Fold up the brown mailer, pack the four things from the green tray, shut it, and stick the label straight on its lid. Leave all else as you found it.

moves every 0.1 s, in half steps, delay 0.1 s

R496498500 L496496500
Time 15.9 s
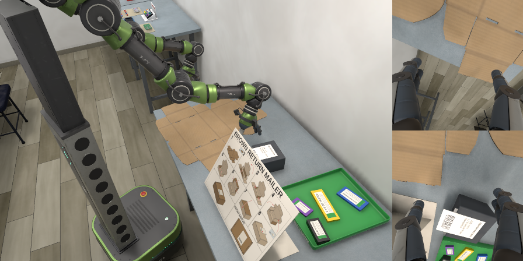C541 R536733499500600500576500565126t500425646i512574647m488574647e467654494 L468733611500600500424500435126t500575645i512426647m488426647e409638594

E510499
E533496
E558493
L495498497 E571491
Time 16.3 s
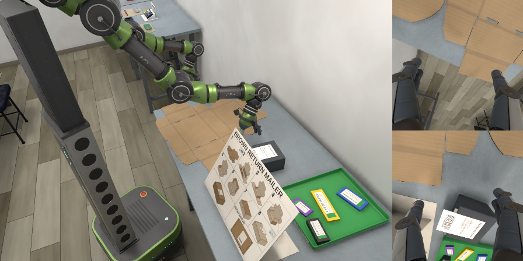C541 R536733499500600500576500565126t500425646i512574647m488574647e467654494 L468733611500600500424500435126t500575645i512426647m488426647e410638594

E561492
hold
hold
hold
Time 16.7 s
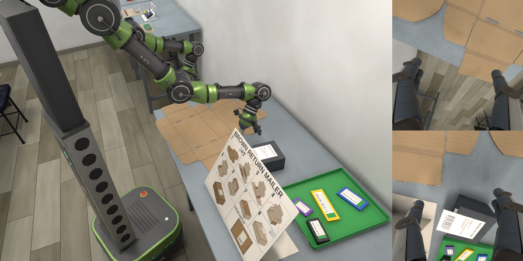C541 R536733499500600500576500565126t500425646i512574647m488574647e467654494 L468733611500600500424500435126t500575645i512426647m488426647e410638594

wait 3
R497496500
R505488512505494494500t500508500i500492500m500492500 L508492509501504490500t500491500i500509500m500509500
R522472535513486482500t500512500i500488500m500488500 L529482525502508476500t500488500i500512500m500512500
R536448565523472470500t500511500i500489500m500489500 L553464549504518456500t500489500i500511500m500511500
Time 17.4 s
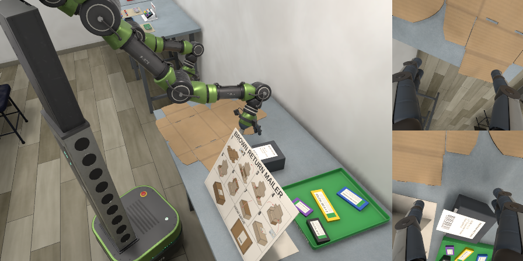C541 R536733499500600501576500566126t500427646i512571647m488571647e467654494 L469733611500600500424500435126t500573646i512429647m488429647e409638594

R543420598534458458500t500510499i500490499m500490499 L570442571507528437500t500489500i500511500m500511500
R533398618539446452500t500511499i500489499m500489499 L571420586513538424500t500489500i500511500m500511500
R512384630542436449500t500511500i500489500m500489500 L558402589520546419500t500489500i500511500m500511500
R481380632540428450500t500512500i500488500m500488500 L530390584527554420500t500489500i500511500m500511500
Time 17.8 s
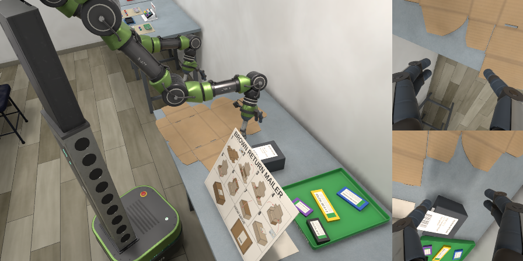C541 R543723512517597517560476576096t500442645i512556647m488556647e460658495 L479726620528596501420524445096t500557646i512444647m488444647e401645594

R451382630536424455500t500512500i500488500m500488500 L498382572533560425500t500489500i500511500m500511500
R418394622534420461500t500512500i500488500m500488500 L460384558539564433500t500489500i500511500m500511500
R390410611529416467500t500512500i500488500m500488500 L422390541544570443500t500489500i500511500m500511500
R364432596524416476500t500512500i500488500m500488500 L387408524546572456500t500489500i500512500m500512500
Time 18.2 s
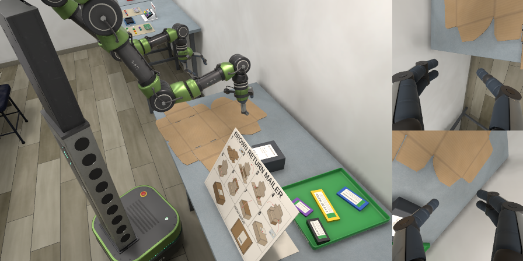C541 R539705533527585545518449584068t500457645i512542647m488542647e446664494 L483709633564577499426562476070t500544646i512457647m488457647e386656592

R344456579517416483500t500502500i500498500m500498500 L359430505547574467500t500489500i500512500m500512500
R332484563512418492500t500511498i500492499m500492499 L340460486544570480500t500493499i500506499m500506499
R325508547508420499500t500503500i500498500m500498500 L332486471538566493500i500503500m500503500
R322530528505424507500t500511498i500492499m500492499 L333510458531562503500t500493498i500505499m500505499
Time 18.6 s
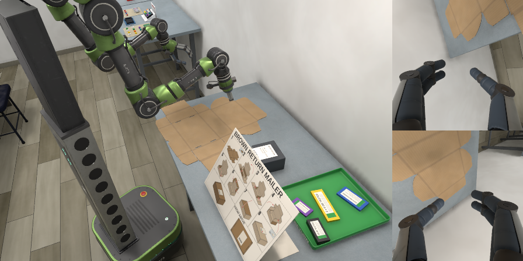C541 R516696547512577563475441577049t500467645i512533646m488533646e430668491 L465696635577563488440577520045t500531646i512470647m488470647e366665585

R324546511501428511500t500500501i500498500m500498500 L339526451525558511500t500486497i500511498m500511498
R344552500498438514500t500506499i500495499m500495499 L343540443518554516500t500497500i500503500m500503500
R375546492497452516500t500497501i500500501m500500501 L348548437511552520500t500505502i500497501m500497501
R416534491498468511500 L364548440507544519500i500495501m500495501
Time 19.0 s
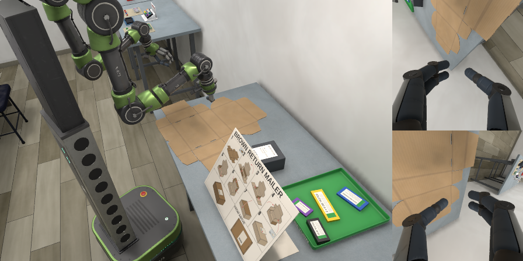C541 R489702551483576563450439561037t500473645i512527646m488527646e416669484 L439699628569568475449571549027t500521644i512477646m488477646e350669574

R453520493 L393540450501534517500
R480508496499492504500 L428526464501522511500
L460514479499514507500
hold
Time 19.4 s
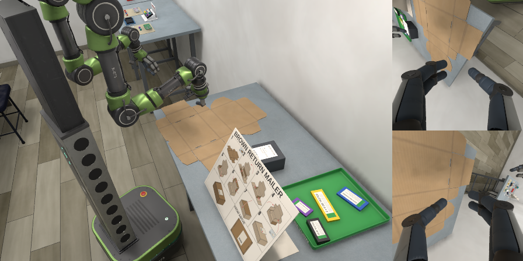C541 R478706550471575559445437555040t500471645i512528647m488528647e412669481 L420705619556574464454565561040t500529646i512472647m488472647e342669565

R498500499
hold
hold
hold
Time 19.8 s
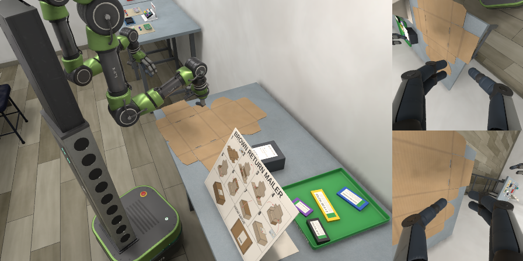C541 R478707550470576558445436555040t500471645i512528647m488528647e412669482 L418706618554575462455564562040t500529646i512472647m488472647e341669564

hold
hold
R497498497 L497500497
hold
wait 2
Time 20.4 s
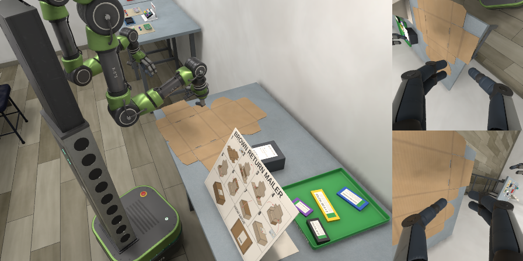C541 R477706550470576558445436555040t500471645i512528647m488528647e412669482 L418706618554575462455564562040t500529646i512472647m488472647e341669564

L498498499
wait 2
R498504499 L498504499
R498516499e500518500 L498516499e500518500
R498536499e500536500 L498536499e500536500
R498552499e500552500 L498552499e500552500
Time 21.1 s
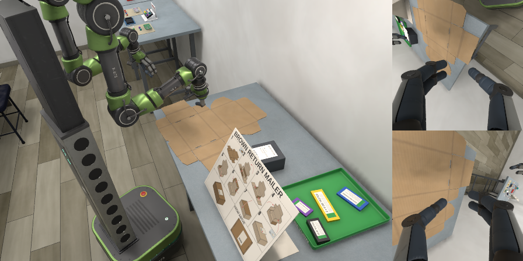C541 R477707549470576558445436555040t500471645i512528647m488528647e412669481 L418707618554575462455564562040t500529646i512472647m488472647e341669564

R498560499e500558500 L498560499e500558500
R498558499e500558500 L498558499e500558500
R498546499e500552500 L498546499e502552501
hold
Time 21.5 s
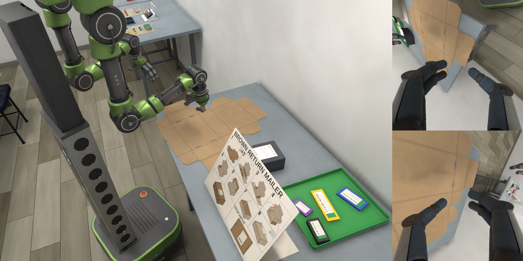C541 R477716549470576558446436555040t500471645i512528647m488528647e412677481 L418716618554575462455564562040t500529646i512472647m488472647e341677564

hold
hold
hold
hold
hold
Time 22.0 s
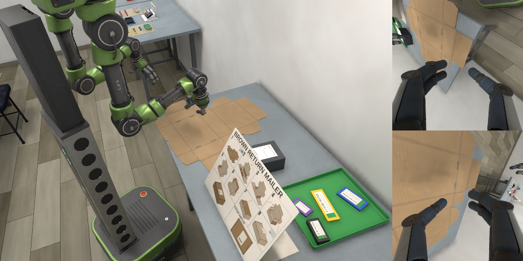C541 R477719549470576559445436555040t500471645i512528647m488528647e412682481 L418719618554575462455564562040t500529646i512472647m488472647e341682564

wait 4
B501501495
B503503483
B506506465
B509508449
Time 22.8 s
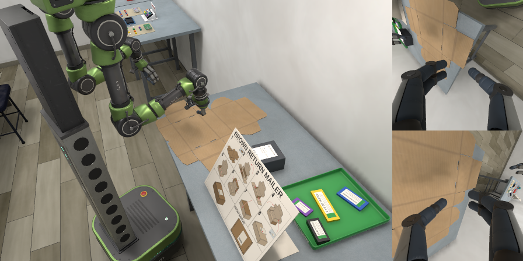C541 R478719548472575559446436556040t500471645i512528647m488528647e412682481 L420719618553575461456564563040t500529646i512472647m488472647e342682565

B512510438
B513512432
B513512431
B512511435
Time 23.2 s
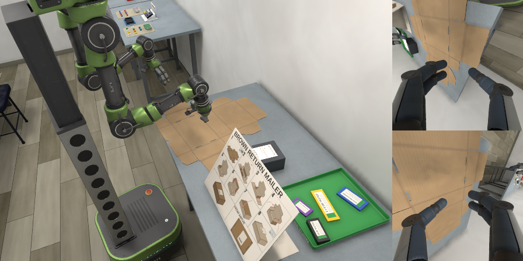C541 R483719535482576563457436564040t500471645i512528647m488528647e407682480 L438719613546575452467564569040t500529646i512472647m488472647e352682574

B511509444
B508507457
B504504474
hold
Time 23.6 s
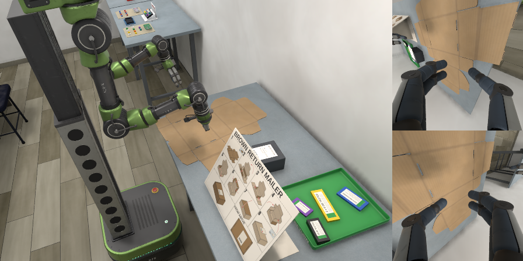C541 R486719521492576565468436570040t500471645i512528647m488528647e401682480 L454719606537575445479564574040t500529646i512472647m488472647e363682581

hold
hold
hold
hold
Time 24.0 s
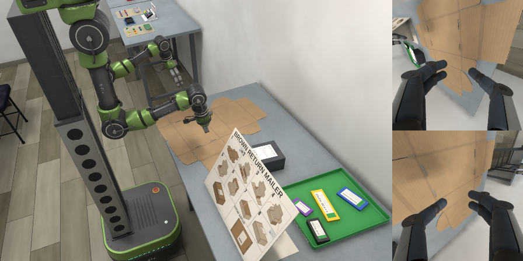C541 R486719519494575565469436570040t500471645i512528647m488528647e401682479 L455719605536575445480564574040t500529646i512472647m488472647e364682582

hold
hold
hold
hold
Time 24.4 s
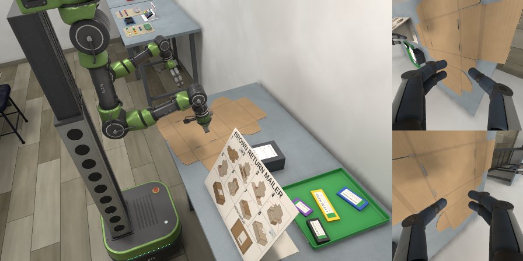C541 R486719520493576565469436571040t500471645i512528647m488528647e401682479 L456719605536575445480564574040t500529646i512472647m488472647e364682582

hold
R482524468499494504500 L472518477499498504500
R468548435497488509500 L449538454497496508500
R454574405495482513500 L423558432496494511500
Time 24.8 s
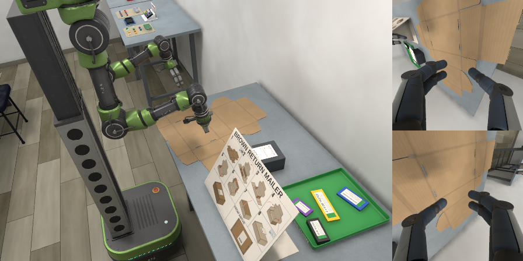C541 R486720519493576565469436570040t500471645i512528647m488528647e401682479 L455720605536575445480564574040t500529646i512472647m488472647e363682581

R446582391493478514500 L409566421495492513500
R441590385492478516500 L403570416495492513500
R443592388492478516500 L403572414493492512500
R453592411493482514500 L405574417493492512500
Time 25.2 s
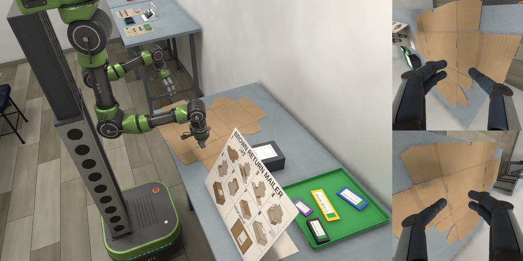C541 R478732503481576562466436569040t500471645i512528647m488528647e397681480 L442729593534576445473564572040t500529646i512472647m488472647e350679576

R467588437495486509500 L409576421493494512500
R480576467496492505500 L429576438496496511500
R488562485 L454574458
R495540496 L476564479499498504500
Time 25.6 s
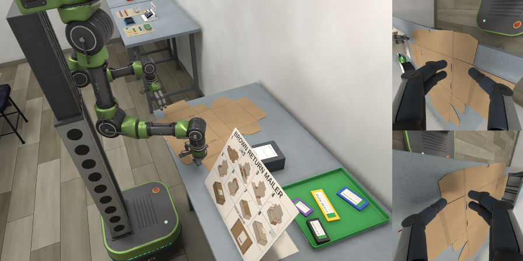C541 R472746491471576558464435567040t500471645i512528647m488528647e397681482 L429741581531577443466564569040t500529646i512472647m488472647e336675574

L491552490
L497534497
hold
Rt500495502 Lt500501500
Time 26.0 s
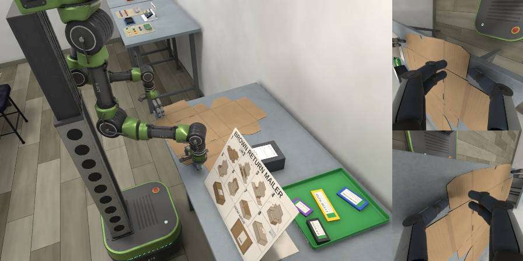C541 R472750490470577557464436568036t500474644i512528647m488528647e398681482 L426750578530577443464564568039t500528646i512472647m488472647e335675575

Lt500503500
Rt500493502 L501504498t500504501
Lt500505501
R496502505t500492502 Lt500506501
R495498509t500491502 L503498492t500507501
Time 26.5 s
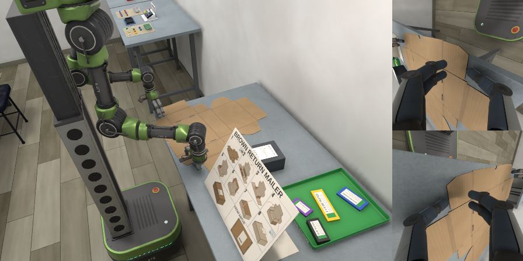C541 R472750490471577557464436568036t500475645i512528647m488528647e398681482 L426751578530577443464564568036t500526645i512472647m488472647e335675575

R491494514t500490502 L505492487
R489494517 L506492483t500508502
R488496521t500492501 L509494482
R488500521 L509498482
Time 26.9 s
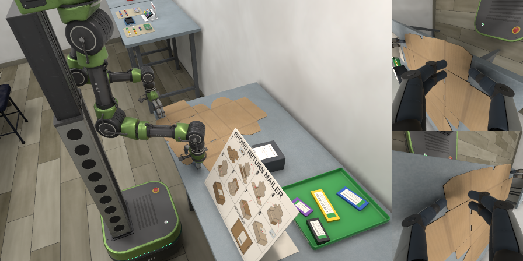C541 R471749492471577557464436568041t500470646i512528647m488528647e397681482 L426750577530577443464564568041t500530645i512472647m488472647e335675576

R488498521 L511496481
R489482517 L509480482t500503501
R489464517t500497501 L508462484
R489448519t500501500 L509448482t500499500
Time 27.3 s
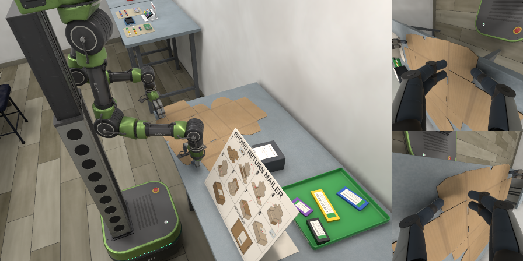C541 R470748494471577556464437568047t500464646i512528647m488528647e395681481 L428748574530577444464564568046t500536646i512472647m488472647e335675578

R486440522t500506500 L512440479t500494500
R480440531t500509499 L515440469t500491499
R476448538t500512499 L520446463t500488499
R474466544t500515499 L522464457t500486498
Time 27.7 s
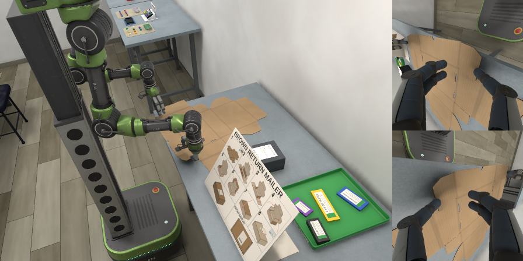C541 R468739497471578556464437569052t500459647i512528647m488528647e392681481 L429739572529578445464563569051t500540647i512472647m488472647e334675580

R472486549t500517498 L526484452t500484498
R466506560t500518498 L532502441t500483498
R460520571t500517498 L538518431t500485499
R455530577 L540526423
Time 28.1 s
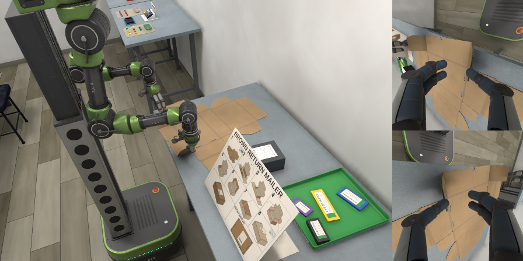C541 R465734503472579555463439570028t500482641i512528647m488528647e389680480 L432734566530579446464562570028t500517641i512472647m488472647e336676584

R458528574t500490506 L540526425t500510506
R461528567t500482508 L536528430t500520508
R463536561t500475509 L534536436t500527509
R470544555t500477506 L529544442t500523506
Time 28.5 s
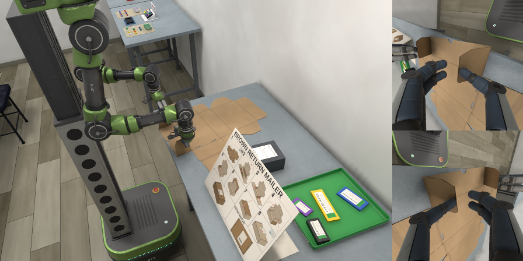C541 R459738514470577556464436568028t500483643i512528647m488528647e386680476 L438739554529577444464564568029t500518644i512472647m488472647e342678589

R475548546t500484503 L523548453t500515502
R482546534t500490501 L516546467t500509501
R486540521 L509540480t500505500
R492526512t500498500 Lt500501500
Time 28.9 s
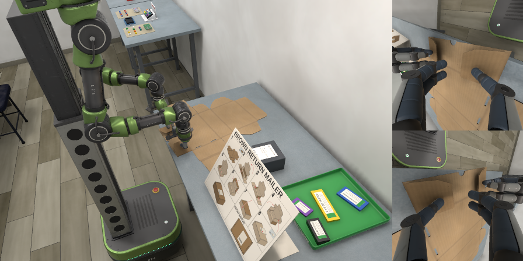C541 R456745521470577557464436568046t500464647i512528647m488528647e385679473 L442746547530577443464564568047t500536647i512472647m488472647e349680590

Rt500499500 L502514494t500500499
Rt500499500 Lt500500501
Rt500499501 L502510494t500500501
Rt500499501 Lt500501501
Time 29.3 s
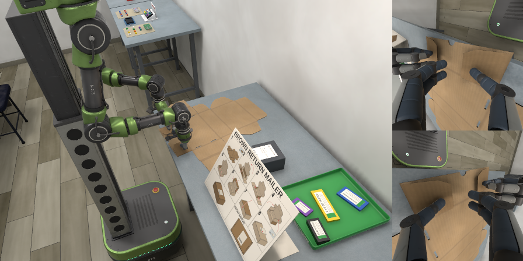C541 R455747522471578556464437569042t500468645i512528647m488528647e386679473 L442747547530577444464563569042t500531645i512472647m488472647e350680590

Rt500499501 Lt500502501
R497500503 L501500496t500502501
R498464499 L498464499
R503422492 L498422506
R515388486 L500388519
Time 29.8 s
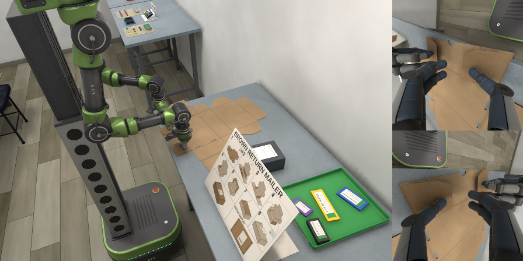C541 R455746522471577556464436568041t500470646i512528647m488528647e385679473 L442746547529577444464564568041t500530646i512472647m488472647e350680590

R533378480 L502378537
R566400475t500502500 L515400569t500499499
R601430468 L529430602t500498499
R629458466 L546458627
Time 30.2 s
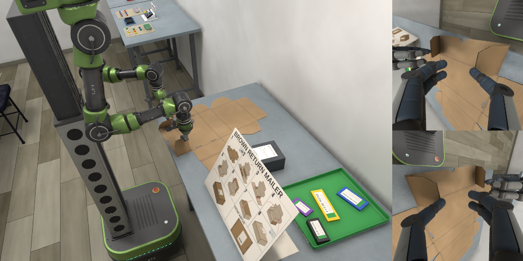C541 R459729519471577557464436568042t500468646i512528647m488528647e387680475 L442729552530577443464564568042t500531646i512472647m488472647e348679589

R646478465 L554478639
R651500476 L565502638t500499500
R650522486501500498500 L573524633
R645540499501500496500 L581544625
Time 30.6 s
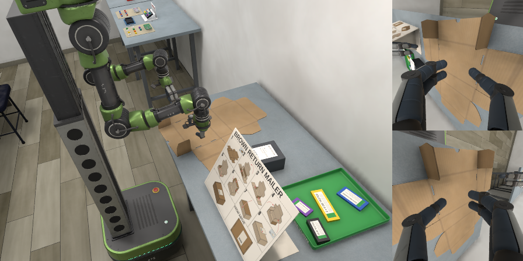C541 R481725514470576557464435568041t500470646i512528647m488528647e407682481 L450724571530576443464565568041t500530645i512472647m488472647e355681583

R644554507502502494500 L587554618
R643560511503502492500 L590562615
R639564514501504492500 L592564612
R622570514 L582570597
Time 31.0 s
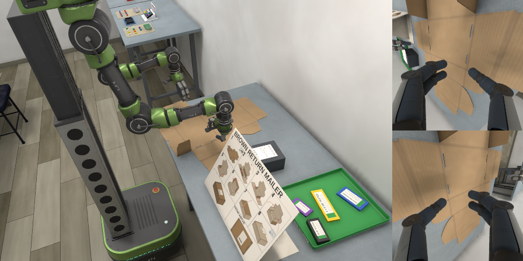C541 R504732515471576558464435567041t500470646i512528647m488528647e428679483 L464732590529576442465565567040t500529645i512472647m488472647e371682585

R597574514500502494500 L566574577
R560574511 L543574547
R529566508 L522568521
R507546505 L507546505
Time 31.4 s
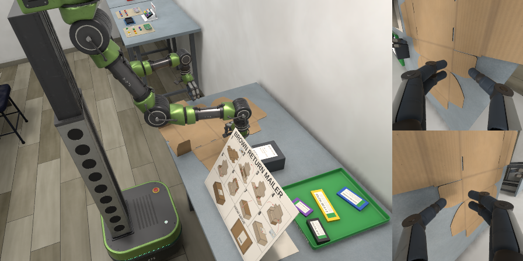C541 R521743517473576559463435566041t500470646i512528647m488528647e445674485 L476743604529576442464565568040t500529645i512472647m488472647e385680591

hold
R496510501 L498508499
hold
hold
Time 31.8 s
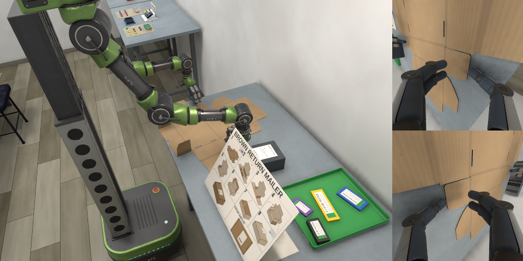C541 R522749518474576559462436567041t500470646i512528647m488528647e447672486 L477749604530577443464564568040t500529645i512472647m488472647e387680592

hold
R496500505t500501500 L501500496
R495500509t500500499 L503500491
R491500514t500500499 L505500485
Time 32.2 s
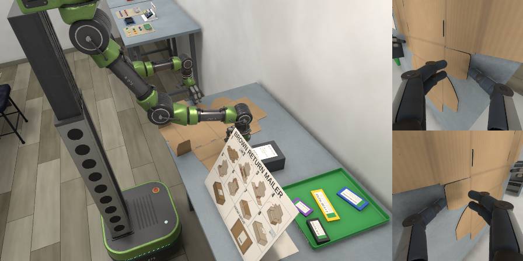C541 R522749518474577559462436567039t500471646i512528647m488528647e447672486 L477749604530577443464564568040t500529645i512472647m488472647e387680592

R490500516 L506498483
R489498517 L507498481
R489496517 L506496483
R488478517 L506480483
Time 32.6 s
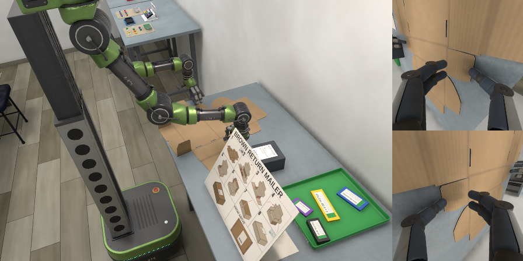C541 R521749520475577559462436567041t500470645i512528647m488528647e446673486 L478749602530577443464564568041t500530646i512472647m488472647e388680592

R487462519t500502501 L506462483
R486446521 L509446480t500495500
R484440526t500509500 L511440474t500491499
R480442533t500512499 L514442467t500489499
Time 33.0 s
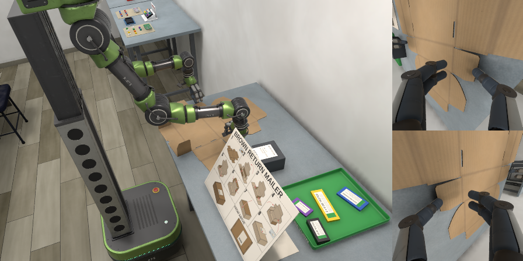C541 R520744522475578558462437568048t500462647i512528647m488528647e444674487 L479744600529578444464563569048t500537646i512472647m488472647e388680591

R475450540t500514498 L519448460t500487498
R473468546t500516498 L521466452t500486498
R469490551505500504500t500516498 L525488447t500485498
R464510559t500512499 L528508440494500498500t500489499
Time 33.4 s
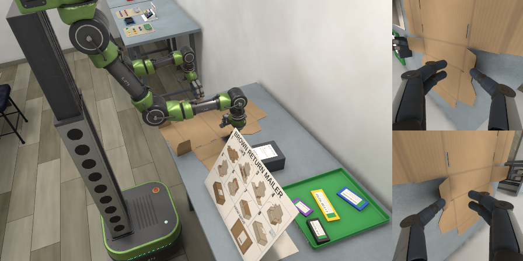C541 R518735526476578557461438568038t500472645i512528647m488528647e441675488 L481735596529578445464562569039t500528644i512472647m488472647e388679590

R461522567 L533520433
R459526568t500492504 L534524429t500507504
R459524568t500483506 L534524429t500516507
R459530566t500475508 L533530433t500524509
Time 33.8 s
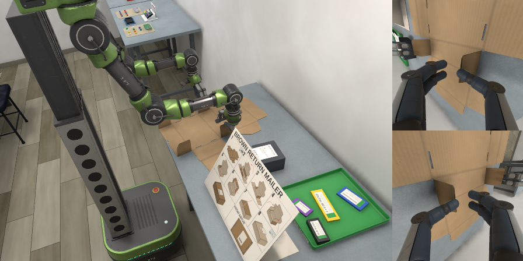C541 R513736536475577559462436567016t500494638i512528647m488528647e439676490 L487736586530577444464564568017t500506638i512472647m488472647e391679589

R461538562t500470509 L529538438t500529509
R466550554t500472506 L527548444t500525505
R472548547t500485502 L521546452t500514501
R478546532t500492500 L512546466t500507500
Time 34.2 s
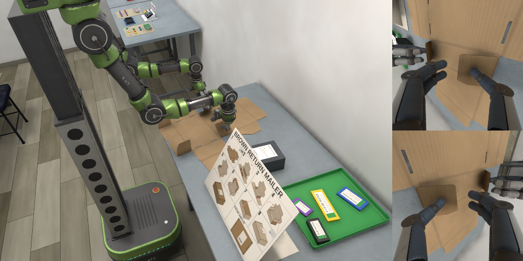C541 R508742545474577559463436567045t500465647i512528647m488528647e436676492 L492742577530577443464564568046t500535647i512472647m488472647e395678587

R484538520t500497500 L506538479t500503500
R490524509t500501499 L501524490t500499500
Rt500502500 L500516494t500498500
Rt500502500 Lt500497500
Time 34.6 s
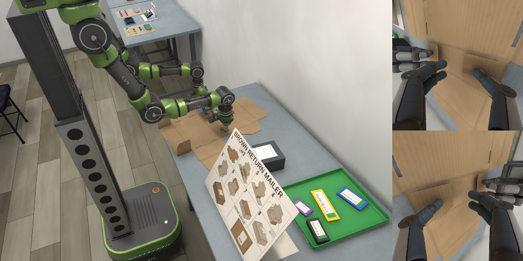C541 R506746548475577559462437567046t500464646i512528647m488528647e436676493 L493746574530577444464564568046t500535646i512472647m488472647e398677587

Rt500502501 L502512494t500498500
Rt500501501
R494508504t500500501 Lt500501501
R496502501 L498500499
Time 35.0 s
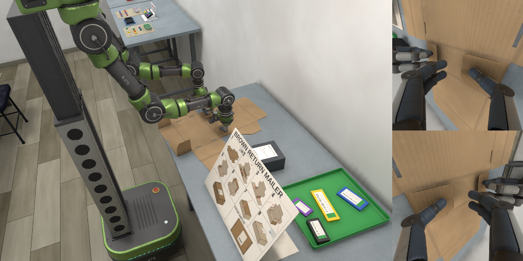C541 R506747548475577558462437568040t500471645i512528647m488528647e436676494 L493747574530577444464563568040t500529645i512472647m488472647e398677587

R505474485 L490472516
R517446466501500498500 L481444536500500500500
R528434444491502488500 L470432555515498501500
R532440435478504477500 L462442563530496504500
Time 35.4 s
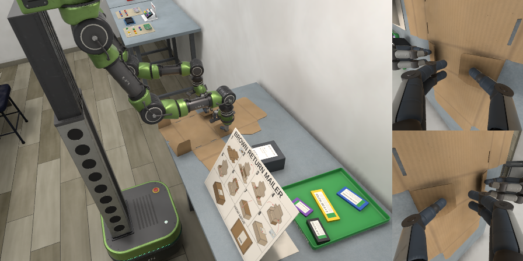C541 R508743546475577559462437567041t500470646i512528647m488528647e436676493 L492743577530577444464564568042t500531646i512472647m488472647e397678587

R526462439466504471500t500501500 L463464555543496511500t500499500
R521480452460504471500t500505500i500495500m500495500 L472482543547498517500t500495500i500504500m500504500
R515500469454504473500t500506500i500494500m500494500 L482500532549498522500t500494499i500505500m500505500
R512514479454504475500t500506500i500494500m500494500 L490514522549498524500t500493499i500505500m500505500
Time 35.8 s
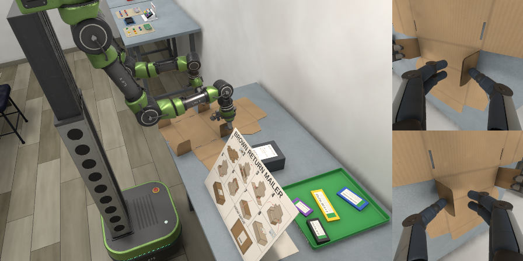C541 R512737537488589545456455577037t500472646i512526647m488526647e432678491 L487738585526589462459546579038t500528646i512474647m488474647e393679586

R506526489459502479500t500506500i500494500m500494500 L493526512543498522500t500494499i500505500m500505500
R502532494464502481500t500507500i500494500m500494500 L496532505536500519500t500495500i500505500m500505500
R499534497470502483500t500507500i500494500m500494500 L495534502530500517500t500495500i500505500m500505500
R496534499474502484500t500507500i500494500m500494500 L497532501525500513500t500496500i500505500m500505500
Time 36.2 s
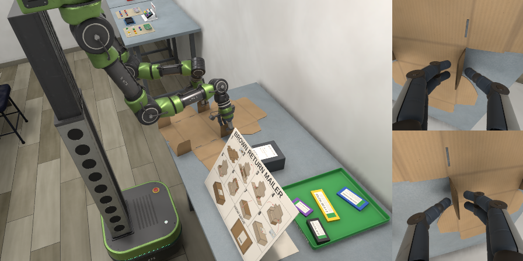C541 R514742534499597524453478586021t500480646i512518647m488518647e430678494 L486742588515597483455522587025t500521645i512480647m488480647e398677584

R498524499t500507500i500494500m500494500 L498524499518500509500t500495500i500505500m500505500
R497514501489500494500t500507500i500494500m500494500 L498514499t500495500i500505500m500505500
Rt500507499i500494499m500494499 Lt500496500i500505500m500505500
Rt500507499i500494499m500494499 L498502499502500501500t500495500i500505500m500505500
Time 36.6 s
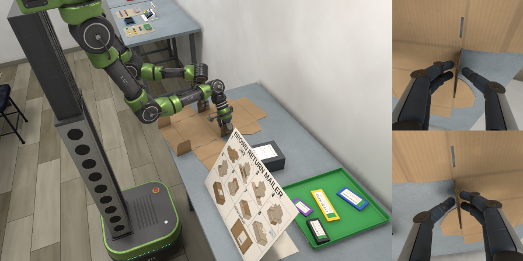C541 R514746534505599515453489588006t500488646i512511647m488511647e430678495 L485746588510599493454511588013t500515645i512486647m488486647e402676582

Rt500506500i500494500m500494500 Lt500495500i500505500m500505500
Rt500501500i500498500m500499500 Lt500495500i500505500m500505500
Rt500505497i500497498m500497498 Lt500495500i500505500m500505500
R496500501t500510494i500493496m500493496 L496498501t500495500i500505500m500505500
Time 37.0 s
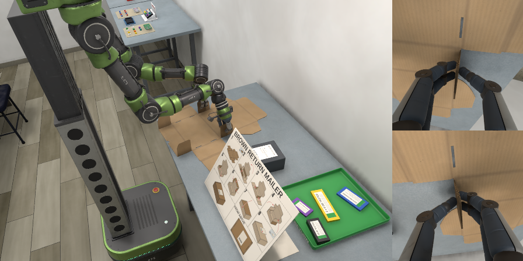C541 R514746534505599514453489588000t500491647i512508647m488509647e430677496 L485746588510599493454510588002t500510645i512491647m488491647e403676582

R485500501500502500500t500513493i500491495m500490495 L488498504500502500500t500498499i500502499m500502499
R469498504500506500500m500491496 L478500507500504500500t500493496i500505497m500505497
R449498505500508500500i500491496m500491496 L466500513500508500500t500489494i500509495m500509495
R434498506500512500500 L456498516500510500500t500488494
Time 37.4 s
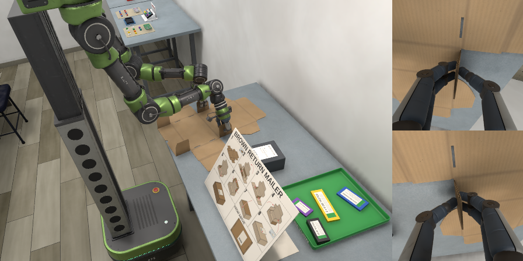C541 R512746534505599514454489588000t500493645i512508646m488508646e429678495 L484746589509599493455510589000t500509645i512493647m488493646e401676582

R425498507500512500500 L450498520500512500500i500510496m500509496
R423498508500512500500 L448498520500512500500
R423498508500512500500 L448500520500514500500i500509496
R425500509500512500500 L448500520500512500500
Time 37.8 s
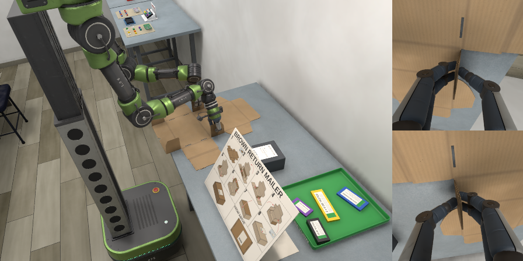C541 R501746536506599514460490591000t500493645i512508646m488508646e422680492 L477746592509599493461510591000t500508645i512493646m488493646e394679583

R436500507500510500500 L456500516500510500500
R451498506500508500500 L466498513500508500500
R470498502 L478498507
R485498501
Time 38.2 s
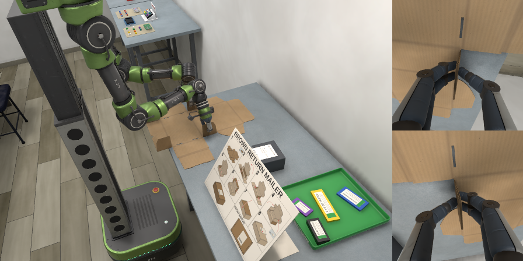C541 R491746537507599513465490593000t500493645i512508646m488508646e416681489 L470746594509599492466511593000t500508645i512493646m488493646e386680584

hold
hold
hold
Rt500506497i500495498m500495498 Lt500494498i500505498m500505498
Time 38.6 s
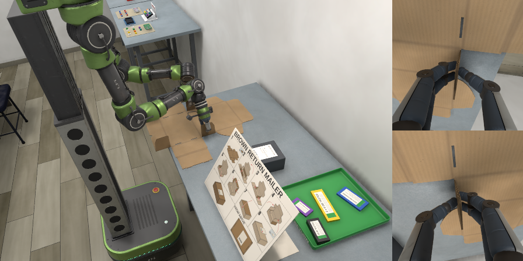C541 R490746537507599513465490593000t500493645i512508646m488508646e415681489 L469746595509599492466511594000t500508645i512493646m488493646e384681584

Rt500499500i500499500m500499500 Lt500501500i500501500m500501500
Rt500499500i500502500m500502500 Lt500502500i500499500m500498500
Rt500498500i500503500m500503500 Lt500502500i500497500m500497500
Rt500497500i500504500m500504500 Lt500503500i500496500m500496500
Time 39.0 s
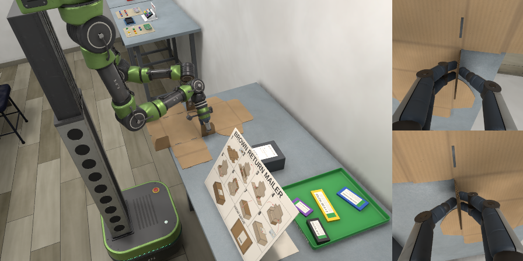C541 R490746537507599513465490593001t500491645i512509646m488509646e415681489 L469746595508599492466510594002t500510645i512492647m488492647e384681584

Rt500491500i500508500m500508500 Lt500508500i500491500m500492500
Rt500484500i500516500m500516500 Lt500516500i500484500m500484500
Rt500478500i500522500m500522500 Lt500515500i500484500m500484500
Rt500474500i500526500m500526500
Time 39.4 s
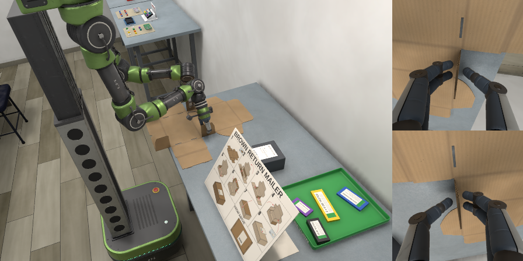C541 R490746537507599513465490593025t500479645i512521646m488521646e415681489 L469746595508599492466510594024t500522645i512480647m488480647e384681584

Rt500473500i500528500m500527500 Lt500505500
Rt500474500i500526500m500526500
hold
hold
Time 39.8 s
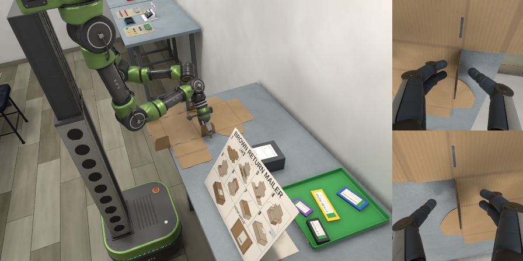C541 R490746537507599513465490593089t500446646i512553647m488552647e415681489 L469746595508599492466510594040t500529645i512472647m488472647e384681584

hold
R498482499 L498484499
R498454499 L498456499
R496422501502510501500 L495426502496500499500
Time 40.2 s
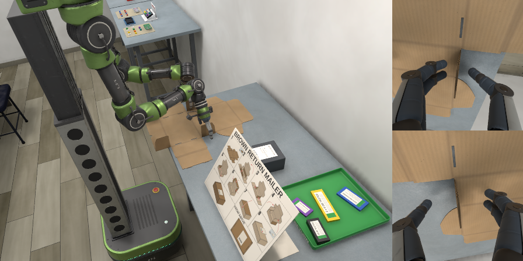C541 R490745537507599513465490593100t500441646i512558647m488558647e415681489 L469745595508599492466510594040t500529645i512472647m488472647e384681584

R495402502508524503500 L488406509491500497500
R492408504521546501500 L470408523479500494500
R490432505538568495500 L448424543461502490500
R487460506554590492500 L428444559445502487500
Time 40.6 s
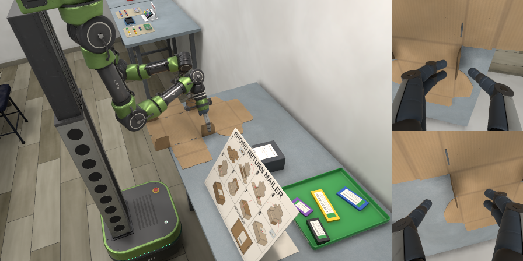C541 R490731537509598518479484596100t500441646i512558647m488558647e416681489 L467732597510598486467517593040t500529645i512472647m488472647e382681585

R485476507564610493500 L413458571434502483500
R484482509567624503500 L405472574433502480500
R484484509567632515500 L403488574440502483500
R488486510562636529500 L404510572454502486500
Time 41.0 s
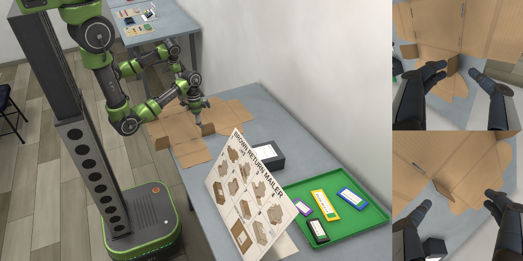C541 R488727539529588539532453582100t500441646i512558647m488558647e409682483 L454725607518587453470550581040t500529645i512472647m488472647e372682586

R489488513555638541500 L405532568472502490500
R488492517544636550500 L402550565
R485496524530634560500 L401562562
R483500530518628564500 L410572555
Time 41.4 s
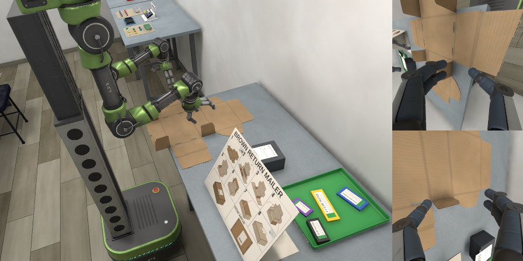C541 R487725542540584537583450523100t500441646i512558647m488558647e406682480 L440730617522577439474564572040t500529645i512472647m488472647e367682583

R482504534507622564500 L428580542
R482506534504620561500 L450584527
R482508534505622551500 L472578513
R480506533508628543500 L488560504
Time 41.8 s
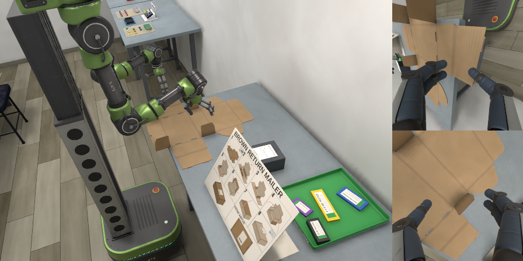C541 R485726547529594518589480460100t500441646i512558647m488558647e411682484 L429742624522576439475565572040t500529645i512472647m488472647e365682580

R478508532511630536500
R478508532511632534500
R479510535512634532500
R482520538511634529500
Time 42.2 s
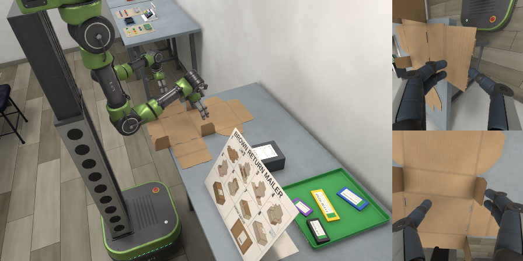C541 R482728552517598505545496411100t500441646i512558647m488558647e410682483 L428748624522577440474564572040t500529645i512472647m488472647e365682580

R483538547507634528500 L498500499
R484562550505622523500
R485586548502602518500
R489598536502574511500
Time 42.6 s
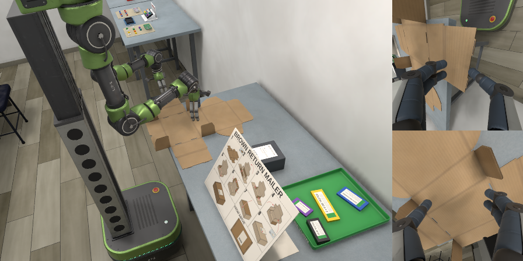C541 R479734558504600499477500403100t500441646i512558647m488558647e409682483 L428748624522577440474564572040t500529645i512472647m488472647e365682580

R493600521
R495580509501520503500
hold
R496522499
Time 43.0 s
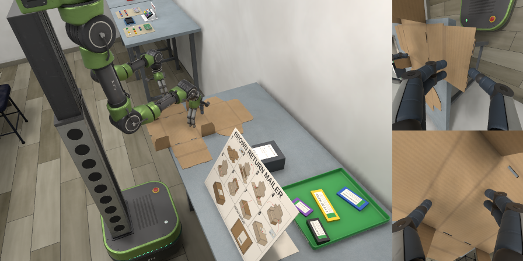C541 R478749562499600499453499412100t500441646i512558647m488558647e411682485 L428748624522577440474564572040t500529645i512472647m488472647e365682580

hold
hold
hold
hold
R499510497 L501502498
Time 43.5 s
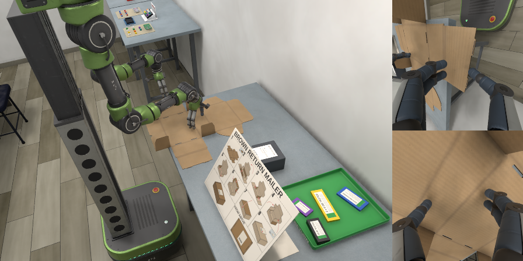C541 R478750562500600499453499412100t500441646i512558647m488558647e411682485 L428748624522577440474564572040t500529645i512472647m488472647e365682580

R499522497 L501504498
R499532497 L499508497
R498532499 L499508497
R497524501 L501506492
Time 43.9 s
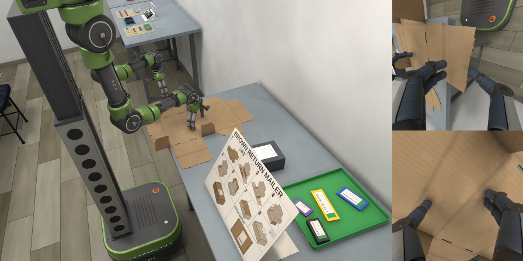C541 R478753562499600500453499412100t500441646i512559646m488559646e411682485 L428749624522577440474564572040t500529645i512472647m488472647e365682580

L502504488
R496522501i500498501m500498501 L505500485
Rt500498500i500497501m500497501 L508500484
Rt500497500 L508498484
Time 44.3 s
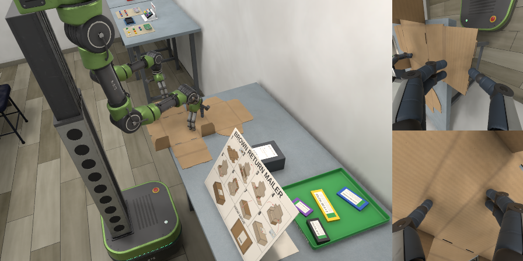C541 R478753563500600500453500412100t500443646i512560646m488560646e412681486 L428750622522577440475564572040t500529645i512472647m488472647e365681580

R494522500i500496501m500496501 L507496486
Rt500496500i500495501m500495501 L504488489
Rt500495500 L503478491497500501500t500497500
Ri500494501m500494501 L503464492488500498500t500495500
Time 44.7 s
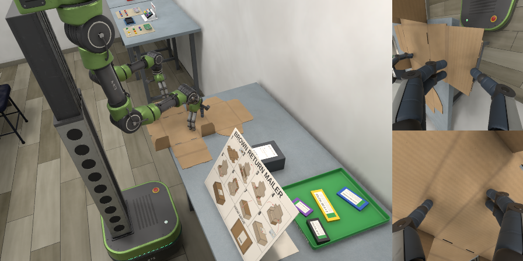C541 R478753563500600500453500412100t500443646i512561646m488561646e412681486 L429749621522577440474564573044t500533646i512472647m488472647e364681579

L503454492479500494500t500493499
Rt500495500i500493502m500493502 L503448492464500487500t500491499
Rt500494499 L504448489455500484500t500490499
Ri500492501m500492502 L506452483445500480500t500489499
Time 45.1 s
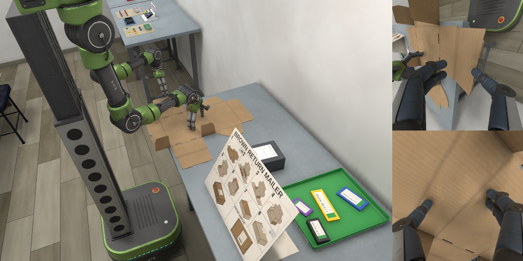C541 R478753563500600500453500412102t500442646i512561646m488561646e411681486 L429741620524570433476571566046t500535646i512472647m488472647e365682580

Rm500491502 L509456474444500480500t500488498
Ri500491501 L512462466449502482500t500488498
Rt500498500m500491502 L514468460460502486500
Ri500492502m500491502 L513474464474500491500t500499501
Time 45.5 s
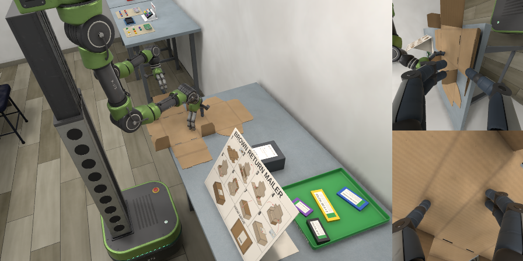C541 R478753563500600499453499412104t500439645i512559646m488560646e412681486 L430734617530547417484588545033t500522644i512472647m488472647e369682584

Rm500491502 L511476470t500504501
Rt500500501m500491502 L507482481t500506501
Rt500501501m500491502 L504484495498500499500t500508501i500498500m500498500
L496484516508500503500t500510501i500494500m500494500
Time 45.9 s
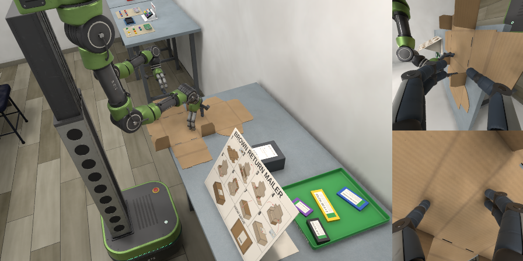C541 R478753563500600499453499412103t500438645i512558647m488559646e412681487 L432730612531539414487592537037t500526645i512472647m488472647e369682584

Ri500495501m500494501 L490486539517500506500
Rt500506501 L481512559526500509500
Rt500509501i500493501m500493501 L476544572528500510500
Ri500493501 L480578563526500509500
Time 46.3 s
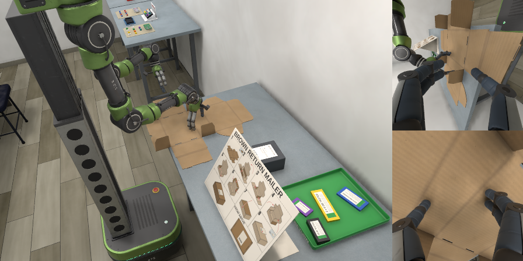C541 R478753563500600499453499412103t500439645i512559646m488560646e412681486 L430730618530548418484588545051t500535646i512467647m488467647e369682584

Ri500493501 L486596544523500508500
Rt500507501i500494501m500493501 L495586515
Rt500505501i500494501m500493501 L503562492
Rt500504501i500495501m500494501 L510536472
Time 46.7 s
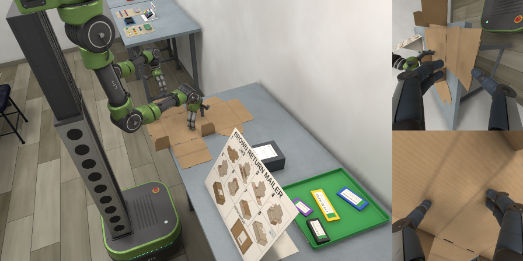C541 R478753564500600499453499412103t500440645i512560646m488561646e412681486 L428743625528557423481582554051t500535646i512466647m488466647e370682587

Rt500503501 L516518457500500500500
Rt500502501i500496501m500495501 L518502443
L521490435
Ri500497501m500496501 L518472443
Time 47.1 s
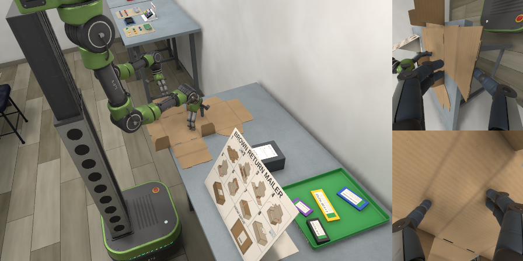C541 R478753564500600500453500412103t500440645i512560646m488561646e412681486 L430746619528558423481582554052t500536646i512466647m488466647e369682584

Rt500501500 L516452455
L516428455505498498500
L520410445511496498500
L525402426517496495500
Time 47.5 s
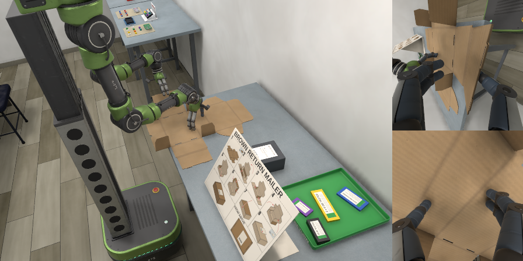C541 R478754564500600499453499412104t500440645i512560646m488561646e412681486 L433739611528559424481581556053t500536646i512466647m488466647e365682580

L529402408520494497500
L535416391523494495500t500498499
L539432380523494495500
L540454376523494495500
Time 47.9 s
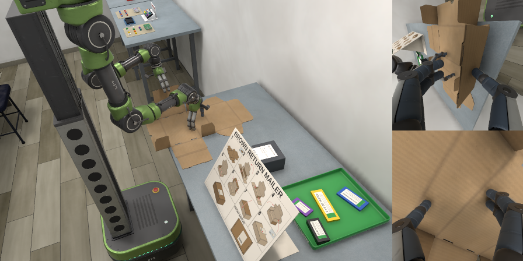C541 R478754564500600499453499412104t500440645i512560646m488561646e412681487 L437725598532567433480574565052t500535645i512466647m488466647e355680574

L540472378521494495500t500499500
L539490385519494494500
L536502394515494493500t500500501
L530512411509496493500
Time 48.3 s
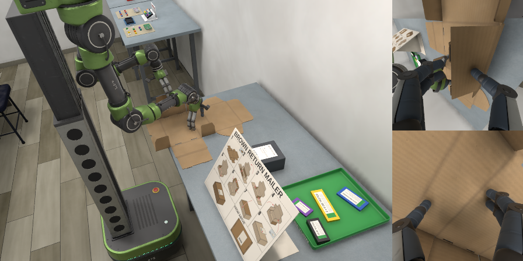C541 R478754563500600499453499412104t500440645i512560646m488561646e412681487 L443720579535574443479566573051t500534645i512466647m488466647e345678578

L520512433505496493500t500505501i500496500m500496500
R496520492 L499490468502498494500t500514500i500487500m500487500
R496518492 L476462502501498498500t500525499i500480500m500480500
L454432526499490504500t500532497i500475500m500475500
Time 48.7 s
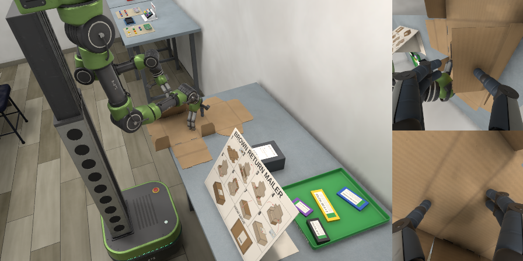C541 R478754563500600499453499412104t500440645i512560646m488561646e412681487 L446721570539575447480563575067t500543646i512459647m488459647e343678584

R497516490 L440420536496478511500t500530496
L439430523491454518500t500521496
R498514489 L445452506488432521500
L450472491480412520500t500499501
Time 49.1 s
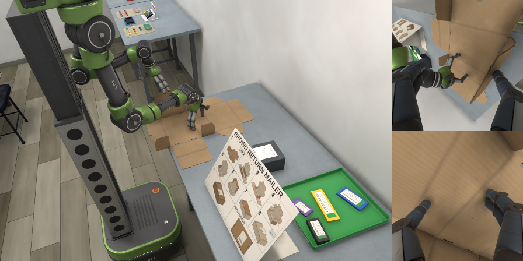C541 R478754563500600499453499412104t500439645i512559646m488560646e412681486 L437710575542576451466564569123t500578642i512438647m488438647e338676581

L455484484473402516500t500488504
Rt500503501 L456488482462394516500t500485504
L458488481453390519500t500487503
L460490481442384530500t500494501
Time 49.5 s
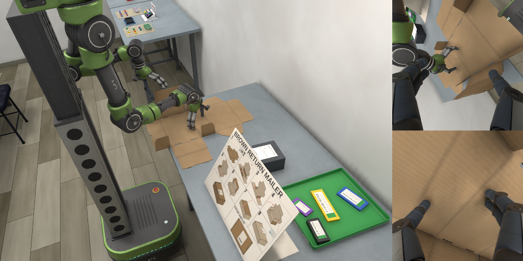C541 R478753563499600499453499412103t500438645i512558646m488559646e412681486 L430706573557574465433567532112t500567645i512437647m488437647e328672583

L461494479435380540500t500499500
L460504475437382552500
L459516466446386561500
L459526460462398571500
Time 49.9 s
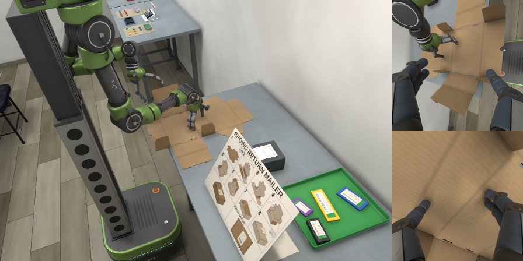C541 R478753563499600499453499412103t500438645i512558646m488559646e412681486 L424706570560577479422550463109t500564646i512437647m488437647e321668580

L458532457475406576500
L459536455485408571500
L457538455492404559500
L454540451493396544500
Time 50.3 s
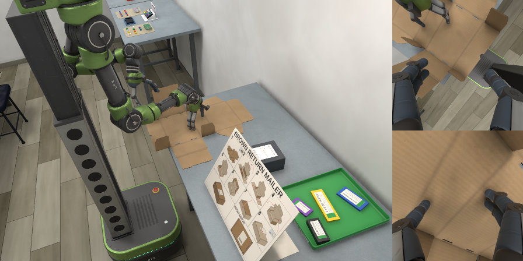C541 R478753563499600499453499412103t500438645i512558646m488559646e412681486 L417711564535593492441515421110t500564646i512437647m488437647e323670586

L451544453494390530500
L451556448491392518500
L453568443492398510500
L463562450490424505500
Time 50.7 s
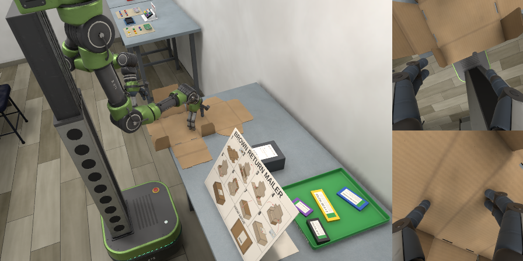C541 R478753563499600499453499412103t500438645i512558646m488559646e412681486 L409719557519598505492507401110t500564646i512437647m488437647e321667601

L479540465492454499500
L492518482
hold
hold
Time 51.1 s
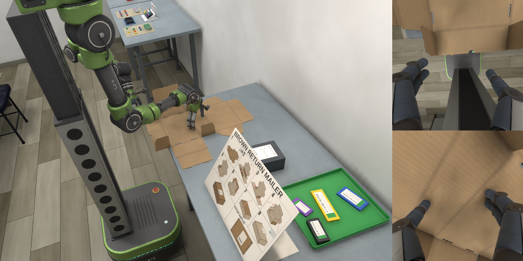C541 R478753563499600499453499412103t500438645i512558646m488559646e412681486 L406725552517598506518503402110t500564646i512437647m488437647e326664618

hold
L497550486498480499500
L494600476494462498500
L496634475492456497500
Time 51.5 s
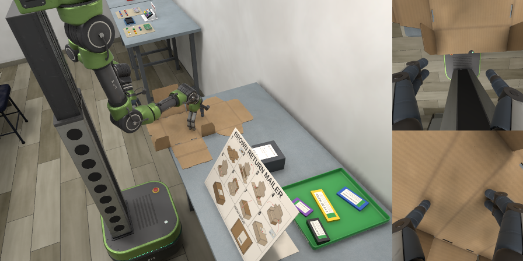C541 R478753563499600499453499412103t500438645i512558646m488559646e412681486 L405728551517598507523503403110t500564646i512437647m488437647e326664619

L504632484492464497500
L507596492494476498500
L506554496496488499500
hold
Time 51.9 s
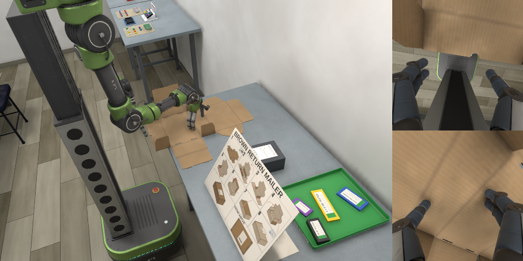C541 R478753563499600499453499412103t500439645i512558646m488559646e412681486 L405747549516598506541499409110t500564646i512437647m488437647e335666624

hold
hold
L501500498
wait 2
L501526498
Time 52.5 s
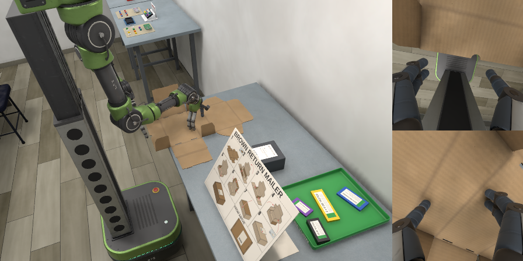C541 R478753563499600499453499412103t500438645i512558646m488559646e412681486 L405749549517598506542498409110t500564646i512437647m488437647e336667623

L501554498
L501578498
L503582499
L512562502
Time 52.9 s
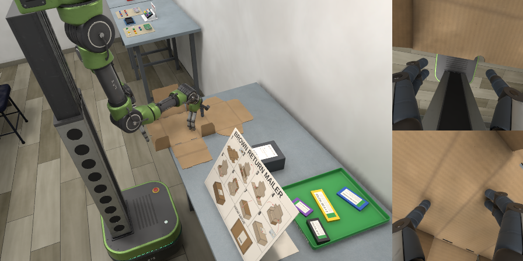C541 R478753563499600499453499412103t500438645i512558646m488559646e412681486 L405756549517598506542498409110t500564646i512437647m488437647e337668622

L521534506
L521498506
L516472504501500498500
L514454503501500496500
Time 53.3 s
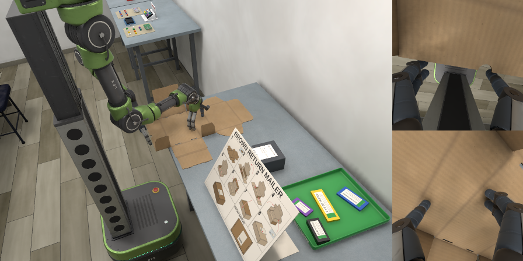C541 R478753563499600499453499412103t500438645i512558646m488559646e412681486 L408761550517598506542498409110t500564646i512437647m488437647e337670617

L514450503502500494500
L518450504503500492500
L525450507503500492500
L533452508503498491500
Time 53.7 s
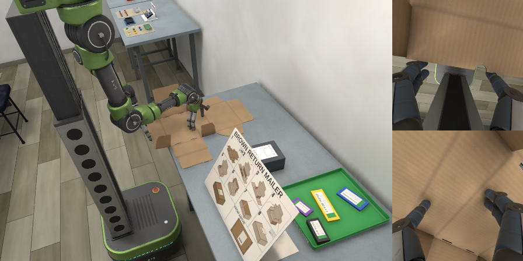C541 R478753563499600499453499412102t500439645i512557646m488558646e412681486 L409754550519598507542498409109t500564646i512437647m488437647e335669618

L541456510503498491500
L547462512504498489500
L550466516504498489500
L552470516504496489500t500502500
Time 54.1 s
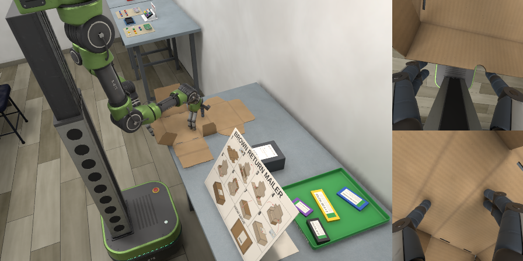C541 R478753563500600499453499412100t500439645i512556646m488557646e412681487 L414748552524597509541498409109t500563646i512437647m488437647e332668617

L553476517504496489500
L553482517506496489500i500501500
L550486516510496491500
L538490512
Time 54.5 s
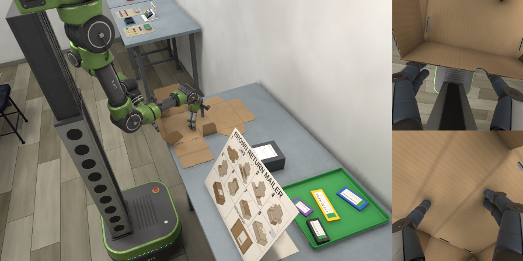C541 R478753563500600499453499412100t500439645i512556646m488557646e412681486 L421743554530595510541497409111t500565646i512437647m488437647e330668612

Lt500499500
hold
hold
Lt500499500
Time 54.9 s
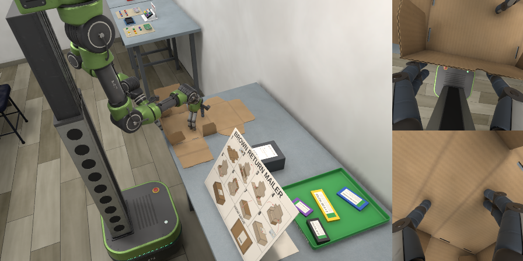C541 R478753563500600499453499412100t500440645i512556646m488557646e412681486 L425742556532594513542499409111t500565645i512437647m488437647e330670610

hold
R495514496
R499512496496492505500 L510502501502500501500t500498500
R505508493492484512500 L516502504
R511504493488476517500 L523500508
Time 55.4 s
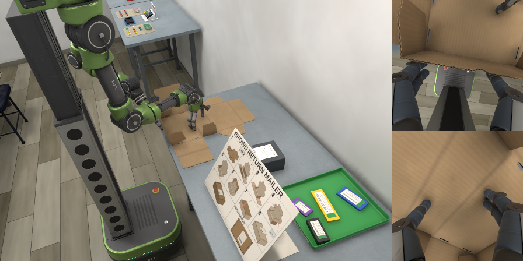C541 R478753563499600498455498411100t500439645i512557647m488557646e412681487 L425742556532594514542499409110t500565645i512437647m488437647e330670610

R513502494484472522500t500502501i500501500m500501500 L524500509502500501500
R514502497481470523500 L521500507
R516504497482468521500 L515500505t500499501
R516506497486468521500t500502501 L513488505503500499500
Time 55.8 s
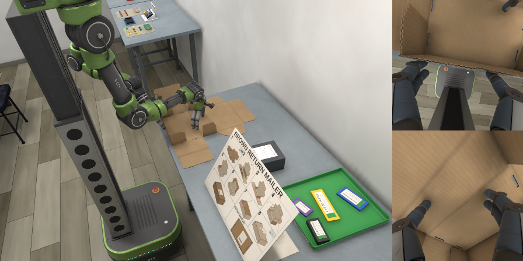C541 R481752562491599492468490406101t500440645i512558647m488558647e417681491 L428742556531594514541500409110t500564645i512437646m488437647e330671607

R517510495490466522500t500502501 L515472505506500496500
R515512495492464523500 L524452509507500492500
R515514495494464523500 L532438511508502490500
R515514495494464523500t500500501 L541432515508502488500
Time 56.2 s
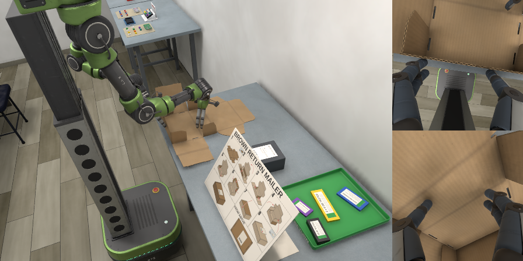C541 R484751562484598488486486402098t500442645i512558647m488558647e425679496 L430738557534593516540501408110t500564646i512437646m488437647e331671606

R514516497492464523500t500499501 L547430517508504488500
R514516497490464522500 L551434518508504488500
R513516498490464522500t500498500 L556436520508504488500
R513518500488464521500t500497500 L562440522507506488500
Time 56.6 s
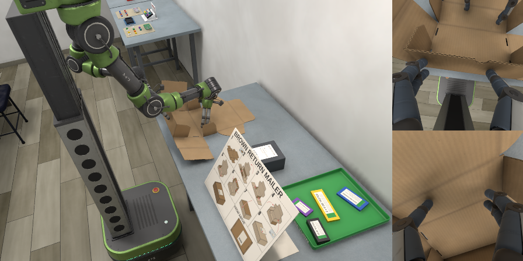C541 R487751562477596485505486401097t500443646i512558647m488558647e434675502 L437727559540590518538502408110t500564646i512437646m488437647e331671603

R513518500487466523500 L567446526505506487500
R512518502486466521500t500496500 L571450528503504492500
R510518501484466520500t500495500 L575456529498504499500i500501501
R504516501486474514500t500494500 L579462528495504507500
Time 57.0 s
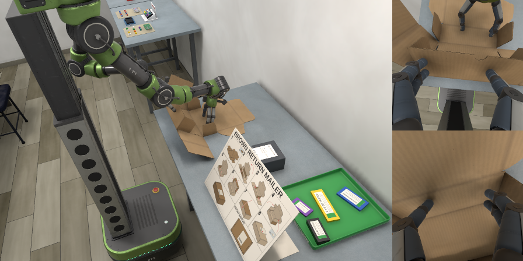C541 R491751563470593479524486404096t500444646i512558647m488558647e445668509 L446719563545587519535502406110t500564646i512437646m488437647e333674597

R499514497t500493500 L581468529495504509500
Rt500492500 L583474530496502511500t500501500
R489512494t500491499 L583480530496502511500
L583486530498500512500
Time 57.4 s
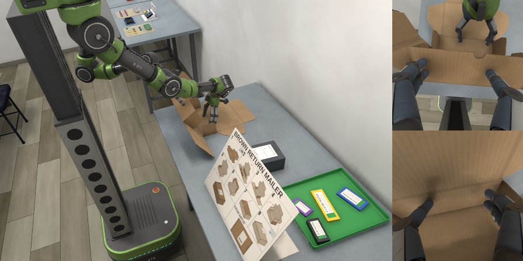C541 R492751563467591474533486407097t500444646i512558647m488558647e453662515 L458713567541590516534501406110t500563646i512436647m488437647e344678589

R489510496t500491499 L583492530500500513500i500501500
R489508496t500491498 L585498530502500513500
Rt500491498 L583506530503500514500
R491506497 L569510527502502511500
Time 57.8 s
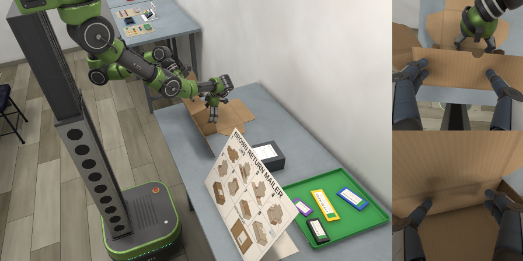C541 R492751563467591473533485407100t500441646i512558647m488558647e453662515 L471711571536592515533502406109t500564646i512438647m488437647e360681585

Rt500493499 L550512520503502510500
L529512513
L513510505
hold
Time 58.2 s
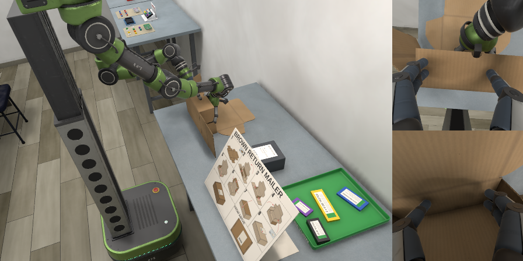C541 R492751563467590473533484407101t500439645i512558647m488558647e452662515 L479712575532594514532504405110t500565646i512438647m488437647e372682584

Rt500495499
Rt500496499 Lt500500499
hold
R496500499t500502500i500496500m500496500
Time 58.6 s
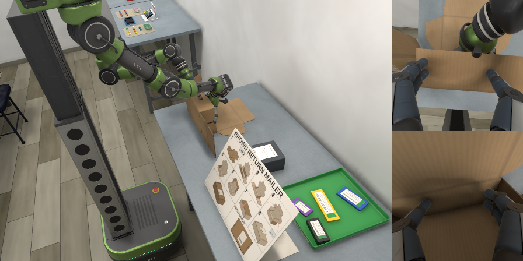C541 R491751563467590472533484407102t500439645i512558647m488558647e452662515 L480712575532594515532504406110t500565645i512438647m488437647e373682584

R511468500497498497500t500512500i500488500m500488500 L498510499
R531426503501498492500t500513501i500488500m500488500 L498512499t500500501
R558384499508498484500t500513500i500490500m500490500 L496514499t500499501
R572362488515498476500t500505500 L494518498
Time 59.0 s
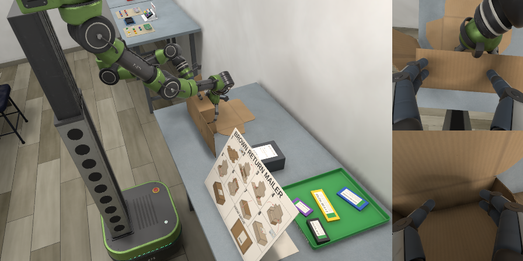C541 R494745563469591472533483407081t500449646i512547647m488547647e451663514 L480712575532594515533504406111t500565645i512438647m488437647e373682584

R574362459518498473500t500505500i500497500m500497500 L494520498t500499501
R573370428518498473500i500498500m500497500 L494522498
R564386393517498476500t500507500i500495500m500495500 Lt500499501
R558398368516498478500t500502500i500498500m500498500
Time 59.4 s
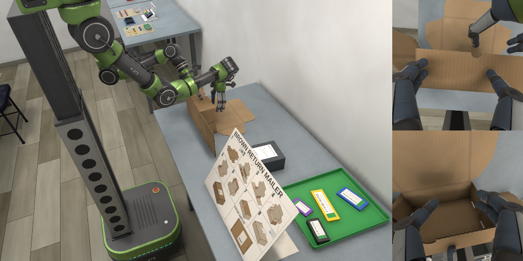C541 R506724558483597481532487406071t500455646i512543647m488543647e448668507 L480712575533593515532503405110t500564645i512438647m488436646e373682584

R549410352514498479500i500501500m500501500
R539418344514498479500t500498500i500502500 Lm500502501
R508438341515502476500
R475460338519504471500
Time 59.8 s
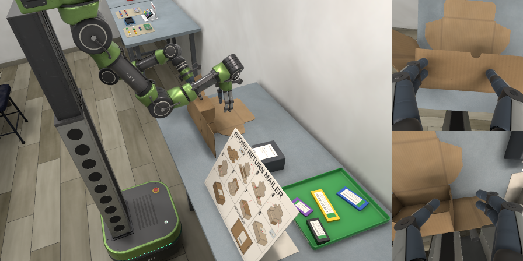C541 R514710536494599490532492406069t500457645i512542647m488542647e445672496 L480712575533593514532503405110t500564646i512438647m488436646e373682584

R439482338520506469500 Lm500503501
R418494337520506467500
R407502339517508466500
R406510347513508469500 Lm500504501
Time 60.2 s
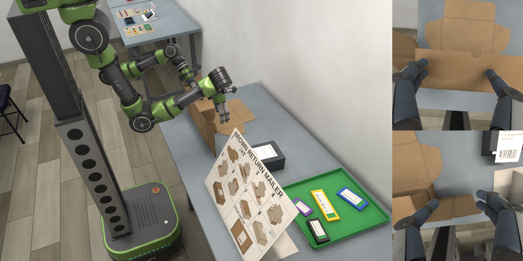C541 R506707511511599501528498404069t500456645i512543647m488543647e428679484 L480712575533593514532503405110t500563646i512438647m488436646e373682584

R419538371508502477500 Lt500501500
R438568401504496489500
R464600440499488504500 Lm500504502
R483612471495486513500 Lm500504502
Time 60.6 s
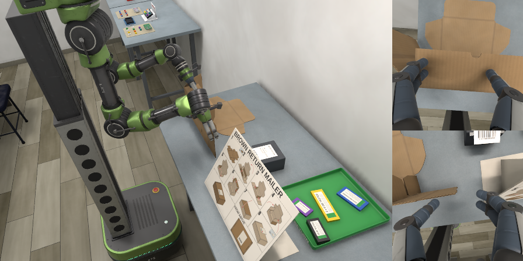C541 R494713491523597506527500404069t500456645i512543647m488543647e405682481 L480712575533593514532503405110t500564646i512438647m488436646e373682584

R495588490495488513500 Lm500505502
R499552496
R498522499499496504500
R498506499
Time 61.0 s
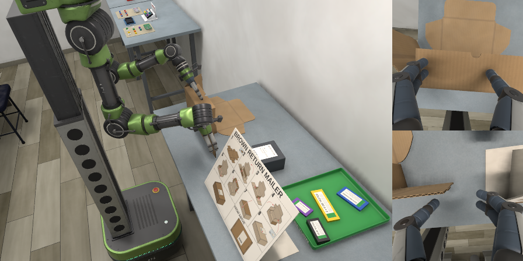C541 R493726489517598506533500406069t500456645i512543647m488543647e405682481 L480712575533593515532504405110t500564646i512438647m488436647e373682584

Lt500501500m500505501
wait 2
Lm500505501
hold
R503500499 Lm500506501
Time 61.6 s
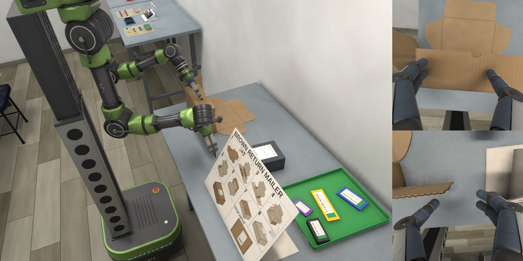C541 R493726489516598506533500406069t500456645i512543647m488543647e405682481 L480712575533593515532504405110t500564646i512438647m488436646e373682584

hold
hold
R500500500
Lm500506502
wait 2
R535500510501508503500
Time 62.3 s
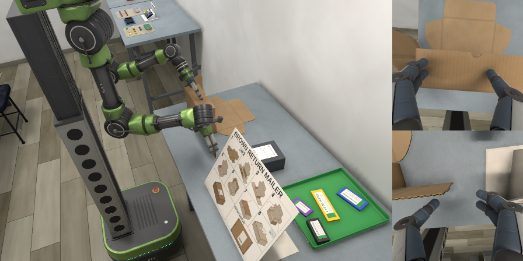C541 R494726489516598506533500406069t500456645i512543647m488543647e406682481 L480712575533593515532504405110t500564645i512438647m488436646e373682584

R571500521501514504500
R600500542502522507500 Lm500507502
R606502559501528509500
R598502576500532511500
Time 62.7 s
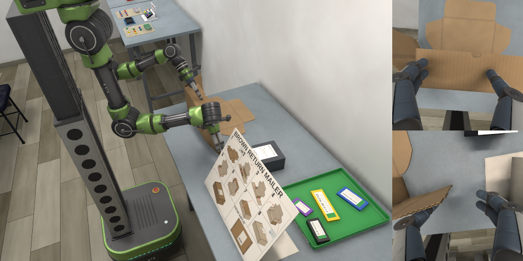C541 R503727492514599505526501404070t500456645i512543647m488543647e413682480 L480712575533593515533504406110t500564645i512438647m488437647e373682584

R583500587500536511500
R564498600501538509500
R546498608501540509500
R528498618501544509500
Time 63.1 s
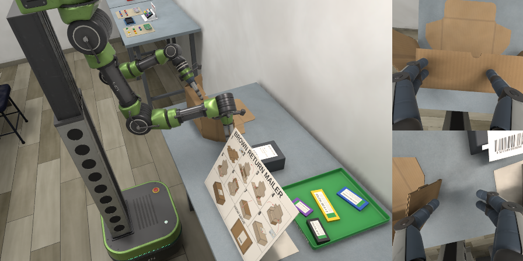C541 R516727506509600503507502400070t500456645i512543647m488543647e426680481 L481712575533593515533504406110t500564645i512438647m488436647e373682584

R512498621501546509500
R495498619501546509500
R481498612501546509500t500501500i500499500m500499500
R470498602499544508500t500504500i500497500m500497500
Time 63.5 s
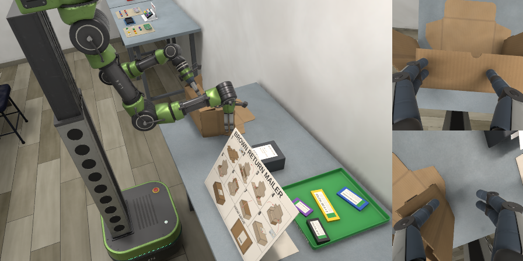C541 R518727524504600501483501401069t500456645i512543647m488543647e430679486 L480712575533593515533504406110t500564645i512438647m488437647e373682584

R462496593499540508500t500508500i500494500m500494500 Lm500508501
R458496581497528509500t500512498i500490499m500490499
R459496568495514513500t500510498i500491499m500491499
R459500555495492515500t500497500i500500501m500500501 Lt500499500
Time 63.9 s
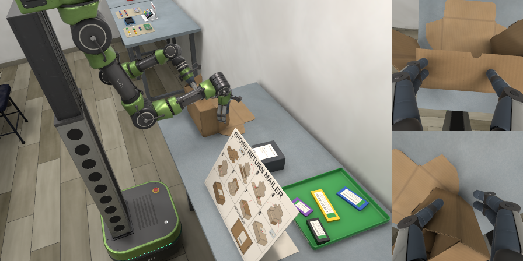C541 R513726538499600499464499407052t500466645i512535646m488535646e428679489 L480712575533593515532504405111t500565645i512438647m488437646e373682584

R458504545495472519500t500495502i500501501m500501501
R458510534497452526500t500494502
R460512524498438535500t500499501i500499500m500499500 Lm500508502
R463516514500432542500t500504499i500496499m500497499
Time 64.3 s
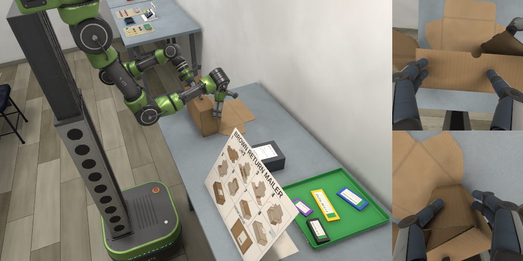C541 R506727545488599496478493403054t500464646i512535647m488535647e431678492 L480712575533593515532504405110t500564645i512438647m488436646e373682584

R470516506502432547500t500510498i500492499m500492499 Lt500499501
R473520499503444546500t500518495i500487497m500485497
R472526494502456541500t500520494i500485496m500481496
R474530491501466539500i500490497 Lm500509503
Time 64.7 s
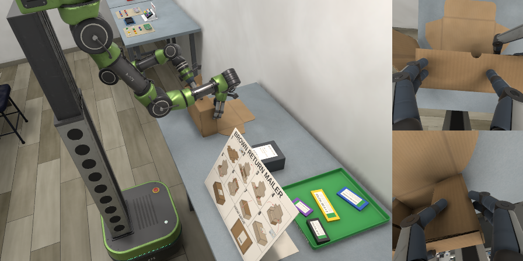C541 R502729546468594488514492401038t500474643i512526645m488534646e443673498 L480712575533593515532503405110t500564645i512438647m488436646e373682584

R472532488502472535500t500514496i500488497m500480496
R471532485500480530500m500481497
R473532486501488522500t500509498i500488498m500482497
R473532486499496515500 Lm500511502
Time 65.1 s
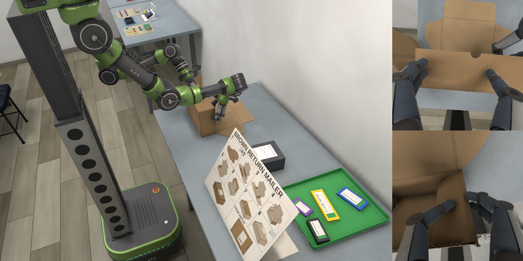C541 R500732544455588483529496404021t500486640i512522643m488526645e452667502 L480712574532594514531504405110t500563646i512438647m488435647e373682584

R471534485500498513500 L497522501
R474534484499500510500t500504499 Lt500500501
R474536482499500510500t500507499i500489500m500485497 Lm500512502
R480534484499498510500
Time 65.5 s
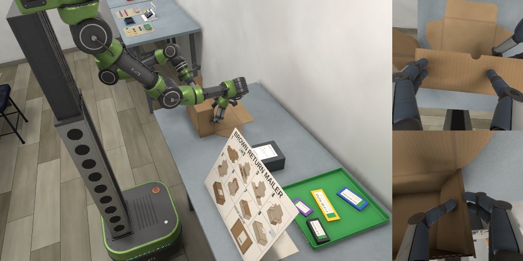C541 R498735542450585482531498405015t500489640i512519642m488521644e455665502 L479712574532594514531504405112t500565645i512438647m488435646e373682584

R482532485498498510500t500507498i500489499
R486534486500498511500 Lt500497501i500501500m500506502
R492530487501498509500t500507498i500487497m500487497 Lt500493502i500504501
R496530488501498509500 Lt500492502i500504501
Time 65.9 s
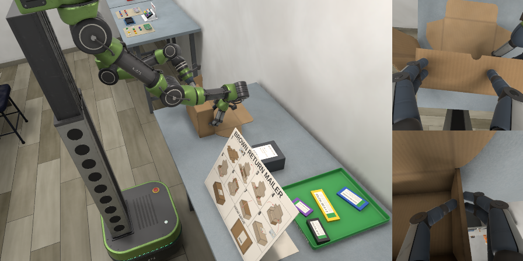C541 R496738541446582480533499405008t500491639i512517644m488516644e457664503 L479712575532594514531504405112t500566645i512438647m488435646e373682584

R495528490499498508500t500507498i500489497
R498524493t500508498i500490498 Lt500493501m500507501
R498520493499500504500t500509497m500492498
R500518494499500504500
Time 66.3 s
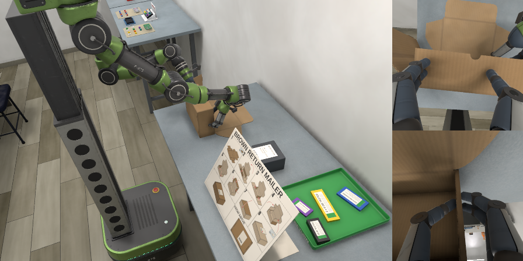C541 R496740540443580480534500406004t500492640i512513644m488512643e462660504 L479712574532594514531503405110t500564645i512441648m488434646e373682584

R500516494i500489497m500490498 Lt500494501
R500516494m500490497 Lt500495501i500499499m500506501
Lt500496501i500498499m500505501
Lt500497501
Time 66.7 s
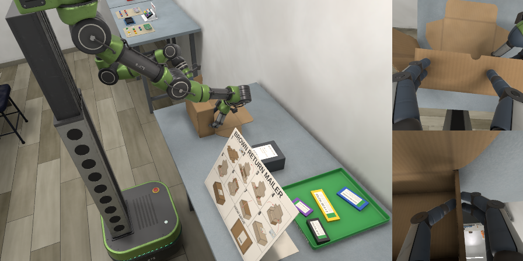C541 R497740539442579479534500406003t500491640i512512644m488511644e465657505 L479712574532594514531503405110t500565645i512441648m488434646e373682584

Li500498499m500504501
Lt500497501
Lt500498501i500498500
L499514502
R499512496 L499484502t500499501i500498500m500502501
R499510496 L498450506t500493501i500504500m500507501
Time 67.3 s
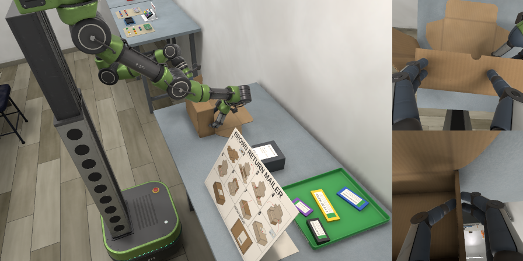C541 R497740539442579479534500406003t500491640i512512644m488511644e465657505 L479712575532594514532504405112t500566645i512438647m488435645e373682584

R499508497 L491428520500498500500t500486501i500511500m500514501
R499504497 L479424541497500497500t500488500i500511500m500513501
R496502499 L465444568494502494500t500489500i500511500m500513500
R498498499501500498500 L455466590490504492500i500504500m500503500
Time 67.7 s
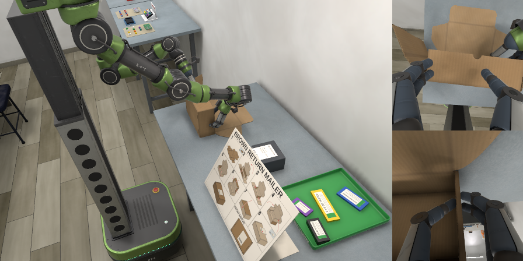C541 R497740540442579479534500406004t500491641i512512645m488511644e464658505 L478703578532594514532503405088t500553646i512448647m488448647e374682585

R506492506503500491500t500511496i500489496m500490497 L448480604488504492500t500491500i500507500m500506500
R517484512507500479500 L445488612489504490500t500497500i500503500m500503500
R528474523511502464500 L442490613489504490500t500497500i500505500m500505500
R533468527514502454500t500507498i500492497m500492497 L442490613489504490500t500495500i500504500m500504500
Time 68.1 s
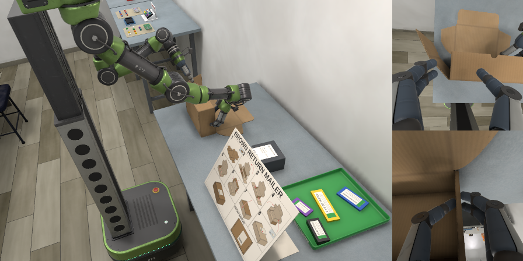C541 R499739541446582481534500406004t500491641i512512645m488512645e461660504 L471700594537593507530495405074t500545646i512454647m488454647e369682584

R534466529514504448500 L440490612489504490500t500486499i500510500m500509500
R532468530515504446500t500509496i500491496m500491497 L444492614489504490500t500498500i500502500m500502500
R530474530516504444500t500508497i500492497m500493498 L452498615488502487500t500504500i500499500m500499500
R526478528516502444500m500492498 L463506614486498485500
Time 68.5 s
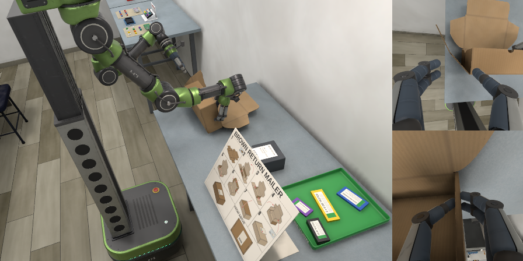C541 R505735546470595488533498405004t500491642i512512645m488512645e450668501 L462698612543590500527487405062t500538645i512460647m488460647e367682583

R520484526517502442500t500511495i500491496m500490496 L476518615484494479500
R515488522517502442500t500509496i500492497m500491497 L488530615482490474500
R508492520517502442500 L497538614481486470500m500499500
R503496516516502444500 L504544614480484467500
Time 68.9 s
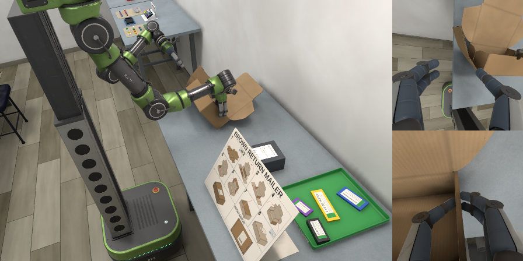C541 R509732550500600497531497405004t500491642i512512645m488512645e439675497 L459701630553585493527475407069t500544646i512457647m488458647e370682586

R497500514516502444500t500510495i500491496m500490496 L508548613480482467500
R492504510516500444500t500509496i500492497m500491496 L510550614480482467500
R485508507516500444500 L512552608480482467500
R478512503517500442500t500511495i500490496m500489496 L514556598482484468500
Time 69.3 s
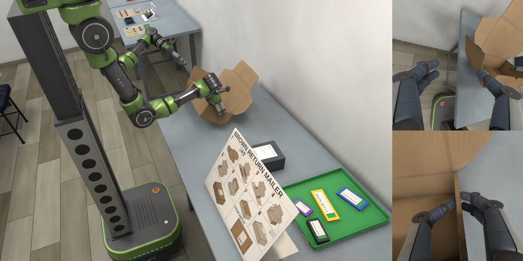C541 R510733553530595505529496404004t500491642i512512646m488512645e425679491 L461708647568573489529460413069t500544646i512457647m488457647e374681593

R471518498517500442500t500509497i500492497m500491497 L514564573486486474500
R466522494517500442500t500510496i500491497m500490496 L514574545490488481500
R461528490516500444500t500509496i500492497m500491496 L514588509494492487500
R460532488515500446500t500511495i500490496m500489495 L515598482
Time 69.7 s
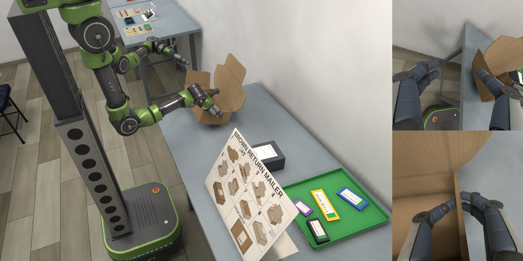C541 R506735554557581513528495404004t500491643i512512646m488512646e409682483 L463718659578562488529448419069t500544646i512457647m488457647e377680602

R466532488512500453500t500513493i500488495m500487494 L515598465499498497500
R475526487509502463500t500511495i500490496m500488495 L514588460
R484516490t500509496i500491497m500490496 L509560469
Ri500492497 L504534482
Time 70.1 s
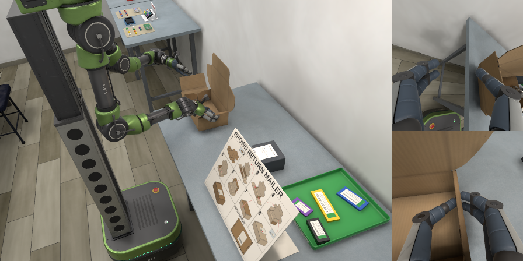C541 R502739552575564517526495404003t500491642i512512646m488512646e399681475 L466733655579560489529447420069t500544646i512457647m488457647e379679603

R497502497501500496500
hold
hold
hold
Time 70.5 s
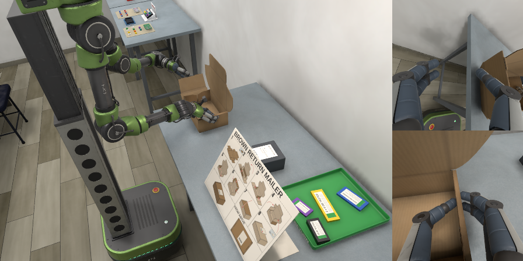C541 R501740552577562517526495404004t500491642i512512646m488512646e398681474 L466736654579560489529447420069t500544646i512457647m488457647e379679603

hold
hold
R499500497 L499496497
R497500497
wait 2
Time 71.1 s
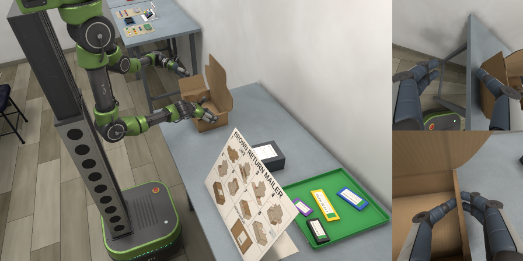C541 R501740552577562517526495404004t500491642i512512646m488512646e398681474 L466736653579560489529447420069t500544646i512457647m488457647e379679603

hold
Rt500510496i500491497m500488495 L517514466
Rt500511495 L534520436500502500500
Rt500512494i500489496m500487494 L541500409
L541464402
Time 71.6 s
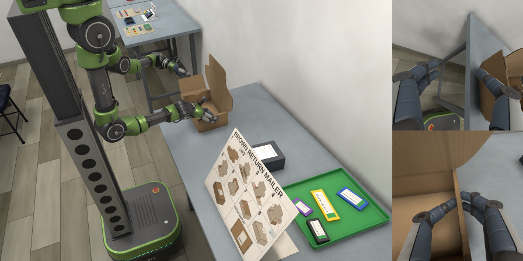C541 R501740552577562517526495404004t500491642i512512646m488512646e397681474 L468737650579560488529447420069t500544646i512457647m488457647e379680601

L539442393
L536438388
L534454393493500495500
L530472405484500492500t500499500i500501500m500501500
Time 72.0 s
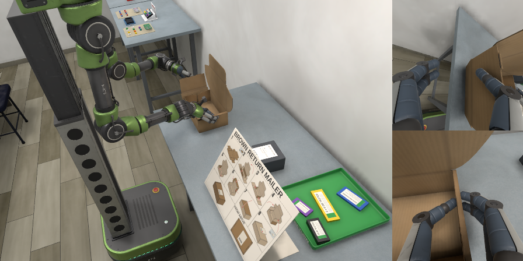C541 R501740552577562517526495404003t500492642i512512646m488512646e397681474 L475731634579561488529447420069t500544646i512457647m488457647e374681591

L527490414476500489500
L524504421470500489500t500497500i500503500m500503500
L524512428476500491500t500496500i500503500m500503500
Rt500514493i500488495m500484493 L522516433487500495500t500491499i500507499m500507499
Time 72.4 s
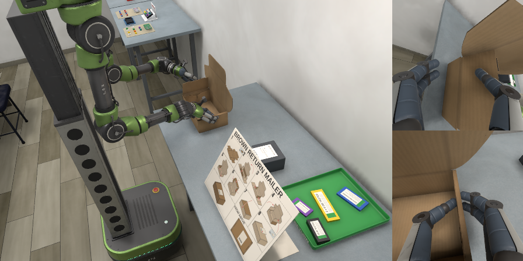C541 R501740552577562517526495404003t500492642i512512646m488512646e397681474 L480728620581556483526438426066t500542646i512458647m488458647e370682586

Rt500516492i500486494m500482492 L520522439508502503500t500485498i500512499m500512499
Rt500512495i500490496m500486494 L517526442526504511500t500486498i500512499m500512499
L514528450542508526500t500503501i500500501m500500501
L510530459552512538500t500506502i500499501m500499501
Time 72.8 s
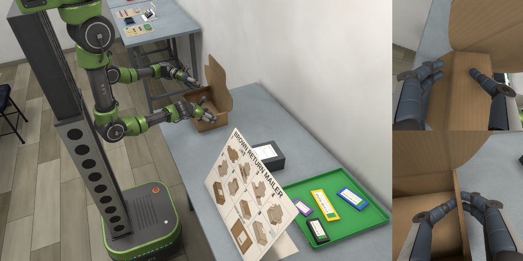C541 R501740552577562517526495404003t500492642i512512646m488512646e397681474 L483731610581556481526437426043t500529644i512469646m488469646e369682584

Rt500513494i500489496m500485493 L509528469560512547500t500508502
L504530478562510552500
Rt500515492i500487495m500483492 L502534484559508553500
Rt500517491i500485494m500481491 L500538487556506552500t500498500i500502500m500501500
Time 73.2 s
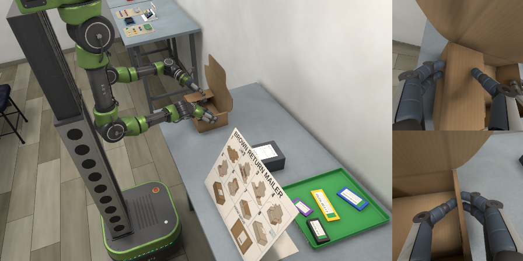C541 R501740552577562517526495404003t500492642i512512646m488512646e397681474 L485736605566575496531468411052t500535646i512468647m488465647e368682584

Rt500518490i500484493m500480490 L498540493549502547500t500493499i500505499m500505499
Rt500513494i500488496m500484493 L497538497543500541500t500486497i500511498m500511498
Rt500513493 L496536501535498534500t500479494i500519495m500517496
Rt500515492i500486495m500482492 L495530502527498525500t500479492i500522494m500519495
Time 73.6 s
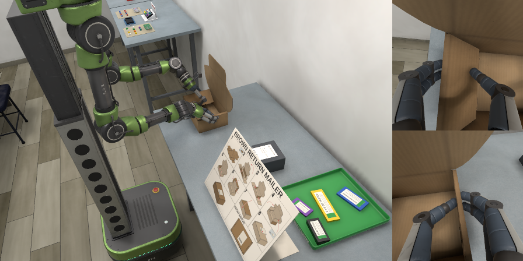C541 R501740552577562517526495404003t500492642i512512646m488512646e397681474 L484743604545588518533502406045t500530645i512468647m488468646e372682585

Rt500518490i500484493m500480490 L495526502520500516500t500482494i500525493m500520495
L495524502515500512500i500525493m500519495
Rt500517491i500483493 L493522502t500491498i500523494m500517496
Rm500479490 L493518502t500492498i500522493m500516496
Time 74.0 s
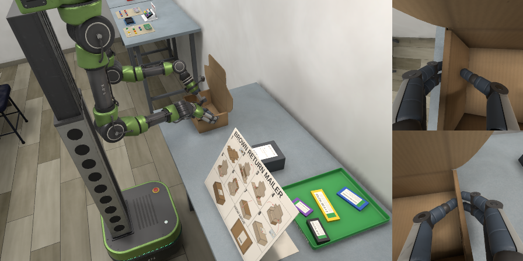C541 R501740551577562517526495403003t500493642i512513646m488513646e397681474 L484746606535588530533519408017t500512640i512478644m488479644e375682586

L492518504i500522493
L492518505t500488495i500518495m500514496
L491516507497500501500i500518495
L492516510496500501500
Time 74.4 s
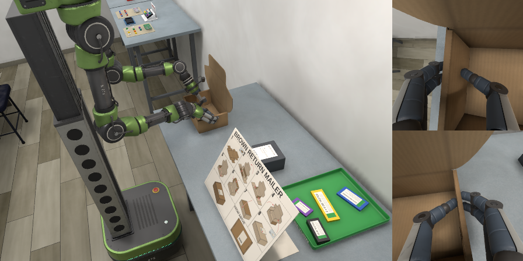C541 R501740551577562517526495403003t500493642i512513646m488513646e397681474 L484746606535588532533521408017t500513640i512479645m488481644e375682586

L492514512
Rt500515492i500486494m500481491 L492512512495500502500
Rt500510495i500489496m500485493 L492512512495500502500
L492510512
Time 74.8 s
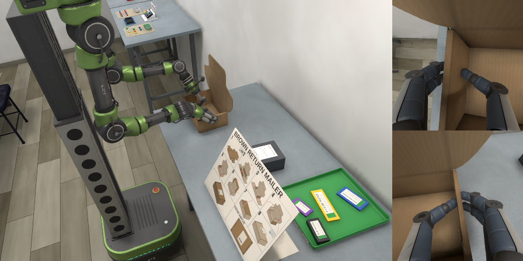C541 R501740551577562517526495403003t500493642i512512646m488512646e397681474 L484746607535588531533519408015t500514640i512480645m488482644e375682586

Rt500511495i500490496
Rt500513494i500490496m500485493 L493512508
Rt500515492i500488495m500483492 L494514506t500485495i500514496m500510497
Rt500518491i500486495m500482491 L494516506
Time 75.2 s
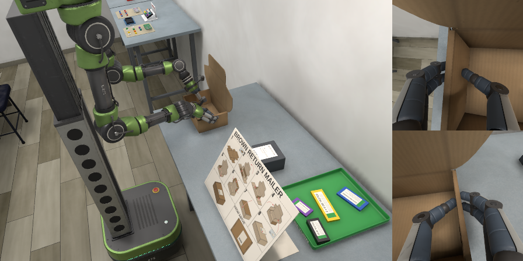C541 R501740552577562517526495404003t500491642i512512646m488512646e398681474 L483746608535589529533517407015t500515641i512482644m488483644e375682586

Rt500519490i500485494m500481490 L494520506
Ri500486494 L494522506
L494524506t500486494i500516495m500511496
L494526506
L494528506
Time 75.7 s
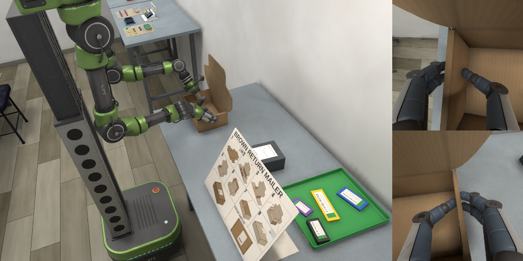C541 R501740552577562518526495404003t500491642i512511646m488511646e398681474 L483746608536589529533517407015t500514641i512481645m488483644e375682586

L494530506
hold
hold
hold
L492522504496500501500t500490497i500512496m500509497
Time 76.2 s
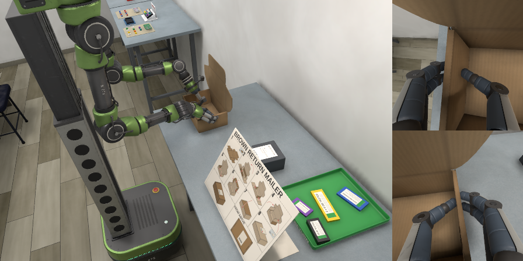C541 R501740552577562518526495404003t500491642i512511646m488511646e398681474 L483746608536588529533517407015t500514640i512481645m488482644e375682586

L493516502494500498500t500497499i500504499m500503499
L494512498491500497500t500501500i500499500m500499500
L495506496491500497500t500502500i500499500m500499500
L496498494489500494500t500504501i500498500m500498500
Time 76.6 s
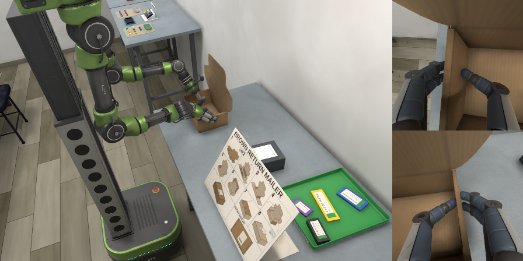C541 R501740552577562518526495404003t500492642i512511646m488512646e398681474 L483747607538589527534514407018t500515640i512479645m488480644e374682586

L498488493490500492500t500504501i500497500m500497500
L499484491491500490500t500513503i500491500m500490501
L499482491491502490500t500517505i500489501m500489502
Rt500514493i500490496m500485493 L499482491491502490500t500518505i500492501m500491502
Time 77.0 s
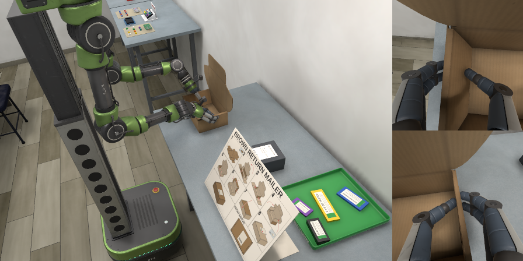C541 R501740552577562517526495404003t500492642i512511646m488512646e397681474 L483745606541588522534508406034t500524642i512473645m488473645e373682586

Rt500512494i500492497m500486494 L501484492490500492500t500514503i500497501m500496501
L501482492490500492500t500509501
L501482492492500493500t500505501i500501500
L500488494t500502500m500501500
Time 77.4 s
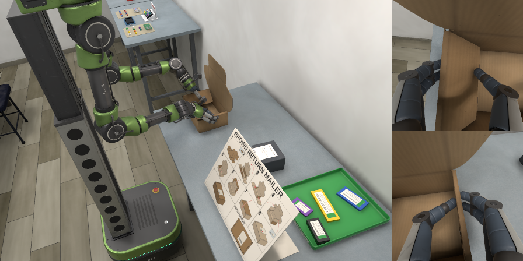C541 R501740552577562517526495404003t500492642i512512646m488512646e397681474 L484743605545588517534501406057t500541646i512467647m488467646e371682585

L500494494499500497500t500492498i500505499m500505499
L499508496509500510500t500489498m500506499
L499522497519500519500t500490498i500506499m500507499
L497528501523500523500t500492499i500508499m500509499
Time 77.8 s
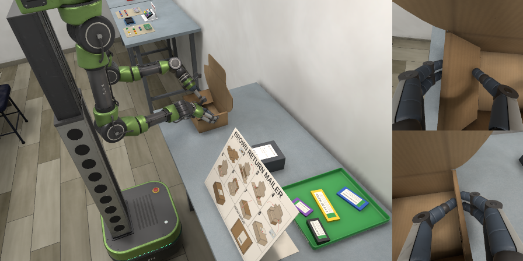C541 R501740552577562517526495404003t500492642i512512646m488512646e397681474 L484742604545588518534502406049t500535645i512469646m488469646e371682585

Rt500514493i500489496m500483492 L497528503524498521500t500493499i500511498m500510498
Rt500516492i500487495m500482491 L495526502520498516500t500493499i500512498m500511498
Rt500518490i500485494m500480490 L495522502516500510500t500493499i500512498m500511498
L494518504511500506500t500493499i500512498m500511498
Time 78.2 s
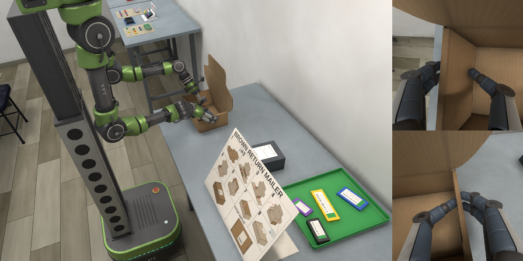C541 R501740552577562517526495404003t500492642i512512646m488512646e397681474 L483746605535589529533517407036t500528644i512474645m488475645e374682586

L494512504t500493499i500513498m500511498
L494508504t500493499i500513497m500511498
L494506504498500499500t500492498i500513497m500511498
L494504504t500491498i500513497m500511498
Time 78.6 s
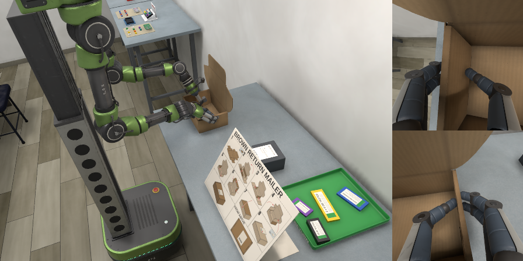C541 R501740551577562517526495404003t500492642i512512646m488512646e397681474 L483748607534588532533521408024t500522643i512480645m488482645e375682586

L494502504496500499500t500491498i500513497m500511498
L494500506496500501500t500489497i500513496m500511497
L493500508496500501500t500487496i500514496m500511496
L494498506t500486496i500514496m500512496
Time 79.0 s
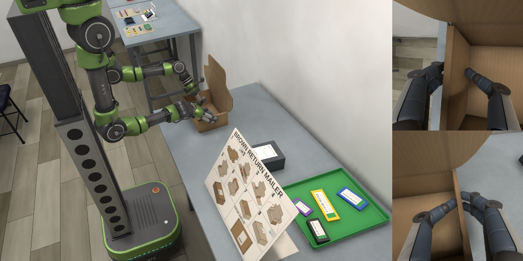C541 R501740551577562517526495404003t500492642i512512646m488512646e397681474 L482747608534589531533519408020t500521644i512483645m488485645e375682586

L494498506496500499500t500485495i500514496
Lt500483494i500514495m500511496
Lt500482493i500514495m500511496
Lt500481493i500514495m500512496
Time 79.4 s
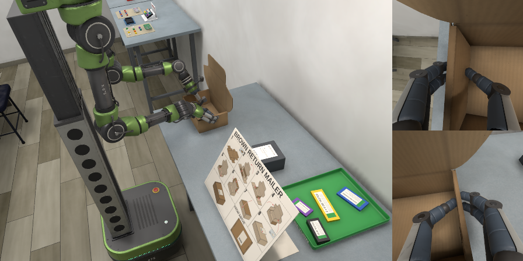C541 R501740552577562517526495404003t500492642i512512646m488512646e397681474 L482747608535589529533517407018t500521644i512486645m488488644e374682586

Lt500481493i500515495
Lt500481492i500515494m500513495
Lt500481493i500516494m500513495
L501500498t500483493i500517494m500514495
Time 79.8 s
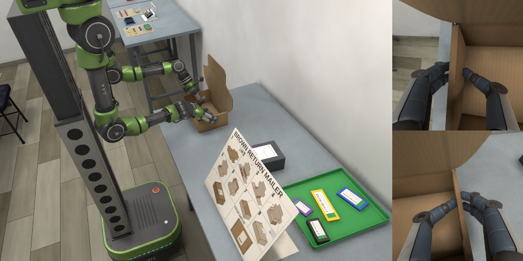C541 R501740551577562517526495404003t500492642i512512646m488512646e397681474 L482747609535589529533517407008t500514642i512489644m488491644e374682586

L501502498i500516493m500514494
L501506498t500486494i500517493m500515494
Rm500479489 L499508497
L499510497
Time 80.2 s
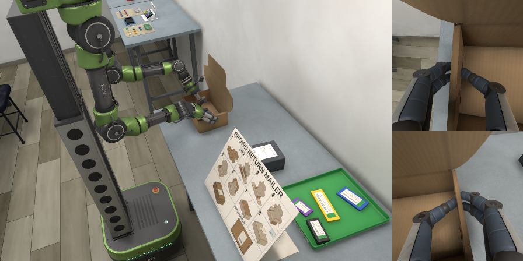C541 R501740551577562517526495404003t500492642i512512646m488512646e397681474 L482747609535589529533517407004t500512642i512490644m488492644e374682586

L499512497
L499514497
L499516497
hold
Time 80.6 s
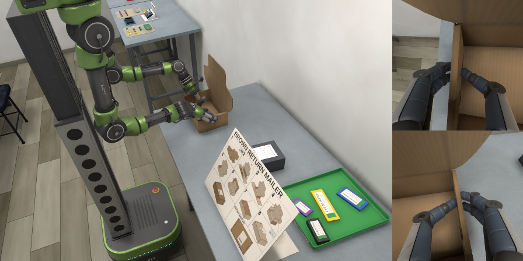C541 R501740551577562517526495403003t500492642i512512646m488512646e398681474 L482748609535589529533517407004t500512642i512490644m488492644e374682586

hold
Lt500484492i500515494m500513494
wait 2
R501512503501496504500t500514493i500488495m500482491 L498518499498502489500t500488495i500513496m500511496
R504526501501494509500t500512495i500491497m500484492 L496518501497504473500t500490496i500511496m500509497
R504538501502492513500t500510496i500492497m500485493 L496520501495504462500t500492497i500509497m500508498
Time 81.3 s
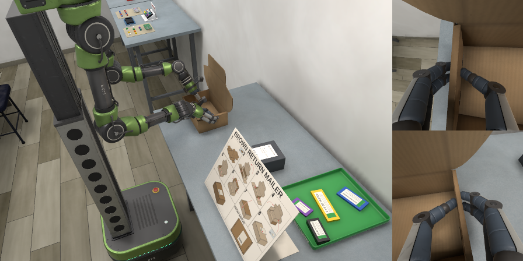C541 R501740551577562517526495404003t500492642i512512646m488512646e398681474 L482748609536588529534517407004t500512642i512490644m488492644e374682586

R506550502502490518500t500508497i500493498m500486494 L495520502493504455500t500493498i500509497m500507498
R506562500501490520500t500507498i500490496m500490497 L497520503493504455500t500494499i500508498m500507498
R508560501501490520500t500507498i500491496m500491497 L497520503495504456500t500495499m500507498
R506552500 L497522503497502467500i500507498
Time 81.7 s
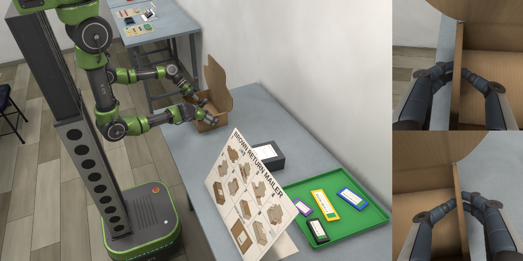C541 R501744551572566522531498405004t500492642i512513646m488513645e400681476 L482749609556579526534507406005t500512642i512490645m488491645e367682584

R504542501t500507497i500493497m500492497 L499524504m500506498
R500536500i500493498m500492498 L499528502t500495498i500506498
R500536500499498504500t500506498 L499528502i500505498
L500528500
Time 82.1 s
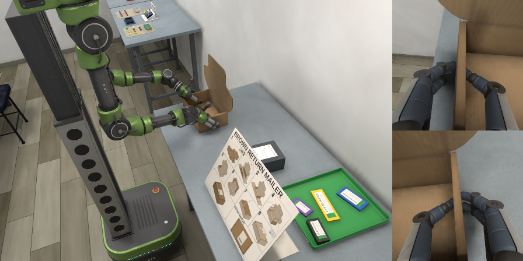C541 R502749551568570524533500406004t500491643i512512645m488513645e402682478 L482750609567570524534501406005t500513643i512491645m488491645e364682582

Lm500505498
L500526500t500495498
hold
hold
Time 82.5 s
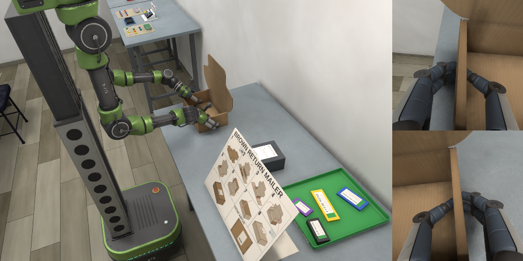C541 R502750551566572522533499406005t500491643i512513646m488513646e403682479 L481750609566571524534501406005t500513643i512491645m488491645e364682583

hold
Rt500505498i500494498m500494498 Lt500495499i500504499m500504499
Rt500502499i500498499m500498499 Lt500498500i500501500m500501500
Rt500499500i500501500m500501500 Lt500501500i500499500m500499500
Rt500498500i500502500m500502500 Lt500502500i500498500m500498500
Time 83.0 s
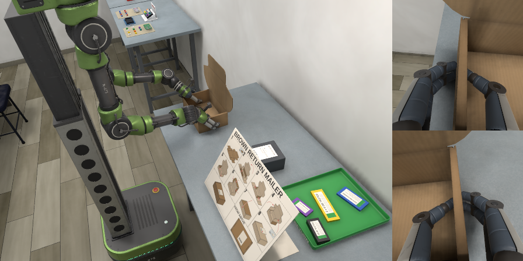C541 R502750551565572522533499406006t500490643i512513646m488513646e403682479 L481750609565572524534500406006t500514643i512491645m488491645e365682583

Rt500497500i500503500m500503500
Rt500497500
Rt500497500
Rt500496501i500501500m500502500 Lt500499499
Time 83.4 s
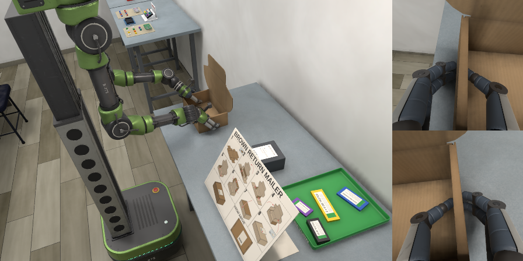C541 R501751551564574522533499405012t500487643i512516646m488516646e404682479 L481751609564573524534501406010t500517643i512489645m488490645e365682583

R503514503505498493500t500493501i500505500m500505500 L504516499501502492500t500503499i500496500m500497500
R503490503502496501500t500491501i500506500m500506500 L502490501498502499500t500508501i500490501m500490501
R502458501498496510500t500493501 L500458500495502509500t500510502i500490501m500489501
R503418499495496519500 L499420502493502521500t500505502i500492501
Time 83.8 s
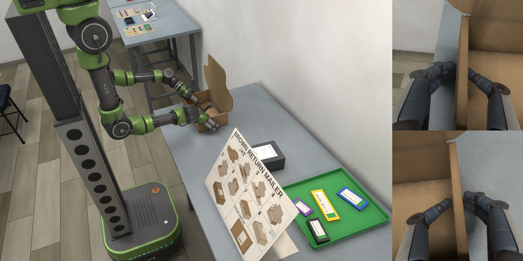C541 R501751551562575521533499406025t500479645i512521646m488521646e404682479 L481751609563575523534500406021t500521643i512483646m488484645e365682583

R498390493492500529500t500498501 L493390502489500530500t500501502m500495501
R492392482486500540500 L483392507485500541500t500499501
R491410471481502548500 L476410515484500550500
R493442466479502552500 L473442522483500553500
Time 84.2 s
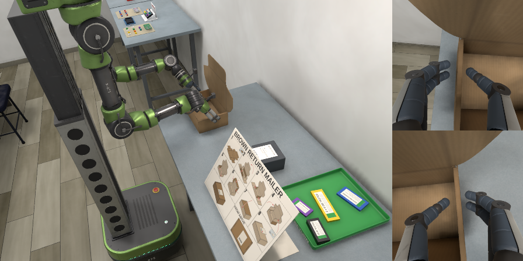C541 R501736550549585519534501406029t500476646i512522646m488523646e404682479 L480736609550585517533499406030t500524646i512478646m488478646e366682583

R498468465480502550500 L475470527484498551500
R499488472485502537500 L482488521488498540500
R500496483492500523500
R497498490
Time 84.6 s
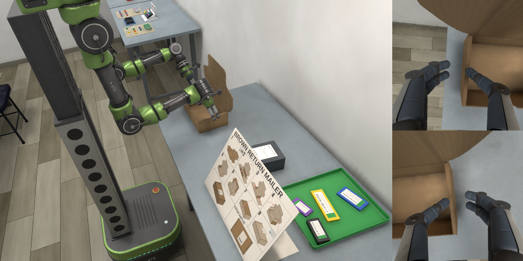C541 R500731546527596510534500406029t500476646i512522646m488523646e413681484 L476731613527596510534500406030t500524645i512478646m488477647e376681588

hold
hold
hold
hold
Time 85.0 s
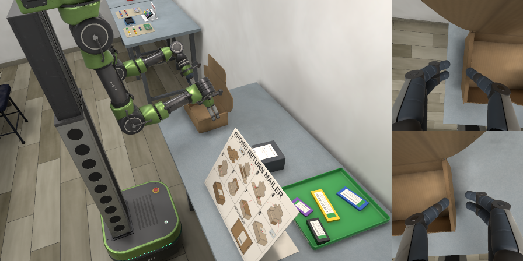C541 R500731545524597509534500406029t500476646i512522646m488523646e415681485 L476730613524597509534501406030t500524645i512478646m488477647e378681588

hold
R499502502 L500502500
R499502502 L500504500
hold
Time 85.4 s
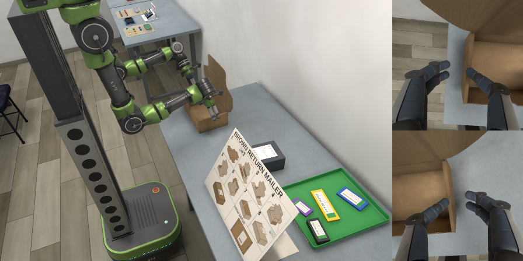C541 R500731545524597509534500406029t500476646i512522646m488523646e415681485 L476731613524597509534501406030t500524645i512478646m488477647e378681589

hold
hold
R501504496500498500500 L496504494500498500500
R504508495500496500500 L495508492500496500500
R503514492 L493512491
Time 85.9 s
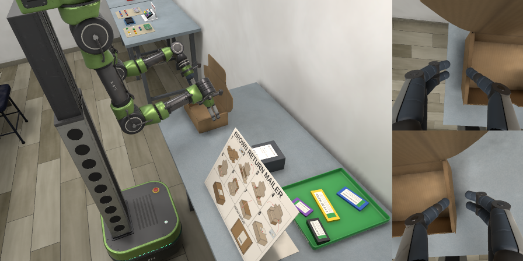C541 R500731545524597509534500406029t500476646i512522646m488523646e415681485 L476731613524597509534501406030t500524645i512478646m488477647e378681589

R502516494 L496516494
R499518497 L497518497
R498518499 L497520497
R498522499 L498524499500500500500
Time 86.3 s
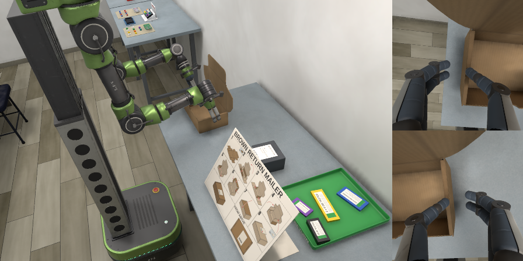C541 R501733545524597510536500407030t500476646i512522646m488523646e416681485 L476733612524597509535500406029t500523645i512478646m488477647e377681588

R499526497 L497528501
L497528501t500502501
hold
R499524496 Lt500503502
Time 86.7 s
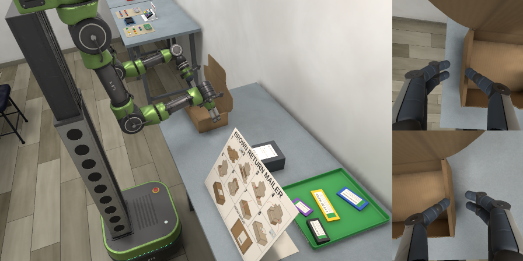C541 R501734545525596511536502407028t500477644i512522646m488523646e416681485 L476734612526596508535499406028t500523644i512478646m488477647e377681588

Rt500498502 Lt500503503
Lt500504503
hold
Lt500505503
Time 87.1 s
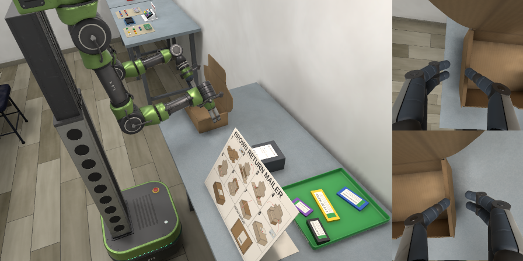C541 R501734545525596512536502407028t500477644i512522646m488523646e416681485 L476734612526596508535498406028t500522644i512478646m488477647e377681588

Rt500497502
R499520496t500497503 L497522501
R499506496 L497508501t500506503
R499488496 L497488501
R497464497t500497502 L498462499t500506503
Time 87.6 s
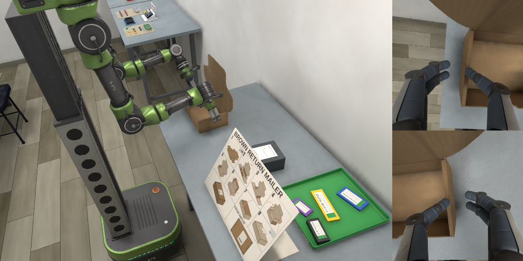C541 R501733545525596512536502407029t500477645i512522646m488523646e416681485 L476733612526596508535498406028t500523645i512478646m488477647e377681588

R488442493 L500438500
R459440479t500499500 L498438499t500499500
R425456460t500501498 L494458498t500497498
R406480449t500502498 Lt500496498
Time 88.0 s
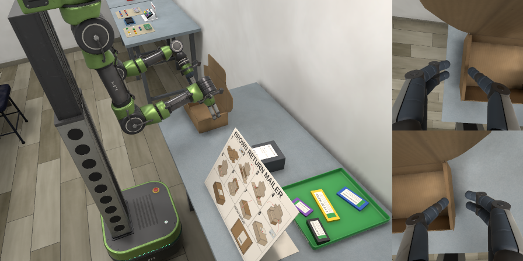C541 R500727544524597510536501407031t500474647i512522646m488523646e414682484 L476727612524597509535500406034t500528648i512478646m488477647e377682588

R409492450
R436498464
hold
hold
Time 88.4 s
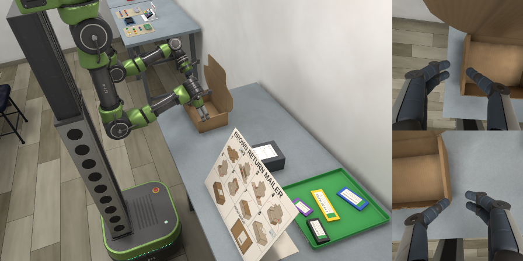C541 R486725536524597510535500407029t500476645i512522646m488523646e401682478 L475724612524597509535500406030t500524646i512478646m488477647e377681588

hold
hold
hold
hold
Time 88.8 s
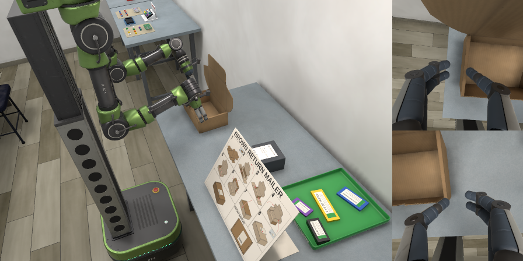C541 R485725536524597509536500407029t500476645i512522646m488523646e400682478 L476725612524597509535500406030t500524646i512478646m488477647e378681588

hold
R496498499 L496498499
L496498499
R496498499
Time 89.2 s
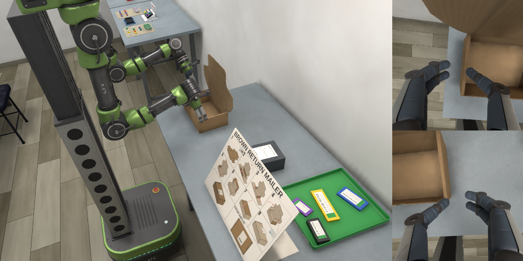C541 R485725536524597509536500407029t500476645i512522646m488523646e400682478 L475725612524597509535500406030t500524646i512478646m488477647e377681588

hold
hold
R497494497 L498494499
R499482497e500482500 L498480499e502482501
R499464497e500464500 L498462499e502464501
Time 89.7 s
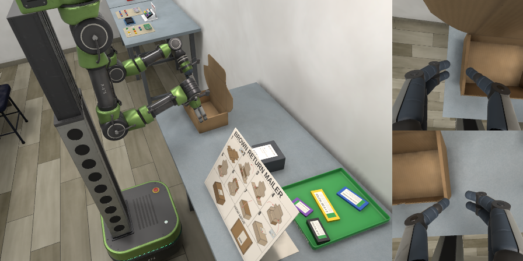C541 R484724535524597509536500407029t500476645i512522646m488523646e400682477 L475724612524597509535500406030t500524646i512478646m488477647e377681588

R498448499e502448501 L498448499e500448500
R498444499e502442501 L498444499e500442500
R498452499e502450501 L498452499e500450500
R498470499e502466501 Le502466501
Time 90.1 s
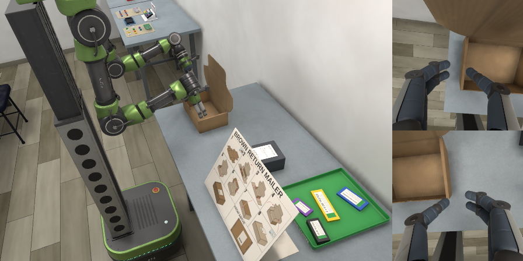C541 R484717535524597509536500407029t500476645i512522646m488523646e400675477 L475717612524597509535500406030t500524646i512478646m488477647e377675588

hold
hold
hold
hold
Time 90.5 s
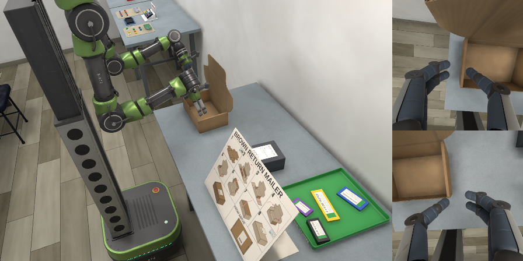C541 R484714535524597509536500407029t500476645i512522646m488523646e400671477 L475714612524597509535500406030t500524646i512478646m488477647e377671588

hold
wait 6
B500497505
B500490515
B501482528
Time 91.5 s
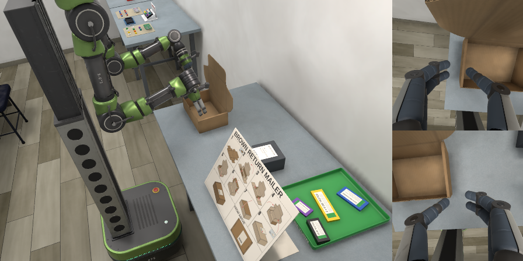C541 R485714536524597509536500407029t500476645i512522646m488523646e400671477 L475714612524597509536500407030t500524646i512478646m488477647e377671588

B502475539
B503469549
B503463558
B504458567
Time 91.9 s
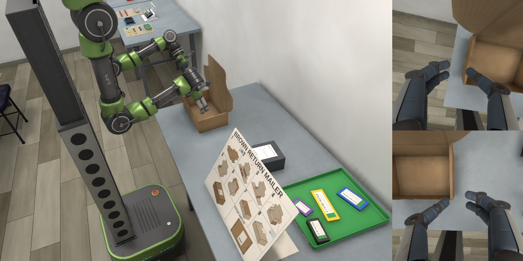C541 R487714539523597512545500411029t500476645i512522646m488523646e409671472 L469714614523597512545500411030t500524646i512478646m488477647e375671580

B505454573
B505451578
B505450581
L500498497 B506449582
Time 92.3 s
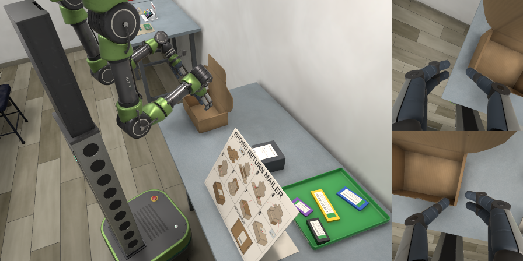C541 R490714546520597516563500422029t500476645i512522646m488523646e428671465 L458714616520597516562500422030t500524646i512478646m488477647e372671563

B506450581
B505451578
B505455573
B504458567
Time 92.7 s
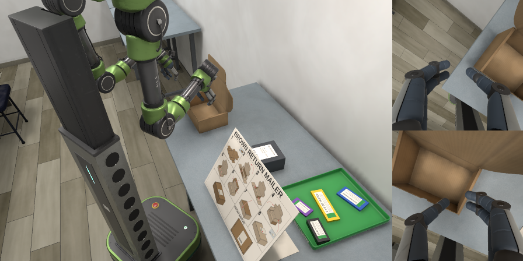C541 R492714555516597521579500439029t500476645i512522646m488523646e450671462 L444714616516597521579500439030t500524646i512478646m488477647e373671544

B504463559
B503469550
B502476539
B501483527
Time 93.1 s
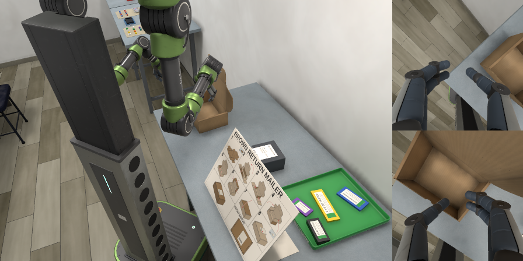C541 R493714563512597523589500454029t500476645i512522646m488523646e467671463 L435714614512597523588500453030t500524646i512478646m488477647e377671531

B500490515
hold
hold
hold
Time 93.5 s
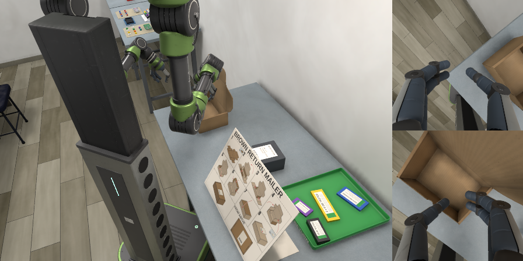C541 R492714565510597524591500459029t500476645i512522646m488523646e473671464 L432714612510597524591500458030t500524646i512478646m488477647e379671527

hold
hold
hold
hold
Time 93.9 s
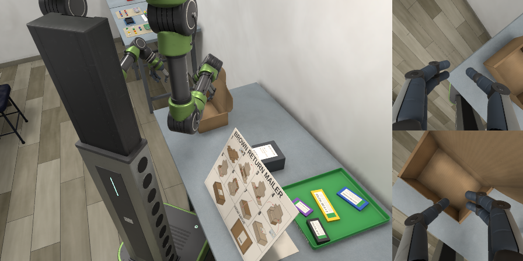C541 R492714565511597524591500458029t500476645i512522646m488523646e472671464 L431714613511597524591500458030t500524646i512478646m488477647e379671527

hold
hold
hold
hold
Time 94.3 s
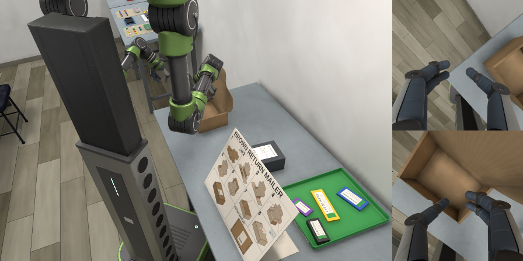C541 R492714565510597524591500458029t500476645i512522646m488523646e472671464 L432714613511597524591500458030t500524646i512478646m488477647e379671527

hold
hold
hold
R509470467496506502500t500497500i500504500m500503500
R520442435493514503500t500489500i500512500m500512500
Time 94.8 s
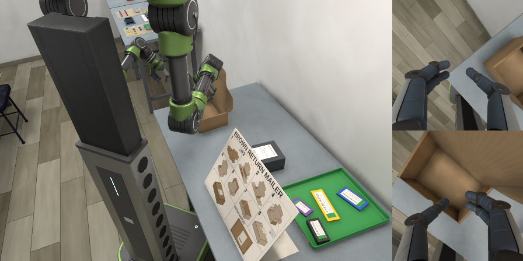C541 R492714565510597524591500458030t500476645i512522646m488523646e472671464 L432714613511597524591500458030t500524646i512478646m488477647e379671527

R537416400489524505500t500486500i500515500m500515500
R553408379487532506500t500489500
R573416370486542509500t500494500
R591432366485550511500
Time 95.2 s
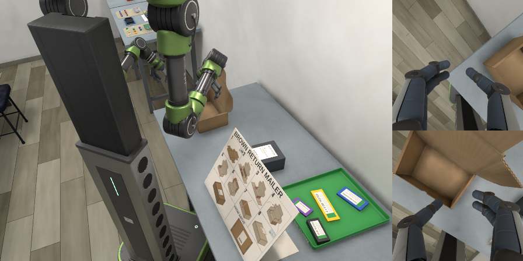C541 R498702550510598518585500448057t500462645i512536646m488536646e469670458 L431714613511597524591500458030t500524646i512478646m488477647e379671527

R607458367486560513500
R621480369487566515500
R629502372489572514500
R633516374489574514500
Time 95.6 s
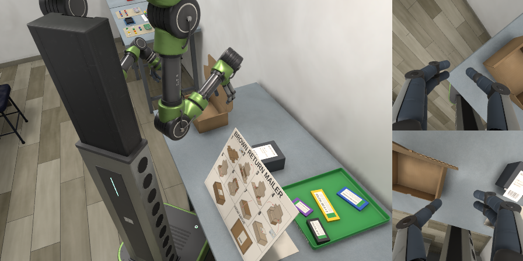C541 R514695530506599509565502424059t500461645i512538646m488538646e462669458 L432714613511597524591500458030t500524646i512478646m488477647e379671527

R633530374491576513500
R633538374493578512500
R632546373493578512500
R629550372494578510500
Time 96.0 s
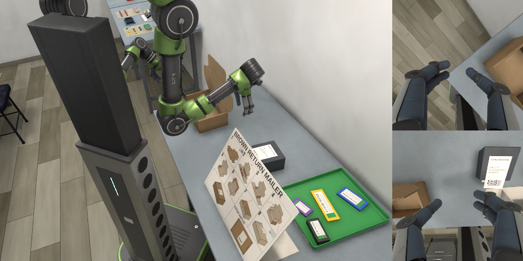C541 R535700511501600503530503405059t500461645i512538646m488538646e461670465 L432714613511597524591500458030t500524646i512478646m488477647e379671527

R626552369494578510500
R621554364495578507500
R618556362494578505500
R614556359494578505500
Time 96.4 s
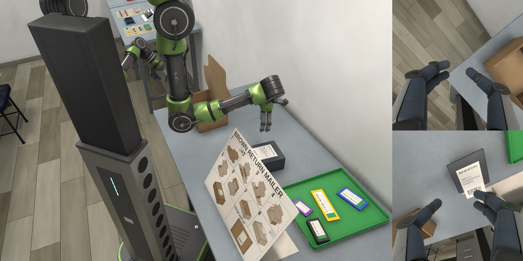C541 R554708492495600501488501401059t500461645i512538646m488538646e469671470 L432714613511597524591500458030t500524646i512478646m488477647e379671527

R609556357493578503500
R605556354492576502500
R602556351491576500500
R598556349491576500500
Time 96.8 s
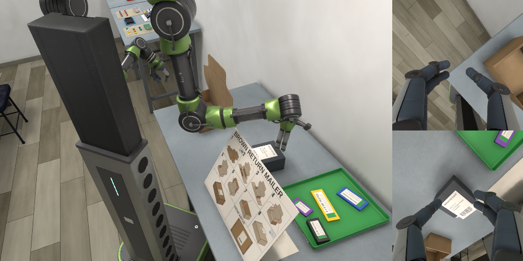C541 R571717470493600501450497414059t500461645i512538646m488538646e481671470 L432714612511597524591500458030t500524646i512478646m488477647e379671527

R594558349490578498500
R591560348489578496500
R591562348490580494500
R588564351489580492500
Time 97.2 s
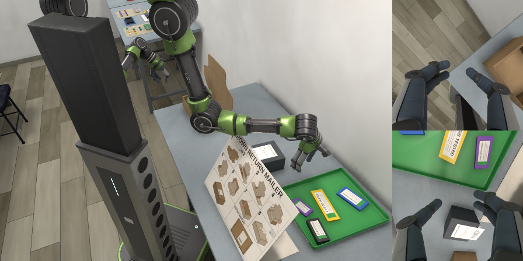C541 R586726447492600500419494441059t500461645i512538646m488538646e493669465 L432714612511597524591500458030t500524646i512478646m488477647e379671527

R583560363489574490500
R570554382489566490500
R548536419492546493500
R527520454
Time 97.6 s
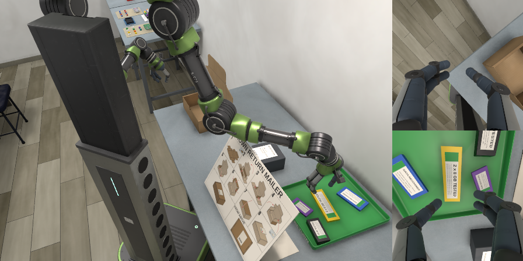C541 R599735427495600497403495477059t500461645i512538646m488538646e505666458 L432714612511597524591500458030t500524646i512478646m488477647e379671527

hold
hold
hold
R497498499499500498500
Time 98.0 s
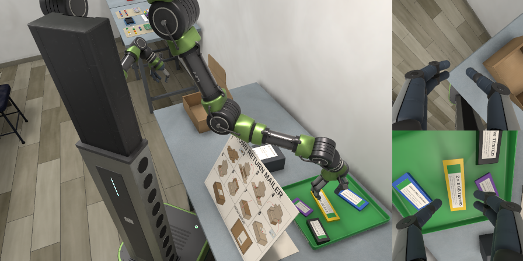C541 R601737423496600496401496484059t500461645i512538646m488538646e508664456 L432714613511597524591500458030t500524646i512478646m488477647e379671527

hold
hold
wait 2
R496496500 L496498500
L494498501
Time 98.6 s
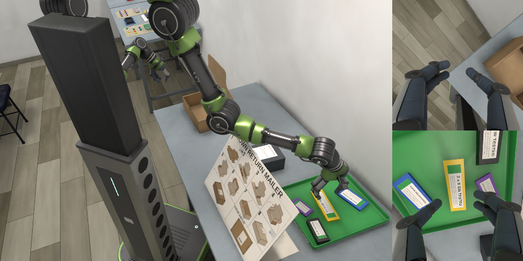C541 R601737423497600496401496484059t500461645i512538646m488538646e508664456 L432714612511597524591500458030t500524646i512478646m488477647e379671527

hold
R496498502
hold
hold
hold
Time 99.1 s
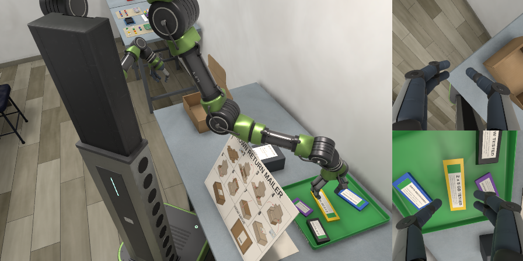C541 R601737423497600496401496484059t500461645i512538646m488538646e507664456 L432714613511597524591500458030t500524646i512478646m488477647e379671527

hold
R496526497
R496552497
R497572499
R499574498
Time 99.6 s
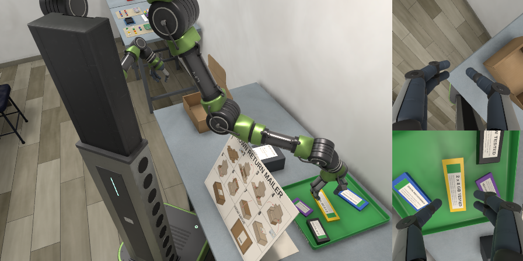C541 R601740423497600496401496484059t500461645i512538646m488538646e508664456 L431714613511597524591500458030t500524646i512478646m488477647e379671527

R497564499
R497552499
R497532499
hold
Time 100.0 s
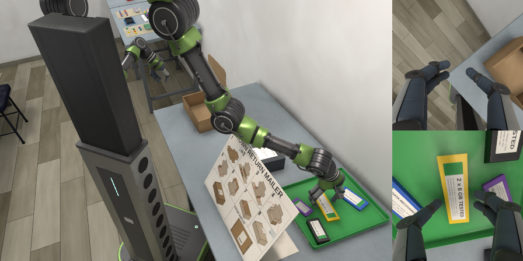C541 R601751423497600496401496484059t500461645i512538646m488538646e512662455 L432714613510597524591500458030t500524646i512478646m488477647e379671527

hold
Rt500504500i500496500m500496500
Rt500505500m500495500
Ri500495500
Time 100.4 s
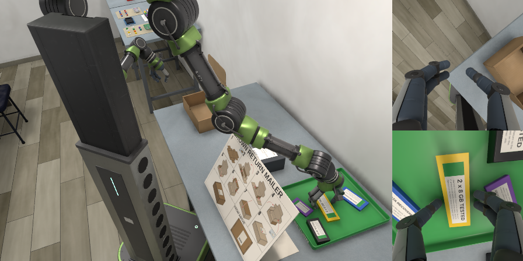C541 R601752423498600496401497484058t500462645i512537646m488537646e513662454 L431714613511597524591500458030t500524646i512478646m488477647e379671527

Rt500505500i500496500m500495500
Rt500505500i500496500m500495500
Ri500496500m500495500
Rt500505500i500496500m500495500
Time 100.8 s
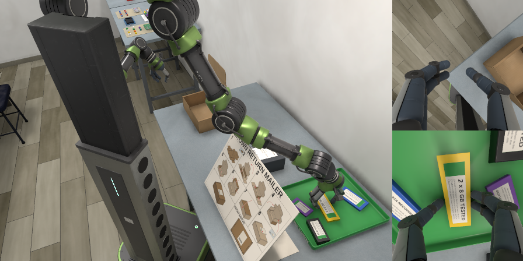C541 R602753423498600496401497484049t500465645i512532646m488531646e513662454 L431714613511597524591500458030t500524646i512478646m488477647e379671527

Ri500496500m500495500
Rt500499500i500496500m500501500
Rt500503500i500498500m500498500
Rt500508499i500495499m500494499
Rt500514497i500492498m500490497
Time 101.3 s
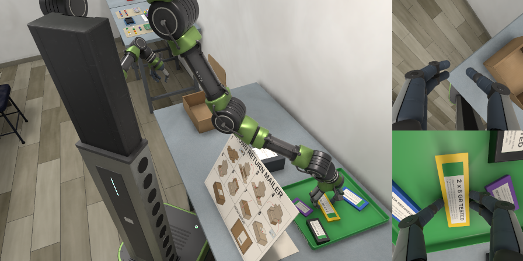C541 R601753423498600496401497484045t500467645i512529646m488528647e513662454 L431714613511597524591500458030t500524646i512478646m488477647e379671527

R496500500i500491498
R494480501t500514497i500490498m500490498
R493456499
R496432500
R497422499
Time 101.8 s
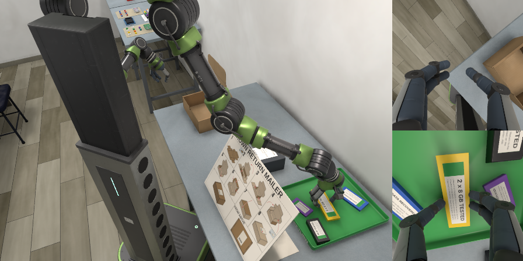C541 R601750423497600496401496484043t500468645i512529646m488528647e511663455 L432714613510597524591500458030t500524646i512478646m488477647e379671527

R497438499
hold
hold
hold
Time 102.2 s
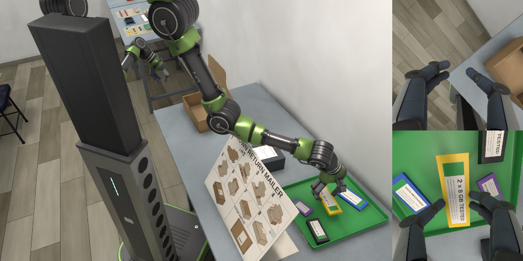C541 R601741423497600496401496484043t500468645i512529646m488528647e508664456 L431714613511597524591500458030t500524646i512478646m488477647e379671527

hold
hold
R480480527503476507500
R461462557507452514500
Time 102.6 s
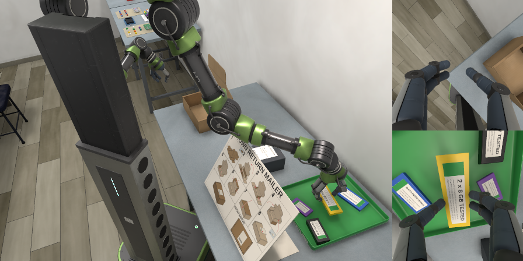C541 R601741423497600496401496484043t500468645i512529646m488528647e508664456 L432714613510597524591500458030t500524646i512478646m488477647e379671527

R438448592510428517500
R422442615511414519500
R410440632511406515500
R400442643511402508500
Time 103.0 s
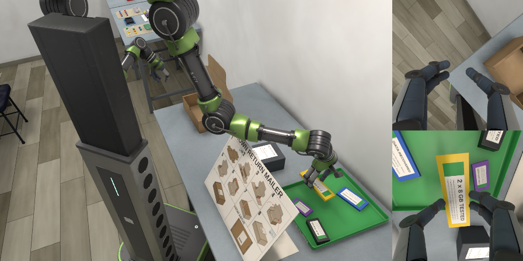C541 R592733437489599498414489450043t500468645i512529646m488528647e504666459 L431714613510597524591500458030t500524646i512478646m488477647e379671527

R395446650510404502500
R391450652508408498500
R389452653506414495500
R387456654504420494500
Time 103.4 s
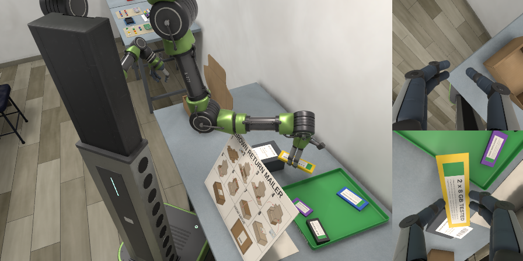C541 R577725460490599496450491414043t500468645i512529646m488528647e491670466 L431714613510597524591500458030t500524646i512478646m488477647e379671527

R386462652504428494500
R385468653504436494500
R382476652505444496500
R380482653503450496500
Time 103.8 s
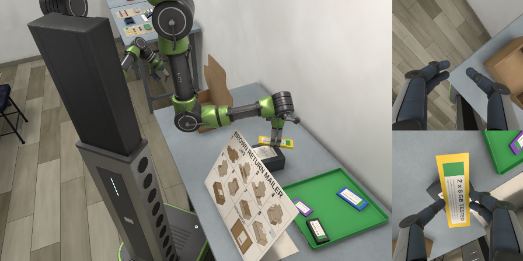C541 R560720484496600494485493401043t500468645i512529646m488528647e476671471 L431714613510597524591500458030t500524646i512478646m488477647e379671527

R379488651503456496500
R378492649503462496500
R378498647503466496500
R378502647503470496500
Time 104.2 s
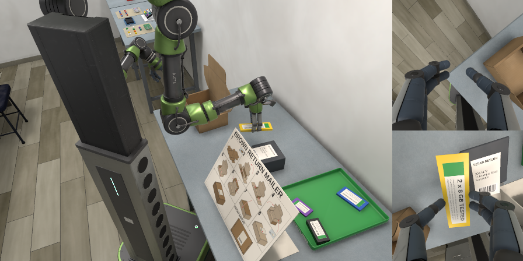C541 R542718507499600493509493401043t500468645i512529646m488528647e463671467 L431714613511597524591500458030t500524646i512478646m488477647e379671527

R376506648503474496500
R376510648505478497500
R375514646505480497500
R375518646506482499500
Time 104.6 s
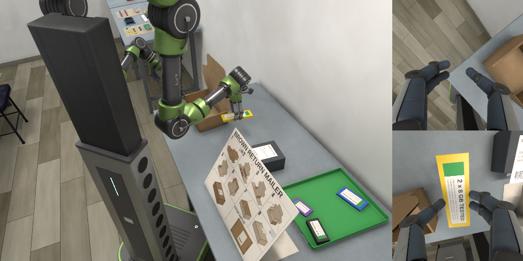C541 R524719530503600494523493403043t500469645i512529646m488528647e461670460 L431714613511597524591500458030t500524646i512478646m488477647e379671527

R375520646506484499500
R376522644506486499500
R382534634506488499500
R393550620504490500500
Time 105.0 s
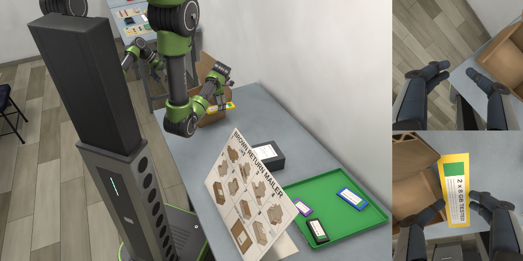C541 R505722553504600496531494405043t500469645i512529646m488528647e469670460 L431714613511597524591500458030t500524646i512478646m488477647e379671527

R419584590504492500500
R444614560
R471628532
R486622513
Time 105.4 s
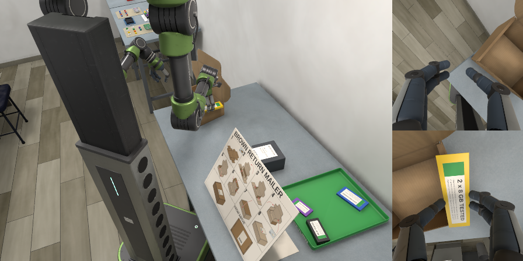C541 R493734567505600497535496406043t500469644i512529646m488529647e474671468 L431714613511597524591500458030t500524646i512478646m488477647e379671527

R493610499t500511498i500488497m500488497
R498576501t500506499i500494499m500493499
R499544498t500499501i500501501m500501501
R499522498t500488503i500512502m500512502
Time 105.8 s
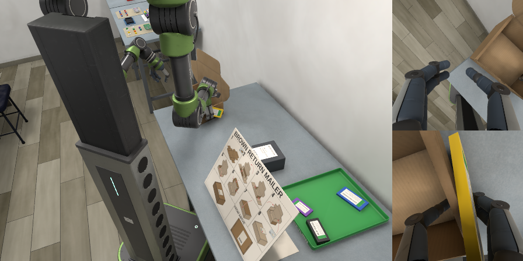C541 R492751568504600497535496406018t500482642i512518644m488517644e475671472 L431714613511597524591500458030t500524646i512478646m488477647e379671527

Rt500481503i500518502m500519502
Ri500516501m500516501
Ri500511501
Ri500504500
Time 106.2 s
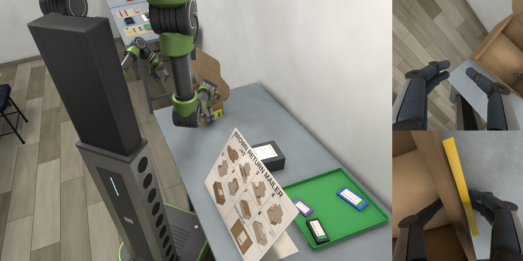C541 R492752568504600498535496406052t500465645i512534646m488534647e475671472 L431714613511597524591500458030t500524646i512478646m488477647e379671527

hold
hold
hold
hold
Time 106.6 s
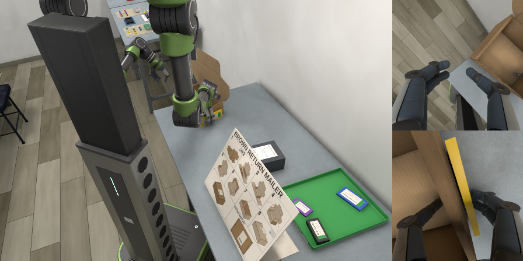C541 R492752568504600498535496406056t500463645i512537646m488536646e475671472 L431714613511597524591500458030t500524646i512478646m488477647e379671527

hold
R501500497 L501498497
hold
hold
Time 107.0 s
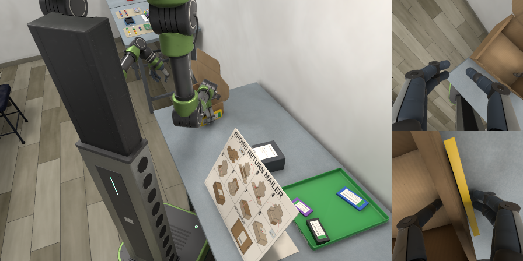C541 R492752568504600498535496406056t500463645i512537646m488536646e475671472 L431714613511597524591500458030t500524646i512478646m488477647e379671527

hold
R501472497509492482500t500503500i500496500m500497500
R502448499519484466500t500504500i500497500
R512434506529476450500t500503500i500497500m500497500
R521436512533472444500t500510500i500490500m500490500
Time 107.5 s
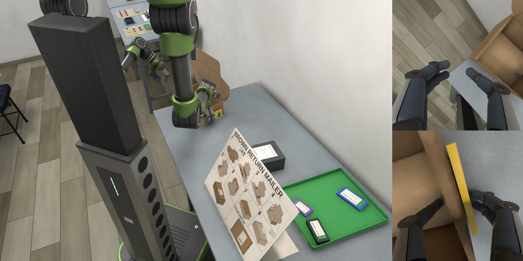C541 R492750568511599502538497407052t500465645i512535646m488534646e475671469 L431714613511597524591500458030t500524646i512478646m488477647e379671527

R530448517532474447500t500512500i500488500m500488500
R531462518527478454500t500505500i500495500m500495500 L501500497
R522476514518484469500t500505500i500495500m500495500
Rt500505500i500495500m500495500
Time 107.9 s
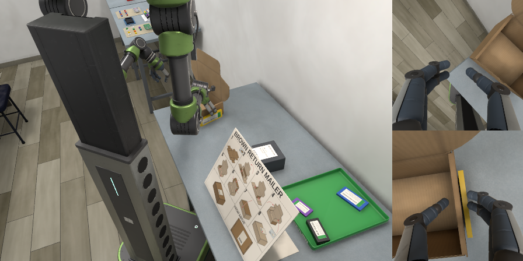C541 R497741571536591521550500413033t500475645i512525646m488525647e474671460 L431714613511597524591500458030t500524646i512478646m488477647e379671527

hold
Rt500505500i500495500m500495500
Rt500505500i500495500m500495500
Rt500505500i500495500m500495500
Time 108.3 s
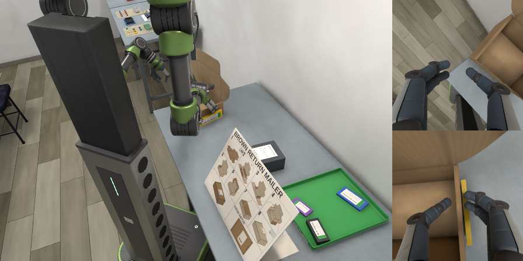C541 R498739572542587526553500415023t500480645i512520646m488520647e473671459 L432714613511597524591500458030t500524646i512478646m488477647e379671527

Rt500505500i500495500m500495500
Rt500505500i500495500m500495500
Rt500505500i500495500m500495500
Rt500505500i500495500m500495500
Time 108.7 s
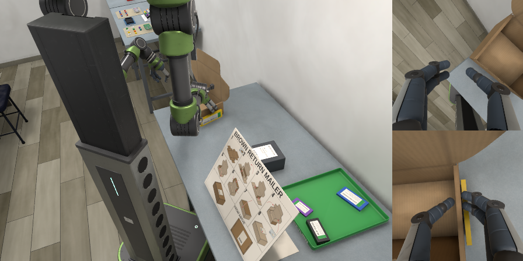C541 R498739572542587526553500415011t500486645i512514647m488514647e473671459 L432714613511597524591500458030t500524646i512478646m488477647e379671527

Rt500499500i500498500m500499500
Rt500507497i500495498m500495498
Rt500514493i500490495m500489495
R500500496t500519490i500486493m500486493
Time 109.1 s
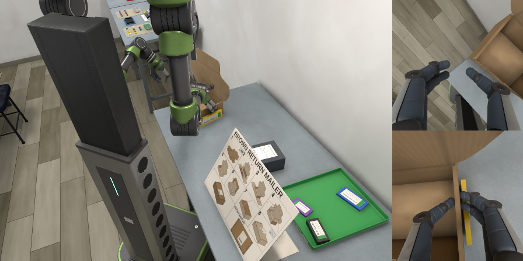C541 R498739572542587526553500415006t500489645i512512647m488512647e473671459 L432714613511597524591500458030t500524646i512478646m488477647e379671527

R504498485502502499500
R507498468502506499500m500486494
R511498448502508499500
R515498433500510500500t500517492
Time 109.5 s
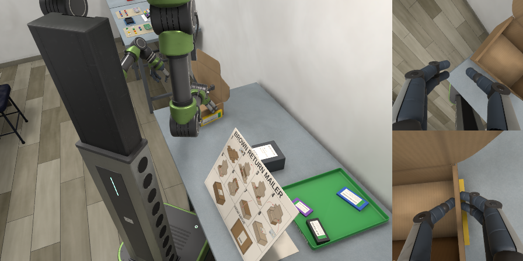C541 R499739570543587526552500415004t500490644i512511646m488511646e473670457 L432714613511597524591500458030t500524646i512478646m488477647e379671527

R517500423500512500500
R517500419500514500500
R518498418500514500500
R518498418500514500500
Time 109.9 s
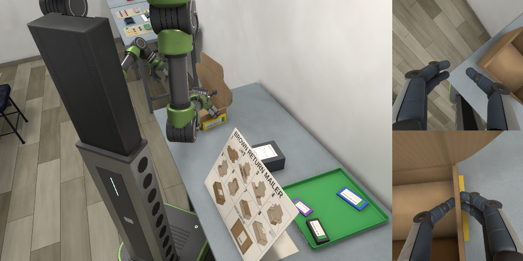C541 R502739558544587523546500411004t500490644i512511646m488511646e471669449 L432714613511597524591500458030t500524646i512478646m488477647e379671527

R518498418500514500500
R517498419500514500500
R516500417499514498500
R517500421501512497500
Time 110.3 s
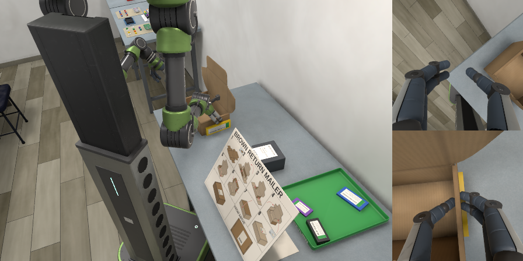C541 R505739546545587520540500408004t500490644i512511646m488511646e468666439 L432714613511597524591500458030t500524646i512478646m488477647e379671527

R514500431501510497500
R510498451500508500500
R502498481500506500500
R494498510
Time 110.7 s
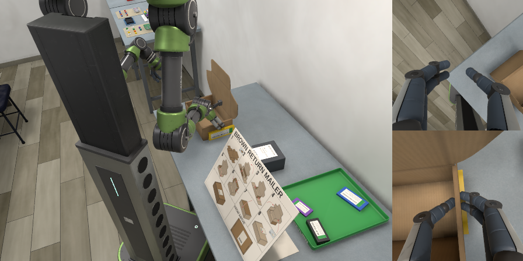C541 R507739536547587517535500406004t500490644i512511646m488511646e464662432 L432714613511597524591500458030t500524646i512478646m488477647e379671527

R485498538
R480498556
R476500565
R474498566
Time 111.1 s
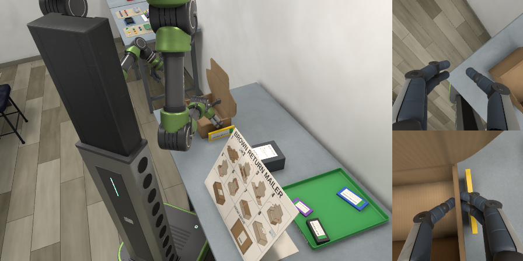C541 R505739541547587517534500406004t500490644i512511646m488511646e467664434 L432714613511597524591500458030t500524646i512478646m488477647e379671527

R478498555
R482498542
R488498526
hold
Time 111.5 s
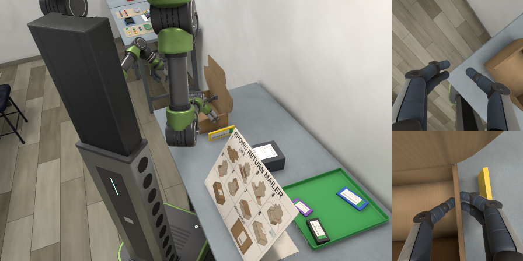C541 R502739550547587517534500406004t500490644i512511646m488511646e471666441 L432714613511597524591500458030t500524646i512478646m488477647e379671527

hold
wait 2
Rt500509496i500493497m500493497
Rt500500499i500499500m500499500
Rt500498500i500501500m500501500
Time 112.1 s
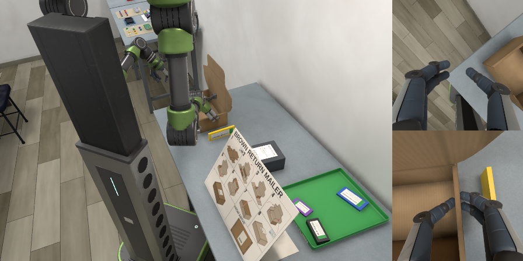C541 R501739551547587517534500406005t500490644i512512646m488512646e472667443 L432714613511597524591500458030t500524646i512478646m488477647e379671527

Rt500498500i500503500m500503500
Rt500498500
hold
Rt500498500
Rt500498500i500501500m500501500
R496484495498500505500t500491500i500508500m500508500
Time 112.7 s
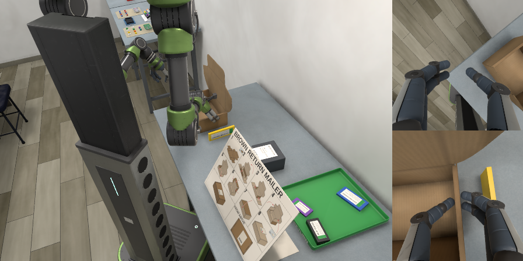C541 R501739551547587517534500406012t500485645i512515646m488515646e472667442 L432714613511597524591500458030t500524646i512478646m488477647e379671527

R485458492495498513500
R482438477492498524500
R483432459489498532500t500497501
R495444434485500538500
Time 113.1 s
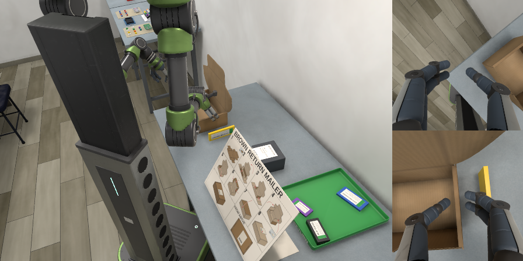C541 R499734549540590514534500406027t500477645i512522646m488522646e471666441 L432714613511597524591500458030t500524646i512478646m488477647e379671527

R508464410485500543500m500501500
R520494404486500540500
R527524418488500535500
R530552446492498524500
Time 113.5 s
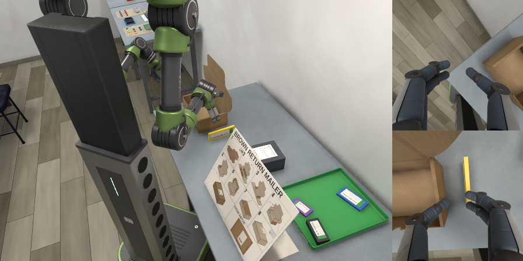C541 R500729536520598507534500406029t500476646i512522646m488523646e462664437 L432714613511597524591500458030t500524646i512478646m488477647e379671527

R529578473
R525586492499500507500
R517580499
R508558498
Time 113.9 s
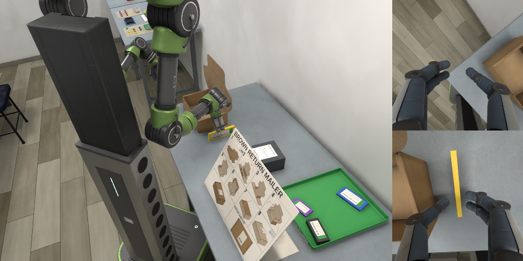C541 R504740532511599504535500406029t500476646i512522646m488523646e456665443 L432714613511597524591500458030t500524646i512478646m488477647e379671527

R502534499
hold
hold
R499500498t500506499i500496500m500496500
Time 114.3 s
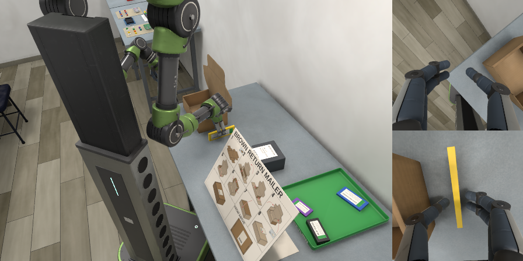C541 R505746532511599505534500406029t500476646i512522646m488523646e457666445 L432714613511597524591500458030t500524646i512478646m488477647e379671527

Rt500506499
Rt500505500m500496500
Rt500504500i500496500m500496500
Rt500504500i500496500m500496500
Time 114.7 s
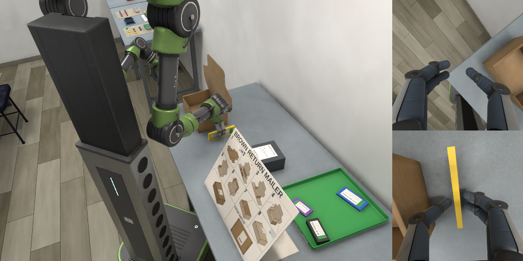C541 R505746532511599505534500406020t500482645i512519646m488519646e457666445 L432714613511597524591500458030t500524646i512478646m488477647e379671527

Rt500504500i500496500m500496500
Rt500504500i500496500m500496500
Rt500504500i500496500m500496500
Rt500504500i500496500m500496500
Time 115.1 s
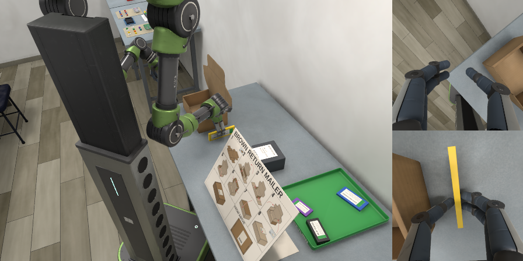C541 R505746532511599505534500406011t500487645i512514646m488514646e457666445 L432714613511597524591500458030t500524646i512478646m488477647e379671527

Rt500499500i500496500m500495500
Rt500502499i500499499m500498499
Rt500508497i500496498m500496498
Rt500513494i500493497m500494497
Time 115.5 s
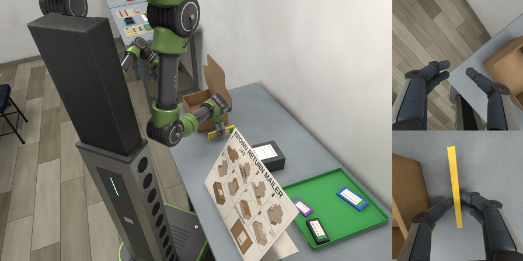C541 R505746532511599505534500406008t500487645i512512646m488512647e457666445 L432714613511597524591500458030t500524646i512478646m488477647e379671527

Rt500513494i500492497m500492497
R496492497i500491497m500491497
R491482495m500490496
R483468493t500510496i500490496
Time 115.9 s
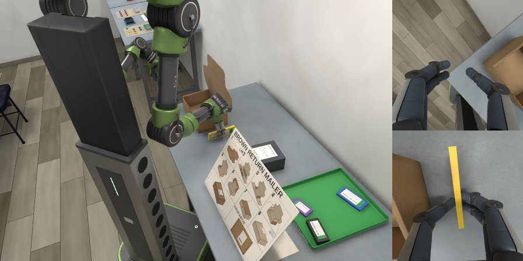C541 R505746532511599505534500406006t500489644i512513646m488513646e457666445 L432714613511597524591500458030t500524646i512478646m488477647e379671527

R477458489
R478460491
R483472493
hold
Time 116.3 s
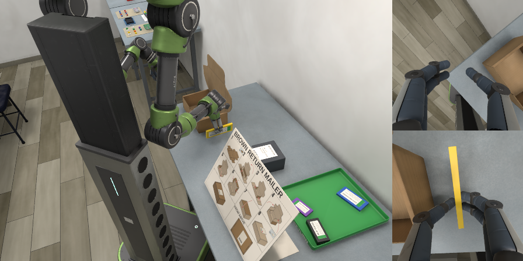C541 R502740531511599505534500406006t500489644i512512646m488512646e456665442 L432714613511597524591500458030t500524646i512478646m488477647e379671527

hold
hold
hold
R489458496
R477420498
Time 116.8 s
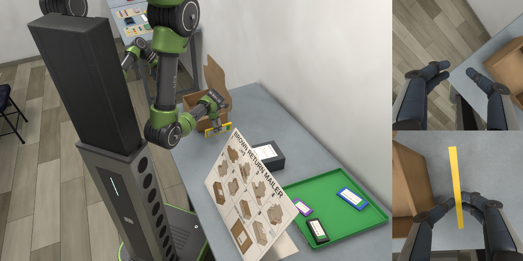C541 R501739530511599505534500406006t500489644i512512646m488512646e456664440 L432714613511597524591500458030t500524646i512478646m488477647e379671527

R464394508
R456398528505500502500
R453424565511500504500
R451454597514500507500
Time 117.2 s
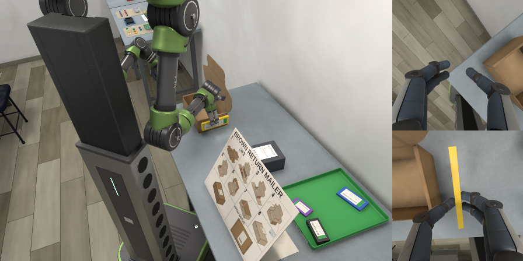C541 R497726532511599505534501406006t500489644i512512646m488512646e457663436 L431714613511597524591500458030t500524646i512478646m488477647e379671527

R450478623517500507500
R451492639520500508500
R454498644522500509500
R457500647524500508500
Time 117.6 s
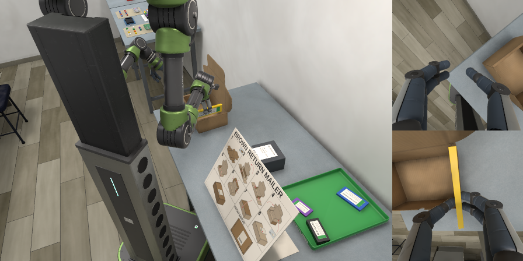C541 R490721549508599513534509406006t500489644i512512646m488512646e467666442 L432714613511597524591500458030t500524646i512478646m488477647e379671527

R460502648527500509500
R464504646527500509500
R467510640527500509500
R473524628524500508500
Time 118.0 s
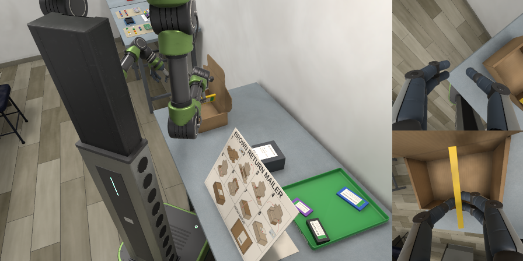C541 R483721572504597525533523408006t500489644i512512646m488512646e473670457 L432714613511597524591500458030t500524646i512478646m488477647e379671527

R485558594521500508500
R495592558518500505500
R502608523512500503500
R504604505
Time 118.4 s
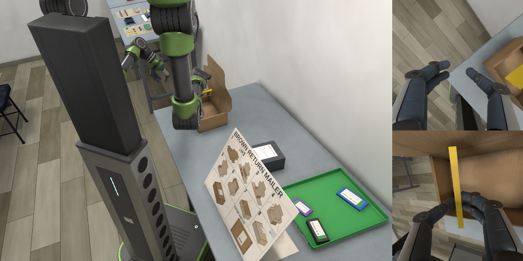C541 R480728590499593536532534412006t500489644i512512646m488512646e475671469 L432714613511597524591500458030t500524646i512478646m488477647e379671527

R504584498
R503564496t500508497i500493497m500493497
R501540497t500503499i500497499m500497499
R501520497t500499500i500501500m500501500
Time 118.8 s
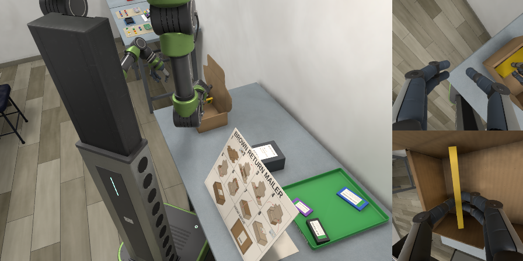C541 R480743591499592539532537413006t500489645i512512646m488512646e475671472 L431714613511597524591500458030t500524646i512478646m488477647e379671527

Rt500498500i500502500m500502500
Rt500497500i500503500m500503500
Rt500497500i500504500m500504500
Ri500502500
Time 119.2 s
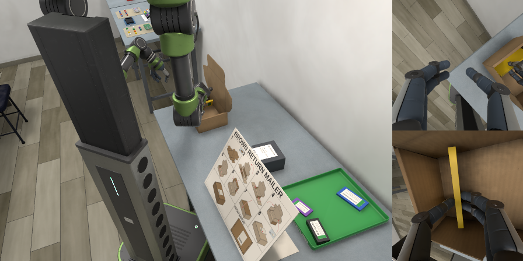C541 R480746591499592539532537413011t500486645i512515646m488515646e475671473 L432714613511597524591500458030t500524646i512478646m488477647e379671527

Rt500498500i500501500
R499500498t500495500i500503500m500503500
R500508496t500488500i500511500m500510500
R503516492t500488500m500510500
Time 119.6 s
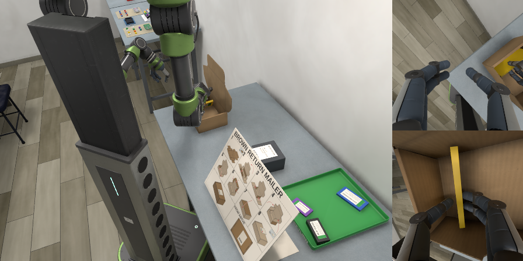C541 R480746591499592539532537413018t500483645i512517646m488518646e475671473 L432714613511597524591500458030t500524646i512478646m488477647e379671527

R506520484
R508516476
R509510469498500501500
R510506466497500499500
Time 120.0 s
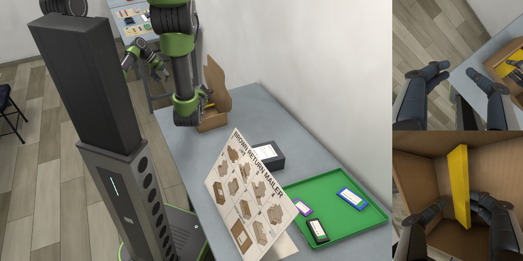C541 R481748589499592539532537413039t500471645i512528647m488527647e475671473 L432714613511597524591500458030t500524646i512478646m488477647e379671527

R511502464495500498500
R512502465
R508500474
R506500484497500499500
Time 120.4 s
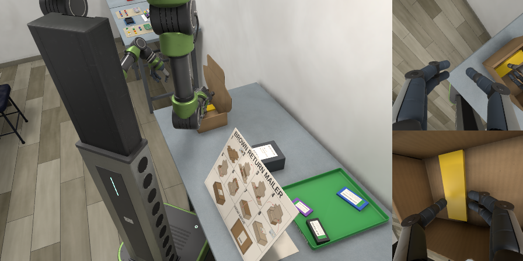C541 R483749584499593537532535412040t500471645i512528646m488528647e475671469 L432714613511597524591500458030t500524646i512478646m488477647e379671527

hold
hold
hold
hold
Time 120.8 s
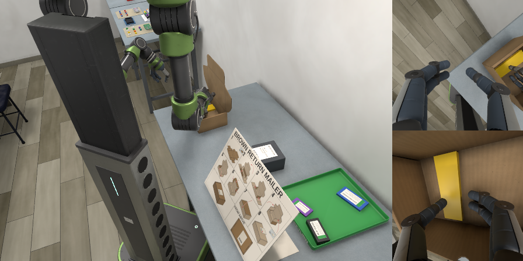C541 R484749582500593536532534412040t500471645i512528646m488528647e474671468 L432714613511597524591500458030t500524646i512478646m488477647e379671527

R490454498492498497500t500492500i500509500m500508500
R484408494484498494500
R479366484475494490500i500507500
R481352465470486488500
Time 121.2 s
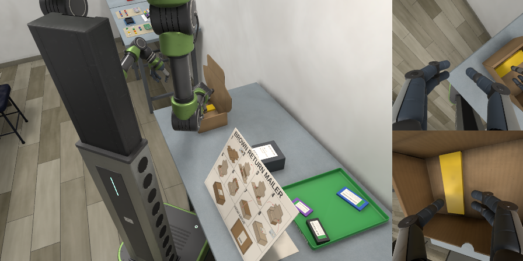C541 R482742582500595532534530411053t500465645i512535647m488534647e474671467 L432714613511597524591500458030t500524646i512478646m488477647e379671527

R489362430469464486500
R498382394470444488500m500501500
R512404363472426491500
R528420345476418496500
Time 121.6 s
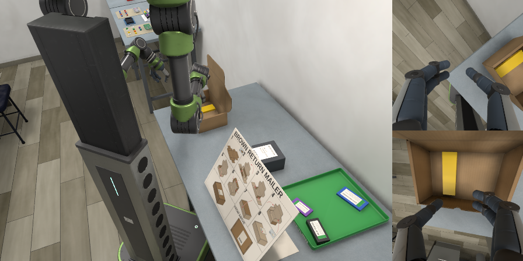C541 R480721571503599517552513416055t500463645i512536646m488536647e474671463 L431714613511597524591500458030t500524646i512478646m488477647e379671527

R555438343482424500500
R582454348490434503500
R610472363498450501500
R631488380508466498500
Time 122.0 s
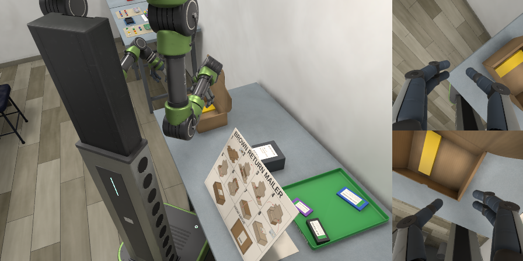C541 R489712547500600508580505441056t500463645i512536646m488536646e469670455 L432714613511597524591500458030t500524646i512478646m488477647e379671527

R648504398518480491500
R661514410524490486500
R667522418529494477500
R669526423529498468500
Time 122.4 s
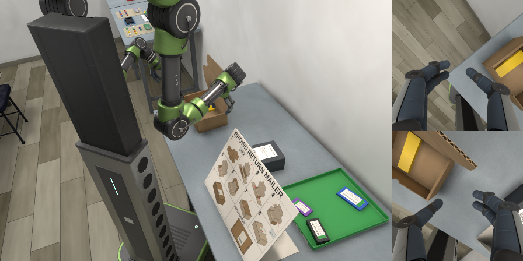C541 R512712532502598517587507451056t500463645i512536646m488536646e461669458 L432714613511597524591500458030t500524646i512478646m488477647e379671527

R669528423527496458500
R665528419522494449500
R658528409514488440500
R652524396503484437500
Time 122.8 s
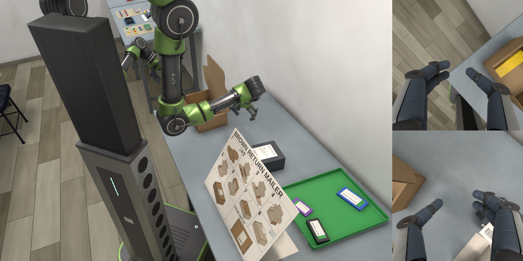C541 R539716520522592531588495453056t500463645i512536646m488536646e461670465 L432714613511597524591500458030t500524646i512478646m488477647e379671527

R638522381487476435500
R624518365472472438500
R606514352457466447500
R590510340444462458500
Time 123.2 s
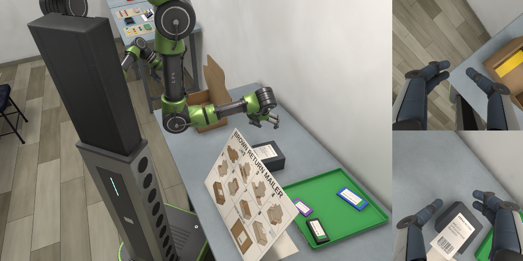C541 R561719502547583530586464465056t500463645i512536646m488536646e464671469 L432714613511597524591500458030t500524646i512478646m488477647e379671527

R574508329436458473500
R560510325430454487500
R549512319430452502500
R539516317433450517500
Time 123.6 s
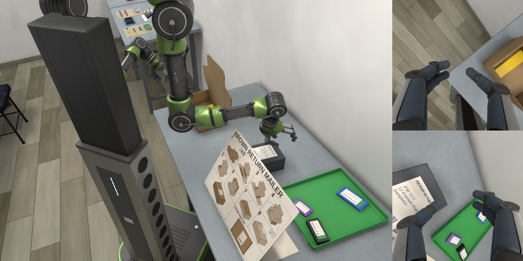C541 R573721476555582515583445499056t500463645i512536646m488536646e470671471 L432714613511597524591500458030t500524646i512478646m488477647e379671527

R532522316441450530500
R527528316453448540500
R522542319468450553500
R517554323480452560500
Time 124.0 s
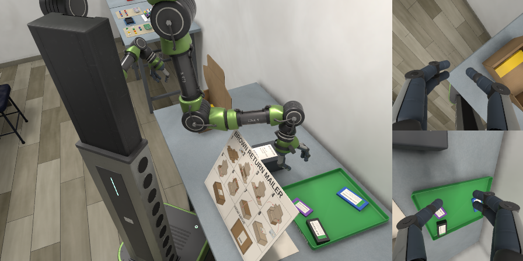C541 R578725448540592501585463537056t500463645i512536646m488536646e484671469 L432714613511597524591500458030t500524646i512478646m488477647e379671527

R513566341495458564500
R507568366506466559500
R501550409507478543500
R498528450
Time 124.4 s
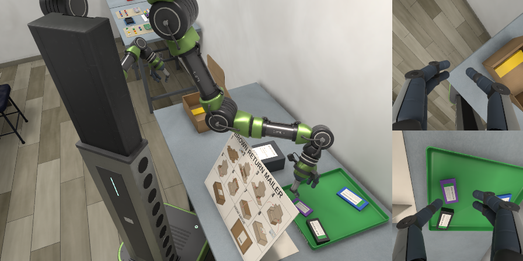C541 R580735424509600503582491556056t500463645i512536646m488536646e506665461 L432714612511597524591500458030t500524646i512478646m488477647e379671527

R495510480503496510500
hold
hold
hold
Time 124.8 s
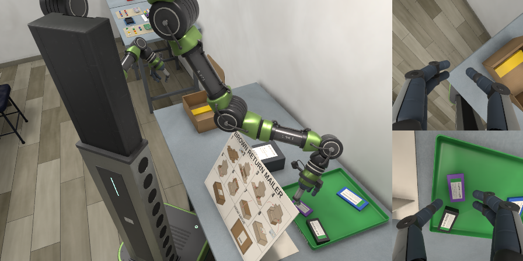C541 R580737420501600505581496558056t500463645i512536646m488536646e514662456 L432714613511597524591500458030t500524646i512478646m488477647e379671527

R499526498
R499554498
R497574499
R498576501
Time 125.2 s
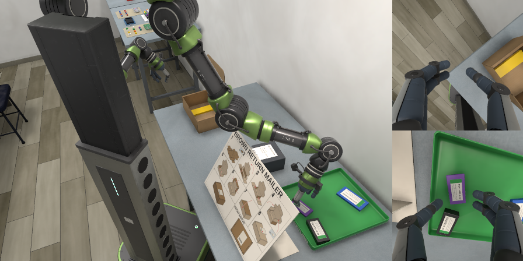C541 R580742420501600505581496558056t500463645i512536646m488536646e515661456 L432714612511597524591500458030t500524646i512478646m488477647e379671527

R496564502
R498550501
R496532500
hold
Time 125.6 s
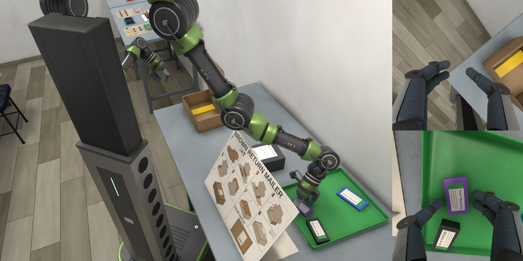C541 R580752420501600505581496558056t500463645i512536646m488536646e520658454 L432714613511597524591500458030t500524646i512478646m488477647e379671527

hold
Rt500503501i500496500m500496500
R497504499t500504501i500495500m500495500
Rt500504501i500495500m500495500
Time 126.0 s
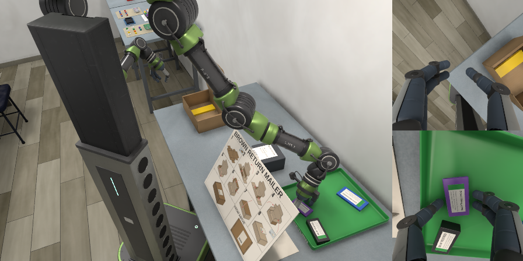C541 R580753420501600504581497558053t500465645i512535647m488534647e521657454 L432714613511597524591500458030t500524646i512478646m488477647e379671527

Rt500505500i500495500m500495500
Ri500495500m500495500
Rt500505500i500495500m500495500
Ri500495500m500495500
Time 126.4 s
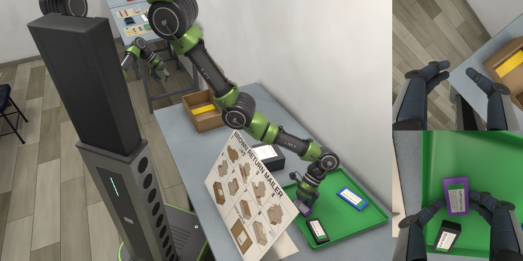C541 R579753419500600504581497558045t500466645i512529647m488529647e521657454 L432714613511597524591500458030t500524646i512478646m488477647e379671527

Ri500495500m500495500
Rt500500501i500495500m500495500
Rt500503500i500498500m500498500
Rt500509498i500496498m500496498
Rt500515496i500493497m500493497
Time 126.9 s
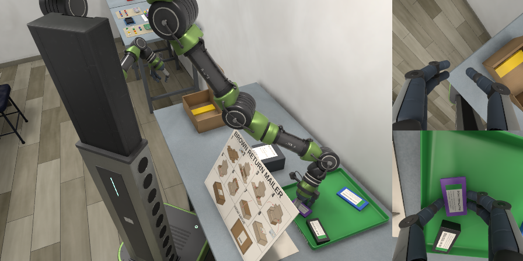C541 R580752420500600504581497558041t500466646i512525647m488525647e521657454 L432714613511597524591500458030t500524646i512478646m488477647e379671527

R498502501i500492497m500492497
R500480500i500491498m500491498
R500456500i500490498m500490498
R497432499t500512498
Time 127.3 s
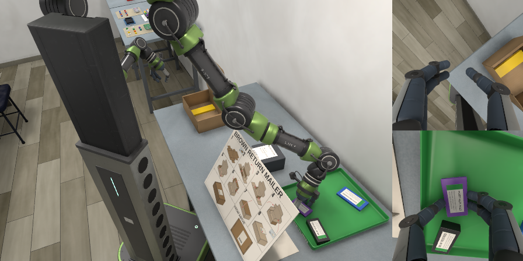C541 R580752420501600505581497558039t500469644i512525646m488525646e521658454 L432714612510597524591500458030t500524646i512478646m488477647e379671527

R496424500
R495440498
R496464500
hold
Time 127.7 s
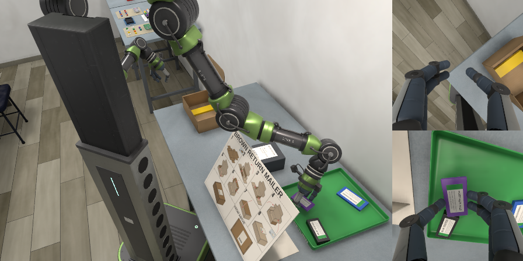C541 R580742420501600505581496558039t500469645i512525646m488525646e516661456 L432714613511597524591500458030t500524646i512478646m488477647e379671527

hold
hold
hold
hold
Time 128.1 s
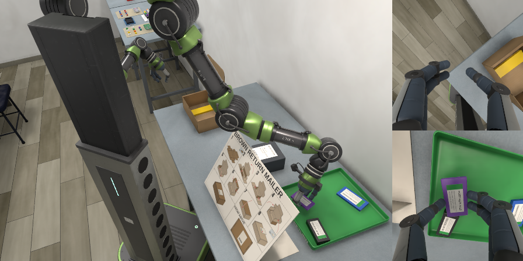C541 R580741420501600505581496558039t500469645i512525646m488525646e515661456 L432714613510597524591500458030t500524646i512478646m488477647e379671527

hold
L494500501
R496498500 L494500501
hold
hold
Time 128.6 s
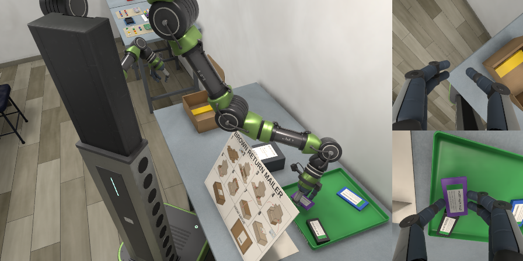C541 R580741420501600505581496558039t500469645i512525646m488525646e515661456 L432714613511597524591500458030t500524646i512478646m488477647e379671527

hold
R501478515497518484500
R507460532494538469500
R508442554493558452500
R508434567496572444500
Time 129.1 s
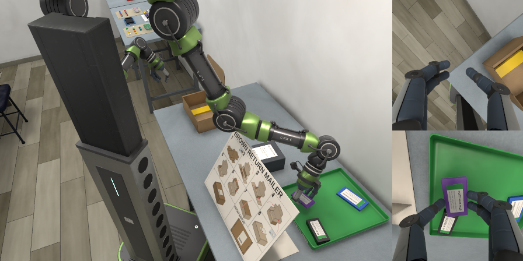C541 R580739422507600503585492553039t500469645i512525646m488525646e511663457 L432714613510597524591500458030t500524646i512478646m488477647e379671527

R499434580504580443500
R490438591514584447500
R478446602526584452500
R468454613536584460500
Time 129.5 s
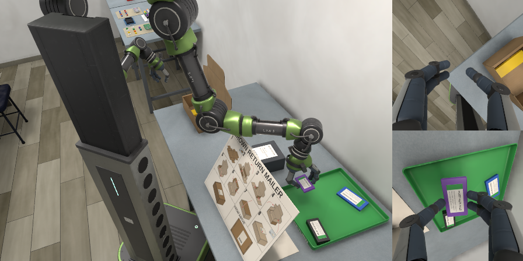C541 R582729433536593494592466516039t500469645i512525646m488525646e496669464 L431714613510597524591500458030t500524646i512478646m488477647e379671527

R452464627546584471500
R439470642553582481500
R427476653556578497500
R415480660556570511500
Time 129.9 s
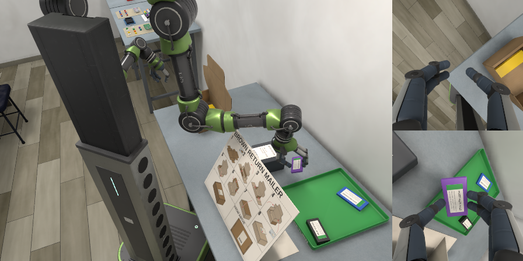C541 R577723452549587493581451467039t500469645i512525646m488525646e479671470 L431714613510597524591500458030t500524646i512478646m488477647e379671527

R406482660550562525500
R398484657541554536500
R392482654530546543500
R385480648519538549500
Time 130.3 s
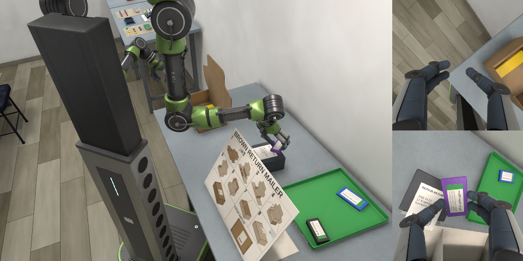C541 R563720477540592499565471430039t500469645i512525646m488525646e466671471 L431714613511597524591500458030t500524646i512478646m488477647e379671527

R377474641508532549500
R369470634499526549500
R361466626490522545500
R354464621485518538500
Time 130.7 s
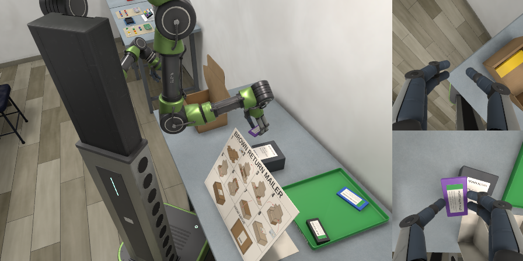C541 R544716500516599500554491417039t500469645i512525646m488525646e461670468 L431714613511597524591500458030t500524646i512478646m488477647e379671527

R349464615480516527500
R344464610480512518500
R341472607484510508500
R341482607490510498500
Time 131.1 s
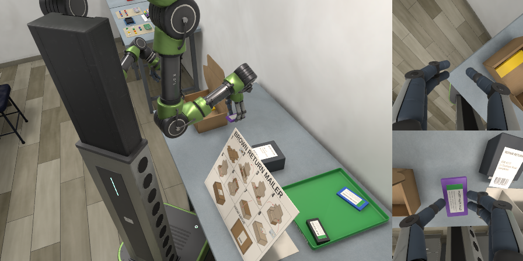C541 R521710518499599489548491413039t500469645i512525646m488525646e460670461 L431714613511597524591500458030t500524646i512478646m488477647e379671527

R350500614500510491500
R362520624510510489500
R389544638517510490500
R413564648520510490500
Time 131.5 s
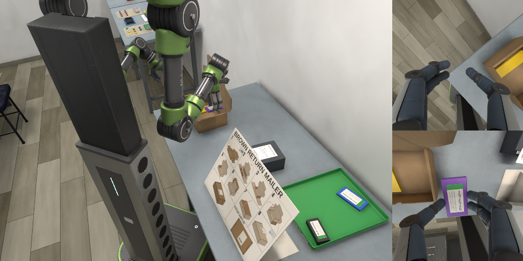C541 R498709535501599485543486411039t500469645i512525646m488525646e466669453 L431714613511597524591500458030t500524646i512478646m488477647e379671527

R442586648519512493500
R465604639518512496500
R483630603
R496648566510506497500
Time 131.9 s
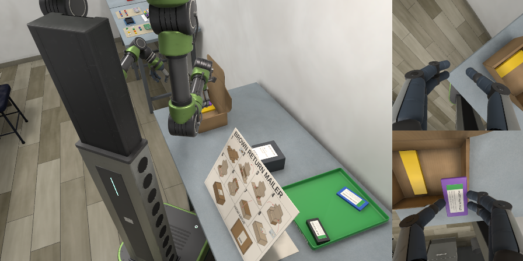C541 R486721557504600493537493407039t500469645i512525646m488525646e473671460 L431714613511597524591500458030t500524646i512478646m488477647e379671527

R504648531
R509632514
R509604505
R509576500t500509499i500492498m500492498
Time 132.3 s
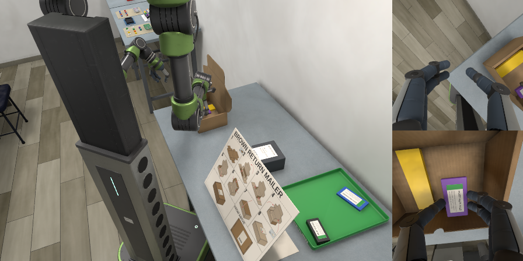C541 R486742566504600497534496406039t500469645i512525646m488525647e474671467 L431714613511597524591500458030t500524646i512478646m488477647e379671527

R506548499t500503499i500497499m500497499
Rt500499500i500501500m500501500
Rt500498500i500502500m500502500
Rt500497500i500503500m500503500
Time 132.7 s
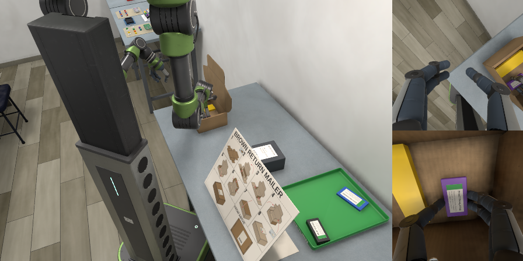C541 R487752566505600497534496406041t500467645i512526647m488526647e475671470 L431714613511597524591500458030t500524646i512478646m488477647e379671527

Rt500497500i500504500m500504500
Ri500506500m500506500
Rt500501500i500505500m500505500
hold
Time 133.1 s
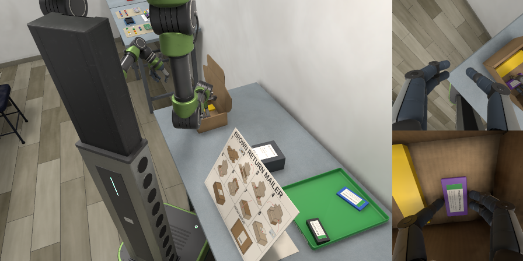C541 R487753566505600498534496406048t500464645i512530647m488530647e475671470 L431714613511597524591500458030t500524646i512478646m488477647e379671527

Rm500502500
Rt500500501
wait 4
R501500497 L503498496
Rt500500499
hold
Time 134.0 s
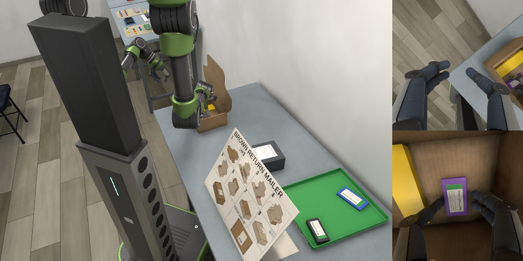C541 R487753566505600498534496406051t500465646i512533647m488533647e475671470 L431714613511597524591500458030t500524646i512478646m488477647e379671527

hold
hold
R500458500 L465502510
R500416500t500500501 L428506521
R501372497 L389510533
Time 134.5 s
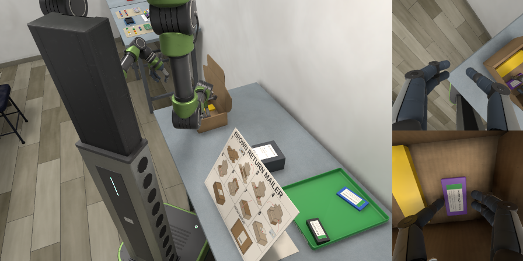C541 R487750566505600498534496406051t500465645i512533647m488533647e475671470 L430714613511597524591500458030t500524646i512478646m488477647e379671527

R500354491 L371512540
R498354468498500501500 L369512541
R500366440 L379510538
R509384407494500501500 L415508525
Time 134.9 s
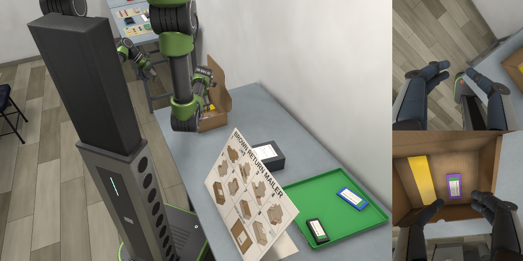C541 R487729565505600498534496406051t500465646i512533647m488533647e474671465 L410716620511597524591500458030t500524646i512478646m488477647e377671528

R525398386494500501500 L452502512
R552412377492500502500
R575422380491500504500
R599432386491500504500
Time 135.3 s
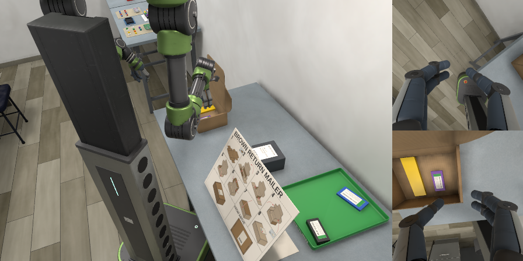C541 R492713548504600495534494406051t500465646i512533647m488533647e470670454 L402717622511597524591500458030t500524646i512478646m488477647e376671530

R614442395494500505500
R625456400495500504500 L500500500
R631472404
R636500413501500502500
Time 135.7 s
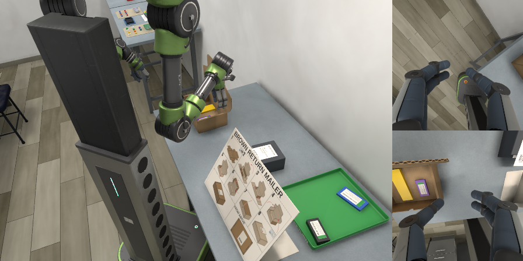C541 R509704532501600493534493406051t500465646i512533647m488533647e463669454 L402717622511597524591500458030t500524646i512478646m488477647e376671530

R635530426504500498500
R626566462506500495500
R611596496505498493500
R591608527505498493500
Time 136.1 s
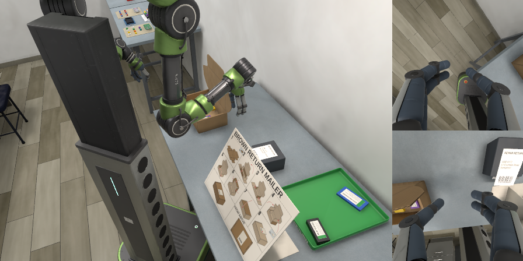C541 R529709523501600495534495406051t500465646i512533647m488533647e463670462 L402717622511597524591500458030t500524646i512478646m488477647e376671530

R571604541505500493500
R546574536
hold
R508516507
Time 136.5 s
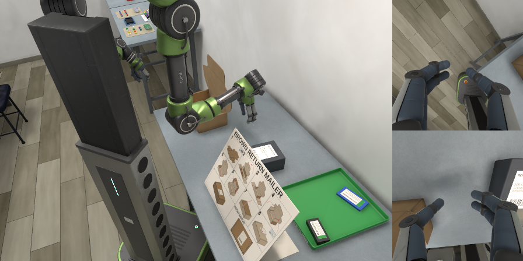C541 R540723528504600497534496406051t500465646i512533647m488533647e470671468 L402717622511597524591500458030t500524646i512478646m488477647e376671530

hold
hold
hold
B499499499
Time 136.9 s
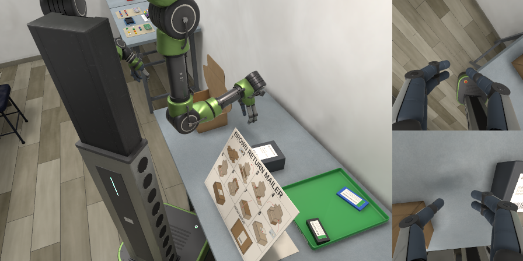C541 R541725529505600498534496406051t500465646i512533647m488533647e471671468 L402717622511597524591500458030t500524646i512478646m488477647e376671530

B495492489
B488479471
B480466454
B476461448
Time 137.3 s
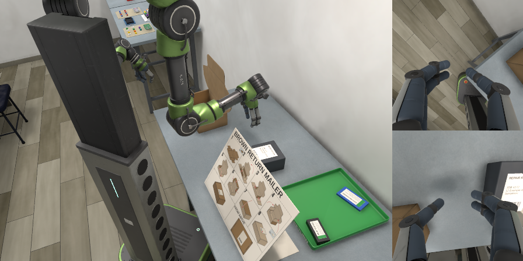C541 R545724519505600496529495404051t500465646i512533647m488533647e473671463 L412718619513597522588499453030t500524646i512478646m488477647e380671528

B478464452
B485474467
B494489485
hold
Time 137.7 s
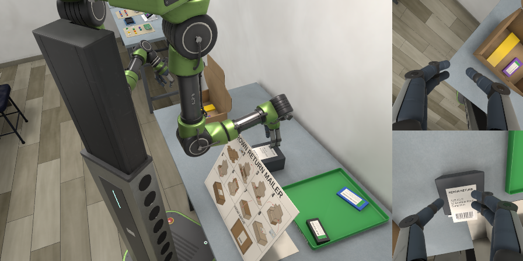C541 R561725485503600498517498402051t500465646i512533647m488533647e479671441 L440715601514596523582502443030t500524646i512478646m488477647e396671518

hold
hold
hold
hold
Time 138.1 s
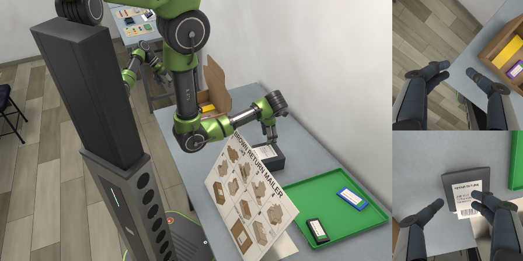C541 R557724491505600496518495402051t500465646i512533647m488533647e479671441 L437718607515597521582499443030t500524646i512478646m488477647e396670519

R507502485
hold
hold
hold
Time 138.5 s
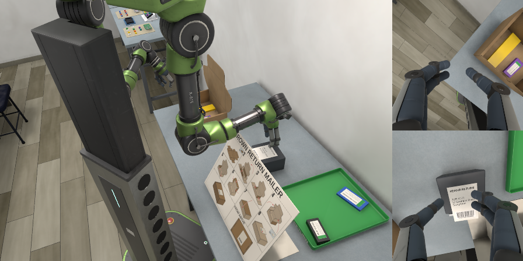C541 R559725488504600497518497402051t500465646i512533647m488533647e479671441 L439716603514597522582501443030t500524646i512478646m488477647e397671518

hold
hold
hold
hold
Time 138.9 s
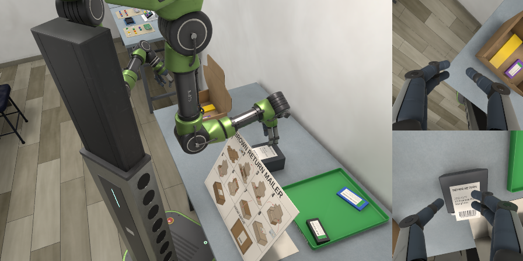C541 R558725489504600497518496402051t500465646i512533647m488533647e479671441 L438717605515597521582500443030t500524646i512478646m488477647e397671519

hold
hold
hold
hold
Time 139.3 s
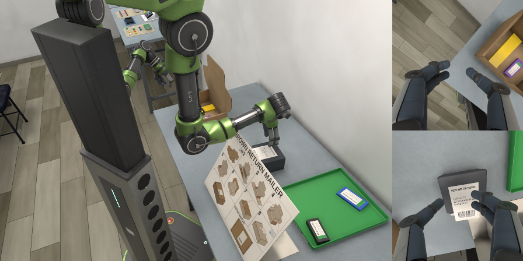C541 R558725489504600497518496402051t500465646i512533647m488533647e479671441 L438717604514597522582500443030t500524646i512478646m488477647e397671518

R504498495500502500500i500501500
R530496474500514500500t500492500i500508500m500508500
R563492450500526503500
R598490423498540504500
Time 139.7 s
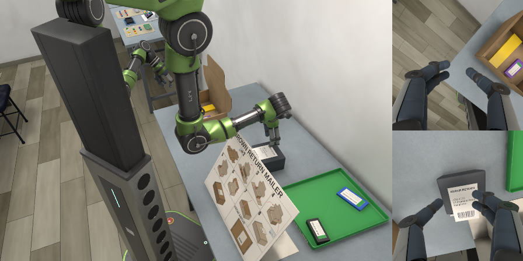C541 R560725487504600497515496401058t500462646i512537647m488537647e480671441 L438717604515597521582500443030t500524646i512478646m488477647e397671518

R620490407498550504500i500503500
R632494396498556504500
R636498394498560504500
R636506391497562502500
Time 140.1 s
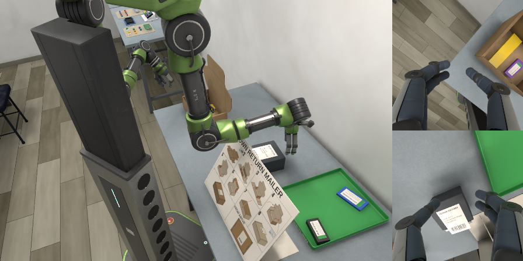C541 R579724474500600495489496401066t500458646i512541647m488541647e490671444 L438717604515597521582500443030t500524646i512478646m488477647e397671518

R635514389498566501500
R632526389497568500500
R629534391498568497500
R626544391498570494500
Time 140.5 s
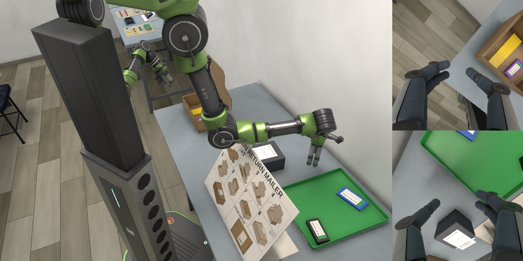C541 R600726457496600495455494411066t500458646i512541647m488541647e505669443 L438717604515597521582500443030t500524646i512478646m488477647e396671518

R623550393497570492500
R613550400499566491500
R598544413497556492500
R565530439497540492500
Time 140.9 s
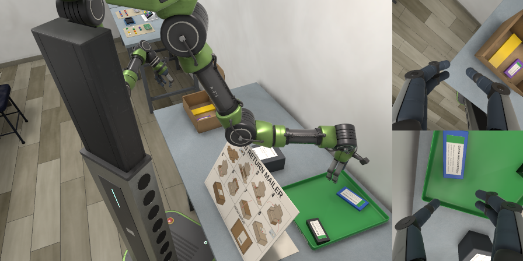C541 R619734441497600496426495433066t500458646i512541647m488541647e520664440 L438717604514597521582500443030t500524646i512478646m488477647e397671518

hold
R511504487
hold
hold
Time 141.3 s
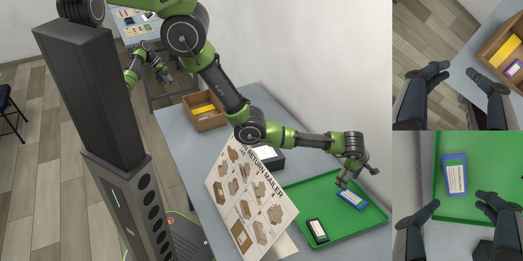C541 R625737435499600495418496443066t500458646i512541647m488541647e528660437 L438717604514597522582500443030t500524646i512478646m488477647e397671518

hold
hold
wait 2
R497498502 L496500501
hold
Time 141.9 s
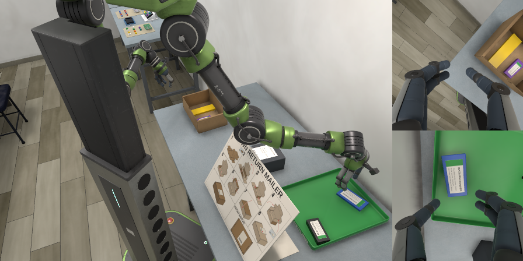C541 R625737435499600495418496443066t500458646i512541647m488541647e527660438 L438717604514597522582500443030t500524646i512478646m488477647e397671518

hold
hold
hold
R497526500
R497552500
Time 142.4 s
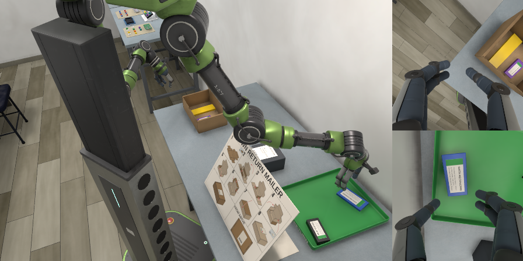C541 R625737435499600495418496443066t500458646i512541647m488541647e527660438 L438717604514597521582500443030t500524646i512478646m488477647e396671518

R497572500
R499574498
R497564500
R497550500
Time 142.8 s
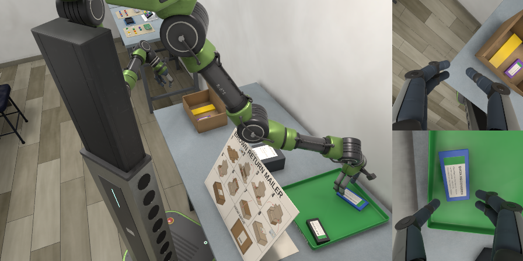C541 R625746435499600495418496443066t500458646i512541647m488541647e531658437 L438717604514597522582500443030t500524646i512478646m488477647e396671518

R496532498
hold
hold
R494504499t500504500i500496500m500496500
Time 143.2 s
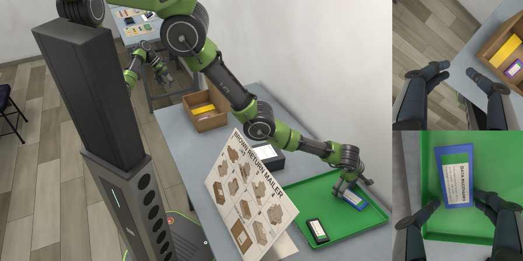C541 R626752435500600495418497443066t500458646i512541647m488541647e535656437 L438717604514597522582500443030t500524646i512478646m488477647e396670518

Rt500505500i500495500m500495500
Ri500495500m500495500 L500498500
Rt500505500i500495500m500495500
Rt500505500i500495500m500495500
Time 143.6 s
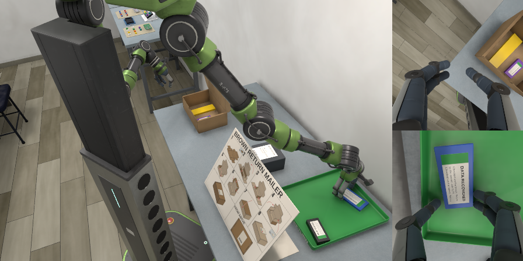C541 R626752435500600495418497444061t500459646i512537647m488537647e535656437 L438717605514597521582500443030t500524646i512478646m488477647e396670519

Rt500505500i500495500m500495500
Rt500505500i500495500m500495500
Rt500501500i500499500m500495500
Ri500499500m500499500
Rt500507499i500496499m500497499
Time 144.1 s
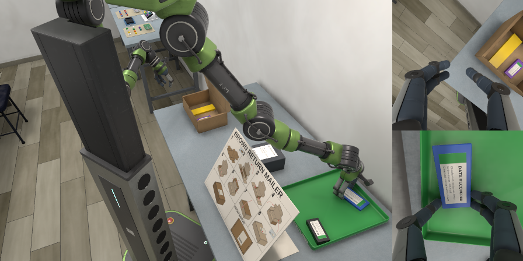C541 R626752435500600495418497444054t500461645i512532647m488531647e535656437 L438717605514597522582500443030t500524646i512478646m488477647e397670519

Rt500512498i500492498m500493498
Rt500515498i500490498m500491498
R494498499t500514498m500491498
R494480499t500514498i500490498m500490498
R494456499t500514498
R497432500i500489498
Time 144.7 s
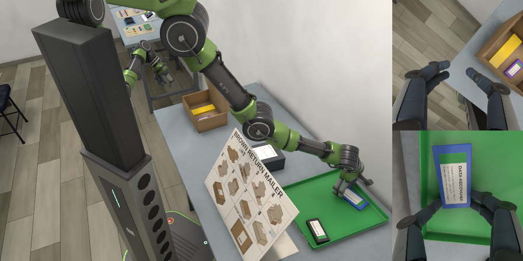C541 R625752435500600495418497443051t500463645i512531646m488531646e534656437 L438717605514597522582500443030t500524646i512478646m488477647e397671519

R497422500
R496438501
hold
hold
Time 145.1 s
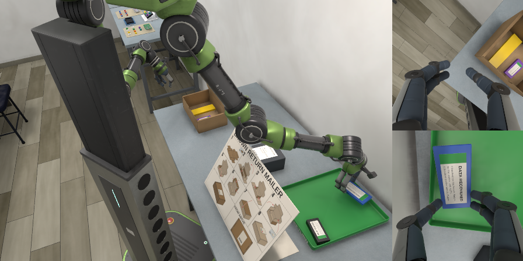C541 R625742435500600495418497443051t500463645i512532646m488531646e529660437 L438717605514597522582500443030t500524646i512478646m488477647e397671519

hold
R499496498
hold
R492492503500498500500
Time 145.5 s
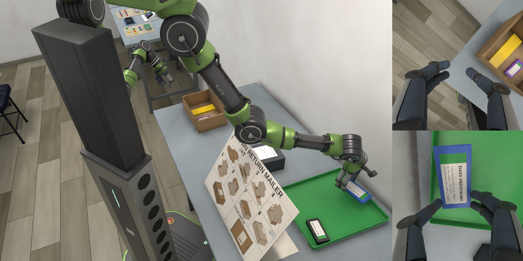C541 R625741435499600495418496443051t500463645i512532646m488531646e528660438 L438717605514597522582500443030t500524646i512478646m488477647e397671519

R470476526501488504500
R439456556501478509500
R406438582501466512500
R383428598501460512500
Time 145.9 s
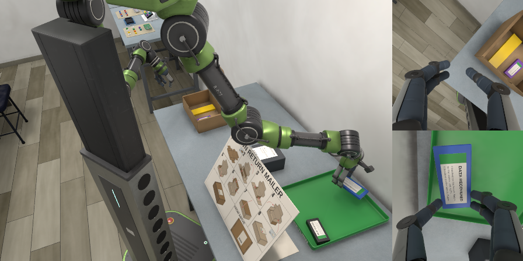C541 R620737440497600495422495438051t500463645i512532646m488531646e525662439 L438717604514597522582500443030t500524646i512478646m488477647e397671519

R367430607500456510500
R358436611500456510500
R354448612500458507500
R348458611500460507500
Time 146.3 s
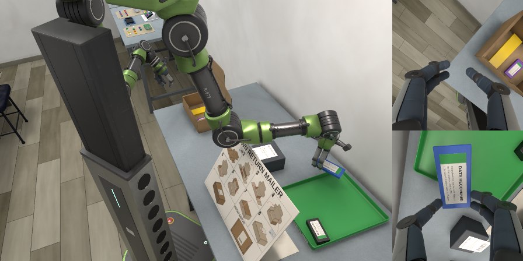C541 R601727457493600494438491422051t500463645i512532646m488531646e509668443 L438717605514597522582500443030t500524646i512478646m488477647e397671519

R345468610501462504500
R341476608501464504500
R339486605500466503500
R337492602500466503500
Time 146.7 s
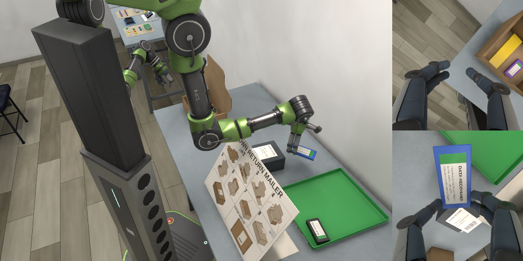C541 R577722474493599492455489411051t500463645i512532646m488531646e491671444 L438717605514597522582500443030t500524646i512478646m488477647e397671519

R334498598500466500500
R332500595500466500500
R331504593502466499500
R331504591502466499500
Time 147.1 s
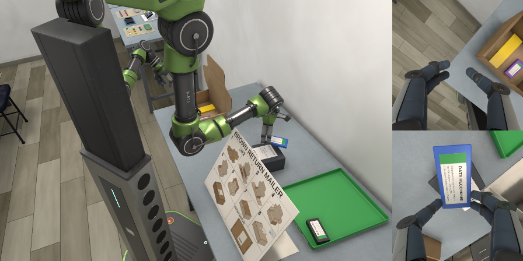C541 R552721489495599489472488405051t500463645i512532646m488531646e476671439 L438717605514597521582500443030t500524646i512478646m488477647e397671519

R331506591500466497500
R331504591502466496500
R332504595505464497500
R335504600505462497500
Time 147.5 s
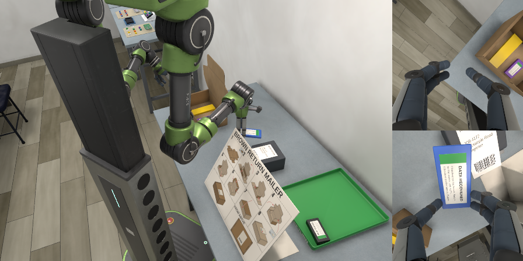C541 R526722504499599488490488401051t500463645i512532646m488531646e470669427 L438717605514597521582500443030t500524646i512478646m488477647e397670519

R344504609508462497500
R352502620509462499500
R368502636510462500500
R383500650508464501500
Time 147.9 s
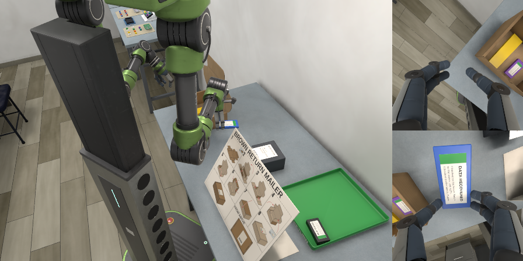C541 R503722520503600491510491401051t500463645i512532646m488531646e478669424 L438717605514597521582500443030t500524646i512478646m488477647e397670519

R405502663508468501500
R426504673507472500500
R448512672506476501500
R467526661506480501500
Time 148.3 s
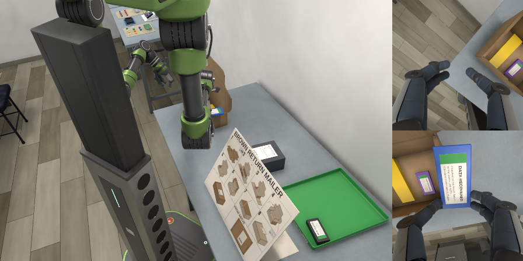C541 R489723545505600495526494404051t500463645i512532646m488531646e484671442 L438717605514597521582500443030t500524646i512478646m488477647e397670519

R483562625504486502500
R495598587504490502500
R504618547
R507616520
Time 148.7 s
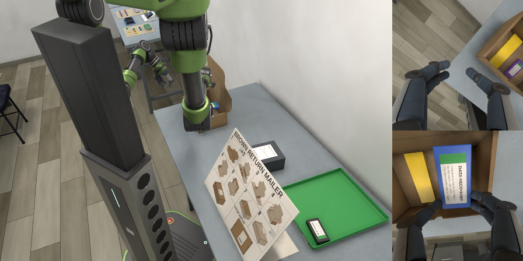C541 R486733565504600497534495406051t500463645i512532646m488531646e485669462 L438717605515597521582500443030t500524646i512478646m488477647e397671519

R509596506
R506572501t500510499i500492499m500492499
R504544499t500503500i500497500m500497500
R502522499t500499500i500501500m500501500
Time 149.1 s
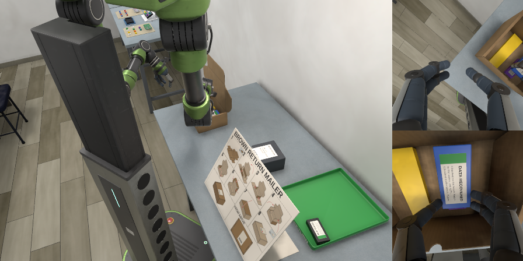C541 R487748567504600497535496406051t500463645i512532647m488531646e485668468 L438717605515597521582500443030t500524646i512478646m488477647e396671518

R500508497502500499500t500498500i500502500m500502500
Rt500497500i500503500m500503500
Rt500496500i500504500m500504500
R500498497t500496500i500506500m500507500
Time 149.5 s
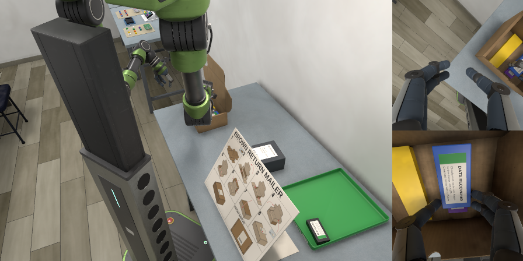C541 R487750567504600498535496406057t500460645i512534647m488534647e485668469 L438717605515597521582500443030t500524646i512478646m488477647e396671519

Rt500499500
hold
Ri500502500
hold
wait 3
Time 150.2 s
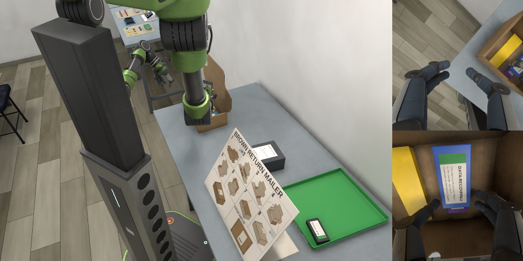C541 R487750567504600498535496406065t500458645i512540647m488540647e485668469 L438717605515597521582500443030t500524646i512478646m488477647e397671519

R502498496 L502498496
hold
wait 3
R497456495502500499500t500501500i500499500m500499500
R493410493502500496500t500505500i500496500m500496500
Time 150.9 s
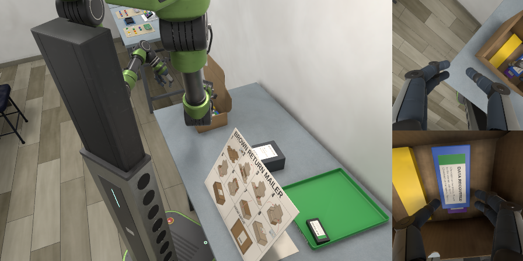C541 R487750567504600498535496406065t500458645i512540647m488540647e485668469 L438717605515597521582500443030t500524646i512478646m488477647e397671518

R491368484505498494500t500503500i500497500m500497500
R495352469508496494500t500504500i500497500m500497500
R510364431509490496500t500509499i500493499m500493499
R529384396509482496500t500502500i500498500m500498500
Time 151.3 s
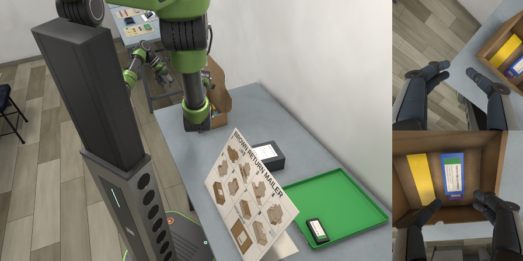C541 R486731564507600501536499407057t500462645i512537647m488536647e485669462 L438717605515597521582500443030t500524646i512478646m488477647e397671518

R551412365509476496500t500499500i500501500m500501500
R571432351508472494500
R591452349504472495500
R605466351501474494500
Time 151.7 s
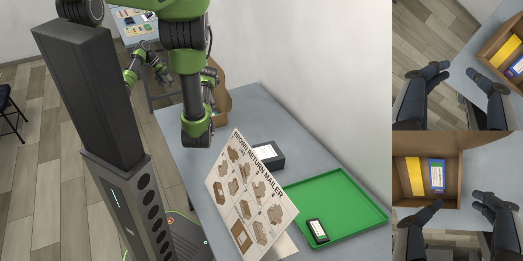C541 R494717545509599508547502412055t500464645i512536647m488535646e484671443 L438717605515597521582500443030t500524646i512478646m488477647e397671518

R617482358499476496500 L500498497
R623492363499478496500
R629502367498480494500
R633508369500480493500
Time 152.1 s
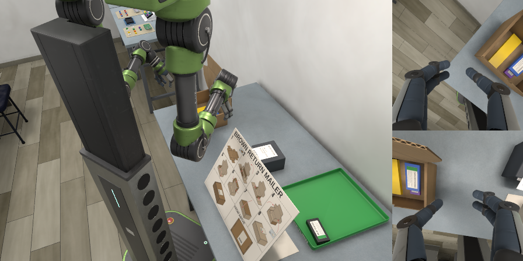C541 R512714524510599509558502419056t500463645i512536647m488536646e477670429 L438717604515597521582500443030t500524646i512478646m488477647e397671519

R633514369500482490500
R631516367502482489500
R630516366501482484500
R629516364502482482500
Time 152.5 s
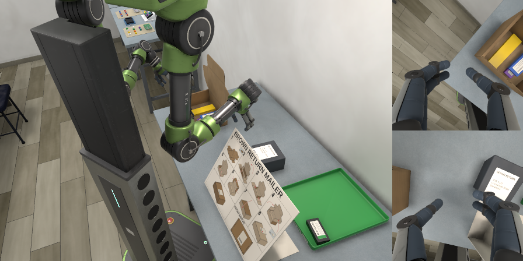C541 R533716504514598512566500425056t500463645i512536647m488536646e470669430 L438717604515597521582500443030t500524646i512478646m488477647e397671518

R627514361501480477500
R623512359500480473500
R618512355495478469500
R613510351491476467500
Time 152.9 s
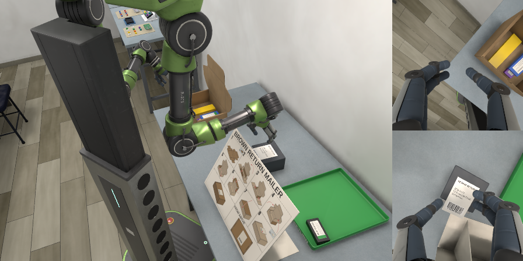C541 R553717483524596515573492432056t500463645i512536647m488536646e469670438 L438717604515597521582500443030t500524646i512478646m488477647e397671518

R607512347484476464500
R602512344481474462500
R596516341474472464500
R588520337468468469500
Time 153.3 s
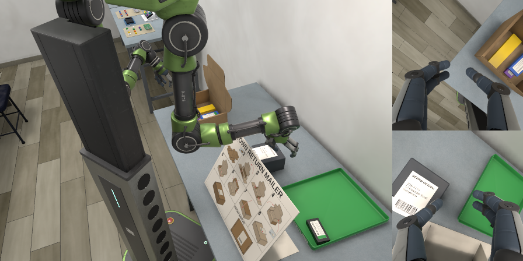C541 R570719460540591513578474443056t500463645i512536647m488536646e475671442 L438717604515597521582500443030t500524646i512478646m488477647e397671518

R580524333463462479500
R572530329459458487500
R561536327457452499500
R548544326459448507500
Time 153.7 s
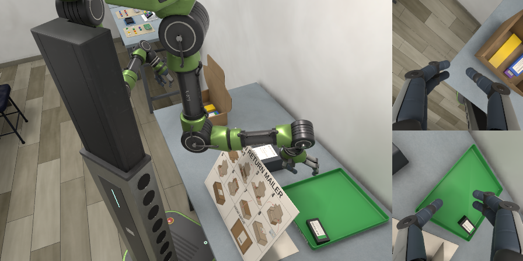C541 R583723435549587506583456466056t500463645i512536647m488536646e484671443 L438717604515597521582500443030t500524646i512478646m488477647e397671518

R530550329463442521500
R513554336470438531500
R497552357479438539500
R486544384487442541500
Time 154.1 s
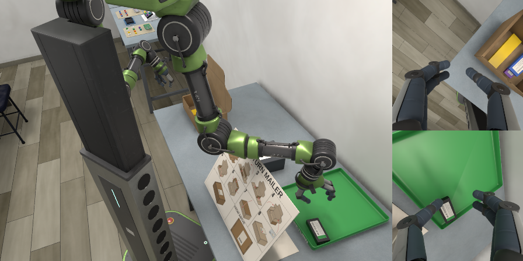C541 R588731409539592503592461501056t500463645i512536647m488536646e499670437 L438717604515597521582500443030t500524646i512478646m488477647e397671518

R484530423494460533500
hold
hold
hold
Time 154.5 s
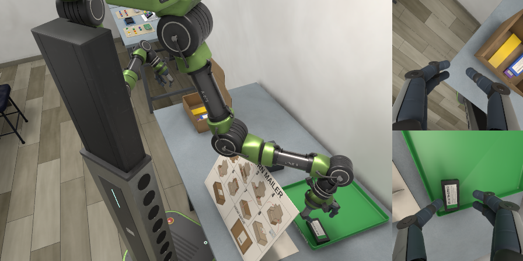C541 R586736397522597507595477522056t500463645i512536647m488536646e511667431 L439717604514597522582500443030t500524646i512478646m488477647e397671518

R496500501498498501500
R497498500
hold
hold
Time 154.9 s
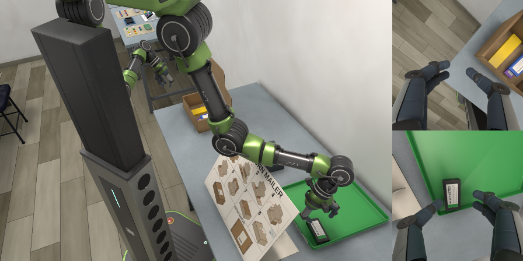C541 R586736397521598506595478523056t500463645i512536647m488536646e512666431 L438717604514597522582500443030t500524646i512478646m488477647e397671518

hold
L496500501
R496498501
hold
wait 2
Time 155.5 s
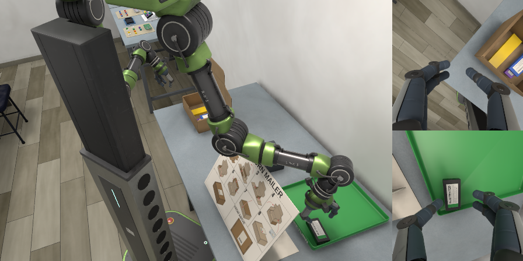C541 R586736397521598506595478523056t500463645i512536647m488536646e511666431 L438717604514597521582500443030t500524646i512478646m488477647e397670519

hold
R499528498504504509500
R500554497507506517500
R503574498510508525500
R502574499510508525500
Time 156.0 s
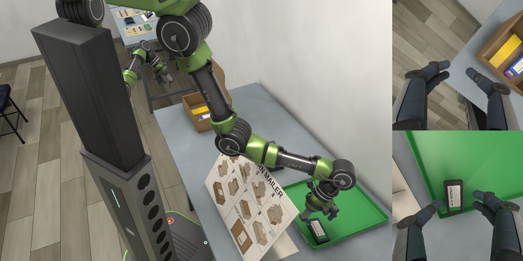C541 R585740397516598508596483521056t500463645i512536647m488536646e514665430 L438717605515597521582500443030t500524646i512478646m488477647e397670519

R500564500508508521500
R499550498507506517500
R497530500
hold
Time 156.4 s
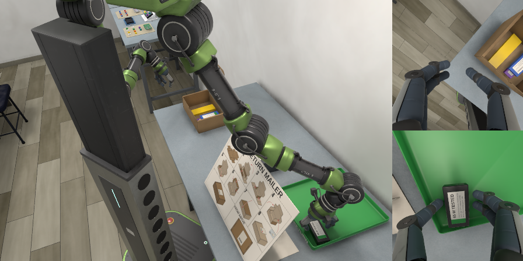C541 R586751397505599512598493517056t500463645i512536647m488536646e527659425 L438717604514597522582500443030t500524646i512478646m488477647e397670519

R496504501501500502500
Rt500504500i500496500m500496500
Rt500505500i500495500m500495500
R499498498i500495500m500495500 L497500500
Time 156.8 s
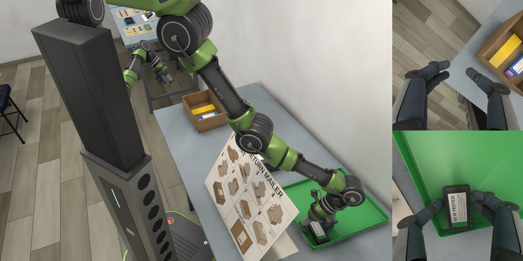C541 R586752397504599513598494516052t500465645i512535647m488534646e530657423 L438717604514597522582500443030t500524646i512478646m488477647e397670519

Rt500504500i500495500m500495500
Rt500505500i500495500m500495500
Rt500499500i500495500m500495500
Rt500501500i500498500m500499500
Rt500507499i500495499m500496499
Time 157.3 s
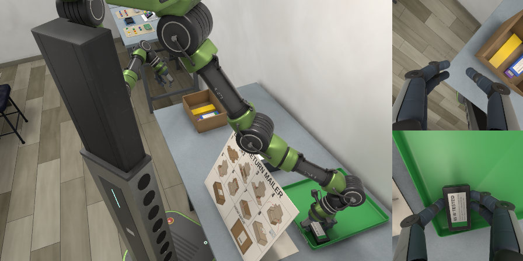C541 R586752397503599513598494516043t500469645i512529647m488529647e530657423 L438717604514597522582500443030t500524646i512478646m488477647e397670519

Rt500513497i500493498m500493498
Rt500514497i500491498m500491498
R497494500t500514496i500489497m500490497
R497474500
R497452500499500498500t500513497
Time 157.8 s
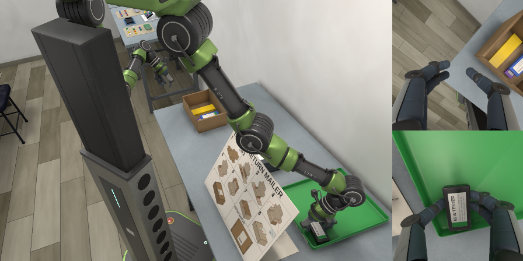C541 R586752397503599513598494516041t500470645i512529647m488528646e530657423 L438717604514597522582500443030t500524646i512478646m488477647e397671519

R497432500495496486500
R494424502490492475500
R494438502491492477500
R494460502494496485500
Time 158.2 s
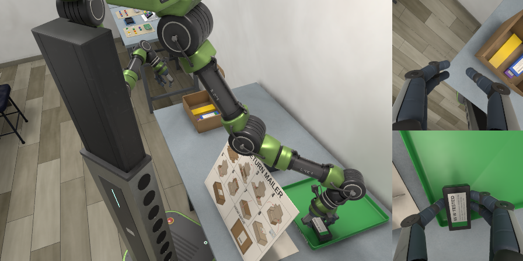C541 R586744397508599511598490518041t500470645i512528646m488528646e522662426 L438717604514597522582500443030t500524646i512478646m488477647e397671519

hold
hold
hold
hold
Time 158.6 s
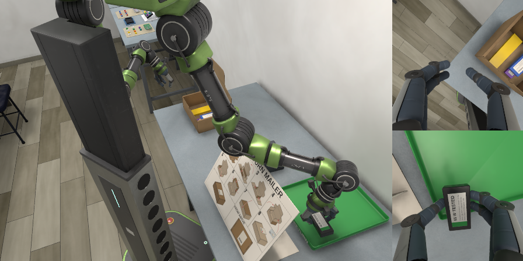C541 R586739397515599509597484520041t500470645i512528646m488528646e517664429 L438717605514597521582500443030t500524646i512478646m488477647e397670519

R490472527495506479500
R481444556489512461500
R468420594490520448500
R462410623495528445500
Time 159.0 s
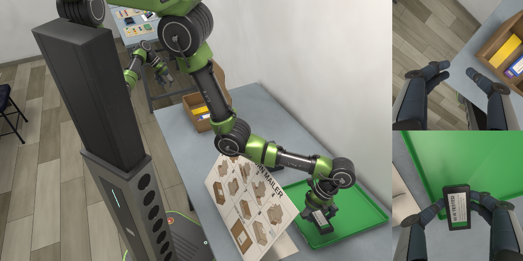C541 R586737400522597506596477518041t500470645i512528646m488528646e510667432 L439717604514597522582501443030t500524646i512478646m488477647e397671519

R457418646507534451500
R454434660518538460500
R452454667529538475500
R448468672536538489500
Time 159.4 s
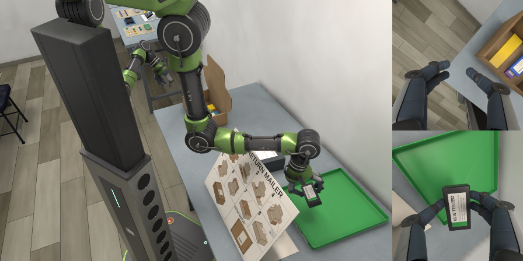C541 R580724421548588500588452503041t500470645i512528646m488528646e486671442 L438717605514597521582500443030t500524646i512478646m488477647e397670519

R441480672540536501500
R432488671541536513500
R425492667538536522500
R416496665534536530500
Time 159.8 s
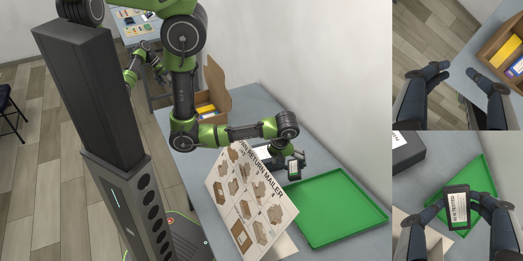C541 R572720448551586506584451476041t500470645i512528646m488528646e472671443 L438717605514597522582500443030t500524646i512478646m488477647e397670519

R407496659527536535500
R399496655519536538500
R389494648514534537500
R380492642508534536500
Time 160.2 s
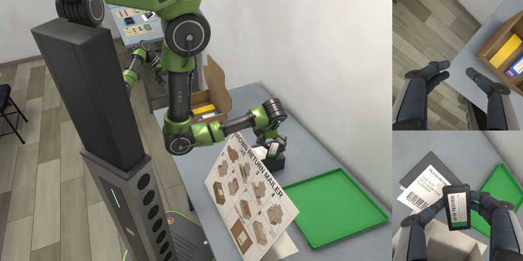C541 R558720473538592510583470453041t500470645i512528646m488528646e468670439 L438717605514597521582500443030t500524646i512478646m488477647e397670519

R370490634503532532500
R364486629499532530500
R358486625497530524500
R356484622498530518500
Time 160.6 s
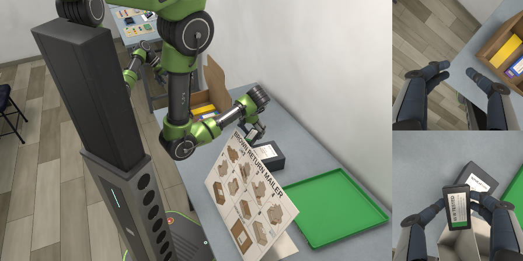C541 R539719494523597506577485438041t500470645i512528646m488528646e468669432 L438717605514597521582500443030t500524646i512478646m488477647e397670519

R357486624499530513500
R360486627500528507500
R366488632502528506500
R373492642505528504500
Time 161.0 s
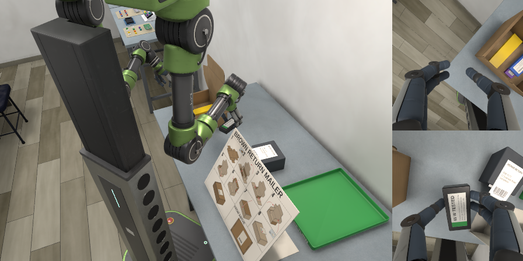C541 R517717513516599500567489427041t500470645i512528646m488528646e474669427 L438717605514597521582500443030t500524646i512478646m488477647e397670519

R384498651507526503500
R396502660508526501500
R409506668507526503500
R422512673507526503500
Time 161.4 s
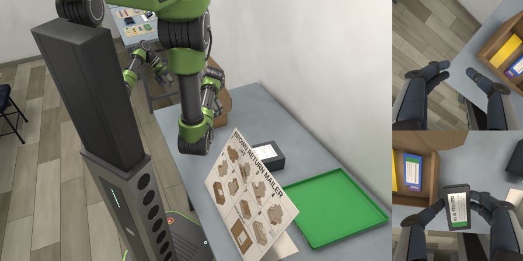C541 R498716535515599499556491418041t500470645i512528646m488528646e483671437 L438717605514597521582500443030t500524646i512478646m488477647e397670519

R433516678507524503500
R444522680506524501500
R453532676504522502500
R463544666503520500500
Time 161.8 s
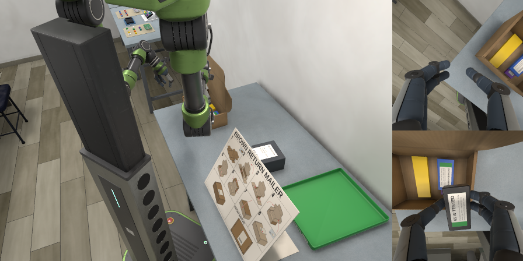C541 R487719562514599499544493411041t500470645i512528646m488528646e484670460 L438717605514597521582500443030t500524646i512478646m488477647e397671519

R475572633501516502500
R488602594
R499618554503506500500
R509616526
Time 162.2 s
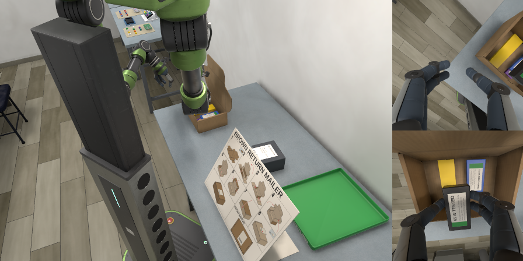C541 R482729584513599498536493407041t500470645i512528646m488528646e483662483 L438717605515597521582500443030t500524646i512478646m488477647e396671518

R510596510
R510574503t500512497i500491498m500491498
R507548500t500505499i500496499m500496499
Rt500499500i500501500m500501500
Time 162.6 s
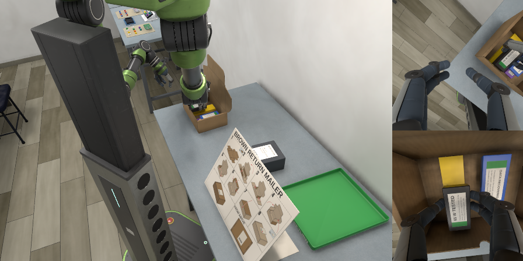C541 R482746588513599498534494406041t500470645i512528646m488528646e483658491 L438717605515597521582500443030t500524646i512478646m488477647e396671518

Rt500498500i500502500m500502500
R502500499500500500500t500497500i500503500m500503500
Rt500497500i500504500m500504500
Rt500497500
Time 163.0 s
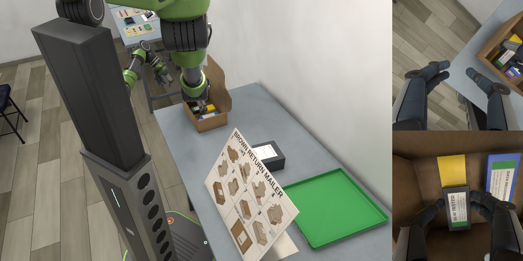C541 R483749588513599499534494406046t500468645i512531647m488531646e483657493 L438717605515597521582500443030t500524646i512478646m488477647e396671518

Ri500503500
Rm500502500
hold
Rt500499500
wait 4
R502498496 L502498496
hold
hold
L502496496
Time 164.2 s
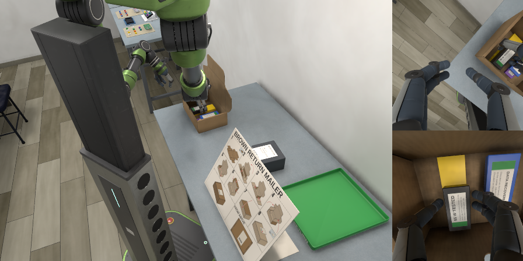C541 R483749588513599499534494406053t500464645i512534646m488534646e483656493 L438717605515597521582500443030t500524646i512478646m488477647e396671518

hold
hold
hold
R500456497
R500412497
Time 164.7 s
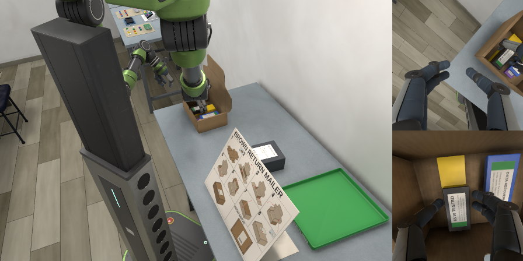C541 R483749588513599499534494406053t500464645i512534646m488534646e483657493 L438717605515597521582500443030t500524646i512478646m488477647e397671518

R501368494
R504348485503496498500
R516350457510486490500
R530360425517472483500
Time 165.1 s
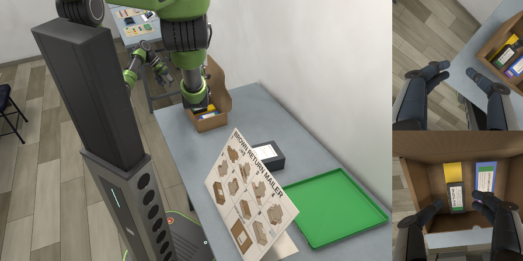C541 R483730587514599500535495407053t500464645i512535646m488534646e483661486 L438717605515597521582500443030t500524646i512478646m488477647e396671518

R546372399524460475500
R555378385528454470500
R559382379528452470500
R563384379527452469500
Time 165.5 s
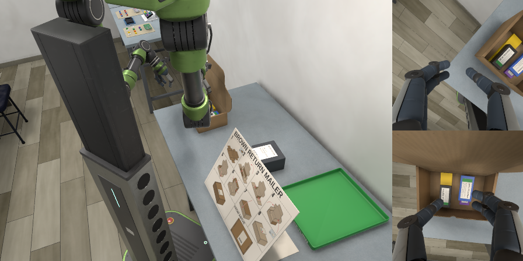C541 R490711574524596516553501415053t500464645i512535646m488534646e484668467 L438717605515597521582500443030t500524646i512478646m488477647e397671518

R568384385525454470500
R575386395524456471500
R583392416520460473500
R585406440518464477500
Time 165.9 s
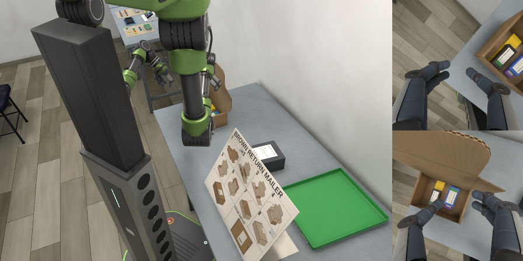C541 R501693557532588536572502431053t500464645i512535646m488534646e484671445 L438717604515597521582500443030t500524646i512478646m488477647e397671518

R566434465513474484500
hold
R517484493
hold
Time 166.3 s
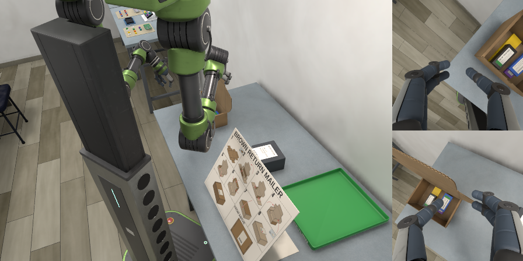C541 R511682551533582547581500442053t500464645i512535646m488534646e483671440 L438717604515597521582500443030t500524646i512478646m488477647e397671519

hold
hold
hold
B500505495
B499513487
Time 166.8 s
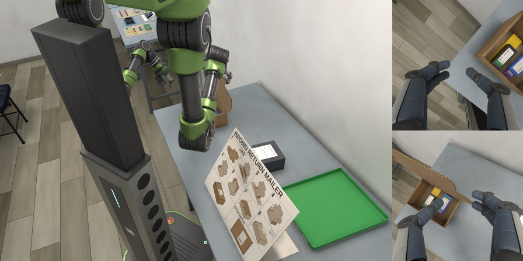C541 R511682551533582547581500442053t500464645i512535646m488534646e483671440 L438717604515597521582500443030t500524646i512478646m488477647e397671518

B498524477
B498533468
B498542459
B498549452
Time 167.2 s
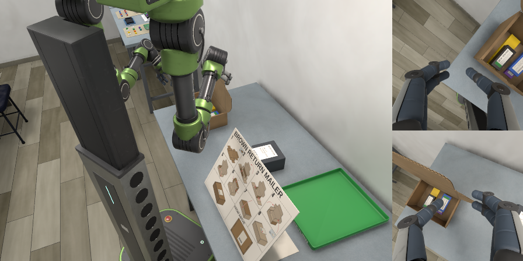C541 R511682550536582545578501437053t500464645i512535646m488534646e474671441 L441717607515597521579501438030t500524646i512478646m488477647e393671525

B498555446
B498560441
B498563438
B498565436
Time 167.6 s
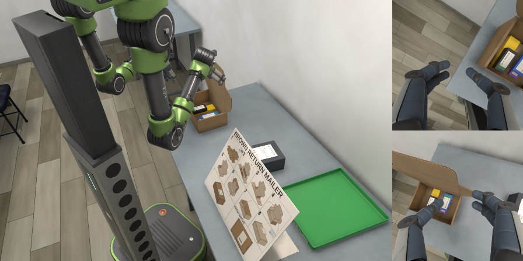C541 R504682550542582539567500426053t500464645i512535646m488534646e453671447 L444717617519597518569500427030t500524646i512478646m488477647e385670542

B499565436
L498500499 B499564437
B499560440
B498556444
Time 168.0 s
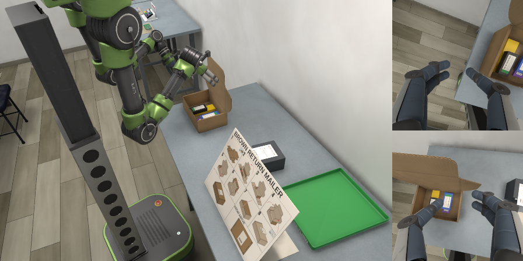C541 R498682550549582530553500415053t500464645i512535646m488534646e429671458 L451717627522597514554500416030t500524646i512478646m488477647e380670564

B498550450
B498544457
B498535465
B498526474
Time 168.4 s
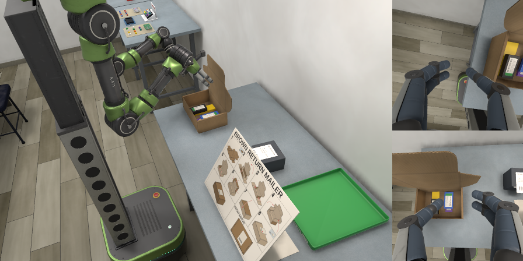C541 R493682551553582522539500408053t500464645i512535646m488534646e411671470 L458717635524597511541500409030t500524646i512478646m488477647e378671582

B499516483
B500507493
hold
hold
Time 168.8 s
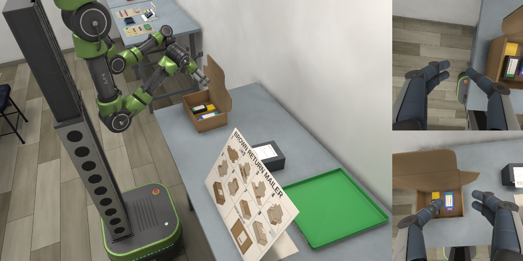C541 R491682552554582519534500406053t500464645i512535646m488534646e405671475 L461717637524597509536500407030t500524646i512478646m488477647e378671589

hold
hold
hold
hold
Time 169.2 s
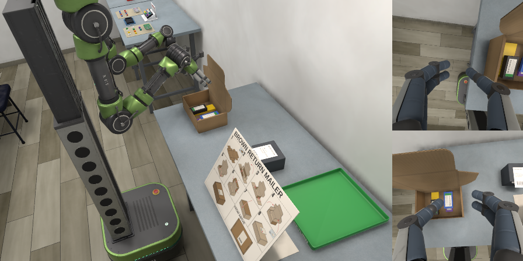C541 R492682551554582520534500406053t500464645i512535646m488534646e405671475 L461717636524597510536500407030t500524646i512478646m488477647e378671589

hold
hold
hold
hold
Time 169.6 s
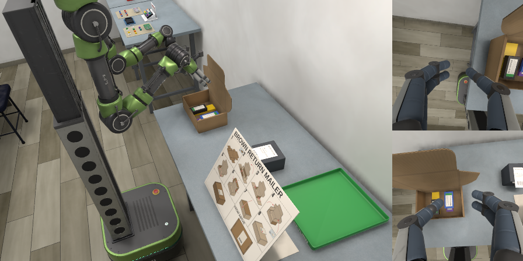C541 R491682551554582520534500406053t500464645i512535646m488534646e405671475 L461717637524597509536500407030t500524646i512478646m488477647e378671589

hold
R498508499e502510501 L498508499e500510500
R498524499e502526501 L498524499e500524500
R498542499e500542500 L498542499e500542500
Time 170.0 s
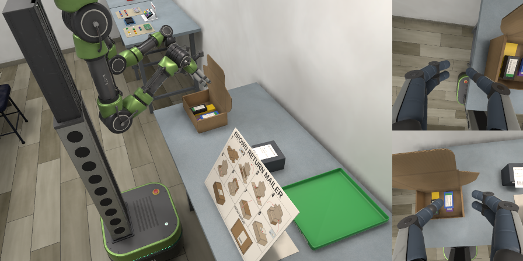C541 R492682551554582520534500406053t500464645i512535646m488534646e405671475 L461717636524597510536500407030t500524646i512478646m488477647e378671589

R499554497e500552500 L499552497e500552500
R499554497e502556501 L499552497e502556501
R499542497e502546501 L499542497e502546501
hold
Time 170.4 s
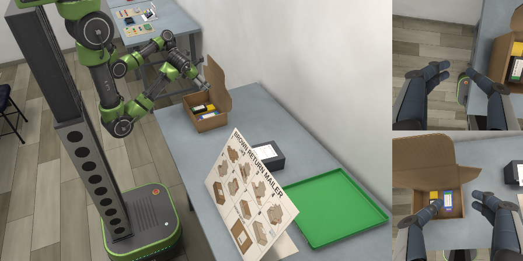C541 R492690551554582520534500406053t500464645i512535646m488534646e405678475 L461724636524597509536500407030t500524646i512478646m488477647e378678589

hold
hold
hold
hold
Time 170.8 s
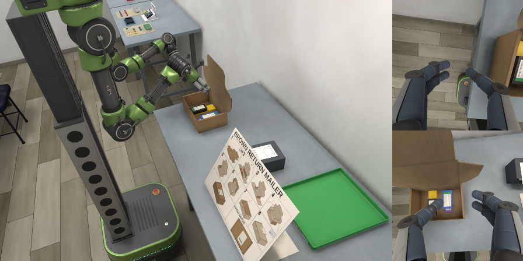C541 R492693551554582520534500406053t500464645i512535646m488534646e405682475 L461728636524597509536500407030t500524646i512478646m488477647e378681589

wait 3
L498498499
Rt500501500i500498500m500499500
R494500504491490490500t500505500i500495500m500495500
R490502511479474475500
R484504520468456460500t500504500i500495500m500496500
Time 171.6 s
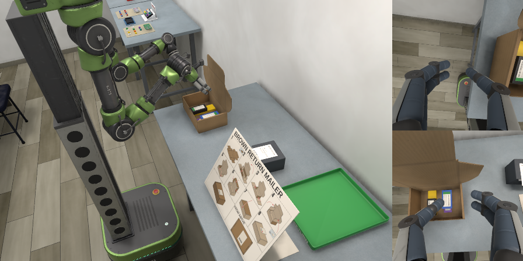C541 R491693552555581519536497407048t500467645i512532647m488532646e405682475 L461728636524597510536500407030t500524646i512478646m488477647e378681589

R482506525459444451500t500504500i500495500m500496500
R481506529452438444500t500501500i500499500m500499500
R481506529449436441500t500504499i500497499m500497499
R488496534447434442500t500500501i500499500m500501500
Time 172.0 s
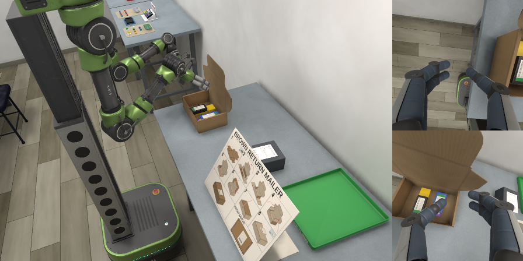C541 R489693556569569521556466424041t500471645i512528647m488529646e404682474 L461728636524597510536500407030t500524646i512478646m488477647e378681589

R497480537443436447500t500504500i500496500m500497500 Lt500498500i500501500m500502500
R517450547439438452500t500500501i500500501m500501501 L506500483489502490500t500494500i500504500m500505500
R536422558430440457500t500503499i500499500m500499500 L515502461474504478500
R552400566427444462500t500499500i500501500m500499500 L523504443461508467500t500494500i500504500m500505500
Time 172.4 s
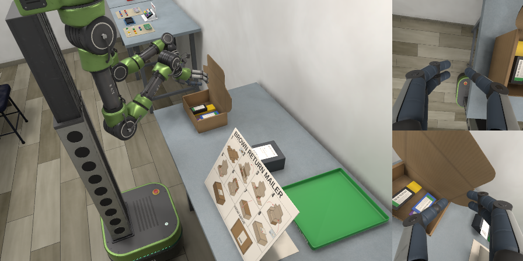C541 R490690562579555528561431462037t500473645i512526647m488528646e407682476 L462728635526596507536497407024t500521646i512480646m488480647e378681589

R562388570423446465500t500499500 L527504431455508460500t500494500i500504500m500505500
R571410569434456476500t500499500 L529504427452508457500t500494500i500504500m500505500
R581448564451470488500 L530504426450508456500t500494500i500504500m500505500
R568480546471484498500 L530504424450510456500i500504500m500505500
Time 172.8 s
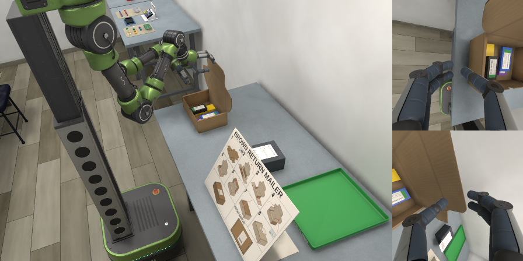C541 R500675573580551530551415508037t500473645i512526647m488527646e421679496 L467728625545588484528469409012t500514646i512484646m488486647e376681588

R545496527 L531504422452510457500i500504501m500504500
L527512433459508461500i500504501
L519524447466506470500i500502500
R499498497500500500500 L511524466480502480500i500502500
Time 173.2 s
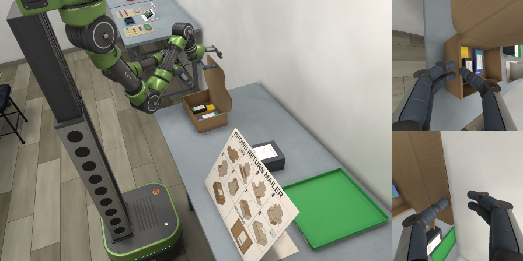C541 R508674578579554529551416519037t500473645i512526647m488527646e429675506 L472730613561569461514443419004t500511646i512489647m488490647e376681588

L505516481489502490500
R499498497 Li500501500
hold
L499500497
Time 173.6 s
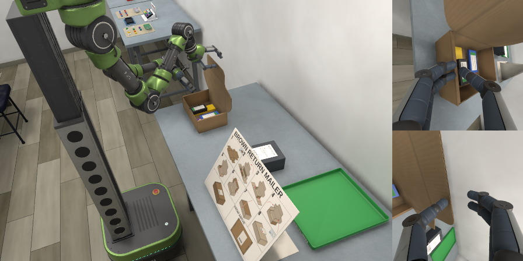C541 R508674578579554529551416519037t500473645i512526647m488527646e429675506 L473732610565562456509436423004t500511646i512490647m488490647e378681589

hold
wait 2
R497520497 L498508499
R499542497 L499516497
R499562497 L499522497
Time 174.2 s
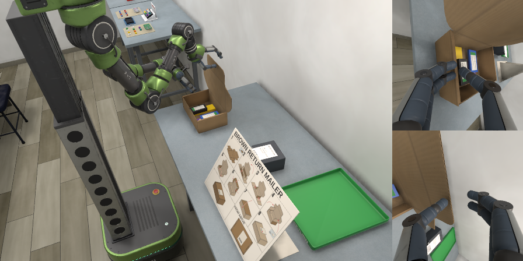C541 R508674578579554529551416519037t500473645i512526647m488527646e429675506 L473732610565562456509436423004t500511646i512490647m488490647e378681589

R497566497t500503500i500496500m500497500 L499524497
R493552495503500491500t500504500i500495500m500496500
R489532494507500481500t500504500i500495500m500496500
R486516493510500474500t500504500i500495500m500496500
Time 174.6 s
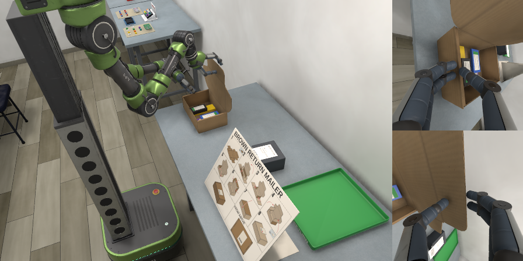C541 R508683578579554529550416518032t500475645i512524647m488524646e426676503 L473736610565562456509436423004t500511646i512490647m488490647e379681590

R484506492510498472500t500504500i500495500m500496500 Lt500499499
R484504492511498470500t500504500i500495500m500496500
R486504493511498470500t500504501i500500499m500499501
R484506492512500468500t500505500i500500499m500501500
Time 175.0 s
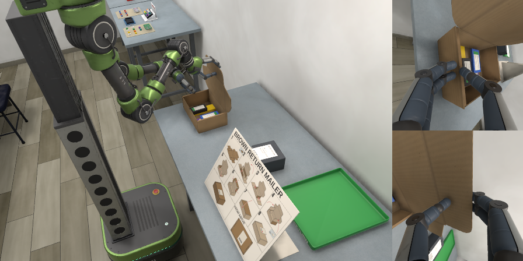C541 R506685577586540531538409514025t500478645i512520647m488521646e420679496 L473736610565562456509436423005t500512646i512490647m488490647e379681591

R484508492512500466500t500506500 L499502497t500498500
R484510492513500464500t500507500i500499500
R484510492513500464500i500499500
R482512491513500464500t500508499 Lt500497499
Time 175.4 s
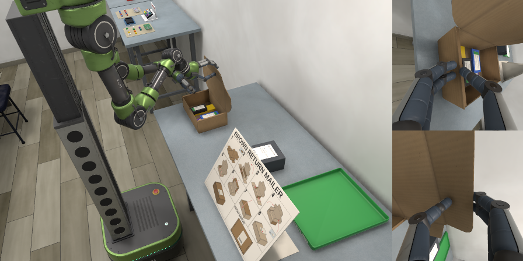C541 R504686577591524533522403508025t500481647i512523647m488523647e414681488 L473736610565562456509436423005t500512646i512490647m488490647e379681591

R480514491513500464500t500509498
R476520489514500462500m500498499
R473524488514500462500t500509499m500498500 Lt500497499
R469532486512498466500i500497499
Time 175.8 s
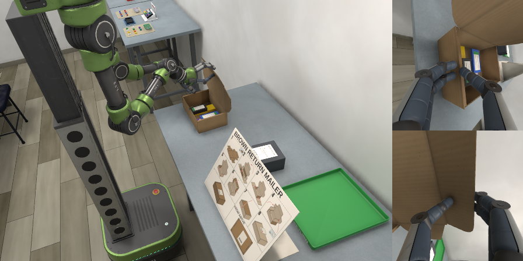C541 R501688575594505534504400502025t500483647i512525648m488526647e410682481 L473736610565562456509436424005t500512646i512490647m488490647e379681591

R467540486511498470500t500509499m500498500 Lt500496499
R470548489508498477500t500506497i500494498m500495498
R476558491506500485500t500509495i500487496m500488496
R486564493503500491500t500513493i500483496m500485496
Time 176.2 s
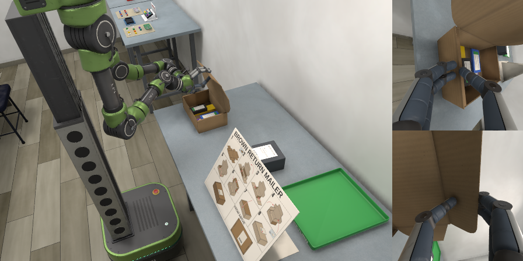C541 R496692574593487534487401495021t500490646i512528648m488528648e407682475 L473736610565562456509436423004t500511646i512490647m488490647e379681591

R495564496t500513493i500484496m500485496
R501548498t500508496
Rt500504499i500489497m500490498
hold
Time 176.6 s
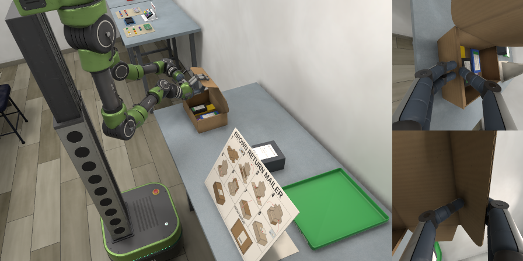C541 R494700573592482534483402493000t500504639i512520646m488520645e406682475 L473736610565562456509436423004t500511646i512490647m488490647e379681591

hold
Rt500502499m500490497
Rt500503498
hold
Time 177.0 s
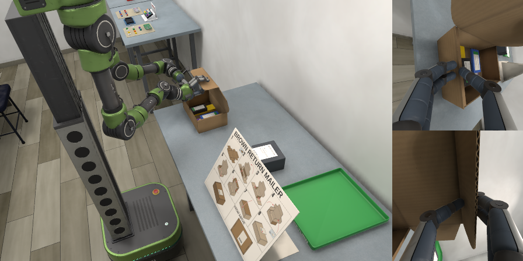C541 R494701573592481534483402493000t500504640i512519646m488519646e407682475 L473736610565562456509436423004t500511646i512490647m488490647e379681591

hold
Rt500501500i500494499m500495499
Rt500500501i500499500m500499500
Rt500498500i500501500m500501500
Rt500497500i500502500m500502500
Rt500495500i500502499m500502499
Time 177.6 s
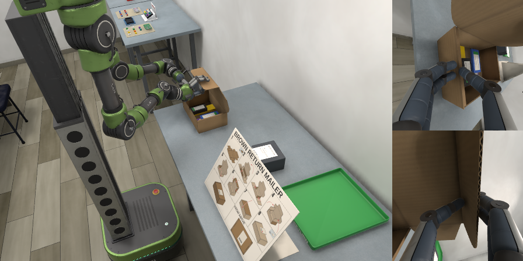C541 R495702573592481534483402493002t500504640i512523647m488523647e407682475 L473736610565562456509436423004t500511646i512490647m488490647e379681591

Rt500488502i500502499m500502499
Rt500482504i500501499m500502499
Rt500483504i500500499
R479504488499500502500t500480503i500507499m500508500
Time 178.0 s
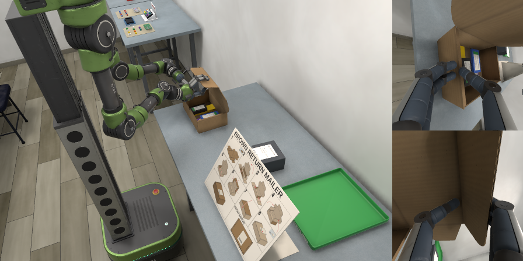C541 R495702573592482534483402493020t500492642i512529647m488529646e407682475 L473736610565562456509436423004t500511646i512490647m488490647e379681591

R445502471500500504500t500486502i500508499m500508500
R432502443508502518500t500490501i500507500m500508500
R450498411519504541500i500505500m500505500
R483498383530506564500i500502500
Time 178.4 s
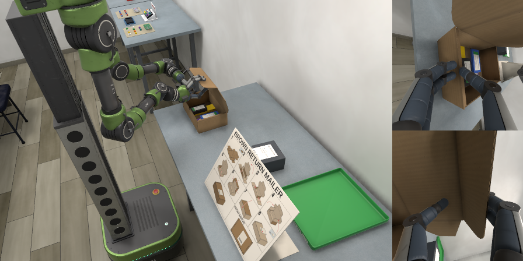C541 R489703570593484534486401493047t500473645i512537646m488537646e405682470 L473736610565562456509436424004t500511646i512490647m488490647e379681591

R513498366537506580500m500499500
R534498368543506586500i500498500m500497500 L500486500502500501500t500506499i500492500m500492500
R547496379547504588500i500496501m500495500 L500458504505502498500t500517499i500484500m500484500
R561498399550502589500i500493500m500494500 L504434518515508493500t500521499i500483500m500483500
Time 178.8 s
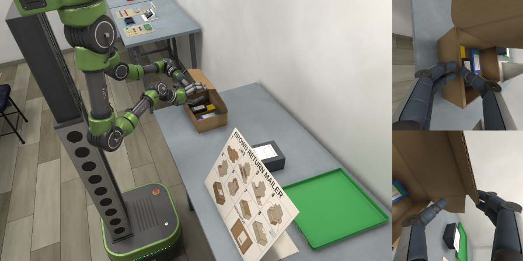C541 R489704551594515530523405477052t500471645i512540646m488541647e395679457 L473736610565562456509436423006t500511645i512489647m488489647e379681591

R578498422553498588500i500493500m500494500 L506426543533516485500t500513500
R594498441556494587500i500494500m500493500 L509430563548524479500
R605500451558490585500i500494500m500493500 L512436577558528475500t500500501
R613502454558490585500m500494500 L515440582564528472500
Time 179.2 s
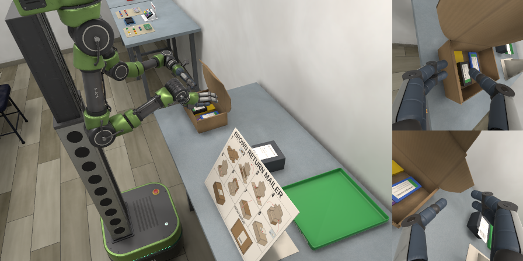C541 R499706537579549538562436455045t500471645i512532646m488534647e391680468 L474726615566564460500447415040t500530645i512472647m488473647e379681591

R615504455556490585500 L515442582566524471500
R603502470550492574500 L518440577564520470500
R581498506534494551500 L525440565559516473500
R552496532519496530500 L540442547546514479500
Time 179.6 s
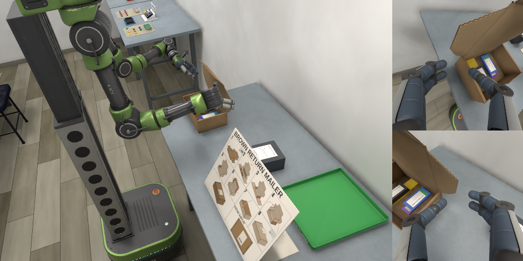C541 R517707532550564559583484447040t500471645i512528647m488528647e418681478 L477717628571565473482480404040t500529646i512472647m488472647e383680596

R525496535508498514500 L557446525528512489500
R509498522 L561456508512510496500
L545470499
hold
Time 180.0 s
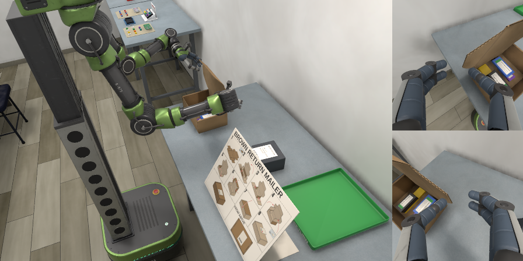C541 R523707536540564565585500447040t500471645i512528647m488528647e430679480 L485709634575563480474501403040t500529646i512472647m488472647e387678600

L508494496500502500500
hold
hold
hold
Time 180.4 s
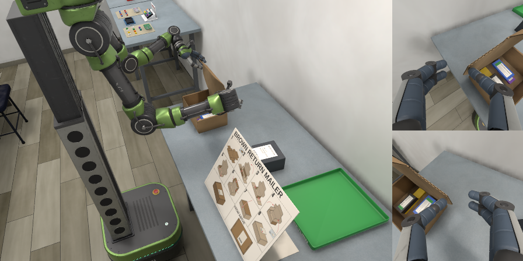C541 R523707536540564565585500447040t500471645i512528647m488528647e430679480 L488707634575563479472501404040t500529646i512472647m488472647e390677601

R492498523 L506500477499502502500
R483498545 L515500454499504502500
R474498565 L522498434
R471500566500502500500t500503500i500496500m500496500 L522498429499502502500t500495500i500505500m500504500
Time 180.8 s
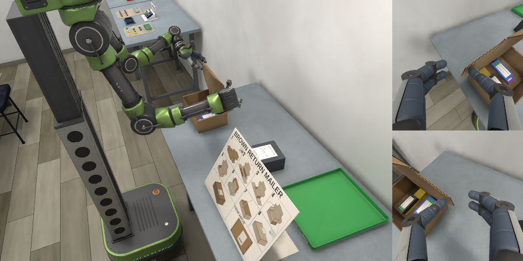C541 R523707539540564565585500447040t500471645i512528647m488528647e430679480 L489707632574564479472501404040t500529646i512472647m488472647e390677601

R468500548500514500500t500504500i500495500m500495500 L506498443499488502500i500506500m500505500
R466500524500530500500t500504500i500495500m500495500 L490500458499474502500t500495500i500506500m500505500
R464498506500540500500t500504500i500495500m500495500 L477498470500460500500t500495500i500506500m500505500
R461496501503546499500t500504500i500495500m500495500 L472498473500454500500t500495500i500506500m500505500
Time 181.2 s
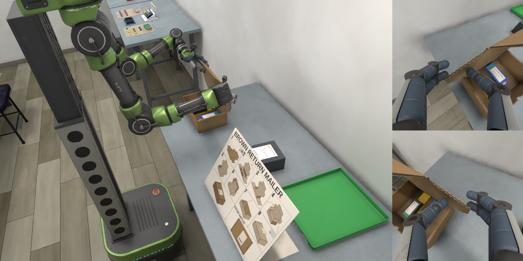C541 R519707547544565562582500443032t500474645i512524646m488524647e425680481 L491707622574565481475500403031t500525646i512477647m488476647e387679595

R463496503503548499500t500504500i500495500m500499500 L472496471499452497500t500499500i500506500m500501500
R464498506503550499500t500504500i500495500m500501499 L477498470499452497500t500501500i500506500
R469498508501550498500t500498500i500495500 L483498472499450497500i500506499
R473498509501550498500i500495500m500499499 L486498474500450500500i500506499m500502499
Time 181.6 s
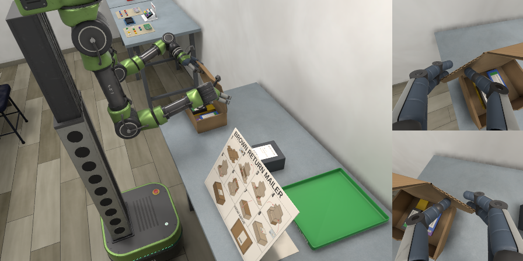C541 R513707547558565549565500424025t500479645i512518647m488524647e411682478 L487707619576564500500500400025t500522646i512484647m488476647e376682585

R477498511500550500500i500495500m500499499 L490498475500450500500i500506500
R476498513502546501500i500495500m500499500 L490498475500452500500i500505500m500503499
R470500512503536499500i500495500m500499500 L486500474501464498500i500505500m500502499
R464502510i500495500m500499500 L479504471501478498500i500505500
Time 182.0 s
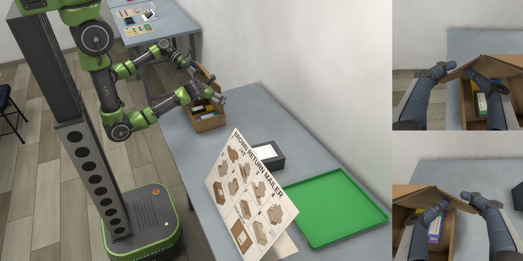C541 R510707549569565532542500409027t500476645i512513647m488529647e403682475 L486707616573565520526500404024t500523646i512490647m488473647e366682579

R459506508501512498500i500495500m500498499 L474508467501488498500t500497499i500501499m500505499
R457510508t500499500i500495500 L472510466t500492498i500503498m500509498
R458512510t500501500i500498499m500496499 L475512465t500489496i500506496m500511497
R461514513500498500500t500506499i500495497m500493499 L479512465500502500500t500491497i500508497m500511498
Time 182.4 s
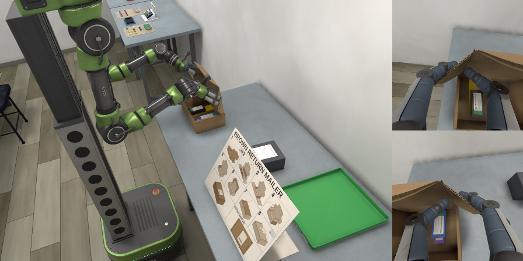C541 R505708550572564526533500406027t500476645i512510648m488532647e399681471 L482708612571564528536500407021t500520645i512492647m488473647e358681575

R468512518501490498500t500510497i500491495m500490498 L488512464501510498500t500494498i500509497m500509498
R473510520501482498500t500509497i500488495m500491498 L493510466501518496500i500509497
R475512516501476496500t500507498i500486495m500493499 L494512470500524494500t500497499i500511496m500505499
R476516508502474494500t500504499m500496499 L487516478500526494500
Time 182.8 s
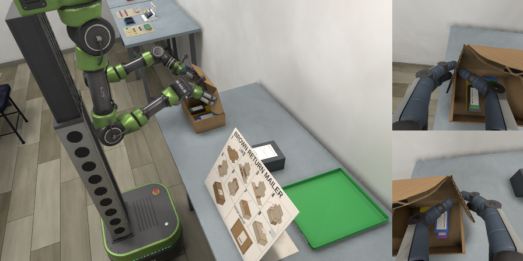C541 R500710552572563528536500407016t500484643i512512647m488523645e396681469 L480709607573563526534500406006t500511642i512491647m488484645e354680574

R476520502502474494500t500503500i500487496m500497500 L481520482500528494500t500498500i500511496
R474524495503474492500t500503500i500488496m500497500 L477524487502528494500
R475526493505472493500 L477528487502528494500
R475532493505472493500i500487496 L476534489500528494500t500496499
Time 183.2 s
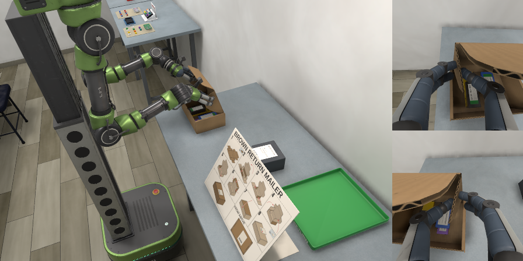C541 R496712553570560538547500412010t500487643i512509647m488519645e394680468 L477711604578560517521500402006t500511643i512491647m488487644e353680573

R475536493504472495500 L476538489500528494500
R477540494504472495500 L478542490500528494500
R479542494504472495500 L478544490500528494500
R479542494504472495500 L480544491500528494500
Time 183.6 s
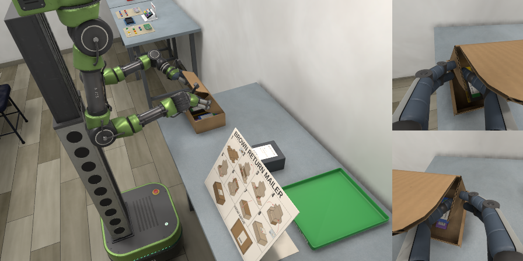C541 R492716551567556548558500419010t500487643i512511648m488517645e390680467 L473715603582556507508500400007t500512644i512490647m488487644e353680571

R479544494504472495500 L482544491498528493500
R481544495504472495500 L482544491498528493500
R482544496506472496500i500484494 L484544492498528493500
R486544497506472496500 L486544491498526493500
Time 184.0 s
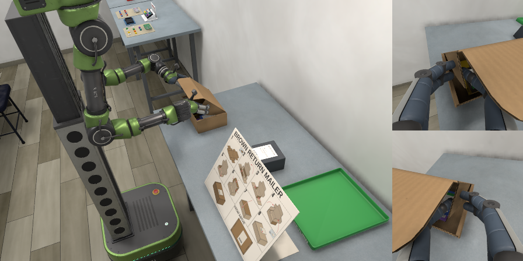C541 R489722549562553558568500427011t500486644i512512649m488517645e389680469 L470722602585553496495500400008t500512644i512488648m488487644e356680570

R489532500 L492532493500520496500
hold
R494508504
R496504505500494500500 L501504492500506500500
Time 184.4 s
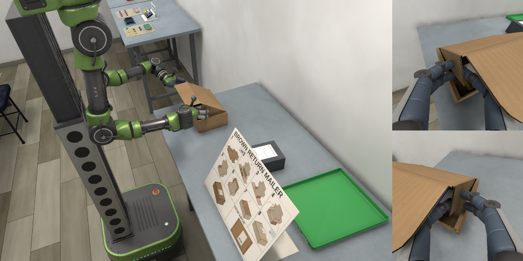C541 R488727548557550565575500434012t500486644i512513649m488517645e390680470 L468727601586550488486500401009t500512644i512486649m488487644e358681571

hold
hold
Ri500483494 L502504494
R499502504t500502499i500488495 L503504497t500498499i500512496m500499501
R499502502t500497500i500498497m500501501 L503504499t500504500i500502497m500496501
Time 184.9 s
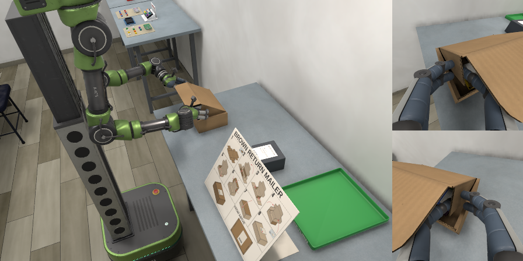C541 R487727548557549565575500434012t500486644i512514649m488517645e390680471 L468727601586549487485500401009t500512644i512486649m488487644e358681571

R502502501t500494502i500505498m500502502 L504502501t500507501i500495498m500495502
R503502499i500505498 L504502501500506500500t500507502i500494499
R498500493t500494501i500507499m500503501 L499500504500506500500i500494499
R479492471500490500500t500488500i500515499m500511500 L476500502500510500500
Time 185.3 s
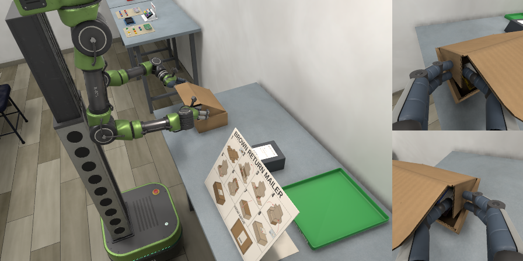C541 R488727548556550566576500435020t500481645i512518647m488519646e391680471 L468727602586550486484500401019t500518645i512482647m488482646e359681572

R459478444500482500500t500488500i500515499m500512500 L450498503502514501500t500495500i500499500m500503501
R465446417498478499500t500491500i500509500 L437492515500518500500t500494499i500499500m500504500
R484416405493478495500 L435484532500518500500t500494499m500505500
R505402427480484484500 L449480547499512502500t500494500m500506500
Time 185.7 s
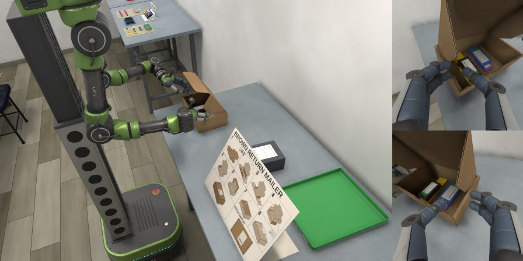C541 R484725542551550570580500441045t500469646i512532646m488530647e387680472 L463727602585550481478500402018t500517646i512479646m488484647e360681571

R518404464465490472500i500499500 L463482555496506505500m500505500
R523410502452496461500 L490488545483498513500t500498499i500502500m500502499
R523414525444498454500 L513496528468490522500t500495498i500506499m500504498
R521414535441500451500 L533502510454486532500t500499500i500504500m500501500
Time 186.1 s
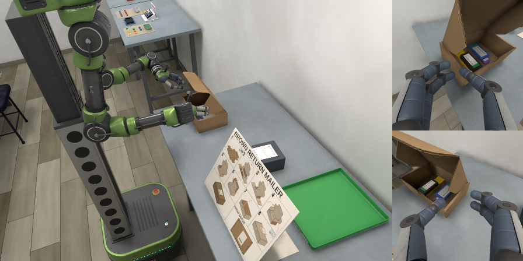C541 R485711534552554566584483448047t500468646i512532646m488531647e386679473 L457725610583551476473497404010t500511645i512479646m488489647e363681573

R520414539440500448500 L543506499446484538500i500504501
R519414541443502447500 L549508495442482541500i500503501m500500501
R521414542443502447500 L552510491440480542500i500504500
R519418547442500449500 L554512492442478542500i500505500
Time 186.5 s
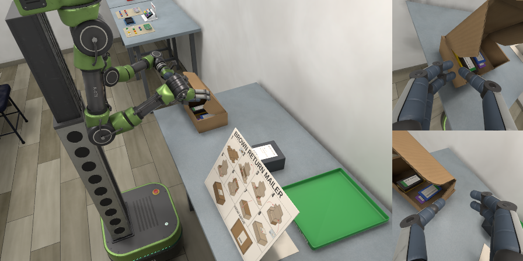C541 R489698539567557548574446460047t500468646i512532646m488531647e390680468 L462726611575558468484468407006t500510645i512484647m488490646e369682580

R515422559443498451500 L551514493445478539500i500505500
R505434591449492460500 L546526498459482530500t500497499i500502499m500503499
R495444624454488468500 L538534501473488520500t500501500i500503500m500500501
R486456655460484477500 L525530503t500501500m500499500
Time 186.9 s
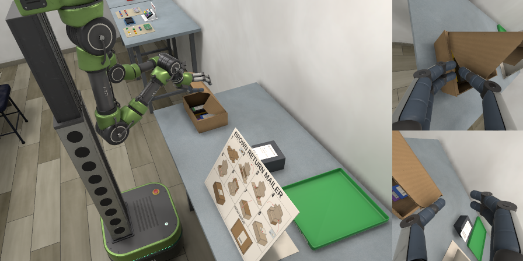C541 R492686548580550533557420482047t500468646i512532646m488531647e402682471 L471728610566562458504441420003t500510645i512489647m488491646e375682587

R480462670462482482500 Lm500499500
R478468664464480487500 L504508500t500502501
R478470645470482489500
R483478598479488492500 Lt500502501
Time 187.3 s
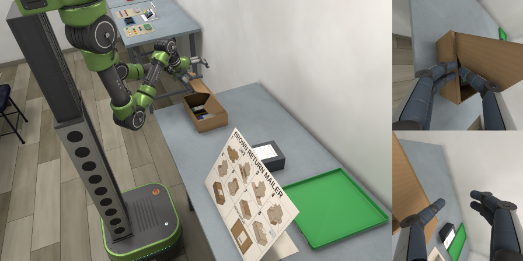C541 R490680573583547530548412505047t500468646i512532646m488531647e415681491 L474732610564562456509436423002t500510645i512491647m488491646e379681590

R490486552489492496500
hold
hold
hold
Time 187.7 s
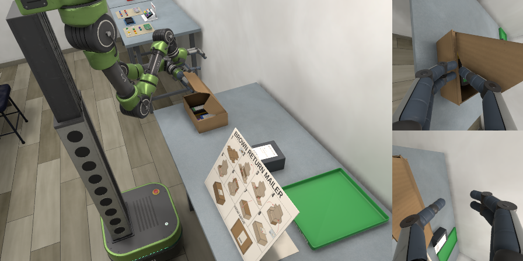C541 R488678585583547530544412516047t500468646i512532646m488531647e419678502 L474732610564562456509436423003t500511646i512491647m488491646e378681590

R499500497
hold
R497502497 L498500499
R494512493 L501510498
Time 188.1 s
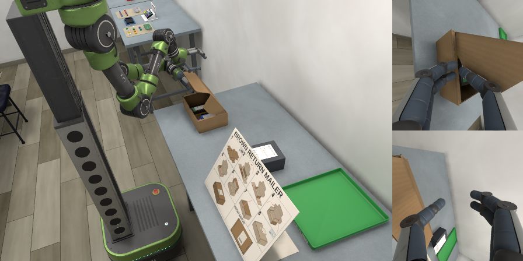C541 R488678585583547530544412516047t500468646i512532646m488531647e419678502 L474732610564562456509437423003t500511646i512491647m488491646e379681590

R485524488500502500500 L501520496
R466536481499502504500 L502530494500502500500
R447546476497502509500 L502532494
R433554473494500515500 L500524496
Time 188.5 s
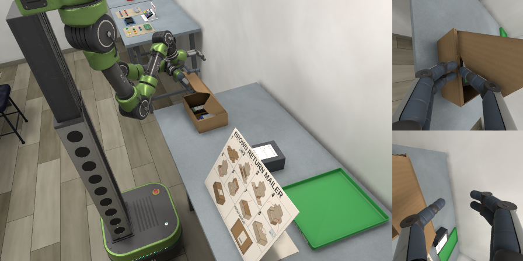C541 R486681584583547529545412516047t500468646i512532646m488531647e417679500 L474735610564562456509436423003t500511646i512491647m488491646e379681591

R431562473493500519500 L500516496500500500500
R435568474492500523500
R443574477490500526500 Lt500497500
R452580480492500529500
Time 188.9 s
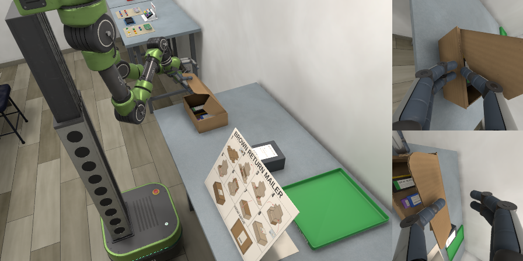C541 R476690581579555528552417519046t500468646i512532646m488531647e414680495 L474737610565561455507436424006t500514646i512491647m488491646e381680592

R461582484491500531500t500499500 Lt500496499
R476572489492500527500 Lt500495499
R493556495492500521500t500498500 Lt500494499
R506544500494500517500 Lt500494499
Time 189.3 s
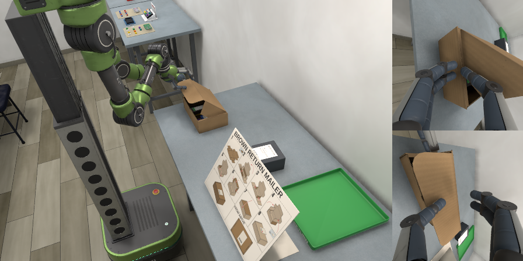C541 R469702578569568525564426522046t500469645i512532646m488531647e413680492 L474737610565561455507436424006t500514646i512491647m488491646e381680592

R514538503495500513500 Lt500493498
R519534505495500513500t500498500
R524532505496500511500 Lt500493498
R526532505t500498501 Lt500492498
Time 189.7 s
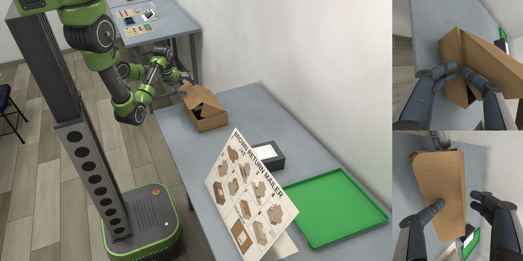C541 R470709578563574522570433525047t500467645i512532646m488531647e415680494 L474737610565561455507436424005t500513646i512491647m488491646e381680592

R530530507t500499501
R531528507501500498500 Lt500492498
R531528507501500496500 Lt500491497
R518530504t500501500
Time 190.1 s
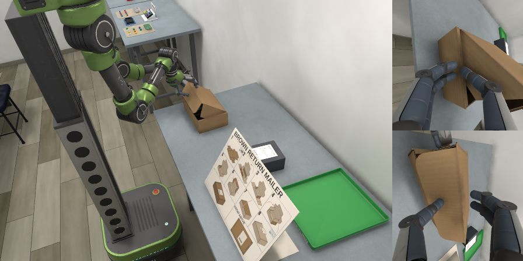C541 R473714580560577521572436525049t500465646i512532646m488531647e417679496 L474737610565561455507436424005t500513646i512491647m488491646e381680592

R504536500t500502500 Lt500490497
R493538495
R489542494
R489544494500500500500
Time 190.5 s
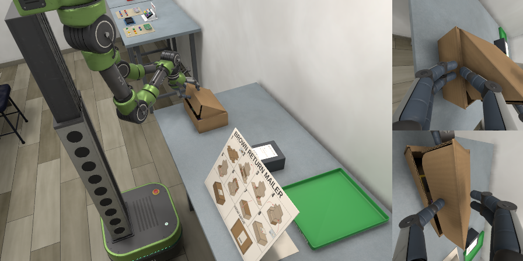C541 R475718580561576521572435525047t500467645i512532646m488531647e417680496 L474736610565561455507436424004t500512646i512491647m488491646e381680592

R488542493499500502500t500499500i500501500m500502500 Lt500490497
R484534490499500504500
R478524485498500506500t500498501m500501500
R475518482497498508500
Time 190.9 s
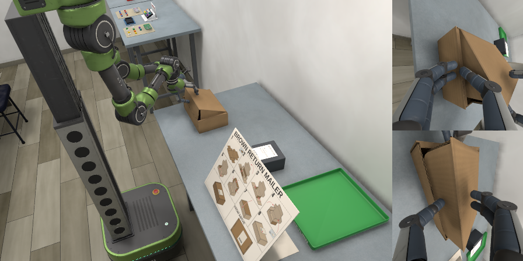C541 R472724579560577521573436525048t500467645i512532646m488533647e415680494 L474736610565561455507436424004t500512646i512491647m488491646e381680592

R471514481497498508500t500499500
R472518483497500508500 Lt500490496
R475526487i500497500
R480532491t500501500i500496500m500496500 Lt500489496
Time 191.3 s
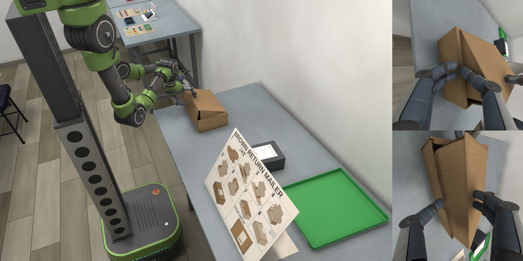C541 R468727577557579520575439527054t500465646i512536647m488536647e414681492 L474736610565561455507436424004t500511646i512491647m488491646e381680592

R484536492499500504500m500495499
R486536493i500495500
R488536493499500504500i500494499m500494499
R489536496499500504500
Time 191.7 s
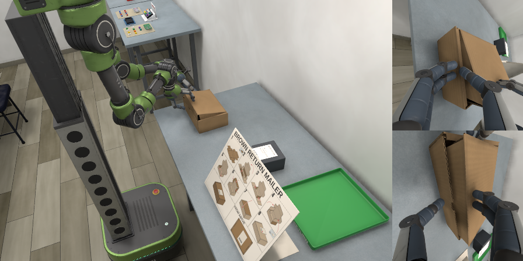C541 R466732575556580520576441527052t500466646i512535647m488535647e413681490 L474736610565561455507436424003t500511646i512491647m488491646e381680592

R491534497i500495499
R492526497499500504500m500496500
R496516499 Lt500489496
hold
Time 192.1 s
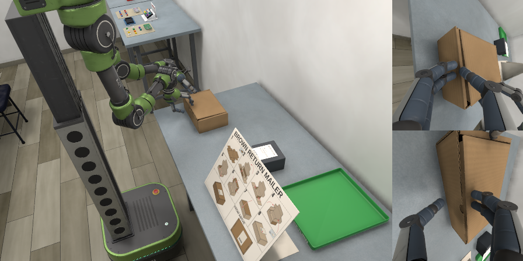C541 R464737575555581519577442527049t500466646i512533646m488532646e413681490 L474736610565561455507436424003t500511646i512491647m488491646e381680592

hold
hold
Ri500498500
R500494500 L497510497
R501458496m500498499 L499496497
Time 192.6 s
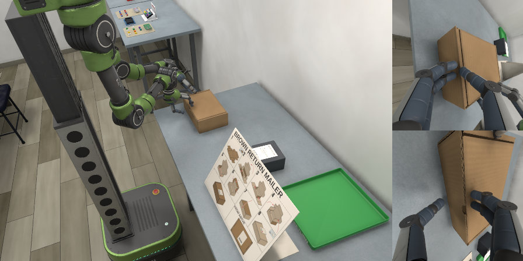C541 R464738575554582519577442527049t500466646i512532646m488532647e413681490 L474736610565561455507436424003t500511646i512491647m488491646e381680592

R509420486501502498500t500505500i500499500m500499500 L499476497500500504500t500493497i500495500m500496500
R528404453502506490500t500512500i500501500m500501500 L504446500498496512500t500503498i500487500m500487500
R549410414501512481500t500502499i500499500m500499500 L512418502494492521500t500509498i500487500m500487500
R569428376500516472500t500504498i500494499m500494499 L526406505487482542500t500514501
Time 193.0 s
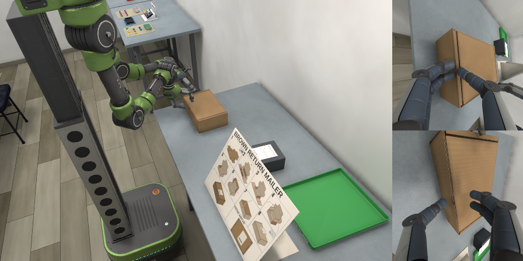C541 R466728572556581518576441526040t500473646i512531646m488531646e413681489 L475732610563563455510435424009t500509643i512484647m488484646e380681591

R582442353501518468500t500505500i500493500m500493500 L536412507480476561500t500512502
R590456343500520470500t500504501 L541428509475474568500
R593466340500522472500t500503501i500496501m500496501 L539444510478476560500
R595478339498522478500t500502500i500496500m500496500 L525464507483482541500
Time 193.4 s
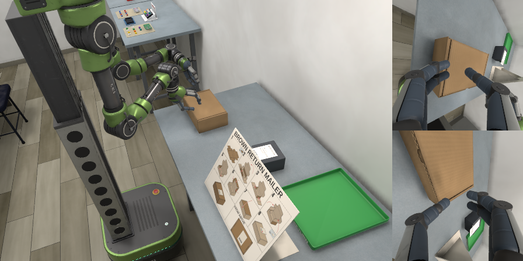C541 R479718550569571513569430519031t500477646i512525646m488524646e407682477 L480720611547575454538436433029t500523645i512477647m488477646e381681591

R595484339498522482500i500499500m500499500
R594490337497522484500t500506498i500497499m500497499
R594494337498522482500t500501500i500498500m500498500
R594506337500524472500t500503499i500497499m500498499 L499498497
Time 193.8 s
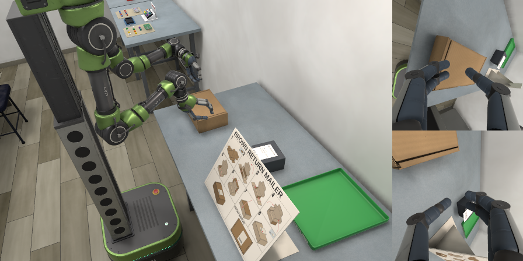C541 R495716525576565504564424512024t500481645i512522646m488521646e399681469 L482717612540579453550438440029t500523645i512477647m488477646e385680594

R594522338500524460500t500505499i500495499m500495499
R593542340498524442500t500498501i500499501m500499501
R591558346497522428500i500501501
R584576358497518427500t500496501
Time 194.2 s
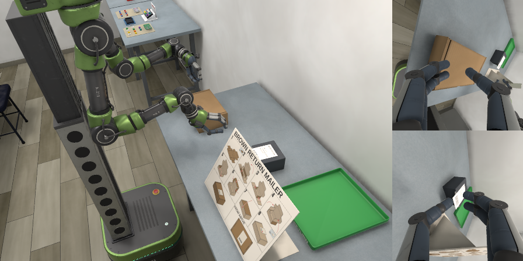C541 R510719500588547494547412504020t500482645i512519646m488519646e391680469 L482717612540579453550438440029t500523645i512477647m488477646e385680594

R578588380496514435500m500501500
R565598417498510454500
R551596453
R533574480
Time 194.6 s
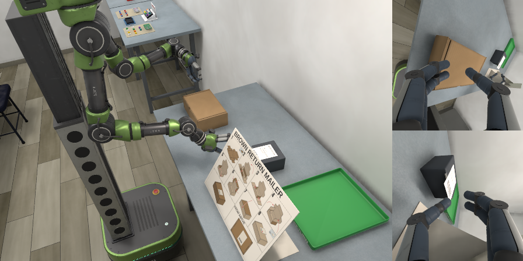C541 R523731482598516486517401504024t500479645i512520647m488520647e389680473 L482717612540579453550438440029t500523645i512477647m488477646e385680594

R515544493501500496500
hold
hold
hold
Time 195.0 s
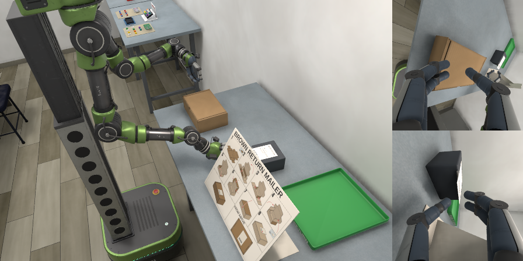C541 R526738481598513486514401503024t500479645i512520647m488520647e395681475 L482717612540579453550438440029t500523645i512477647m488477646e385680594

hold
hold
hold
R500500500
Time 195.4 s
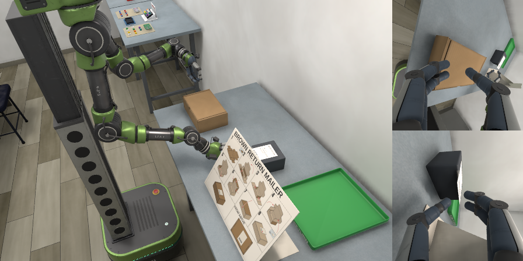C541 R526739481598513486514401503024t500479645i512520647m488520647e395681475 L482717612540579453550438440029t500523645i512477647m488477646e385680594

R500500500 L498500499
hold
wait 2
R525500494
R550500491
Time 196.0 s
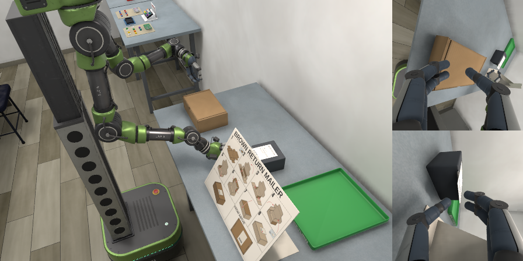C541 R526739481598513486514401503024t500479645i512520647m488520647e395681475 L482717612540579453550438440029t500523645i512477647m488477646e385680594

R562498489
R555498490
R536498494
L498498499
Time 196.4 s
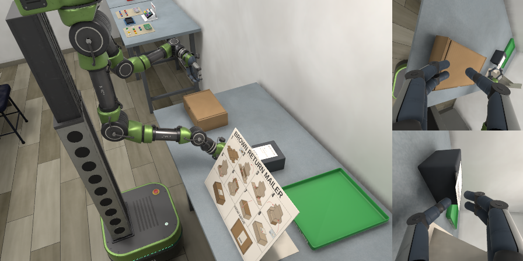C541 R534739480598513486513401503024t500479645i512520647m488520647e402682476 L482717612540579453550438440029t500523645i512477647m488477646e385680594

R505498498
Rt500504500i500496500m500496500
Rt500505500i500495500m500495500
Rt500505500i500495500m500495500
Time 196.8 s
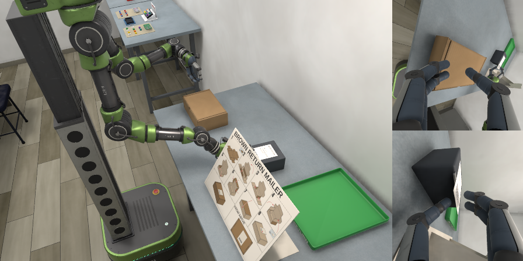C541 R537739479598513486514401503023t500480645i512519647m488520647e405682477 L482717612540579453550438440029t500523645i512477647m488477646e385680594

Rt500505500i500495500m500495500
Rt500505500i500495500m500495500
Rt500505500i500495500m500495500
Rt500505500i500495500m500495500
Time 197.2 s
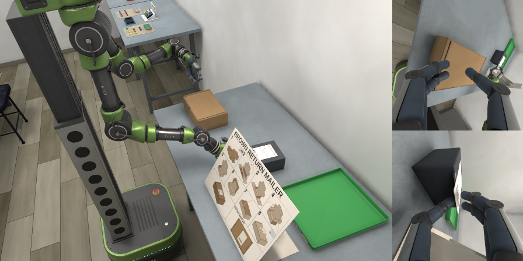C541 R537739479598513486514401503010t500486645i512513647m488513647e405682477 L482717612540579453550438440029t500523645i512477647m488477646e385680594

Rt500505500i500495500m500495500
Rt500505500i500495500m500494500
Rt500501500i500499500m500499500
Rt500506497i500495497m500495497
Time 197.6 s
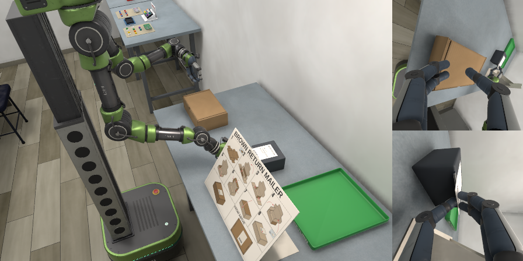C541 R537739479598513486514401503000t500492646i512508647m488508647e405682477 L482717612540579453550438440029t500523645i512477647m488477646e385680594

Rt500512494i500490495m500491495
Rt500515492i500488494m500488494
hold
Ri500488495
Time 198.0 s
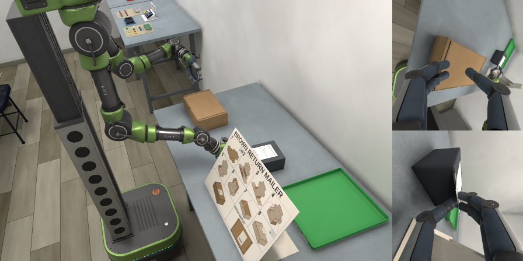C541 R537739479598513486514401503000t500493645i512507646m488507646e405682477 L482717612540579453550438440029t500523645i512477647m488477646e385680594

hold
hold
hold
hold
L496498499
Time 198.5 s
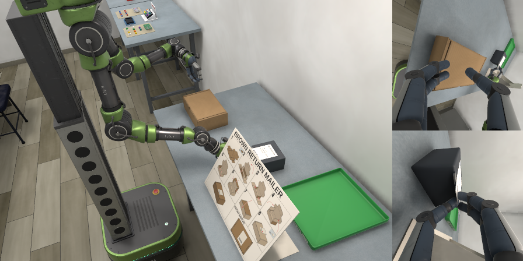C541 R537739479598513486514401503000t500494644i512507646m488506646e405682477 L482717612540579453550438440029t500523645i512477647m488477646e385680594

hold
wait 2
R500484500496500511500
R503470499494500523500
R506450500492500533500
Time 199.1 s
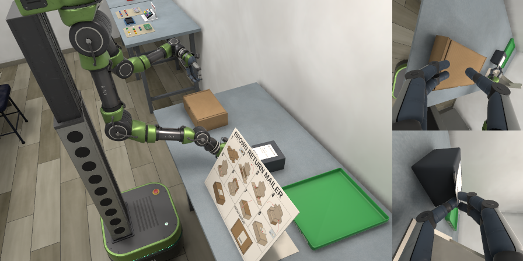C541 R537739479598514486515401503000t500494644i512507646m488506646e405682477 L482717612540579453550438440029t500523645i512477647m488477646e385680594

R510436502491500537500
R512428502493500531500
R512428502
R510428502
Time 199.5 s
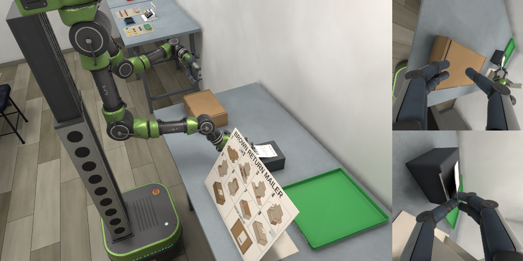C541 R538731479594531485532406508000t500494644i512506646m488506646e407682477 L482717612540579453550438440029t500523645i512477647m488477646e385680594

R506428502500500500500
R502428501501500496500
R500430500502502494500
R498448499
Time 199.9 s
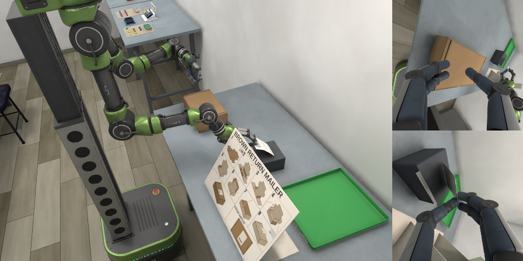C541 R540720480593534485535407509000t500494644i512506646m488506646e408682477 L482717612540579453550438440029t500523645i512477647m488477646e385680594

hold
R498488499499500497500
hold
hold
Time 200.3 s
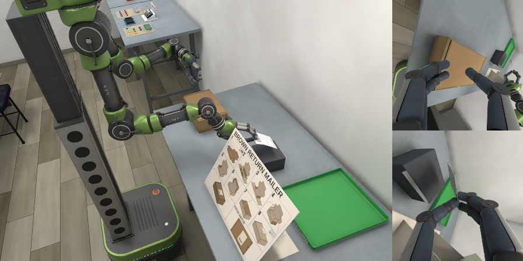C541 R540713480593532484534406508000t500494644i512506646m488506646e408682477 L482717612540579453550438440029t500523645i512477647m488477646e385680594

hold
hold
hold
hold
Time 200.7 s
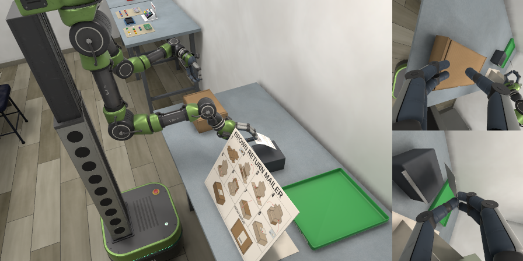C541 R540713480594532484533406508000t500494644i512506646m488506646e408682477 L482717612540579453550438440029t500523645i512477647m488477646e385680594

R496498499
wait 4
R482496525501500503500
R465492555502498505500
R442488594501496509500
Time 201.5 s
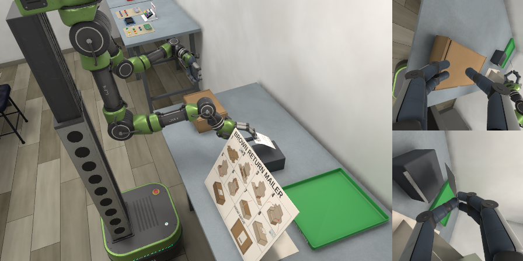C541 R538713481593532484534406508000t500494644i512506646m488506646e407682477 L482717612540579453550438440029t500523645i512477647m488477646e385680594

R425484622502496511500
R414484641502496511500
R409486650502496511500
R407490653502494507500
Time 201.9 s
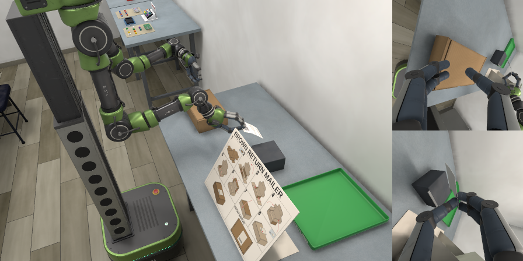C541 R527711500592538486539408508000t500494644i512506646m488506646e404682476 L482717612540579453550438440029t500523645i512477647m488477646e385680594

R407494653
R405498653500494500500
R405500655501494496500
R405502655500494494500
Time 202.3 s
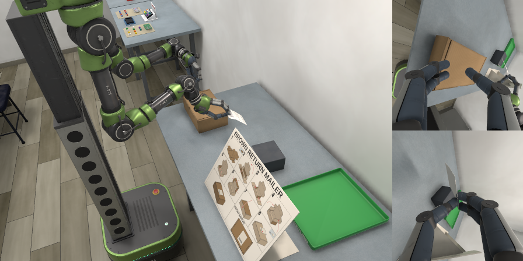C541 R513711524591540488541409509000t500494644i512506646m488506646e405682475 L482717612540579453550438440029t500523645i512477647m488477646e385680594

R404504656501494492500
R404506656499494491500
R405508655501494492500
R405510653500494494500
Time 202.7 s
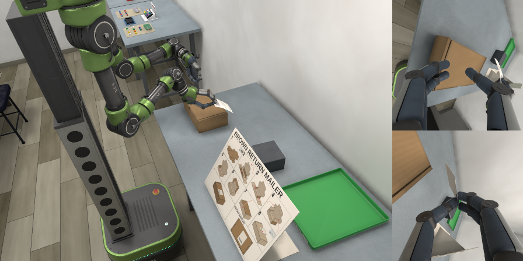C541 R499711548593535491536407510000t500494644i512506646m488506646e409682479 L482717612540579453550438440029t500523645i512477647m488477646e385680594

R407512647500494494500
R419510628
R434508604501496496500
R457504565
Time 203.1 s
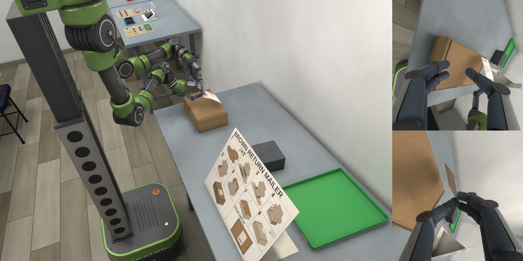C541 R485713570594532493533406511000t500494644i512506646m488506646e412681492 L482717612540579453550438440029t500523645i512477647m488477646e385680594

hold
hold
hold
hold
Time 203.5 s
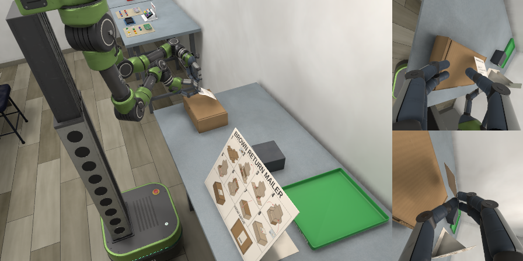C541 R481714577595532494532406511000t500494644i512506646m488506646e413679498 L482717612540578453550438440029t500523645i512477647m488477646e385680594

Rt500512494i500488494
R498502499
R497514497
R497528497 L500498494500504500500
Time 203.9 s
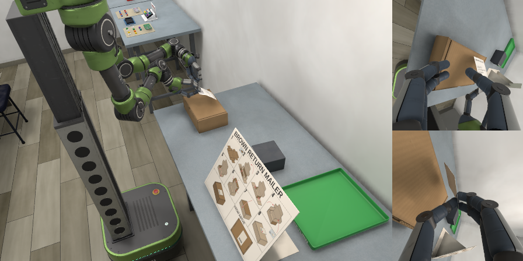C541 R481714577595532494532406511000t500494644i512506646m488506646e413679498 L482717612540578453550438440029t500523645i512477647m488477646e385680594

R495538496 L514502469498518499500
R493542495 L530506443496534499500
R489544494 L542510420494548498500
R486544493 L548512409492556497500
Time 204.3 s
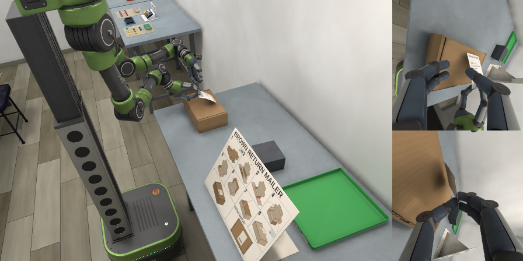C541 R481719577595532494532406511000t500494644i512506646m488506646e413679498 L484718608535578448544437436029t500523645i512477647m488477646e387679595

R484542492 L550514403492558497500
R484536492 L550514403492558497500
R488526491 L545518401493550495500
L535524404495542496500
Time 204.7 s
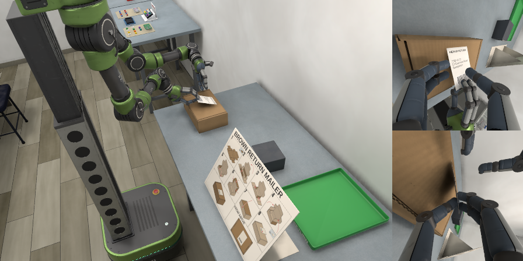C541 R479726576595532494532406511000t500494644i512506646m488506646e412679498 L492720593518575437522434428029t500523645i512477647m488477646e402674599

L523534415
L513544430498514499500
L507548453
L503544475
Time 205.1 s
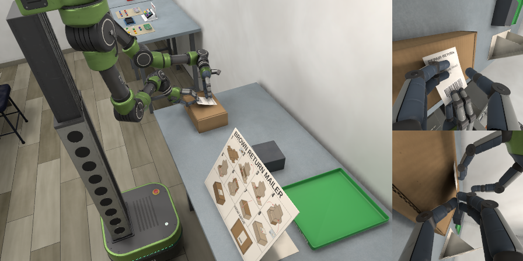C541 R478727575595532494532406511000t500494644i512506646m488506646e412680497 L496726580509574433510432427029t500523645i512477647m488477646e413669599

R498498499 L500530489
hold
hold
hold
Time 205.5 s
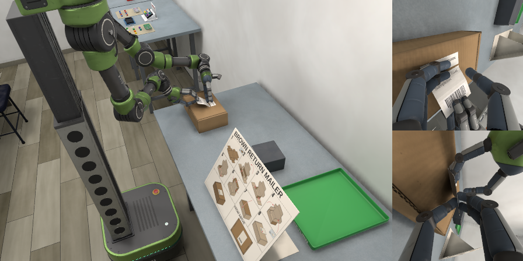C541 R478727576595532494532406511000t500494644i512506646m488507646e412680497 L497730579509573433510432427027t500523645i512479646m488479646e415668599

Li500497500m500497501
Lm500496501
Rt500509496i500492496m500491496 Li500496501
Rt500503499i500497499m500497499 Li500495501
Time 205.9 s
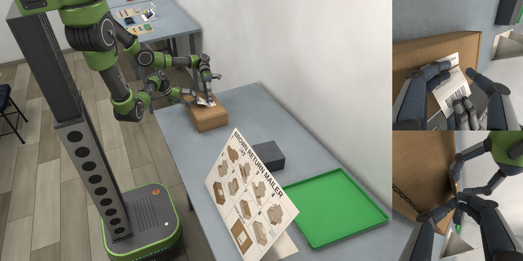C541 R478727576595532494532406511000t500494644i512506646m488507646e412680498 L497730579509574433510433427027t500523645i512480646m488479646e415668599

Rt500499500i500501500m500501500 Lm500495501
Rt500498500i500502500m500502500 Li500495501
Rt500497500i500503500m500503500 Li500494501m500495501
Rt500496500i500505500m500504500
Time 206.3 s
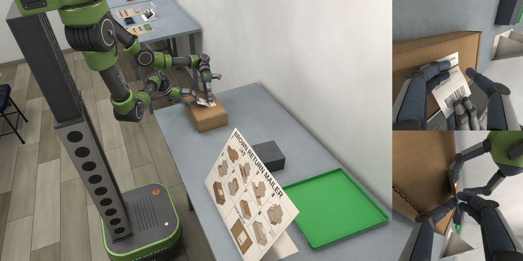C541 R478727576595532494532406511000t500492645i512507646m488508646e412680498 L497730579509574433510433427028t500523645i512479646m488478646e415668599

Rt500494500i500505500m500505500 Lm500495501
Rt500493500i500504500
Rt500494501 Li500494501
Rt500495501 Li500494502m500495502
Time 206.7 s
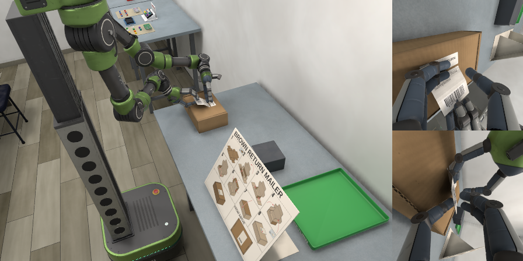C541 R478727576595532494532406511010t500486644i512512646m488513646e412680497 L497730578509574433510433427028t500523645i512478646m488478646e415668599

R495500496t500497501
R474500488t500498501 Li500494502m500495502
R451498476i500501501 Li500493501
R448490451t500500501 Lm500494501
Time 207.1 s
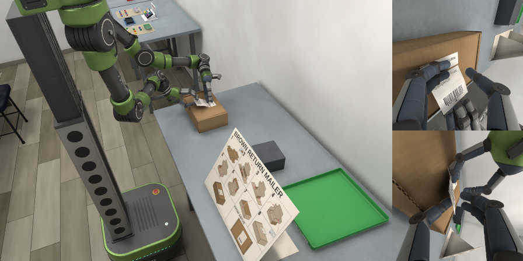C541 R476727575595532494532406511015t500481646i512513646m488514646e412680497 L496730579509574433510432427028t500523645i512478647m488478647e415668599

R457480427t500503500 L497500497
R484470405499498502500 L493482495
R508464390500494506500 L488462493
R532456384502488518500 L466454488i500494501
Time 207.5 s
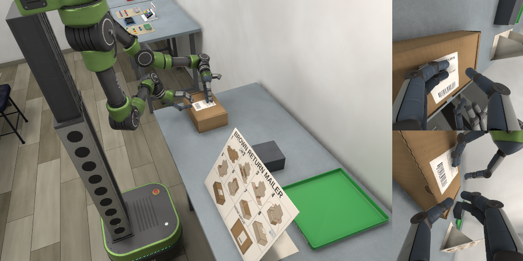C541 R471725564594533495533406512013t500484646i512514647m488514646e409681487 L496729578509574433510432427032t500523645i512474647m488474648e415668599

R545452382502480529500 L447458481i500502500m500502499
R554450383503474537500 L431474474i500505499m500504499
R557448385504470542500 L429490474m500504499
R559448385505470544500 L444514479
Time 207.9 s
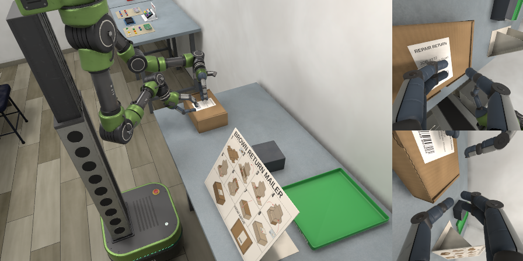C541 R478718546588547505546412515012t500484646i512514647m488514646e404681468 L489723576509574433510432427032t500523645i512475647m488475647e405674595

R559450392505470544500 L464536487
R554456405504472540500 L483548494
R546464421505476532500 L492548499
R530474447503484520500 L497534501
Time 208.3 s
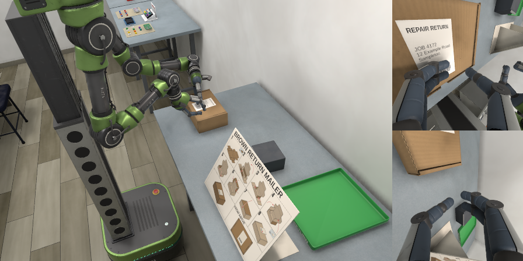C541 R486711530572566520563425521012t500484646i512514647m488514646e396680465 L483728573509573433510432427030t500523645i512476647m488476647e399676593

hold
hold
hold
Li500495501
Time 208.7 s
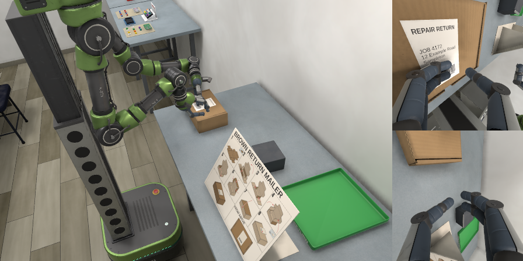C541 R489709526567570524566429524012t500484646i512514647m488514646e395681469 L483731574510574433510433427027t500523645i512480646m488480646e400676593

Lm500496501
Li500494502
R498500499 Li500493502m500495501
L497500497t500504500i500489502m500490501
L494472498498500499500t500513500i500478501m500480501
L491442507501498498500t500515500i500472500m500474500
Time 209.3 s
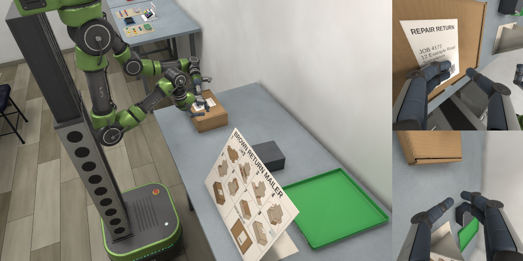C541 R489709525567570524566429524012t500484646i512514647m488514646e396681469 L483731574510574434510433427031t500526645i512479646m488478646e400676593

L477428539507492494500i500473499m500475499
L464430570513486488500i500485499m500490499
L447446598519482484500i500503500m500503500
L440456612523478479500i500509500m500508500
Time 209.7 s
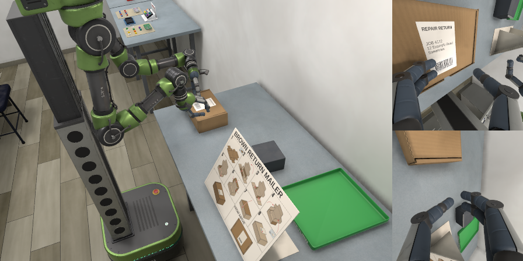C541 R489709526567570524566429524012t500484646i512514647m488514646e396681469 L480721580515576437511436424069t500539645i512451646m488454646e394678592

L439464620525476477500i500509500
L438466622527476478500i500505500m500504500
L440468623527476480500
L440468623527476480500
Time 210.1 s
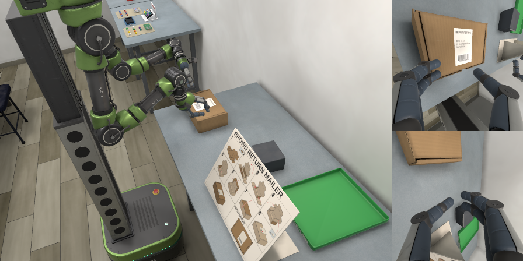C541 R489709526567570524566429524012t500484646i512514647m488514646e395681469 L471715599532581451514445418061t500539645i512461646m488461646e383680590

L441468621527476480500
L441470615527476480500
L448474600522478480500
L458480580519480484500
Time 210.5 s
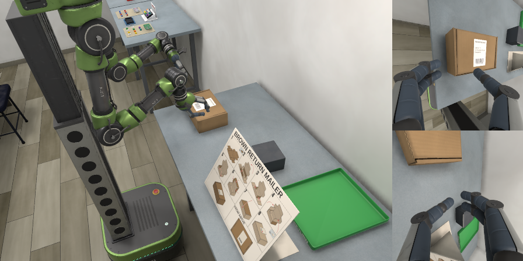C541 R489709526567570524566429524012t500484646i512514647m488514646e396681469 L463711618546582467519454413060t500539645i512461646m488462646e377681588

L472488552
hold
L495496509
hold
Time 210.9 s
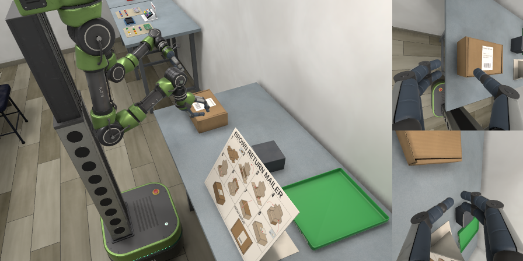C541 R489709526567570524566429524012t500484646i512514647m488514646e396681469 L459709627553581476523459412060t500539645i512461646m488462646e374682587

hold
hold
hold
hold
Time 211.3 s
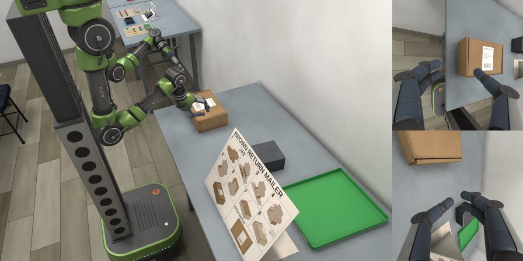C541 R489709526567570524566429524012t500484646i512514647m488514646e396681469 L459709627553581476523459412060t500539645i512461646m488462646e374682587

hold
hold
hold
hold
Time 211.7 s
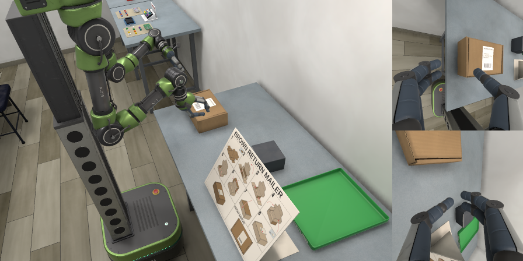C541 R489709526567570524566429524012t500484646i512514647m488514646e396681469 L459709627553581476523459412060t500539645i512461646m488462646e374682587

done
